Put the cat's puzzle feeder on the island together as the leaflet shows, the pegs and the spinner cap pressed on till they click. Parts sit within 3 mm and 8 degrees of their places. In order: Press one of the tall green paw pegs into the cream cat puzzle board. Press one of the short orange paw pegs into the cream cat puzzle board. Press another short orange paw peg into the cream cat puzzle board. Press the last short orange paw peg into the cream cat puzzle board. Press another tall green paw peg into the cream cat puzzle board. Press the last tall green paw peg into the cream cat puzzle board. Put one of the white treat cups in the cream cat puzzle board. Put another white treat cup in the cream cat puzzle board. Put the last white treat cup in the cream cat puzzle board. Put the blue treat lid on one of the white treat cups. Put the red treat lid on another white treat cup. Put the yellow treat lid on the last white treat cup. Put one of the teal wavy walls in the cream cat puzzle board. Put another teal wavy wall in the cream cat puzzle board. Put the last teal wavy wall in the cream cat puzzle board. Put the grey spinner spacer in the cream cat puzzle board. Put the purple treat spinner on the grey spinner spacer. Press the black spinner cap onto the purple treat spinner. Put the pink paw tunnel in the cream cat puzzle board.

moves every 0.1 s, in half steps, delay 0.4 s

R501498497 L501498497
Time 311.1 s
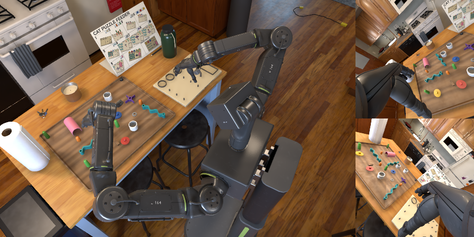C555 R501716462500600500413500550080t513490603i518589604m503589605r489590602l476588586e595673468 L414711393500600500587500450080t513510603i518411604m503411605r489410602l476412586e445685307

hold
Li501500500r500509501l500502501
Lm501500500r500536496l502520506
Li502500500m502500500r502554473l505545497
R504500498 Lr502545457l506552474
Lr502522461l504535460
Lr501504479
Ll500501487
Ll501500498
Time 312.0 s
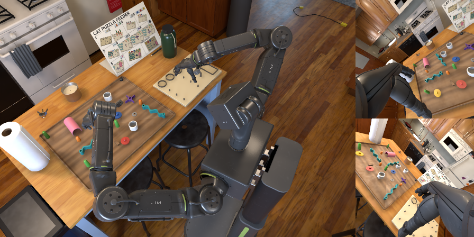C555 R501716462500600500413500550080t513490603i518589604m503589605r489590602l476588586e595673468 L414711392500600500587500450080t513510603i519411604m504411605r489445598l478433591e445685307

Lr500500497l500499498 B501501497
Lr500499497l500499497 B502505488
L502500499 B504509477
Lr500500499 B506514465
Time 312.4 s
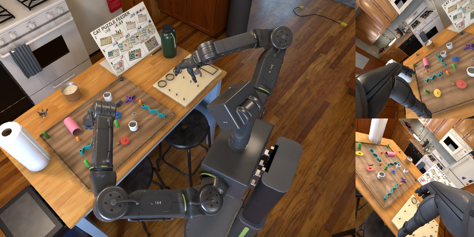C555 R501716462500600500413500550080t513490603i518589604m503589605r489590602l476588586e595673468 L414711392500600500587500450080t513511603i520411604m505411605r492467559l482468553e445685307

B509518454
R498498496 B511522445
B512525437
B514528430
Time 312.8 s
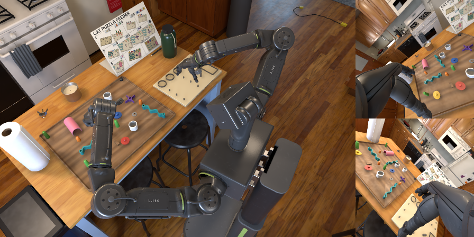C555 R503716462500600500415500553080t513490603i518589604m503589605r489590602l476588586e597673466 L414711396500600500585500447080t513511603i520411604m505411605r492466556l482467550e442685310

B515529425
B516530422
B516531420
B516531420
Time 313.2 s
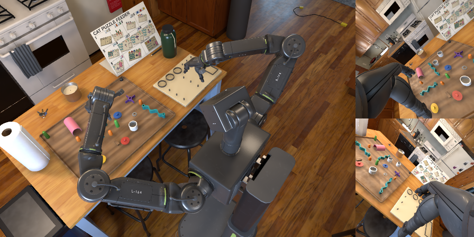C555 R512716464500600500424500565080t513490603i518589604m503589605r489590602l476588586e606673453 L413711413500600500575500434080t513511603i520411604m505411605r492466556l482467550e428685323

B515530423
B515528428
B513526433
B512523440
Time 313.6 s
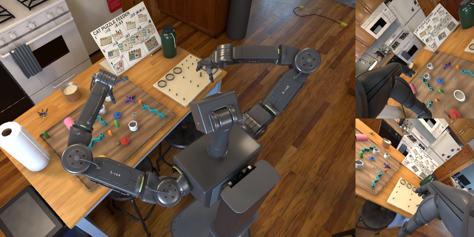C555 R527716464500600500444500583080t513490603i518589604m503589605r489590602l476588586e615673426 L418711440500600500556499417080t513511603i520411604m505411605r492466556l482467550e408685353

B510520450
B508516460
B505512471
B503507482
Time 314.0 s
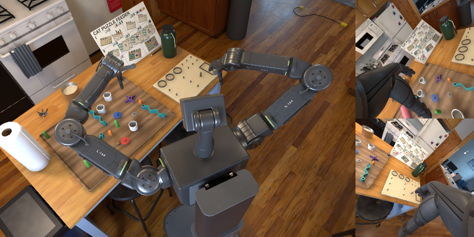C555 R537716461500600500460500592080t513490603i518589604m503589605r489590602l476588586e617673410 L426711458500600500540499408080t513511603i520411604m505411605r492466556l482467550e401685371

hold
L503498497
hold
hold
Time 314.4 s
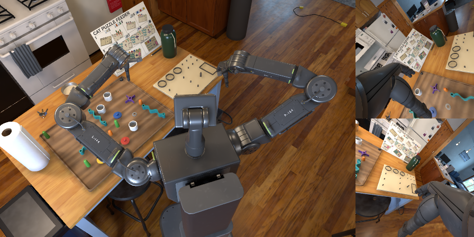C555 R543716459500600500472500596080t513490603i518589604m503589605r489590602l476588586e616673398 L433711469500600499528499404080t513511603i520411604m505411605r492466556l482467550e397685386

hold
hold
R498506496e498506501 L498506496e501508502
R501520497e498520501 L501520497e501522502
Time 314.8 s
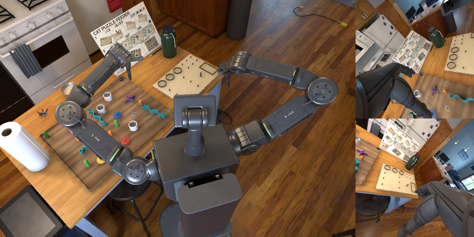C555 R545716458500600500473500596080t513490603i518589604m503589605r489590602l476588586e616673397 L434711470500600500527500404080t513511603i520411604m505411605r492466556l482467550e397685388

R501538497e499538503 L501538497e501540502
R501554497e499550503 L501554497e499552503
R499564498e500556504 L499562498e498558501
R499562498e499556503 L499560498e498558501
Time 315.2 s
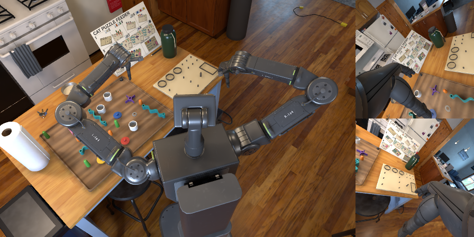C555 R544717458500600500473500596080t513490603i518589604m503589605r489590602l476588586e616674397 L434712470500600500527500404080t513511603i520411604m505411605r492466556l482467550e397686388

R501550497e498554501 L498550496e501554502
R501530497e497540499 L500530496e503540501
hold
L501502497
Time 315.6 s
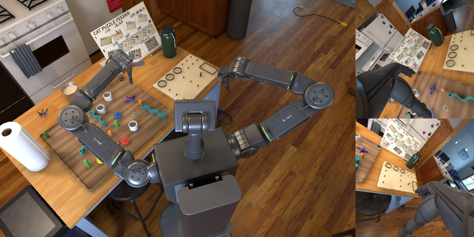C555 R544726459500600500473500596080t513490603i518589604m503589605r489590602l476588586e617683397 L434720470500600500527500404080t513511603i520411604m505411605r492466556l482467550e396695388

hold
hold
L481496493500496500500t500496501i500507501m500504500e495494489
L460492485500490500500t500490501i500513501m500510500e491486476
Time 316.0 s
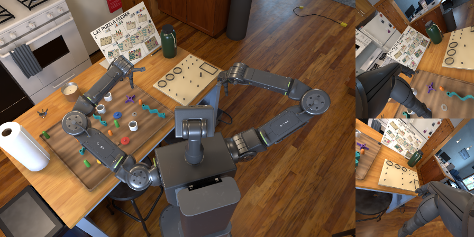C555 R544731459500600500473500596080t513490603i518589604m503589605r489590602l476588586e616688397 L434726470500600500527500404080t513511603i520411604m505411605r492466556l482467550e397700388

L429490475500482500500t500489501i500514501m500512500e485474454
L405492466500474500500t500487500i500511500m500512500e482468438
L385494460500468500500t500488500i500511500m500512500e483466429
R498498496 L373496457500466500500t500488500i500511500m500512500e484468426
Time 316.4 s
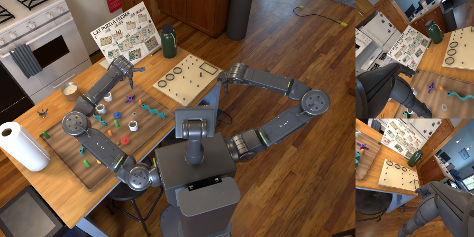C555 R545731459500600500473500596080t513490603i518589604m503589605r489590602l476588586e616688397 L432725470500600500529500404078t513507604i520418605m505414605r492466556l482467550e396699386

L366496458500464500500t500493500i500504500m500511500e484480432
L365496456501464502500t500495500i500505500m500505500e480496441
L365496456501464502500t500496500m500504500e477512451
L365498456501464502500e477520460
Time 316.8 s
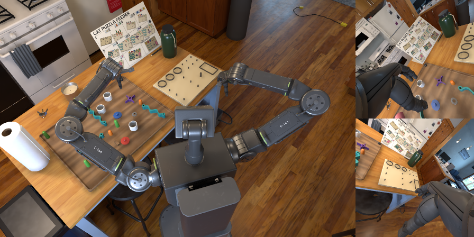C555 R544731458500600500473500596080t513490603i518589604m503589605r489590602l476588586e616688397 L417724465500600500541499409051t513493604i520431606m505428605r492466556l482467550e394695378

L365498456498464501500t500497500i500502500m500503500e480522465
L365500456498464501500t501485497i499508498m500508498r500500498l500500499e483520473
L365498456499464503500t500497500i500502500m500502500r500499500l501500500e485518476
L365500456499464503500t500501500i500498500m500498500r500500501e487518482
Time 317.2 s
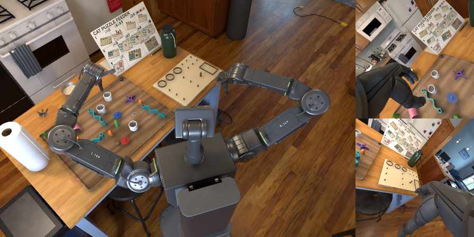C555 R544731458500600500473500596080t513490603i518589604m503589605r489590602l476588586e616688397 L395724458501600500559500419037t513487605i520437606m505436605r492466556l482467550e390694367

L365500456501464502500r500500501l500500501e490516487
L365506456501464502500
L368514457499464503500
L371526458499464503500
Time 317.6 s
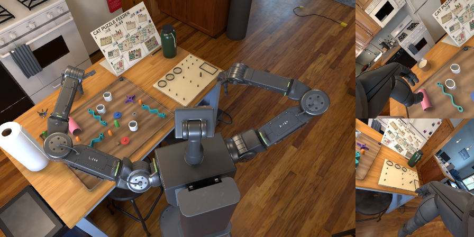C555 R544731458500600500473500596080t513490603i518589604m503589605r489590602l476588586e616688397 L373724452501600500574499433024t513478604i519441605m505441605r492466555l482467550e387697362

L373540459499464503500
L379554461499466503500
L386570462499468503500
L396584464499472503500
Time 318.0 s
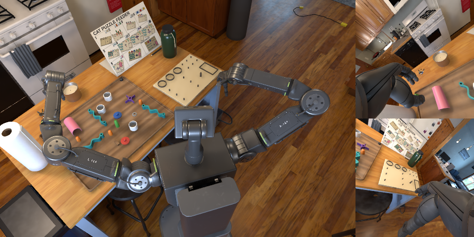C555 R544731458500600500473500596080t513490603i518589604m503589605r489590602l476588586e616688397 L351725445501600500586499449034t513484604i520437605m505437605r492466556l482467550e385700360

L406596468501474502500
L417606472501478502500
L430616477501482502500
L445620481499484503500e493560519
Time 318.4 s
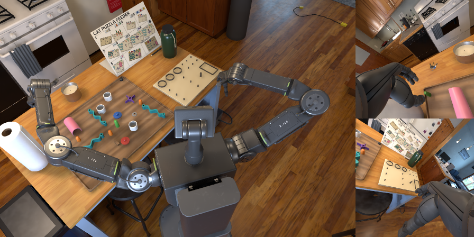C555 R544731458500600500473500596080t513490603i518589604m503589605r489590602l476588586e616688397 L331735439501600500594499466034t513484604i520437605m505437605r492466556l482467550e384705362

L460614485499488503500
L475604489501492502500
L486584493
L496564495501498502500
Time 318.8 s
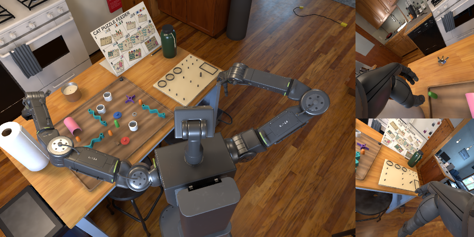C555 R544731458500600500473500596080t513490603i518589604m503589605r489590602l476588586e616688397 L317752434501600500597499478034t513484604i520437605m505437605r492466556l482467550e382712366

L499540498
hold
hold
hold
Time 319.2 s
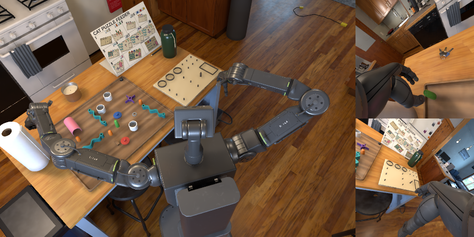C555 R544731458500600500473500596080t513490603i518589604m503589605r489590602l476588586e616688397 L312769433501600500598499482034t513484604i520437605m505437605r492466556l482467550e381720368

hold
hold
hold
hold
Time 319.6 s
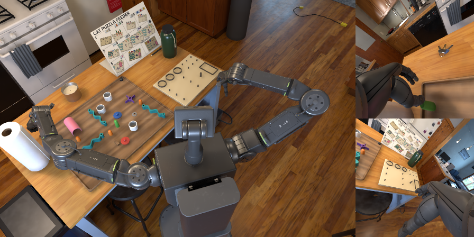C555 R544731458500600500473500596080t513490603i518589604m503589605r489590602l476588586e616688397 L312773433500600500598500482034t513484604i520437605m505437605r492466556l482467550e381722368

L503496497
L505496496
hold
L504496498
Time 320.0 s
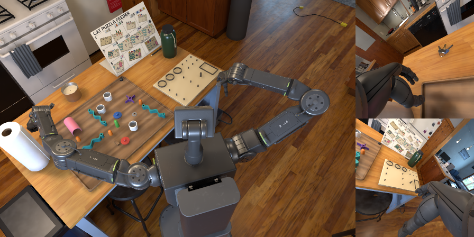C555 R544731458500600500473500596080t513490603i518589604m503589605r489590602l476588586e616688397 L312773433500600500598500482034t513484604i520437605m505437605r492466556l482467550e381722368

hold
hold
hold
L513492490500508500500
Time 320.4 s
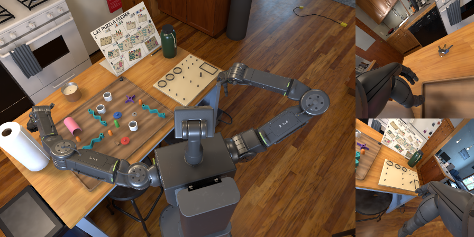C555 R544731458500600500473500596080t513490603i518589604m503589605r489590602l476588586e616688397 L312773433500600500598500482034t513484604i520437605m505437605r492466556l482467550e381722368

L524486480500516500500
L536486468500526500500
L542490461500534500500
L547496459502538499500
L545500459502538499500
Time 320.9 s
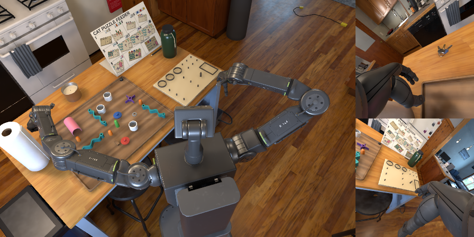C555 R544731459500600500473500596080t513490603i518589604m503589605r489590602l476588586e616688397 L313772433500600500598500480034t513484604i520437605m505437605r492466556l482467550e381722367

L541506466502532499500
L533508472500526500500
L523508483
L511504491499508498500
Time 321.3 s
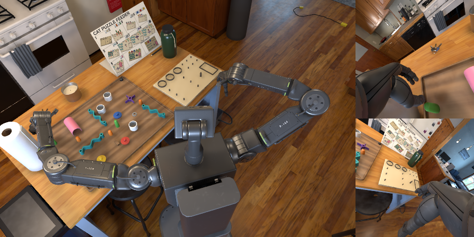C555 R544731458500600500473500596080t513490603i518589604m503589605r489590602l476588586e616688397 L320771427500600500593500463034t513484604i520437605m505437605r492466556l482467550e378723353

hold
hold
hold
hold
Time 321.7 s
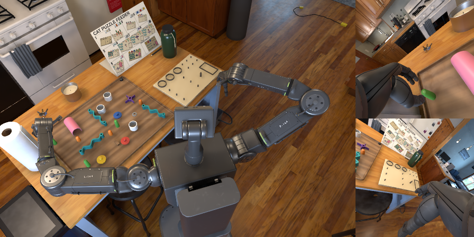C555 R544731458500600500473500596080t513490603i518589604m503589605r489590602l476588586e616688397 L324773422500600500587500450034t513484604i520437605m505437605r492466556l482467550e378727342

hold
L504510500
L504522500
L504532500501502502500
L504534498
L504532498
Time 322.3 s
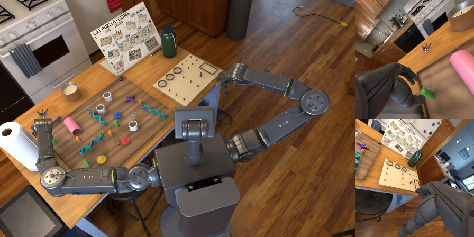C555 R544731458500600500473500596080t513490603i518589604m503589605r489590602l476588586e616688397 L324773422500600500587500450034t513484604i520437605m505437605r492466556l482467550e378727342

L504530498t500497500i500503500m500502500
L502526499t500495500i500508500m500508500
L502522499t500495500i500510500m500511500
L501514497t500496500i500505500m500505500
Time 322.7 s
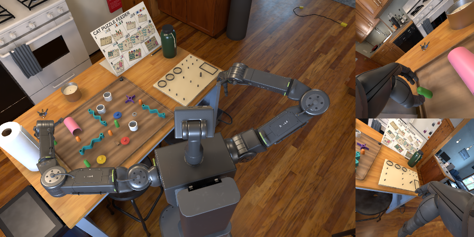C555 R544731458500600500473500596080t513490603i518589604m503589605r489590602l476588586e616688397 L325777423500600500586500450034t513484604i520437605m505437605r492466556l482467550e378728342

L502506499t500496500i500504500m500505500
Lm500502500
Lt500496500
Lt499500500
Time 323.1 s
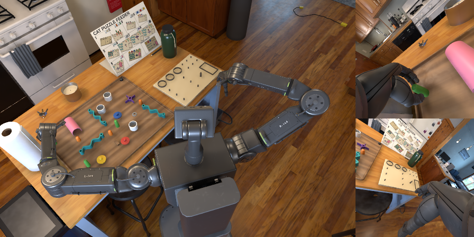C555 R544731458500600500473500596080t513490603i518589604m503589605r489590602l476588586e616688397 L325782423500600500586500449023t513480604i520444605m505443605r492466556l482467550e378729343

Lt501487496i499508498m500507497r500500499l501500499
L501490497t502475490i498514495m499513494r500500497l501500498
L501482497t502482494i499509497m499509496
L502466499i499508497m500509496l501500498
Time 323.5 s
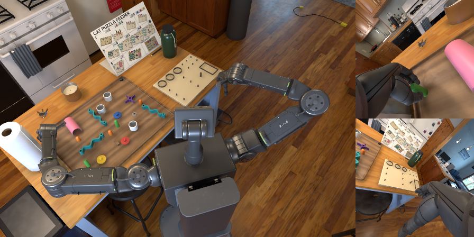C555 R544731458500600500473500596080t513490603i518589604m503589605r489590602l476588586e616688397 L325783423500600500586500449016t513476604i520447605m505447605r492466556l482467550e378729343

L504458498t501485495r500500498l501500498
L504464498t501488496i499506498m500507497r500500498
Lt500490497i499504498m499506498r500500498l500500498
Lt500492498i499503499m499505499r500500498l500500498
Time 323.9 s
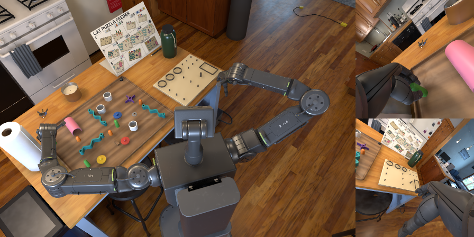C555 R544731458500600500473500596080t513490603i518589604m503589605r489590602l476588586e616688397 L325782423500600500586500449011t513473604i519450605m504449605r492466553l483467549e378729343

Lt500494498m500504499r500500498l500500498
Li500503499r500500498l500500498
Lt500495498l500499499
L503486501t500495499r499499499
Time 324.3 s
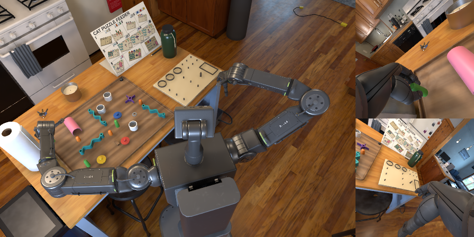C555 R544731458500600500473500596080t513490603i518589604m503589605r489590602l476588586e616688397 L325777423500600500586500449011t513474604i520450605m505449605r492466551l483467547e378728342

L506464504t500492498i499503499
L516442517500504500500t501488497i499505499m500506497r500499499l500499499
L535426537500510500500t501487496r500499499
L554426561500516500500m500507497
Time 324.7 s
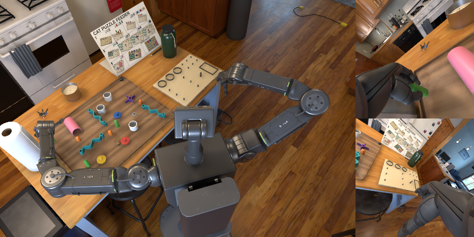C555 R544731458500600500473500596080t513490603i518589604m503589605r489590602l476588586e616688397 L325777423500600500586500449012t513475604i520450605m505449605r492467549l482467544e378728342

L571438582500520500500t500489497r500499499l500499499
L582458597500524500500t500491498i499504499m500505498
L589476602500526500500t500492498r500499499e507466567
L585490599500526500500t500494498i499503499m500504498
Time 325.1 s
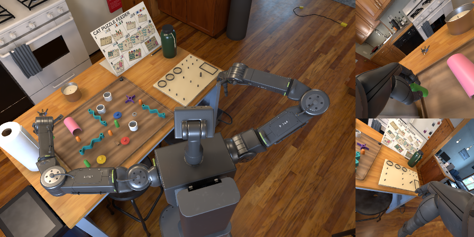C555 R544731458500600500473500596080t513490603i518589604m503589605r489590602l476588586e616688397 L327770425500600500585500448012t513474604i520450605m505449605r492466548l482466544e378727343

L578496588500522500500t500495499i499502499m500503499l500500501
L564502572500518500500t500497499i500501499r500500501l500501501
L549504554502514499500r500501502l501501502
L535504537502510499500t500495499i500501500r500501503
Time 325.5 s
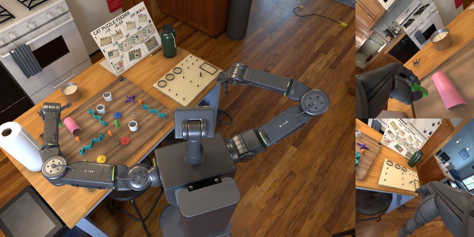C555 R544731458500600500473500596080t513490603i518589604m503589605r489590602l476588586e616688397 L339762440500600500578500437012t513474604i520450605m506449605r492465547l482465543e378722352

Lt500492498i499502499m499504498
Lt501489497i499504499m499506498r500499500
Lr500499498l500500499
hold
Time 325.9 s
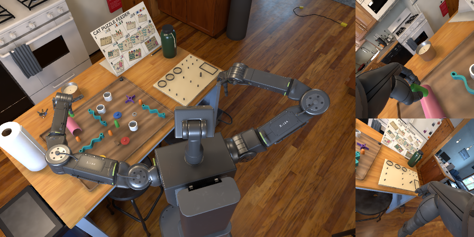C555 R544731458500600500473500596080t513490603i518589604m503589605r489590602l476588586e616688397 L351762454500600500570500428013t513475604i520450605m506449605r492465548l482466544e380719363

Lt500491498m500505498l500500498
Lt500493498r499499499l500499499
Lt500494498i500503499m500504498
Lt500495499i500502500m500503499l500500501
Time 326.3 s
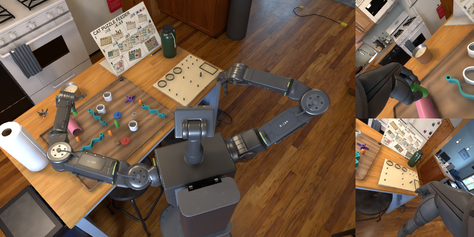C555 R544731458500600500473500596080t513490603i518589604m503589605r489590602l476588586e616688397 L352762456500600500569500427012t513474604i520450605m505449605r492464549l482466544e380718364

Lt500496499i500501500r500501501
L501498497t500495499r500501502l500501502
Lt500496499
Lt500497500m500502499r500501502
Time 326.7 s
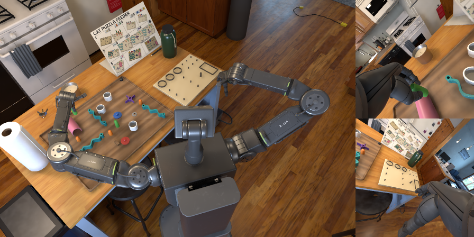C555 R544731458500600500473500596080t513490603i518589604m503589605r489590602l476588586e616688397 L352762456500600500569500427012t513475604i520450605m505449605r491464547l482465543e380719364

Lt500498500i499501500r500501502l501501502
Lt500498500i499500500r500501502
Lt500498499m500501499r500500502l501501502 B500499500
Lt500499499r500500502 B503493497
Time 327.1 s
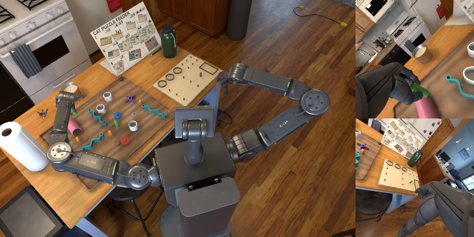C555 R544731458500600500473500596080t513490603i518589604m503589605r489590602l476588586e616688397 L352762456500600500569500427013t513475604i520450605m505449606r491465549l482466545e380719364

Ll500500501 B507482492
Lt500497500l500500501 B512469487
L511496506t501493499i500502499m500503499 B517457482
Lt501488497i500505498m500505498r500500498l500499499 B520449478
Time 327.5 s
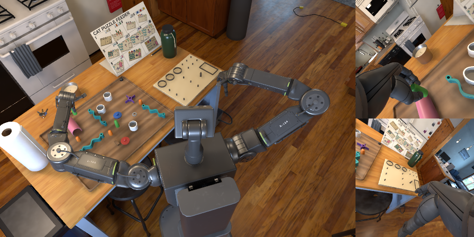C555 R544731458500600500473500596080t513490603i518589604m503589605r489590602l476588586e617688397 L352762456500600500569500427014t513476605i519450606m505449605r491466552l482467547e381719365

Lt501487496m500506498l501500498 B521444476
Lt500491497m500505498 B522442476
L497498493500500500500t500494498i499503499m500504499r500500498l501499498 B522444477
Lt500495499r500500498l500500498 B519449478
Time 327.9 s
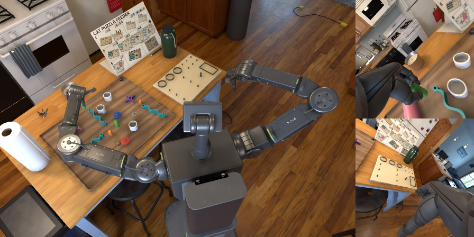C555 R562731466500600500478500597080t513490603i518589604m503589605r489590602l476588586e635688403 L370762472500600501565500424013t513475604i519450605m505449605r491466553l482467548e397718382

Lt500495499i499502499r500499498l500499499 B516458482
Lt500495499 B512469487
Lt500495499i500501500m500503499 B508481492
Lt500496499m500502499r500500501 B504491494
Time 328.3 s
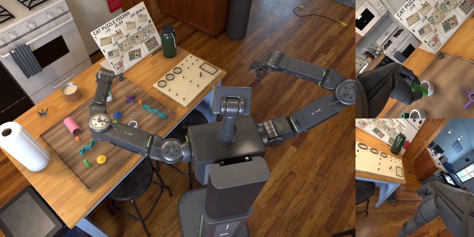C555 R588731476500600500484500599080t513490603i518589604m503589605r489590602l476588586e653688407 L397762494500600500561500420012t513474604i520450605m505449605r492466551l483467546e415719399

B508490488
Lt500497499l500500501 B517479475
Lr500500501 B526466462
Lt500498500i500501500r500500502l500501502 B531459454
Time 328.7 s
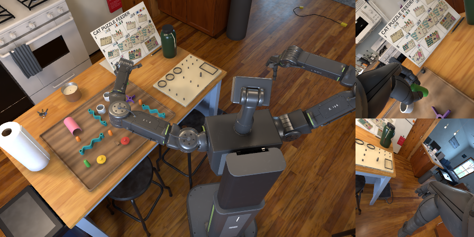C555 R607731482500600500488500599080t513490603i518589604m503589605r489590602l476588586e668688410 L416762508499600500557500418013t513475604i520450605m505449605r492465549l482466545e430719412

Lt500496499 B532457452
Lt501494499i500502499m500503499 B529461456
Lt501496499i499501499m500502499r500500499l500500499 B522471466
Lr500500499 B512484481
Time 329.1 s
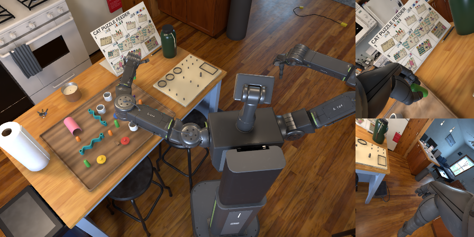C555 R618730484501600500494500600080t513490603i518589604m503589605r489590602l476588586e678688410 L430763523501600501551500414013t513475604i520450605m505449605r492465550l482466546e440718428

Lt500498500l501500500
Lt500495499i500502500m500503499
Lt500491498i500503500m500504499r500500499l500499499
Li500503499r500500498
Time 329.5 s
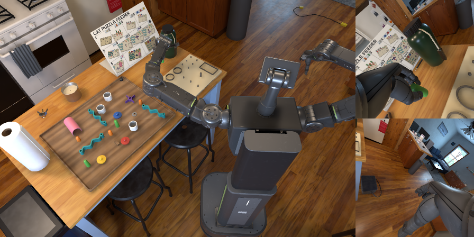C555 R651731491499600500507500600080t513490603i518589604m503589605r489590602l476588586e696688407 L469762553499600500540500408013t513475604i520450605m506449605r492465552l482467547e463719455

Lt500493498
Lt500496499
Lt499497499i499502500m499503499r500500501
Lt499497499i500501500l501501501
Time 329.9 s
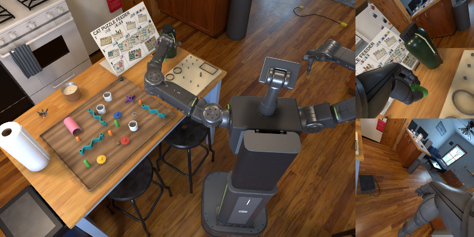C555 R650730489500600500508500600080t513490603i518589604m503589605r489590602l476588586e698688407 L469762553500600500539500408013t513475605i520450605m506449605r492465551l482467546e465719457

Lt500498499r500500502
Lm500502499r500500502l501501502
Lt500498500r500501502
Lt500496500l500500502
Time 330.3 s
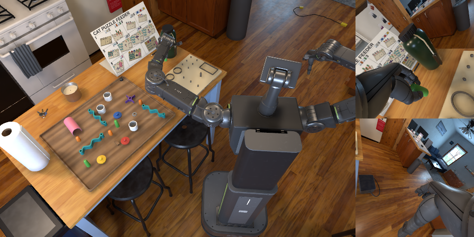C555 R651731490500600500508500600080t513490603i518589604m503589605r489590602l476588586e698688407 L470762554500600500539500408013t513475604i520450605m506449605r492465549l482466545e465719458

Lt500492499i499502500m500503499l500499500
L508496498500498500500t500493499r500499499l500499499
L525490502500494500500t500495499
L550488508500488500500t500497499
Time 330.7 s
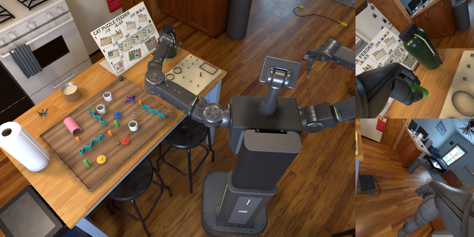C555 R651731490500600500508500600080t513490603i518589604m503589605r489590602l476588586e698688407 L470762554500600500539500408013t513476604i520450605m505449605r492465552l482467547e465719458

L576488518500480500500i500502499m500503499
L597492528500474500500t500497499i500501499r500501501l500501501
L611494539500468500500t500497499m500502499
L614500551501466502500r500501502e590474586
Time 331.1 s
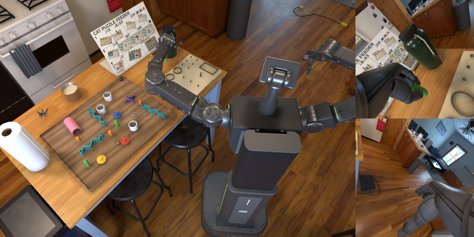C555 R651731490500600500508500600080t513490603i518589604m503589605r489590602l476588586e698688407 L471762554500600500540500408013t513475605i520450606m505449606r492465552l482466547e465718458

L612506563501464502500t500498499l500500501
L602518570501464502500
L593532574502466499500t500498500
L576546569502472499500t500494499
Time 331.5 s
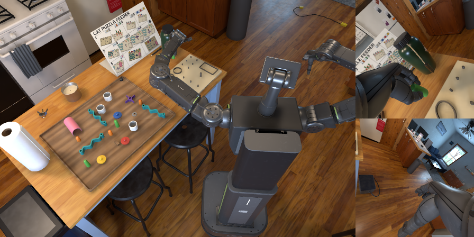C555 R651731490500600500508500600080t513490603i518589604m503589605r489590602l476588586e698688407 L487761560500600500554500416013t513476605i520450605m505449605r492466552l482467547e476715470

L556556556502480499500t500490498i499503500m500504499r500499499l500500499
L537558538503486501500t500492498r500500498l500500498
L519552522503492501500t500494499m500504499
L507538510t500496499i500502499m500503499r500500498
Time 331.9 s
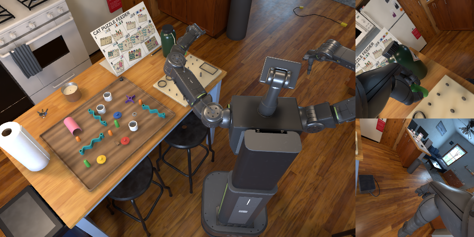C555 R651731490500600500508500600080t513490603i518589604m503589605r489590602l476588586e697688407 L502763570500600499568500427014t513476604i520450605m505449605r492466553l482467548e490714481

L502522504t500497499
Lt500497499i500501499r500499500l501500501
Lr500500501
Lt500497500m500502499r500500502
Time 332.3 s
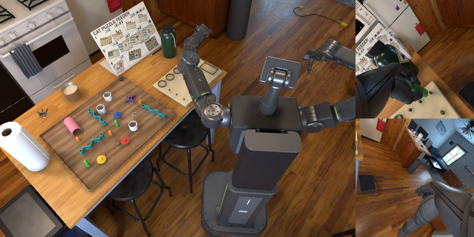C555 R651731490500600500508500600080t513490603i518589604m503589605r489590602l476588586e698688407 L510773578500600500576500435012t513475605i519450606m505449606r492466552l482467546e506722490

Lt500498500l500500501
Ll500500501
Lr500500501l500500501
hold
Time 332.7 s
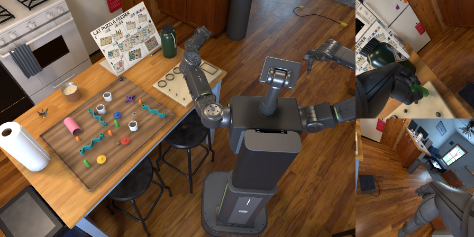C555 R651731490500600500508500600080t513490603i518589604m503589605r489590602l476588586e698688407 L511775579500600500576500435013t513476604i520450605m505449606r492465551l482467547e506723490

Lr500500501l500500501
hold
hold
hold
hold
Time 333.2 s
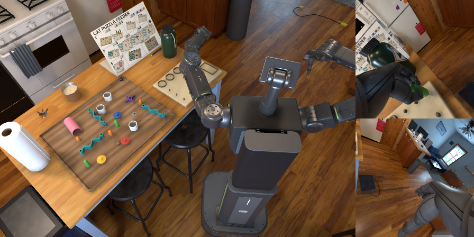C555 R651731490500600500508500600080t513490603i518589604m503589605r489590602l476588586e698688407 L511775579500600500576501435013t513476605i520450605m505449606r492466554l482467549e506723490

L498500496
hold
hold
L498498496
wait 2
L497502499497498499500
L496504500495498498500
L496508502
L496508502497500499500t500495499r500500501
L497512499t501490497i500502499m500504498r499500500
L498512496t501485495i499505498m500507497r499500498l500500498
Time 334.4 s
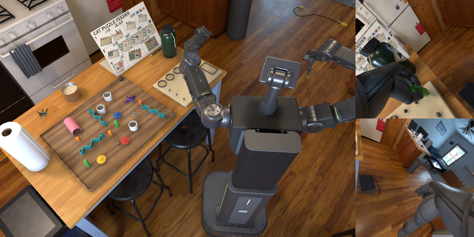C555 R651731490500600500508500600080t513490603i518589604m503589605r489590602l476588586e698688407 L510776579500600500576500435013t513476605i520450605m505449606r492466554l482467549e506723490

L498514496t501483494i499506498m500508496
L498512496t502481493i498509497m499510495r500500498
L499514498t502479492i498510497m499512495r500500498l501499498
L499516498t502478491i498511496m499513494r500500498
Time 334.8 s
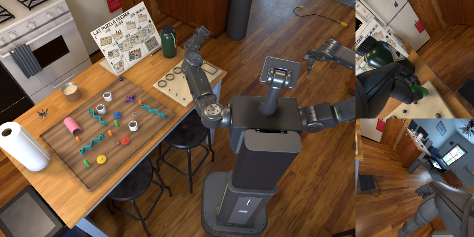C555 R651731490500600500508500600080t513490603i518589604m503589605r489590602l476588586e698688407 L510777579500600498576498435013t513475605i520450605m505449606r492466554l482467549e508725491

L499520498r500500498l501499498
L499522498t502479492r500500498l500500498
Lt501481493i498509497m499512495r500499498
Lt501482493m499511495r500499498l500500498
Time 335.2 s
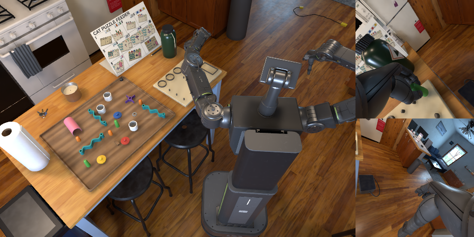C555 R651731490500600500508500600080t513490603i518589604m503589605r489590602l476588586e698688407 L510779579500600498576498435010t513473604i520451605m505449605r491466551l482466546e509726491

L498512496t501483494i499507497m500510496r500499498
Lt501485495i499507498m500509496l500499499
Li499506498r500499499
Lt501483495
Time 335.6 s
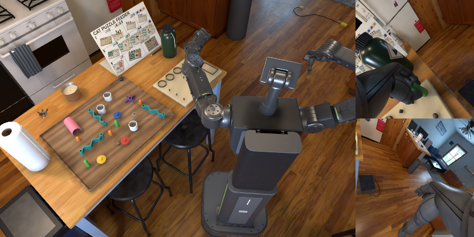C555 R651731489500600500508500600080t513490603i518589604m503589605r489590602l476588586e698688407 L510781579500600498576499435010t513473604i520451605m505449605r492466549l482466544e509727491

L499508498t501491498i499503499m500505498
L498502496t501500500i501500500m501500500r500501500l500501500
L500496496t500500499i500499500
L500494496
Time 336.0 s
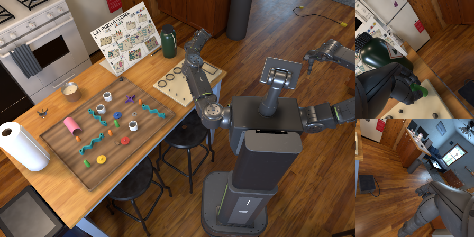C555 R652731490500600500508500600080t513490603i518589604m503589605r489590602l476588586e698688407 L510781579500600498576499435011t513474604i520451605m505450605r492465547l482465543e509727491

L500492496t500499500m500499500
L500494496t500501500i500499500m500498500
L500496496t500506500i500491500m499491500r500500501l501500501
Lt500508500i500489500m499490500r500499504l501502502
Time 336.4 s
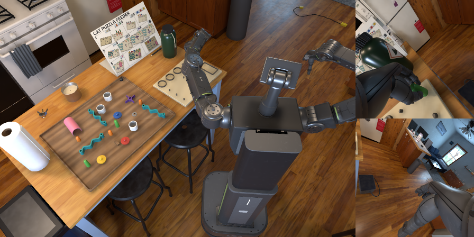C555 R651731490500600500508500600080t513490603i518589604m503589605r489590602l476588586e698688407 L510781579500600498576499435013t513476604i521451605m505449605r492465547l481466543e509727491

L498500496t500505500i500491500m500493500r500501505l501501504
Lt500501500i500497500m500498500r500501503
Lr500500502
Lm500501500r500500502l500500501
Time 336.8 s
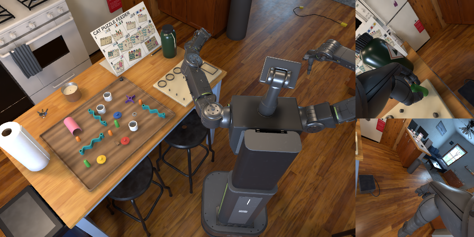C555 R651731490500600500508500600080t513490603i518589604m503589605r489590602l476588586e698688407 L510780579500600498576498435017t513477604i520448605m505446605r492465547l482466543e508726491

Ll500500501
Lr500500502l500500501
L498494496r500500502l500500501
L498476496l500500501
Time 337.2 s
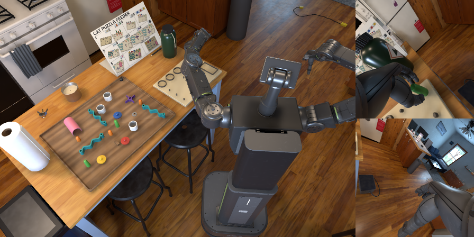C555 R651731490500600500508500600080t513490603i518589604m503589605r489590602l476588586e698688407 L510780579500600498576498435029t513481604i520440605m505440605r492466553l482467547e508726491

L497456493l500500501e498470496
L480446470500506500500l500500501e454454481
L459450440500510500500l500500501
L438464408500516500500
L425476389500518500500
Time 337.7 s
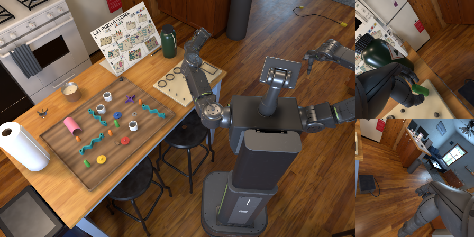C555 R651731490500600500508500600080t513490603i518589604m503589605r489590602l476588586e698688407 L510777579500600498576498435029t513481604i520440605m505440605r492466555l482467549e508724491

L419486381499520498500
L418490379499520498500t500502500i500498500m500498500
L418492379499520498500l501500501
L418494379497520499500i500498500e395518377
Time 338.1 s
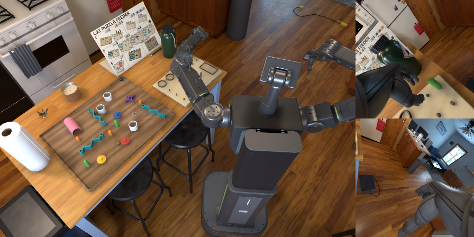C555 R651731490500600500508500600080t513490603i518589604m503589605r489590602l476588586e698688407 L504771570499600498572499431028t513481604i520440605m505440605r492466555l482467549e495718485

L416496380497520499500e408526373
L416498380497522499500
L414500381499520498500
L414500381500520500500
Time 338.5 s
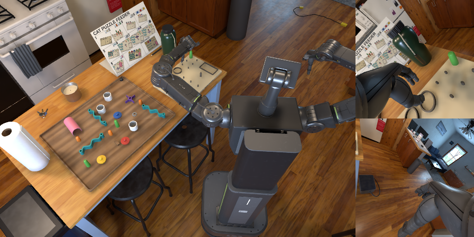C555 R651731490500600500508500600080t513490603i518589604m503589605r489590602l476588586e698688407 L488769548499600499563500422032t513483604i520438605m505438605r492466555l482467550e468718462

L413500384500520500500
L413500384500520500500
L413500384498520501500
L413500384498520501500e500564366
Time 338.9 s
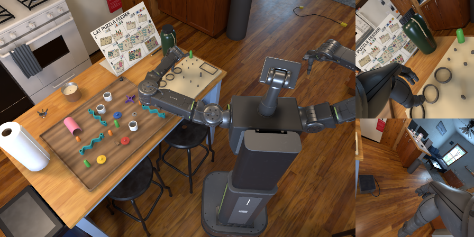C555 R651731490500600500508500600080t513490603i518589604m503589605r489590602l476588586e698688407 L476769531500600499554499416032t513483604i520438605m505438605r492466555l483467550e458723445

L412500384498520501500e509542371
L409500383500520500500e517520373
L409498383500518500500e523508377
L409496383500518500500
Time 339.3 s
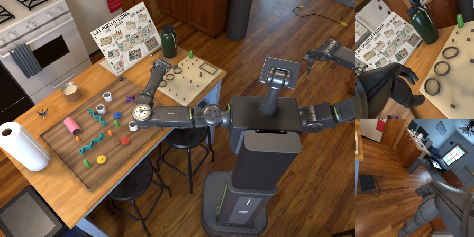C555 R651731490500600500508500600080t513490603i518589604m503589605r489590602l476588586e698688407 L462769512500600499544500410032t513483604i520438605m505438605r492466555l483467550e452735422

L410496385499518503500
L410498385498518501500e532502412
L409498388500518500500e530498427
L409498388500518500500e529500438
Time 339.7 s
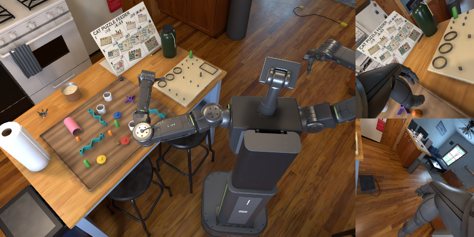C555 R651731490500600500508500600080t513490603i518589604m503589605r489590602l476588586e697688407 L447769494500600500533500406032t513483604i520438605m505438605r492466555l483467550e454741401

L409498388500520500500e523486450
L409500388500520500500e521476455
L409500388500518500500e514466467
L410500390501518502500e506458480
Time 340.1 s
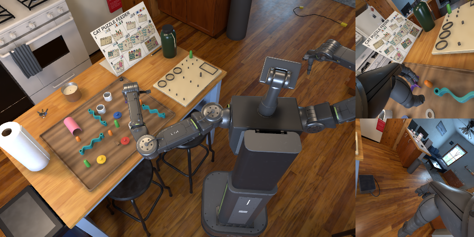C555 R651731490500600500508500600080t513490603i518589604m503589605r489590602l476588586e698688408 L430769473500600500522500402032t513483604i520438605m505438605r492466555l483467550e461742383

L411508393499518503500e500454491
L414520399499518503500e496456502
L424532412499514503500e493472510
L438542427498512501500e490480518
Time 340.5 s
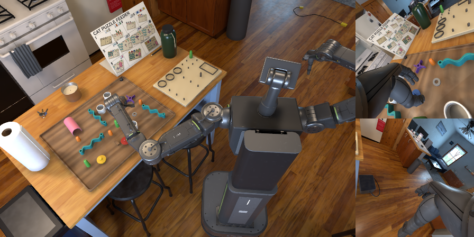C555 R651731490500600500508500600080t513490603i518589604m503589605r489590602l476588586e697688407 L417769457501600500512500401032t513483604i520438605m505438605r492466555l483467550e463739378

L457546449e492498517
L474544468498504501500e491506515
L489530485
L497516493
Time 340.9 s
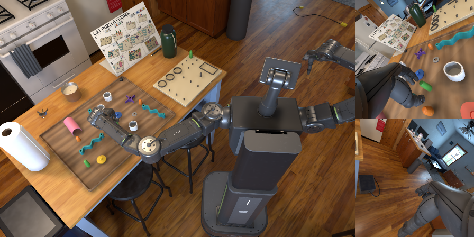C555 R651731490500600500508500600080t513490603i518589604m503589605r489590602l476588586e697688407 L403773441500600501503500400032t513483604i520438605m505438605r492466555l483467550e463733377

hold
hold
hold
hold
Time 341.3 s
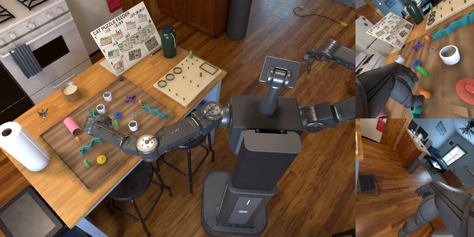C555 R651730490500600500508500600080t513490603i518589604m503589605r489590602l476588586e698687408 L398780435500600500500500400032t513483604i520438605m505438605r492466555l483467550e461733380

hold
hold
L503498501
L503498503
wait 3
L502508499501502502500
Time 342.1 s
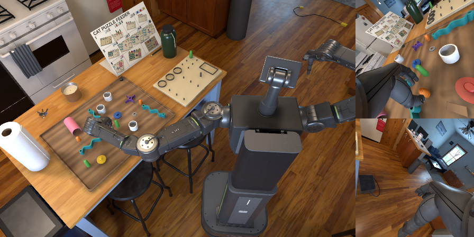C555 R651731490500600500508500600080t513490603i518589604m503589605r489590602l476588586e698687408 L398780435500600500500500400032t513483604i520438605m505438605r492466555l483467550e461733380

L502518499
L500526500
L500526500t500498500i500503500m500503500
L502524499t500492500i500508500m500505500
L502520499t500490500i500505500
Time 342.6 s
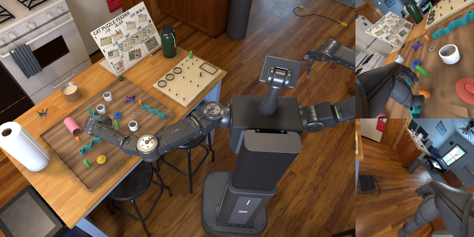C555 R651731490500600500508500600080t513490603i518589604m503589605r489590602l476588586e698687408 L398780435500600500500500400032t513483604i520438605m505438605r492466555l483467550e461733380

Lt500496500i500505500m500505500
Lt500497500i500504500m500505500
Lt499500500i500502500m500503500
L502500499t501490497i499505498m500504498r500500499l500500499
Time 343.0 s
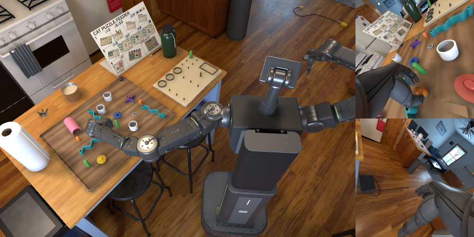C555 R651731490500600500508500600080t513490603i518589604m503589605r489590602l476588586e698687408 L398785436500600500499500400028t513481604i520441605m505440605r492466555l483467550e461736380

Lt503474490i498512496m500512495r500500498l500500498
L502498499t505463479i497519492m499518490
L502490499t505463478i497520491m499520489r500500498l500500498
L502482499t504466481i497519492r500500498l501500498
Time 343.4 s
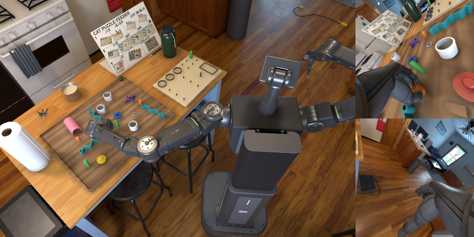C555 R651731490500600500508500600080t513490603i518589604m503589605r489590602l476588586e698687408 L398786436499600500499500400016t513476604i520447605m505446605r492466555l483467550e461736380

L502468499t501476488i498514494m504517491r500500498
L502458499t499483493i498509497m502512495r500500498l501500498
L502466499t498490496i498505498m500509496r500500498l500500498
Lt499493497i498502499m498507497r500500498
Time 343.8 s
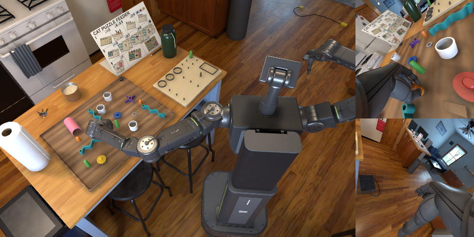C555 R651731490500600500508500600080t513490603i518589604m503589605r489590602l476588586e698687408 L398786435499600500499500400006t514468602i520450604m501447604r492466553l482467548e461736380

Lt500496499i499500500m500506498r500500498l500500498
Lt501498499i500499500m501505498r500500498
Lt501496499i500501500m501507497l500499499
Lt501493498m500508497r499499499l500499499
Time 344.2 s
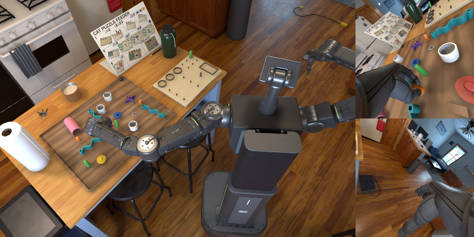C555 R651731490500600500508500600080t513490603i518589604m503589605r489590602l476588586e698687408 L398781435499600500499500400009t512470603i520451604m505445605r492466551l483467546e462734380

Lt501488496i499504499m500509496
Lt501486495l500499499e499518503
Li499504499m500509497r500499499e501528502
L503486503t501487496
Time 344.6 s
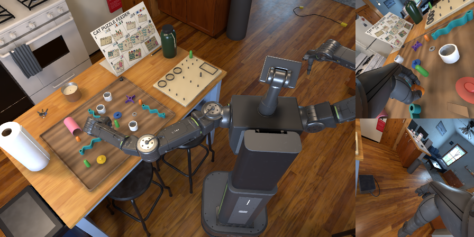C555 R651731490500600500508500600080t513490603i518589604m503589605r489590602l476588586e698687408 L398780435499600500499500400012t512472604i520450604m505446605r492466549l482467544e461734380

L507468510500498500500r500499499e501490497
L519448527500494500500t501488497r500499499e502454490
Re502498499 L534438550500488500500t501490497i499502499m499508497e505438487
L550438576500482500500t501492498m499506498e506436489
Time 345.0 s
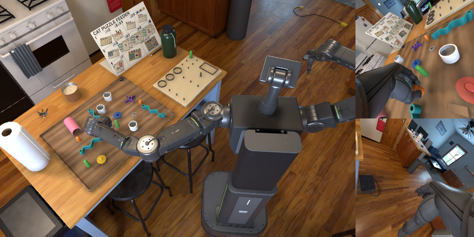C555 R651731490500600500508500600080t513490603i518589604m503589605r489590602l476588586e698687408 L398780435499600500499500400010t513472603i520451604m506446605r491465548l482466543e462736380

L565446598502478499500t500494498i500501500m499505498
L572460610502476499500i500501500
L578472616502474499500i500501500
L578484618502472499500t500495498
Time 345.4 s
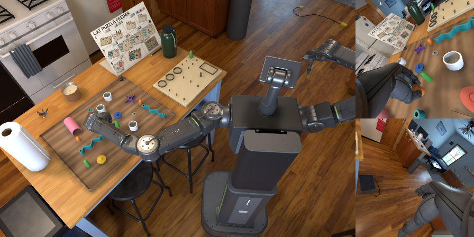C555 R651731490500600500508500600080t513490603i518589604m503589605r489590602l476588586e698687408 L401772441499600500504500400011t513472604i520451605m505446605r492464547l482465543e462729378

L581492619502472499500t500495499
L584496620502472499500
L585498617503472501500t500491497i499502499m500507497
L585498617503472501500
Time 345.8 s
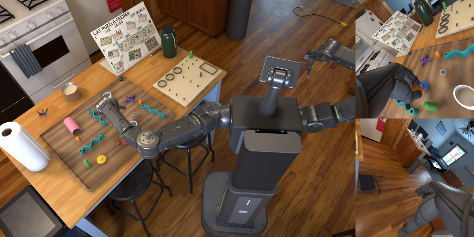C555 R651731490500600500508500600080t513490603i518589604m503589605r489590602l476588586e698687408 L411766456499600499516499401011t513472604i520450605m505446605r492464547l482465543e462722379

L587500616504472500500t500492498m500505498e474486578
L587500616504472498500t500492498m500506498
L588500614502472499500t500488497i500504499m500508497
L587498612502470499500t500488496
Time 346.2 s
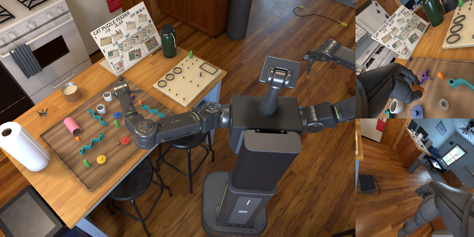C555 R651731490500600500508500600080t513490603i518589604m503589605r489590602l476588586e698687408 L424765476499600499532499405011t513473604i520450605m505447605r492464547l482465543e460714386

L587498612503470501500t500489497
L589498611503470501500t499492498i500502500m501506498
L590498610503470501500t499495499i499500500m501505499
L578498594502474499500t499497499i500499500m501504499r500500501l500500501
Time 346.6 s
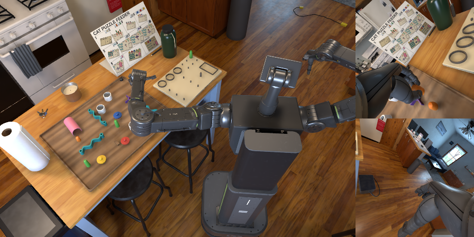C555 R651731490500600500508500600080t513490603i518589604m503589605r489590602l476588586e698687408 L438765495500600499546499411011t513472604i519450605m504447605r492464547l482465543e455713400

L557498566502482499500t499498499m500504499r500501502
L536498541502488499500t499499499i500499500m500503498r500501503l500501502
Re498500501 L527500525m500503499r500501503l501501503e508508541
Re500500500 L523500520500494500500t500498500i500499501r500501503e508490532
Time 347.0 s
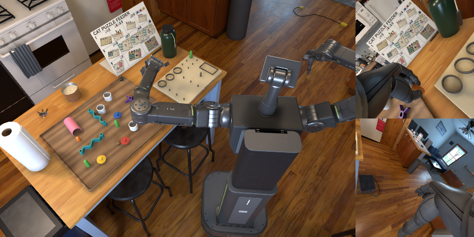C555 R651731490500600500508500600080t513490603i518589604m503589605r489590602l476588586e698687408 L454766516500600499562500422011t512472605i520450605m505446606r492464547l482465543e453726426

Re500500500 L520496519501494502500t501494499i500501500m499504499e507476530
L518494520501494502500t501490498i499504499m499506498r500500499e511474528
L515494519501494502500t501492498i499503499m499505498l500500498e511474528
L517496518501494502500t500494498i500502499e510478526
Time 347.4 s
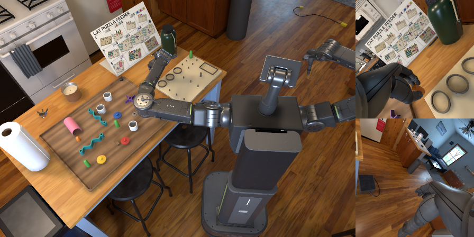C555 R651731490500600500508500600080t513490603i518589604m503589605r489590602l476588586e698687408 L460766524500600500567499426013t512474604i520449605m506447605r492465550l482466545e454730434

L517496518500494500500t500496499i500501500m500504499l500500499
L527498530500492500500t500497499l500500501
L549498554500484500500t500498499i500500501m501503499r500500501e534456575
L574502580500478500500r500500502l500500502e559436609
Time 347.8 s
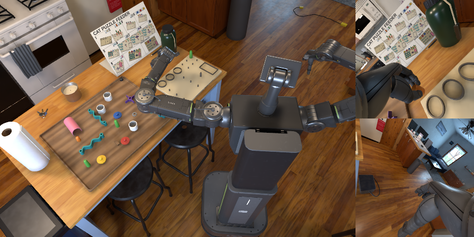C555 R651731490500600500508500600080t513490603i518589604m503589605r489590602l476588586e698687407 L463766527500600500570500428011t513473605i519450605m505447605r492465550l482466546e455727438

L589502598501472502500e583424629
L593504602501470502500t499498500i500500499m500502499r500500502l500500502e600438632
L595508602501470502500r500500502e617454629
L597516601503470501500i500499500e627480624
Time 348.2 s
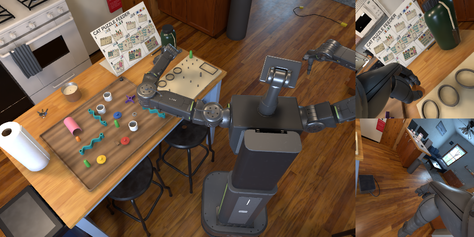C555 R651731490500600500508500600080t513490603i518589604m503589605r489590602l476588586e698687407 L467766532500600499573500432012t513474605i520450605m505447606r492465550l482466545e458723445

L596524599503470501500t500497499l501501501e637504615
L593534592502472499500e640522603
L582542579502476499500r500501501e631538585
L567546559502482499500e613542565
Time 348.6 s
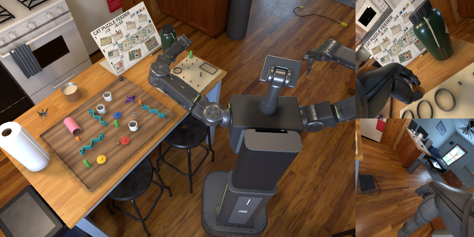C555 R651731490500600500508500600080t513490603i518589604m503589605r489590602l476588586e698687407 L482767549500600499583500445013t512475605i520450605m506447605r492466552l482466548e472712466

L546546538502488499500e582546544
L530540522502492499500i500501499e556538527
L513526509t501496499
Li500502499m499503499r500499499
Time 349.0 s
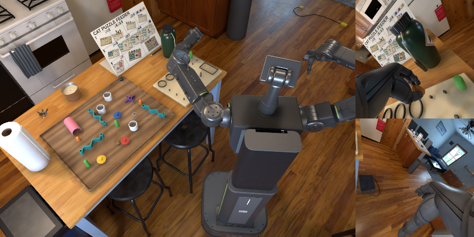C555 R651731490500600500508500600080t513490603i518589604m503589605r489590602l476588586e698687407 L497771565500600499591500459014t512474604i520449606m506447605r492466553l483467549e495714484

Lt501493499i500502500m499504499r500499498l500499499
Lt501489497i499504499m499506498l500500498
Li499504499r500500498
Lt500493498i499502499m500505498r500500498l500500498
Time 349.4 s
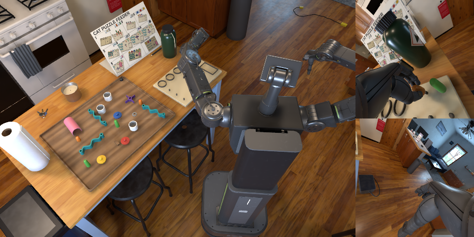C555 R651731490500600500508500600080t513490603i518589604m503589605r489590602l476588586e698687407 L503778571500600499594500465013t513474604i520449605m506447605r492466554l483467549e506720490

Lt499497499i500501500m501503499r500500498
Ll500499499
Li500501500
Lt499497500
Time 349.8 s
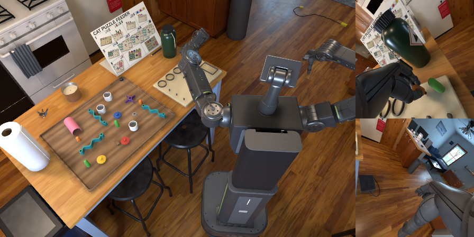C555 R651731490500600500508500600080t513490603i518589604m503589605r489590602l476588586e698687407 L503779571500600500594500465011t514472604i520450605m505447606r492466552l482467547e506720490

Lt499498500i500499500r500500501l500500501
Lm500502499r500500502l500500502
hold
L498500496t500498499r500500502
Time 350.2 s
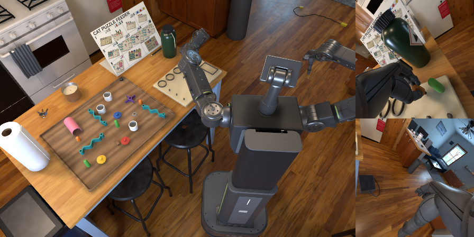C555 R651731490500600500508500600080t513490603i518589604m503589605r489590602l476588586e698687407 L503779571500600500594500465012t513473604i520450605m506447606r492466550l482466546e506720490

L497500495l500500501
hold
Lr500500501l500501501
L498498496t500497500i500501500
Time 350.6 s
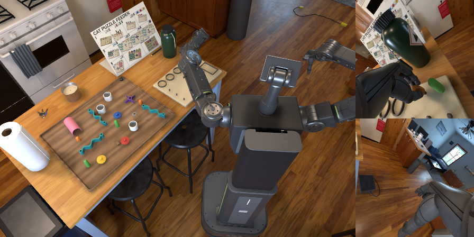C555 R651731490500600500508500600080t513490603i518589604m503589605r489590602l476588586e698687407 L503779571500600500594500465013t513474605i520449605m506447606r492466552l482466547e506720490

Lt500495499m499503499
Lr500500499l501500499
Lt500496499
L499500498502500504500t500498499m500502499
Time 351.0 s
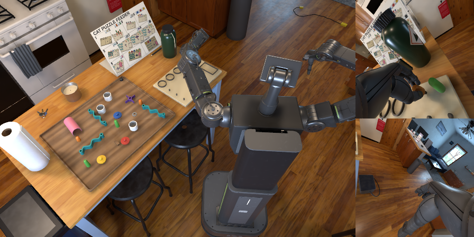C555 R651731490500600500508500600080t513490603i518589604m503589605r489590602l476588586e698687407 L503779571500600500594500465014t513474604i520449605m506447605r492466553l482467548e505720490

L502504499504500505500
L502508499504500505500l500500501
L501510497t500497499m500503499r500500501
L499512498501500502500t500490497i499504498m500506498
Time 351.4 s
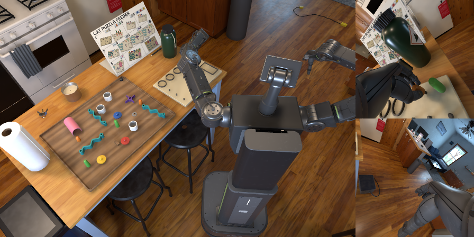C555 R651731490500600500508500600080t513490603i518589604m503589605r489590602l476588586e698687407 L503779571500600500594500465012t513473605i520450605m505447605r492466553l482467548e505720490

L499512498t501481494i499508497m500510496r499500499l500499499
L499514498t503473489i498512495m499514494r499500498l500500498
L498512496t502477491i498509497m499513495
L498514496m500513494r500500498l500500498
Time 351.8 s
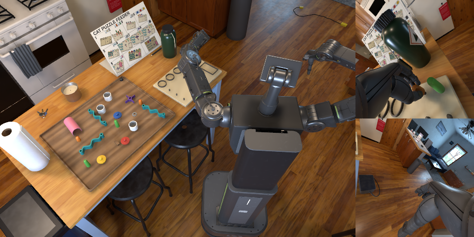C555 R651731490500600500508500600080t513490603i518589604m503589605r489590602l476588586e698687407 L503780571498600501594503465013t513474604i520450605m505447605r492466553l482467548e505720490

L497518497m501514494r500500498
L497520499t501479491i499509496r500500498l501499498
L497522499t500481493i499508497m499512495r500499498
L497522497t499484494i499506498m499511496r500499498l500499498
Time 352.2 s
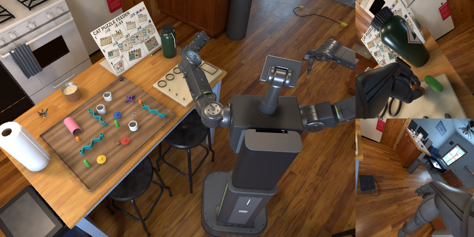C555 R651731490500600500508500600080t513490603i518589604m503589605r489590602l476588586e698687407 L503782571497600501594503465008t514471604i520452604m504447605r491466552l482467547e506721490

L497516497t499485495i499505498m499510496r500499498
Lt499487496i499504499m500508497
Lt499488496r500499499l500499499
Li499503499r500499499
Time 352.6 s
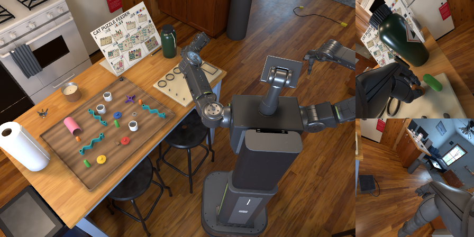C555 R652731489500600500508500600080t513490603i518589604m503589605r489590602l476588586e698687407 L503783571497600502594503465009t514471604i520452604m505447606r491466550l482466545e506723490

Lm500509497
L497510497t499492498i499502499m500505498
L499504498t500499500i500501500m500501500
L499498498t500501500i500499500m500499500r500501501
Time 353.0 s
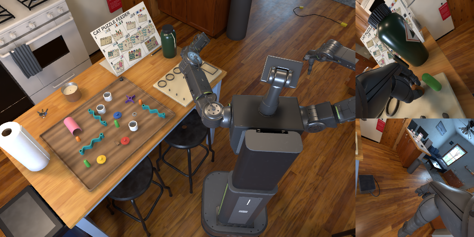C555 R652731490500600500508500600080t513490603i518589604m503589605r489590602l476588586e698687407 L503784571497600502594504465009t514472604i520452605m505447605r492464547l482465543e506723490

L499494498
L499492498
L498494496t500501500i500499500m500499500
L498496496t500506500i500492501m500494500r500500501l500501501
Lt499508500i500491501m500493500l501503503
Lt499506500m501496500r500501505l500501502
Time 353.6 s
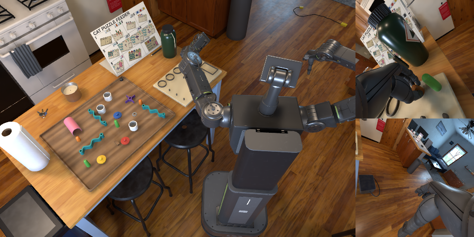C555 R651731490500600500508500600080t513490603i518589604m503589605r489590602l476588586e698687407 L503784571497600501594503465012t514474604i520451605m505446605r492465548l482465543e506723490

Ll500501504
Ll500500504
Li500499500r500500502l500500503
Lt500499500r500500502
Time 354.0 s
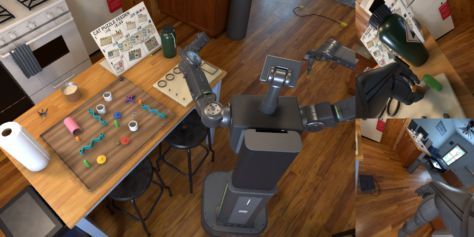C555 R651731490500600500508500600080t513490603i518589604m503589605r489590602l476588586e698687407 L503783571497600501594503465025t513480605i520443606m505440605r492465549l482467545e506722490

Ll500500501
Lr500500502
L498482496
L497462495500502500500l501500501
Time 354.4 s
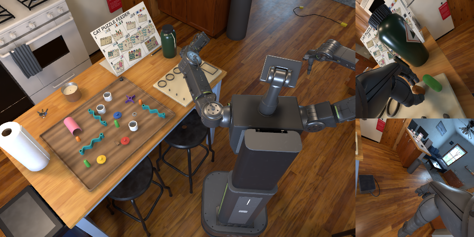C555 R651731490500600500508500600080t513490603i518589604m503589605r489590602l476588586e698687407 L503783571497600501594503465028t513481605i520441606m506440605r492466554l482467549e506722490

L482448475500510500500
L462444451500522500500e416442455
L443450429500534500500
L432460415499540498500t500502500i500499500m500499500
L426472406499544498500t500503500i500497500m500497500
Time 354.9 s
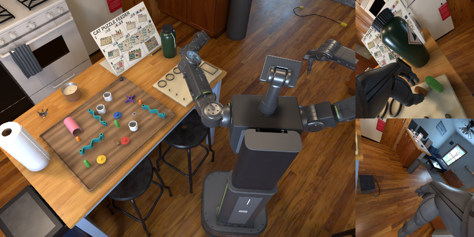C555 R651731490500600500508500600080t513490603i518589604m503589605r489590602l476588586e698687407 L503779570497600501593503463027t513480605i520441606m506440605r492466556l482467550e504719489

L425480404497546497500
L427484404497546499500
L426488402497546499500
L426492402497546499500
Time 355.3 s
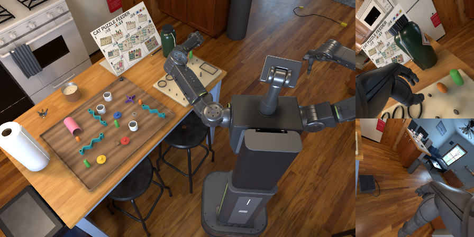C555 R651731490500600500508500600080t513490603i518589604m503589605r489590602l476588586e698687407 L494772560497600502585504448028t513481605i520440606m506440605r492466556l482467550e489712480

L424496403497546499500
L424498403497546499500
L424498401497546499500
L421500400497546499500
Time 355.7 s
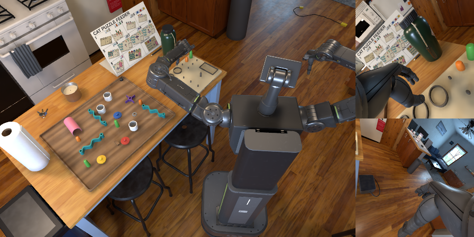C555 R651731490500600500508500600080t513490603i518589604m503589605r489590602l476588586e698687407 L482769545498600502569503427032t513483605i520438606m506438605r492466556l482467550e468712461

L421502400497546499500e474588371
L419504401500546500500
L418506399498546501500
L418510399498544501500
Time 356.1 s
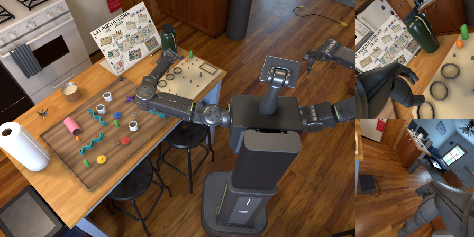C555 R651731490500600500508500600080t513490603i518589604m503589605r489590602l476588586e698687407 L470769529499600502548502412033t513483605i520438606m506438605r492466556l482467550e455723439

L418512399498544501500
L419518401498544501500
L422524402498544501500
L428528410498540501500e513510441
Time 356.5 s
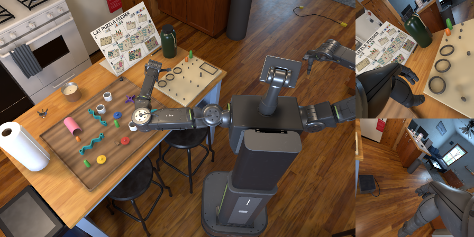C555 R651731490500600500508500600080t513490603i518589604m503589605r489590602l476588586e698687408 L455770511500600501520501402033t513483605i520438606m506438605r492466556l482467550e453740414

L438532423498534501500e510500454
L454534442498526501500e506494466
L471534461498518501500
L483526477
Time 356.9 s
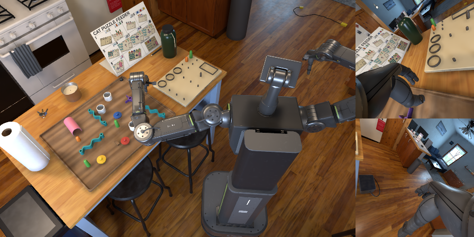C555 R651731490500600500508500600080t513490603i518589604m503589605r489590602l476588586e698687408 L443773497500600501498501400033t513483605i520438606m506438605r492466556l482467550e455746404

hold
hold
L501500497500500500500
hold
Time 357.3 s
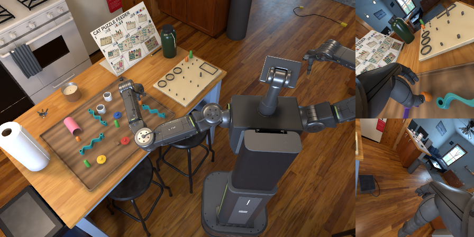C555 R651731490500600500508500600080t513490603i518589604m503589605r489590602l476588586e698687408 L435779488500600500483500401033t513483605i520438606m506438605r492466556l482467550e456746398

hold
hold
hold
hold
L504496500
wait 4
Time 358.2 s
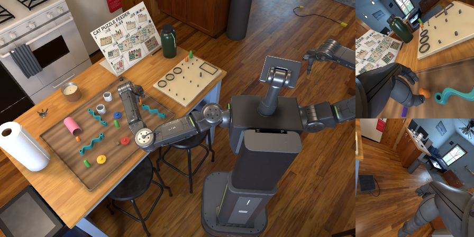C555 R651731490500600500508500600080t513490603i518589604m503589605r489590602l476588586e698687408 L435780487500600500482500402033t513483605i520438606m506438605r492466556l482467550e456747397

L499510498
L498520496
L498528496
L498528496t500496500i500504500m500503500
L499526498t500494500i500506500m500509500
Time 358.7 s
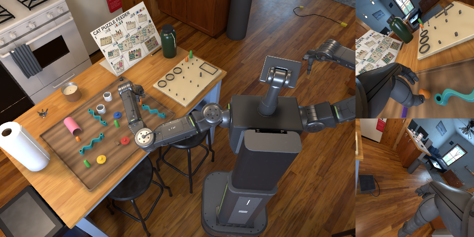C555 R651731490500600500508500600080t513490603i518589604m503589605r489590602l476588586e698687408 L435780487500600500482500402033t513483605i520438606m506438605r492466556l482467550e456747397

L501522497i500506500m500508500
L502514499t500495500i500506500
Lt500496500i500505500m500504500
Lt500496500
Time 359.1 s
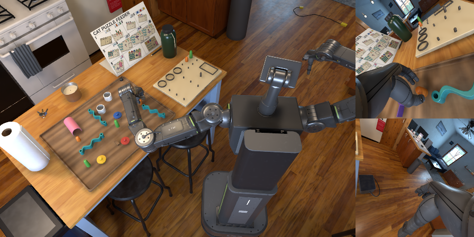C555 R651731490500600500508500600080t513490603i518589604m503589605r489590602l476588586e698687408 L435784487500600500482500402030t513482605i520440606m506439605r492466556l482467550e457747397

Lt500490497i499506498m500506498r500500499l500500499
Lt502480492i498511496m499511495r500500497l500500498
Lt502477490i498512495m499512494
L501492497t502482493i499509497m499510496l500500498
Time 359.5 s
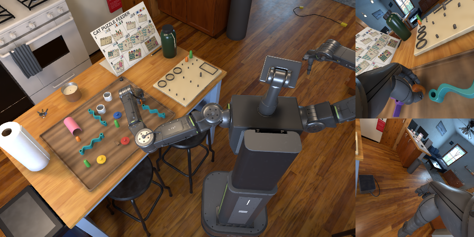C555 R651731490500600500508500600080t513490603i518589604m503589605r489590602l476588586e698687408 L435787487500600500482500402016t513476605i520447606m506447605r492466556l482467550e457747397

L501482497t501483494i499510497m500511495r500500498l501500498
L501468497t501484494i499509497r500500498
L502458499t501486495i498508497m500510496r500500498l500500498
L502464499t500489497i498506498m499507497r500500498l500500498
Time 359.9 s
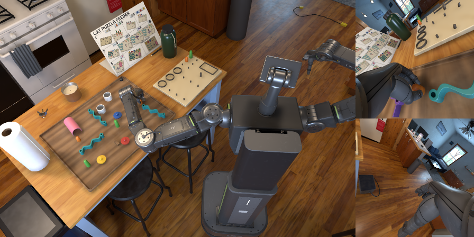C555 R651731490500600500508500600080t513490603i518589604m503589605r489590602l476588586e698687408 L435787487500600500482500402011t513472603i520449605m505448605r492466553l482467548e457747397

Lt500491498i499504499m499506498r500500498
Lt500493498m499505498r500500498l500499498
Lt500493498i500503499m500504498r500500498
L501498497t500495499i499502500m500503499r500499499
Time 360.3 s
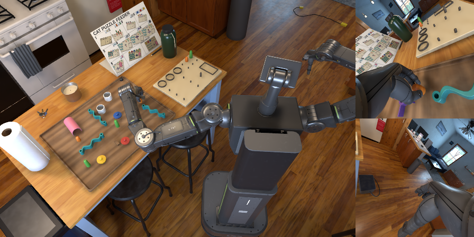C555 R651731490500600500508500600080t513490603i518589604m503589605r489590602l476588586e698687408 L435782487500600500482500402011t513473604i520450605m506448605r492466551l482467546e456747397

Lt500496499
L503488501t500495498i499502499r499498500e500506504
L509470509500502500500t500495499i500502499l500500501e496496511
L519452527500506500500t500497499i500501499e489472523
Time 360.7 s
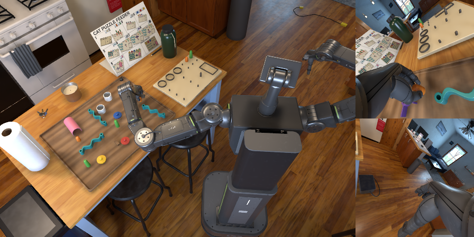C555 R651731490500600500508500600080t513490603i518589604m503589605r489590602l476588586e698687408 L435780487500600500482500402013t513474604i520449605m505448605r492466549l482466544e456746397

L534444550500510500500t500494498i500503499m500504498r500500501
L552446575500514500500t501489497i499504499m500506498
L566452595500518500500t501488496i499505498m500506497r500500499l500500499
L574462604500520500500t501484495i499507498m500508497
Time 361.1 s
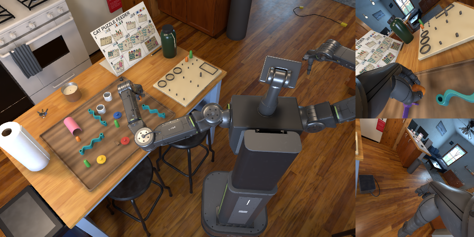C555 R651731490500600500508500600080t513490603i518589604m503589605r489590602l476588586e698687408 L435778488500600500482500402013t513475604i520449605m505448605r491464549l482466544e456746398

L581470608502520499500t501485496r500499498
L584476607502522499500l500499499
L586482606502522499500t501487496i499506498
L590488604503522501500t500491497i499504498m499506497r500500499
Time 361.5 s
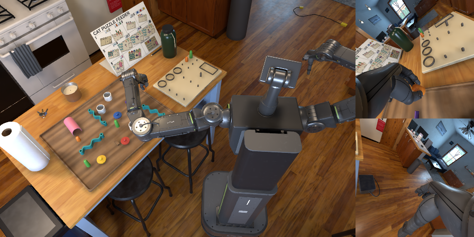C555 R651731490500600500508500600080t513490603i518589604m503589605r489590602l476588586e698687408 L443769500500600499474499403012t513474604i520449605m505448605r491465549l482466544e453739406

L591492603503522501500t500494498i499503499m499505498
L595496602503524501500t500496499i499502500m499504499
L599496600502524499500i500501500m500503499r500500501l501501501e535458609
L602498596502524499500t500494498i500502499m500504498
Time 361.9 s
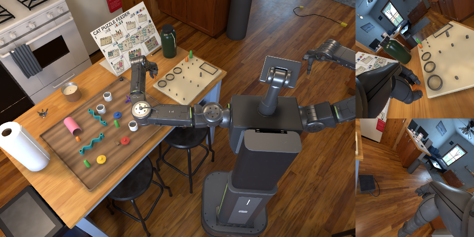C555 R651731490500600500508500600080t513490603i518589604m503589605r489590602l476588586e698687408 L458766521500600499461500408012t513473604i520450605m506448605r491464547l481465543e453730427

L603498594503522501500t500495499m500503498
L604500588501524502500t500497499i499501500r500501501l500500501
L606504588501524502500t500494499i499502500m500504499r500501501
L609510584502524499500t501489497i499504499m500506498
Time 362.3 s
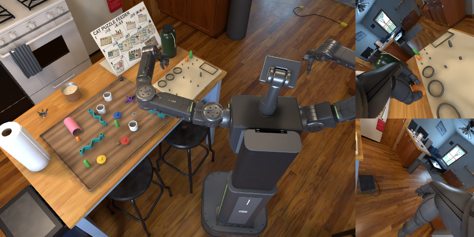C555 R651731490500600500508500600080t513490603i518589604m503589605r489590602l476588586e698687407 L472766536500600499450500414013t513475604i520449605m505448606r492464547l482465543e456726441

L612514581502524499500t501488496i499505498r500499499
L614522575502524499500t501490497l500500499
L612528572503524501500t500492498i500504499m500505498e595514593
L604536562503522501500t500493498i500503499e595520582
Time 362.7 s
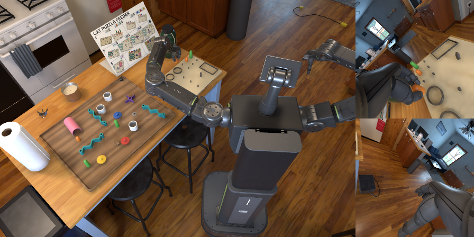C555 R651731490500600500508500600080t513490603i518589604m503589605r489590602l476588586e698687407 L489766551500600499439499421013t513475604i520449605m505448605r492465549l482465544e465721459

L590540551503518501500t500492498i500504499m500506498e587524565
L570542536503514501500t500493498i499503499m500505498
L546542523
L525534511502504499500t500494499i499502500
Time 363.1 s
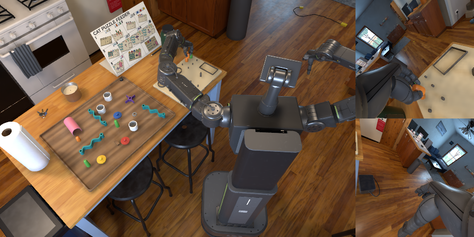C555 R651731490500600500508500600080t513490603i518589604m503589605r489590602l476588586e698687407 L508770564500600499428499430012t513474604i520450605m505448605r492464548l482465544e478722475

L511520504502502499500t500495499m500504499r500501501l501500501
hold
Lt500495499i500501499m500503499r500501502
Lt500496499l500501502
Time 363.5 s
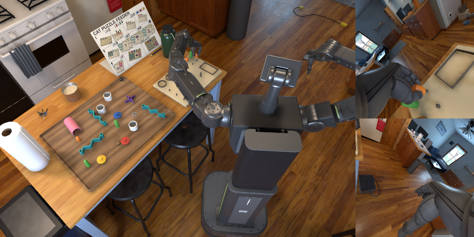C555 R651731490500600500508500600080t513490603i518589604m503589605r489590602l476588586e698687407 L519777570499600499423499436013t513474604i520450605m506449605r492464548l481465543e491726484

Lt500497500r500500502
Lt500498499m499502499r500501502l500501502
Lr500501502l500500502
Lr500501502
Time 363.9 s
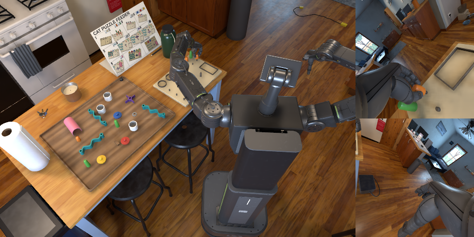C555 R651731490500600500508500600080t513490603i518589604m503589605r489590602l476588586e698687407 L520779571500600500423500437013t513475605i520449605m506449606r492465550l482466545e492728485

Lt500495499
Lt501490498i499502500m500504499
Lt501486496i499505499m500506497r500499498l501500499
Lt501485495i499506498m500508496r500500498l501500498
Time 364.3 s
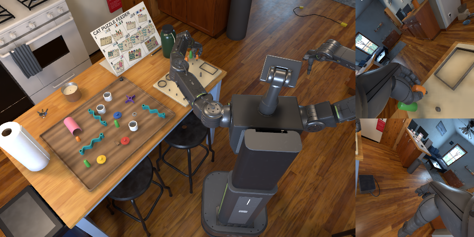C555 R651731490500600500508500600080t513490603i518589604m503589605r489590602l476588586e698687407 L520779571500600500423500437014t513476604i520450605m505449605r492466552l482467547e492728485

Lt500489497i499506498m500507497r500500498
Lt500493498i499504499m500505498r500500498l500500498
L500498496t500494498i499503499r500500498l500500498
Lt500495499i500502500m500504499r500499498l500499499
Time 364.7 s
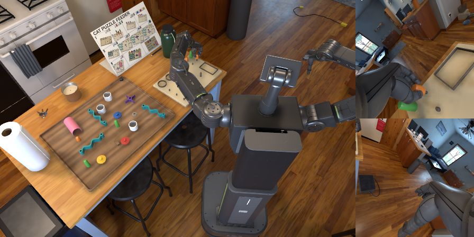C555 R651731490500600500508500600080t513490603i518589604m503589605r489590602l476588586e698687407 L520779571500600500423500437012t513473604i520449605m505448605r492466551l482466547e492728485

Lt499496500i500501500m500503499r500499500
Lt499497500l500500501
Lr500500502l500501502
Lt500497499m500502499r500500502
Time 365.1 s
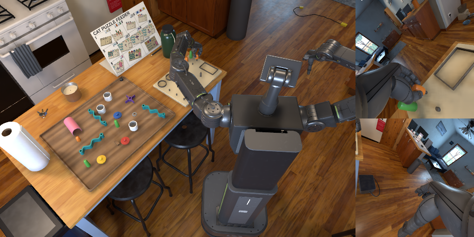C555 R651731490500600500508500600080t513490603i518589604m503589605r489590602l476588586e698687407 L520779571500600500423500437012t513474604i520450605m505449605r492466549l482466545e492728485

Lt500498499r500501502l500501502
L498502496501500497500r500500502
L500506496503500497500i500500499l500500502
L500510496r500500502
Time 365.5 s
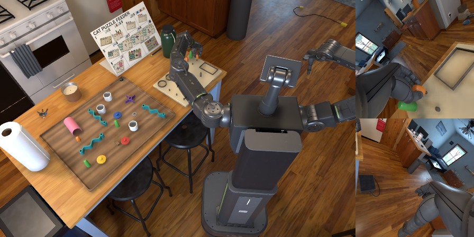C555 R651731490500600500508500600080t513490603i518589604m503589605r489590602l476588586e698687407 L520779571500600500423500437013t513475605i520449606m505449606r492465550l482466546e492728485

L500512496t500496499i500501500
L500514496502500499500t501487497i499505499m500506498
L501514497t502477491i498510497m500511495r499500498l501500499
L501514497t504469485i497515494m499516492l501500498
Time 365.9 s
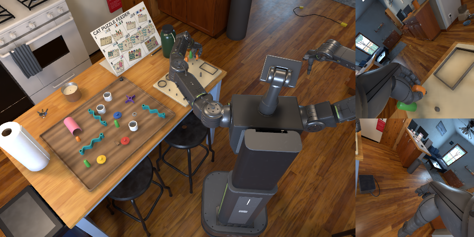C555 R651731490500600500508500600080t513490603i518589604m503589605r489590602l476588586e698687407 L520779571501600501423501437014t513476605i520449605m505449605r492465552l482467548e492728484

L499514498t503473488i498513495m499515493
L499516498t502477490i498512495m500514493r500500498l500500498
L499518498t501479491r500500498l500500498
L499520498t500481493i498511496m501511495
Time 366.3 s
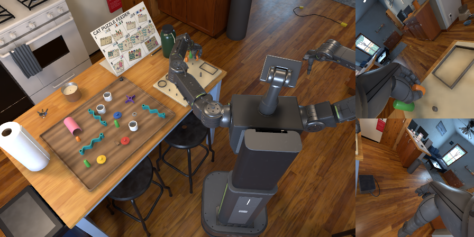C555 R651731490500600500508500600080t513490603i518589604m503589605r489590602l476588586e698687407 L520782570501600502423502437011t513473604i520450605m505448606r492466553l482467548e491729484

L499522498t500483494i498509497m500510495r500499498l500499498
L499520498t501484494i498508497r500499498
Lt501485495i498506498m500509496
Lr500499498l500499499
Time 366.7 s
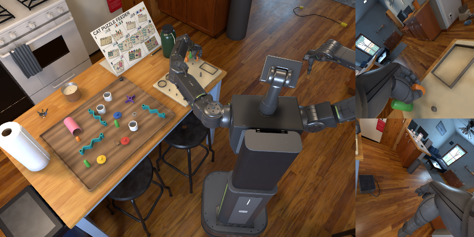C555 R651731490500600500508500600080t513490603i518589604m503589605r489590602l476588586e698687407 L520783570502600502423503437010t513473604i520450605m505449605r491466550l482467545e491731484

Lt502479492i499509497m500512495
Lt503474489i498511496m500513494r500499499
Lt503473488m499514493
L498510496t501486496i499506498m499507497
L498502496t500501500i500499500m499500500
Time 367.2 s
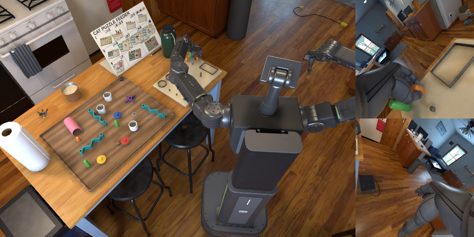C555 R651731489500600500508500600080t513490603i518589604m503589605r489590602l476588586e698687408 L520784570502600502423503437011t512474604i519451605m505449605r492465547l482465543e492731484

L497498497t501500500i501500500
L498494496
L498494496t500499500i499500500m501500500
Lt500501500i499499500m501499500
Lt500506500i500492500m501493500r500501501l500500501
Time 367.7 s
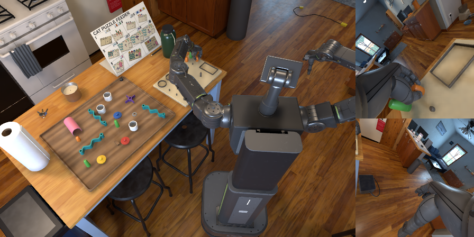C555 R651731490500600500508500600080t513490603i518589604m503589605r489590602l476588586e698687408 L520784570501600502423502437013t512475604i520450605m504448605r492464547l481465543e491731484

Lt500507500i500490500m501492500l500500502
Lt500505500r500502505l500501503
L501500497t500501500i500497500m500498500r500501504l501502505
hold
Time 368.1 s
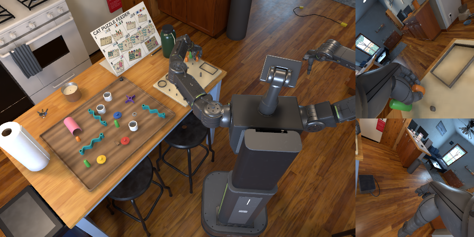C555 R651731490500600500508500600080t513490603i518589604m503589605r489590602l476588586e698687407 L520784570501600502423502437015t512476604i520449605m505447605r492464547l481465543e491731484

Lr500500502l500500502
Lm500501500r500500502l500500501
Ll500500501
L499494498r500500502
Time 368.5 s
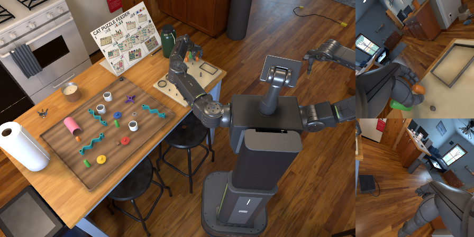C555 R651731490500600500508500600080t513490603i518589604m503589605r489590602l476588586e698687407 L520784570501600502423502437028t512481604i520440605m505440605r492466552l482467548e491731484

L498476496r500500502
L493456494500498500500l501500501
L469442477502488499500e460460475
Re499500503 L440440460502478499500e431454450
L411448440501468497500
L392458428499462498500t500503500i500497500m500497500
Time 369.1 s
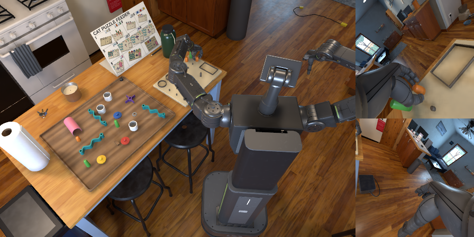C555 R651731490500600500508500600080t513490603i518589604m503589605r489590602l476588586e698687407 L520783570501600502423502437027t512481604i520441605m505441605r492466554l482467549e491730484

L385472423499458498500
L382480420499456498500i500498500
L384486419501454497500
L383488417502454499500
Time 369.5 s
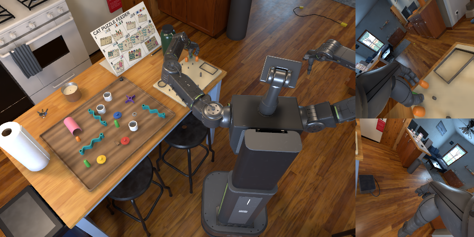C555 R651731490500600500508500600080t513490603i518589604m503589605r489590602l476588586e698687407 L512774566501600503429503429027t512481604i520441605m505441605r492466555l482467550e481724477

L384492415500454500500
L384496415500456500500
L386498414500454500500
L386498414500454500500
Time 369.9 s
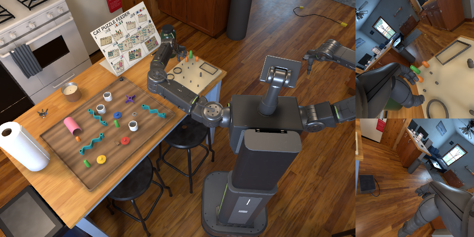C555 R651731490500600500508500600080t513490603i518589604m503589605r489590602l476588586e698687407 L493770553502600503449504414032t512483604i520438605m505438605r492466555l482467550e465721460

L387498411500454500500
L387498411500454500500
L386498409500454500500
L388498409500454500500e496546414
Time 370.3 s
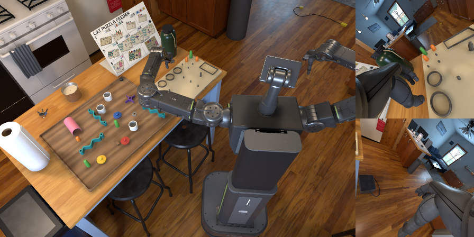C555 R651731490500600500508500600080t513490603i518589604m503589605r489590602l476588586e698687407 L471769538501600505476505403033t512483604i520438605m505438605r492466555l482467550e455727437

L389498408500454500500
L391500407500452500500
L390500405501452502500
L391498402501452502500
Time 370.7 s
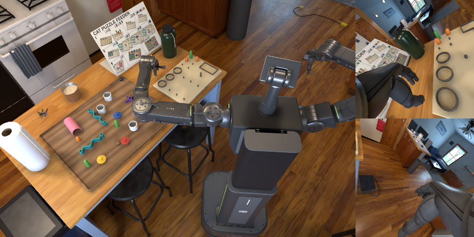C555 R651731490500600500508500600080t513490603i518589604m503589605r489590602l476588586e698687408 L453769523500600506502506400033t512483604i520438605m505438605r492466555l482467550e452733422

L391498402501454502500
L393498402499454503500e513528446
L394500399499452503500e513526452
L394498399499452503500e513522457
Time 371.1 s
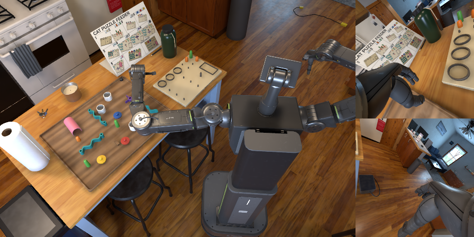C555 R651731490500600500508500600080t513490603i518589604m503589605r489590602l476588586e698687408 L435769508499600507528507404033t512483604i520438605m505438605r492466555l482467550e453740409

L395498396501452502500e511514462
L398498397501452502500e511512466
L399498395499452503500e509508472
L399498395499452503500e507504477
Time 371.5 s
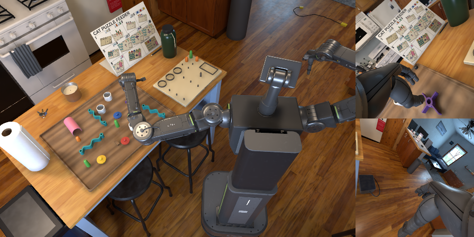C555 R651731490500600500508500600080t513490603i518589604m503589605r489590602l476588586e698687408 L419769495497600507549507413033t512483604i520438605m505438605r492466555l482467550e455744402

L401498394499452503500e505500482
L401498394499452503500e503496488
L402500393499452503500e501494493
L403504390499452503500e499494498
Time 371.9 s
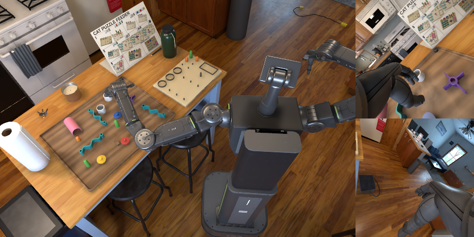C555 R651731490500600500508500600080t513490603i518589604m503589605r489590602l476588586e698687408 L400769476495600506573508432033t512483604i520438605m505438605r492466555l482467550e457746395

L405506390499452503500e497494503
L407510389499454503500
L410516391499454503500
L414520394499456503500
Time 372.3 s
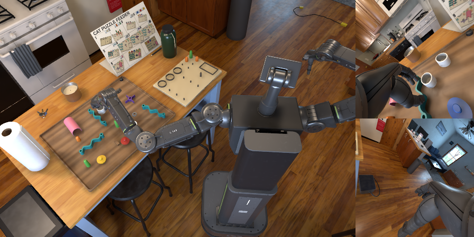C555 R651731490500600500508500600080t513490603i518589604m503589605r489590602l476588586e698687408 L384769459493600505588508454033t512483604i520438605m505438605r492466555l482467550e457746393

L425526404499458503500
L436530417497464503500
L455532439497474503500
L470530459499482503500
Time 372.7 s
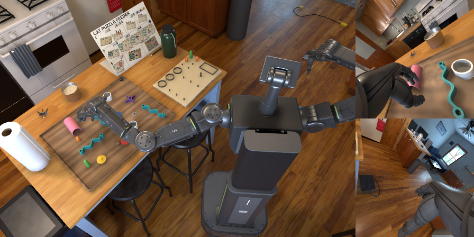C555 R651731490500600500508500600080t513490603i518589604m503589605r489590602l476588586e698687408 L370771443492600503596509475033t512483604i520438605m505438605r492466555l482467550e457745394

L485522476
L492510488
hold
L501498497498500501500
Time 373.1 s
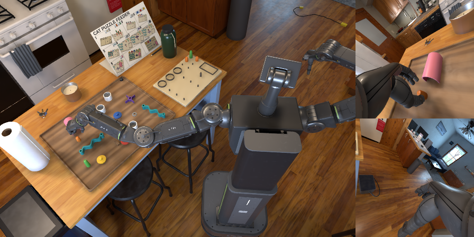C555 R651731490500600500508500600080t513490603i518589604m503589605r489590602l476588586e698687408 L358777429491600501600509497033t512483604i520438605m505438605r492466555l482467550e455743400

hold
hold
hold
hold
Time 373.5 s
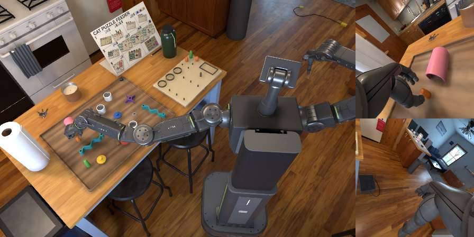C555 R651731490500600500508500600080t513490603i518589604m503589605r489590602l476588586e698687408 L356779427490600501600510500033t512483604i520438605m505438605r492466555l482467550e455743401

hold
L504496500
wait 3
L500510500
L497522499
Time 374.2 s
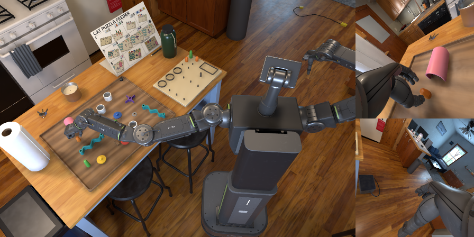C555 R651731490500600500508500600080t513490603i518589604m503589605r489590602l476588586e698687408 L357779427490600500600510500033t512483604i520438605m505438605r492466555l482467550e455743401

L497530499
L499532498t500497500i500503500m500503500
L501528497t500495500i500508500m500508500
L503524497i500505500m500505500
L502514499t500496500i500505500m500505500
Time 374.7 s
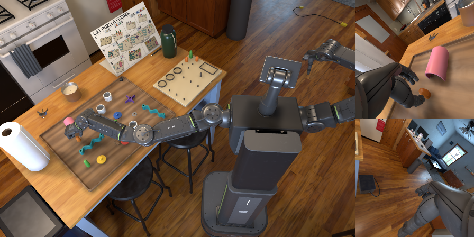C555 R651731490500600500508500600080t513490603i518589604m503589605r489590602l476588586e698687408 L356781427490600500600510500033t512483604i520438605m505438605r492466555l482467550e455743401

Lt500496500i500504500m500504500
L502500499i500504500m500504500
Lt500496500
Lt501494499i499504499m500504499
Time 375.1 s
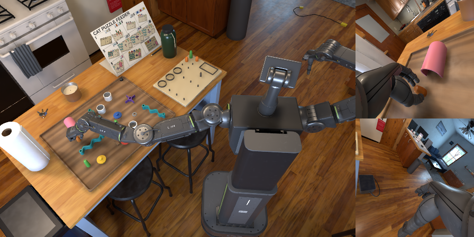C555 R651731490500600500508500600080t513490603i518589604m503589605r489590602l476588586e698687408 L356786427490600500600510500023t512480604i520444605m505444605r492466555l482467550e455745402

Lt502478492i498511496m499511495r500500498l500500498
L502490499t504466483i497517493m499518491
L502482499t503471486i498514494m499515492r500500497
L502466499t502476489i498512495m499514493l500500498
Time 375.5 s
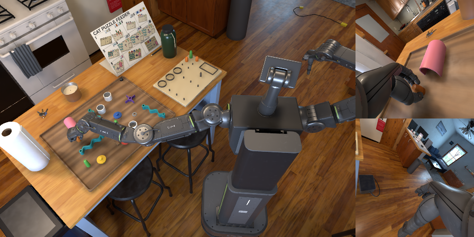C555 R651731490500600500508500600080t513490603i518589604m503589605r489590602l476588586e698687408 L356787427490600500600510500016t513476604i520448605m505447605r492466555l482467550e455745402

L504458498t501484495i499508498m497510496r500500498
L502464499t501490497i499505499m499508497r500500498l501500498
Lt500493498i500503499m499506498r500500498l501500498
L502492499t500495498i500502499m500504498r500500498
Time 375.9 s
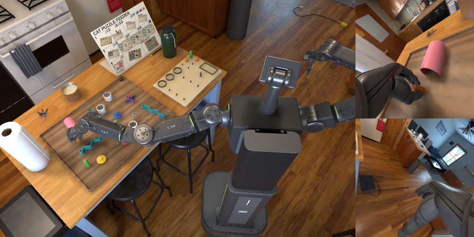C555 R651731490500600500508500600080t513490603i518589604m503589605r489590602l476588586e698687408 L356786427490600500600510500011t513473604i520450605m507448605r492466553l482467548e455744402

Lt500496499i500501500m500503499r500500498l500500498
Lt500497499r500499499l500499499
Lt500493498m500505498
L505486502t500491498i499503499m500506498r500499499
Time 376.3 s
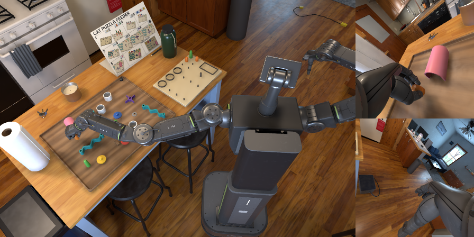C555 R651731490500600500508500600080t513490603i518589604m503589605r489590602l476588586e698687408 L356781427490600500600510500012t513474604i520450605m505448605r492466551l483467546e455743402

L510468508500502500500l500499499
L525450526500506500500
L543442551500512500500t500492498r499499499
L562442573500518500500t500493498i500502499m500505498
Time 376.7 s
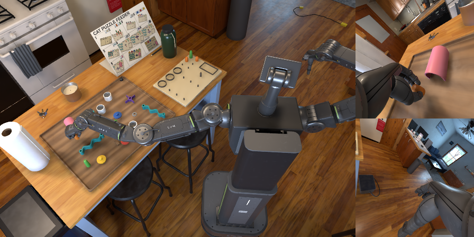C555 R651731490500600500508500600080t513490603i518589604m503589605r489590602l476588586e698687408 L356781427490600500600510500013t513475604i520450605m505448605r492466549l482466545e455743401

L579450589502522499500e509514476
L590460600501524497500e510510478
L594468604501526497500e505496482
L597476605499528498500e501472482
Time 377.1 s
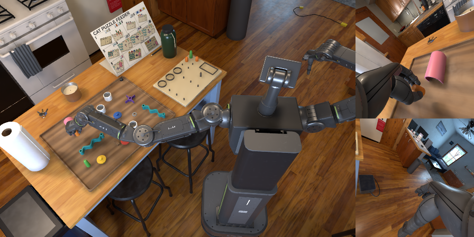C555 R651731490500600500508500600080t513490603i518589604m503589605r489590602l476588586e698687408 L359774430490600500599510497013t513475604i520450605m505448605r492465548l482465544e455742399

L601484605501528497500t500491498e498460486
L603490604501528497500m499506498r500499499e497460493
L605496604501528497500l500500499e495462503
L604498602500528496500t500492498e492462512
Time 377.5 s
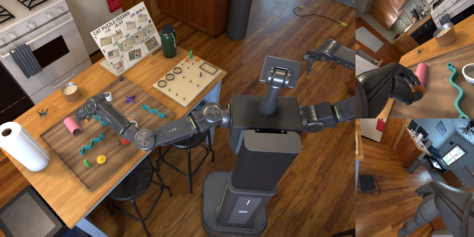C555 R651731490500600500508500600080t513490603i518589604m503589605r489590602l476588586e698687408 L372767446490599501598510484013t513475604i520450605m506448605r491465548l482465544e456743395

L606500601500528496500t500493498m500505498e492476521
L608500600500528496500t500495499i500501500m500504498r500500501l500500501
L610500599501526497500t500496499r500501501l500501501
L610498599501526497500r500501502l501501502e488480541
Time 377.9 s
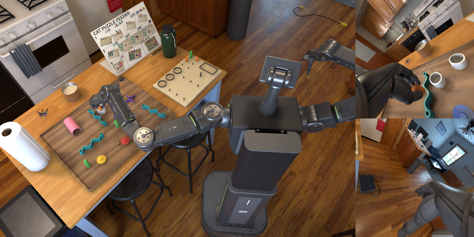C555 R651731490500600500508500600080t513490603i518589604m503589605r489590602l476588586e698687408 L388765463490599503595510469013t513475604i520450605m505448606r491464547l482465543e456737393

L610498597501526497500t500496499m500503499r500501502e488478545
L611500594499528498500i499500500l501500502e489484553
L611500592499528498500t499497499r500500502
L612500591499528498500l500500501
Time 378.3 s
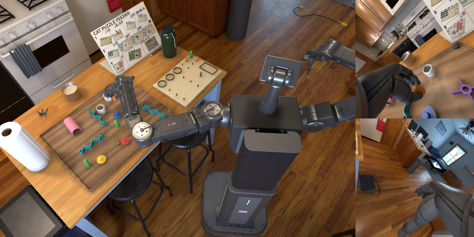C555 R651731490500600500508500600080t513490603i518589604m503589605r489590602l476588586e698686408 L408765482492600504588509454013t513475604i520450605m505448605r491464548l482465544e454732398

L612498590501526497500
L613498589501526497500t500494499i500502500m500504499
L614498586499526498500t500492498i500503499m500505498r500500499
L616498585499526498500t501491498m500506498r500500498l500500498
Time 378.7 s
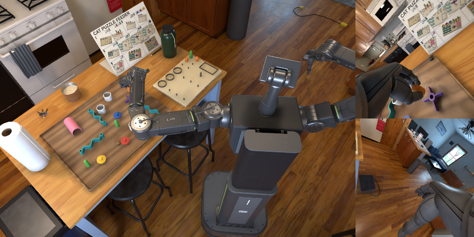C555 R651731490500600500508500600080t513490603i518589604m503589605r489590602l476588586e698687408 L423765496493600504581508442014t513475604i520450605m505448606r491465550l482466545e453730405

L617498583500526500500t500493498i500502499m500505498
L617498583502526499500t500495499i500501500m500504498
L618498580502526499500t500496499i500499500l501500500
L618500580499526498500t500497499m500503498r500500501l501500501
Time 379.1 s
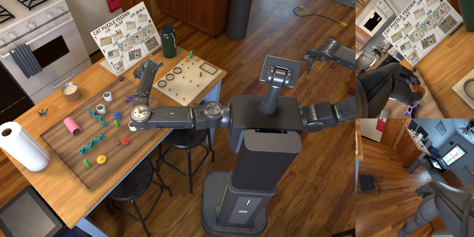C555 R651731490500600500508500600080t513490603i518589604m503589605r489590602l476588586e698687408 L444765513495600504571507430013t512475604i520450605m505448606r492465551l482466546e452729421

L620504579499526498500r500500502l500500502
Re498500501 L622508578499526498500t500495499i500502500e534494597
L621514576500524500500t500491498i499504499m499505498e540494596
L619518573502524499500t501486496i499506498m499508497r500500499l500500499e544494592
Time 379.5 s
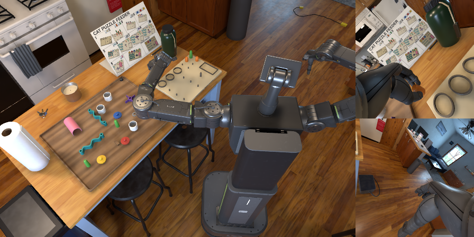C555 R651731490500600500508500600080t513490603i518589604m503589605r489590602l476588586e698687408 L461765525496600505561507421013t512475604i520450605m506448605r492465549l482466544e453729432

L616526570500524500500t501486496i499506498r500500498
L608534563502522499500t501488496i499505498l501499498
L595542553500520500500t500489497i499504499m500506498r500499498
L574546541502516499500t500491498i499503499r500499498l500499498
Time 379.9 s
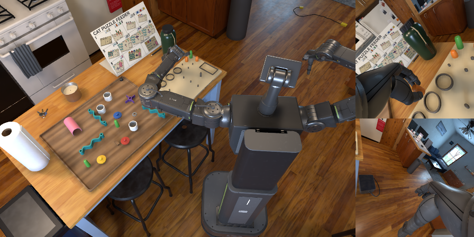C555 R651731490500600500508500600080t513490603i518589604m503589605r489590602l476588586e698687407 L483767541497600504547505412013t512475604i520450605m505448605r492465551l482466546e461728452

L549546526t500492498m500505498
L526536514502506499500t500493498i500502499
Lt500495499i500501500m500504499
L504508500t500496499m500503499r500501501l501501502
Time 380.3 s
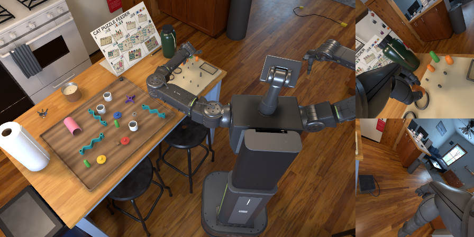C555 R651731490500600500508500600080t513490603i518589604m503589605r489590602l476588586e698687407 L499772550497600504537505407012t513474604i520451605m505449605r492465549l482465544e467729462

Lr500501502
Lt500497499i500501500r500501503l501501503
Lm500503499r500501503
Lt500498500i500500499l500501502
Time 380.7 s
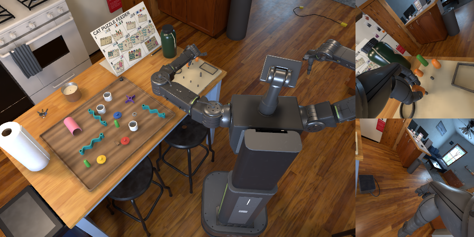C555 R651731490500600500508500600080t513490603i518589604m503589605r489590602l476588586e698687407 L505779554498600505533505406013t512475604i520451605m505448605r492464547l482465543e470731467

Lm500502499r500500502l500501502
Li500499500r500500502
Lt500496499i500501500
Lt500495499m500503499
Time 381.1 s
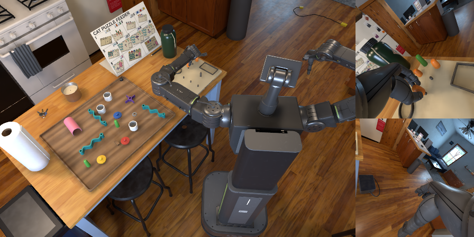C555 R651731490500600500508500600080t513490603i518589604m503589605r489590602l476588586e698687407 L506779554498600505533505406014t512476604i520450605m505448606r492465550l482466546e470732467

Lt500496499
Lt500497499i499500500m500502499
Lt500498499
L498498496
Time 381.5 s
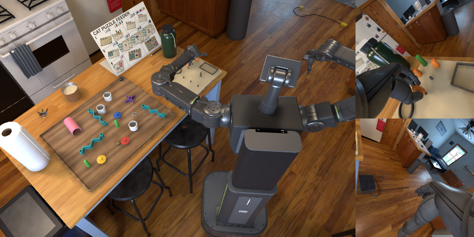C555 R651731490500600500508500600080t513490603i518589604m503589605r489590602l476588586e698687407 L506779554498600505533505406014t512476605i520450605m506448605r492466553l482467548e470732467

L497500497t500495499i500501500m499503499
Lt501491498i500503499m499505498r500500499
Lt501488497i500505499m499506498r500500498l500499498
hold
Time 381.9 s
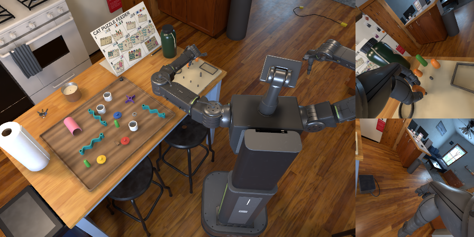C555 R651731490500600500508500600080t513490603i518589604m503589605r489590602l476588586e698687407 L506779554498600505533505406014t512476605i520450605m506448605r492466553l482467548e470732467

Lt500491498i499504499r500500498
Lt500494498i499502499m500504498r500500498l500499498
Lt500496499i500501499m501503499r500499498
L502500499501500497500r500499499
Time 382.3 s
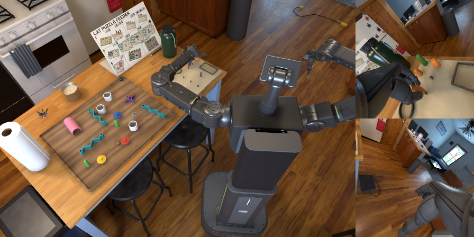C555 R651731490500600500508500600080t513490603i518589604m503589605r489590602l476588586e698687407 L505779554498600505533505406013t513475604i520451605m505448605r492466552l482467547e470732467

L502504499505500496500i500501500r500500501l501501501
L502508499
L502510499503500497500t500493498m499504498
L501512497t500487496i499505498m499507497
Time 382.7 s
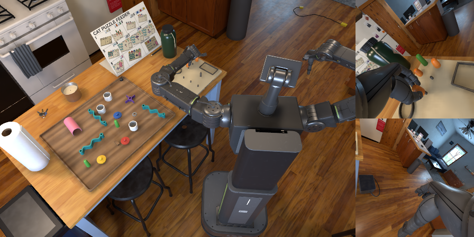C555 R651731490500600500508500600080t513490603i518589604m503589605r489590602l476588586e698687407 L505779554498600505533505406013t513475604i520451605m505448605r492465549l482465544e470732467

L501512497t501481494i498508497m499510496r499499499l500499499
L501512497t501481493m500511495r499499498
L499514498t502480493i499508497l500499498
L499516498t502479492i499509496m499512494r500499498
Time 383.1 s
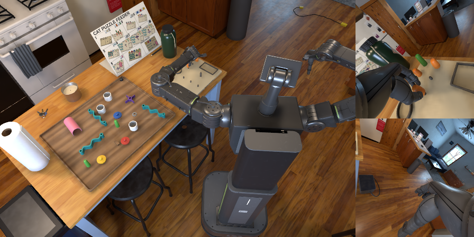C555 R651731490500600500508500600080t513490603i518589604m503589605r489590602l476588586e698687407 L506780554500600507533506406013t513475604i520450605m506448606r492466550l482466546e470732466

L499518498t502477491i498510496m499514494r500499498
L499520498t502475490i498510496m499514493
L497522499t502475489i498510496l500500499
hold
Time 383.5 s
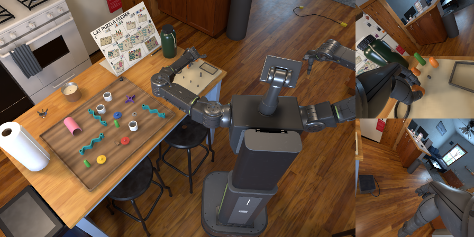C555 R651731490500600500508500600080t513490603i518589604m503589605r489590602l476588586e698687407 L506782554501600507533506406011t513474604i520452605m506448605r491465549l482465544e470733466

Lt502477491i498509497
hold
Lt501479492i498508497m499513494
Lt501480493i498507497m499512495
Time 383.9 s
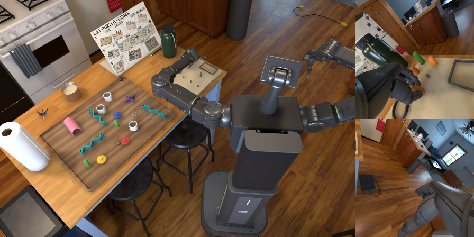C555 R651731490500600500508500600080t513490603i518589604m503589605r489590602l476588586e698687407 L506784554501600507533507406010t513473604i520452604m505448605r491464547l482465543e470734466

Lt501482494i498506498m499511496
L497508499t500491497i499503499m500505498
L499502498t501500500i501500500m501500500
L499496498
L499492498
Lt500500499i500499500m500499500
Lt500501500i499498500m500498500
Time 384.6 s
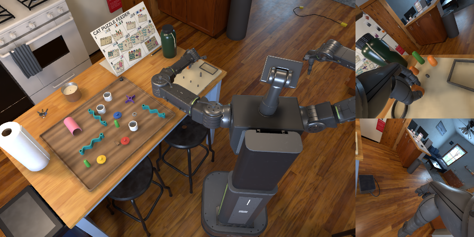C555 R652731490500600500508500600080t513490603i518589604m503589605r489590602l476588586e698686408 L506784554501600507533507406011t512474604i519452605m505448605r491464547l482465543e470734466

L501498497t499506500i500490500m499492500r500501502l500500501
Lt499506500i499490500m499493500r500502503l500501502e501492502
Lt500504500m500496500r500502506l501502505
Lt500501500m500499500
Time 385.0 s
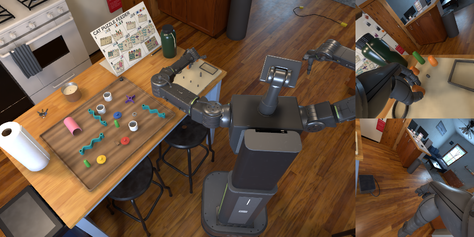C555 R651731490500600500508500600080t513490603i518589604m503589605r489590602l476588586e698687407 L506784554501600507533506406014t513476604i521451605m506447605r491464547l482465543e470734466

hold
Lr500500502
Lt500499500r500500502l500500501
Ll500500502
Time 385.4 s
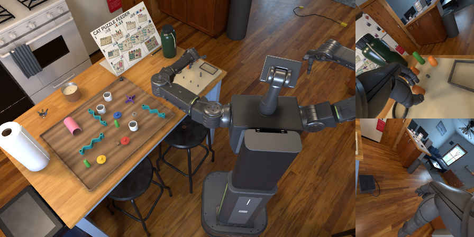C555 R651731490500600500508500600080t513490603i518589604m503589605r489590602l476588586e698687407 L506784554501600507533506406028t512481604i520442605m505440605r491466550l482466545e470733466

L499494498
L498478496r500500501
L490458493
L464450479500498500500
L431452466500494500500
L404462449500492500500
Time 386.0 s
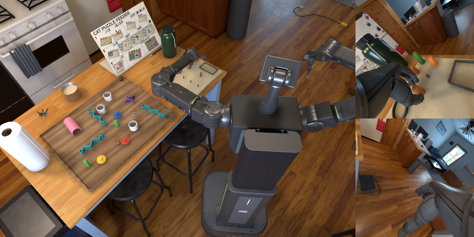C555 R651731490500600500508500600080t513490603i518589604m503589605r489590602l476588586e698687407 L506783554501600507533506406027t513480604i520441605m505441605r491466555l482467549e470732466

L387472440500492500500t500504500i500497500m500497500
L380480434498492501500
L378486431497492499500
L379490428497490499500
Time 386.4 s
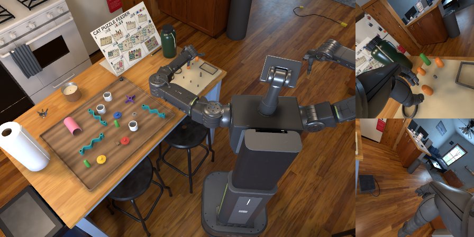C555 R651731490500600500508500600080t513490603i518589604m503589605r489590602l476588586e698687407 L501777552500600507534506406027t513480604i520441605m505441605r492466556l482467550e467731463

L382492425498490501500
L384494421498490501500
L385496418498490501500
L386498416498490501500
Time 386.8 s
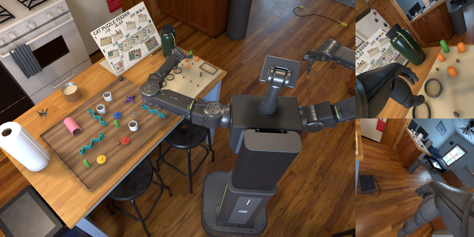C555 R651731490500600500508500600080t513490603i518589604m503589605r489590602l476588586e698687407 L482773542500600506538506408033t512484604i520438605m505438605r492466556l482467550e458730448

L387498413498490501500
L391498411498490501500
Re500498500 L394498408498490501500e497504413
L397498404498490501500
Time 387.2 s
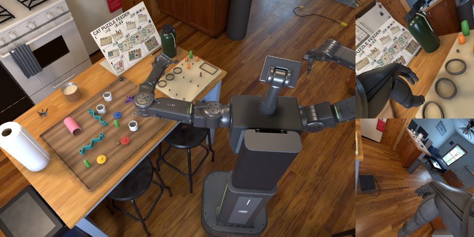C555 R651731490500600500508500600080t513490603i518589604m503589605r489590602l476588586e698687407 L462772529500600506543505410034t512484604i520438605m505438605r492466556l482467550e453730432

L399498401498490501500
L401498400497490499500
L404500397497490499500
L407498393498488501500e516506429
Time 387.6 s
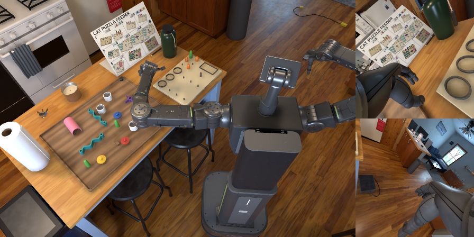C555 R651731490500600500508500600080t513490603i518589604m503589605r489590602l476588586e698687407 L444772515500600505548505413034t512484604i520438605m505438605r492466556l482467550e452729417

L410498391498488501500e518508428
L415498387498488501500e519510432
L419498385498490501500
L422498382498490501500
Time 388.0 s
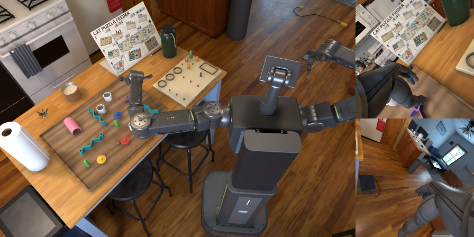C555 R651731490500600500508500600080t513490603i518589604m503589605r489590602l476588586e698687408 L425772497500600504554503416034t512484604i520438605m505438605r492466556l482467550e454730400

L423498381498490501500
L427498379498490501500
L431498378497490499500e523514454
L436498375497488499500e524516456
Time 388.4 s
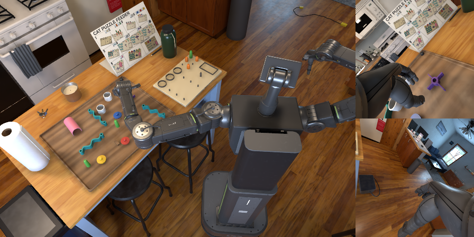C555 R651731490500600500508500600080t513490603i518589604m503589605r489590602l476588586e698687408 L412772481499600503558503419034t512484604i520438605m505438605r492466556l482467550e456731392

L440500374499488498500e525514458
L445500371498488501500
L446498368498490501500
L451498369498490501500
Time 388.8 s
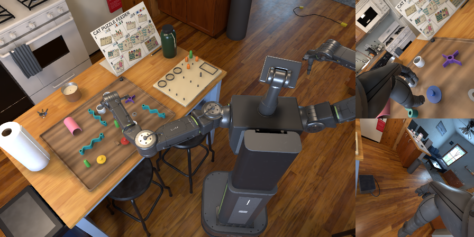C555 R651731490500600500508500600080t513490603i518589604m503589605r489590602l476588586e698686408 L398772459499600502563502423034t512484604i520438605m505438605r492466556l482467550e461733381

L454500367498490501500
L458502365498490501500
L462502365498490501500
L467502366497490499500
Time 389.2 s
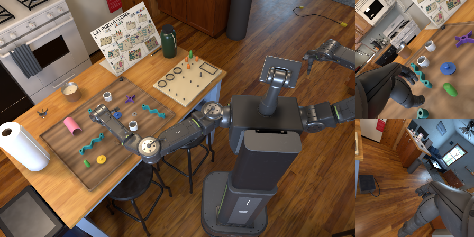C555 R651731490500600500508500600080t513490603i518589604m503589605r489590602l476588586e698686408 L390772440500600502568502426034t512484604i520438605m505438605r492466556l482467550e463734376

L471504370497490499500
L476504381498490501500
L481506396498492501500
L487506418498494501500
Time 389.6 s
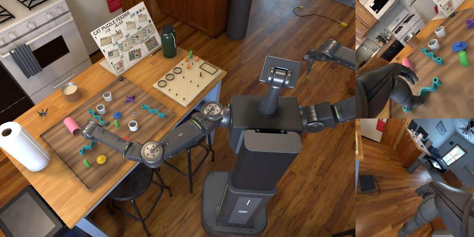C555 R651731490500600500508500600080t513490603i518589604m503589605r489590602l476588586e698686408 L382772415500600501572501431034t512484604i520438605m505438605r492466556l482467550e466736372

L492508440
L497506464
L499502483498498501500
hold
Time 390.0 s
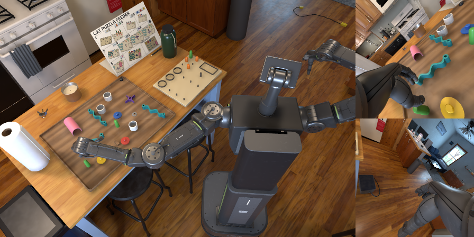C555 R651731489500600500508500600080t513490603i518589604m503589605r489590602l476588586e698686408 L378773398500600501575501434034t512484604i520438605m505438605r492466556l482467550e467736372

L502498499
hold
hold
hold
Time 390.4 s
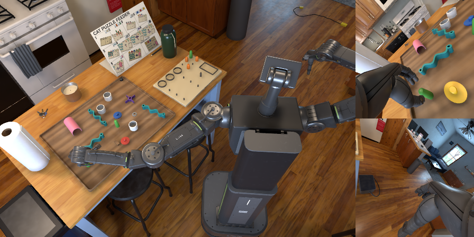C555 R651731489500600500508500600080t513490603i518589604m503589605r489590602l476588586e698686408 L377775390500600501576500435034t512484604i520438605m505438605r492466556l482467550e466736373

hold
hold
L503498503
hold
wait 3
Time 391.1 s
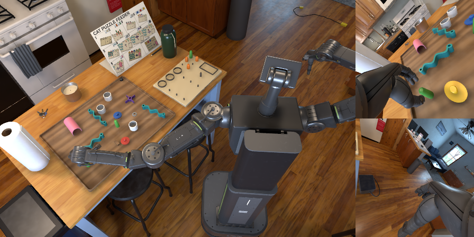C555 R651731489500600500508500600080t513490603i518589604m503589605r489590602l476588586e698686408 L377774390500600500576500436034t512484604i520438605m505438605r492466556l482467550e466736372

L500510500
L498520501
L498528501499500498500
L498530501
L500528500
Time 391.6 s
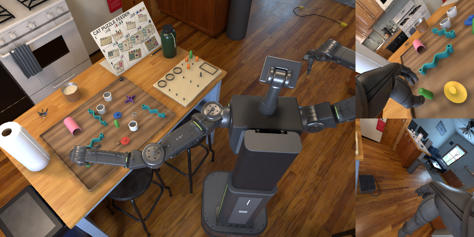C555 R651731489500600500508500600080t513490603i518589604m503589605r489590602l476588586e698686408 L377774390500600500576500436034t512484604i520438605m505438605r492466556l482467550e467736372

L500526500t500497500i500502500m500503500
L502522499t500492500i500507500m500508500
L503520501t500496500i500504501m500503500
Lt501488497i500505499m500505498r500500499l500500499
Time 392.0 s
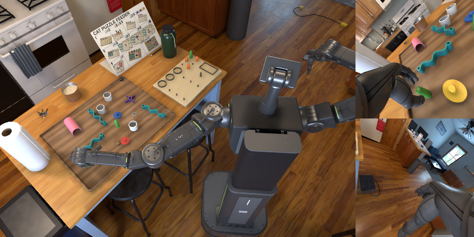C555 R651731489500600500508500600080t513490603i518589604m503589605r489590602l476588586e698686408 L376779390500600500576500436034t512484604i520438605m505438605r492466556l482467550e466738373

L503506501t500500501i500501500m500502500r501500500l500500501
Lt500498501i500505500m500504500r501500500
Lt500500502i500503501m500503501r500500501l500500501
Lt500497500i500504500m500503500r499500500
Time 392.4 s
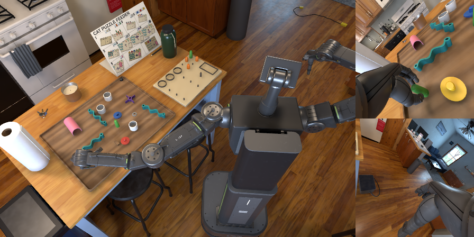C555 R651731489500600500508500600080t513490603i518589604m503589605r489590602l476588586e698686408 L376783390501600500576499436023t513479604i520442605m505443605r492466556l482467550e466740374

Lt501484495i499507498m500508497r499500499l500500499
L500490500t503474489i499512495m499512494r500500497l501500498
L500482500t502481493i499508497m499510496
L502466499t501484495i499507498l501499498
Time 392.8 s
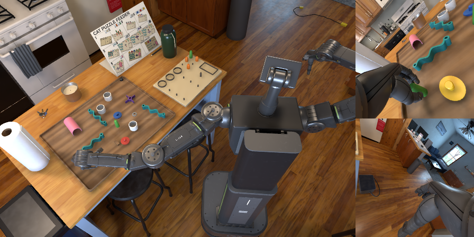C555 R651731489500600500508500600080t513490603i518589604m503589605r489590602l476588586e698686408 L376784390501600500576499436017t513476605i520446605m505446605r492466555l482467550e466741374

L502458499t500488496i499505498m500508497r500500498l501500498
L503464501t500489497i499505499m501507498r500500498
Lt500491497i499504499m501505498r500500498l500500498
Lt500493498i499503500r500500498l500500498
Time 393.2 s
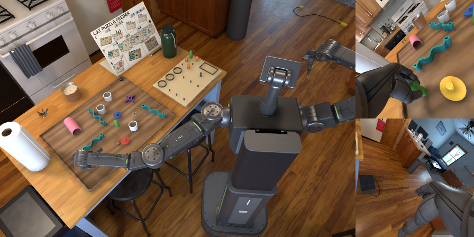C555 R651731489500600500508500600080t513490603i518589604m503589605r489590602l476588586e698686408 L376783390501600500576499436011t513472604i520449604m505448605r492466553l482467549e466740374

L502498499t499494498i500501499m500504498r500500498
Lt499496499m500503499r500499498l500499498
Lt499497499i500500499l500499499
Lt500495499i500501500m500504499
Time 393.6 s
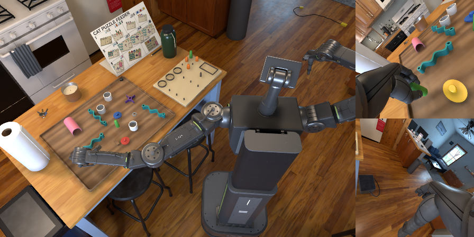C555 R651731489500600500508500600080t513490603i518589604m503589605r489590602l476588586e698686408 L376777390500600500576499436012t513473604i520449605m505448605r492466551l483467547e466738374

L503496501t500490497i499503499m499506497r499499500
L504480509t501488496i499505499m499507497r499499499l500499499
L506460522
L513446547r500499498
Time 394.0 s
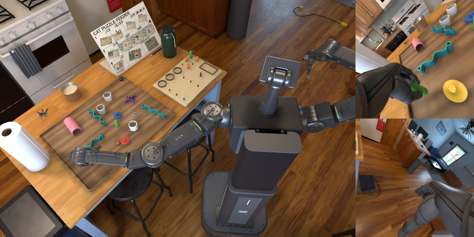C555 R651731489500600500508500600080t513490603i518589604m503589605r489590602l476588586e698686408 L376777390501600500576499436013t513474604i520448604m506447605r492466549l482466544e466738373

L520442577500502500500t500488496m500507497
L527448602i499505498m500508497l500500499e504470489
L533456619500504500500t501486496i499506498
L539466627t501486495m500509496
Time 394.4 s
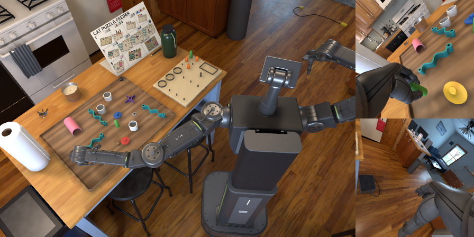C555 R651731489500600500508500600080t513490603i518589604m503589605r489590602l476588586e698686408 L377774392501600500576499436012t513473604i519449605m505448605r491465548l482465544e466735373

L543474632503504501500
L546482633t500487496m500508497
L548486632502504499500
L552492632502504499500
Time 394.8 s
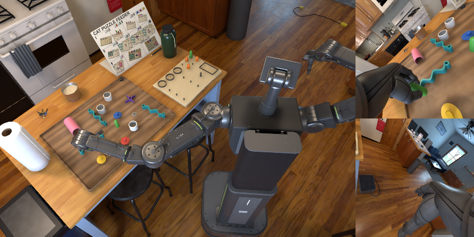C555 R651731489500600500508500600080t513490603i518589604m503589605r489590602l476588586e697687407 L380766406500600499576499435012t513473604i519449605m505448605r492464547l482465543e467732371

L554494632502504499500t500488496i500504499
L558498630502504499500t500489497m500507497
L559498629502504499500t500490497i500503499m500506497
L562498626502504499500t500491498m500505498
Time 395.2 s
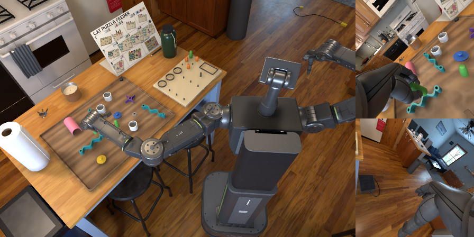C555 R651731490500600500508500600080t513490603i518589604m503589605r489590602l476588586e697687407 L388763430500600499575499433012t513473604i519449605m505448605r492464547l482465543e465728374

L564498625500504500500t500492498i499502499
L568498623500504500500t500493498
L571498621500504500500i499501500m499504498e472498564
L575498620502504499500t500494498l500500501
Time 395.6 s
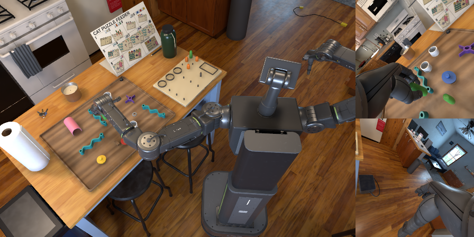C555 R651731490500600500508500600080t513490603i518589604m503589605r489590602l476588586e697687407 L396762449500600499573499432012t513473604i520449605m506448605r492464547l482465543e462725379

L576498617503504501500t500493498m500505498r500500501
L578500616503504501500t500492498i500503499m500506498
L581498615500504500500t501489497i500504499m500507498
L585498613502504499500r500500499l500500499
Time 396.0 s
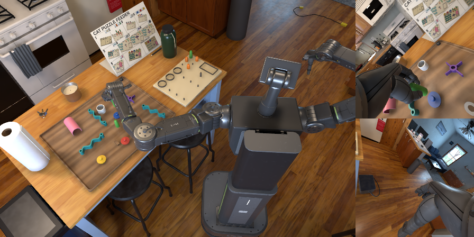C555 R651731490500600500508500600080t513490603i518589604m503589605r489590602l476588586e697687407 L408762472500600499572499430013t513473604i520448605m505447605r492464547l482465543e457723391

L588498609500504500500i499504499m500507497
L589498607502504499500t500491498i499503499m500506498
L592498605500504500500t500494498i499502499m500505498
L594498604502504499500t500495499i500501500r500500501l501500501
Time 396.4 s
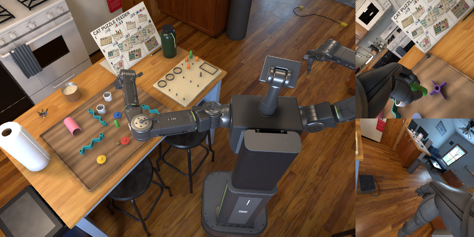C555 R651731490500600500508500600080t513490603i518589604m503589605r489590602l476588586e698686408 L419762490500600499570499429012t513473604i520449605m505448605r492464548l481465544e454724400

L597498601503504501500t500496499m500504499r500500502
L599498600503504501500t499497499i500501500m500503499l501501502
L602498596501504502500i500500499r500501502l501501502
L603498596500504500500t500497499m500502499r500501503l500501503
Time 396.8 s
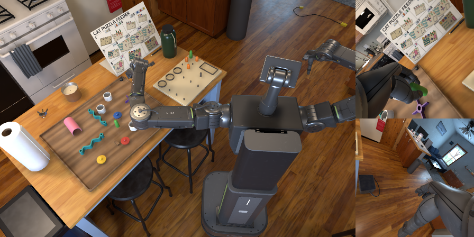C555 R651731490500600500508500600080t513490603i518589604m503589605r489590602l476588586e698686408 L433762508501600499569499428012t513473605i520449605m505448605r492464547l481465543e452725416

Re500500500 L604500593500504500500t500498499i500499500e534504608
Re500500500 L608502591502504499500t500494498i500501500m500504498e539490603
L608504587t501489497i499504499m499506497e548478599
L609508584503504501500t501483495i499507498m499509496r500500498l501499498e552480599
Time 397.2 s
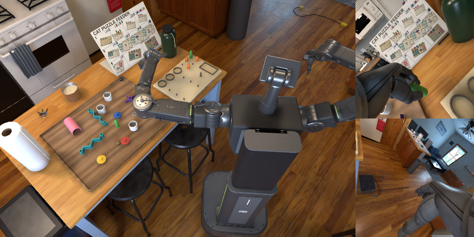C555 R651731490500600500508500600080t513490603i518589604m503589605r489590602l476588586e698686407 L451762527500600499567499426013t513474605i520449605m506448605r492465549l482466545e455730438

L610514581t502480493i499508497m499511495e559474594
L609522580500504500500e566466591
L607530574500504500500t501484494i499507498m500510496r500500498l500500498e571464586
L593534563t501486495i499506498m500509496e567472575
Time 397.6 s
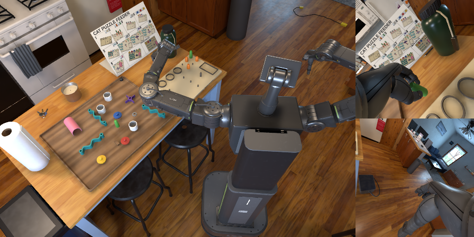C555 R651731490500600500508500600080t513490603i518589604m503589605r489590602l476588586e698687407 L466763541501600499566499425013t513474604i520448605m505448605r492465551l482466547e460729451

L578538550503502501500t500487496i499505499m500508497r500499498e559488561
L555542534t500489497i499504499m500507497l500499499e543500542
L535542519502502499500t500491497e529512529
L518528510t500492498i499503499m500506498
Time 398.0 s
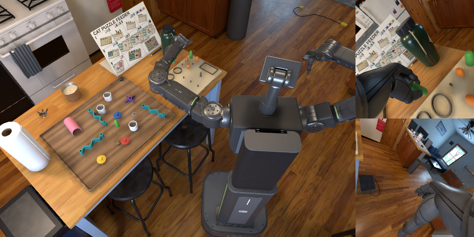C555 R651731490500600500508500600080t513490603i518589604m503589605r489590602l476588586e697687407 L484767555501600499564498423011t513472604i520449604m505448605r492465549l482466544e470724466

Lt499494498i499502499m500504498
L502504499t499495499i499501500m500504499l500500501
Lt499496499r500500501l500501501
Lt500494498m500505498l500501502
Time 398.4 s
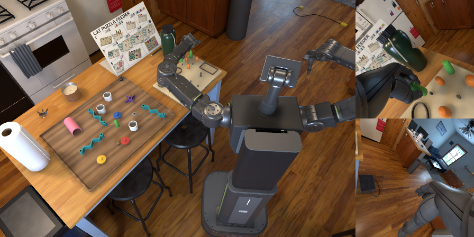C555 R651731490500600500508500600080t513490603i518589604m503589605r489590602l476588586e698687407 L495774562500600499564499423012t513473604i520449605m505448605r492464547l482465543e478723474

Lm500504498
Lt500496499r500500501
Lt500495499r500501501l501500501
Lt500492498i500503499m499506498r500500501l501500500
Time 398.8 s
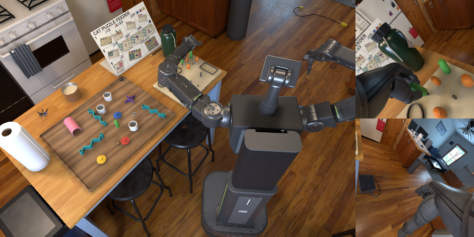C555 R651731490500600500508500600080t513490603i518589604m503589605r489590602l476588586e698687407 L496776562501600500563499423013t513474605i520449605m505448605r492464548l482465543e479724475

Lt500490498r500500499l500500499
hold
Lt500492498m500505498
Lt500494498i500501499m500504498
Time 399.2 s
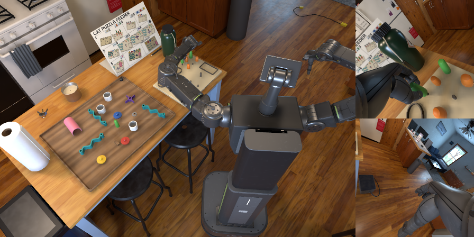C555 R651731490500600500508500600080t513490603i518589604m503589605r489590602l476588586e698687407 L496776562501600500563499423013t513474604i519449605m506448605r492465549l482466545e479724475

Lt500496499m501503499
L498498496t500497499i499500500r500500501l501500501
Lt500496499r500500502l501500502
Lt500494498i499501500m500504498l501500501
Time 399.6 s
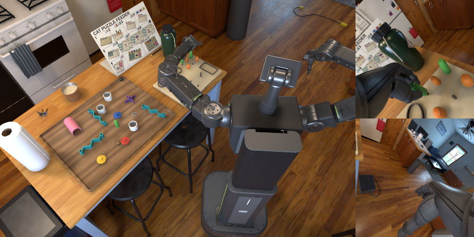C555 R651731490500600500508500600080t513490603i518589604m503589605r489590602l476588586e698687407 L496776562501600500563499423012t513473605i520449605m505448605r492465548l482466544e479724475

L498498496
Lt500495499
Lt500493498i500503499m499505498
Lt500489497i500505499m499507498r499500499l500500499
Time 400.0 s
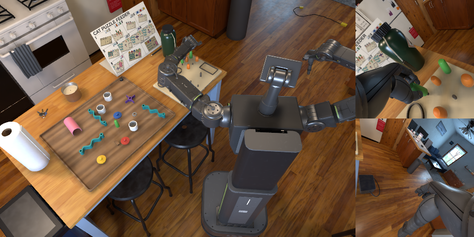C555 R651731490500600500508500600080t513490603i518589604m503589605r489590602l476588586e698687407 L496776562501600500563499423013t513474605i519448605m506448605r492465549l482466545e478724475

L501500497501500502500t501488496m499507497r499499498
L503504497504500505500m500507497l500500498
L505508496t500490498i499503499m500506498r500499498
L503512497t500493498m500505498l500499499
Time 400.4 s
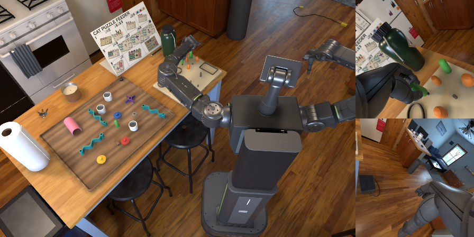C555 R651731490500600500508500600080t513490603i518589604m503589605r489590602l476588586e698687407 L496776562501600500563499423013t513474604i519448605m505448605r492465550l482466545e478724475

L501514497501500502500t500485495i499506497m500508496
L501514497t502476490i498510496m500513494
L501514497
L501512497t502477491m499512494
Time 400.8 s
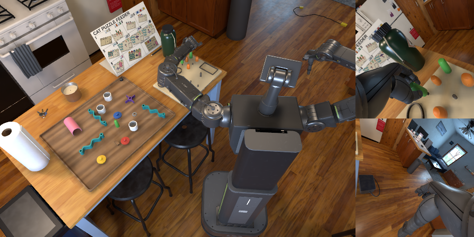C555 R651731490500600500508500600080t513490603i518589604m503589605r489590602l476588586e698687407 L496776562499600501563501423012t513473604i520449605m505448605r491464548l482466544e478724474

L499514498t501481493i499508497m499511495
L499516498t501479492i499509497m499512494
L499518498t501477490i499510496m500513493
L499520498t502475489i498511496m500514493
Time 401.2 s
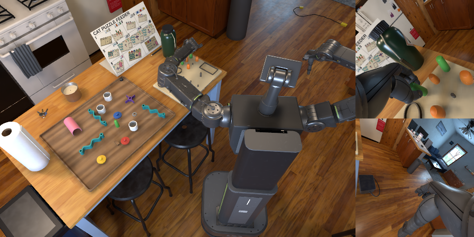C555 R651731490500600500508500600080t513490603i518589604m503589605r489590602l476588586e698687407 L496779562498600501563502423011t513473604i519450604m506448605r492464547l482465543e478725475

L499520498
Lt502474488i498512496m499515493
L499512498i498512495
hold
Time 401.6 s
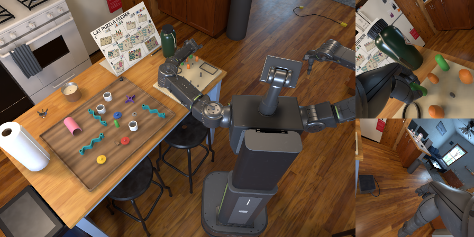C555 R651731490500600500508500600080t513490603i518589604m503589605r489590602l476588586e698687407 L496780562498600502563503423011t513472604i520450604m505448605r492464547l482465543e478726475

Lt502475489i498511496
hold
Lt502481493i499508497m498511495
L499506498t501493498i499503499m499504499
L499500498t500499500i499500500m501500500
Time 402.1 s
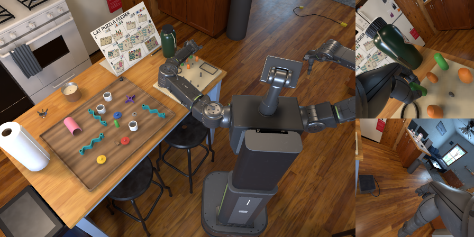C555 R651731490500600500508500600080t513490603i518589604m503589605r489590602l476588586e698686407 L496781562498600502563503423011t512472604i520450604m505448605r492464547l482465543e479726475

L499494498t500499500m501500500
L499492498t500500499i500500499m501500500
L501494497t500500499i500499500m500499500
L500496496t500503500i500496500m500496500
Lt500507500i500491501m500492500r500500502l500500502
Lm499492500r500502505l500502504
L499500498t500504500i500495500m499497500r500501503l500501503
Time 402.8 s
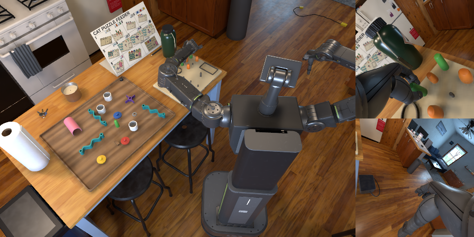C555 R651731490500600500508500600080t513490603i518589604m503589605r489590602l476588586e698687407 L496781562498600501563502423014t512475604i520449604m506447605r492464547l482465543e479726475

Li500499500r500502505l501502504
Lr500501504l501501503
hold
hold
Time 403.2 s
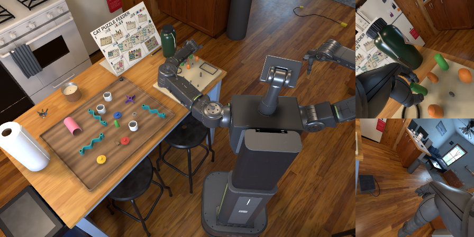C555 R651731490500600500508500600080t513490603i518589604m503589605r489590602l476588586e698687407 L496781562498600501563502423028t512481604i520441605m506439605r492465550l482466546e478726475

L501476497r500500501l500500501
L496454495
L474442481
L444444464
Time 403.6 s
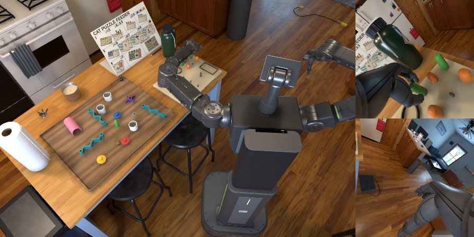C555 R651731490500600500508500600080t513490603i518589604m503589605r489590602l476588586e698687407 L496781562498600501563502423028t512481604i520441605m505440605r492466555l482467549e478726475

L415458444e444484440
L394472432
L387484422
L386490416t501503500i500497500m500497500
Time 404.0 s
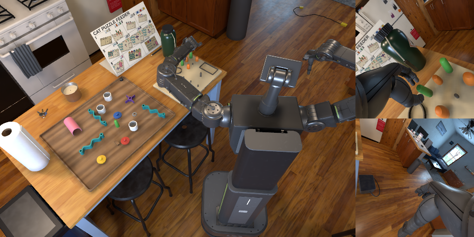C555 R651731490500600500508500600080t513490603i518589604m503589605r489590602l476588586e698687407 L494774561498600501563502423028t512481604i520441605m505440605r492466555l482467550e477724474

L388492410
L389494408
L394496403t500501500
L397498400497498499500
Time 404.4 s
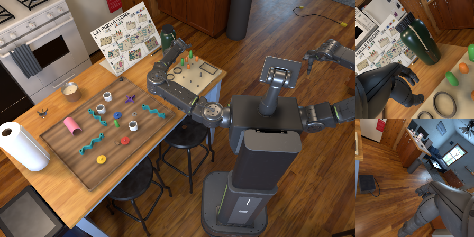C555 R651731490500600500508500600080t513490603i518589604m503589605r489590602l476588586e697687407 L477770550498600502563502423028t512481604i520441605m505440605r492466555l482467550e467723462

L400498396
L402498393
L408498390
L411498387
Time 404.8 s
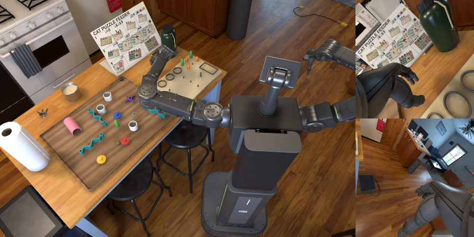C555 R651731490500600500508500600080t513490603i518589604m503589605r489590602l476588586e697687407 L459769535498600502563502422034t513484604i520438605m505437605r492466555l482467550e457727444

L414500385
L417500382
L423500379e512534397
L426500378e517534404
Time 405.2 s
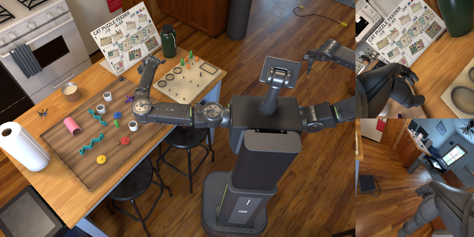C555 R651731490500600500508500600080t513490603i518589604m503589605r489590602l476588586e697687407 L443769518499600501564502423034t513484604i520438605m505437605r492466555l482467550e452731426

L430500376499500498500e523532406
L433502373e527520406
L436504371e530504407
L438504370e534504412
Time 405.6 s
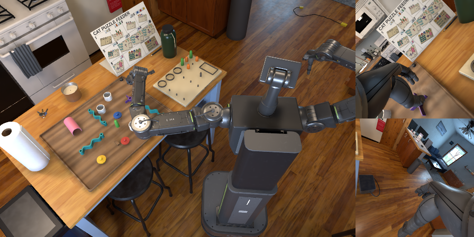C555 R651731490500600500508500600080t513490603i518589604m503589605r489590602l476588586e697687407 L429769498499600501564502423034t513484604i520438605m505437605r492466555l482467550e453736407

L442506370498498501500e536506420
L448508372e536514430
L455514384
L464516398
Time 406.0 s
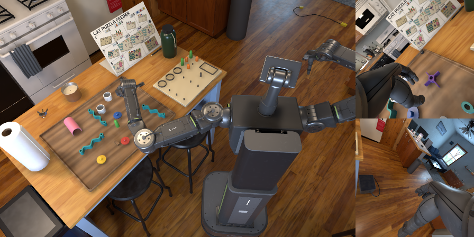C555 R651731490500600500508500600080t513490603i518589604m503589605r489590602l476588586e697686408 L418770478500600501564501423034t513484604i520438605m505437605r492466555l482467550e457740392

L473518422
L482518442
L489514467
hold
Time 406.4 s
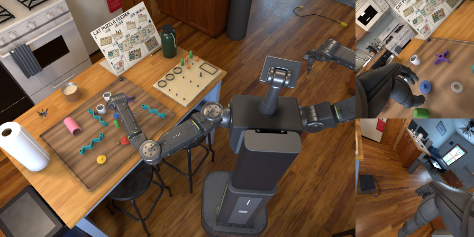C555 R651731490500600500508500600080t513490603i518589604m503589605r489590602l476588586e697686407 L409771457500600501564501423034t513484604i520438605m505437605r492466555l482467550e463741379

hold
hold
L502498499
hold
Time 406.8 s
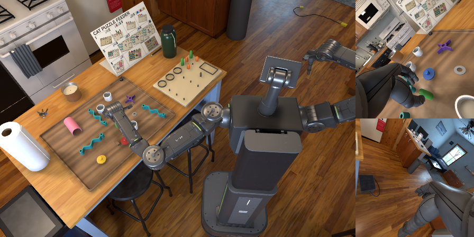C555 R651731490500600500508500600080t513490603i518589604m503589605r489590602l476588586e697686407 L406774448500600500564501423034t513484604i520438605m505437605r492466555l482467550e467743373

hold
hold
hold
L503500501
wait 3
L500508500499500498500
L499518498
L499528498
L499530498
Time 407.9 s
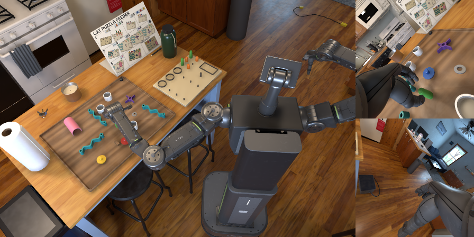C555 R651731490500600500508500600080t513490603i518589604m503589605r489590602l476588586e697686407 L406775448500600500564500423034t513484604i520438605m505437605r492466555l482467550e467743373

L500528500
L502526499t500498500i500502500m500502500
L502522499t500492500i500508500m500508500e503514501
L502520499t500496500i500504500m500504500
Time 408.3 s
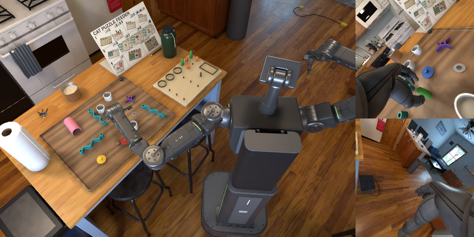C555 R651731490500600500508500600080t513490603i518589604m503589605r489590602l476588586e697686407 L406777448500600500564500423034t513484604i520438605m505437605r492466555l482467550e467743373

Lt501488498i499505499m500505499r500500499l500500499
Lt499500500i500501500m500501500r500500501l501500500
Lt500498500i500504500m500504500r500500501
L502500499t499499501r500500501l500500501
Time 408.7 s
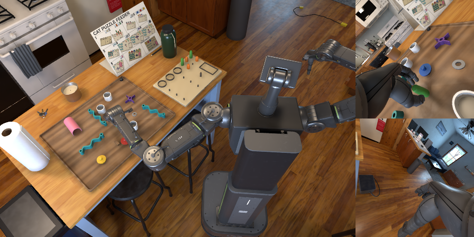C555 R651731490500600500508500600080t513490603i518589604m503589605r489590602l476588586e697686407 L406782448500600500564500423030t513482604i520440605m505439605r492466555l482467550e467745373

Li500504500m500504500
L502498499t500498500i500501500m500501500
L502492499t502482493i499509497m499509496r500500498l500500498
L502482499t504470485i498515494m499515493l501500498
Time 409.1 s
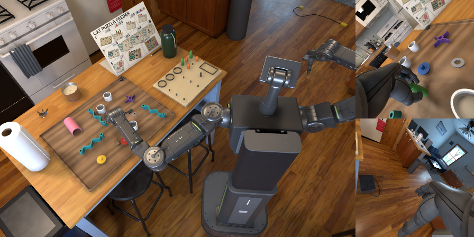C555 R651731490500600500508500600080t513490603i518589604m503589605r489590602l476588586e697686407 L406783448500600500564500423019t513476604i520444605m505444605r492466556l482467550e467746373

L500468500t502478491i498511496m499512495r500500497
L500458500i498511496m500512495l501499498
L502466499t501482493r500500498
Lt501483494i499509497m501511496r500500498l501500498
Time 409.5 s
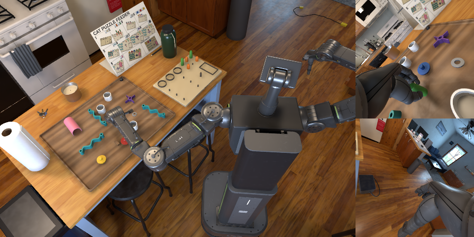C555 R651731490500600500508500600080t513490603i518589604m503589605r489590602l476588586e697686407 L406783448500600500564500423013t513473604i520448605m505447605r492466556l482467550e467746373

L502492499t501486495i499508498m500509496r500500498l500500498
Lt500488496i499506498m500508497r500500498
Lt500490497i499504499m500506498r500500498l500500498
Lt500492498i499503499m500505498r500500498
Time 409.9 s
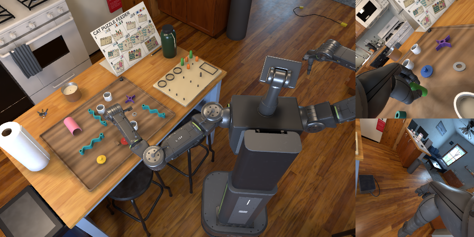C555 R651731490500600500508500600080t513490603i518589604m503589605r489590602l476588586e697686407 L406778448500600500564500423010t513471603i520449604m505448605r492466553l483467547e467744373

L504488505t500494498i499502499m500504498r500500498l500499498
L506470513r500499498
L514452535t500494498
L525444563500502500500t500491497i499504499m500505498l500499499e473480537
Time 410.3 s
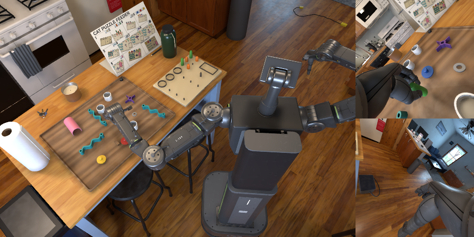C555 R651731490500600500508500600080t513490603i518589604m503589605r489590602l476588586e697686407 L406777448500600500564500423011t513472604i520450605m505448605r492466551l482467545e467744373

L536444593500504500500t501485495i499507498m499508497r499499499e464472552
L546452613500504500500t501482493i499508497m499510496e461458560
L555462624500504500500t501481493e459452569
L561472628500504500500t501481493i498509497m500511496r500499499e463464577
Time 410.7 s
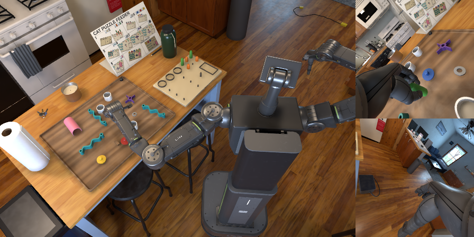C555 R651731490500600500508500600080t513490603i518589604m503589605r489590602l476588586e697686407 L406773450500600500564500423012t513473604i520449605m505448605r492466548l482466543e466742374

L566480628500506500500m500511495
L567484627t501482493
L573490625502506499500t501484495i499507498m500509496
L577494623t500487496i500505498m500507497
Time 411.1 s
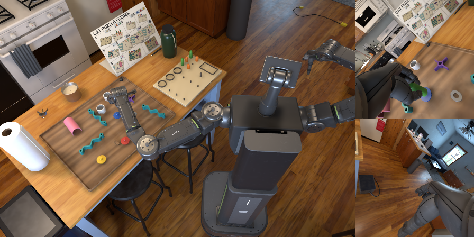C555 R651731490500600500508500600080t513490603i518589604m503589605r489590602l476588586e697687407 L414765470500600499563499422010t513472604i520450604m504448605r491465547l482465543e458735387

L582496621503506501500t500490497i500504499m500506498
L585496617t500492498i500503499m500505498
L589498613501504502500t499495499i499501500m501504499
L593498611502506499500t499496499m501503499r500500501l500500501
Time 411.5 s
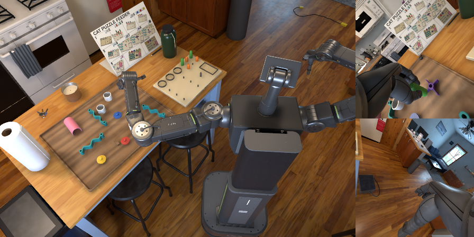C555 R651731490500600500508500600080t513490603i518589604m503589605r489590602l476588586e697686407 L425763491501600499560499420011t513472604i519450605m505448605r491464547l482465543e453731402

L598498607502506499500t499497499i499500500
L600498604502506499500t500498499m500502499r500501502l500501502
L605496599r500501503l501501502
L608498596501504502500l501501503
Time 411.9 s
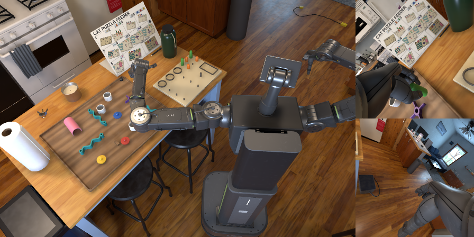C555 R651731490500600500508500600080t513490603i518589604m503589605r489590602l476588586e697686407 L437762509500600499559499419012t512473604i520450605m505448605r491464547l482465543e452729415

Re498500501 L612498591501506502500t501493498i500502499m500504498l501500502e533488606
L615498588t501488497i500504499m500506498r500500499l500500499
L620496584502506499500t502485496i500505498m499507497
L622496578502506499500t502484495i499506498m499508497r500500498
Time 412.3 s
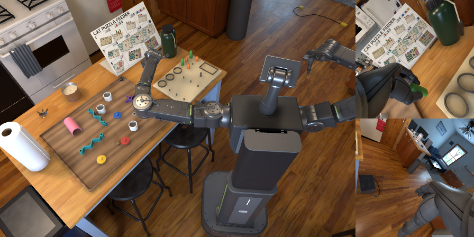C555 R651731490500600500508500600080t513490603i518589604m503589605r489590602l476588586e698686407 L453762527501600499556499417013t512475604i519449605m505448605r492465549l482466544e454728433

L626498572502506499500t501486496r500499498l500499498e560474596
L628500569t500490497i499505499m500507497e566462591
L630506562503504501500t500492498i499504499m500506498e572452586
L627516556503504501500t500493498i499503499m500505498r500499499e577460581
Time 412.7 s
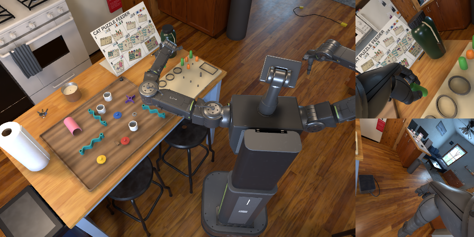C555 R651731490500600500508500600080t513490603i518589604m503589605r489590602l476588586e697686407 L472762542500600499554499416012t512473604i520450605m505448605r492465550l482466545e460727450

L615532548503504501500t500496498i500502499m500504498e571480569
L596548537500504500500t500497499i500501500m500503499r500500501l500500501e565498560
L571556525500504500500t500498499i500500499m500502499l500501502
L543556513t500493498i499502499m500504498r500501502
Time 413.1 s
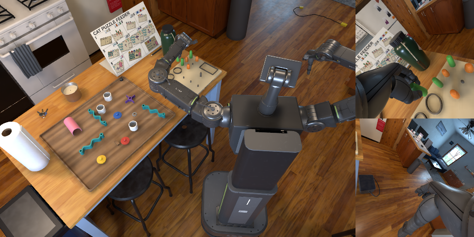C555 R651731490500600500508500600080t513490603i518589604m503589605r489590602l476588586e697686407 L495763555500600499551499414012t513473604i520450605m505448605r492464548l482465543e473720469

L522544505t501489497i499504499m500506498
Lt501485495i499506498m500508496r500500499l501500499
L504510498t502480493i499509497m500510495
Lt501482493i499508497
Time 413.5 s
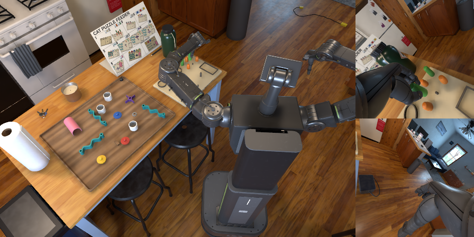C555 R651731490500600500508500600080t513490603i518589604m503589605r489590602l476588586e697686407 L510770561500600499550499413013t512474604i520449605m505448605r492464548l482465544e481719476

Lt501483494m500509496l500499499
Lt501484495i499506498r500499499
Lt501486495
Lt500487496i499505498m499507497
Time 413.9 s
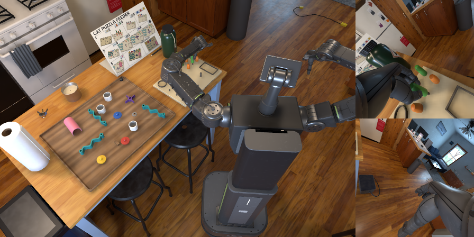C555 R651731490500600500508500600080t513490603i518589604m503589605r489590602l476588586e698686407 L512775562500600500549500413011t513473604i520450605m505448605r492465548l482466544e483722478

Lt500490497i499504499m499506498
Lt500491498i499503499
L499498498t500492498m500505498
Lt500493498i499502499
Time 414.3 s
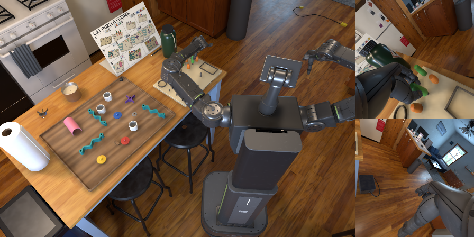C555 R651731490500600500508500600080t513490603i518589604m503589605r489590602l476588586e697686407 L513776562500600500549500413011t513473604i520450605m506448605r492464547l482465543e483722478

Lt500494498m500504498
Lt500495499i500501500
L498498496t500493498r500501501l500500501
Lt501489497i500504499m500506498
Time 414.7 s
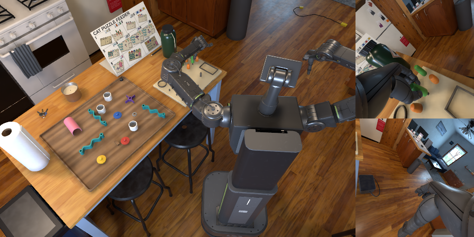C555 R651731490500600500508500600080t513490603i518589604m503589605r489590602l476588586e697686407 L513776562500600500549500413012t512474604i520450605m505448605r492464547l482465543e483722478

Lr499500500
Ll500500499
Lt500491498
Lt500493498i499503499m500505498
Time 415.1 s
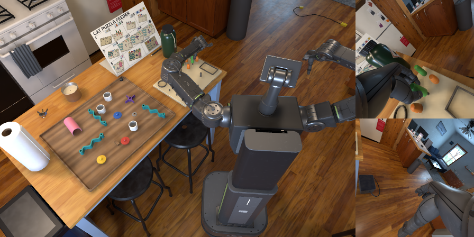C555 R651731490500600500508500600080t513490603i518589604m503589605r489590602l476588586e697686407 L512776562500600500549500413012t512474604i520449605m505448605r492464547l482465543e483722478

Lt500494498i499502499
L499500498t500497499i499501500m500504499r500500501l501500501
L499502498t500497499m500503499r500501502l501501502
L502506499501500497500t500494499m500504499
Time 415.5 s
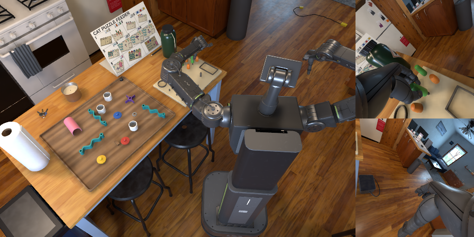C555 R651731490500600500508500600080t513490603i518589604m503589605r489590602l476588586e697686407 L512776562500600500549500413012t513473604i520450605m505448605r491464547l481465543e483722478

L502510499t500493498i500502499m500504498
L501512497t500490498i500504499m500506498
L499514498t501482493i499508497m500510495
L501514497t503473488i498512495m499514493r500500499
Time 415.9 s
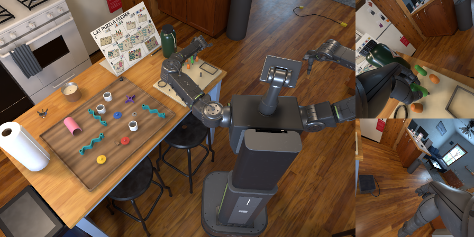C555 R651731490500600500508500600080t513490603i518589604m503589605r489590602l476588586e697686407 L512776562500600500549500413013t512474604i520449605m505448605r491464548l482465544e483722478

L501512497r500499498l500499499
L501512497t503475490
L499516498t502476490l500499499
L499518498t502477490i498511496l500500499
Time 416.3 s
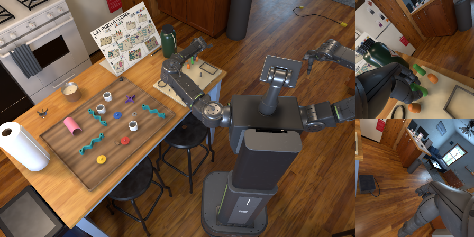C555 R651731490500600500508500600080t513490603i518589604m503589605r489590602l476588586e697686407 L513778562501600500549499413011t512473604i520450605m505448605r491465549l482466545e482723478

L499520498t502478491i498510497m500513494r500500499
L499522498t502480492i498509497
Lm501512495
Lt501482493i498508497m501511495
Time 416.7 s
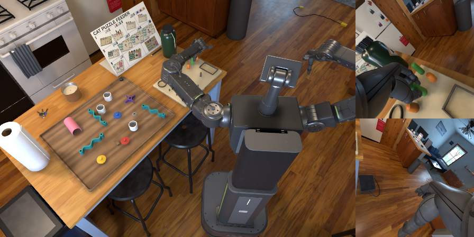C555 R651731490500600500508500600080t513490603i518589604m503589605r489590602l476588586e698686407 L513779562501600500549500413010t513472604i520451604m504448605r491464548l482465544e483724478

Lt501483494
Lm500510496
Lt501481493m500511496
hold
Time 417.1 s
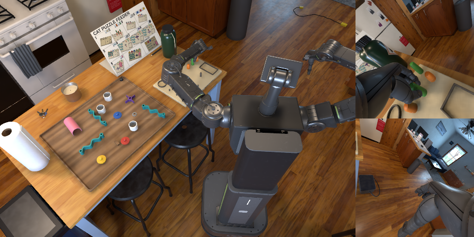C555 R651731490500600500508500600080t513490603i518589604m503589605r489590602l476588586e697686407 L513781563501600501549500413010t513472604i520451605m504449605r491464547l481465543e483724478

L499510498t500490497i499504499m500506498
L499502498t500501500i500501500m500501500
L499498498i500500499m499500500
L499494498i500501500m500500499
Li500499500m500499500
L500496496t500500499i500498500m500498500
Lt500506500i500491500m500492500r500500501l500500501
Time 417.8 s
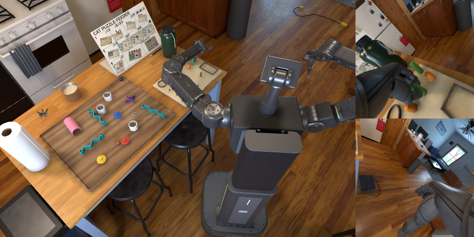C555 R651731490500600500508500600080t513490603i518589604m503589605r489590602l476588586e697686407 L513781562501600501549500413011t513474604i520451605m505449605r491464547l481465543e483725478

Lt500507500i500489500m501491500r500500503l500501503
Lt500506500i500492500m501494500r500501503
Lt500502500i500497500m501499500r500502505l501501505
Lr500500503l500500503
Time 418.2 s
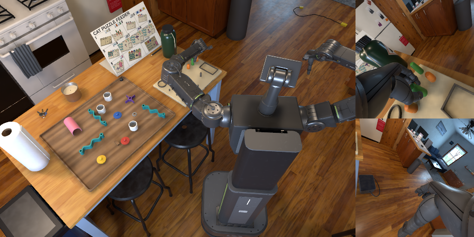C555 R651731490500600500508500600080t513490603i518589604m503589605r489590602l476588586e697686407 L513781563501600500549499413014t513475604i520449605m505447605r491464547l481465543e483724478

Lr500499503
Lr500500502l500500501
Lr500500502
L499496498
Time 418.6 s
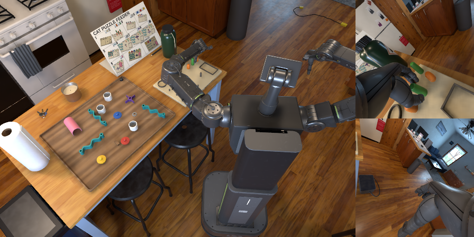C555 R651731490500600500508500600080t513490603i518589604m503589605r489590602l476588586e697686407 L513780562501600500549499413029t513482604i520440605m505439605r491465551l481466546e483724478

L499476498r500500501l501500501
L496456495r500501501
L473444479e477476480
L443444462l500501501e454476457
L412458443e433484436
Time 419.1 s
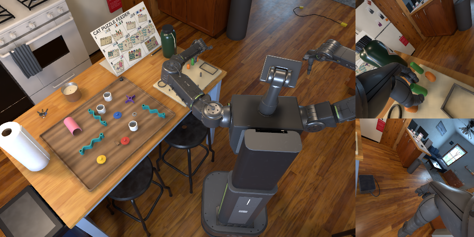C555 R651731490500600500508500600080t513490603i518589604m503589605r489590602l476588586e697686407 L513780562501600500549499413028t513481604i520440605m506440605r491465554l481466549e483724478

L393472430
L383484424
L378490422t500504500i500496500m500496500
L378494422t500509500i500491500m500490500
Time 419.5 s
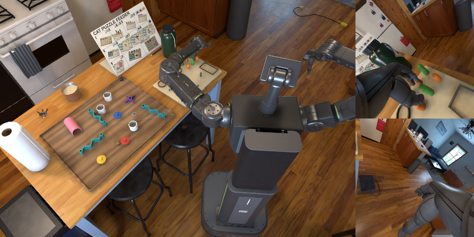C555 R651731490500600500508500600080t513490603i518589604m503589605r489590602l476588586e697687407 L509773560501600500549500413028t513481604i520440605m506440605r492466555l482467550e479721475

L380498421t500515500i500486500m500485500
L380498421i500488500
L380498421
L379498419499498503500
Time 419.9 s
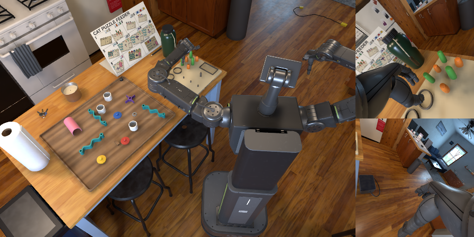C555 R651731490500600500508500600080t513490603i518589604m503589605r489590602l476588586e697687407 L491769549501600501549500413029t513482604i520440605m506440605r492466555l482467550e466722461

L381500418
L382500420
L382500420
L382500420
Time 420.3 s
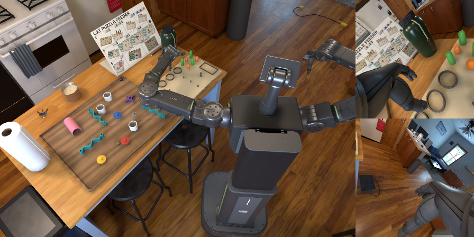C555 R651731490500600500508500600080t513490603i518589604m503589605r489590602l476588586e697687407 L471769536502600501549500413057t512496604i520426605m506426605r492466555l482467550e457726443

L382498420e497528427
L381498418
L381500418
L383500417
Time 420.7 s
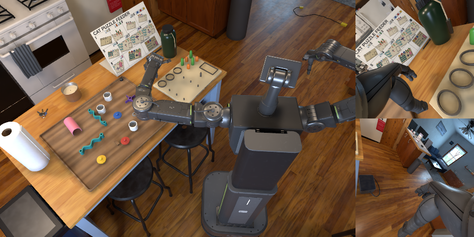C555 R651731490500600500508500600080t513490603i518589604m503589605r489590602l476588586e697687407 L451769523501600500549500413059t512497604i520425605m506425605r492466555l482467550e453730427

L384500419
L384500419
L384502419e504516476
L383506417
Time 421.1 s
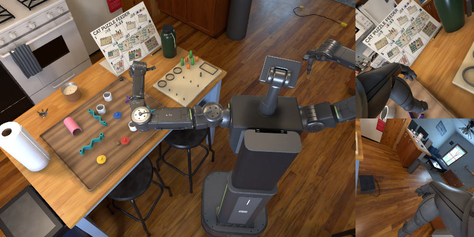C555 R651731490500600500508500600080t513490603i518589604m503589605r489590602l476588586e697686407 L431769510501600500549500413059t512497604i520425605m506425605r492466555l482467550e452734415

L383510417
L385518418
L390520423
L402526431499498503500
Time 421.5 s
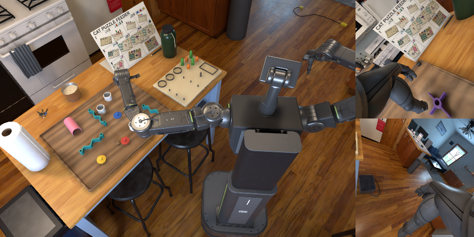C555 R651731490500600500508500600080t513490603i518589604m503589605r489590602l476588586e697686407 L412769497501600500549500413059t512497604i520425605m506425605r492466555l482467550e453737409

L417528439
L440532455
L460530470
L479520483
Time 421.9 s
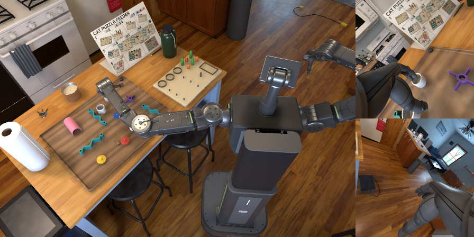C555 R651731490500600500508500600080t513490603i518589604m503589605r489590602l476588586e697686407 L392772484501600500549500413059t512497604i520425605m506425605r492466555l482467550e453737410

hold
hold
hold
L502498499
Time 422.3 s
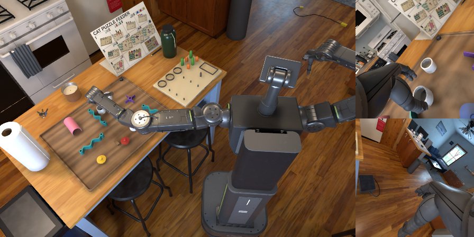C555 R651731490500600500508500600080t513490603i518589604m503589605r489590602l476588586e697686407 L381778476501600500550500413059t512497604i520425605m506425605r492466555l482467550e452736415

hold
hold
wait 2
L504498498
L504498500
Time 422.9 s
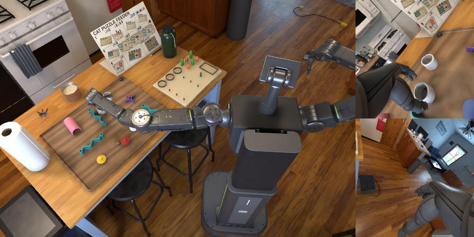C555 R651731490500600500508500600080t513490603i518589604m503589605r489590602l476588586e697686407 L379779475500600500550500413059t512497604i520425605m506425605r492466555l482467550e452736415

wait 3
L500508496
L499518494
L499526494
L498526496t500495500i500504500m500503500
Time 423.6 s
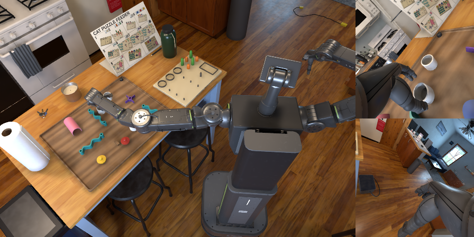C555 R651731490500600500508500600080t513490603i518589604m503589605r489590602l476588586e697686407 L380779475500600500550500413059t512497604i520425605m506425605r492466555l482467550e452736415

L501524497t500493500i500506500m500509500
L502520499i500506500m500505500
Lt500494500i500506500m500505500
Lt500495500i500505500m500504500
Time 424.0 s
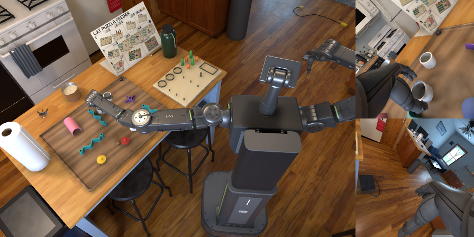C555 R651731490500600500508500600080t513490603i518589604m503589605r489590602l476588586e697686407 L379782475500600500550500413059t512497604i520425605m506425605r492466555l482467550e452737415

Lt501489499i500505500m500505500r500500499l501500499
Lt500499500i500502500m500501500r500500501l501500500
Lt501487498i499506499m499506499r500500499l500500499
Lt502472493i499514497m499514496r500500498l500500498
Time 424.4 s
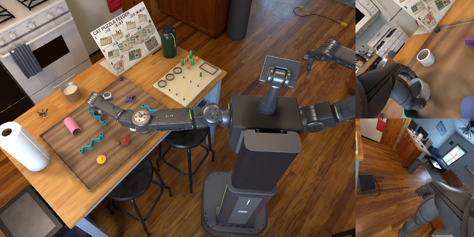C555 R651731490500600500508500600080t513490603i518589604m503589605r489590602l476588586e697686407 L379786475500600500550500413045t513489604i520432605m506432605r492466555l482467550e452737416

L501490497t503462487i498519496m499519494
L501482497t502468490i499516497m500516495r500500498l501500498
L502466499t502473492i499515497m500514496r500500498l501499498
L504458498t501480496i499511499m500511498r500500498
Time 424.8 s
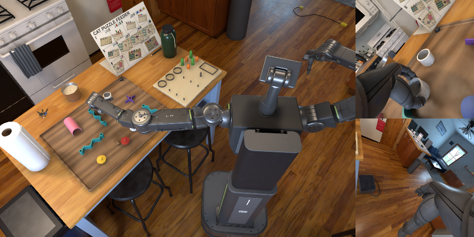C555 R651731490500600500508500600080t513490603i518589604m503589605r489590602l476588586e697686407 L379786475500600500550500413040t513487604i520435605m505434605r492466555l482467550e452737416

L504464498t501485497i499508499m500508498r500500498l500500498
Lt500489498i499506499m500506499r500500498l500500498
Lt500492499i499505499m500505499r500500498
Lt500494500i499503500m500504500r500500498l500499498
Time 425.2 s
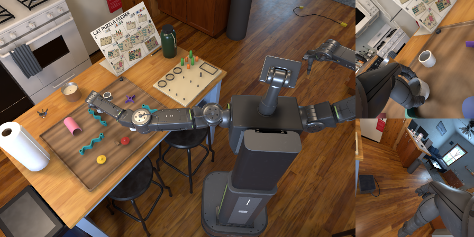C555 R651731490500600500508500600080t513490603i518589604m503589605r489590602l476588586e697686407 L379783475500600500550500413038t513485604i520436605m505434605r492466552l483467547e452737416

Lt500495500m500503500r500499499l500499499
Li500502500l500499500
L507486501t501493499i500503500m500504499
L513470505r500499500
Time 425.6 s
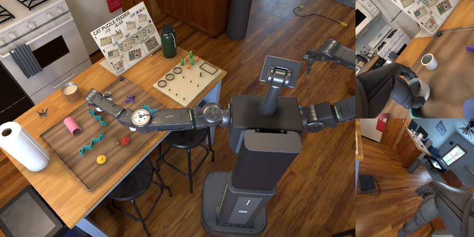C555 R651731490500600500508500600080t513490603i518589604m503589605r489590602l476588586e697686407 L379780475500600500550500413040t512487605i520435605m505434605r492466549l482466544e452736415

L530452517
L553444533
L577444548t500492499e505510467
L596452561i499504499
L606460568
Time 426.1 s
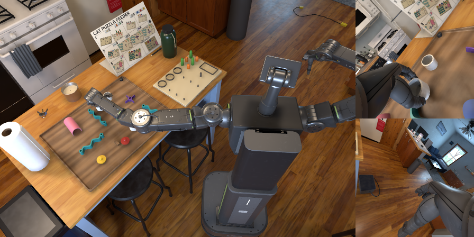C555 R651731490500600500508500600080t513490603i518589604m503589605r489590602l476588586e697686407 L380778475500600500550500413040t512487605i520435606m505434605r492465549l482466544e452736415

L613468573r500500499
L616476574502502499500t500491499m500505499l500500499
L617482576t501489499i500505500r500499499
L618490575m500506499r500499499
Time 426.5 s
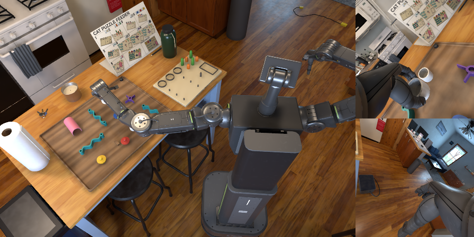C555 R651731490500600500508500600080t513490603i518589604m503589605r489590602l476588586e697686407 L392769484500600500550500413040t512487605i520435605m505434605r492465549l482466545e453737409

L618494575
L618496575t500490499m500505499r499500499l500499499
L617498576t500493499i499503499m500504499
L617498576t500494499m500503499r500500501l500500501
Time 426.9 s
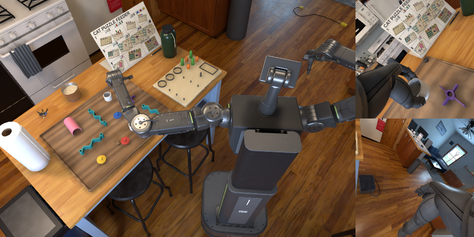C555 R651731490500600500508500600080t513490603i518589604m503589605r489590602l476588586e697686407 L411765496499600500550501413039t512487605i520435605m505434605r492464548l482466544e452736410

L617498576t500496499i500502499r500501502
L617498576t500494499i500502500r500501503l501501502
L618500575t500490499i500504500m500505499
L618502575t501484498i499507500m500507499r500499500
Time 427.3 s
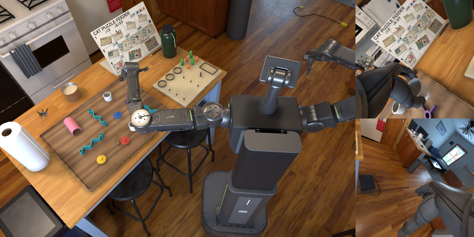C555 R651731490500600500508500600080t513490603i518589604m503589605r489590602l476588586e697686407 L427765508499600500550500413039t512487605i520435606m505434605r491464547l482465543e452733414

L616504574t501482497i499508499m500508498r500499498l500500499
L616508574t501484497e524476590
L616514574t501488498i499506499m500507498r500499498l500499498e530472594
L613522573t501491499i500504499m500505499e535474594
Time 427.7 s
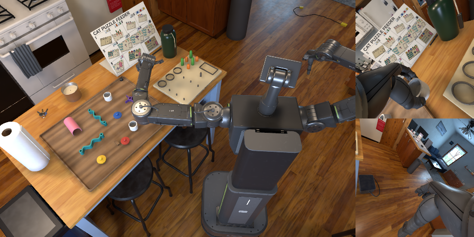C555 R651731490500600500508500600080t513490603i518589604m503589605r489590602l476588586e697686407 L446765521500600500550500413040t512488604i520435605m505434605r491465550l482466545e452730425

L610528571t500493499i500503499m500504499r500500499
L598534565t500494500r500501501l500501501
L587540555t500493499
L565544541t500489499i499505500m500505499
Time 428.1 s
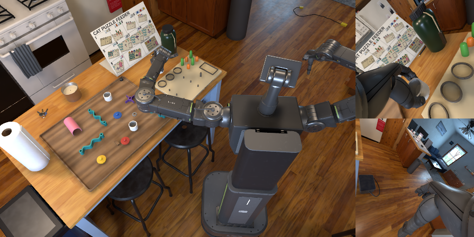C555 R651731490500600500508500600080t513490603i518589604m503589605r489590602l476588586e697686407 L466766534500600500550500413039t512487604i520436606m505434605r491464548l482466544e456726440

L544544524t501487498m500506499
L524534513t501486498i499506500r500499499l500499499
Lt501488498
L504508500t500490499i499505499m500505499
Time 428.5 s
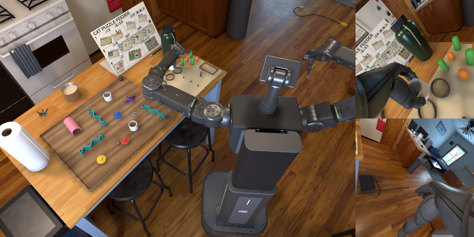C555 R651731490500600500508500600080t513490603i518589604m503589605r489590602l476588586e697687407 L484773546500600500550500413040t512488605i520436605m505434605r492465549l482466544e464724458

Lt500493499i500504499m500504499
Lt500494499i500503499r500501501l501501501
Lt500495500i500502500m500503500l501501502
L499498498t501492499i499503500m500504499r500501502
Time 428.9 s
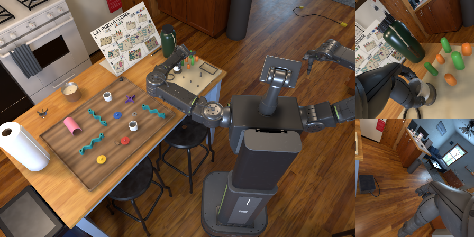C555 R651731490500600500508500600080t513490603i518589604m503589605r489590602l476588586e697687407 L488778549500600500550500413039t512487605i520436606m505434605r492464548l481465543e465725460

Lt501488499i499505500m500506499r500500501
Li499506499r500499499l500499499
Li500505499
Lt501491499i500504499m500505499r500499498
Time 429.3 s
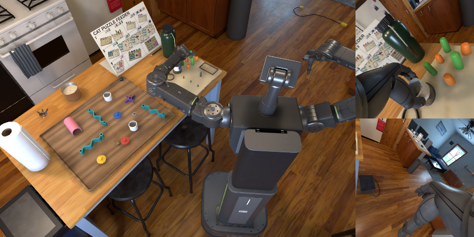C555 R651731490500600500508500600080t513490603i518589604m503589605r489590602l476588586e697687407 L488779549500600500549500413040t512488604i520436605m505434605r492465549l482466544e466725460

Lt500493499i500503500m500504499r500500499
Lt500494499i499502500m500503499r500501501l500501501
Lt500495499r500501502
Lt500494499l501501502
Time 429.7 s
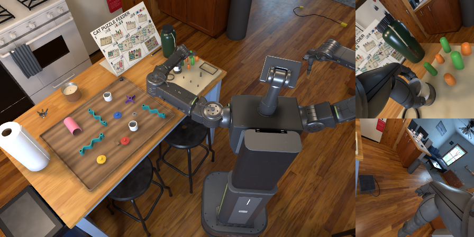C555 R651731490500600500508500600080t513490603i518589604m503589605r489590602l476588586e697687407 L488779549500600500549500413039t512487605i520436605m505435605r492464549l482465544e466725460

L498498496t500490499i500504499m500505499
Lt501486498i500506499m500507499r500500499l500499500
Lt501485498i500507499r500499498l500499499
Ll500500498
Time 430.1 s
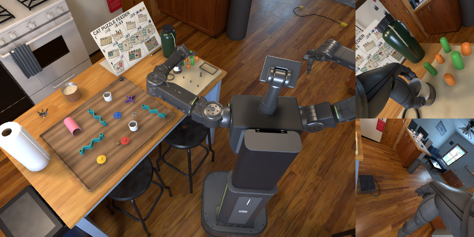C555 R651731490500600500508500600080t513490603i518589604m503589605r489590602l476588586e697687407 L488779549500600500549500413040t512488605i520435606m505434605r492465549l482466544e466725460

Lt501487498i499506499l500500498
Lt501489499i499505500m500506499r500500499
Lt500492499i499504500m500504499
L502502499t500493499i499503500l500500501
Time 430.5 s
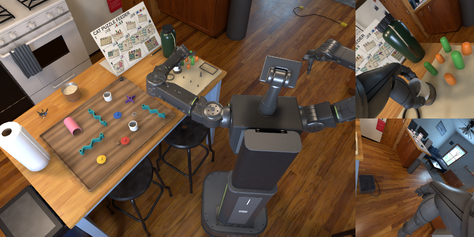C555 R651731490500600500508500600080t513490603i518589604m503589605r489590602l476588586e697687407 L488779549500600500549500413039t512487604i520436605m505434605r492465549l482465545e465725460

L504506498t500494499m500503499r500500501
L504510498t500495499i500502499r500501502l501500502
L504512498r500501503l501501502
L502512499t501490499i500504499m500505499r500501501
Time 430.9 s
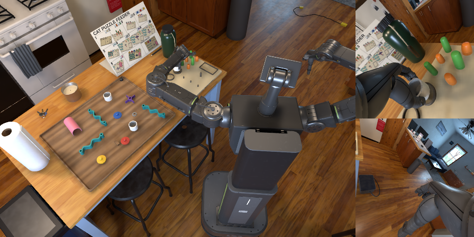C555 R651731490500600500508500600080t513490603i518589604m503589605r489590602l476588586e697687407 L488779549500600500549500413039t512487605i520435606m505434605r492464547l482465543e465725460

L501514497t501486498i499506499m500507498r499500499l500500499
L501514497t501482497i499508499m500509498
L501512497
L499508498t501483497m500508498r500499499l500499499
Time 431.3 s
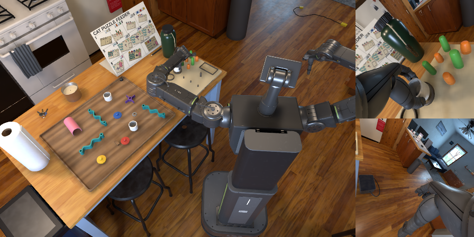C555 R651731490500600500508500600080t513490603i518589604m503589605r489590602l476588586e697687407 L488780549500600500549500413040t512488604i520435605m505434605r492465550l482466545e466726461

Lt501485497i499507499r500499499
Lt501486498i499506499m500507498
Lt501487499m500506499r500499499l500500499
Lt501488499i499505500
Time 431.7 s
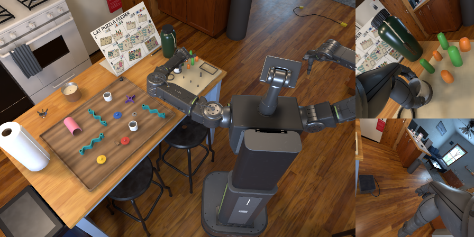C555 R651731490500600500508500600080t513490603i518589604m503589605r489590602l476588586e697687407 L488783549500600500549500413039t512487604i520436605m505435605r491465548l482466544e466726461

hold
Lt500494500i500503500m500503500
L501500497t500500499i500500499m500501500l500500501
L501498497t500501500i500499500m500499500
Lt500502500i500498500m500498500
Lt500502500i500498500m500498500
Lt500502500i500497500m500497500r500501500
Lt500505500i500494500m500495500r500502502l500500501
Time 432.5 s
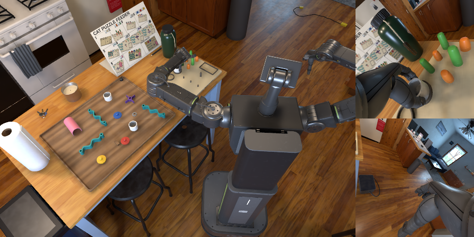C555 R651731490500600500508500600080t513490603i518589604m503589605r489590602l476588586e697687407 L488783549500600500549500413040t512488605i520435605m506434605r491464547l481465543e466727461

Li500494500m500495500r500501502l501502504
Lr500501505l501501503
Lr500501505l501502503
L499494498r500501503l501501502
L499474498r500500502l501501502
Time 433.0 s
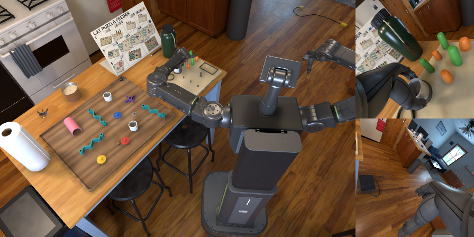C555 R651731490500600500508500600080t513490603i518589604m503589605r489590602l476588586e697687407 L488783549500600500549500413050t512492605i520430605m506429605r491465548l481465544e466727461

L493454494r500500502
L465442481l500500501
L433444465498498501500l500500501
L402454450498496501500r500500501
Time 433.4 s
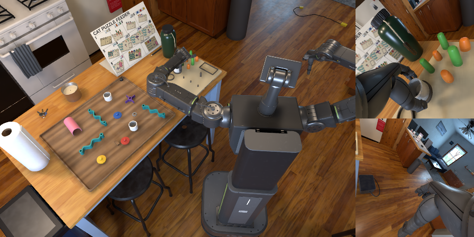C555 R651731490500600500508500600080t513490603i518589604m503589605r489590602l476588586e697687407 L488782549500600500549500413055t512495605i520427605m506427605r492466553l482468548e466726461

L385464441500494500500t500502500i500497500m500497500
L376474436500492500500
L371480436500492500500
L371488434500492500500
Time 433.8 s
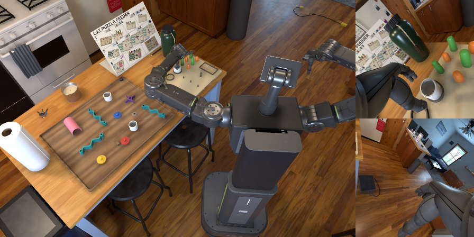C555 R651731490500600500508500600080t513490603i518589604m503589605r489590602l476588586e697687407 L482774546499600500550500413055t512495605i520427605m506427605r492466555l482468549e463725457

L371492434500494500500
L371494434500494500500
L372496433500494500500
L372498433500492500500
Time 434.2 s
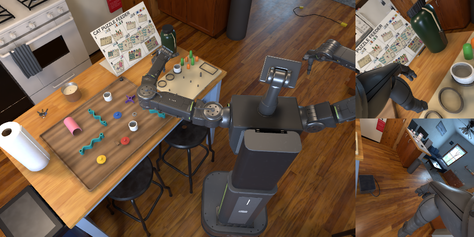C555 R651731490500600500508500600080t513490603i518589604m503589605r489590602l476588586e697687407 L461770536500600500553500415059t512496605i520425605m506424605r492466555l482468550e457727443

L372500433500492500500
L371500434501492502500
L371502434499492503500
L372506433
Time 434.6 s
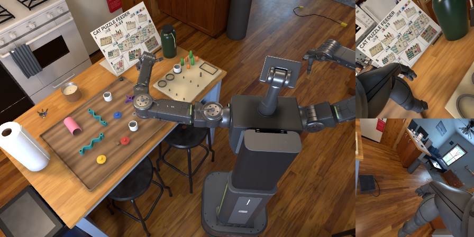C555 R651731490500600500508500600080t513490603i518589604m503589605r489590602l476588586e697687407 L437769524501600500556500417059t512496605i520424605m506424605r492466555l482468550e453730429

L372510433501494502500
L375516434501494502500
L379520437501492502500
L390526443
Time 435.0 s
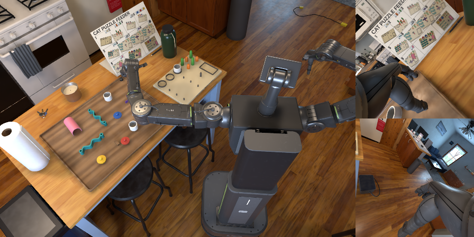C555 R651731490500600500508500600080t513490603i518589604m503589605r489590602l476588586e697687407 L416770513501600500560500420059t512496605i520424605m506424605r492466555l482468550e452731423

L408530452501494502500
L433532465
L456530476501496502500
L476522487
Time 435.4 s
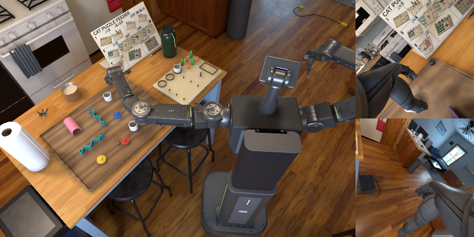C555 R651731490500600500508500600080t513490603i518589604m503589605r489590602l476588586e697687407 L397773504501600500562500422059t512496605i520424605m506424605r492466555l482468550e452731423

hold
hold
hold
hold
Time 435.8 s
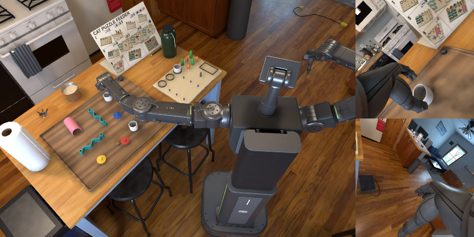C555 R651731490500600500508500600080t513490603i518589604m503589605r489590602l476588586e697687407 L386778499501600500564500423059t512496605i520424605m506424605r492466555l482468550e453731427

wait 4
L504496498
hold
hold
hold
L501508497
L498520496498500501500
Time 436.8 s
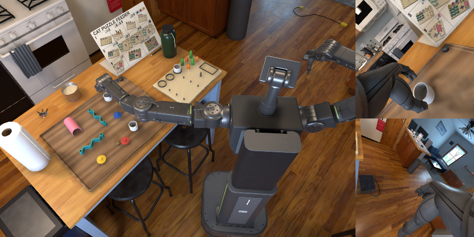C555 R651731490500600500508500600080t513490603i518589604m503589605r489590602l476588586e697687407 L385779498500600500564500423059t512496605i520424605m506424605r492466555l482468550e453731428

L498526496
L498526496t500498500i500503500m500503500
L500524496t500492500i500509500m500508500
L501520497t500496500i500503500m500502500
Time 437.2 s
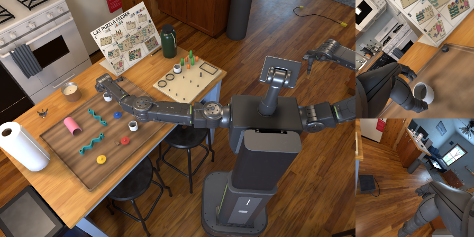C555 R651731490500600500508500600080t513490603i518589604m503589605r489590602l476588586e697687407 L385780498500600500564500423059t512496605i520424605m506424605r492466555l482468550e453731428

L503514497t501481498i500509500m500509499r500500499l500499499
Lt500498500i500503500m500503500r500500501l500500501
Lt500497500i500505500m500505500l500500501
Lt500492499i500505500m500504500r500500501
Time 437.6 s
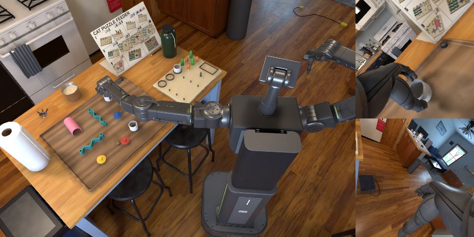C555 R651731490500600500508500600080t513490603i518589604m503589605r489590602l476588586e697687407 L385784498500600500564500423051t512493605i520430605m506429605r492466555l482468550e453731429

Lt502474494i499512499m499511498r500500498l500499498
L501496497t504461485i498518496m499517494l501500498
L501490497t504465487i498517496m499517495
L502480499t503470491i499516497m500516496r500500498l501499498
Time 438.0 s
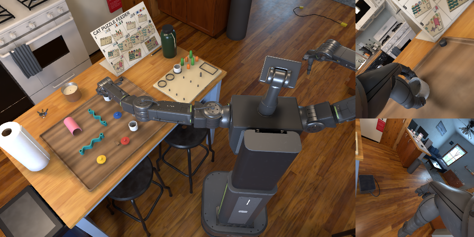C555 R651731490500600500508500600080t513490603i518589604m503589605r489590602l476588586e697687407 L385786498500600500564500423042t512488605i520433605m506432605r492466556l482468550e453732429

L502466499t502478494i499513498m500512497r500500498l501500498
L502456499t501484496i499510498m500509498r500500498
L501464497t501488498i499507499m500507499r500500498l500500498
Lt501491498i499505499m500505499r500500498l500500498
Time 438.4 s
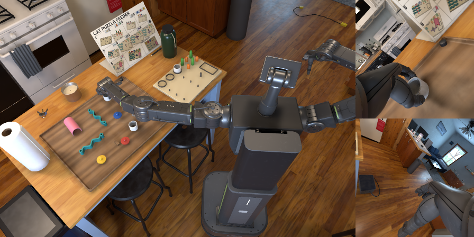C555 R651731490500600500508500600080t513490603i518589604m503589605r489590602l476588586e697687407 L385785498500600499564500423037t513484604i520434605m505433605r492466554l482467548e453732429

Lt501493499i500504500m501504499r500500498
Lt500494500i500503500m500503500r500499498l500499499
hold
Lt500489498i499505499m500505499
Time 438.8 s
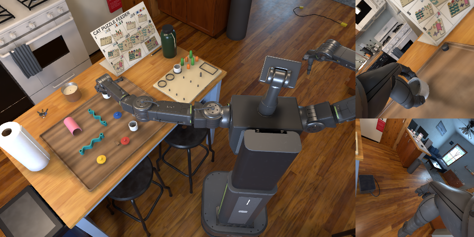C555 R651731490500600500508500600080t513490603i518589604m503589605r489590602l476588586e697687407 L385780498500600500564500423039t512486604i520434605m505433605r492466551l482467546e453731429

L509490500t501486497i499506499m500506498r500499499l500499499
L520474504t501487498m500506499r500499498
L541462512t501489499
L565456523t501487498m500506499l500500499
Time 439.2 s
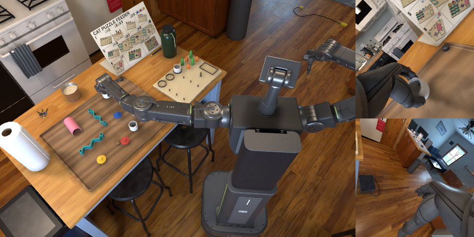C555 R651731490500600500508500600080t513490603i518589604m503589605r489590602l476588586e697687407 L385779498500600500564500423040t512486605i520434605m505433606r492465549l482466544e453731429

L590460533t501488498
L610466542t501489498i500505500m500505499
L620474546t501491499
L626480548t501492499i499504500m500504499
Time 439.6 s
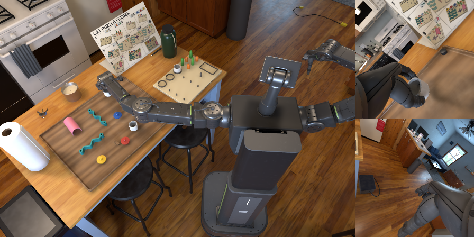C555 R651731490500600500508500600080t513490603i518589604m503589605r489590602l476588586e697687407 L389776500500600499564500423039t512486605i520434605m505433605r492464548l482465544e452731427

L628484549
L630488548r499500501l500500501
L630492548501502497500t500490498
L630496548t500489498i500505499m500505499
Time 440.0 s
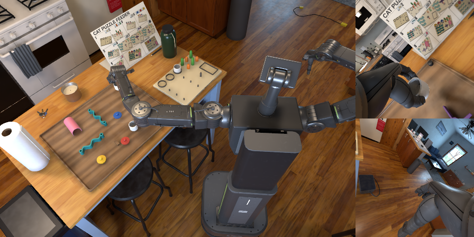C555 R651731490500600500508500600080t513490603i518589604m503589605r489590602l476588586e697686407 L406771507499600499564500423039t513486605i520434606m505433605r492464547l482465543e452730421

L630498548r500499499
L630502548t501488498i500506499m500506499l500500499
L628506549t501487498
L628508549
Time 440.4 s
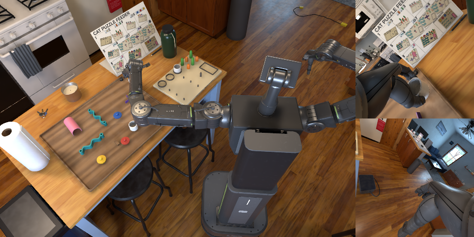C555 R651731490500600500508500600080t513490603i518589604m503589605r489590602l476588586e697686407 L426769515499600500564500423040t513486605i519434606m505433605r491465548l482465544e452730421

L626514548t501488498
Re500500500 L623518547e518494573
L612522543
L598524536
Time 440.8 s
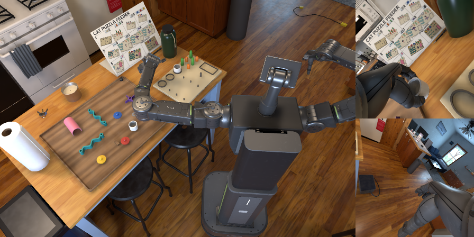C555 R651731490500600500508500600080t513490603i518589604m503589605r489590602l476588586e697686407 L447770523500600500564500423039t512485604i520434605m505433605r491464547l481465543e453730428

L577528528
L555530519
L534526511
hold
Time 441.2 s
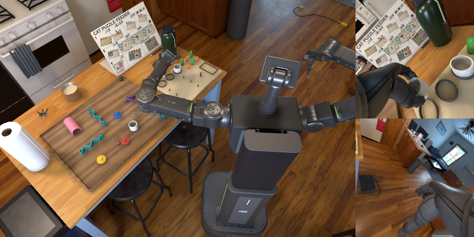C555 R651731490500600500508500600080t513490603i518589604m503589605r489590602l476588586e697687407 L467773531500600500564500423039t512485604i520434605m505433605r491464547l481465543e455729440

hold
hold
hold
hold
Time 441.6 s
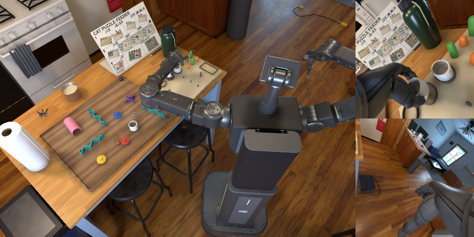C555 R651731490500600500508500600080t513490603i518589604m503589605r489590602l476588586e697687407 L476778535500600500564500423039t512485604i520434605m505433605r491464547l481465543e458729447

hold
Lt501489499i499506500
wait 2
Lt501490498i499505499
Lt501492499i499504499m501504499
Lt501494499i499503499m501503499r500501501l501500501
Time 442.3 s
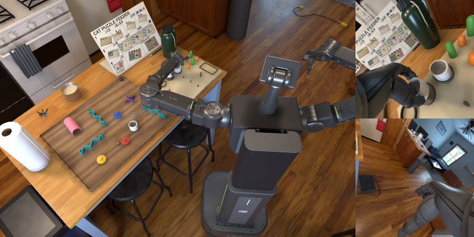C555 R651731490500600500508500600080t513490603i518589604m503589605r489590602l476588586e697687407 L476778535500600500564500423039t512485605i520434605m505433605r491464547l481465543e458729448

Lt501493499r500501502l501500502
Lt501489498i500505500m500505499l501500501
Lt501485498i500507500m500507499r500499500
L499500498t501483496i499508499m499508498l500500499
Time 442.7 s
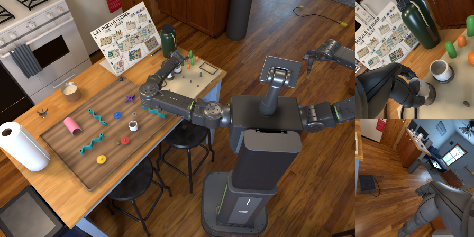C555 R651731490500600500508500600080t513490603i518589604m503589605r489590602l476588586e697687407 L476778535500600500564500423040t513486605i519434605m506433605r491464547l481465543e458729448

Lt501484497r500499498
Lt501487498i499507499m500507499
L501500497t501490498i500505499m500505499
L503504497498500501500t500491498
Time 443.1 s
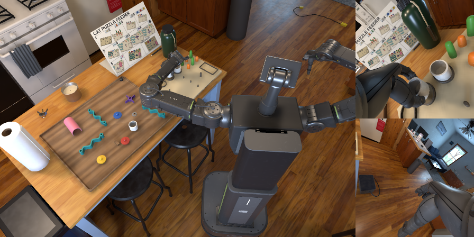C555 R651731490500600500508500600080t513490603i518589604m503589605r489590602l476588586e697687407 L476778535500600500564500423039t513485605i520434606m506433605r492464548l482465544e458729448

L505508496t500491499i499504500
L505512496t501490499i499505500
L503512497t501486498i499507500m500507499
L501514497t501485497i499507499
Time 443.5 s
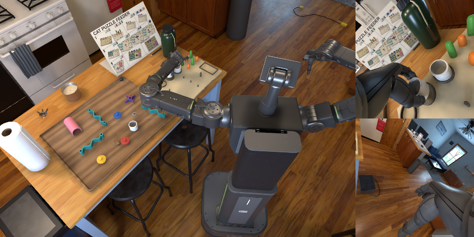C555 R651731490500600500508500600080t513490603i518589604m503589605r489590602l476588586e697687407 L476779535500600500564500423039t513486604i520434605m505433605r492464547l482465543e458730448

L501514497t501486498
L501514497t501488498i500506499m500506499
L501510497t500490498i500505499m500505499
Lt500491499i500504500m500504499
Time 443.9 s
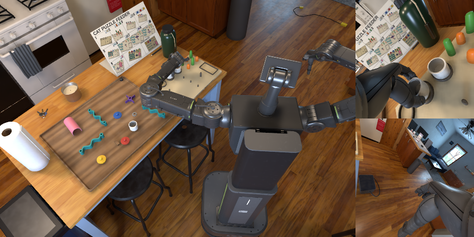C555 R651731490500600500508500600080t513490603i518589604m503589605r489590602l476588586e697687407 L477781535500600499564499423039t513486605i520434606m505433605r492464547l482465543e458730448

hold
hold
Lt500488498i499505499m500505499
Lt500492499i499504500m500504500
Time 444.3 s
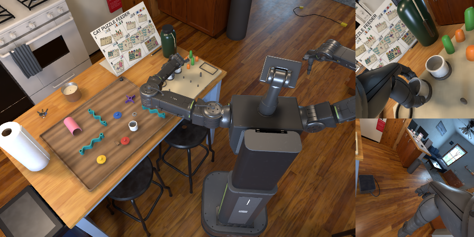C555 R651731490500600500508500600080t513490603i518589604m503589605r489590602l476588586e697687407 L477783535500600499564499423039t513486604i520434605m505433605r492464547l482465543e459730448

Lt500497500i500501500m500501500
Lt500501500i500499500m500499500
L500498500t500502500i500499500m500499500
Lt500502500i500498500m500498500
Lt500502500i500497500m500497500
L501496497t500506500i500494500m500494500r500501501l500500501
Lt500506500m500496500r500500503l500501503
Lr500501504
Lr500503504l501502503
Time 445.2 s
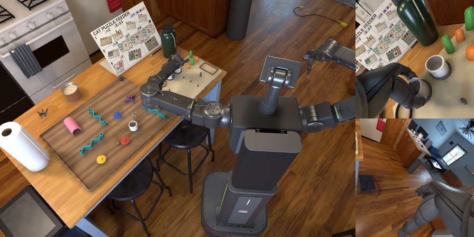C555 R651731490500600500508500600080t513490603i518589604m503589605r489590602l476588586e697687407 L477783535500600499564499423043t513488605i520432606m505432605r492464547l482465543e459731448

Lr500502504l501501503
L499488498r500501504
L499468498498502501500
L480456489500504500500l500500502
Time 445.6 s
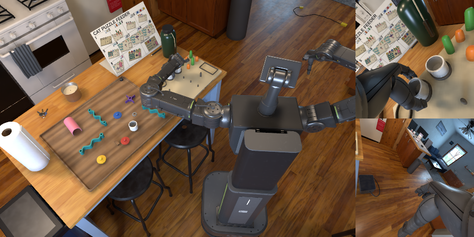C555 R651731490500600500508500600080t513490603i518589604m503589605r489590602l476588586e697687407 L477783535500600499564499423054t513493605i520427606m505427605r492464550l482466545e459730448

L448456478500510500500r500500501
L414466460500518500500
L393476446500522500500
L386482434500526500500t500503500i500498500m500498500
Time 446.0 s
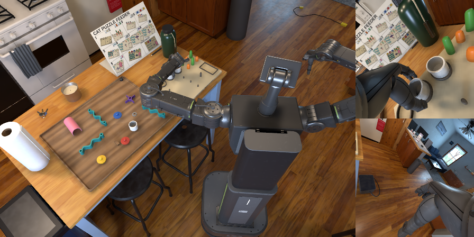C555 R651731490500600500508500600080t513490603i518589604m503589605r489590602l476588586e697687407 L477781535500600499564499423055t513494605i520427606m505427605r492466554l482467548e459730448

L387488422503526501500
L394492412503528501500m500498500
L404494401502528499500
L413496392500528500500e501512387
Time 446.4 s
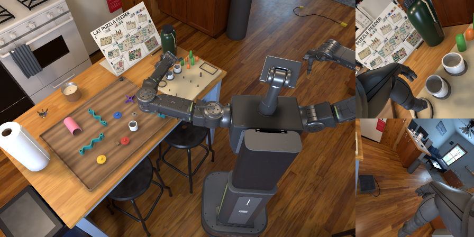C555 R651731490500600500508500600080t513490603i518589604m503589605r489590602l476588586e697687407 L463775528500600498555499417055t513494605i520427606m505427605r492466555l482467550e454730434

L423496386500526500500e506516389
L433498379500526500500e514520386
L444498374500526500500e521518387
L453500370500526500500e527518391
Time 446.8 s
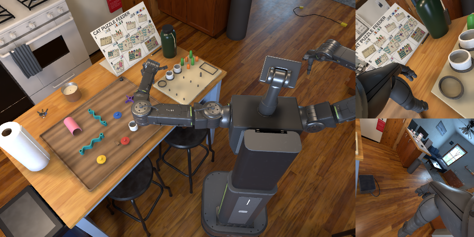C555 R651731490500600500508500600080t513490603i518589604m503589605r489590602l476588586e697687407 L447774516500600499543500410059t513497605i520425606m505425605r492466555l482467550e452730420

L463500367500524500500e533518395
L470502364500524500500e539520398
L479504362500524500500e544524405
L487506363499522498500e550526409
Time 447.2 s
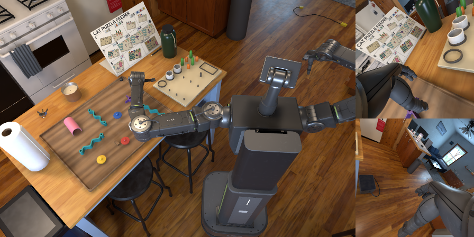C555 R651731490500600500508500600080t513490603i518589604m503589605r489590602l476588586e697687407 L435774497500600500529500404060t513497605i520425606m505425605r492466555l482467550e454733401

L493510365499520498500e554528416
L499512373497518499500
L502514389497518499500
L505516410497514499500
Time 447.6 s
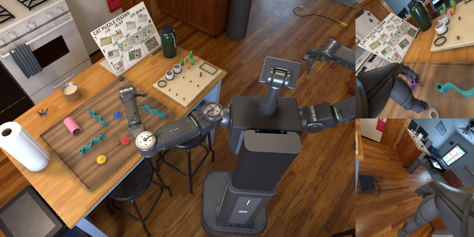C555 R651731490500600500508500600080t513490603i518589604m503589605r489590602l476588586e697687407 L430774475499600501516501401060t513497605i520425606m505425605r492466555l482467550e460736383

L505520434497510499500
L504518456
hold
L502504490500502500500
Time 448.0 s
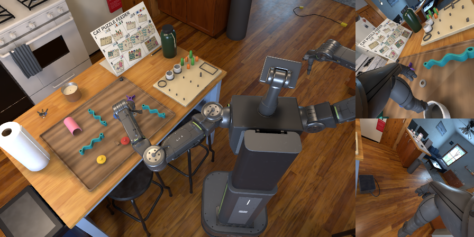C555 R651731490500600500508500600080t513490603i518589604m503589605r489590602l476588586e697686407 L429776454500600501505501400060t513497605i520425606m505425605r492466555l482467550e469741370

hold
hold
hold
hold
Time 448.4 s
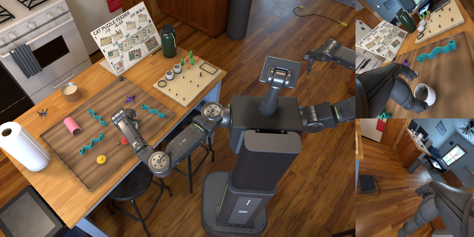C555 R651731490500600500508500600080t513490603i518589604m503589605r489590602l476588586e697686407 L429779445500600500500500400060t513497605i520425606m505425605r492466555l482467550e473743365

hold
hold
hold
L501500502
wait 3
L499510498
L497520499
L497528499497500499500
L497528499t500498500i500501500m500503500
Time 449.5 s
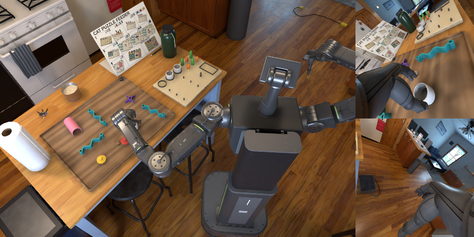C555 R651731490500600500508500600080t513490603i518589604m503589605r489590602l476588586e697686407 L429779445500600500500500400060t513497605i520425606m505425605r492466555l482467550e473743365

L497526499t500493500i500507500m500508500
L500522500500500500500t500496500i500502500m500505500
L502514499t501488500i500505500m500505499r500500499l500500499
Lt500500499i500501500m500502500r500500501l500500501
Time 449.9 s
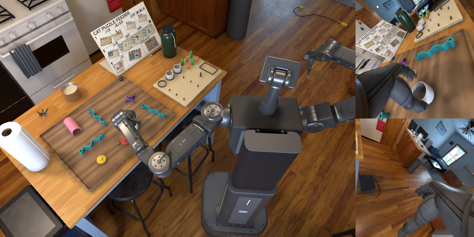C555 R651731490500600500508500600080t513490603i518589604m503589605r489590602l476588586e697686407 L429782445500600500500500400060t513497605i520425606m505425605r492466555l482467550e473744365

L502502499t500497500i500504500m500505500r500500501l500500501
Lt499498500i500504500r500500501l500500501
Li500504500m500503500
L500498500t500491499i500504499m500504499r500500499l500500499
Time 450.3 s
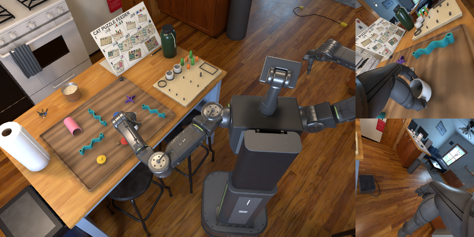C555 R651731490500600500508500600080t513490603i518589604m503589605r489590602l476588586e697686407 L428786445500600500500500400049t513491605i520429606m505431605r492466555l482467550e473744366

L500492500t502474494i499511498m500512496r500500497l501500498
L500482500t504461486i498519496m499519493
L502468499t503466489i499516497m499517495l501500498
L502458499t502472492i499515497m499516496r500500498l501500498
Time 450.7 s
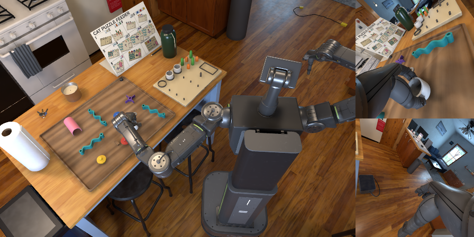C555 R651731490500600500508500600080t513490603i518589604m503589605r489590602l476588586e697686407 L429786445500600500500500400041t512488605i520434606m505434605r492466556l482467550e473745366

L502466499t501480495i499511498m500512497r500500498
Lt501485497i499508499m501509498r500500498l500500498
Lt501489498i499506499m501507498r500500498l500500498
Lt500492499i500504500m500506499r500500498
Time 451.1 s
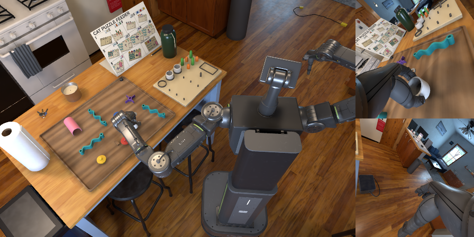C555 R651731490500600500508500600080t513490603i518589604m503589605r489590602l476588586e697686407 L428782445500600500500500400038t513485604i520434605m505435605r492466553l483467548e473743366

L500498500t500494499i500503500m500505499r500500498l500500498
Lt500495500i500502500m500504500r500499498l500499499
L501490506t500496500m500503500r500499500l500499500
L499474518t500492499i500503499m500505499
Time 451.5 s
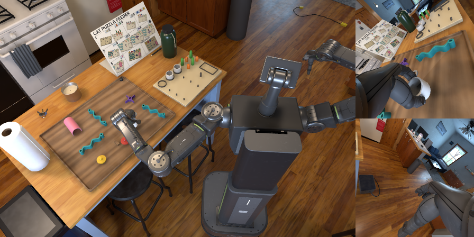C555 R651731490500600500508500600080t513490603i518589604m503589605r489590602l476588586e697686407 L429780445500600500500500400039t513487604i520434605m505435605r492466551l483467546e473742366

L496462544t500489499i499504500m500506499r499499500l500499500e472490530
L494456573t501487498i499505499m500507498r500499499l500499499
L494462602r500499498
L498468624t501489498l500499498
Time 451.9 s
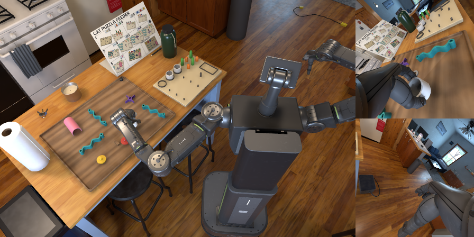C555 R651731490500600500508500600080t513490603i518589604m503589605r489590602l476588586e697686407 L428779445500600500500500400041t513488605i520434605m505435606r492466550l482466545e473742366

L505476634t500490499i500504500m500506499r500499498
L513480639t500491499m500505499
L522486639
L533490639e462486603
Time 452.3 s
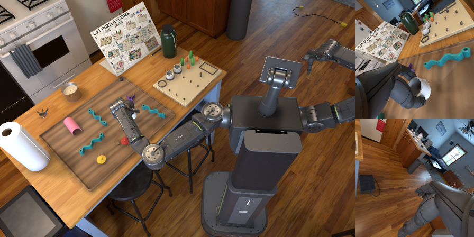C555 R651731489500600500508500600080t513490603i518589604m503589605r489590602l476588586e697686407 L427772458501600499500499400039t513487605i520435605m505436605r492465549l482465544e467739373

L547494635t500491499i500503500r500500501l500500501
L559498629t500492499l500501501
L573502621m500504499
L585508613503502501500t500493499r500501501l501501501
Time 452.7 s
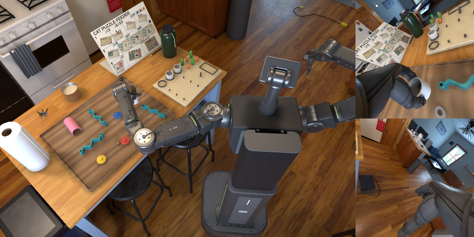C555 R651731490500600500508500600080t513490603i518589604m503589605r489590602l476588586e697686407 L429769480501600499500499400040t513488604i520435605m505436605r492464547l482465543e457735389

L598512603i499502499
L605518590t500494499r500501501l501500501
L607522574t500493500l500500501
L598526556t500489499i500504500m500506499
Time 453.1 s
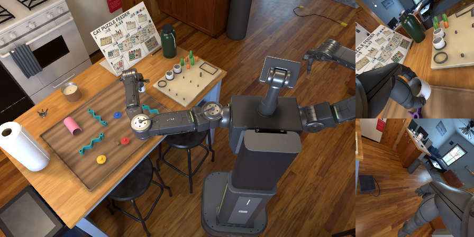C555 R651731490500600500508500600080t513490603i518589604m503589605r489590602l476588586e697687407 L438770502501600499500499400040t513488604i520434606m505436605r492464548l482466544e453732405

L582530539t500485498i500506500m500507498r499499499l500500499
L559532523m500508498
L536528512t501487498r500499498
Lt501490499i499504500m500506499l500499499
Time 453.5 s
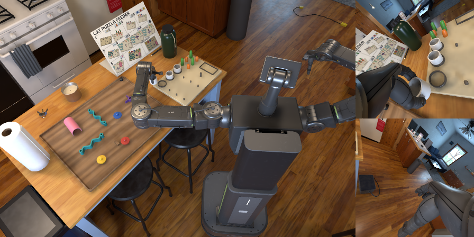C555 R651731490500600500508500600080t513490603i518589604m503589605r489590602l476588586e697687407 L457774518500600499499499400040t513488605i520434605m505436605r492465549l482466545e452730421

Lt501492499i499503500m500505499
Lt500494499i499502499m500504499r500500501
Lt500495500l500501501
Lt500496500i500502500m500503499r500501503l501501502
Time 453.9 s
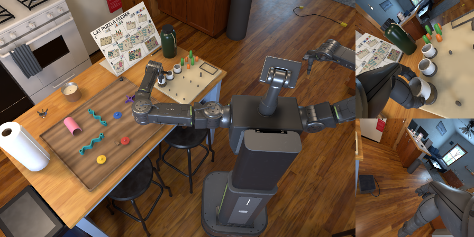C555 R651731490500600500508500600080t513490603i518589604m503589605r489590602l476588586e697687407 L465778521500600500499500400039t513487605i520435606m506436605r492464548l482466544e452731425

Lt500492499i500503500m500505499
Lt501486498i500505500m500507498r500500501
Lt501484497i499506499m500508498r500499498l500499499
Lt501486498
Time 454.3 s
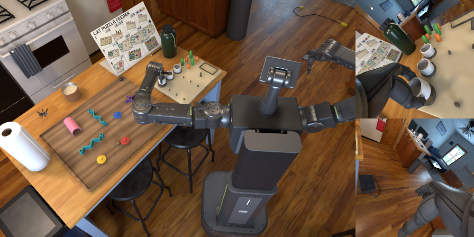C555 R651731490500600500508500600080t513490603i518589604m503589605r489590602l476588586e697687407 L465779521500600500499500400040t513488605i520434605m506436605r492464548l482465544e452731425

Lt500488498i499505499m499507498
Lt500491499i500504500m500506499r499500498l500500499
Lt500492499i500503500m500505499r499500499
Lt500492499
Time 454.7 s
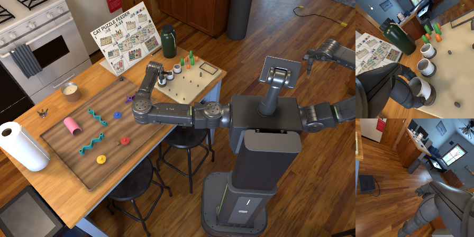C555 R651731490500600500508500600080t513490603i518589604m503589605r489590602l476588586e697687407 L465779522500600500499500400039t513487604i520435605m506436605r492464549l482465544e452731425

Lt500493499r500500501l500500501
hold
hold
L500502496501500502500t500491499
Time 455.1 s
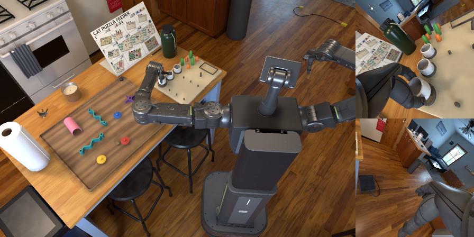C555 R651731490500600500508500600080t513490603i518589604m503589605r489590602l476588586e697687407 L465779522500600500499500400040t513488604i520434606m506436605r491464548l482465544e452731425

L499506494502500504500
L499510494t500490499
L500512496l501500499
L499512498r500500499
L499514498t500491499
L501514497
L501514497
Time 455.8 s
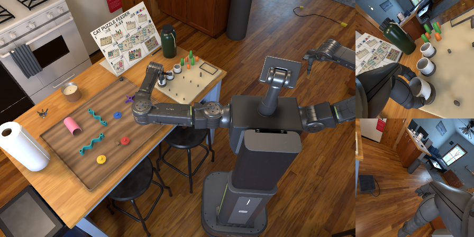C555 R651731490500600500508500600080t513490603i518589604m503589605r489590602l476588586e697687407 L464780521499600500499500400040t513488604i520434606m506436605r491464548l482465544e452731424

hold
hold
hold
Lt500494500i500503500m500504499
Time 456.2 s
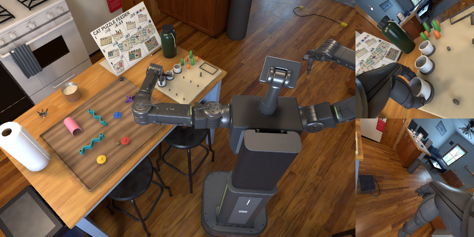C555 R651731490500600500508500600080t513490603i518589604m503589605r489590602l476588586e697687407 L464782521499600500499500400040t513487604i520434606m506436605r491464548l482465543e452731424

L501498497t500498500i500501500m500501500
Lt500501500i500499500m500499500
L501496497t500501500i500498500
Lt500502500i500498500m500498500
Lt500502500i500497500m500497500
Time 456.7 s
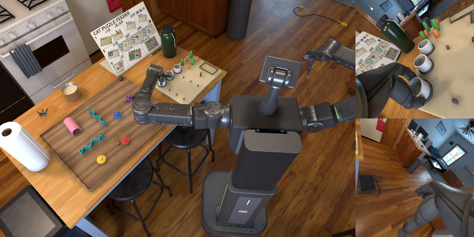C555 R651731490500600500508500600080t513490603i518589604m503589605r489590602l476588586e697687407 L464783521499600500499500400040t513488605i520434606m506436605r491464548l482465543e452731424

Lt500505500i500494500m500493500r500500501l500500501
Lr500501504l500501503
Lr500501503l500501502
Lr500502503l500501504
L501488497r500502503l500501503
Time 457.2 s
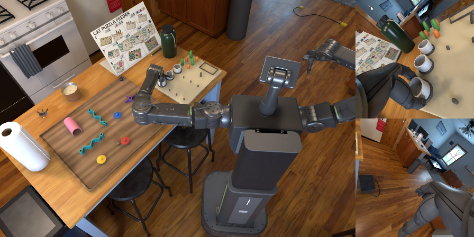C555 R651731490500600500508500600080t513490603i518589604m503589605r489590602l476588586e697687407 L464783521499600500499500400046t513490605i520431606m506432606r491464548l482465543e452731424

L501468497l500501503
L482454490r500500502l501501502
L449454480l500500501
L416464466r500500501l500500501
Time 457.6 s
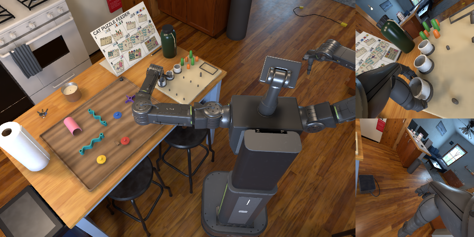C555 R651731490500600500508500600080t513490603i518589604m503589605r489590602l476588586e697687407 L464783521499600500499500400054t513494605i520427606m506427605r492467552l482467547e452731424

Re500498500 L393476454r500500501l500500501e498506457
L384484443t500495500i500504500m500506500r500499502e500510456
L382488435t500489500i500510500m500511500r500499501
L385492427500498500500t500489500i500511500m500512500
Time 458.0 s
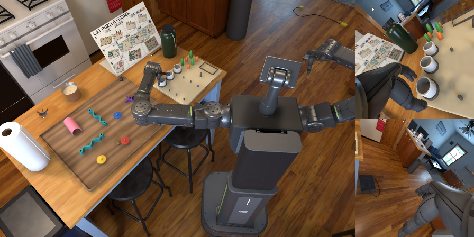C555 R651731490500600500508500600080t513490603i518589604m503589605r489590602l476588586e697687407 L460777519499600500499500400055t513494605i520427606m506427605r492467554l482467549e452730422

L389494421t500491500i500510500m500506500
L395496414t500497500m500504500
L400500407i500501500m500501500
L407502402t500492498i499505499m500506498r500500499l500500499
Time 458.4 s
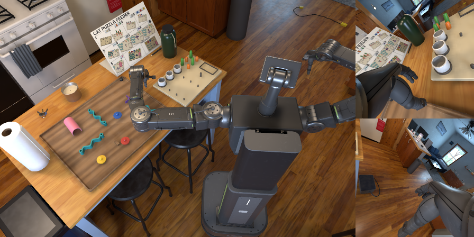C555 R651731490500600500508500600080t513490603i518589604m503589605r489590602l476588586e697687407 L441774510499600501499500400042t513488605i520433606m506434606r492466555l482467550e452731415

L412506395t500498500i500501500m500501500r500500501l501500500e507516457
L421510391499500498500r500500501
L431516389i500498500r500500501
L443520394
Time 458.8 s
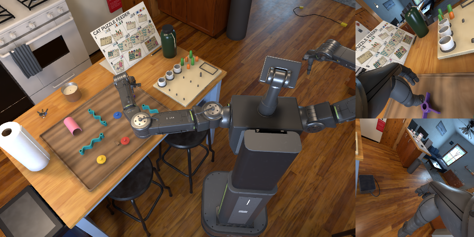C555 R651731490500600500508500600080t513490603i518589604m503589605r489590602l476588586e697686407 L423774496499600501499501400030t513483605i520440606m506440606r492466555l482467550e453732407

L454522405
L467526423
L479528444498498501500
L489524466
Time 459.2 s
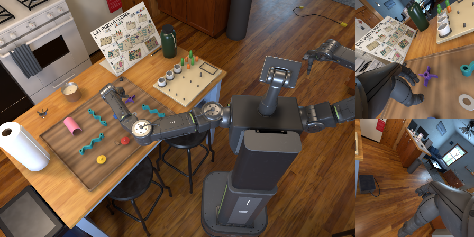C555 R651731490500600500508500600080t513490603i518589604m503589605r489590602l476588586e697686407 L409776477500600501499501400027t513481605i520441605m506441605r492466556l483467550e454735398

hold
hold
L501500497
hold
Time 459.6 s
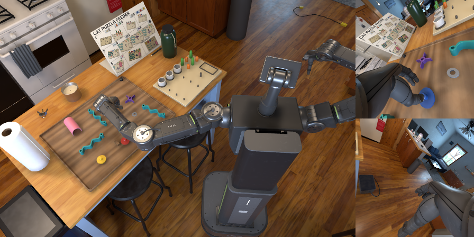C555 R651731490500600500508500600080t513490603i518589604m503589605r489590602l476588586e697686407 L404780467500600501500501400028t513481605i520440605m506441606r492466556l483467550e456737394

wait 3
L499506498
L498514496
L497520497500502500500
L498520496t500496500i500502500m500503500
L499518498t500494500i500504500m500506500
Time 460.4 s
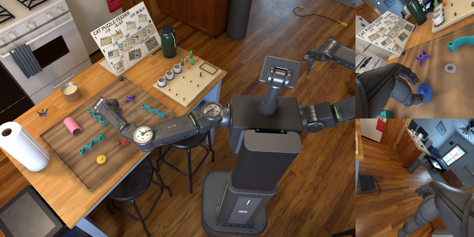C555 R651731490500600500508500600080t513490603i518589604m503589605r489590602l476588586e697686407 L404782465500600500500500400028t513481605i520440605m506441606r492466556l483467550e456737393

L502516499t500494500i500504500
Lt500495500i500504500m500506500
Lt500496500i500505500
Lt500499500i500503500m500501500
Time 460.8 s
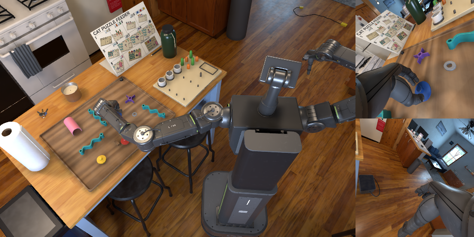C555 R651731490500600500508500600080t513490603i518589604m503589605r489590602l476588586e697686407 L403785465500600500499500400027t513480605i520441605m506441606r492466556l483467550e456738394

Lt501491497i500504499m500505498r500500499l500500499
L501490497t500499500i500502500m500500499l499500500
L501482497
L502468499m500499500
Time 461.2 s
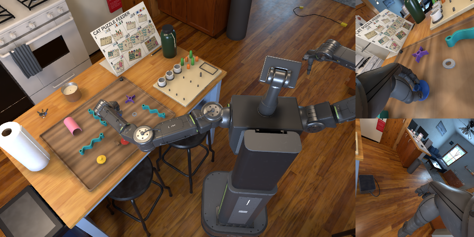C555 R651731490500600500508500600080t513490603i518589604m503589605r489590602l476588586e697686407 L403787465500600500499500400013t513473605i520447605m506449606r492466556l483467550e456739394

L502458499l501500500
L504464498l501500500
hold
hold
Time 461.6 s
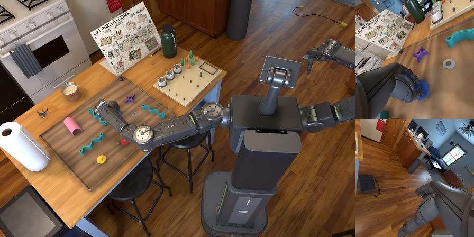C555 R651731490500600500508500600080t513490603i518589604m503589605r489590602l476588586e697686407 L403786465500600500499500400011t513472605i520448605m506449605r492466555l482467550e456738394

Lt500499499
hold
Li500502500
hold
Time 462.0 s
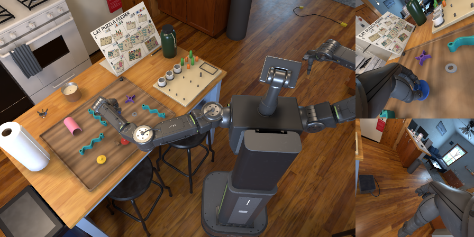C555 R651731490500600500508500600080t513490603i518589604m503589605r489590602l476588586e697686407 L403781465500600500499500400012t513473605i520448605m506448605r492466555l482467550e456737393

hold
Li500501499
hold
L504484505
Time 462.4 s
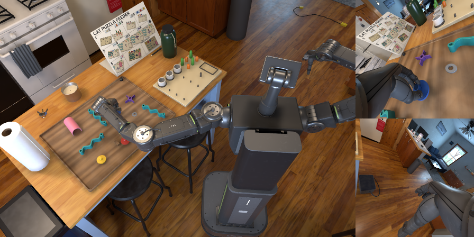C555 R651731490500600500508500600080t513490603i518589604m503589605r489590602l476588586e697686407 L403780465500600500499500400012t513473604i520449606m506448605r492466555l482467550e456737393

L509466514
L521450536t500497500i500502500m500501500
L536444558t501491498i499504499m499504499r500500498l500499498
L551446582t501493498m499503499l500500498
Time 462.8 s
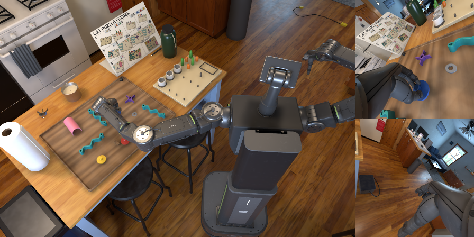C555 R651731490500600500508500600080t513490603i518589604m503589605r489590602l476588586e697686407 L403780465500600500499500400012t513473604i520449605m506448605r492466555l482467550e456737393

L562454597m500503499r500500497
L571464606t501495499l500500498
L576472608t500496499i500503499r500500498e491494548
L582478607m500501500r500500498l501499498
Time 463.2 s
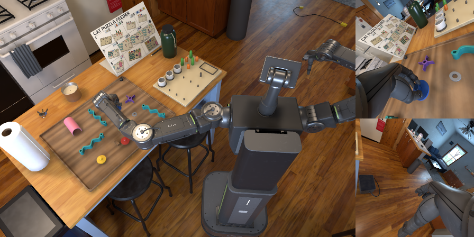C555 R651731490500600500508500600080t513490603i518589604m503589605r489590602l476588586e697686407 L406774470500600500499500400010t512472604i520449605m505449605r492466555l482467550e455735395

L586482606t500496499r500499498l500499499
L590488604t501497499r500499499
L592492601i499502500m500501500r500499500
L595496597t501498500r500500501l500500501
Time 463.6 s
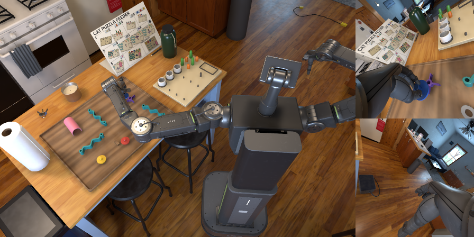C555 R651731490500600500508500600080t513490603i518589604m503589605r489590602l476588586e697686407 L418767489500600499499499400009t512472604i520450605m506450605r492466552l482467547e453732404

L596496594t500499500i500501500r500500502
L600498593m500500499l501501502
L603498589r500500502
L605500586m500499500
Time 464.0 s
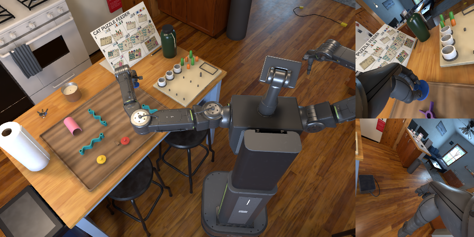C555 R651731490500600500508500600080t513490603i518589604m503589605r489590602l476588586e697686407 L432766506500600499499499400010t513472604i520449605m505450605r492465551l482466546e452730415

L608500582l500500501
L611502579
L614504575t501499500m500501500r500500501
L614508571
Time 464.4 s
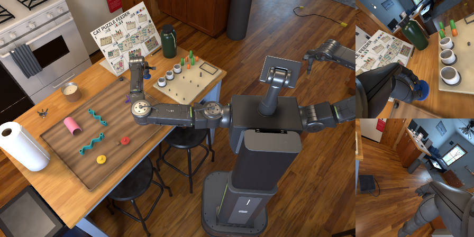C555 R651731490500600500508500600080t513490603i518589604m503589605r489590602l476588586e697686407 L448766522500600499499499400010t512473605i520449606m505449605r492466553l482467548e453729427

L613512565
Re500500500 L603514556e528496571
L592516546
L571518535
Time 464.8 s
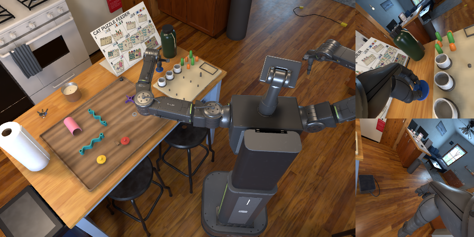C555 R651731490500600500508500600080t513490603i518589604m503589605r489590602l476588586e697686407 L464766534500600499499499400011t512473605i520449606m505449605r492466553l482467548e455729437

L553520524
L530516513
L515510504
hold
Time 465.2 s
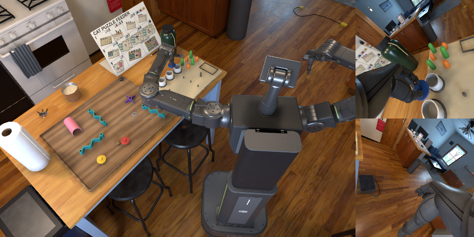C555 R651731490500600500508500600080t513490603i518589604m503589605r489590602l476588586e697686407 L481769544500600499499499400011t513473605i520449606m505450605r492466554l482467549e459729449

hold
hold
L499498498
hold
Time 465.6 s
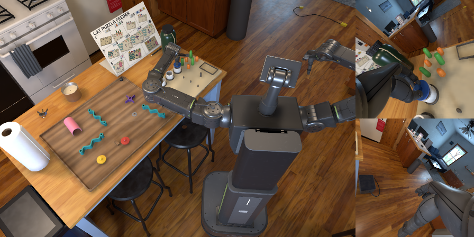C555 R651731490500600500508500600080t513490603i518589604m503589605r489590602l476588586e697686407 L488772548500600500499500400011t513473605i520449606m505450605r492466554l482467549e461729454

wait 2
L497498499502500499500
L494500501504500498500
L494502501
L496506500
L499508498
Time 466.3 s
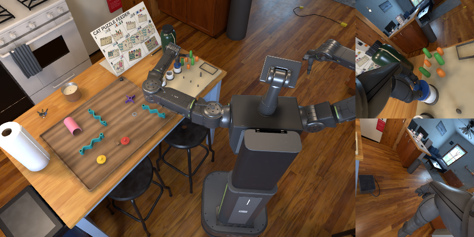C555 R651731490500600500508500600080t513490603i518589604m503589605r489590602l476588586e697686407 L488772548500600500499500400011t513473605i520449606m505450605r492466554l482467549e461729454

L502512499
L502516499
L501518497
L501514497
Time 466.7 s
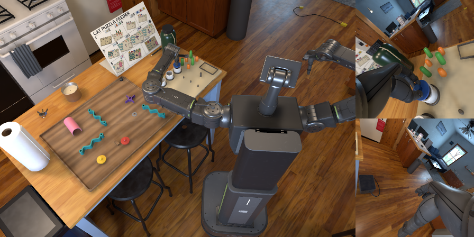C555 R651731490500600500508500600080t513490603i518589604m503589605r489590602l476588586e697686407 L487773548501600501499501400011t513473605i520449606m505450605r492466554l482467549e461730453

hold
hold
hold
L501498497
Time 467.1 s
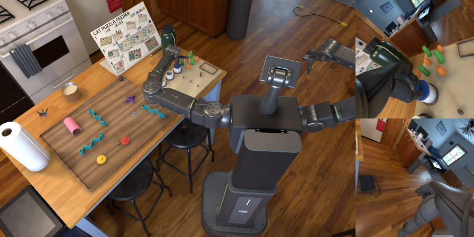C555 R651731490500600500508500600080t513490603i518589604m503589605r489590602l476588586e697686407 L487776548501600501499501400011t513473605i520449606m505450605r492466554l482467549e461730454

Lt500499500i500501500
L499496498t500501500i500499500m500499500
Lt500502500i500498500m500498500
Lt500503500i500497500m500497500
Lt500503500i500497500m500497500
Lt500505500i500495500m500495500r500500501l500500501
Lt500503500
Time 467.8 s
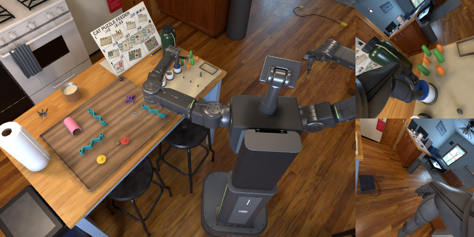C555 R651731490500600500508500600080t513490603i518589604m503589605r489590602l476588586e697686407 L487776548501600501499501400012t513474605i520449606m505449605r492466554l482467549e461731454

hold
hold
L494484496500502500500
L483468492r500501501
L453462480500504500500
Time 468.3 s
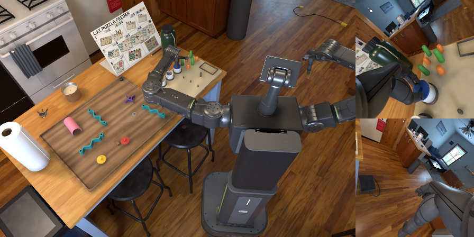C555 R651731490500600500508500600080t513490603i518589604m503589605r489590602l476588586e697686407 L487776548501600501499501400022t513478605i520444606m505444605r492466555l482467549e461731454

L421466466500506500500
L392474451500508500500
L378482440500508500500t500501500m500499500
L375486430500508500500t500502500i499498500m500497500
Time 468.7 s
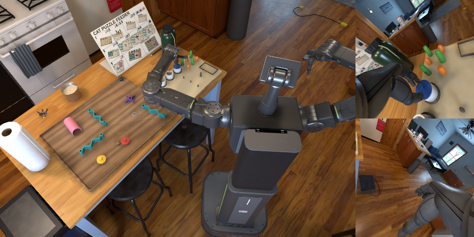C555 R651731490500600500508500600080t513490603i518589604m503589605r489590602l476588586e697686407 L486773548501600501498501400023t513478605i520443606m505443605r492466555l482467550e461730453

L376490423500510500500
L383492413500510500500
L388496404500510500500i500499500
L395498396498510501500
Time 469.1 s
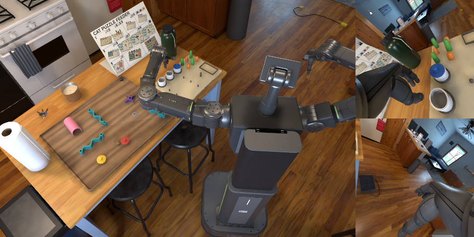C555 R651731490500600500508500600080t513490603i518589604m503589605r489590602l476588586e697686407 L469769540501600501494501400023t512479605i520443606m506443605r492467556l482467550e457730444

L402498391498510501500
L409498383498510501500e492504416
L417498377498510501500e497508413
L427498371500510500500e500510410
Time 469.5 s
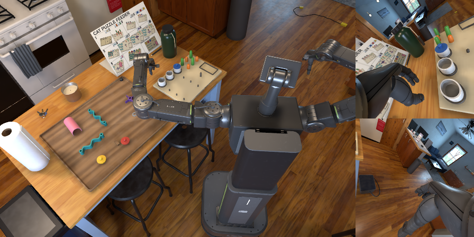C555 R651731490500600500508500600080t513490603i518589604m503589605r489590602l476588586e697686407 L449769526501600501488501401027t512480605i520441606m506440605r492467556l482467550e453729431

L436498366500510500500e507510411
L445498362498510501500e514510410
L454500361498510501500e516512411
L461500357498510501500e522506409
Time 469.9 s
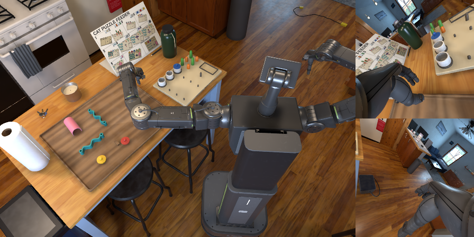C555 R651731490500600500508500600080t513490603i518589604m503589605r489590602l476588586e697687407 L434768507501600501483501402027t512480605i520440606m506440605r492467556l482467550e452730417

L469502356497510499500e525488407
Re498498501 L474504353497510499500e533474408
L481504353498508501500e538462410
L487508352498508501500e540462415
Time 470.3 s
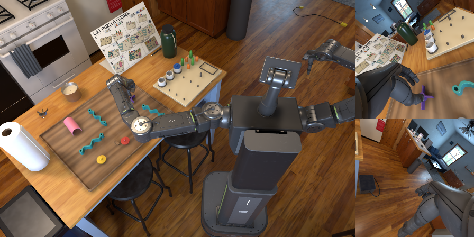C555 R651731490500600500508500600080t513490603i518589604m503589605r489590602l476588586e697687407 L424768485500600501477501403027t512480605i520440606m506440605r492467556l482467550e453731401

L491512352498508501500e545464420
L497520354497508499500e547474425
L501528359497508499500e545476435
L503536373e539484447
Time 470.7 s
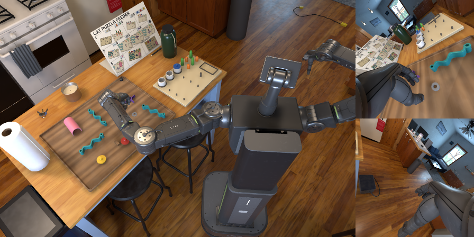C555 R651731490500600500508500600080t513490603i518589604m503589605r489590602l476588586e697686407 L419770458500600501472501404027t512480605i520440606m506440605r492467556l482467550e460727382

L505542392497506499500e535486457
L505544421e526496470
L504544447500504500500e516504482
L505532472e506502493
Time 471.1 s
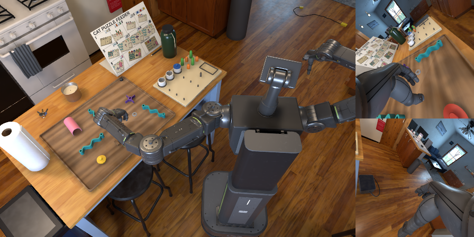C555 R651731490500600500508500600080t513490603i518589604m503589605r489590602l476588586e697686407 L419773437500600501468501405027t512480605i520440606m506440605r492467556l482467550e466724373

L503518488e503502497
hold
hold
hold
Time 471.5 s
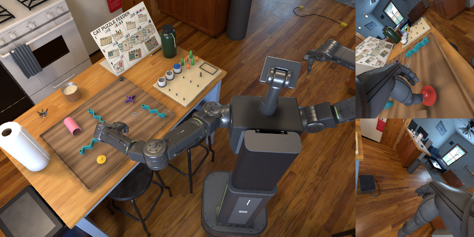C555 R651731489500600500508500600080t513490603i518589604m503589605r489590602l476588586e697686407 L420781424500600501465501406027t512480605i520440606m506440605r492467556l482467550e471723366

hold
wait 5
L498508501
L496516500498500501500
L496520500
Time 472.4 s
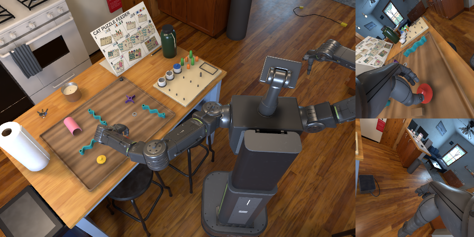C555 R651731490500600500508500600080t513490603i518589604m503589605r489590602l476588586e697686407 L420782423500600500465500406027t512480605i520440606m506440605r492467556l482467550e471723366

L496522500t500496500i500504500m500503500
L498520501t500493500i500506500m500505500
L500516500i500506500
L502510499t500495500i500506500m500505500
Lt500499500i500502500m500503500
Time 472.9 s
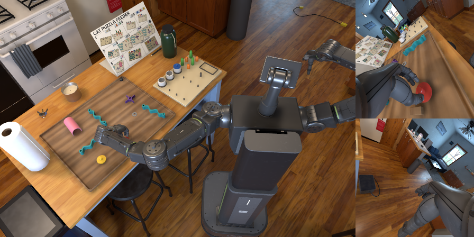C555 R651731490500600500508500600080t513490603i518589604m503589605r489590602l476588586e697686407 L419784423500600500465500406027t512480605i520440606m506440605r492467556l482467550e470725367

Lt501490497i499505498m500504498r500500499
Lt500499500i500501500m500502500
L501492502
L501482502t501500500i500501500m500499501
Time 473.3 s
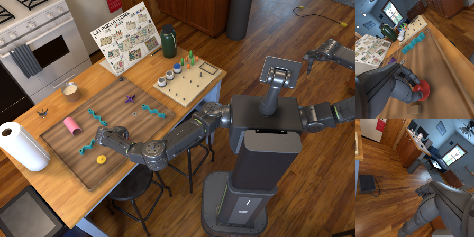C555 R651731490500600500508500600080t513490603i518589604m503589605r489590602l476588586e697686407 L419787423500600500465500406015t512474605i520447606m505445605r492467556l482467550e470726367

L502468499t501492497i500504498m500502499
L502458499t501488496i499505498m500503498r500500497l500500498
L502466499t501493498i499503499m500502499l501500498
L502480499t501493498i499506498m500503499
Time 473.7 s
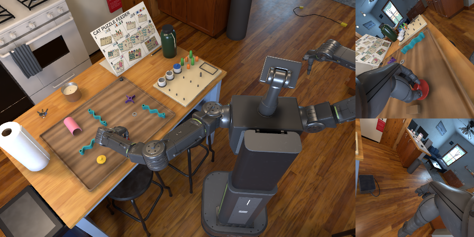C555 R651731490500600500508500600080t513490603i518589604m503589605r489590602l476588586e697686407 L419787423500600500465500406011t512472605i520448606m506448605r492467555l482467550e470726367

Lr500500498l501500498
Lt501495499i499505499m500502500r500500498
Lt501496499i499504499r500500498l500500498
Lm499501500r500499498l500500498
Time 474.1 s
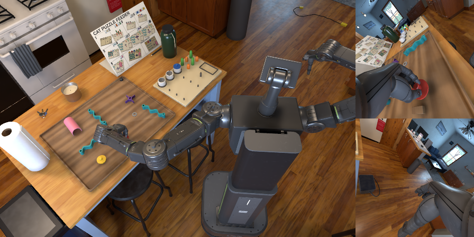C555 R651731490500600500508500600080t513490603i518589604m503589605r489590602l476588586e697686407 L419781423500600500465499406009t512470604i520448605m506449604r492467553l482467548e471723367

L500488504500498500500t501497499i500502499m499500499l500499499
L500470513
L498452534500494500500t501498500r499499501l500500501
L496442563500490500500t501497499i499503499
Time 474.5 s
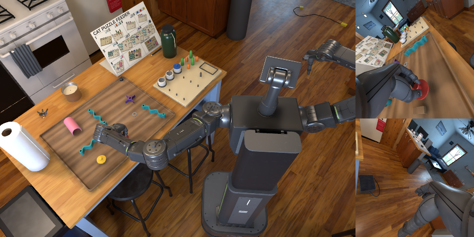C555 R651731490500600500508500600080t513490603i518589604m503589605r489590602l476588586e697686407 L419781423500600500465500406009t512470604i520449605m506449605r492467551l483467546e471723367

L494444593500486500500t501495499i499504499m500501500e475466540
L494452617500482500500t501494498r500499499l500500499e469466552
L498462631500480500500t501493498i499505499m500502500r500499498e466470560
L504470637502478499500t501493498m500503499l500499498e466474564
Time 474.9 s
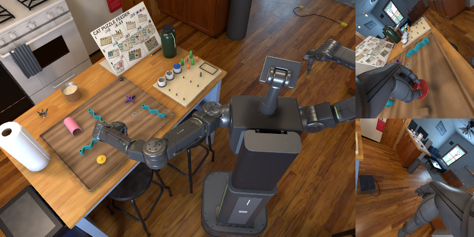C555 R651731489500600500508500600080t513490603i518589604m503589605r489590602l476588586e697686407 L418777425500600500467500406009t512471604i520448605m505449604r492466550l482466545e470721368

L509478639503478501500r500499498
L513484639503476501500t501495499i500504499m500502500
L520488638501476502500t501497499i500503499m501500500
L527492640503474501500t501498499i500502499r500501501l500500501
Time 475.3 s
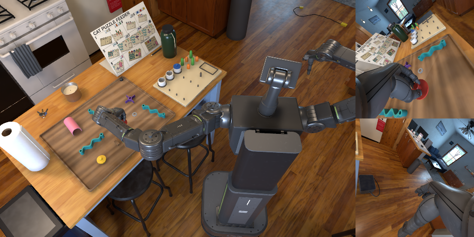C555 R651731490500600500508500600080t513490603i518589604m503589605r489590602l476588586e697686407 L417769442500600499475499403009t512470604i520448605m505449604r492465550l482466545e466716375

L537496637503474501500t501499500r500501502
L544498634503472501500r500501503l501501502
L553498630503472501500t501497500i499503500l501501502
L561498628503472501500t501495499e489476582
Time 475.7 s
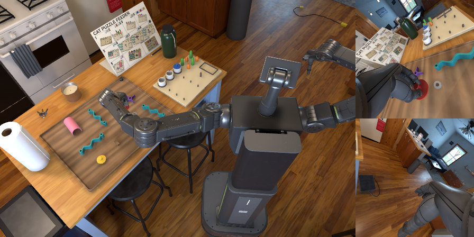C555 R651731490500600500508500600080t513490603i518589604m503589605r489590602l476588586e697686407 L419766465500600499488499401008t512470604i520449605m505450605r492464548l482465544e460712387

L572498623503472501500t500497499i500502500
L580500617503472501500t500498499
L590500610503472501500i500501499m499500500
L597500605503472501500t501499499r500501501l500500501
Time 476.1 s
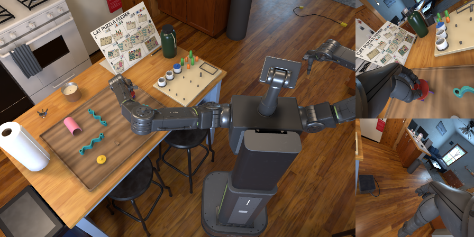C555 R651731490500600500508500600080t513490603i518589604m503589605r489590602l476588586e697686407 L426765490500600499506498400010t513471605i520448605m506449604r492465551l482466546e456709403

L604502597503472501500t501499500r500501502
L612506590503474501500m500499501
L608508578503476503500t500495499i499504499m500501500
L591508559504476500500t501491497i499505499m500503499r500499498l500500499e502710581
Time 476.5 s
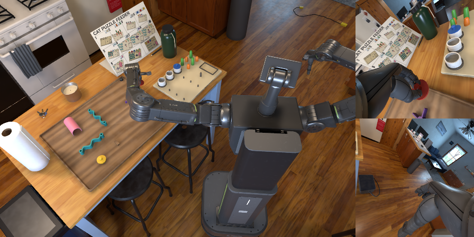C555 R651731490500600500508500600080t513490603i518589604m503589605r489590602l476588586e697686407 L437765508500600498520498402010t512471604i520448606m506449604r492465551l482466546e455707414

L575508543504476500500t501493498i499504499m500502499r500500498l500500498e519684579
L573508539504478498500t501496499i500503499r500500498e528610575
L586512538501484502500t501498500m501500500r500500498e525542570
L581514533501486502500t500499500i500502500r500499500e519498561
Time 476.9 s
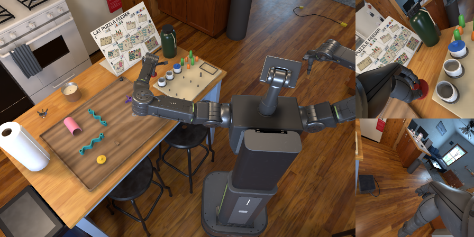C555 R651731490500600500508500600080t513490603i518589604m503589605r489590602l476588586e697686407 L458767525500600498534498406009t513471604i520448605m505449605r492466553l482466547e453729431

L564520525501490502500m500499500r500500501l500500501e513488542
L542520514r500500502e510496526
Lt501499499l500500502e506502513
L509506500i499501499r500500502
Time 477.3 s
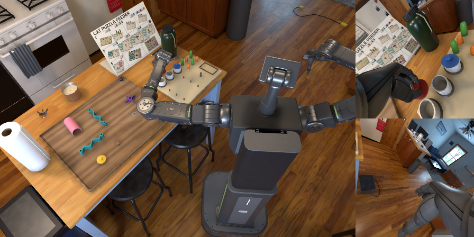C555 R651731490500600500508500600080t513490603i518589604m503589605r489590602l476588586e697686407 L470769532500600499545499411009t513471604i520449605m505449605r492466550l482466546e457742442

Lt501499500l501500502
hold
Lt501495499i500503499m500502500
Lt501490497i499506499m500504499r500500498l500500498
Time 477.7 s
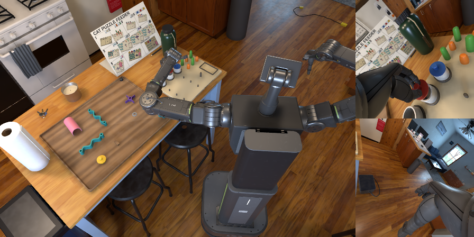C555 R651731490500600500508500600080t513490603i518589604m503589605r489590602l476588586e697686407 L476772535500600499549500413010t512471604i520448606m505448605r492466552l482467547e458742445

Lt501492498i499505499m500503499
Lt500495498i499503499m500501499
Lt500497499r500500498l500500498
Lt500498499i500502499m500499500l500500499
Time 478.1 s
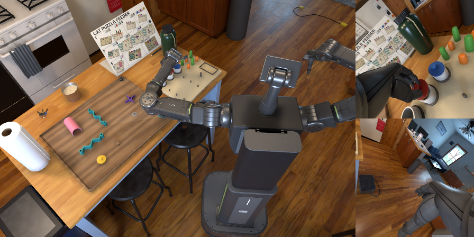C555 R651731490500600500508500600080t513490603i518589604m503589605r489590602l476588586e697686407 L477772535500600500549500413010t513471605i520448605m505449605r492466553l482467548e458742445

Lr499500500
L501498497500498500500t501496499i500503499m500501500l500500501
Lr500500501
L500500496501500497500t501494499i499504499m500503499r500499499l500499500
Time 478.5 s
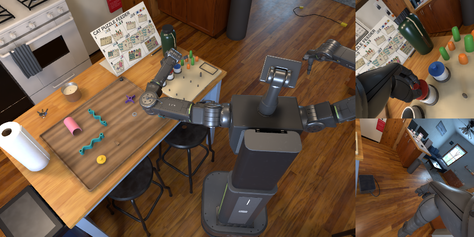C555 R651731490500600500508500600080t513490603i518589604m503589605r489590602l476588586e697686407 L477772535500600500548500413009t512471604i520449605m505449604r492466551l482467546e458742445

L497504495504500494500m500502499l500499499
L495508494507500490500t501495499
L495510494505500491500t501497499i500502500m500501500
L497514495
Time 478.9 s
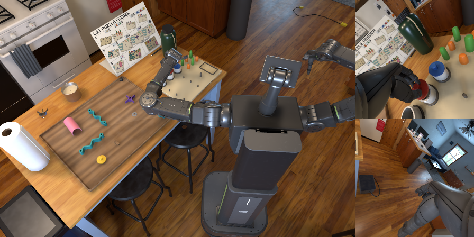C555 R651731490500600500508500600080t513490603i518589604m503589605r489590602l476588586e697686407 L477772535500600499549500413009t512471604i520449605m505449605r491466551l482467546e458742445

L498518496501500497500t500498499m501500500r500500501l501501501
L501518497
Lt500499500r500501502l501501502
Li500501499m499500500
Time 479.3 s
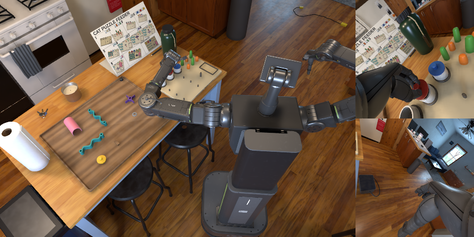C555 R651731490500600500508500600080t513490603i518589604m503589605r489590602l476588586e697686407 L476774534505600502549500413009t513471604i520448606m505449605r491465550l482466545e457741442

Lr500501502
Ll500500501
Lt501499500l500500501
Lm500499500r500500501
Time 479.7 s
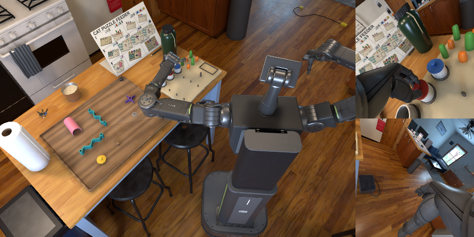C555 R651731490500600500508500600080t513490603i518589604m503589605r489590602l476588586e697686407 L476777534505600502549499413010t512471604i520449606m506449605r492465551l482467547e457741442

Ll500500501
Lr500500501
L501500497
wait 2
Li500501500
L499498498t500501500i500501500
Li500499500m500499500
Lt500502500i500498500m500498500
Lt500503500i500497500m500497500
Lt500504500i500497500m500497500
L501498497t500505500i500497500m500497500
Lt500503500m500499500
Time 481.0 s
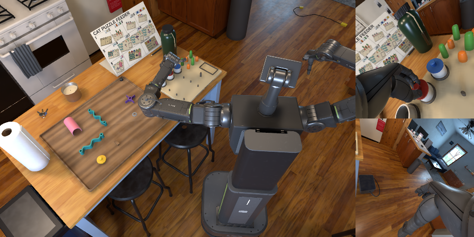C555 R651731490500600500508500600080t513490603i518589604m503589605r489590602l476588586e697686407 L476777534505600502549499413011t512472605i521448605m505448605r492466554l482467549e457741442

Lt500503500
L501496497r500500501l500500501
L496480495i499500500m500499500
L484464490r500500501
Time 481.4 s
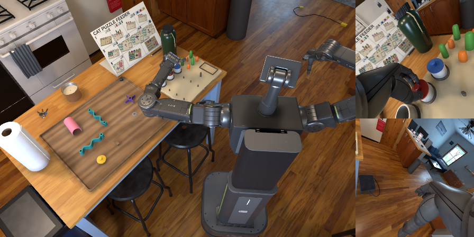C555 R651731490500600500508500600080t513490603i518589604m503589605r489590602l476588586e697686407 L476777534505600502549499413018t512475605i521445605m505444605r492466554l482467549e457741442

L457460474500502500500
L427468456500504500500
L402476440498506501500
L389482430498508501500t500503500i500497500m500497501
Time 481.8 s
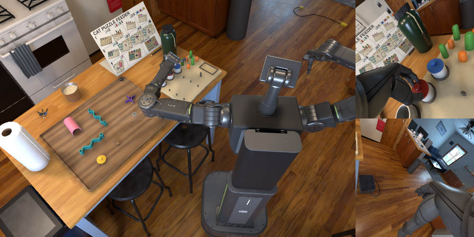C555 R651731490500600500508500600080t513490603i518589604m503589605r489590602l476588586e697686407 L476776534505600502549499413022t512478605i520443605m505444605r492466555l482467549e457741442

L385486423499508503500e490408408
L385488418501508502500e499414408
L387490413501506502500
L388492410500506500500
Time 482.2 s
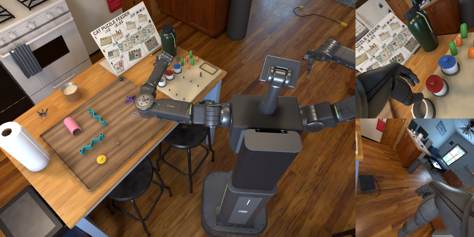C555 R651731490500600500508500600080t513490603i518589604m503589605r489590602l476588586e697686407 L466771528505600502547499412022t512478605i520443605m505443605r492466555l482467550e454732433

L393494406500506500500
L396496403499508503500
L400498398499508503500
L405498394499508503500
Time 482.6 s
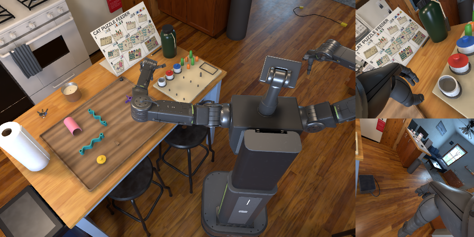C555 R651731490500600500508500600080t513490603i518589604m503589605r489590602l476588586e697686407 L447769515504600501543499410028t512481605i520441605m505440606r492466555l482467550e453718418

L410498390499508503500
L415498387499508503500
L420498383499508503500
L425498380498508501500
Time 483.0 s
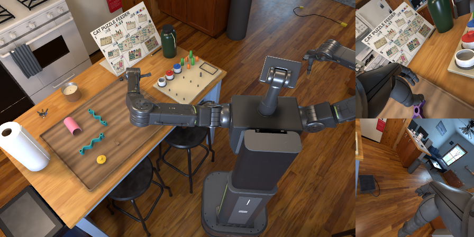C555 R651731490500600500508500600080t513490603i518589604m503589605r489590602l476588586e697686407 L428769498504600501538500408028t512481605i520440605m505440606r492466555l482467550e456710404

L432500375498508501500
L437500373498510501500
L443500372499510503500
L449498369499508503500
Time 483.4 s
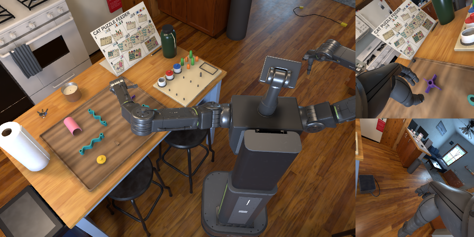C555 R651731490500600500508500600080t513490603i518589604m503589605r489590602l476588586e697686407 L415769482503600501535500406028t512481605i520440605m505440606r492466555l482467550e457711396

L454500367499508503500
L462500364498508501500
L468504363498508501500
L472506363498508501500
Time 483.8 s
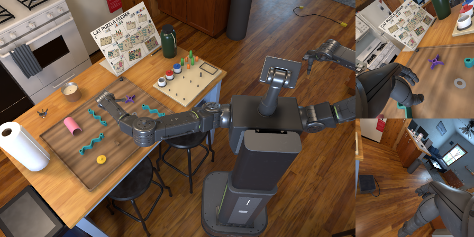C555 R651731490500600500508500600080t513490603i518589604m503589605r489590602l476588586e697686407 L402769459502600501529500404028t512481605i520440605m505440606r492466555l482467550e460717384

L478512361498508501500
L483516363498508501500
L490524364498508501500e517520475
L495530370498508501500
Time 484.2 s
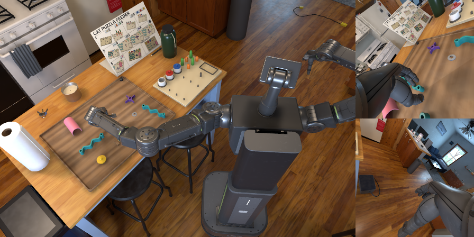C555 R651731490500600500508500600080t513490603i518589604m503589605r489590602l476588586e697686407 L396769439501600501525500403028t512481605i520440605m505440606r492466555l482467550e463721379

L498536384
L500540405498506501500
L502542433
L502540457
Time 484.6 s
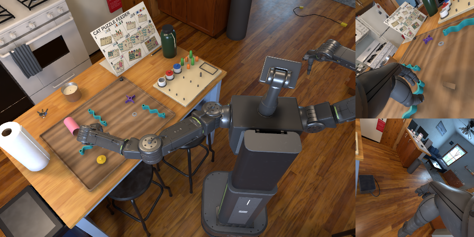C555 R651731490500600500508500600080t513490603i518589604m503589605r489590602l476588586e697686407 L393772416501600501521500402028t512481605i520440605m505440606r492466555l482467550e465726373

L502528479
hold
L501504497500500500500
hold
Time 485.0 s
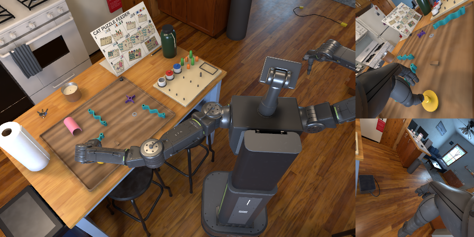C555 R651731489500600500508500600080t513490603i518589604m503589605r489590602l476588586e697686407 L392778399500600500517500402028t512481605i520440605m505440606r492466555l482467550e467730372

hold
hold
hold
hold
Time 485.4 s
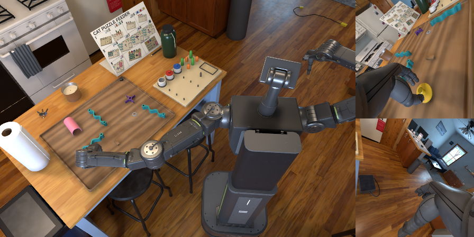C555 R651731489500600500508500600080t513490603i518589604m503589605r489590602l476588586e697686407 L392782397500600500517500401028t512481605i520440605m505440606r492466555l482467550e466732372

L503498501
hold
L503498501
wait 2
L500506500
L500512500
L498518501
L500520500t501496500i500503500m500504500
L500518500t501494500i500505500m500506500
L502516499i500505500
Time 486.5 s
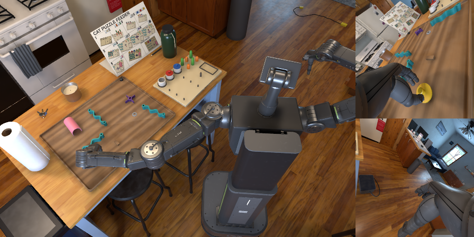C555 R651731489500600500508500600080t513490603i518589604m503589605r489590602l476588586e697686407 L392783397500600500517500401028t512481605i520440605m505440606r492466555l482467550e466733372

Lt500495500i500505500m500506500
Lt500499500i500501500m500501500
Lt501488496i499506498m500507497r500500499l501500499
Lt500498500i500502500m500501500r500500501l501500500
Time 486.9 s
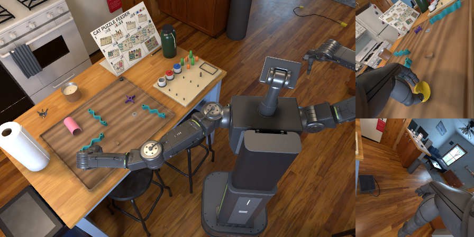C555 R651731489500600500508500600080t513490603i518589604m503589605r489590602l476588586e697686407 L392786397500600500517500401020t513477605i520444605m505444606r492466555l482467550e466735373

L500492500t501490497i500505499m500506498r500500499
L500482500t502481492i499510496m500511495r500500498l500500498
L501468502t503472486i498514494m499515492
L503458501t502478490i498511496m499511494r500500498
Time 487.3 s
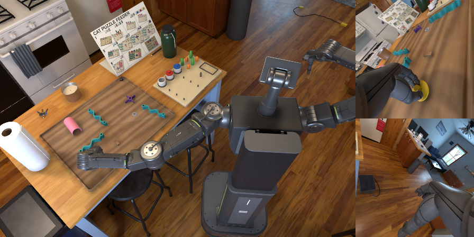C555 R651731489500600500508500600080t513490603i518589604m503589605r489590602l476588586e697686407 L392787397500600500517500401013t513473604i520447605m505448605r492466555l482467550e466735373

L503466501t501481492i498510497m500511495r500500498l501500498
L502478499t501484494i498509497m501509496r500500498
Lt500487495i498508497m501507497r500500498l501500498
Lt500491497i499505498m500506498r500500498l500500498
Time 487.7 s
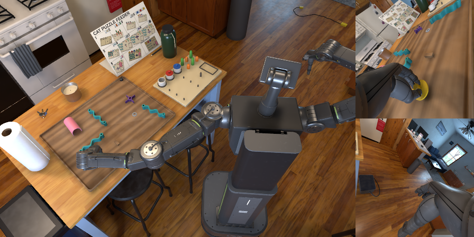C555 R651731489500600500508500600080t513490603i518589604m503589605r489590602l476588586e697686407 L392785397500600500517500401006t514469603i520450604m505450605r492466553l482467548e466734373

Lt499494498i499504499m500504498r500500498
Lt499497499i500502499m500503499r500500498l500500498
L503488505t499499500i500501500m500502499r500499499l500499499
L502470514l500499500e503478497
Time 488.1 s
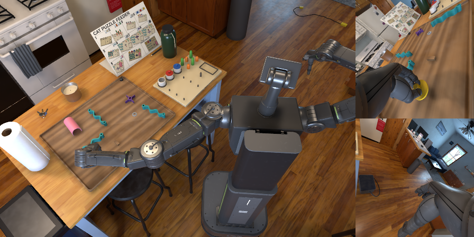C555 R651731489500600500508500600080t513490603i518589604m503589605r489590602l476588586e697686407 L392780397500600500517500401007t514469603i520450605m505450605r492466551l483467546e466732372

L501452537t500496499r500498500e503466501
L500442566499498503500t500495498
L500446597500496500500t500495499i499502500
L502452620500496500500t500497499
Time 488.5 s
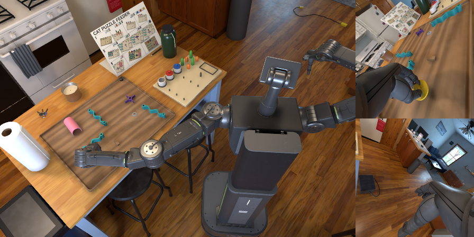C555 R651731489500600500508500600080t513490603i518589604m503589605r489590602l476588586e697686407 L392780397500600500517500401009t513472604i520449605m505450605r492466549l482466544e466731372

L508462633500496500500t500495499i499503499m500504499l500500501
L513470639t500496499m500503499e485470529
L521476642503496501500t500497499i500501499r500501501e487472528
L529484641503496501500t500498500m500501500r500501502e484474532
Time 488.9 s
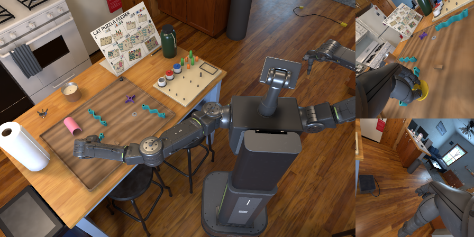C555 R651731489500600500508500600080t513490603i518589604m503589605r489590602l476588586e697686407 L392772406500600500518500402009t513471604i520449605m505450605r492465549l482466544e466726373

L536490640503494501500t500499500l500501501e485474534
L544494638t500498500r500500502l500501502
L552496637502496499500
L558498632502496499500t500498499
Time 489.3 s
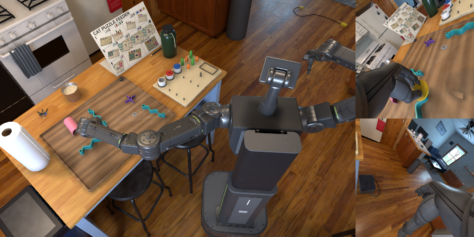C555 R651731490500600500508500600080t513490603i518589604m503589605r489590602l476588586e697686407 L394766431500600499521499402009t513472604i520449605m505450605r492465549l482466545e463720379

L565498631502494499500t500499499i500500501r500500501
L571498626l501500501
L578498622503496501500t500499500r500501502
L585500617503496501500t500499500i500500499
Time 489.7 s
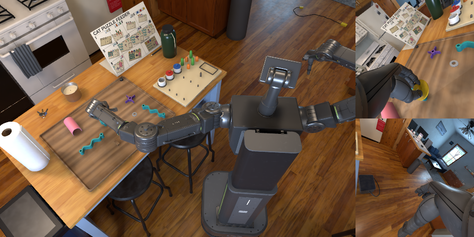C555 R651731490500600500508500600080t513490603i518589604m503589605r489590602l476588586e697686407 L399765451500600499523499403010t513472605i520449605m505450606r492465552l482467547e461717383

L591500612502496499500l500500501e492468554
L596500608502496499500t500499500
L600498604502496499500
L605500599502496499500t500495499i500502500m500502499
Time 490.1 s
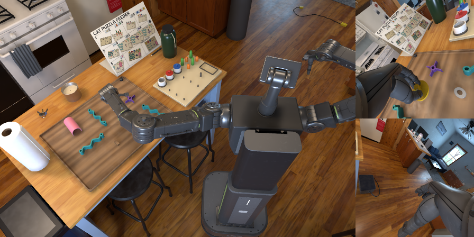C555 R651731490500600500508500600080t513490603i518589604m503589605r489590602l476588586e697686407 L410765473500600499526499403010t513473604i520449606m505450606r492466553l482467548e458712391

L610502595502496499500t501494498r499499498l500500499
L612504590502496499500t501495499l500500498
L614508586502496499500t500497499
L615512582502496499500t500499500
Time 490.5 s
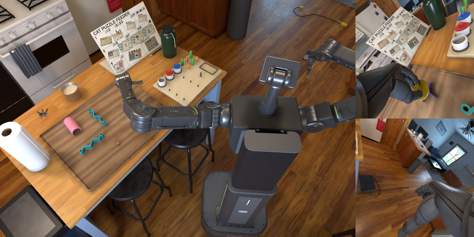C555 R651731490500600500508500600080t513490603i518589604m503589605r489590602l476588586e697686407 L427765493500600499529499404011t513473605i520449605m505450605r492466554l482467549e457707403

L610514573502496499500i499501500
L599516562503496501500t500499500m500501500r500500501l500500501
L582520548
L560524534502498499500
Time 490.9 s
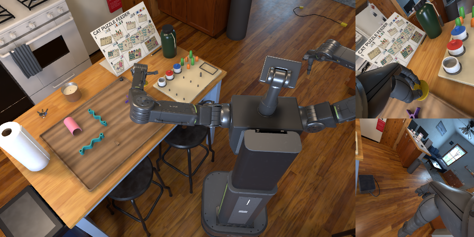C555 R651731490500600500508500600080t513490603i518589604m503589605r489590602l476588586e697686407 L446767509500600499531499405009t513472604i520449605m505450605r491465552l482467547e455710414

L540520519502498499500r500500501
L521512508t500499500l501500501
hold
hold
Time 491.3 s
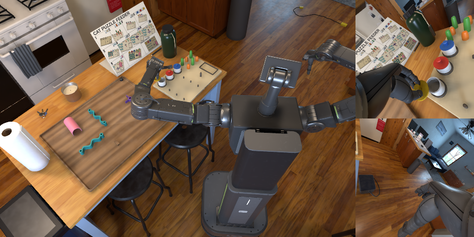C555 R651731490500600500508500600080t513490603i518589604m503589605r489590602l476588586e697686407 L460769518500600499532500405010t513473605i520449605m505450606r491465553l482467548e453718422

Lr500501501
hold
hold
hold
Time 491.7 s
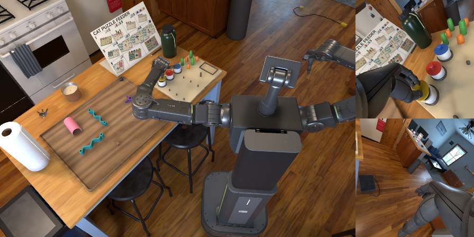C555 R651731490500600500508500600080t513490603i518589604m503589605r489590602l476588586e697686407 L465772521500600500533500406011t513473605i520449605m505450606r491466553l482467549e453723426

hold
hold
L500498496
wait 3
L498504496502500495500
L497506497502500490500
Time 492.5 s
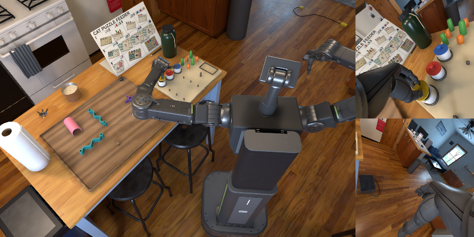C555 R651731490500600500508500600080t513490603i518589604m503589605r489590602l476588586e697686407 L465772521500600500533500406011t513473605i520449605m505450606r491466554l482467549e453723426

L496510495
L497512497502500495500
L499516498
L501518497
L501514497
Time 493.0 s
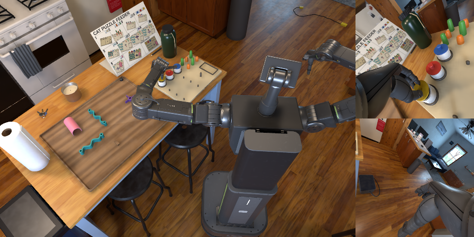C555 R651731490500600500508500600080t513490603i518589604m503589605r489590602l476588586e697686407 L465773521502600501533500406011t513473605i520449605m505450606r491466554l482467549e453722425

L501508497
hold
hold
hold
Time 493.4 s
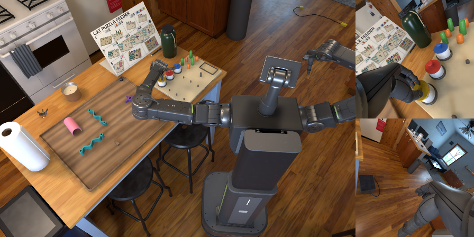C555 R651731490500600500508500600080t513490603i518589604m503589605r489590602l476588586e697686407 L464775521505600501533500406011t513473605i520449605m505450606r491466554l482467549e453721425

hold
L501498497i501500500
Lt500499500i501500500
Lt500501500i500499500m500499500
Lt500502500i499498500m500498500
Lt500503500i499498500m500497500
Lt500503500i500497500m500497500
Lt500505500i500495500m500494500
Lt500503500r500500501l500500501
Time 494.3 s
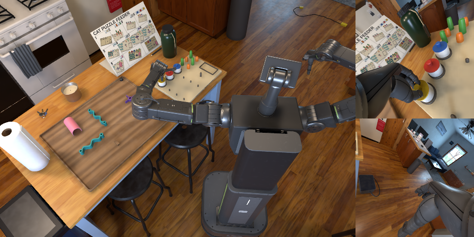C555 R651731490500600500508500600080t513490603i518589604m503589605r489590602l476588586e697686407 L464776520505600501533500406012t513474605i520448605m505450606r491466554l482467549e453721425

hold
L499496498
L496484495
L487466491500496500500
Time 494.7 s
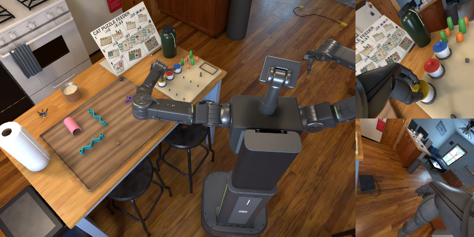C555 R651731490500600500508500600080t513490603i518589604m503589605r489590602l476588586e697686407 L464776520505600501533500406022t513478605i520444605m505444605r491466555l482467549e453721425

L463462473500490500500
L437466454500482500500
L411474435500474500500
L396482422500468500500
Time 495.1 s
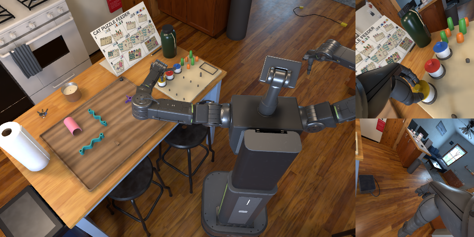C555 R651731490500600500508500600080t513490603i518589604m503589605r489590602l476588586e697686407 L463774520505600501534500406023t513478605i519443605m505443605r491466555l482467550e453720424

L390486414499466503500
L391490411499466503500
L392492409499466503500
L393494406498464501500
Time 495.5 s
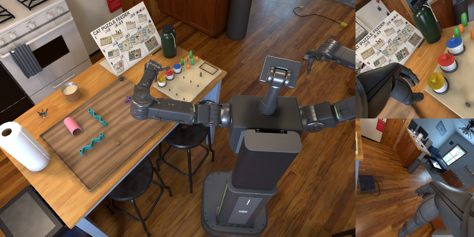C555 R651731490500600500508500600080t513490603i518589604m503589605r489590602l476588586e697686407 L453770513505600502543500410023t513478605i519443605m505443606r491466555l482467550e454713418

L396496403498464501500
L399496401498462501500
L400498398499462503500
L404498397497462503500
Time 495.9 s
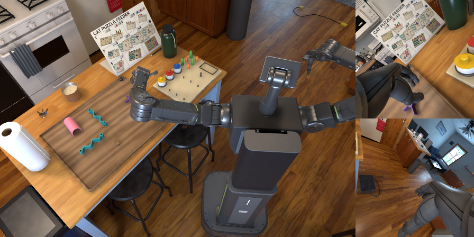C555 R651731490500600500508500600080t513490603i518589604m503589605r489590602l476588586e697686407 L433769497503600503562500421023t513478605i519443605m505443606r491466555l482467550e458701407

L407498393497464503500
L410498391496464502500
L413498388498462501500
L415500387498462501500
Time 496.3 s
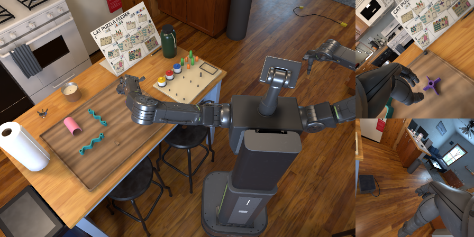C555 R651731490500600500508500600080t513490603i518589604m503589605r489590602l476588586e697686407 L418769483503600503575500434023t513478605i519443605m505443606r491466555l482467550e460698402

L418502384498462501500
L422504382496462502500
L427510379496462502500
L431514380496462502500
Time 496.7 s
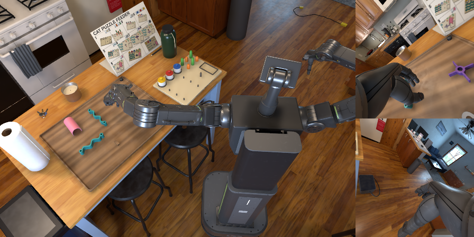C555 R651731490500600500508500600080t513490603i518589604m503589605r489590602l476588586e697686407 L403769465502600502587500451023t513478605i519443605m505443605r491466555l482467550e463696396

L436522380498462501500
L440528380496462502500
L450534391496466502500
L460538408496472502500
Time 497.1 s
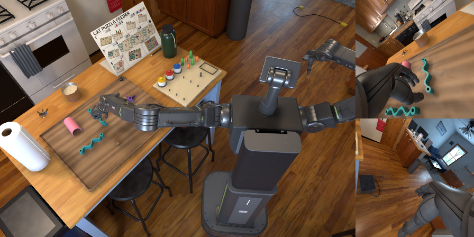C555 R651731490500600500508500600080t513490603i518589604m503589605r489590602l476588586e697686407 L390770446501600502596499471023t513478605i519443605m505443605r491466555l482467550e464697393

L472542434498480501500
L483542457499486503500
L492530477
hold
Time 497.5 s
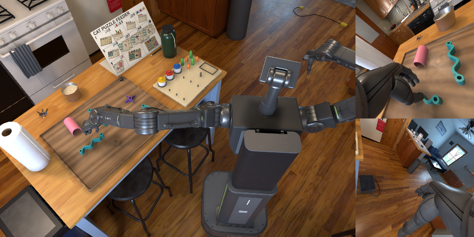C555 R651731490500600500508500600080t513490603i518589604m503589605r489590602l476588586e697686407 L379776425501600501600499494023t513478605i519443605m505443605r491466555l482467550e463701390

hold
L502500499
hold
hold
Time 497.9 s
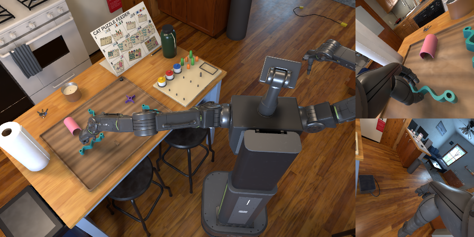C555 R651731490500600500508500600080t513490603i518589604m503589605r489590602l476588586e697686407 L377781419500600501600500500023t513478605i519443605m505443605r491466555l482467550e461704390

hold
hold
hold
L503498501
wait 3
L499508498
L497516499499502498500
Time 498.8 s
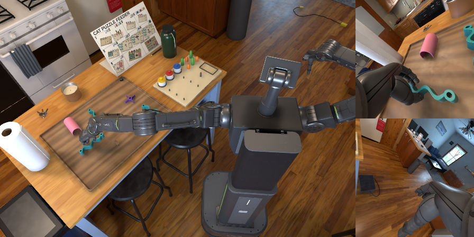C555 R651731490500600500508500600080t513490603i518589604m503589605r489590602l476588586e697686407 L377782419500600500600500500023t513478605i519443605m505443605r491466555l482467550e461704391

L497522499
L497524499t500495500i500503500m500503500
L499522498t500493500i500505500m500505500
L502518499t500493500i500505500m500505500
Lt500493500i500506500m500506500
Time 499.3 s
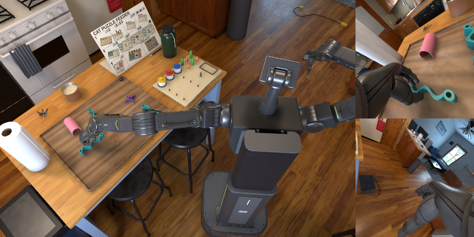C555 R651731490500600500508500600080t513490603i518589604m503589605r489590602l476588586e697686407 L376783419500600500600500499023t513478605i519443605m505443605r491466555l482467550e461705391

L502504499t500494500i500506500m500506500
Lt500494500i500506500m500506500
Lt500494500i500506500m500506500
Lt500499499i500506499m500501499
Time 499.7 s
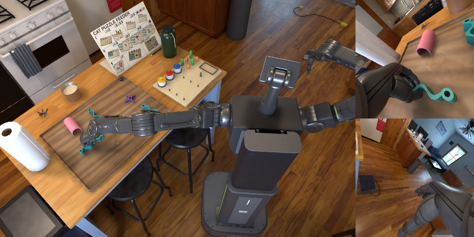C555 R651731490500600500508500600080t513490603i518589604m503589605r489590602l476588586e697686407 L376787419500600500600500499013t513473605i519447606m505447606r491466555l482467550e460707392

L502498499t500494498i500502499m500503498
L502492499t501489496i499504498m500505497r500500499l500500499
L502482499t501486495r500500497l500500498
L502466499i499505498l501500498
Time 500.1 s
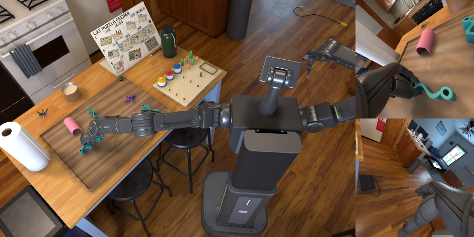C555 R651731490500600500508500600080t513490603i518589604m503589605r489590602l476588586e697686407 L376787419500600500600500499003t513468606i520452606m505452606r491466555l482467550e459707392

L502458499t501489496l501500498
L504464498m499506498r500500498l501499498
hold
hold
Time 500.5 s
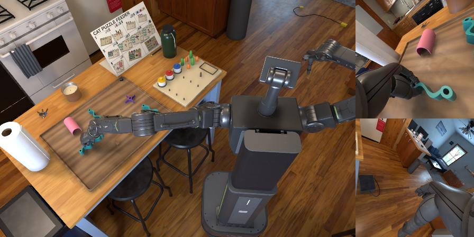C555 R651731490500600500508500600080t513490603i518589604m503589605r489590602l476588586e697686407 L376787419500600500600500499002t513467605i520453606m505452606r491466554l482467549e460707392

Lm500505497r500500498l500500498
hold
hold
L503478505r500499498l500500498
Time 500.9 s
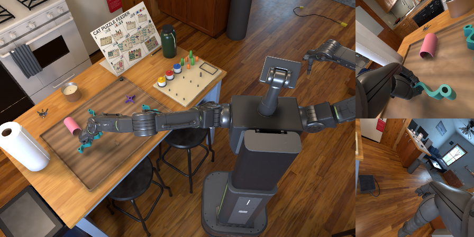C555 R651731490500600500508500600080t513490603i518589604m503589605r489590602l476588586e697686407 L376781419500600500600500499002t513467605i520453606m505453606r492466552l482466546e461705391

L505456515
L515438542
L525434568
L537438595r500499499l500499499
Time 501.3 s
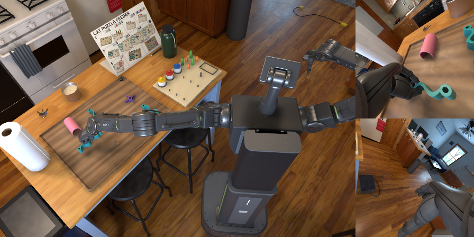C555 R651731490500600500508500600080t513490603i518589604m503589605r489590602l476588586e697686407 L376781419500600500600500499002t513467605i520453606m505453605r492466550l482466545e461705391

L545446612502498499500
L553458621
L560468622
L569476620
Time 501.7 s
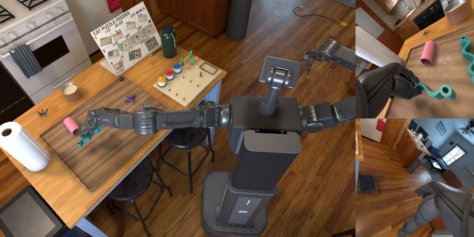C555 R651731489500600500508500600080t513490603i518589604m503589605r489590602l476588586e697686407 L378773425500600500600500499002t513467605i520453606m505453605r492466548l482466543e462701392

L574482618500500500500
L581488615
L587494612
L591498608
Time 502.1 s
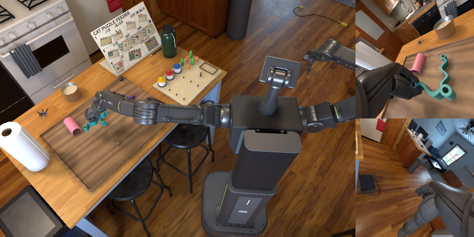C555 R651731490500600500508500600080t513490603i518589604m503589605r489590602l476588586e697686407 L385765444500600500600500500002t513467605i520453606m505453605r492465547l482465542e463694399

L596500603502498499500
L600498597e498496549
L604498593e499498551
L609498589
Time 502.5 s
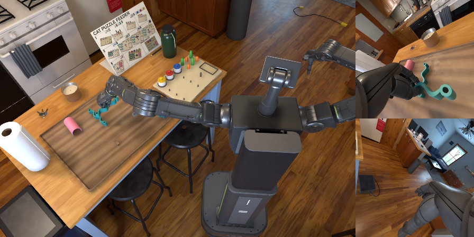C555 R651731490500600500508500600080t513490603i518589604m503589605r489590602l476588586e697686407 L398763464500600499600500500002t513467605i520453606m505453605r492465547l482465542e463691406

L614498584
L616498579e514484568
L617498576e534462583
L621500572e541460589
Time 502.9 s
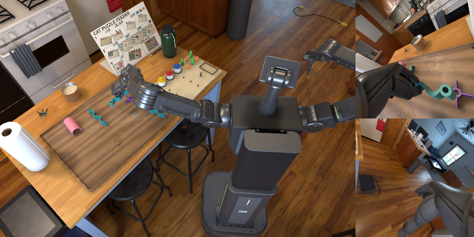C555 R651731490500600500508500600080t513490603i518589604m503589605r489590602l476588586e697686407 L414763481500600500600500501002t513467605i520453606m505453605r492465547l482465542e463690415

L625502570e545464589
L628504567501500497500e545474587
L628508562501498497500i498506497m500505498r500499499e546482587
L628514558e548490586
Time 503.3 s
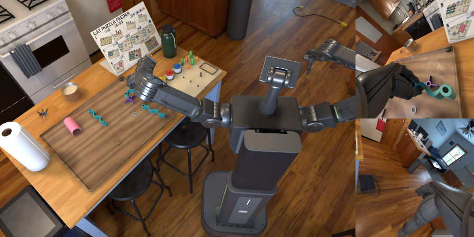C555 R651731490500600500508500600080t513490603i518589604m503589605r489590602l476588586e697686407 L432763495500600500600500501002t513467605i520453606m505453605r492465547l482465542e465688425

L629518555
L627526552
L623532547
L608542538
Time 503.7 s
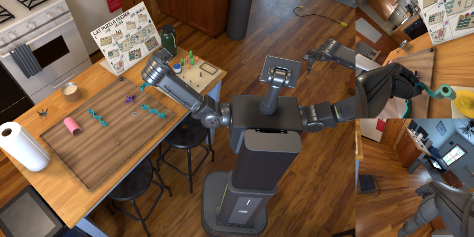C555 R651731490500600500508500600080t513490603i518589604m503589605r489590602l476588586e697686407 L456764507500600500600500502002t513467605i520453605m506453605r492464547l482465542e474683444

L590546529
L564546519e530524555
L538542511e509532538
L518530505e495528522
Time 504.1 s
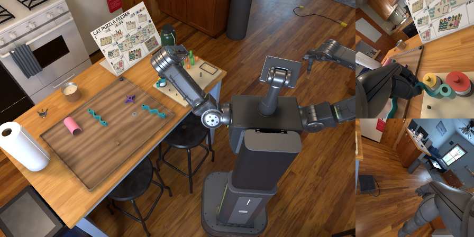C555 R651731490500600500508500600080t513490603i518589604m503589605r489590602l476588586e697686407 L474768515500600500600501502002t513467605i519453605m506453605r492464547l482465542e481683454

hold
hold
hold
hold
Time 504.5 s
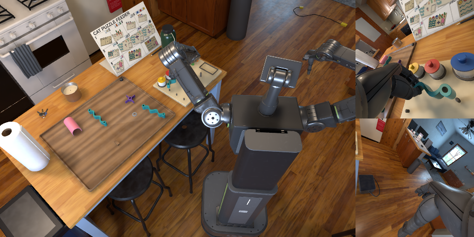C555 R651731490500600500508500600080t513490603i518589604m503589605r489590602l476588586e697686407 L487776520500600500600500502002t513467605i519453605m506453605r492464547l482465542e487686464

hold
hold
hold
hold
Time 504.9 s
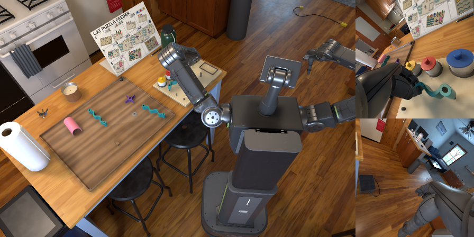C555 R651731490500600500508500600080t513490603i518589604m503589605r489590602l476588586e697686407 L487778520501600500600499502002t513467605i519453605m506453605r492464547l482465542e486688465

L498498496
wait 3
L499506498496504502500
L497512499493506503500
L498518501493508503500
L498520501i500506499
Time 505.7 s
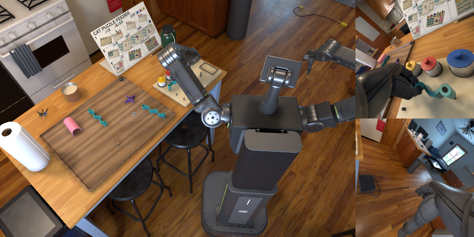C555 R651731490500600500508500600080t513490603i518589604m503589605r489590602l476588586e697686407 L487778520501600500600499502002t513467605i519453605m506453605r492464547l482465542e486688465

L500520500
L499520498
L501522497
L500520496
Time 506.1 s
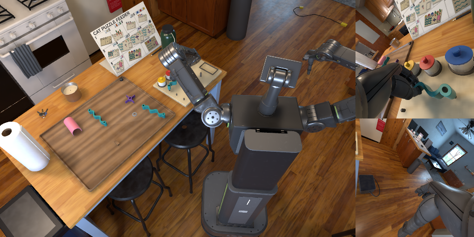C555 R651731490500600500508500600080t513490603i518589604m503589605r489590602l476588586e697686407 L487780520499600497600501499002t513467605i519453605m506453605r492464547l482465542e487689466

L500514496
hold
L499502498
hold
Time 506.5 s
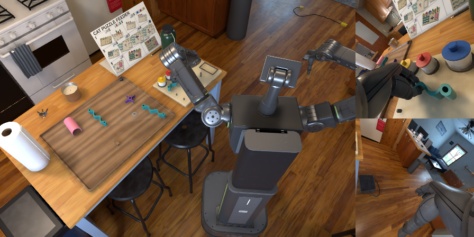C555 R651731490500600500508500600080t513490603i518589604m503589605r489590602l476588586e697686407 L487783520499600496600501498002t513467605i521453606m506453606r492464547l482465542e487691468

hold
L499500498t501492497i499504498m499504498
L499498498t500497499i500501499m500501499
Lt500501500i500499500m500499500
L499496498t500501500i500498500m500498500
Lt500502500i500498500m500498500
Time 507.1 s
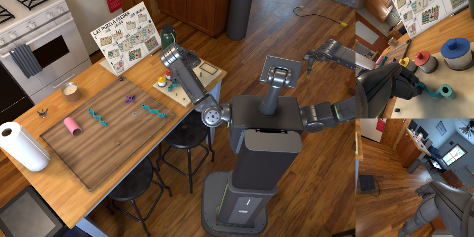C555 R651731490500600500508500600080t513490603i518589604m503589605r489590602l476588586e697686407 L487785520499600496600501498002t514468605i521453606m505453605r492464547l482465542e487691469

Lt500502500i500497500m500497500
Lt500505500i500494500m500495500r500501501l500500501
Lt500505500l500501503
Li499497500r500501504l500502505
Lt499502500r500501503l500501503
L498488496r500501506
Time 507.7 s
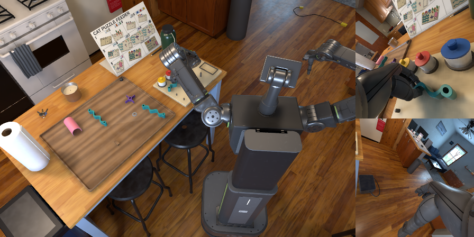C555 R651731490500600500508500600080t513490603i518589604m503589605r489590602l476588586e697686407 L487784520499600496600501498008t513471605i521450606m506450605r492464547l482465542e487691469

L497466497l501501502
L477446493l501501503
L445436486500498500500r500500502
L410440476
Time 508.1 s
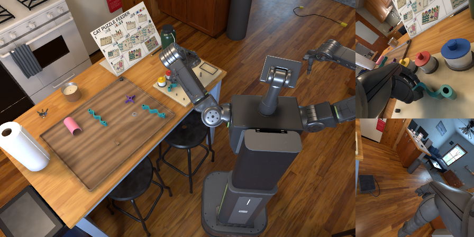C555 R651731490500600500508500600080t513490603i518589604m503589605r489590602l476588586e697686407 L487784520499600496600501498016t513475605i520446606m506446605r492465550l481467546e487691469

L384450468500496500500r500500501l500500501e444490427
L370464461502496499500t500503500i500497500m500497500e448494425
L365474456500496500500e454496429
L366480452501496502500e467492438
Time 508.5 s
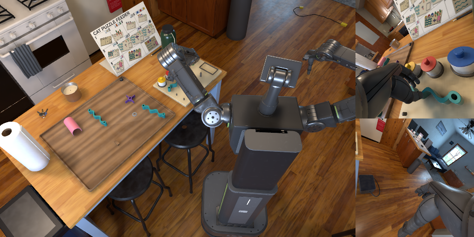C555 R651731490500600500508500600080t513490603i518589604m503589605r489590602l476588586e697686407 L482776519499600496600501499016t513475605i520446606m506446605r492466554l482468549e482687461

L365486450501496502500e471494443
L364490444501496502500e470502444
L365494441501494502500e466510441
L366496434e463518440
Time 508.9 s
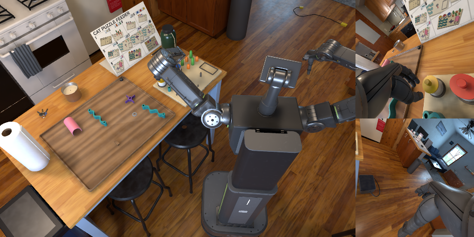C555 R651731490500600500508500600080t513490603i518589604m503589605r489590602l476588586e697686407 L461770513500600497600500501021t512478605i520444606m506444605r492466555l482468550e474687449

L369498430501494502500e463526438
L373498424e468524440
L376500421501496502500e475520445
L380500416502496504500
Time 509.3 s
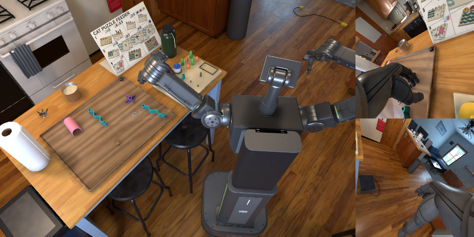C555 R651731490500600500508500600080t513490603i518589604m503589605r489590602l476588586e697686407 L441769506501600497600499503022t512478605i520443606m506443605r492466555l482468550e470687441

L382504411502494504500
L386506405502494504500
L390512401501494502500
L396518398501494502500
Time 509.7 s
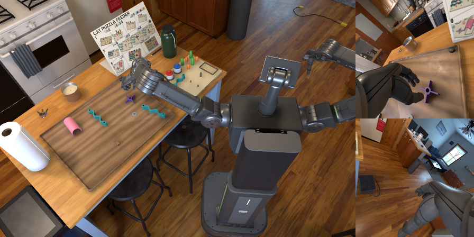C555 R651731490500600500508500600080t513490603i518589604m503589605r489590602l476588586e697686407 L420769494501600498600499505022t512478605i520443606m506443605r492466555l482468550e464691431

L403524395501494502500
L414530399
L429536407501496502500
L446540426
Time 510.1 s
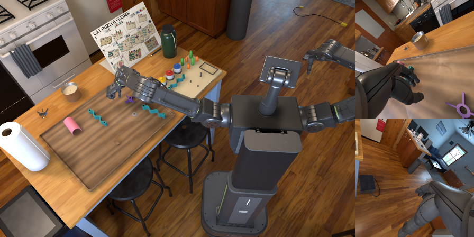C555 R651731490500600500508500600080t513490603i518589604m503589605r489590602l476588586e697686407 L401770480501600499600499508022t512478605i520443606m506443605r492466555l482468550e461694423

L465540448
L480532470499498503500
L491518484
hold
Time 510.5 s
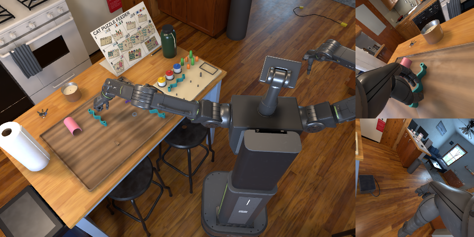C555 R651731490500600500508500600080t513490603i518589604m503589605r489590602l476588586e697686407 L386775464501600500599499510022t512478605i520443606m506443605r492466555l482468550e459699418

hold
hold
hold
hold
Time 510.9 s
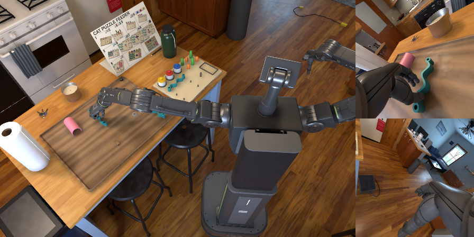C555 R651731490500600500508500600080t513490603i518589604m503589605r489590602l476588586e697686407 L382781457501600500599499512022t512478605i520443606m506443605r492466555l482468550e457702417

hold
hold
hold
L504498498
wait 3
L501506497
L498516496
L498522496503500501500
L498524496t500494500i500504500m500503500
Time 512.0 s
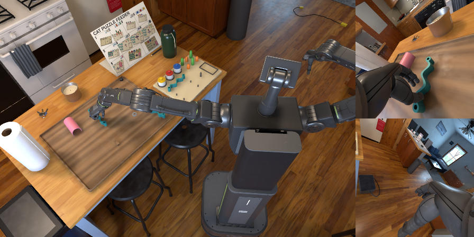C555 R651731490500600500508500600080t513490603i518589604m503589605r489590602l476588586e697686407 L382781457500600500599500512022t512478605i520443606m506443605r492466555l482468550e457702417

L501522497t500492500i500506500m500506500
L501518497i500506500
L501510497t500493500i500506500m500506500
L501504497t500493500i500506500m500506500
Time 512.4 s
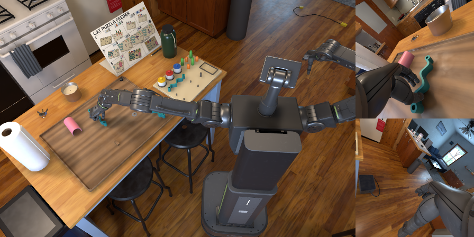C555 R651731490500600500508500600080t513490603i518589604m503589605r489590602l476588586e697686407 L381784457500600500599500512022t512478605i520443606m506443605r492466555l482468550e457703418

Lt500493500i500506500m500506500
Lt500498499i500506499m500506499
Lt500494498i500503499m499502499
L502498499t501489496i499505498m499503498r500500499l500499499
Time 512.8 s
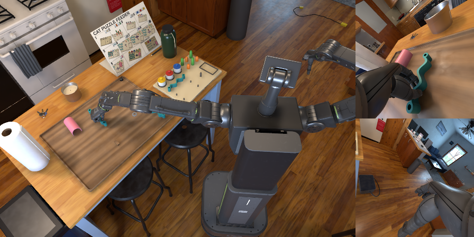C555 R651731490500600500508500600080t513490603i518589604m503589605r489590602l476588586e697686407 L381787457500600501599500512007t512470605i520450606m506450606r492466555l482468550e456705418

L502492499t501484495i499505498m499504498r500500497l501500498
L502482499m500504498
L502466499t501487496i498506498l501500498
L503456497m500506497r500500498l501500498
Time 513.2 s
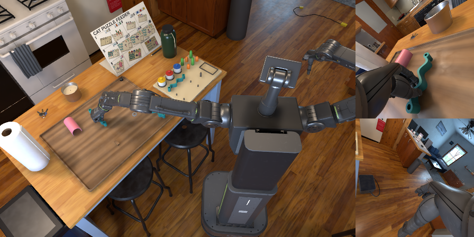C555 R651731490500600500508500600080t513490603i518589604m503589605r489590602l476588586e697686407 L381787457500600501599500512003t512469606i521453606m505453606r492466555l482468550e456705418

L503464497
Lt502488496r500500498l500500498
L502490499t502490497i499506498r500500498l500500498
Lt502491497i499505498m499505497r500500498
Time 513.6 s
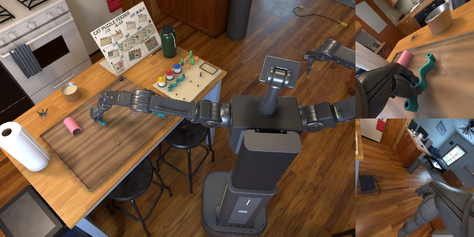C555 R651731490500600500508500600080t513490603i518589604m503589605r489590602l476588586e697686407 L381784457500600501599500512002t512467605i520453606m506452606r492466552l483467547e456704418

Lr499499498l500499499
Lm499505498
L504486500e504490505
L508466507500504500500
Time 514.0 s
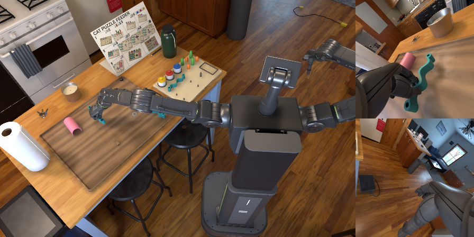C555 R651731490500600500508500600080t513490603i518589604m503589605r489590602l476588586e697686407 L381781457500600501599500512002t512467605i520453606m506452606r492466550l483467545e457702417

L518448525500514500500
L531436549500526500500
L547436569501536502500
L561444580501544502500
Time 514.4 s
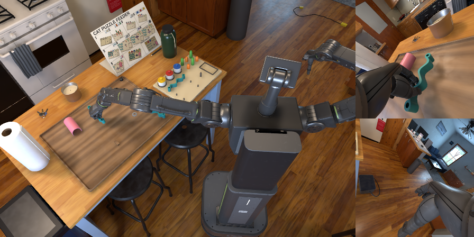C555 R651731490500600500508500600080t513490603i518589604m503589605r489590602l476588586e697686407 L381779457500600501599500511002t512467605i520452606m505452606r491465549l482466544e458701417

L571454582503548501500t502490497
L579464580502548499500t502489496i499506498m500506497r500499500l500499500
L584472578502550499500t502488496r500499499l500499499
L592476575502550499500
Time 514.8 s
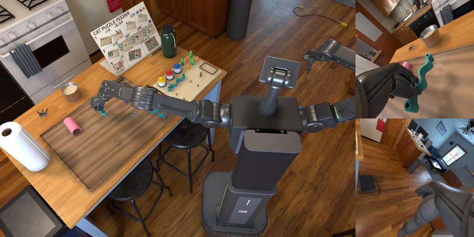C555 R651731490500600500508500600080t513490603i518589604m503589605r489590602l476588586e697686407 L386771465499600500600501497002t512467605i520452606m505452606r491465549l482466544e459697416

L598482569504550500500e511480491
L604488564504550498500r500499499
L611492559504550498500
L618496556502550499500
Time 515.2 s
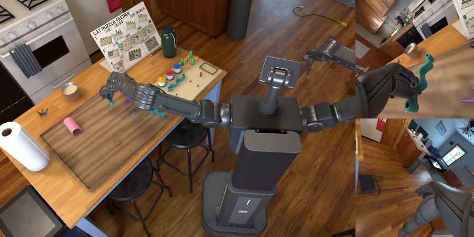C555 R651731490500600500508500600080t513490603i518589604m503589605r489590602l476588586e697686407 L401765480499600501594501467002t512467605i520452606m506452606r491464548l482465544e462692414

L625498551504548498500
L629498546504550498500
L636498541504550498500
L640498537502548499500e506492499
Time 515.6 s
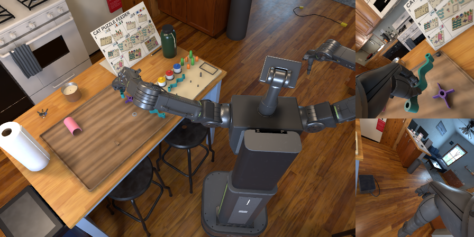C555 R651731490500600500508500600080t513490603i518589604m503589605r489590602l476588586e697686407 L416763490499600502583502445002t512467605i520452606m506452606r492464547l482465543e463690413

L645500532501548497500e504494505
L647506527501546497500e502498508
L647510523503546497500e496506511
L647516518503544497500
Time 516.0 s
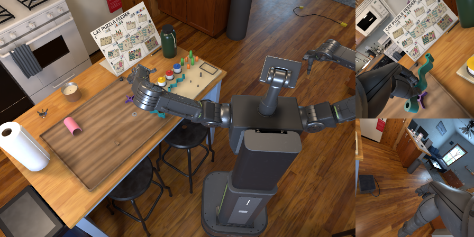C555 R651731490500600500508500600080t513490603i518589604m503589605r489590602l476588586e697686407 L437763498500600504565503424002t512467605i520452606m506452606r492464547l482465543e464688411

L645522515503542497500
L644530511501540497500
L631538508501536497500
L614544505501532497500
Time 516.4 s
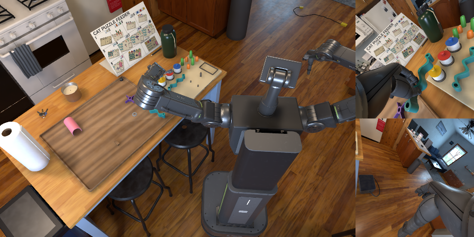C555 R651731490500600500508500600080t513490603i518589604m503589605r489590602l476588586e697686407 L460764503501600504543503410002t512467605i520452606m506452606r492464547l482465543e465688412

L589548501501524497500
L559546499501516497500
L534538498t501490497
Lt501491497i499505498
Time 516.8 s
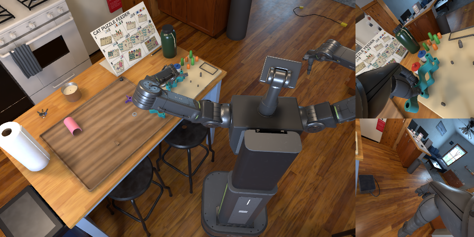C555 R651731490500600500508500600080t513490603i518589604m503589605r489590602l476588586e697686407 L485770505502600504520503402002t512467605i520452606m506452606r492464547l482465543e460695418

Lm499505497r500501501l500500501
Lm499505498
hold
hold
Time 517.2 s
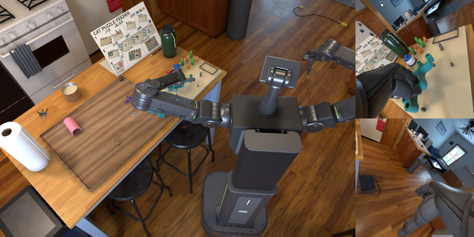C555 R651731490500600500508500600080t513490603i518589604m503589605r489590602l476588586e697686407 L493777505503600504513503401002t512467605i520453606m506453606r492464547l482465543e457702422

hold
hold
hold
hold
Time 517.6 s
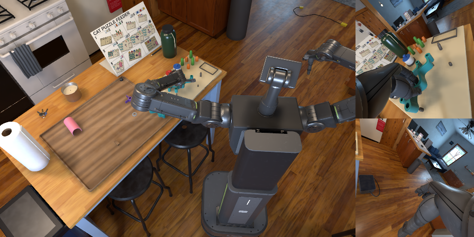C555 R651731490500600500508500600080t513490603i518589604m503589605r489590602l476588586e697686407 L493777505504600504513503401002t512467605i520453606m505453606r492465548l482465544e457703422

L499500498
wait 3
L501506497501496502500
L501512497503490503500
L501518497504490505500
L501520497
L501522497
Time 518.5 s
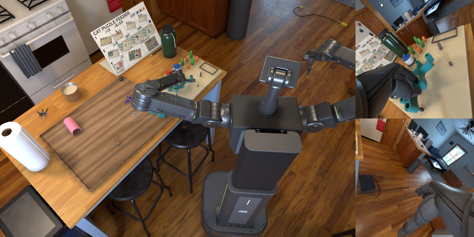C555 R651731490500600500508500600080t513490603i518589604m503589605r489590602l476588586e697686407 L493778505504600504514503401002t512467605i520453606m505453606r492465548l482465544e457703422

L501522497
L501522497
L501520497
hold
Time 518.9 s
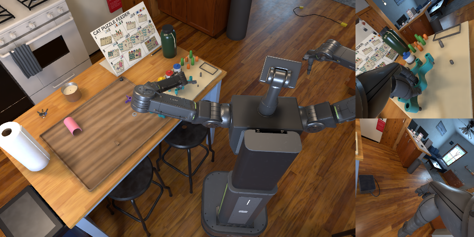C555 R651731490500600500508500600080t513490603i518589604m503589605r489590602l476588586e697686407 L493781505502600506518505402002t512467605i520453606m505453606r492465548l482465544e456707423

L499506498
hold
hold
Lt500490497i499506498m500505497
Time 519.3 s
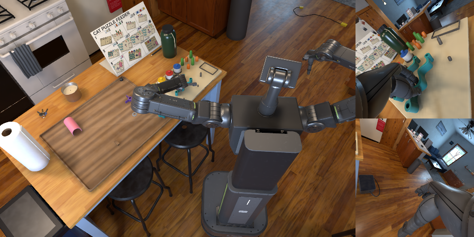C555 R651731490500600500508500600080t513490603i518589604m503589605r489590602l476588586e697686407 L493784505501600506518505402002t512467605i520453606m505453606r492465548l482465544e455710424

Lt501489497m500506497
Lt500495499i499503499m500503499
Lt501500500i500499500m500500501
L499498498t500501500m500499500
Lt500502500i500498500m500498500
L499496498i500498500m500497500
Lt500503500i500497500m500497500
Lt500507499i500494500m500494500r500501502l500500501
Lt500506499i500496500m500497500r500502503l500500502
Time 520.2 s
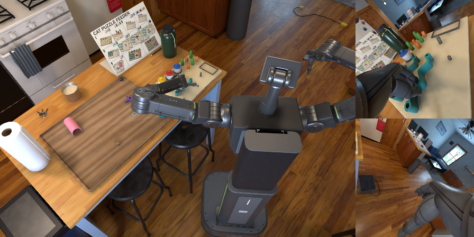C555 R651731490500600500508500600080t513490603i518589604m503589605r489590602l476588586e697686407 L493785505501600506518505402004t512469606i520452606m505452606r492465548l482465544e455711425

Lt500504499r500501505l501502504
Ll500501503
L501496497t501500500r500500503
L501478497m500500499l500500501
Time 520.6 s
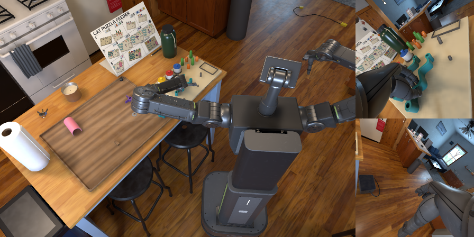C555 R651731490500600500508500600080t513490603i518589604m503589605r489590602l476588586e697686407 L493784505501600506518505402011t512472605i520448606m505448606r492465549l482465544e455710424

L495458498r500500502l500500501
L473438495498500501500
L447430489l500500501
L416436479496498502500
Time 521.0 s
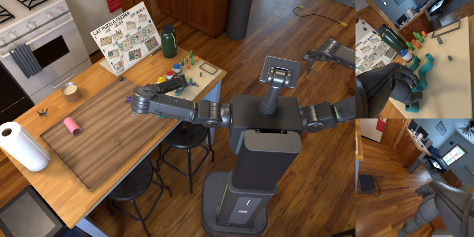C555 R651731490500600500508500600080t513490603i518589604m503589605r489590602l476588586e697686407 L493784505501600506518505402017t512476605i520446606m505446606r492466554l481466548e455710424

L395446469t500502500i500498500m500497501l501501501
L387462451497496499500t500503500
L388476435497496499500i500498500m500497500
L398488417496496502500e545446440
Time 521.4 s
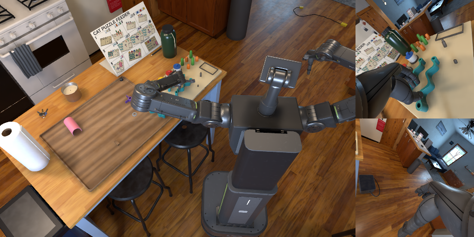C555 R651731490500600500508500600080t513490603i518589604m503589605r489590602l476588586e697686407 L489776505501600505518505402016t513475605i520446606m505446605r492466555l481467549e458701421

L409500403497496503500e525484420
L427516393497496503500e514506415
L445532389496496502500e511514418
L463544400e505524429
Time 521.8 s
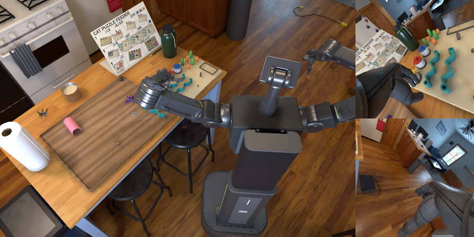C555 R651731490500600500508500600080t513490603i518589604m503589605r489590602l476588586e697686407 L472770498502600503519503402021t513478605i520444606m505444606r492466556l482467550e466685411

L478552418e498528448
L490552445496500500500e491526471
L496546467
L499532483
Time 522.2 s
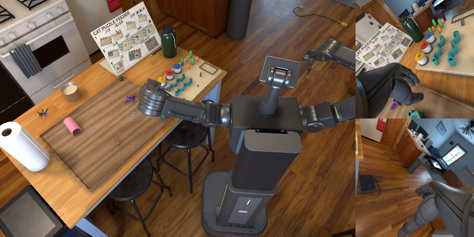C555 R651731490500600500508500600080t513490603i518589604m503589605r489590602l476588586e697686407 L458771482500600502521502402022t513478605i520444606m505443605r492466556l482467550e470684398

L499516494
hold
hold
hold
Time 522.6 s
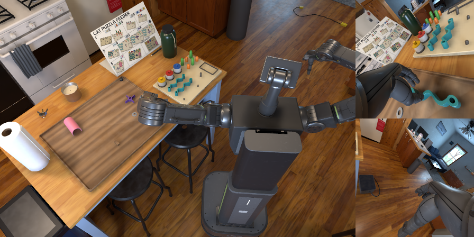C555 R651731490500600500508500600080t513490603i518589604m503589605r489590602l476588586e697686407 L455779471500600501522501402022t513478605i520444606m505443605r492466556l482467550e469688392

hold
hold
L498508496
L497518497501498502500
L497524497
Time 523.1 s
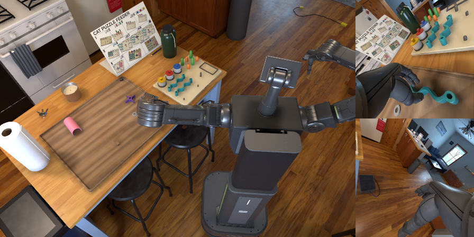C555 R651731490500600500508500600080t513490603i518589604m503589605r489590602l476588586e697686407 L455781470500600500522500402022t513478605i520444606m505443605r492466556l482467550e468689391

L497524499t500496500i500504500m500502500
L497524499t500494500i500506500m500505500
L500520500t500494500i500506500
Lt500495500i500507500m500505500
L502506499t500495500i500507500m500505500
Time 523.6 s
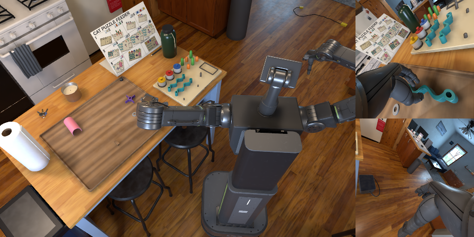C555 R651731490500600500508500600080t513490603i518589604m503589605r489590602l476588586e697686407 L455784470500600500522500403022t513478605i520444606m505443605r492466556l482467550e467693390

Lt500495500i500507500m500505500
Lt500495500i500506499m500505500
Lt500500499i500502499m500505500
Lt500500499i499502499m500505500
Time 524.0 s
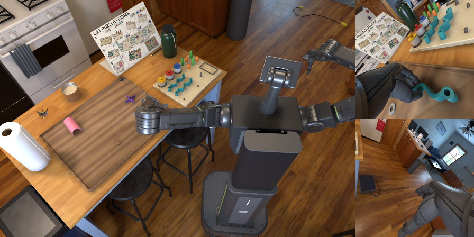C555 R651731490500600500508500600080t513490603i518589604m503589605r489590602l476588586e697686407 L454787470500600500523500403011t513472605i520450606m505448605r492466556l482467550e465697389

L501492497t500494498i499505498m500501499
L501482497t501488497i498507498m500501498r500500498l500499499
L501468497t501486496m500502498l501500498
L501458497m500504498r500500497
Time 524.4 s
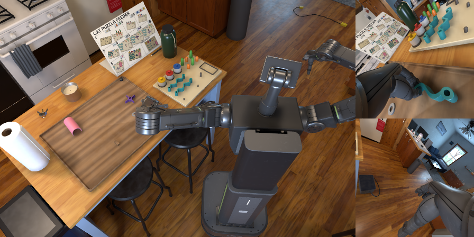C555 R651731490500600500508500600080t513490603i518589604m503589605r489590602l476588586e697686407 L454788470499600500523500403004t513471605i521455606m505454606r492466556l482467550e465698389

L502466499t502489497l501500498
L500480500r500500498l500500498
L500492500r500500498l500500498
hold
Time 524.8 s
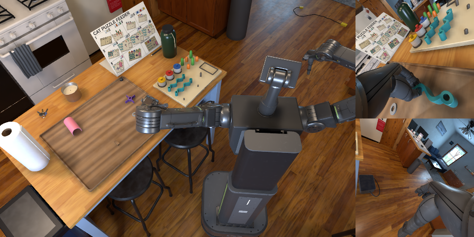C555 R651731490500600500508500600080t513490603i518589604m503589605r489590602l476588586e697686407 L454785470499600500523500403002t512469605i520456606m505453605r492466554l482467549e466695389

Lm499505497r500500498l500500498
hold
L503488501r500500498l500499498e507488506
L503468505500504500500e514480502
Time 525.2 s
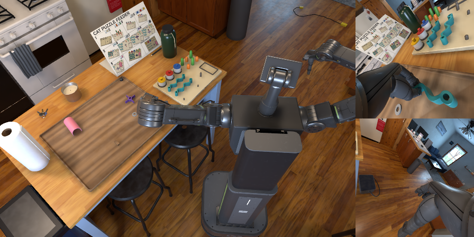C555 R651731490500600500508500600080t513490603i518589604m503589605r489590602l476588586e697686407 L454781470499600500523500403002t512469605i520455606m506453605r492466552l482467547e469689391

L507450519500512500500r500499498e508500483
L514438535500526500500e492534468
L524438548500538500500
L529448553499544498500
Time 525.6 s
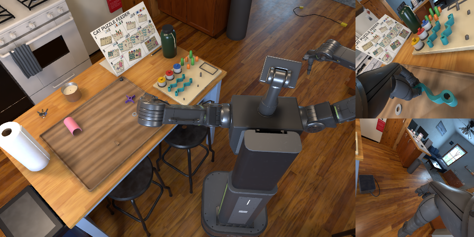C555 R651731490500600500508500600080t513490603i518589604m503589605r489590602l476588586e697686407 L454780470499600500523500403002t512469605i520455606m505453605r492466550l482467544e470687392

L531458554502548499500
L533468553502548499500m500504498r500499499l500499499
L535474552502548499500
L538478549500548500500
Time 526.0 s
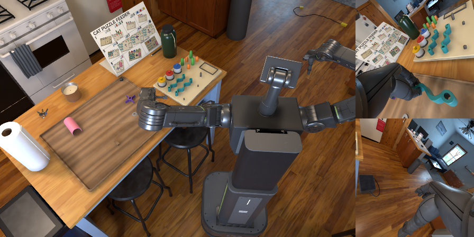C555 R651731490500600500508500600080t513490603i518589604m503589605r489590602l476588586e697686407 L456772475499600500512500401002t512469605i520455606m505453605r492466548l482466544e469691388

L539482546500546500500
L542486543500546500500
L542490538500546500500
L545492536502546499500
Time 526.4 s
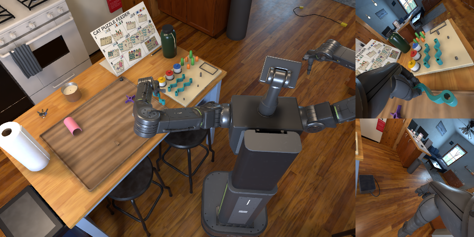C555 R651731490500600500508500600080t513490603i518589604m503589605r489590602l476588586e697686407 L461766484500600500484500401002t512469605i520455606m505453605r492465548l482465543e462702390

L545494532502546499500
L549496530502546499500
L550498528500546500500
L553500524500546500500
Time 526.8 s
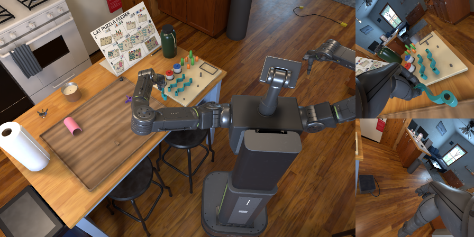C555 R651731490500600500508500600080t513490603i518589604m503589605r489590602l476588586e697686407 L468764491500600500459500409002t512469605i520455606m505453605r492465547l482465543e457709398

L554502521500548500500
L557502518502548499500
L558504515502546499500
L560508512500546500500
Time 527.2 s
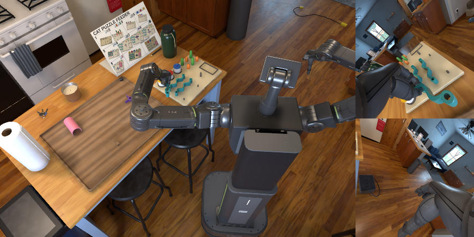C555 R651731490500600500508500600080t513490603i518589604m503589605r489590602l476588586e697686407 L476763497500600500434500425002t512469605i520455606m505453605r492465547l482465543e453716409

L561510509500546500500
L564514506500546500500
L565518503500546500500
L569524501500546500500t503489496r499499499
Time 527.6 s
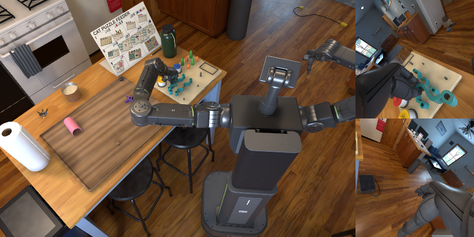C555 R651731490500600500508500600080t513490603i518589604m503589605r489590602l476588586e697686407 L486764501500600501416501446002t512469605i520455606m505453605r492465547l482465543e452722418

L567532498500546500500
L566542496500544500500
L557546494500536500500
L541546494500526500500
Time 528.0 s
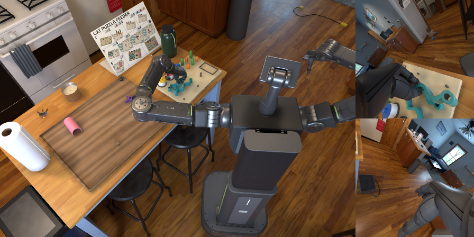C555 R651731490500600500508500600080t513490603i518589604m503589605r489590602l476588586e697686407 L495766502500600501406500467002t512469605i520455606m505453605r492465547l482465543e452726425

L524536495
L512522497
L505508497502502499500
L501502497
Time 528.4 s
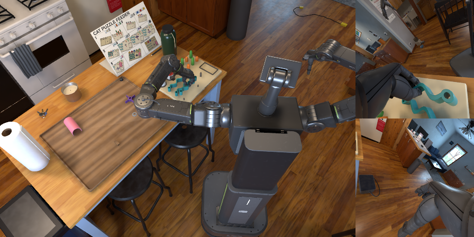C555 R651731490500600500508500600080t513490603i518589604m503589605r489590602l476588586e697686407 L505773502500600500400500491002t513469605i520455606m505453605r491464547l482465543e454732434

hold
hold
hold
hold
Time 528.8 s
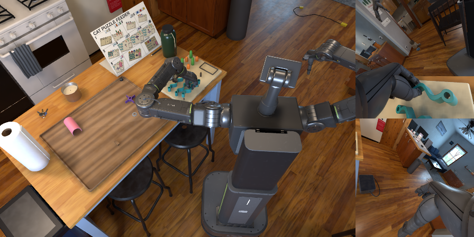C555 R651731490500600500508500600080t513490603i518589604m503589605r489590602l476588586e697686407 L508778502500600500400500497002t513469605i520455606m505453605r491464547l482465543e455734437

L500504500495494498500
L498510501491490495500
L498516501490488493500
L498520501494492496500
L499520498
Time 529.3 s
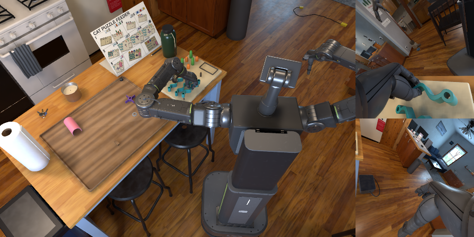C555 R651731490500600500508500600080t513490603i518589604m503589605r489590602l476588586e697686407 L508778502500600501400500497002t513469605i520455606m505453605r491464547l482465543e454734436

L501520497
L501520497
L501520497
hold
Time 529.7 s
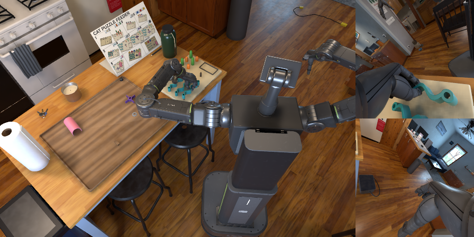C555 R651731490500600500508500600080t513490603i518589604m503589605r489590602l476588586e697686407 L508781502503600496400503492002t513469605i520455606m505453605r491464547l482465543e455735437

L499506498500500500500
hold
hold
Lt502492498i499505498m500503499
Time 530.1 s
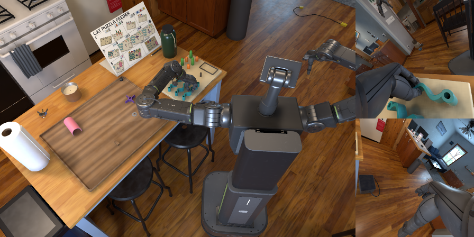C555 R651731490500600500508500600080t513490603i518589604m503589605r489590602l476588586e697686407 L508784502503600496400503491002t513469605i520455606m505453605r491464547l482465543e455735437

L502498499t501497499i500502499m500501499
L502496499t500501500i500499500m500499500
Lt500501500m500499500
Lt500502500i500498500m500498500
Lt500502500i500497500m500497500
Lt500505500i499493500m500494500r500501501l500500501
Li499492499l501502502
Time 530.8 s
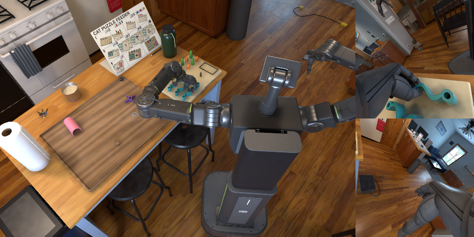C555 R651731490500600500508500600080t513490603i518589604m503589605r489590602l476588586e697686407 L508784502503600496400503491005t513470605i521454606m506452605r491464547l482465543e455736437

L499498498i499495499m500498500r500502505l500502504
Lr500501504l500501503
L498486496t500500499l500500502
L497466497r500500502l500499503
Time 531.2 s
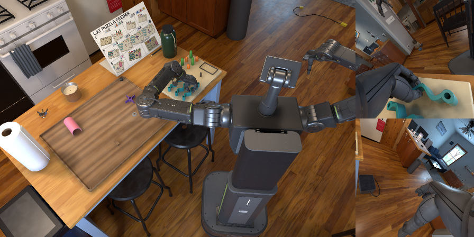C555 R651731490500600500508500600080t513490603i518589604m503589605r489590602l476588586e697686407 L508784502503600496400503491012t513473605i520450606m506448605r491464547l482465543e455736437

L478446499500494500500
L444438504500484500500m500499500r500500502
L410440506500474500500r500500502
L383450505501468502500
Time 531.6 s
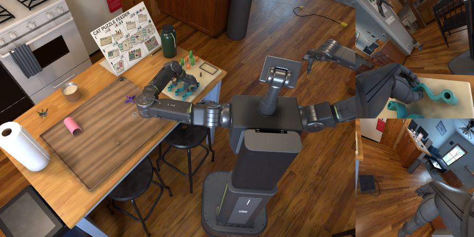C555 R651731490500600500508500600080t513490603i518589604m503589605r489590602l476588586e697686407 L508782502503600496400503491016t513475604i520446605m506447605r491466552l482467547e455735437

L368462501501464502500r500500502
L360472496501460502500
L358478488502456504500
L358484479502454504500
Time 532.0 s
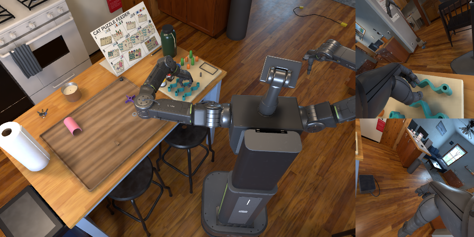C555 R651731490500600500508500600080t513490603i518589604m503589605r489590602l476588586e697686407 L498774503504600496402503482016t513475604i520446605m506446605r491466554l481466549e454732433

L362490469502452504500
L369496459502452504500e502468442
L378500450502452504500
L387504442502452504500
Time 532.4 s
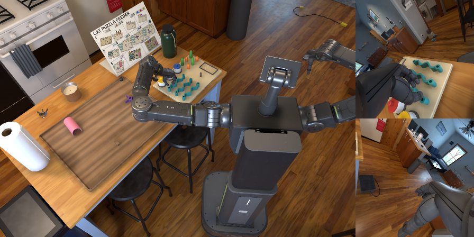C555 R651731490500600500508500600080t513490603i518589604m503589605r489590602l476588586e697686407 L473769502504600498410502457016t513475604i520446605m506446605r491466555l481466549e452724422

L396510431500452504500
L402512422500450504500
L412518413500452504500
L421524404499452503500
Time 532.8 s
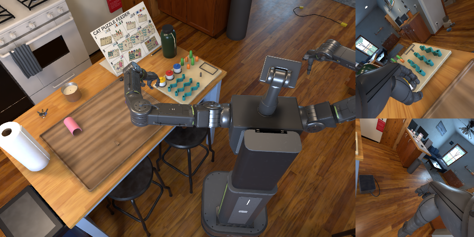C555 R651731490500600500508500600080t513490603i518589604m503589605r489590602l476588586e697686407 L454769496503600499423502437016t513475604i520446605m506446605r491466555l481466549e453719415

L433534403499456503500
L447540408499460503500
L461544425499468503500e517504446
L477544449499480503500e509516463
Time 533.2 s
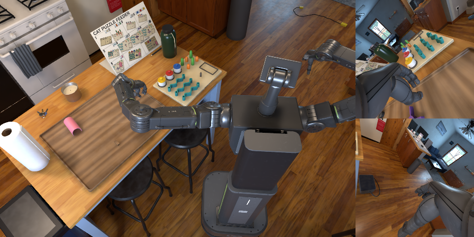C555 R651731490500600500508500600080t513490603i518589604m503589605r489590602l476588586e697686407 L438771484501600500443501418016t513475604i520446605m506446605r491466555l481466549e455714403

L488536470501488502500
L496522486
L499510494500498500500
hold
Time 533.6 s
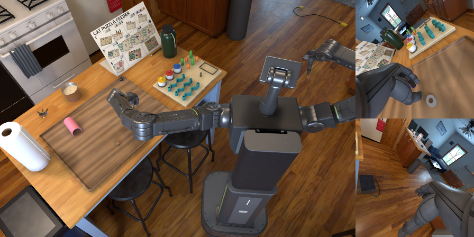C555 R651731490500600500508500600080t513490603i518589604m503589605r489590602l476588586e697686407 L429778470500600500462500407016t513475604i520446605m506446605r491466555l481466549e458712393

hold
hold
Lt500501501i500498501m500501500
Lt500508502i500490502m499506497
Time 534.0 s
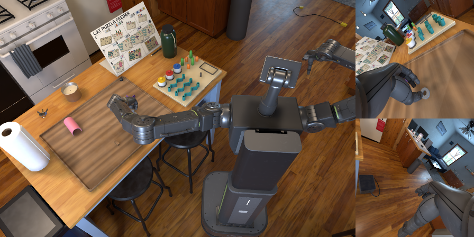C555 R651731490500600500508500600080t513490603i518589604m503589605r489590602l476588586e697686407 L428782467500600501466501406016t513475604i520446605m506446605r491466555l481466549e458714390

Lt500520502i498477502m499517480
Lt500530500i496470499m499518465
Lt500528497i496475496m501510465l501501501
Li494486496m501501477
Li496494498
Lm500500496
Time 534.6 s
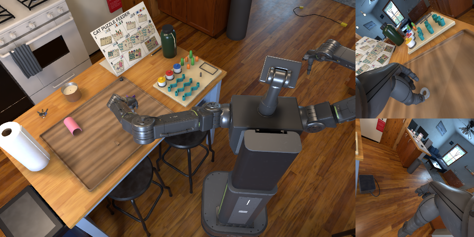C555 R651731490500600500508500600080t513490603i518589604m503589605r489590602l476588586e697686407 L428782467500600500466500406036t512492606i518425608m504462586r491466555l481466549e458714390

hold
Lm500500499
Lt500494501i500503501
L502494499t500490499i500508500
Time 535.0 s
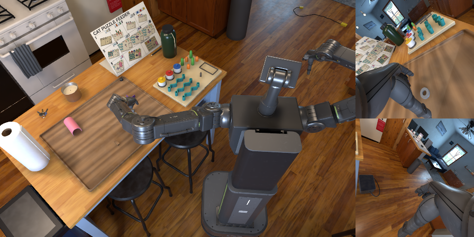C555 R651731490500600500508500600080t513490603i518589604m503589605r489590602l476588586e697686407 L428782467500600500466500406059t512510603i513412604m505463563r491466555l482467550e458714390

L502488499t500486494i500512494
L502488499t500485487i500512490
L502490499t500489488i500510487
L502500499t501490492i500510491
L502510499498500501500t501498499i500502500
L503516501t501490499i501509500m500500498r500500498l500500499
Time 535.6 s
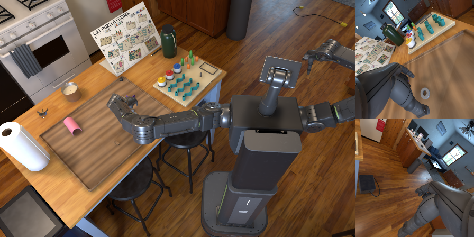C555 R651731490500600500508500600080t513490603i518589604m503589605r489590602l476588586e697686407 L428782467500600500466500406045t512500602i513421605m505463562r491466555l482467550e458714390

L503518501t500501499i500503499m500500501r500501500l500501500
L502518499i500500497m500500501
L502518499t500501499i500499498m500500501r500500501l500500501
L502518499t501499500
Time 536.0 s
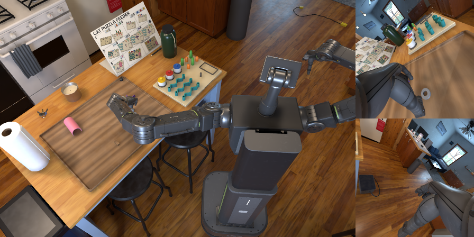C555 R651731490500600500508500600080t513490603i518589604m503589605r489590602l476588586e697686407 L428782467500600500466500406027t513488592i513432594m505463562r491466555l482467550e458714390

L502518499i500501500
L501518497
L501514497
L500510500
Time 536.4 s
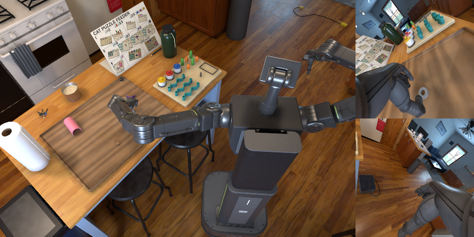C555 R651731490500600500508500600080t513490603i518589604m503589605r489590602l476588586e697686407 L428785467500600499466499406025t513487590i513435591m505463563r492467555l482468550e458715391

L502510499
L502510499t499500500
L502508499
L502506499
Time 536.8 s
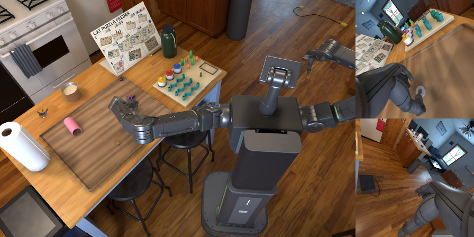C555 R651731490500600500508500600080t513490603i518589604m503589605r489590602l476588586e697686407 L428788467500600499466499406023t514485591i513436591m505463563r491466556l482467550e457716391

hold
hold
hold
hold
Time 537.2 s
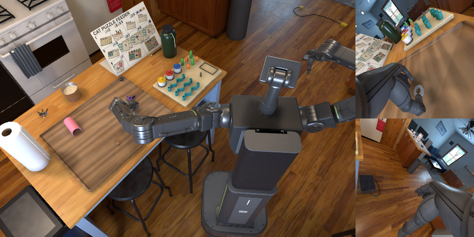C555 R651731490500600500508500600080t513490603i518589604m503589605r489590602l476588586e697686407 L428790467500600499466499406023t513485591i513436591m505463563r491466556l482467550e457717392

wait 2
L498504496
L495510494502500499500
L495516494
L497516497
L499516498
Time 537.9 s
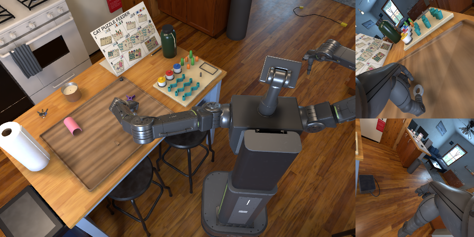C555 R651731490500600500508500600080t513490603i518589604m503589605r489590602l476588586e697686407 L428790467500600499466499406023t513485591i513436591m505463563r491466556l482467550e457717392

L499512498
L501508497
hold
hold
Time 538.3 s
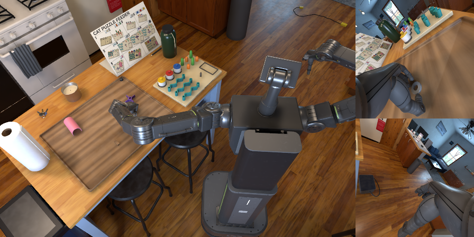C555 R651731490500600500508500600080t513490603i518589604m503589605r489590602l476588586e697686407 L427793467500600500466500406023t513485591i513436591m505463563r491466556l482467550e457719392

hold
Lt501496500i500505501
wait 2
Li501505500
L500502496t500499500
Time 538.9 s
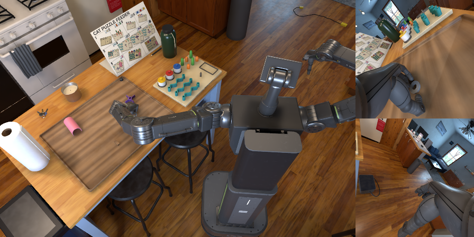C555 R651731490500600500508500600080t513490603i518589604m503589605r489590602l476588586e697686407 L427794467500600501466501406023t513485590i513436591m505463563r491466556l482467550e457720392

L500498496t500498500i500505500
L500492496t500498500i500505500
L501484497t500497500i500505500
L502478499t501497500i501505500
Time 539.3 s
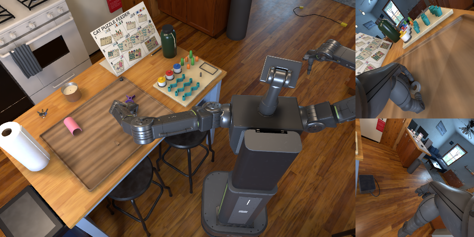C555 R651731490500600500508500600080t513490603i518589604m503589605r489590602l476588586e697686407 L427794467500600501466501406018t514481590i514437591m505463563r491466556l482467550e457720392

L502476499i501505500
L502480499t501497500i501505500
Li500505500
Lt500497500i500505500
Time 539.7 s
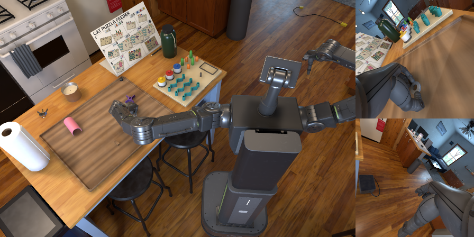C555 R651731490500600500508500600080t513490603i518589604m503589605r489590602l476588586e697686407 L427793467500600500466500406013t514479590i514443591m505463562r491466556l482467550e457719392

Lt500497500i500505500
Lt500497500i501505500
Lt500497500i501505500
Lt500496500i501505500
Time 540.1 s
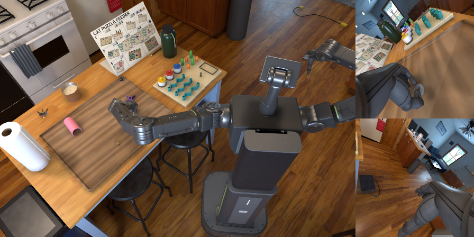C555 R651731490500600500508500600080t513490603i518589604m503589605r489590602l476588586e697686407 L427790467500600500466500406006t515475591i515450592m505463562r491466556l482467550e457718391

Lt500496500
L501496497t500503500i499491500
L501492497t499509501i498484500
L501490497500498500500t499515500i498480500
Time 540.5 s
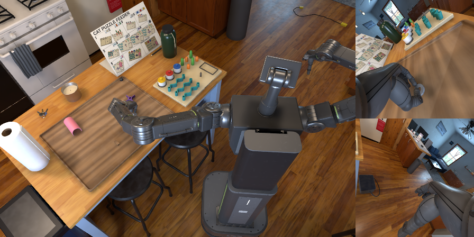C555 R651731490500600500508500600080t513490603i518589604m503589605r489590602l476588586e697686407 L427790467500600500466500406001t515473591i516455592m505464562r491466556l482467550e457718391

L502490499500496500500i498486500
L502492499500494500500t499508500
L502492499500490500500t499503499
L501494497500486500500
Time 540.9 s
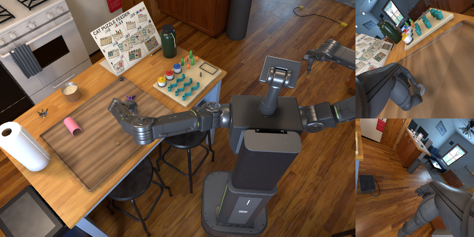C555 R651731490500600500508500600080t513490603i518589604m503589605r489590602l476588586e697686407 L427789467500600500466500406004t515473591i516450592m505463562r491466556l482467550e457718391

L501496497500486500500
L499500498501486502500
L501502497501486502500
L501504497500488500500
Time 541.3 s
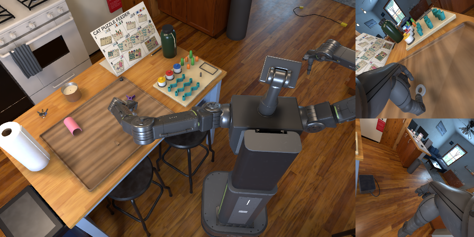C555 R651731490500600500508500600080t513490603i518589604m503589605r489590602l476588586e697686407 L427788467500600500469500405023t513485591i514436592m505463562r491466556l482467550e458717391

L501504497500490500500
L502506499500492500500
L502508499
L502508499500496500500
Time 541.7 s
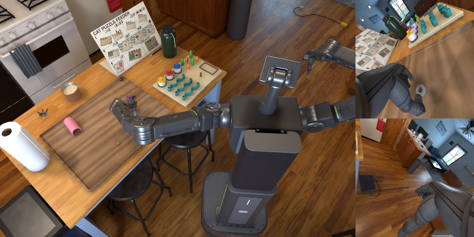C555 R651731490500600500508500600080t513490603i518589604m503589605r489590602l476588586e697686407 L427788467500600500478500403023t513485590i514436592m505463562r491466556l482467550e458715389

hold
hold
hold
hold
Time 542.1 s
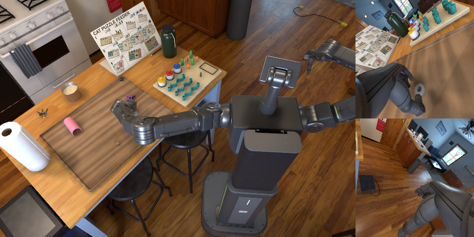C555 R651731490500600500508500600080t513490603i518589604m503589605r489590602l476588586e697686407 L427789467500600500482500402023t513485590i514436592m505463562r491466556l482467550e459715389

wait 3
L501506497
L501512497
L502516499
L502518499
L502516499
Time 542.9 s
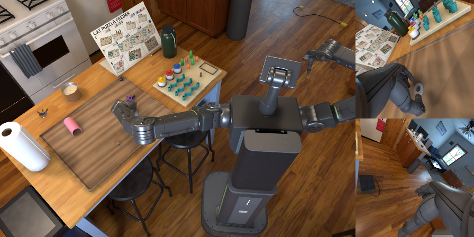C555 R651731490500600500508500600080t513490603i518589604m503589605r489590602l476588586e697686407 L427790467500600500483500402023t513485590i514436592m505463562r491466556l482467550e458715389

L502514499
hold
hold
hold
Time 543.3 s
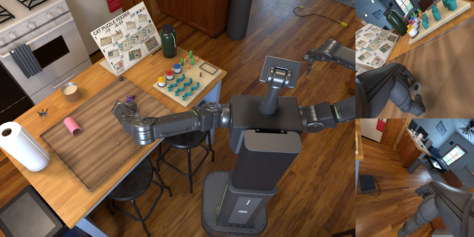C555 R651731490500600500508500600080t513490603i518589604m503589605r489590602l476588586e697686407 L427792466500600500483500402023t513485590i514436592m505463562r491466556l482467550e458716390

Lt500498501i500502501
Lt501496501i501505501
Lt501496500
L501504497
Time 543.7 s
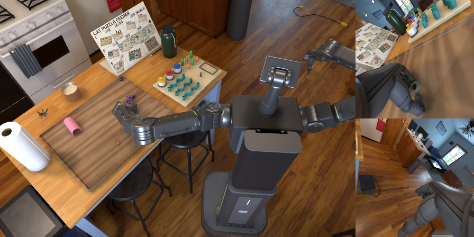C555 R651731490500600500508500600080t513490603i518589604m503589605r489590602l476588586e697686407 L427794467500600500483500402023t513485590i514436591m505463562r491466556l482467550e458717390

Lt500498500i500505500
Lt500498500
Lt500498500i500505500
L500500496t501497500
L500496496i501505500
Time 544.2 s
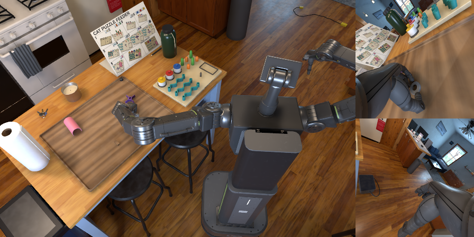C555 R651731490500600500508500600080t513490603i518589604m503589605r489590602l476588586e697686407 L427794467500600501483501402018t514481590i514438591m505463562r491466556l482467550e458717390

L500490496t501497500i501505500
L501482497t500501500i500501500e503484501
L502478499t499498499i500502499m500500498r500500498l500500498
L502476499t500496498i501504498m500500497l501500498
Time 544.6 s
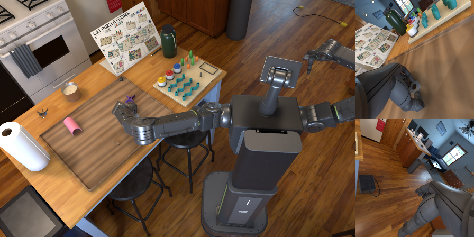C555 R651731490500600500508500600080t513490603i518589604m503589605r489590602l476588586e697686407 L427794467500600500483500402014t514479591i514441591m505463562r491466556l482467550e458717390

L502482499r500500497
Lt500500501i500501501m500500502r500500501l500500501
Lt500498501i500503501
Lt500498501
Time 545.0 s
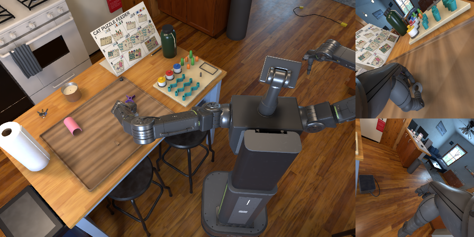C555 R651731490500600500508500600080t513490603i518589604m503589605r489590602l476588586e697686407 L427791466500600500483500402012t514478590i514444591m505463561r491466555l482467549e458715390

Lt500496500i500504500
Li500504500
Lt500497500i500504501
Li500505500
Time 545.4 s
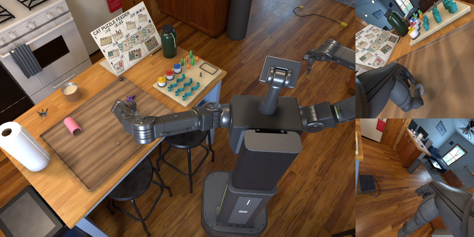C555 R651731490500600500508500600080t513490603i518589604m503589605r489590602l476588586e697686407 L427790466500600500482500402007t514475591i515447591m505464562r492466555l482467550e459714390

Lt500497500i500505500
Lt500497500i501505500
Lt500501500i500498500
L502494499t500507500i499489500
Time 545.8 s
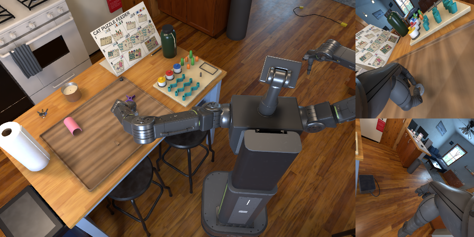C555 R651731490500600500508500600080t513490603i518589604m503589605r489590602l476588586e697686407 L427790466500600500483500402001t514472591i515452592m505464563r492466555l482467550e459714390

L502490499t499513501i498483500
L502488499t499514501i498484500
L501490497
Lt499505499
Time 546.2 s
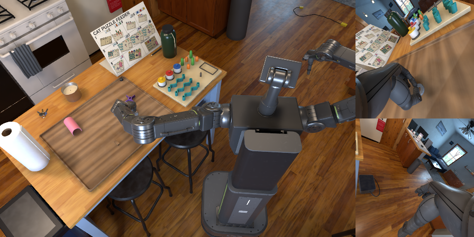C555 R651731490500600500508500600080t513490603i518589604m503589605r489590602l476588586e697686407 L427790466500600500483500402000t514470591i516454592m505463563r492466555l482467550e459714390

Lt500502499
L501500497
L501502497
L501504497
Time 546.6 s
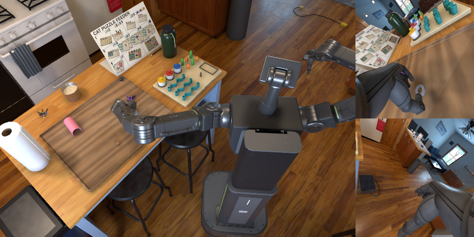C555 R651731490500600500508500600080t513490603i518589604m503589605r489590602l476588586e697686407 L427788466500600500483500402021t513484592i514437592m505463563r492466555l482467550e459713389

hold
L502504499
L502504499
L502504499
L500504500
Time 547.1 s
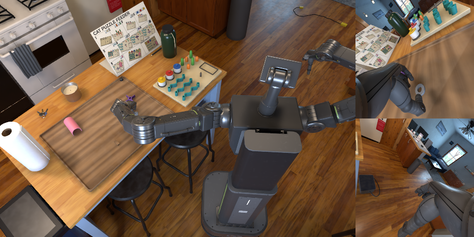C555 R651731490500600500508500600080t513490603i518589604m503589605r489590602l476588586e697686407 L427788466500600500483500402023t514485591i514436592m505463563r492466555l482467550e459714389

hold
hold
L501500497
hold
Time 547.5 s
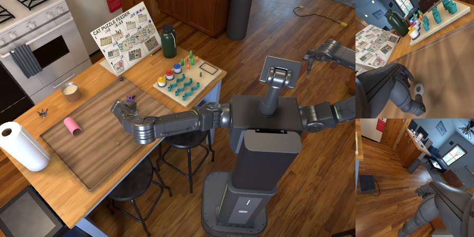C555 R651731490500600500508500600080t513490603i518589604m503589605r489590602l476588586e697686407 L427789466500600500483500402023t514485591i514436592m505463563r492466555l482467550e459714389

hold
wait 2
L502506499
L502512499
L502516499
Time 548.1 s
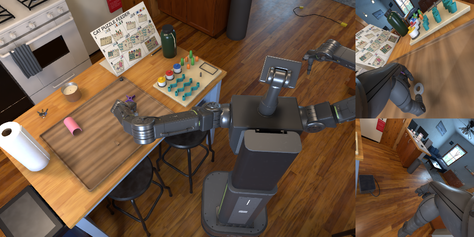C555 R651731490500600500508500600080t513490603i518589604m503589605r489590602l476588586e697686407 L426790466500600500483500402023t514485591i514436592m505463563r492466555l482467550e459714390

L502516499
L502516499
L502514499
hold
hold
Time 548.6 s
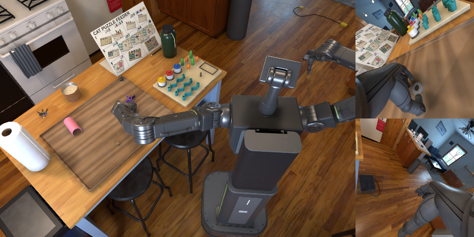C555 R651731490500600500508500600080t513490603i518589604m503589605r489590602l476588586e697686407 L427792466500600500483500402023t514485591i514436592m505463563r492466555l482467550e458715390

Li500499500
Lt500498500i500502500
Lt500495500i500505501
Li500504501
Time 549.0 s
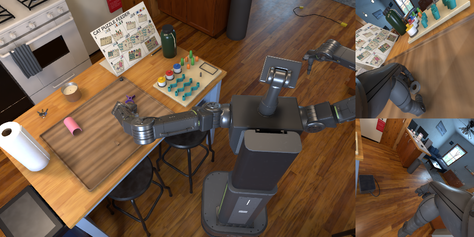C555 R651731490500600500508500600080t513490603i518589604m503589605r489590602l476588586e697686407 L427794466500600500483500402023t513485590i514436591m505463563r492466555l482467550e458716390

Li501505501
Lt501497500i501505500
L500500496
L500496496i501505500
L501488497t500498500i500505500
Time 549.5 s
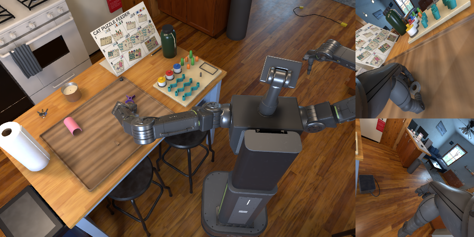C555 R651731490500600500508500600080t513490603i518589604m503589605r489590602l476588586e697686407 L427794466500600500483500402018t513481590i514438591m505463563r492466555l482467550e458716390

L502482499t500498500i500504500
L502478499t500501500i500501500
L502478499t500498499i501502499m500500498r500500499l501500499
L501482497t500496499i501504499m500500497r500500497l501500498
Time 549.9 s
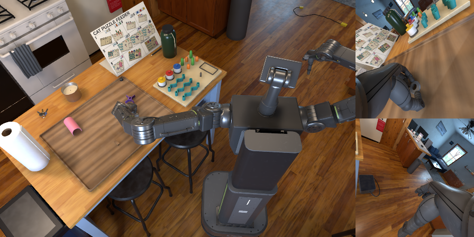C555 R651731490500600500508500600080t513490603i518589604m503589605r489590602l476588586e697686407 L426794466500600500483500402014t514479591i515442591m505463563r492466555l482467550e458716390

Lt500496499
Lt500497500i500503501m500500501r500500501l500500501
Lt500497501i500504501
hold
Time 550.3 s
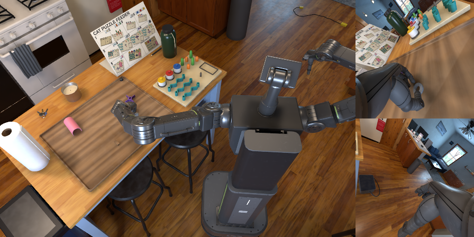C555 R651731490500600500508500600080t513490603i518589604m503589605r489590602l476588586e697686407 L427790466500600500483500402010t514477590i515445591m505463561r492466554l482467549e458715389

Lt500497500i500505500
Lt500497500i500505500
Li500505500
Lt500497500i501505500
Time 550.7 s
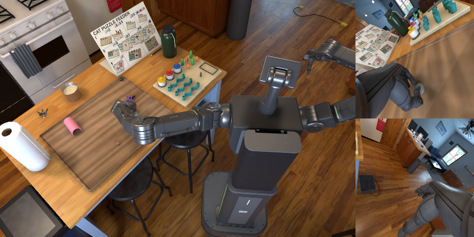C555 R651731490500600500508500600080t513490603i518589604m503589605r489590602l476588586e697686407 L427790466500600500483500402005t514474590i515449592m505463562r492466555l482467550e459714389

L502498499t500501500i500498500
L502494499t500507500i499489500
L502490499t500513501i498483500
L502490499t499513500i498484499
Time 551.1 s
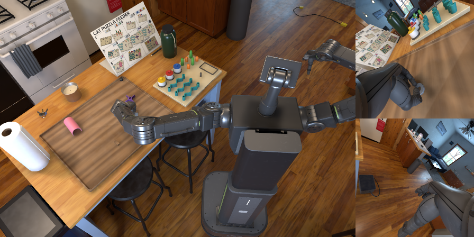C555 R651731490500600500508500600080t513490603i518589604m503589605r489590602l476588586e697686407 L427790466500600500483500402000t514471591i516455592m505463562r492466555l482467550e459714389

L502490499t499510500
Lt499505499
hold
L501500497
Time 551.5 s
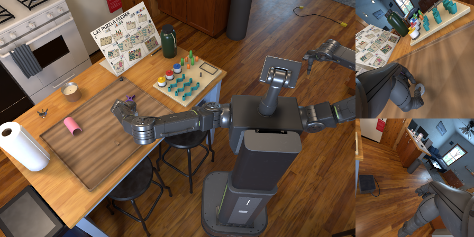C555 R651731490500600500508500600080t513490603i518589604m503589605r489590602l476588586e697686407 L427789466500600500483500402013t514479591i515443592m505463562r492466555l482467550e459714389

L501502497
L501504497
L502504499
L502504499
L502504499
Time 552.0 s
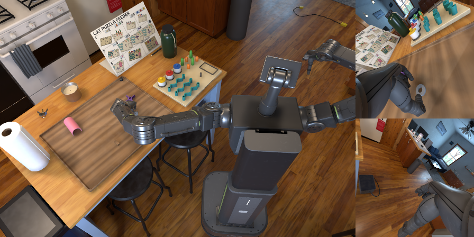C555 R651731490500600500508500600080t513490603i518589604m503589605r489590602l476588586e697686407 L427788466500600500483500402023t513486590i514436591m505463562r492466555l482467550e459714389

L502504499
L502504499
hold
hold
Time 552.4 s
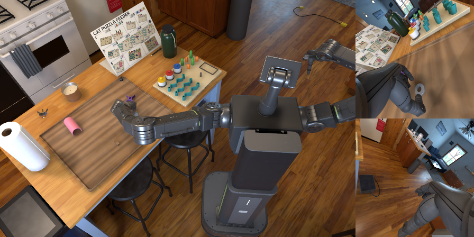C555 R651731490500600500508500600080t513490603i518589604m503589605r489590602l476588586e697686407 L427789466500600500483500402023t513486590i514436591m505463562r492466555l482467550e459714389

hold
hold
hold
hold
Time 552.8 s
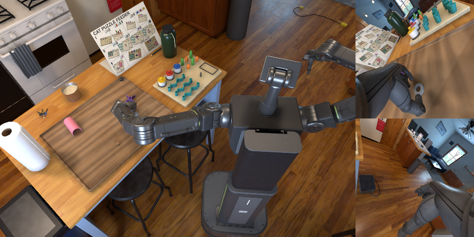C555 R651731490500600500508500600080t513490603i518589604m503589605r489590602l476588586e697686407 L427790466500600500483500402023t513486590i514436591m505463562r492466555l482467550e459715389

hold
L499506498
L499514498
L500518500
L502516499
L502514499
L502510499
L502506499
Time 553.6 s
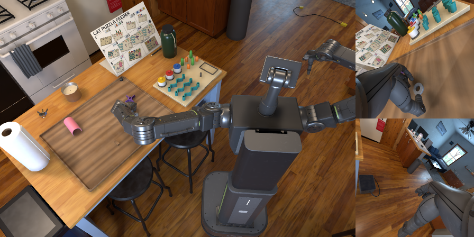C555 R651731490500600500508500600080t513490603i518589604m503589605r489590602l476588586e697686407 L427791466500600500482500402023t513486590i514436591m505463562r492466555l482467550e458715389

hold
Li500499501
hold
hold
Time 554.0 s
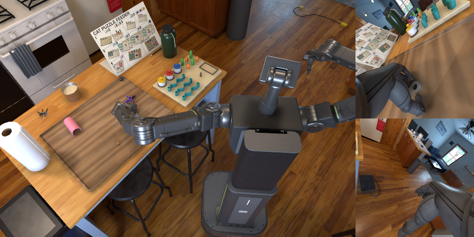C555 R651731490500600500508500600080t513490603i518589604m503589605r489590602l476588586e697686407 L426794466500600500483500402023t513486590i514436591m505463562r492466555l482467550e458716390

L502504499
L502506499i499499501
hold
Li499498502
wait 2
L502504499
L502502499t501498501i500502502
Lt501496500i501504501
hold
L501502497t500496500i500505500
Li500505500
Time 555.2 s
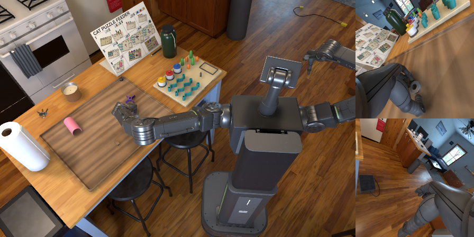C555 R651731490500600500508500600080t513490603i518589604m503589605r489590602l476588586e697686407 L427794466500600501483501402023t513486590i514437591m505463562r492466555l482467550e458717390

Lt500497500
Li501505500
Lt501498500i501505500
Lt501498500
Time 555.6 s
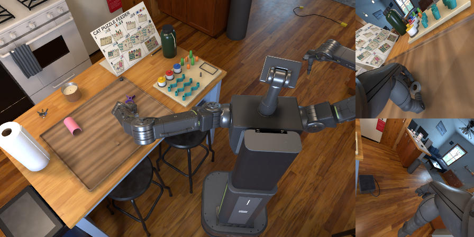C555 R651731490500600500508500600080t513490603i518589604m503589605r489590602l476588586e697686407 L427794466500600500483500402018t514482590i514439591m505463562r492466555l482467550e458717390

Lt500501500i500500501
Lt500499499i500502499m500500499r500500499l500500499
Lt500497499i500503499m500500497r500500497l501500498
L501498497t500496499i500504499
L499494498m500500497l501500498
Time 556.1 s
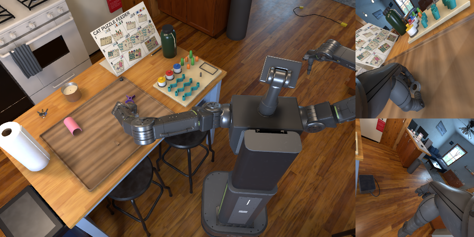C555 R651731490500600500508500600080t513490603i518589604m503589605r489590602l476588586e697686407 L427794466500600500483500402013t514479590i514443591m505463562r492466555l482467549e458717390

L499490498i501505499m500500497r500500498l500500498
L500486500t500496499r500500498
L502482499m500500497r500500498l500500498
L504480498r500500498
L502480499
L502482499
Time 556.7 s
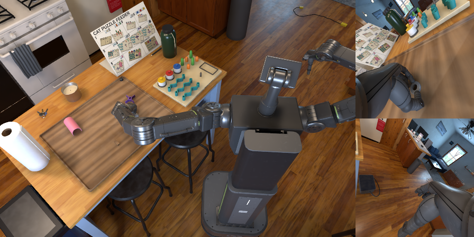C555 R651731490500600500508500600080t513490603i518589604m503589605r489590602l476588586e697686407 L426793466500600500483500402012t514479590i514444591m505463558r492466552l482467547e458716390

Lm500499499r500499499l500499499
hold
hold
hold
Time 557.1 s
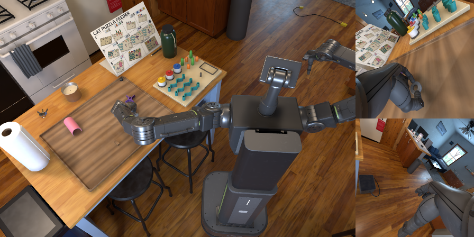C555 R651731490500600500508500600080t513490603i518589604m503589605r489590602l476588586e697686407 L427790466500600500482500402012t514478591i515444591m505463555r492467550l482467545e458715389

L501484502t500496498r500499499l500499499
L503468507
L510448526e502470514
L520440548499498498500e499466527
L531438578
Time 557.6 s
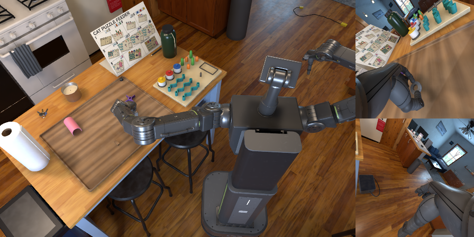C555 R651731490500600500508500600080t513490603i518589604m503589605r489590602l476588586e697686407 L427789466500600500483500402012t514478591i515444591m505462554r492466549l482466544e459715389

L541442600497496499500
L550452613498496496500
L557462619498496496500
L566470619498496496500
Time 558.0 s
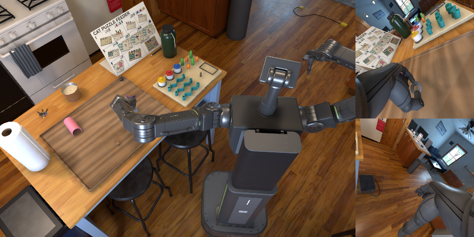C555 R651731490500600500508500600080t513490603i518589604m503589605r489590602l476588586e697686407 L428782470500600500483500401012t514478591i515444592m505462554r492465548l482465544e459711391

L571478617498494496500
L580484613e489508582
L588490609501494497500
L596494603501494497500
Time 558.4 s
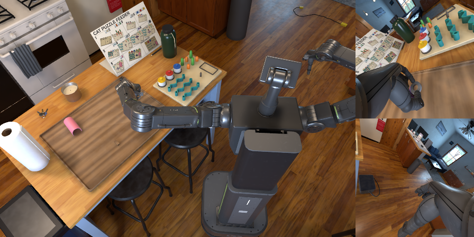C555 R651731490500600500508500600080t513490603i518589604m503589605r489590602l476588586e697686407 L435774487502600498485498401012t514478591i515444592m505462554r492465548l482465544e457707401

L602498596500494496500
L609500589500494496500
L616500581500496496500
L616500570500494496500e507686583
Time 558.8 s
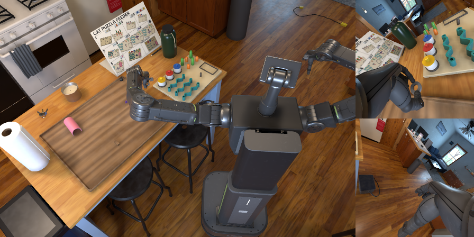C555 R651731490500600500508500600080t513490603i518589604m503589605r489590602l476588586e697686407 L447771506503600496487496401012t514478591i515444592m505462554r492465548l482465544e455709415

L616498561500492496500
L624496553501490497500e538628593
L634498546501492497500e540572587
L640502537501494497500e536532578
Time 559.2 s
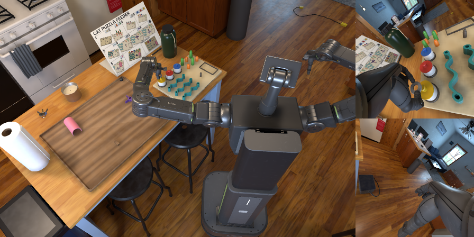C555 R651731490500600500508500600080t513490603i518589604m503589605r489590602l476588586e697686407 L468772524506600494489495401012t514478590i515444592m505462554r492465548l482465544e453730431

L641506525501496497500e532510569
L639512515500496496500e532504565
L634516509e530494561
L618520503498496496500e530494555
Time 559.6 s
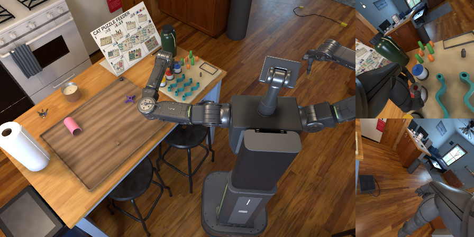C555 R651731490500600500508500600080t513490603i518589604m503589605r489590602l476588586e697686407 L485772532508599494494495400012t514478590i515444592m505462554r492465548l482465544e458746442

L600524498e525490546
L575528496e520492535
L553528495
L529520496501500497500
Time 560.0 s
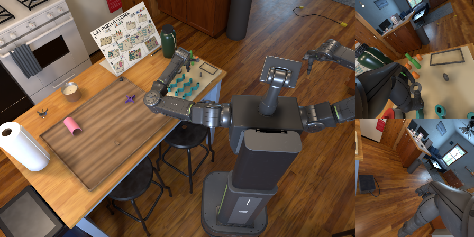C555 R651731490500600500508500600080t513490603i518589604m503589605r489590602l476588586e697686407 L508774536510599494497494400012t514478590i515444592m505462554r492465548l482465544e463747453

hold
hold
hold
hold
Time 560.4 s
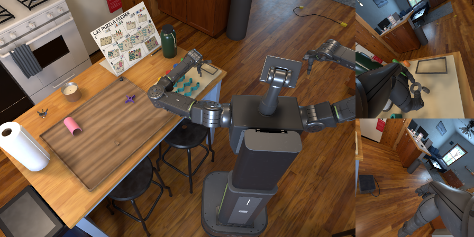C555 R651731490500600500508500600080t513490603i518589604m503589605r489590602l476588586e697686407 L523779536511599493498494400012t514478590i515444592m505462554r492465548l482465544e467746460

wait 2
L499500498506500493500
L498500496511500486500
L498502496513500485500
L498502496
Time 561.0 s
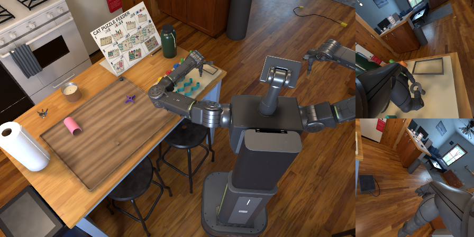C555 R651731490500600500508500600080t513490603i518589604m503589605r489590602l476588586e697686407 L524780535512599494498494400012t514478590i515444592m505462554r492465548l482465544e467746460

L499504498
L499506498
L499512498502500499500
L501516497
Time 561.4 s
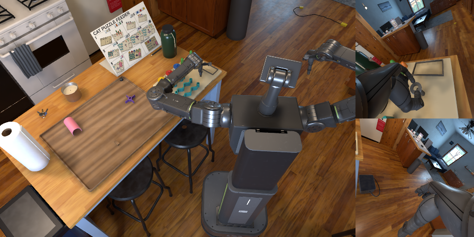C555 R651731490500600500508500600080t513490603i518589604m503589605r489590602l476588586e697686407 L524780535518598499498500400012t514478590i515444592m505462554r492465548l482465544e465746456

L501518497
L501520497
L499520498
L499520498
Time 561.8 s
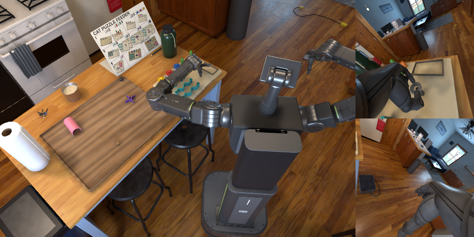C555 R651731490500600500508500600080t513490603i518589604m503589605r489590602l476588586e697686407 L524782536519598500498500400012t514478590i515444592m505462554r492465548l482465544e465747456

L499520498
L499522498
L499522498
L499520498
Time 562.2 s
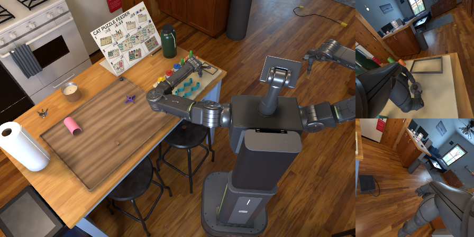C555 R651731490500600500508500600080t513490603i518589604m503589605r489590602l476588586e697686407 L524785535519598500498501400012t514478590i515444592m505462554r492465548l482465544e465748455

L501514497
hold
hold
hold
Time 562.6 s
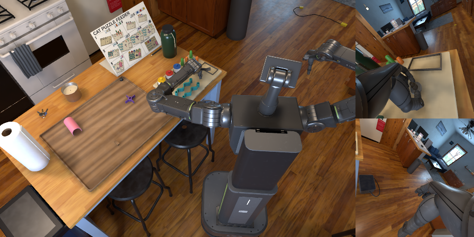C555 R651731490500600500508500600080t513490603i518589604m503589605r489590602l476588586e697686407 L524789535519598500498501400012t514478590i515444592m505462554r492465548l482465544e465749455

L499500498t500498500i500503499
L499498498t500500501i500501500
Lt500501500i500499500
L499496498t500502500i500498500
Lt500503500i500497500
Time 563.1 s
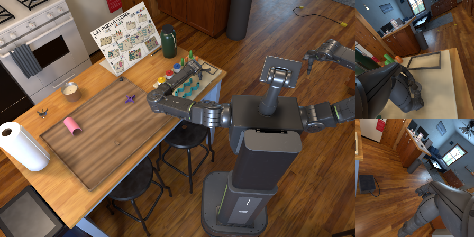C555 R651731490500600500508500600080t513490603i518589604m503589605r489590602l476588586e697686407 L524790535519598500498501400012t514478590i515444592m505462554r492465548l482465544e465750455

Lt499504500i499495500m500501503r500501502l500501502
Lm500501505r500502503
Lm500501506r500501505l501502503
Lm500500505l501501504
Lr500500502
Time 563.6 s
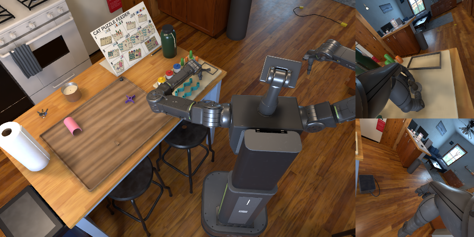C555 R651731490500600500508500600080t513490603i518589604m503589605r489590602l476588586e697686407 L524790535519598500498501400015t514480591i515442592m505462554r492465548l482465544e465750455

L501486497r500500502l500500503
L501464497m500500501
L489440501r500500502
L467422504501500502500
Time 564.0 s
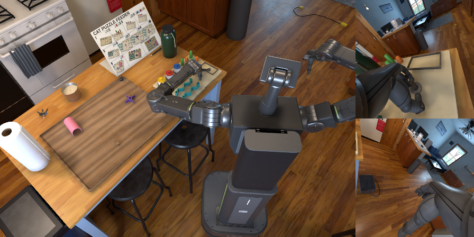C555 R651731490500600500508500600080t513490603i518589604m503589605r489590602l476588586e697686407 L524790535519598500498501400019t513483591i514439592m505463561r492466553l482467548e465749455

L435420508499500503500
L405428509500500504500
L380444507500500504500
L367458504501500506500
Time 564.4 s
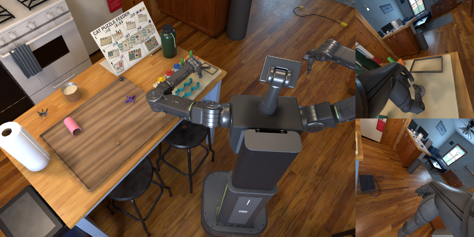C555 R651731490500600500508500600080t513490603i518589604m503589605r489590602l476588586e697686407 L523784536519598500498501400019t513483591i514438592m505463562r492466555l482467550e464748455

L361468500501500506500
L361476494499500507500
L360484487499500507500
L360490478499500507500
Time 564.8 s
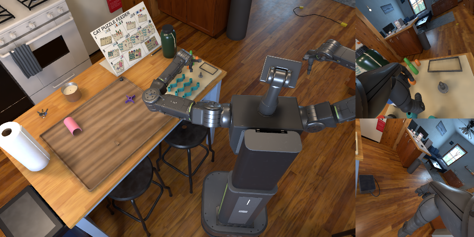C555 R651731490500600500508500600080t513490603i518589604m503589605r489590602l476588586e697686407 L508773537517599500498501400019t513483591i514438592m505463562r492466555l482467550e461742451

L360492469502500508500
L362494462502500508500
L364496453500500509500
L368498444500500509500
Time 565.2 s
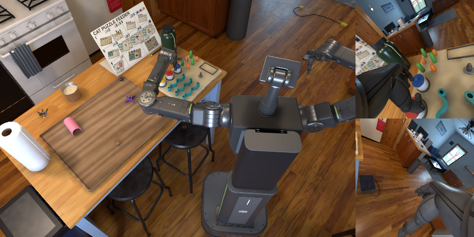C555 R651731490500600500508500600080t513490603i518589604m503589605r489590602l476588586e697686407 L484769536514599500498500400019t513483591i514438592m505463562r492466555l482467550e457737443

L374500437
L379502428499498507500
L384506419500498509500e494466439
L390510410500500509500e498466437
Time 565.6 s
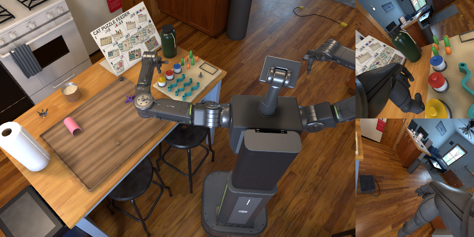C555 R651731490500600500508500600080t513490603i518589604m503589605r489590602l476588586e697686407 L461769530509600500497500400019t513483591i514438592m505463562r492466555l482467550e454732434

L397516404500500509500
L403522399499500507500
L415530402499500507500
L430534411
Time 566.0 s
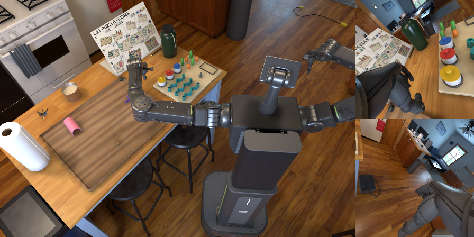C555 R651731490500600500508500600080t513490603i518589604m503589605r489590602l476588586e697686407 L441770519505600500498500400019t513483591i514438592m505463562r492466555l482467550e452725424

L450538429500500504500
L468538449
L481532469
hold
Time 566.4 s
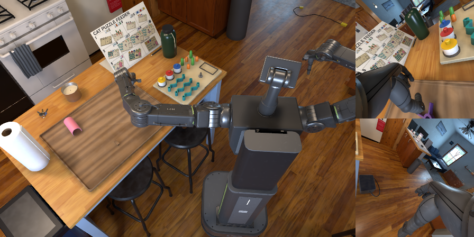C555 R651731490500600500508500600080t513490603i518589604m503589605r489590602l476588586e697686407 L424775501501600500497500400019t513483591i514438592m505463562r492466555l482467550e453720412

L499508494
hold
hold
hold
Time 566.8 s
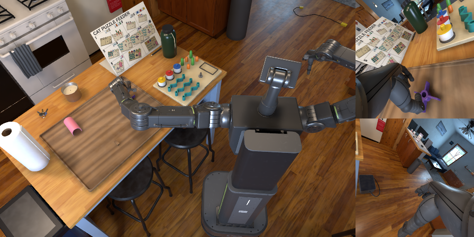C555 R651731490500600500508500600080t513490603i518589604m503589605r489590602l476588586e697686407 L419780495500600500498500400019t513483591i514438592m505463562r492466555l482467550e453719410

hold
hold
hold
L504498498
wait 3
Lt500501501i500499502m500500501
Lt501504507i500493508m499499510
Lt501514513i501483513m499488529
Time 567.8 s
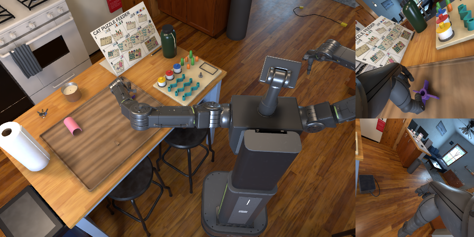C555 R651731490500600500508500600080t513490603i518589604m503589605r489590602l476588586e697686407 L419781495500600500498500400019t513483591i514438592m505463562r492466555l482467550e453720410

Lt501523512i503477510m499463540
Lt501523506i505481504m501451532
Lt498515500
Li504496500m501476502
hold
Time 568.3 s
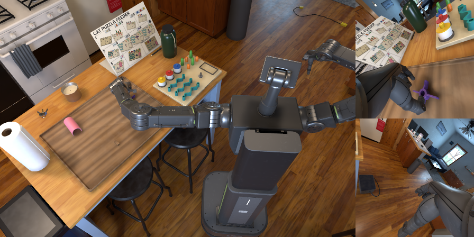C555 R651731490500600500508500600080t513490603i518589604m503589605r489590602l476588586e697686407 L419781495500600500498500400035t514491601i514426603m504460582r492466555l482467550e453719410

hold
hold
L502492499t500493501i500506501m500503500
L502490499t500488501i500511501m500509500
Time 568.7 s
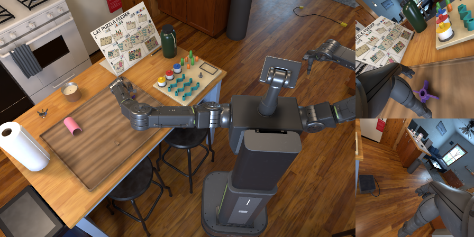C555 R651731490500600500508500600080t513490603i518589604m503589605r489590602l476588586e697686407 L419781495500600500498500400080t513510603i520411604m505411606r492466555l482467550e453720410

L501488497t500485501i500514501m500512500
L501490497t500488500i500512500m500512500
L501492497t500488500i500512500m500512500
Lt500494500i500510500m500512500
L501500497500498500500t500493500i500505500m500510500
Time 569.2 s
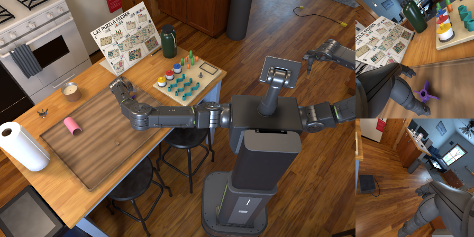C555 R651731490500600500508500600080t513490603i518589604m503589605r489590602l476588586e697686407 L419780495500600500498500400072t513502605i520419605m505416605r492466555l482467550e453719410

L501504497i500504500m500505500
L501510497t500496500
L501512497t501483497i499510499m500507498r500500498l500500499
L501510497t500497500i500502500m500503500r499500500l500500501
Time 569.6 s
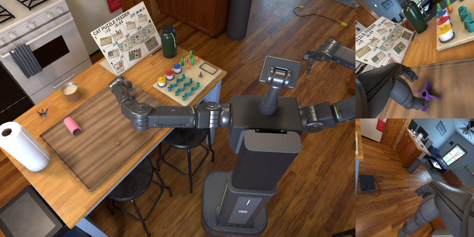C555 R651731490500600500508500600080t513490603i518589604m503589605r489590602l476588586e697686407 L419779495500600500498500400045t513490605i520433605m505431605r492466555l482467550e453719410

L501508497t500502500i500498500m500501500
L501506497m500497501r500500501l500500501
L501506497i500497500
L502504499
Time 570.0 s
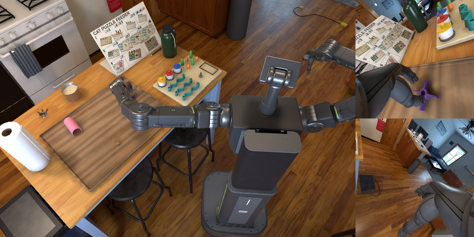C555 R651731490500600500508500600080t513490603i518589604m503589605r489590602l476588586e697686407 L419781495500600500498500400029t513480604i520439605m505437605r492466555l482467549e453719410

L502504499t500501500
L501504497
L501506497
hold
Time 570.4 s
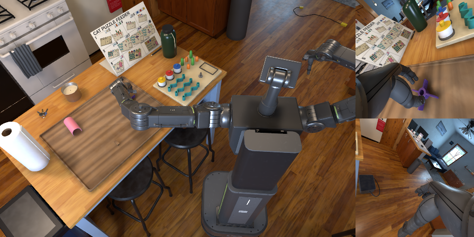C555 R651731490500600500508500600080t513490603i518589604m503589605r489590602l476588586e697686407 L419782495500600500498500400037t513485604i520435605m505435605r492466555l482467550e453720410

hold
hold
hold
hold
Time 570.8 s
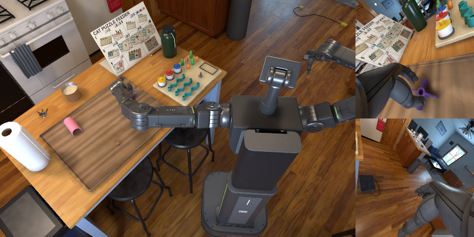C555 R651731490500600500508500600080t513490603i518589604m503589605r489590602l476588586e697686407 L419784495500600500498500400038t513486604i520435605m505435605r492466555l482467550e453720410

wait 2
L500506496
L497516495
L497522495
L497522495t500497500i500503500m500503500
L498520496t500495500i500505500m500505500
L501516497m500505500
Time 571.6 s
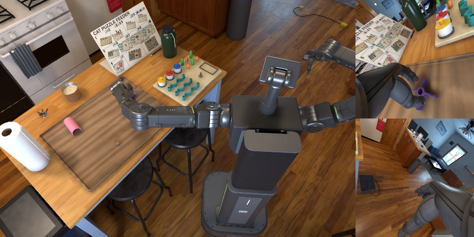C555 R651731490500600500508500600080t513490603i518589604m503589605r489590602l476588586e697686407 L419785494500600500498500400038t513486604i520435605m505435605r492466555l482467550e453721410

L502510499t500496500i500505500m500505500
Lt500496500i500505500m500505500
Li500505500
Lt500496500m500503500
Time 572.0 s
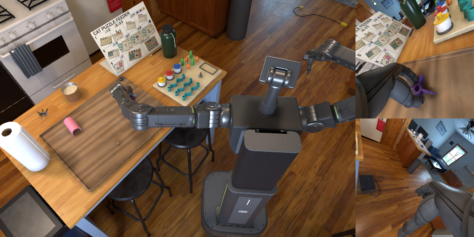C555 R651731490500600500508500600080t513490603i518589604m503589605r489590602l476588586e697686407 L418788494500600500498500400031t513483604i520439605m505439605r492466555l482467550e453721411

L501498497500502500500t501489497i500505498m500506498r500500499l500500499
L501496497t502475491i499512496m499512495r500500498l501500498
L501490497t504468485i498516494m499516492r500500497
L501480497t502475490i498512496m499513494l501500498
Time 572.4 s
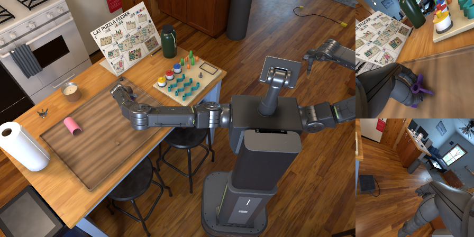C555 R651731490500600500508500600080t513490603i518589604m503589605r489590602l476588586e697686407 L418789494500600500498500400022t513479605i520444606m505444606r492466555l482467550e452722412

L503468497t501483495i499509498m500510496r500500498l501500498
L504458498t501486496i499508498r500500498
L504464498t501488497i500507499m500508498r500500498l500500498
Lt500491498i500504499m499505499r500500498l500500498
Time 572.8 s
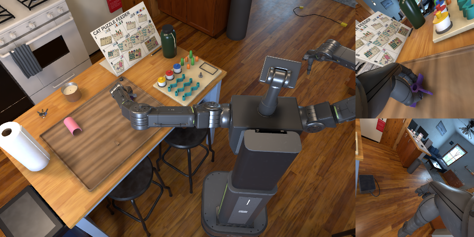C555 R651731490500600500508500600080t513490603i518589604m503589605r489590602l476588586e697686407 L418789494500600500498500400017t513475603i519446605m505445605r492466553l483467549e452722412

Lt500494498i500503499m499503499r500500498l500500498
Lt500495499i500501500m499502499r500499498l500500498
Lt500497499l500499499
Li500501500m500502499r499498500
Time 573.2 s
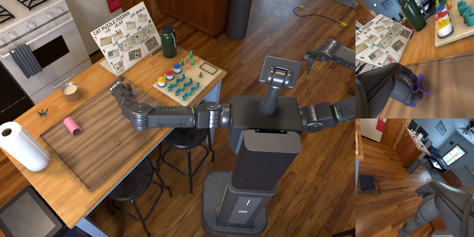C555 R651731490500600500508500600080t513490603i518589604m503589605r489590602l476588586e697686407 L418783494500600500498500400018t513477604i519446605m506446605r492467551l483467546e453720410

L503488501l500499501
L508470507r500500501
L520452524t501494499r500500501
L537444547500498500500t501493499i500503499m499503499
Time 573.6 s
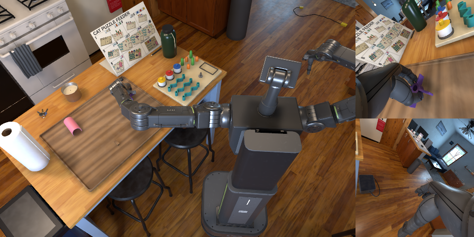C555 R651731490500600500508500600080t513490603i518589604m503589605r489590602l476588586e697686407 L418783494500600500498500400020t513478604i519445606m505445605r492466549l482467544e453720410

L556444569t501492498m499504499r500499499l500500499
L572450586501496502500r500499498
L584460591t500493498l500499498
L593468592501496502500t500494499
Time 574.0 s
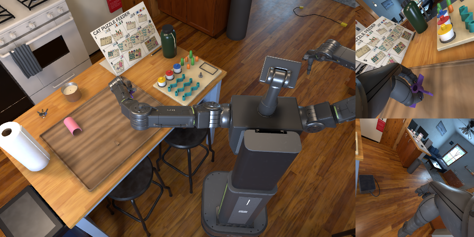C555 R651731490500600500508500600080t513490603i518589604m503589605r489590602l476588586e697686407 L421777498500600500498500400019t513477604i519445605m506445605r492465550l482466545e453719411

L602476587502496499500t500492498r500500499
L608482582502496499500t501491498i500504499m500505498
L614486575502496499500t501490498
L618490569
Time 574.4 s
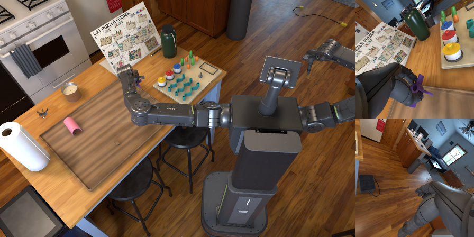C555 R651731490500600500508500600080t513490603i518589604m503589605r489590602l476588586e697686407 L431771510499600499499499400019t513477604i519446605m505445605r492464548l482465544e452720416

L623494562502496499500t501491498r500499499
L626496554t501492498i500503499m500504498l500500499
L631498545502496499500t500494499m500503499
L633498536t500495499i500502500r500500501l501500500
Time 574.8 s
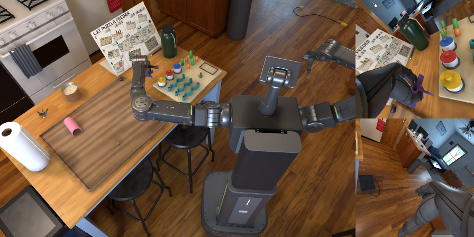C555 R651731490500600500508500600080t513490603i518589604m503589605r489590602l476588586e697686407 L449768524500600499502499400019t513477604i519446605m505445605r492464548l482465543e452726426

L634498529502496499500m499503499r500501501l501501501
L635500521
L636504514500496500500t500495499i500502499r500501501e531530567
L638506507t500497499i500501499m500502499r500501501l500500501e533520566
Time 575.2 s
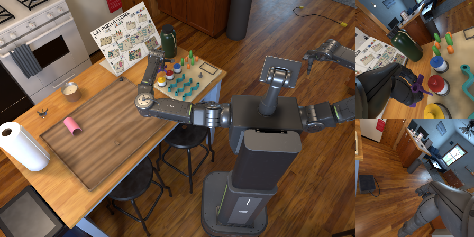C555 R651731490500600500508500600080t513490603i518589604m503589605r489590602l476588586e697686407 L470768534500600499504499400019t513477604i520446605m506445605r492464547l481465543e454733436

L637510501500498500500t500498499r500501502l500500502e535508566
L634514495t500497499r500500502e536496565
L624518492500498500500t501492498i500503499m499503499e534488559
L608520490t501486497i500505499m499506498e531482552
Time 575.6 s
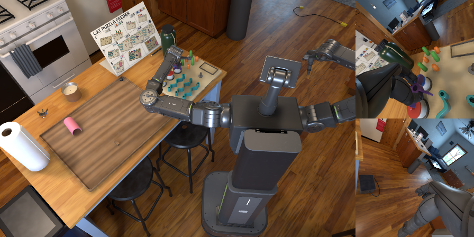C555 R651731490500600500508500600080t513490603i518589604m503589605r489590602l476588586e697686407 L492768537500600500506500400019t513477604i520446605m505445605r492465548l482466544e459740447

L585524489t502479494i499509498m499509497r499500499l500500499e526484541
L561526489t502480493m500510496r499500498l500500498e520488530
L538522491t502483494e513492518
Lt501487496i500507498m500508497r500499498l500499498e507492510
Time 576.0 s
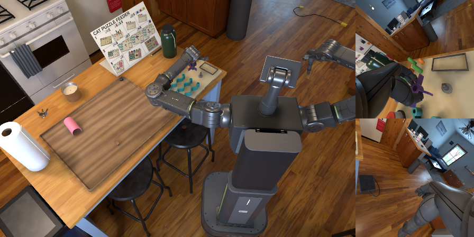C555 R651731490500600500508500600080t513490603i518589604m503589605r489590602l476588586e697686407 L514771537500600499507500400019t513478604i520446605m505445605r492465550l482466545e464740457

Lt500495499i500503499m499504499r500499498
L501500497t500497499i500502499m499503499r500499499
Lt500497500i500501500r500500501l501501501
L499500498500498500500r500501502l501501502
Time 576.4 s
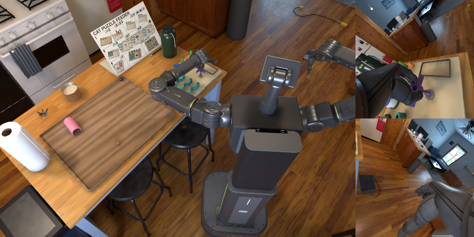C555 R651731490500600500508500600080t513490603i518589604m503589605r489590602l476588586e697686407 L524775536500600500508500400017t513475604i519446605m506445605r491465549l482466544e468738463

Lr500501502
Lm500502500r500501502l500500502
hold
Lt501497499i500501500
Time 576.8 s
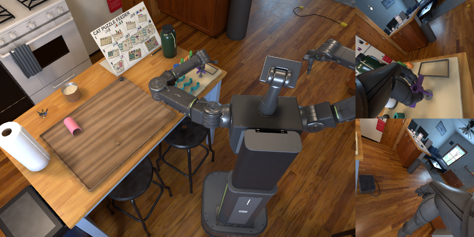C555 R651731490500600500508500600080t513490603i518589604m503589605r489590602l476588586e697686407 L524776536500600499508499400020t513478605i520446605m505445605r491465548l482466544e468737463

Lr500500501l500501501
Lt500498499m499502499r500500502l501501502
Li500500499
Lt500498500r500500502
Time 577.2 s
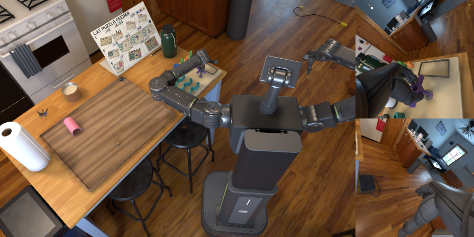C555 R651731490500600500508500600080t513490603i518589604m503589605r489590602l476588586e697686407 L524776536500600499508499400020t513478605i520445606m506445606r491466550l482466546e468737463

Lt500498500m500501500l500500501
L498498496t500494499i500502500m500502499
Lt500491498i500504500m500503499r500500498l500500499
Ll500500498
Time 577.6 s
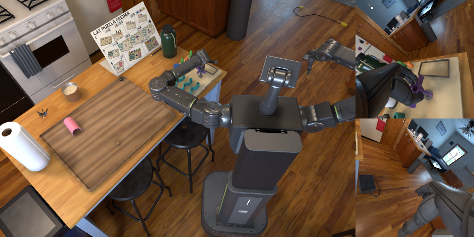C555 R651731490500600500508500600080t513490603i518589604m503589605r489590602l476588586e697686407 L524776536500600499508499400020t513478604i520445605m505445605r492466552l482467547e468737463

L499500498t500494499
Lt500496499i500502499r500499498l500499498
hold
Lt501497499i500501499m500502499r500499500l501500500
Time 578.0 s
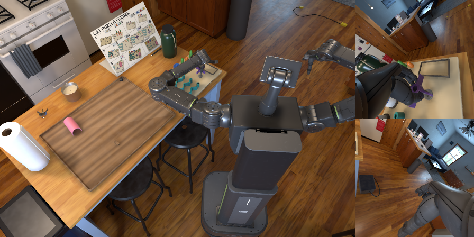C555 R651731490500600500508500600080t513490603i518589604m503589605r489590602l476588586e697686407 L524776536500600499508499400019t513477604i520446605m505445605r492466552l482467547e468737463

L501500497504492498500i501500500r500500501e501494502
L503504497505484496500r500501502l500501502
L503506497505484496500t500494499i500502500r500501501l500500501e502490504
L503510497t500492498i499503499m499503499r500500499
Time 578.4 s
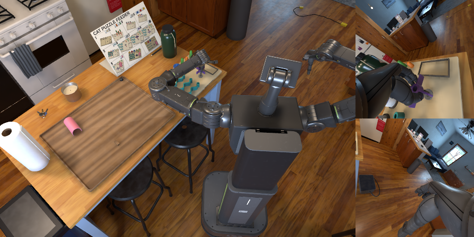C555 R651731490500600500508500600080t513490603i518589604m503589605r489590602l476588586e697686407 L524776536500600499508499400019t513478605i520446605m505445605r492465550l482466545e468737463

L501512497l500499498e502486504
L499514498500498500500t500493499r500499498e502488504
L499516498m500504499
L499516498t501493498i500504499r500499498
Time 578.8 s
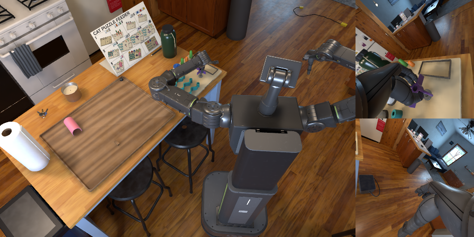C555 R651731490500600500508500600080t513490603i518589604m503589605r489590602l476588586e697686407 L524777536502600502516501401019t513477604i520445605m506445605r492466551l482467547e468736464

L499518498l500500499
L499518498t501494499i500503500m500503499
L501518497t500495499i500502500
L501518497t500494499r500500501l501500500
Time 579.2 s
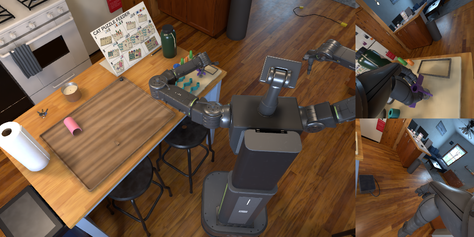C555 R651731490500600500508500600080t513490603i518589604m503589605r489590602l476588586e697686407 L524779536502600502517501401019t513477605i519446605m505445605r492465550l482466545e468735464

L499518498t500495499l501500501
L499516498t500496499m499502499r500501501
L499512498r500501501l500500501
Lt500497499i500501499r500501501l500500501
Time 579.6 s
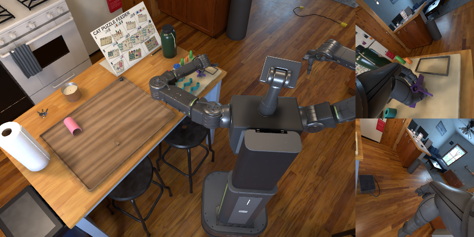C555 R651731490500600500508500600080t513490603i518589604m503589605r489590602l476588586e697686407 L524783536502600501517501401019t513477604i520446605m506446605r492464548l482466544e468736464

Lm500501500r500501502l500501502
Lt500495499i500501500m500502500
Lt500493499i500502500m500503499l500500501
Lt501489497i500505499m500505498r500499499l500499499
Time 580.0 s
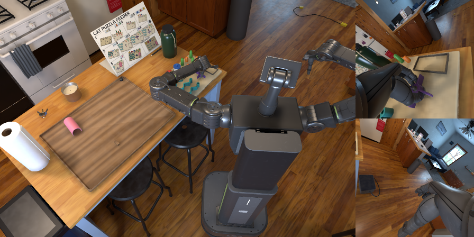C555 R651731490500600500508500600080t513490603i518589604m503589605r489590602l476588586e697686407 L524785536502600501517501401019t513478604i520446605m505445605r492465550l482466545e468737464

Lt500495499i500502499m500503499l500500499
L499498498t500501500i500500499m500499500r500501500l500501500
L499496498t500502500i500498500r500501501l500501501
Lt500502500i500498500m500498500
L501496497t500503500i500497500m500497500
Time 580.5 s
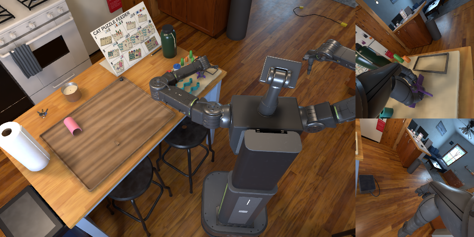C555 R651731490500600500508500600080t513490603i518589604m503589605r489590602l476588586e697686407 L524785536502600501517501401018t513477604i520446605m506446605r492465551l482466546e468737464

L501496497t500503500i500497500m500496500
Lt500504500i500495500m500494500r500500501l500500501
Li500495500r500500502
Lr500500503l501500501
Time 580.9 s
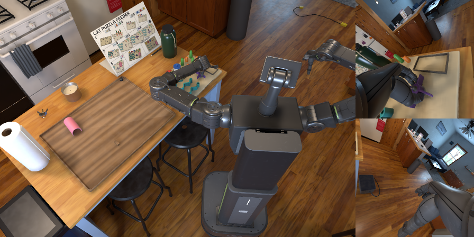C555 R651731490500600500508500600080t513490603i518589604m503589605r489590602l476588586e697686407 L524785536502600501517501401023t513480604i520444605m506444605r492466551l482467547e468737464

Lr500500502l501500501
L499494498r500500502l501500502
L499476498
L495452498
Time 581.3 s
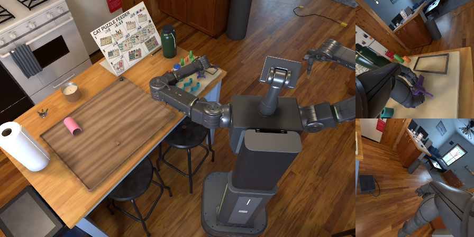C555 R651731490500600500508500600080t513490603i518589604m503589605r489590602l476588586e697686407 L524785536502600502517501401032t513483604i520439605m506438605r492466553l482467548e468737464

L468434497500494500500l500500501
L435428497500486500500
L399436496500480500500
L374448494500474500500
L361462489500472500500
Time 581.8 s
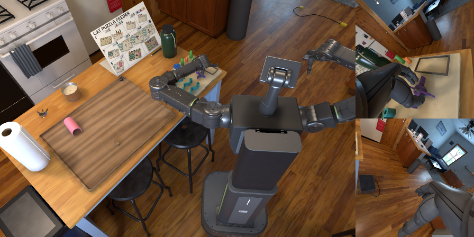C555 R651731490500600500508500600080t513490603i518589604m503589605r489590602l476588586e697686407 L524782536502600502517501401033t513484604i520438605m506438605r492466555l482467550e468736464

L356472485498470501500
L358482477499468503500
L357486471499466503500
L359492461501466502500
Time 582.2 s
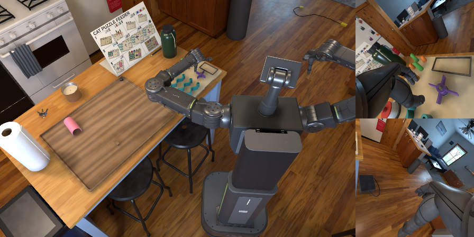C555 R651731490500600500508500600080t513490603i518589604m503589605r489590602l476588586e697686407 L510771536502600502526501403033t513484604i520438605m506438605r492466555l482467550e463732457

L360494454500466500500
L361496447500464500500
L365496441499464503500
L370498432499464503500
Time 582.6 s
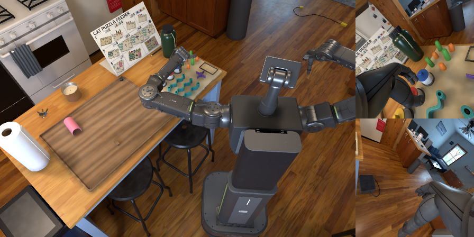C555 R651731490500600500508500600080t513490603i518589604m503589605r489590602l476588586e697686407 L487768533501600501543501410033t513484604i520438605m506438605r492466555l482467550e457731445

L375498423499464503500
L381498414498462501500
Re500498500 L387498407498462501500e495496421
L394498399498462501500
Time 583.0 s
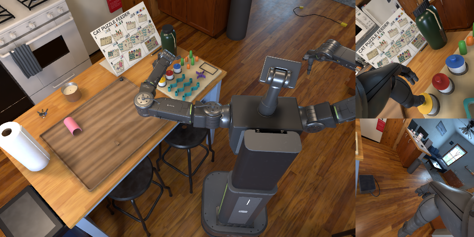C555 R651731490500600500508500600080t513490603i518589604m503589605r489590602l476588586e697686407 L464767525501600502560501420033t513484604i520438605m506438605r492466555l482467550e454730433

L402498391500464500500e504488412
L407500384500464500500e508470413
L415498378498464501500e515450412
L423498375498464501500e521436416
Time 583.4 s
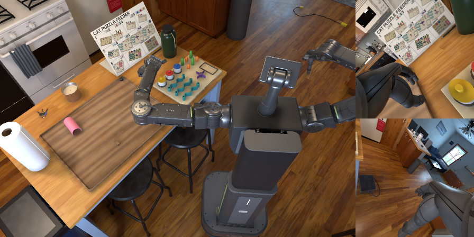C555 R651731490500600500508500600080t513490603i518589604m503589605r489590602l476588586e697686407 L443767512500600501575501434033t513484604i520438605m506438605r492466555l482467550e452728420

L430496372498466501500
L438496370498466501500
L444498369498468501500
L454500376498470501500
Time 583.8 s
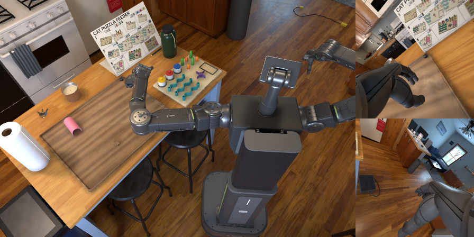C555 R651731490500600500508500600080t513490603i518589604m503589605r489590602l476588586e697686407 L425767491500600501589500454033t513484604i520438605m506438605r492466555l482467550e454722402

L462500390498476501500
L475502412500480500500
L483502435500486500500
L491502460
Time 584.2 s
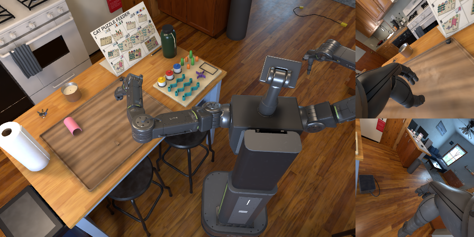C555 R651731490500600500508500600080t513490603i518589604m503589605r489590602l476588586e697686407 L416767472500600500595500469033t513484604i520438605m506438605r492466555l482467550e457716391

hold
L499500494498498501500
hold
hold
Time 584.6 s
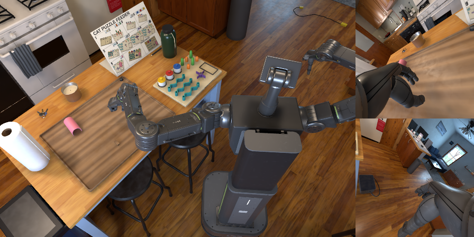C555 R651731490500600500508500600080t513490603i518589604m503589605r489590602l476588586e697686407 L411767457500600501598500481033t513484604i520438605m506438605r492466555l482467550e462714382

hold
B498501497
B493504489
B485509477
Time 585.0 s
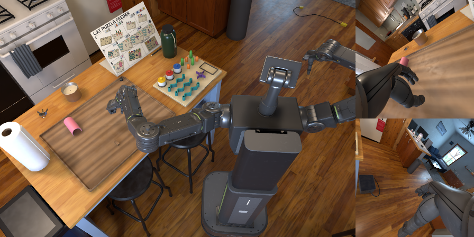C555 R651731490500600500508500600080t513490603i518589604m503589605r489590602l476588586e697686407 L410768454500600500599500483033t513484604i520438605m506438605r492466555l482467550e463714381

B476514464
L496500491 B469519452
B463524443
B458527435
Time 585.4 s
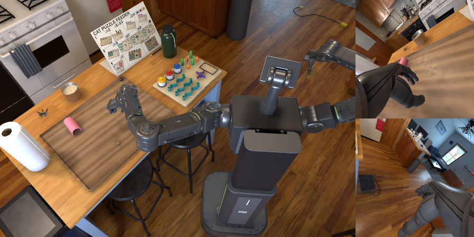C555 R652731488500600500510500600080t513490603i518589604m503589605r489590602l476588586e696686404 L410768456499600499598501482033t513484604i520438605m506438605r492466555l482467550e462714381

B454530428
B452532424
B450533422
B450532422
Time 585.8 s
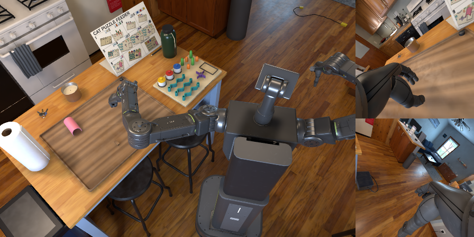C555 R655731466500600500523500597080t513490603i518589604m503589605r489590602l476588586e688686377 L411767466499600500595501469033t513484604i520438605m506438605r492466555l482467550e452713385

B451532423
B454530428
B458527434
B463524442
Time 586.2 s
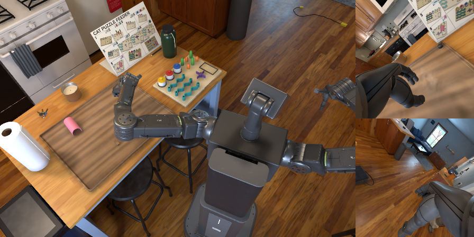C555 R652731429500600500543500590080t513490603i518589604m503589605r489590602l476588586e665686336 L415768483499600500586501449033t513484604i520438605m506438605r492466555l482467550e437714395

B469520452
B476515463
B484509475
B492504487
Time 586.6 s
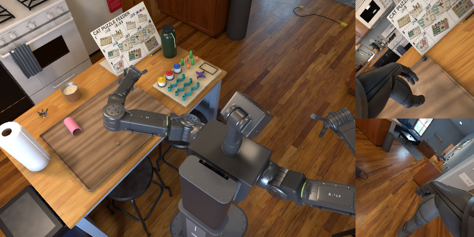C555 R641730391500600500564500577080t513490603i518589604m503589605r489590602l476588586e629686295 L422768499500600500571500430033t513484604i520438605m506438605r492466555l482467550e424714411

hold
hold
hold
hold
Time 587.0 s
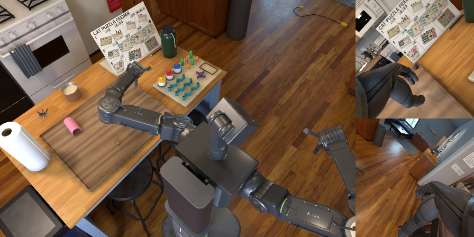C555 R633730377500600500571500571080t513490603i518589604m503589605r489590602l476588586e616686285 L426768506500600500564500423033t513484604i520438605m506438605r492466555l482467550e420714416

hold
hold
hold
hold
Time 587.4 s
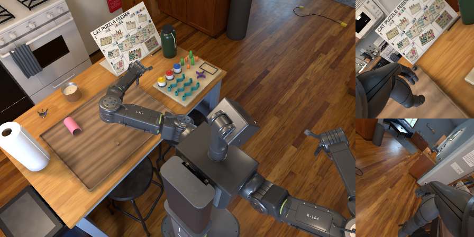C555 R634731377500600500571500570080t513490603i518589604m503589605r489590602l476588586e615686284 L428768506499600500564500423033t513484604i520438605m506438605r492466555l482467550e420714416

hold
hold
hold
hold
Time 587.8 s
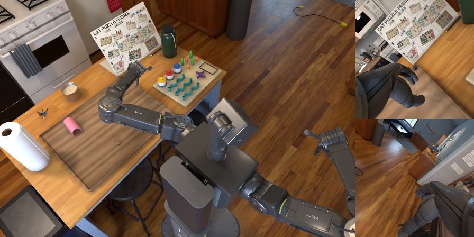C555 R634731377500600500571500570080t513490603i518589604m503589605r489590602l476588586e615686284 L428768506499600500564500423033t513484604i520438605m506438605r492466555l482467550e420714416

hold
L488494512t500498500i500502501m500502500
L471488529t500492499i500503500m500504499l500500499
L450488554t500498500i500501500m500501500l500500499
L432490573l500500501
L417498589l500500501
L410508596
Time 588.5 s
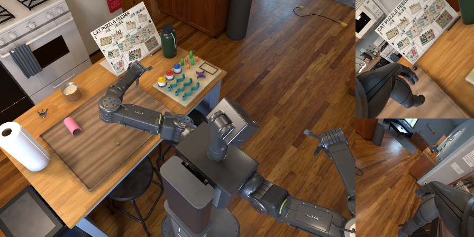C555 R634731377500600500571500570080t513490603i518589604m503589605r489590602l476588586e615686284 L427767507499600500564500423032t513483604i520438605m506438605r492466555l482467550e421714417

L412530596t500501500
L418550586
L436568567i500501500
L454574548
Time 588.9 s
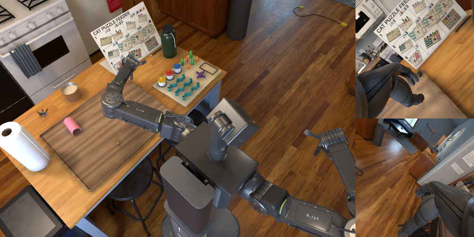C555 R634731377500600500571500570080t513490603i518589604m503589605r489590602l476588586e615686284 L418766517500600499564499423029t513481604i520439605m506439605r492466555l482467550e422715425

L471568529
L484556514
L494534505
hold
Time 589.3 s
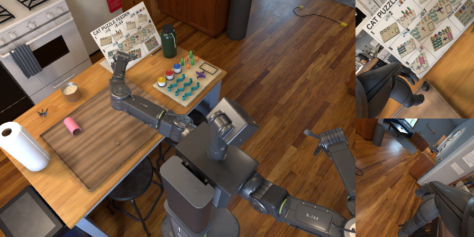C555 R634731377500600500571500570080t513490603i518589604m503589605r489590602l476588586e615686284 L404773532501600499564499423030t513482604i520439605m506439605r492466555l482467550e428722440

hold
hold
hold
hold
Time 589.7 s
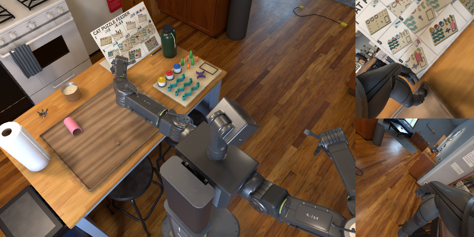C555 R634731377500600500571500570080t513490603i518589604m503589605r489590602l476588586e615686284 L400783536500600500564500423030t513482604i520440605m506439605r492466555l482467550e432726446

hold
hold
hold
hold
L503496497
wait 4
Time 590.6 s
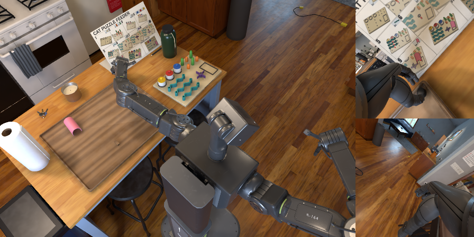C555 R634731377500600500571500570080t513490603i518589604m503589605r489590602l476588586e615686284 L400784536499600500564500423030t513482604i520440605m506439605r492466555l482467550e432726446

L497506493
L495512489499498498500
L495516489
L498516492
L503512492
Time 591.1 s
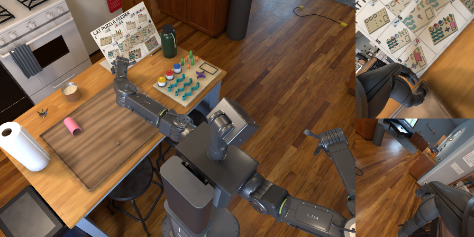C555 R634731377500600500571500570080t513490603i518589604m503589605r489590602l476588586e615686284 L401784536499600500564500423030t513482604i520440605m506439605r492466555l482467550e432726446

L507506490
L508502488
L509504487m500501500
L509506487m500502500
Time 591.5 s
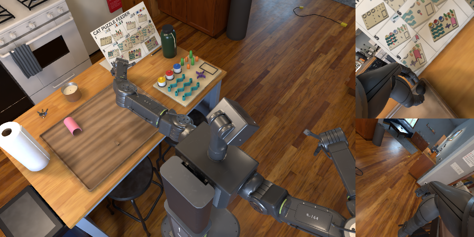C555 R634731377500600500571500570080t513490603i518589604m503589605r489590602l476588586e615686284 L400787535500600500565500424030t513482604i520440605m506439605r492466555l482467550e431726446

L508508490
L507508490m499501500
L506508493
L504504494
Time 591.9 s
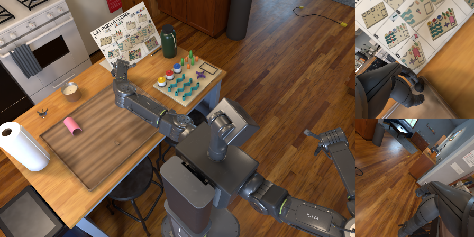C555 R634731377500600500571500570080t513490603i518589604m503589605r489590602l476588586e615686284 L401787534500600500565500424030t513482604i520440605m506438605r492466555l482467550e431725444

hold
Lm500499501
hold
Lm501499501
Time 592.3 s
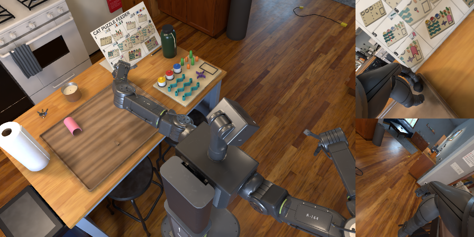C555 R634731377500600500571500570080t513490603i518589604m503589605r489590602l476588586e615686284 L402789533500600500565500424029t513482604i520440605m505440605r492466555l482467550e430725443

hold
hold
hold
L499500503502502499500t500499500m500502500
L497500503t500496500i500504500m500505500
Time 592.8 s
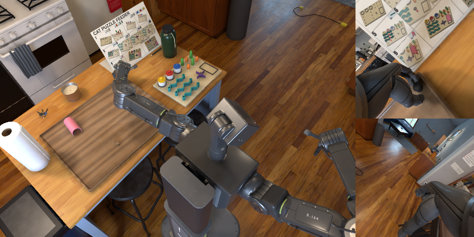C555 R634731377500600500571500570080t513490603i518589604m503589605r489590602l476588586e615686284 L402789532500600500565500424029t513482604i520440605m505440605r492466555l482467550e430725443

L497500503m500505500
Lt500496500i500504500
Lt500496500i500504500m500502500
L499498498t500496499i500501500m500503499l500500499
L499492498t502482494i499508498m499510496r500500498l500500498
L501482497t504468485i498516494m499517492
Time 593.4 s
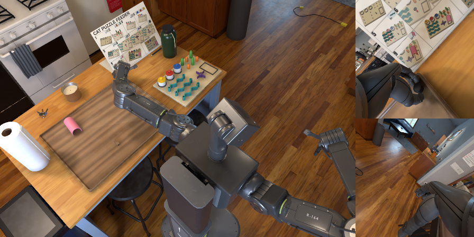C555 R634731377500600500571500570080t513490603i518589604m503589605r489590602l476588586e615686284 L402789533500600500564500423023t513479604i520442605m505444605r492466555l482467550e430725443

L502468495t504467484i498518493m499517491r500500497l501500498
L504458494t502476490i498514495m500514494l501499498
L504464494t501483494i498511497m500511496r500500498
Lt500486495i497508497m500509496r500500498l500500498
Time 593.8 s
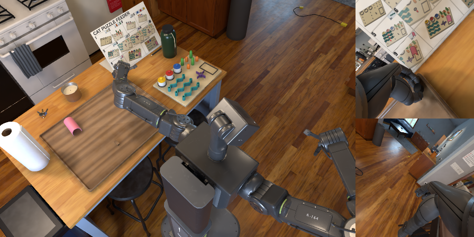C555 R634731377500600500571500570080t513490603i518589604m503589605r489590602l476588586e615686284 L402789533500600500564500423016t513475604i520445605m505447605r492466555l482467550e430725443

Lt500490497i498506498m500507497r500500498l500500498
Lt500493498i498504499m500505498r500500498
Lt500496499i499503500m500503499r500500498l500500498
Lt499496499i499502500r500499498
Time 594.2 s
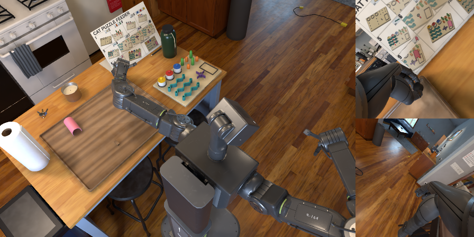C555 R634731377500600500571500570080t513490603i518589604m503589605r489590602l476588586e615686284 L402784533500600500564500423013t513473603i521446605m505448605r492466552l483466547e429723442

L505486497t499498499m500502499l500499499
L512468497i500502499r499499500
L532452498
L561442498t500493499i500503499e492490484
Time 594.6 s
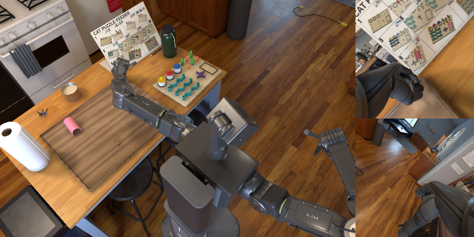C555 R634731377500600500571500570080t513490603i518589604m503589605r489590602l476588586e615686284 L402783533500600500564500423015t513474604i520446605m505448605r492466550l482466545e429723441

L590444498t501489498i499505499m500504499r500499500
L612448499t501484495i499507498m500507497r500499499
L626458501t501483494i499508497m500508496l500500499
L635466502t501486496i499508498m500509497r500499498
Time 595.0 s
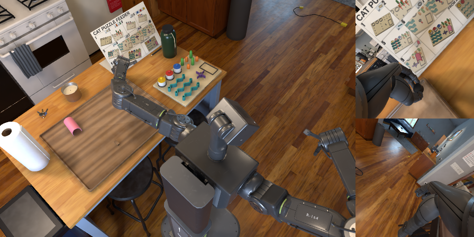C555 R634731377500600500571500570080t513490603i518589604m503589605r489590602l476588586e615686284 L404779533501600500564500423016t512476604i520446605m505448605r492465549l482466544e428722440

L637476501t500489497i499507498m500507498l500499499
L639482500t500491497
L639488500t500493498i499504499m500505498e526496538
L641492501t500495499m500503499e534492546
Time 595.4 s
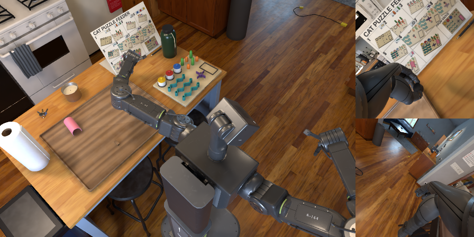C555 R634731377500600500571500570080t513490603i518589604m503589605r489590602l476588586e615686284 L420771533500600501564500423014t513473604i520446605m505448605r491464548l482465544e428720439

L634496500t500496499i499502499m500502499r500500501l500501501e537492547
L621500499t500497500i499501500r500501502e540498550
L607500499t500498500m500501500r500501503l501501502e541494545
L598500499r500501503l501501503e541484541
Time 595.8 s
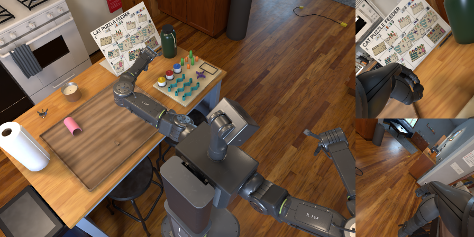C555 R634731377500600500571500570080t513490603i518589604m503589605r489590602l476588586e615686284 L443767533500600501564501423014t512475604i520447605m505449605r492464547l482465543e431720444

L597500500i500501500r500501503e544474539
L597500500t500498500l500501502e551466540
L603502499r500501502l500501502e564456543
L613502501t501499499e584430543
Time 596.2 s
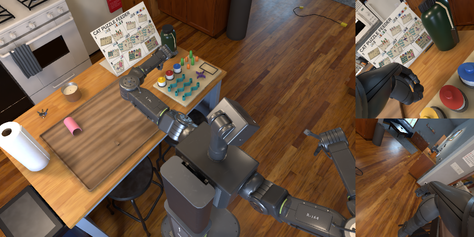C555 R634731377500600500571500570080t513490603i518589604m503589605r489590602l476588586e615686284 L466767534500600500564500423016t512476605i520446605m505448606r492465549l482466544e439718453

L626504501r500500502e610408544
L637508501i500500499l500500501e638400542
L643512500e651412536
L641516499t500496500i500501500e647444532
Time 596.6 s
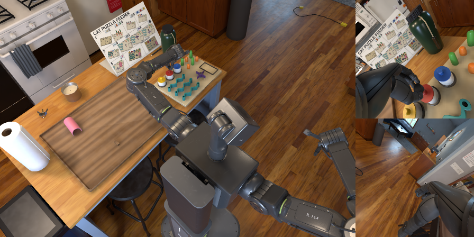C555 R634731377500600500571500570080t513490603i518589604m503589605r489590602l476588586e615686284 L479767534500600500564500424017t512476605i520446605m505448606r492466552l482467547e445714458

L628520501t500492499i499503500m500503499r500500499l501499499
L610522500t500487497i499506499m500505498r500500498l501499498
L586524500
L559526499t500492498i499504499m500504498r500500498l500500498
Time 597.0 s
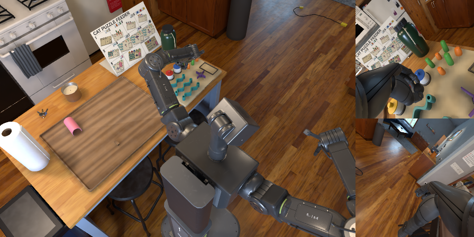C555 R634731377500600500571500570080t513490603i518589604m503589605r489590602l476588586e615686284 L503769535499600500564501423017t513477604i520446605m505448606r492466554l482467548e472696466

L535522499t500495498i499503499m500503498r500500498l500500498e530518513
L517512499t500497499i499502499m500503499r500500498
Lt500498499m501502499r500499499
Li500501500m501501500l500500501
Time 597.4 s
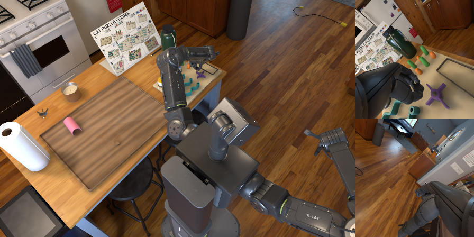C555 R634731377500600500571500570080t513490603i518589604m503589605r489590602l476588586e615686284 L520773535500600500564500423014t513474604i520446605m505448606r492466552l482466547e484696469

Li500502500r500500501
Lt500495499
Lm500502499
hold
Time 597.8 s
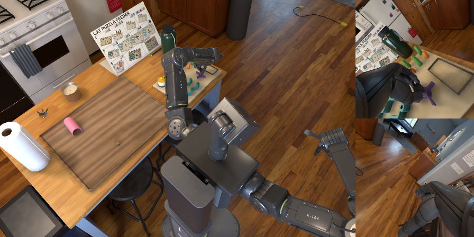C555 R634731377500600500571500570080t513490603i518589604m503589605r489590602l476588586e615686284 L525776535500600500564500423016t512476604i520446605m505448605r492466550l482466545e488698471

Lt501496499
hold
Lt501497499
Lt501497500
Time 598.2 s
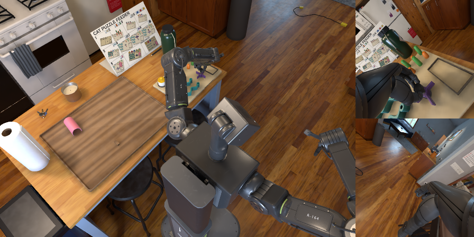C555 R634731377500600500571500570080t513490603i518589604m503589605r489590602l476588586e615686284 L525776535500600500564500423016t512476604i520446605m506448606r492466551l482466546e488698471

hold
Lt500495499
L497498499t500495499
Lt500496499
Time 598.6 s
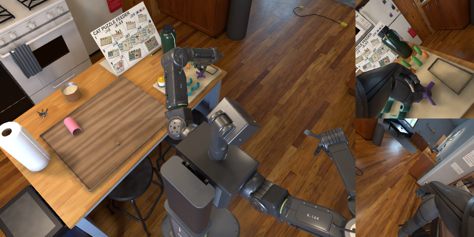C555 R634731377500600500571500570080t513490603i518589604m503589605r489590602l476588586e615686284 L524776535500600500564500423016t513476604i520446605m506448605r492466551l482466546e488698471

Lt500498500
Lm499501500r500500501l500500501
Li500501500
Lt501498499r500500502
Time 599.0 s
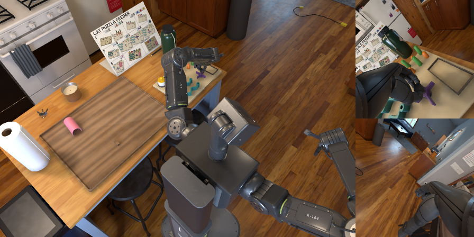C555 R634731377500600500571500570080t513490603i518589604m503589605r489590602l476588586e615686284 L524776535500600500564500423016t513476604i520446605m506448605r492466551l482466546e488698471

Ll501500501
L497500497502502499500
L496502495508502498500t500499500r500500501l500501501
L494506492514500496500
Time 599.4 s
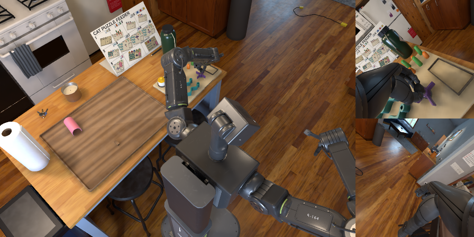C555 R634731377500600500571500570080t513490603i518589604m503589605r489590602l476588586e615686284 L524776535500600500564500423017t513476605i520446606m505448606r492466552l482466547e488698471

L495508494514500496500t500497500
L496510495510500498500t500494499i499502499
L497512497t500488497i499505498m500504498r500500499l501499499
L499514498t501484495i499508497m500507497r500500498l501499498
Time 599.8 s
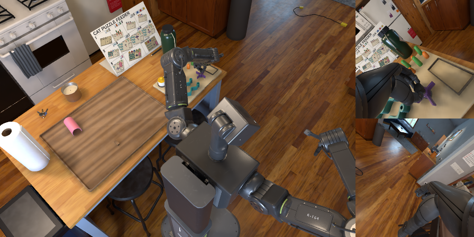C555 R634731377500600500571500570080t513490603i518589604m503589605r489590602l476588586e615686284 L524776535501600501563501423017t513477604i520446606m505448606r492466553l482467548e487698471

L499514498
L499514498t502484495i499509497m500508497r500500498l500500498
L499514498t502483494i498510497r500500498l500500498
L499516498r500500498
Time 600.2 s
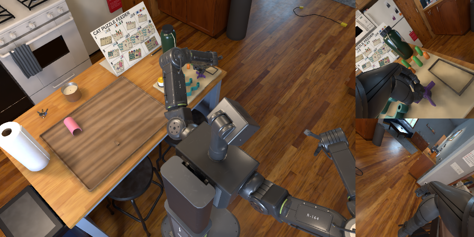C555 R634731377500600500571500570080t513490603i518589604m503589605r489590602l476588586e615686284 L523778535502600508563505423015t513475604i520446605m505449605r492466553l482467548e486698471

L499516498r500500498l500499498
L497520499t502482494i499511497m500508497r500500498
Lt502481493m500509496r499499498
Ll500499499
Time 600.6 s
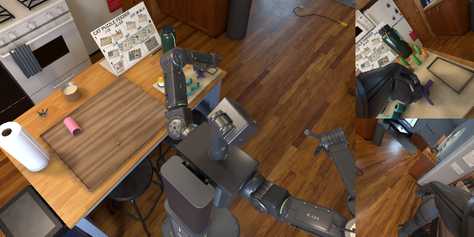C555 R634731377500600500571500570080t513490603i518589604m503589605r489590602l476588586e615686284 L524780535502600508563505423014t513474604i520447605m505449605r492466551l482467546e487699471

hold
Lt501483494m499508497r500499499
hold
hold
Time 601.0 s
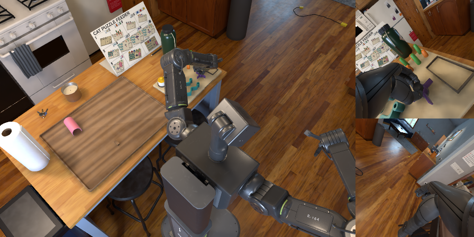C555 R634731376500600500571500570080t513490603i518589604m503589605r489590602l476588586e615686284 L524781535502600509563505423013t513474604i521446605m505449605r492465549l482466544e487700471

L496508500t501488496i497508497m500506498
L495502498t501490498i498507498m501505499
L495498498t501492498i498506498m501504499
L497494497t500493498m500503499
L497494497i499505499
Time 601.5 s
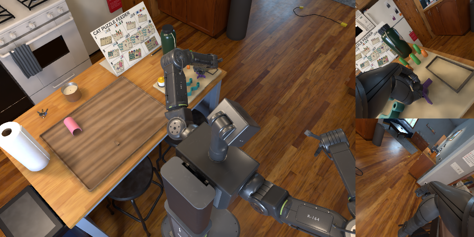C555 R635731376500600500571500570080t513490603i518589604m503589605r489590602l476588586e615686284 L524781535502600509563505423012t513473604i521447605m505450605r491464547l482465543e488700471

L497492497t500494499m500502499
Lt500495499r500500501
Lm500501499l500501501
L498494496
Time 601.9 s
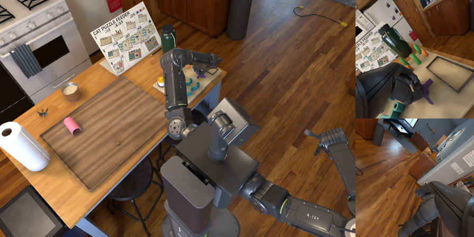C555 R634731377500600500571500570080t513490603i518589604m503589605r489590602l476588586e615686284 L524781535502600508563505423014t513474604i520446605m505449605r492464547l482465543e487699471

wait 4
Lt499496499i499504499m500501500
Lt500499500i500501500
Lt500501500i500499500m500499500
Lt500501500i500499500m500498500
L499496498t500502500i500498500m500497500
Lt500503500i500497500m500497500
Lt500506500i500494500m500492500r500500501l500500501
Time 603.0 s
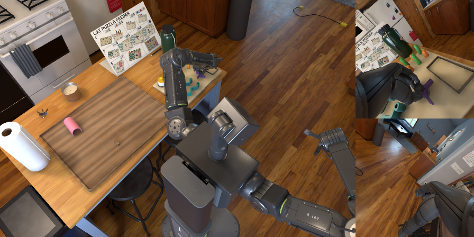C555 R634731377500600500571500570080t513490603i518589604m503589605r489590602l476588586e615686284 L523780535502600508563505423016t513476605i520446606m505449605r492464548l482466544e486699471

Lt500504500i500496500r500500503l501502502
Lr500502505l501502503
Ll501502503
Lr500500502l500499503
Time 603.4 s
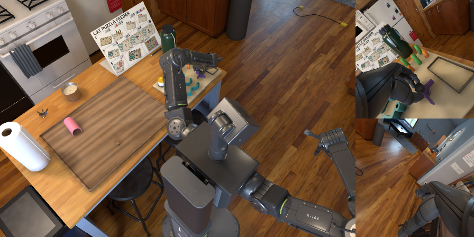C555 R634731377500600500571500570080t513490603i518589604m503589605r489590602l476588586e615686284 L523780535502600508563505423020t513478605i521443606m505446605r492464548l482466544e486699471

Lr500500502l500499503
hold
hold
L492480497500498500500r500501501
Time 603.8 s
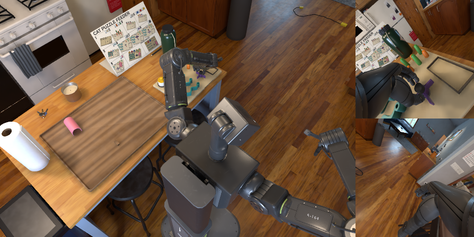C555 R634731377500600500571500570080t513490603i518589604m503589605r489590602l476588586e615686284 L523780535502600508563505423029t513482605i521439606m505439605r492466553l482468547e486699471

L480462496500496500500
L449452495500490500500
L417456492500484500500e438482480
L389464489500478500500e432476472
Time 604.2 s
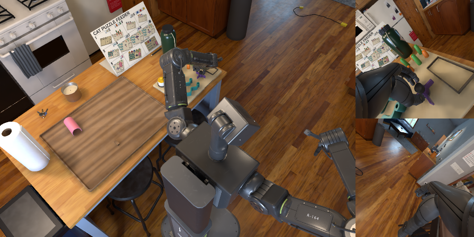C555 R634731377500600500571500570080t513490603i518589604m503589605r489590602l476588586e615686284 L523780535502600508563505423030t513482605i521439606m505439605r492466555l482467550e486699471

L372472486498474501500t500502500i499498500m500498500e432474467
L365480483498472501500t500508500i499493500m500493500e441468463
L361484480498470501500t500513500i500487500m500487500e440474461
L359488477498468501500t500517500i500484500m500484500e439482462
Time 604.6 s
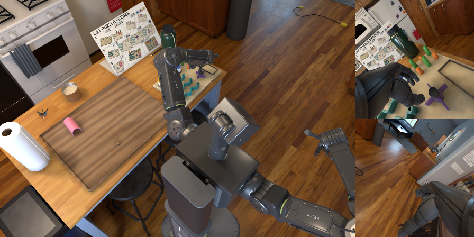C555 R634731377500600500571500570080t513490603i518589604m503589605r489590602l476588586e615686284 L512772534502600508569505428030t513482605i521439606m505439605r492467555l482467550e477695467

L359492475498468501500e434492462
L359496470496468502500e439494462
L360498468496468502500i500498499e445494462
L361498465497468503500e453490460
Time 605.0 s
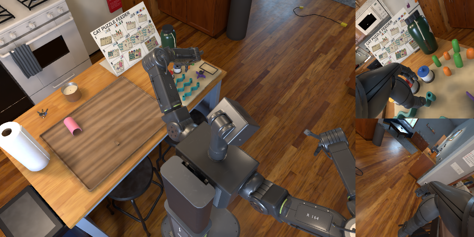C555 R634731377500600500571500570080t513490603i518589604m503589605r489590602l476588586e615686284 L493769532501600508578504438047t513491605i520430606m505430606r492467555l482467550e469692463

L362498462499468503500e459488459
L363498460499468503500e466484460
L363498455498468501500
L365498450498466501500
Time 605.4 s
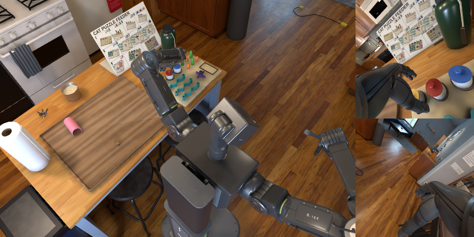C555 R634731377500600500571500570080t513490603i518589604m503589605r489590602l476588586e615686284 L470769527501600506588503453067t513501605i520421606m505421606r492467555l482467550e458690456

L366498447498466501500
L367496445496466502500
L367496445496468502500
L369496439498466501500
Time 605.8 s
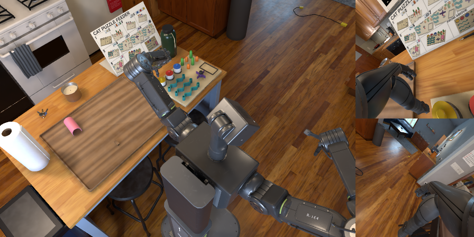C555 R634731377500600500571500570080t513490603i518589604m503589605r489590602l476588586e615686284 L448769521499600506595502469067t513501605i520421605m505421606r492467555l482467550e451688449

L370496437498466501500
L372496431499466503500
L374496428498466501500
L377496424498466501500
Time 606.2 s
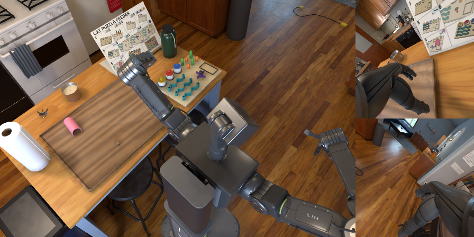C555 R634731377500600500571500570080t513490603i518589604m503589605r489590602l476588586e615686284 L426769513499600504599501487067t513501605i520421605m505421606r492467555l482467550e446687443

L378496422498466501500
L381496418498468501500
L382496416498468501500
L385496412498466501500
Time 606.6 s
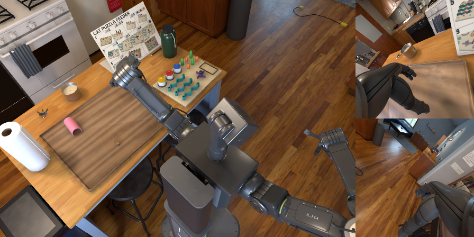C555 R634731377500600500571500570080t513490603i518589604m503589605r489590602l476588586e615686284 L403769500499600503600501508067t513501605i520421605m505421606r492467555l482467550e441687436

L386498409498466501500
L391500407498466501500
L392502404498468501500
L395504401498468501500
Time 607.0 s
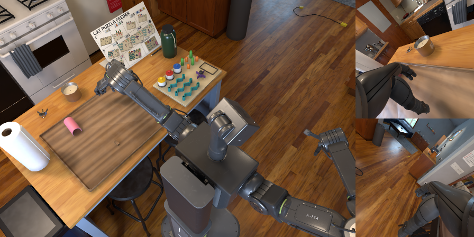C555 R634731377500600500571500570080t513490603i518589604m503589605r489590602l476588586e615686284 L386769489499600502597500524067t513501605i520421605m505421606r492467555l482467550e438688433

L399506399498468501500
L403512399499468503500
L408516401499468503500
L419520410498472501500
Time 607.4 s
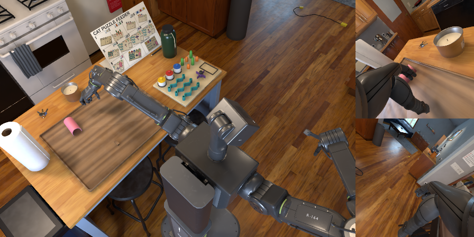C555 R634731377500600500571500570080t513490603i518589604m503589605r489590602l476588586e615686284 L368769474500600501591500542067t513501605i520421605m505421606r492467555l482467550e433692429

L433522421498476501500
L450526439498482501500
L467526458499488503500
L482520475
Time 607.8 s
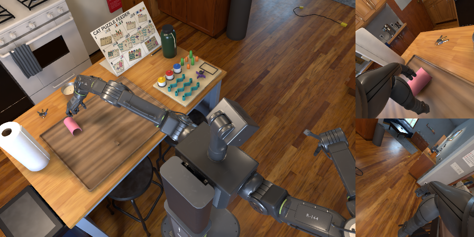C555 R634731377500600500571500570080t513490603i518589604m503589605r489590602l476588586e615686284 L351772456500600501581499559067t513501605i520421605m505421606r492467555l482467550e426702425

hold
hold
hold
hold
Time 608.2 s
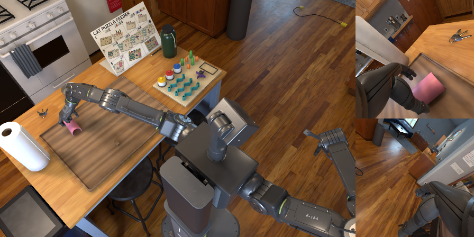C555 R634731377500600500571500570080t513490603i518589604m503589605r489590602l476588586e615686284 L345777448501600500576499565067t513501605i520421605m505421606r492467555l482467550e423709424

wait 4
L502498499
hold
hold
L501508497
L498516496
L498524496
L497526497
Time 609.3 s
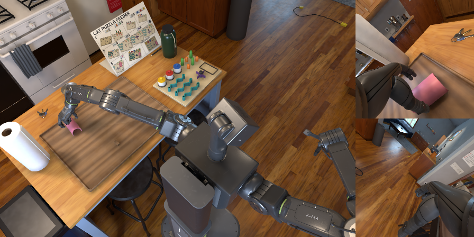C555 R634731377500600500571500570080t513490603i518589604m503589605r489590602l476588586e615686284 L344777448500600500576500566067t513501605i520421605m505421606r492467555l482467550e423710423

L498526496
L499524498t500498500i500504500m500502500
L501520497t500493500i500510500m500508500
L502518499t500489500i500511500m500511500
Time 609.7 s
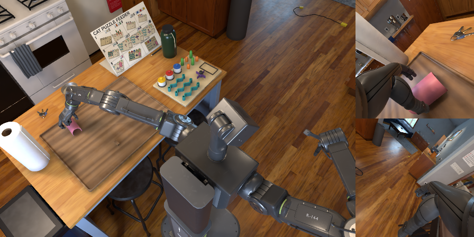C555 R634731377500600500571500570080t513490603i518589604m503589605r489590602l476588586e615686284 L344780447500600500576500566067t513501605i520421605m505421606r492467555l482467550e423712424

Lt500490500i500506500m500505500
Lt500497500i500504501m500505500
Lt500501500i500501501m500501500
Lt501484498i499509499m500509498r500499499l500500499
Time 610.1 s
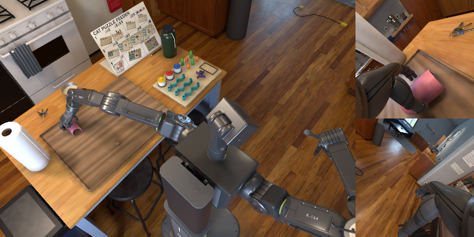C555 R634731377500600500571500570080t513490603i518589604m503589605r489590602l476588586e615686284 L343785447500600500576500566058t513497605i520427605m505426606r492467555l482467550e422715424

Lt502466491i498518496m500517495r500500498l500500498
Lt504456484i498524494m499522492r500500497
Lt503464489i499519496m499517495l501500498
Lt502470492i499517497m500516496r500500498l501499498
L502492499t501479496i499513498m500512498r500500498
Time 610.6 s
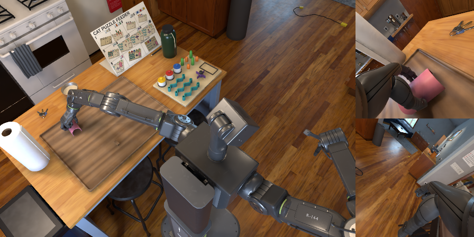C555 R634731377500600500571500570080t513490603i518589604m503589605r489590602l476588586e615686284 L343786447500600500575500566044t513490605i520433606m505433605r492466555l482467549e422716424

L502484499t501486498i499510499m500509499r500500498l500500498
L502468499t500489499i500507499m500507499r500500498l500500498
L501458497t500492499i500506499m500505499r500500498
L501464497t500493499i500504499m500503499r500499498l500500498
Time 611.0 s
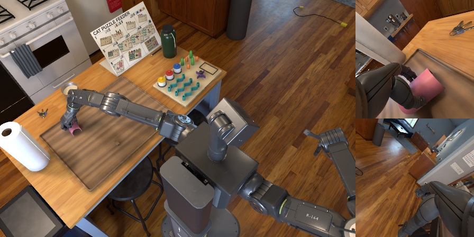C555 R634731377500600500571500570080t513490603i518589604m503589605r489590602l476588586e615686284 L343785447500600500576500566042t513489605i520434605m505434605r492466552l482466547e422716424

L501478497t500494500i500503500l500499499
Lt500495500m500502500r500499500l500500501
Lt501496500i500502500r500499502
Lt501493500i499503500r500500502l500501502
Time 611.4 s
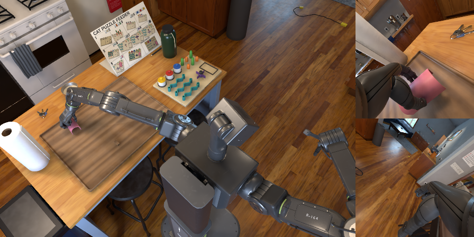C555 R634731377500600500571500570080t513490603i518589604m503589605r489590602l476588586e615686284 L343781447500600500576500566044t513491605i520434605m506434605r492466550l482466545e422713424

Lt501492499m500503499
L505486502t501487499i499506500m499505499r500500499l500500499
L510468508500504500500t501490499i500506499
L524450524500512500500t500492499i500505499m500504499e516448501
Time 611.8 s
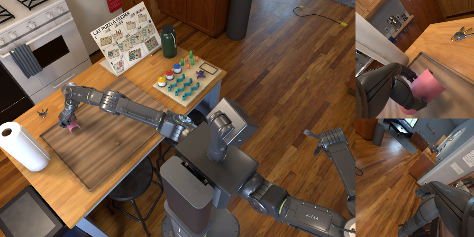C555 R634731377500600500571500570080t513490603i518589604m503589605r489590602l476588586e615686284 L343779447500600500576500566045t513492605i520434605m506434606r492465550l482466545e423712423

L548442546500524500500t500494499i500504499m500503499e527424501
L568444568500536500500t500495500i500503500
L583450581500542500500t500495500m500502500r500500501l501500501
L590460586501546497500t500496500i500502500r500500502l501500502
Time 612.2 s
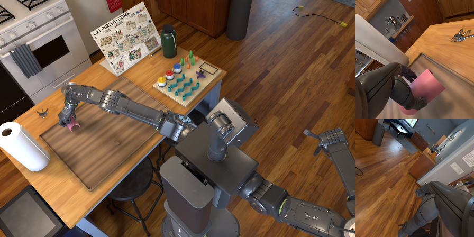C555 R634731377500600500571500570080t513490603i518589604m503589605r489590602l476588586e615686284 L344777448500600500576500565044t513491605i520434606m505434606r492465549l482466545e423710423

L596470588501548497500t500494500i500503500
L597478587501550497500
L597484585502550499500t500495500m500502499
L598488583502550499500i500502500r500500501
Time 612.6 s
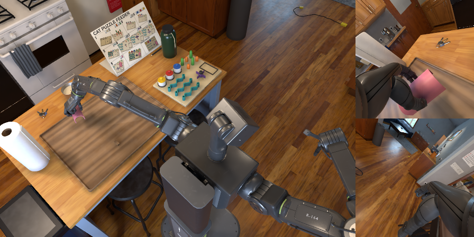C555 R634731377500600500571500570080t513490603i518589604m503589605r489590602l476588586e615686284 L354768459499600500587501549045t513492604i520434606m505434605r492465550l482466545e428698423

L599492582501550497500t500496500l500500501
L600496579501548497500
L600498579501548497500t501493500i499503500m500503500
L601500577502548499500t501491499i499504499r500500499l500500499e522482514
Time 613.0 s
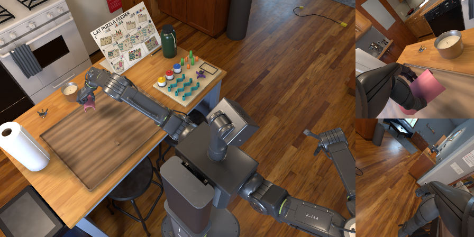C555 R634731377500600500571500570080t513490603i518589604m503589605r489590602l476588586e615686284 L372764475499600500598501520045t513492605i520434606m505434605r492465551l482466546e434687424

L602498574502550499500t501488499i499506499m500505499r499500498l500500498e520484515
L603498571502550499500t501491499i500505499m500504499
L603498571501550497500t500494500i500504500r500500498
L604498569501548497500t500495500i500503500m499503500
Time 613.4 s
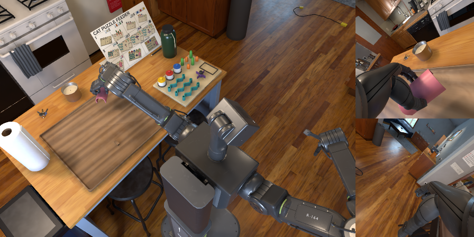C555 R634731377500600500571500570080t513490603i518589604m503589605r489590602l476588586e615686284 L386764487500600500600500496045t513491605i520434606m505434605r492465552l482466547e437684425

L605500566499548498500t500496500m499502500r500500501
L605498566502548499500t500496500l500500501
L606498563502550499500i500502500r500500502l500500502
L607498561502550499500t500497500r500500502
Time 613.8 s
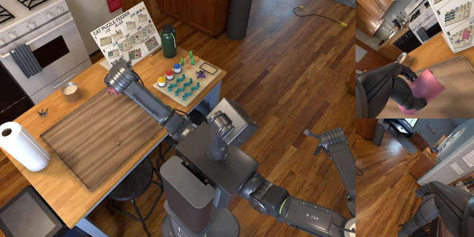C555 R634731377500600500571500570080t513490603i518589604m503589605r489590602l476588586e615686284 L403764499500600500595500469045t513491605i520434606m506434605r492465550l482466545e440682427

L608498558502550499500t500494499i500503499
L608498558502548499500t500491499i500504499m500503499r500500499
L609500555501548497500t500490499l500500498e508514532
L611498555499548498500t500492500r500500498
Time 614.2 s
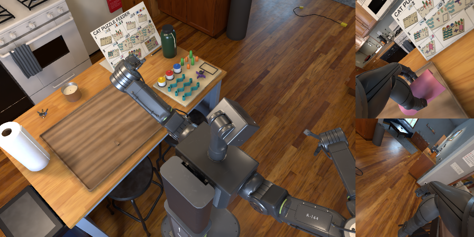C555 R634731377500600500571500570080t513490603i518589604m503589605r489590602l476588586e615686284 L420764510499600500583500444045t513492605i520434606m505434606r492465551l482466547e441682430

L612498552499548498500t500494500
L611498550502548499500t500495500i499503500l501500500
L612498548502550499500t500496500m500502499r500500501
L613498545502550499500l501500501
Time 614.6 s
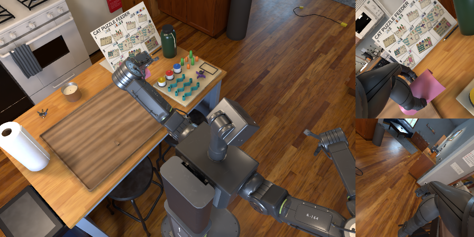C555 R634731377500600500571500570080t513490603i518589604m503589605r489590602l476588586e615686284 L438764520499600500564500423044t513491604i520434605m505434605r492465551l482466546e442684435

L613498545501548497500t501493500m500503500l500500501
L615498544501548497500t501490499i500505499m500504499r500500499
L616498541501548497500t501487499m500505499r500499498l500499498e514544549
L618498541502548499500t500489499r500500498
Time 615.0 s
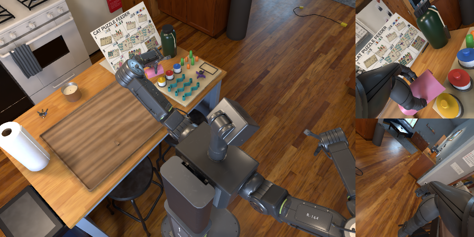C555 R634731377500600500571500570080t513490603i518589604m503589605r489590602l476588586e615686284 L457764528499600499541500409045t513492604i520434605m505434605r492466551l482466546e444688441

L617498539502548499500t500492499m500504499r500500498
L618498536502548499500t500493500i500504500m500503500r500500499
L619498533501548497500t500495500i500503500m500502500e536550554
L618498532501548497500r500500501l500501501e550532552
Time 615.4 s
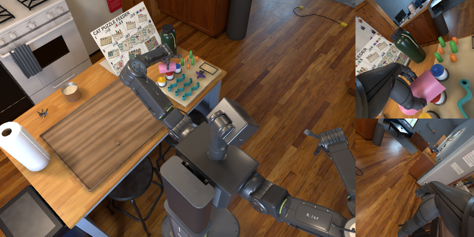C555 R634731377500600500571500570080t513490603i518589604m503589605r489590602l476588586e615686284 L476764536499600499514499401044t513491605i520434605m505434605r492465550l482466545e445695449

L618498532501548497500t500495500r500500502l500501502e567514551
L622498530501548497500e577506548
L624500526501550497500t500493499m500503499e588502548
L626510526501550497500t500492499e592512546
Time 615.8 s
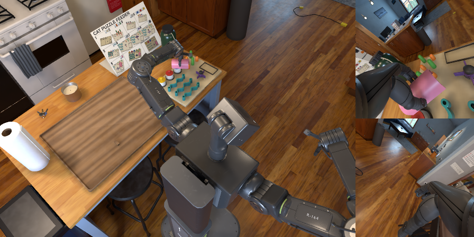C555 R634731377500600500571500570080t513490603i518589604m503589605r489590602l476588586e615686284 L496764542499600499487499401045t513491605i520434605m505434605r492465549l482465544e449703458

L625524524501548497500t501491499i500504500m500504499r500500499l500500499
L615542520503544497500t501493500
L595556516503536497500t501494500m500503500
L569562510503526497500t500495500i499503500
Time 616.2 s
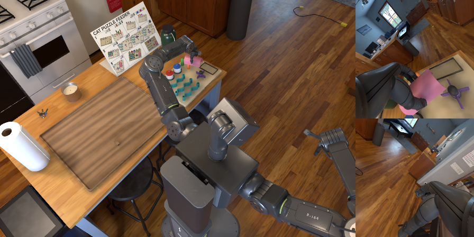C555 R634731377500600500571500570080t513490603i518589604m503589605r489590602l476588586e615686284 L516764547499600499460499408044t513491604i520434605m505434605r492465551l482466546e462705466

L542558505501516497500t500496500m500502500r500500501l501500501
L522546501r500500502
Lt500497500i500502500l500500502
Lm500501500r500501502
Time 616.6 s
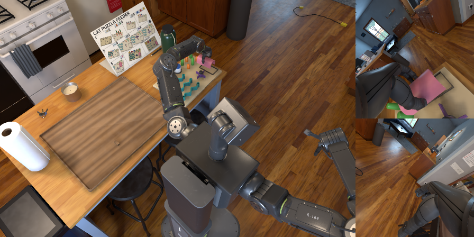C555 R634731377500600500571500570080t513490603i518589604m503589605r489590602l476588586e615686284 L534771551499600499439499421044t513491604i520434606m505434605r492465550l482466545e477709473

Ll500500502
Lt500494499i500503499m500502499
Lt500492500m500503499l501500500
Lt500493500r500499499l500500499
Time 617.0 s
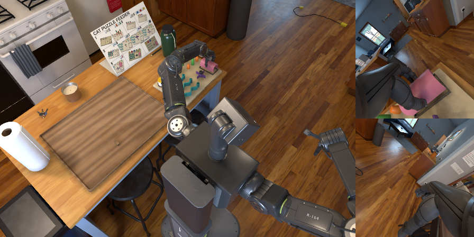C555 R634731377500600500571500570080t513490603i518589604m503589605r489590602l476588586e615686284 L538778552500600499435500424045t513492605i520434606m505434606r492465552l482466547e482714475

Lt500494500i500503500l500500498
hold
Lt500493499
Lr499500499
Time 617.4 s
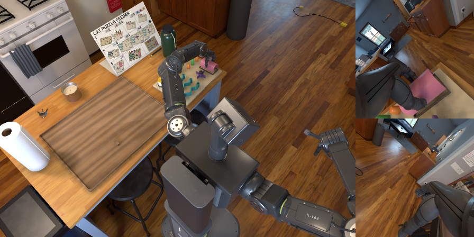C555 R634731377500600500571500570080t513490603i518589604m503589605r489590602l476588586e615686284 L538778552500600500435500424044t513491605i520434605m505434605r492466552l482466548e482715475

Lt500494500
Lt500495500
Lt500496500m500502500
L498498496i500502500r500500501l500500501
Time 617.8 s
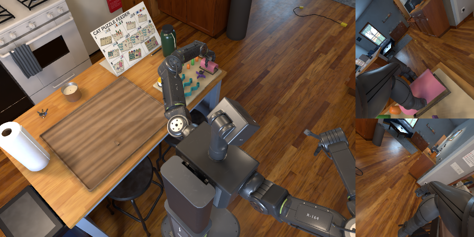C555 R634731377500600500571500570080t513490603i518589604m503589605r489590602l476588586e615686284 L538778552500600500435500424044t513491604i520434605m505434605r492465552l482467546e482715475

hold
Lt500496500
Lm500502499
Li499503500
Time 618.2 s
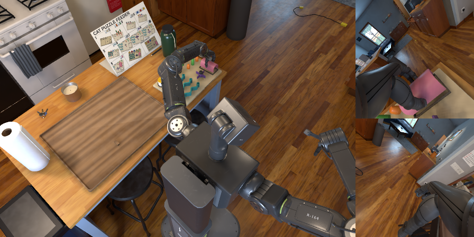C555 R634731377500600500571500570080t513490603i518589604m503589605r489590602l476588586e615686284 L538778552500600500435500424045t513491605i520434605m505434605r491465551l482467546e482715475

Lt501495500
Lt501493500
Lt501492500m500503500r500500499l501500499
L498496501494500501500i500504499
L499496503488502499500t500494499
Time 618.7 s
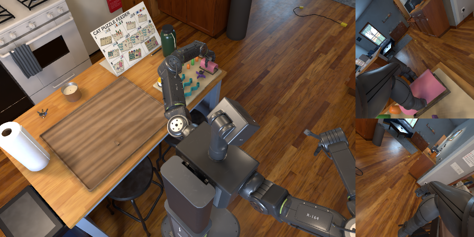C555 R634731377500600500571500570080t513490603i518589604m503589605r489590602l476588586e615686284 L538779551500600500435500424045t513492605i520434606m505434605r491465552l482467547e482714475

L500498500487502500500t500495499i500503499e528506505
L500504500t500496500m500502499
L499506498496500500500i500502500l500500501e521496502
L498508496t500496500r500500501e517496503
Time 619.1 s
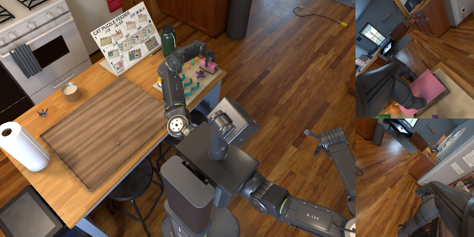C555 R634731377500600500571500570080t513490603i518589604m503589605r489590602l476588586e615686284 L538778552500600499435499424044t513491605i520434606m505434605r491465551l482467546e482715475

L497506495498500501500t500493500i500503500m500502500e512498501
L497508493495500504500t500488499i499505500m500505499r500500499l500500499e516500501
L497514493490500507500t501485498i499507499m500507499r500500498e544494504
L500508500489500509500t501487499m500506499l501499498e571488501
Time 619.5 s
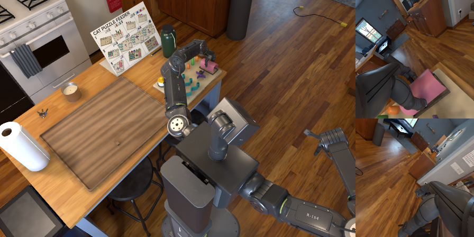C555 R634731377500600500571500570080t513490603i518589604m503589605r489590602l476588586e615686284 L538779552500600493435495425045t513492605i520434605m505434605r491465551l482467546e486715476

L498500505t501491499i500506499m499505499r500500498l501499498e568488500
L496500506t500494500i500505500r500499498e546496499
L495504504503500505500t500495500i500503500m500503500r500499499l500500499e524498500
L496508502506500508500t500495500m500502500r500500501l500500501e513498500
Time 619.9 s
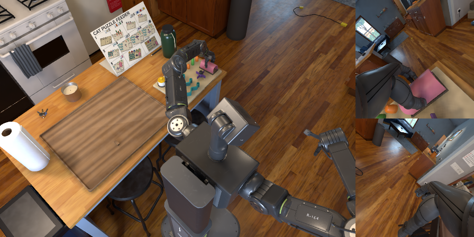C555 R634731377500600500571500570080t513490603i518589604m503589605r489590602l476588586e615686284 L538781551499600490435492425043t513490605i520434606m506434605r491466551l482467546e488715476

L501510497508500512500t500496500i500502500e511496499
L503508497507500510500t499493499i500503500r500501502l500501502
L502508495505500506500t499487498i499505499m500504499r500500501
L501506497t499482497i499507499m500506498r500499499l500500499
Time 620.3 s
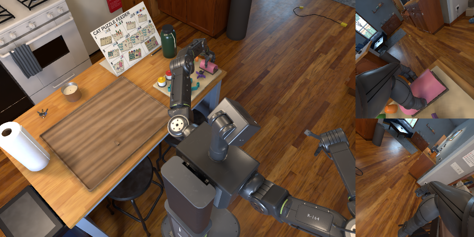C555 R635731377500600500571500570080t513490603i518589604m503589605r489590602l476588586e615686284 L538781552496599487435488425044t513491605i520434605m505434605r492465549l482466544e496713476

Lt500484498m500506499r500499498
Lt500488499i500504500m500504500
Lt500491499i500503500m500502500r500499498l500499498
Lt500493500i500502500r500500499l500499499
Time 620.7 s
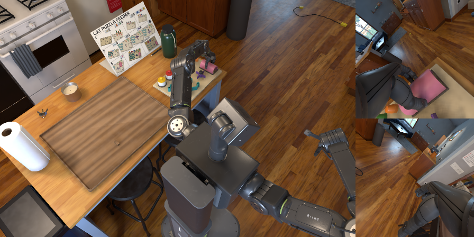C555 R634731376500600500571500570080t513490603i518589604m503589605r489590602l476588586e615686284 L538782552490599492436487425044t514492604i520435605m505435605r492466551l482467546e498711475

Lt500494500m500501500r500500501l501500500
Lt499495500r500501502l501501502
Lt499494500r500501502
Lt500489499i500503500m500502500
Lt500484499i500505500m500504500r500500499
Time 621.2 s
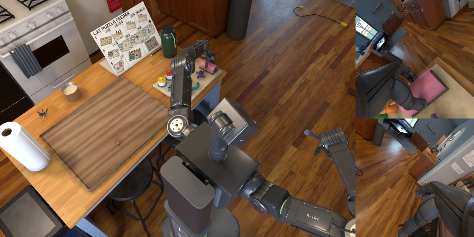C555 R634731377500600500571500570080t513490603i518589604m503589605r489590602l476588586e615686284 L538782552490599492436488424045t513492604i520435605m505435605r492464548l481465544e498711475

Lt500483498m500505499r500499498l500499499
Lt500492500i500503500m500503500r500500499l500500499
L499502498t500501500i500500499m500500499r500500501l500500501
Lt500502500i500499500m500499500l500501501
L499500498t500502500i500498500m500498500e496506502
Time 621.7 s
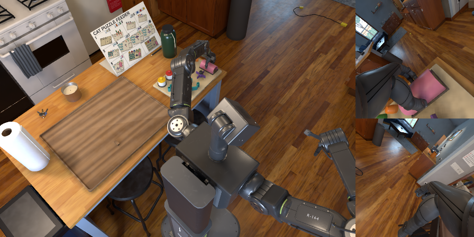C555 R634731377500600500571500570080t513490603i518589604m503589605r489590602l476588586e615686284 L538783552490599492436487424045t513492604i520435605m505435605r492465550l482466545e498711475

Lt500502500i500497500m500497500e496506502
L498496496t500503500i500497500m500497500
Lt500505500i500492500m500492500r500500502l500500501
Lt500503500r500501503l501501502
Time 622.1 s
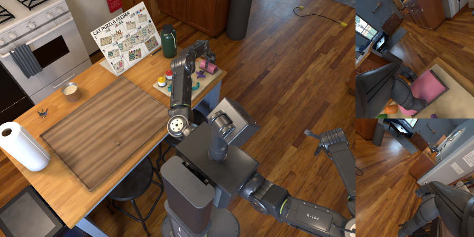C555 R634731377500600500571500570080t513490603i518589604m503589605r489590602l476588586e615686284 L538783552490599492436487424048t513494604i520434605m505434605r492465550l482466546e498712475

Lt499500500r500501504
Ll501501502
L499494498m500499500
L499476498t500499500r500500501l500500501
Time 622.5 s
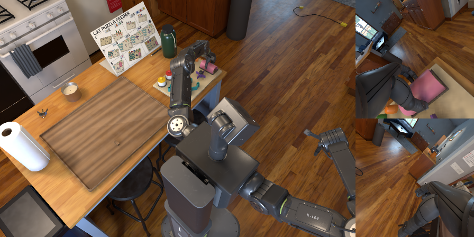C555 R634731377500600500571500570080t513490603i518589604m503589605r489590602l476588586e615686284 L538783552490599492436487425057t513498605i520428605m505428605r492465551l482467546e497712476

L498454496l500500501e488486497
L493426494e473478495
L487404491e458470491
L470388483502498499500l500499501e444454484
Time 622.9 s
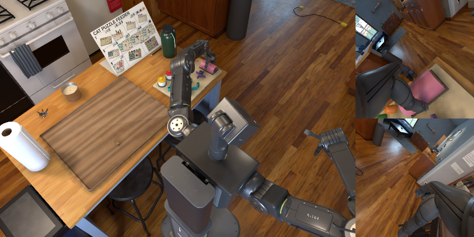C555 R634731377500600500571500570080t513490603i518589604m503589605r489590602l476588586e615686284 L538782552490599492436487425060t512497604i520425605m505425605r492466555l483468548e497711475

L454384473
L434390462502496499500
L418400452501496497500t500502500i499497500m500497500
L404416445503494497500t500508500i499491500m500491500
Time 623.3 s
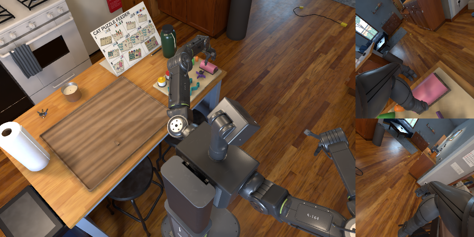C555 R634731377500600500571500570080t513490603i518589604m503589605r489590602l476588586e615686284 L537771551490599492436487425060t512497604i520425605m505425605r492466555l482468549e490706474

L395432440503494497500t500512499i500490500m500488500e381468442
L388448437503494497500i500493500e379484437
L384464434503494497500i500495499e379498432
L381480432501494497500e383510428
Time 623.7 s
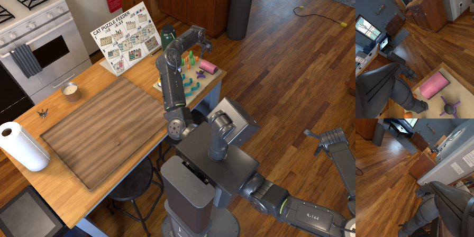C555 R634731377500600500571500570080t513490603i518589604m503589605r489590602l476588586e615686284 L529755547491599493437489423060t512497604i520424605m505424605r492466555l482467550e479698469

L382490429500494496500e392512422
L382498429500494496500e404508416
L380502430501494497500e416500409
L381504432501492497500e430494405
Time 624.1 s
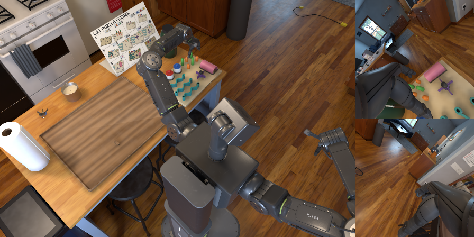C555 R634731377500600500571500570080t513490603i518589604m503589605r489590602l476588586e615686284 L508744536494600497440494420080t512509604i520413605m506413605r492466555l482467550e453695456

L383504433501492497500e439494405
L393504439501494497500e451496412
L407504446501494497500
L425504457
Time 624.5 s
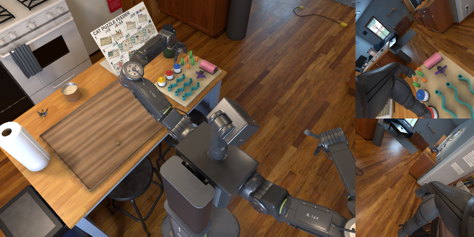C555 R634731377500600500571500570080t513490603i518589604m503589605r489590602l476588586e615686284 L491743527497600498442497418080t512509603i520412604m506412605r492466555l482467550e441695445

L444504469500496500500
L467504480500498500500
hold
hold
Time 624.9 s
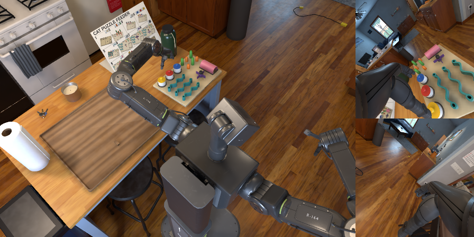C555 R634731377500600500571500570080t513490603i518589604m503589605r489590602l476588586e615686284 L474744517499600500445500416080t512509603i520412604m506412605r492466555l482467550e432695430

hold
L499498498
hold
hold
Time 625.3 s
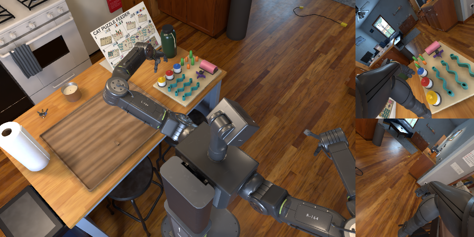C555 R634731377500600500571500570080t513490603i518589604m503589605r489590602l476588586e615686284 L467745513500600500447500415080t512509603i520412604m506412605r492466555l482467550e429696425

hold
hold
hold
hold
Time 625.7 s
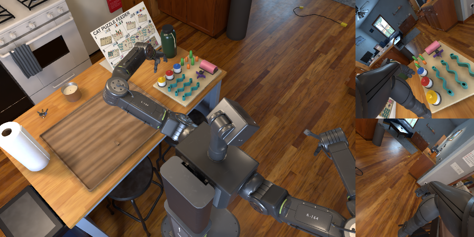C555 R634731377500600500571500570080t513490603i518589604m503589605r489590602l476588586e615686284 L467745513500600500447500415080t512509603i520412604m506412605r492466555l482467550e429695425

hold
hold
hold
hold
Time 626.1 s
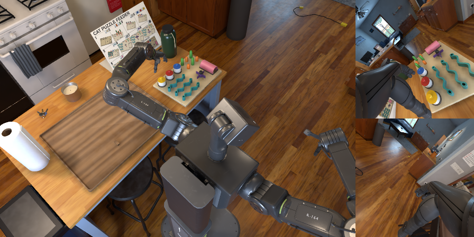C555 R634731377500600500571500570080t513490603i518589604m503589605r489590602l476588586e615686284 L467745513500600500447500415080t512509603i520412604m506412605r492466555l482467550e429695425

done
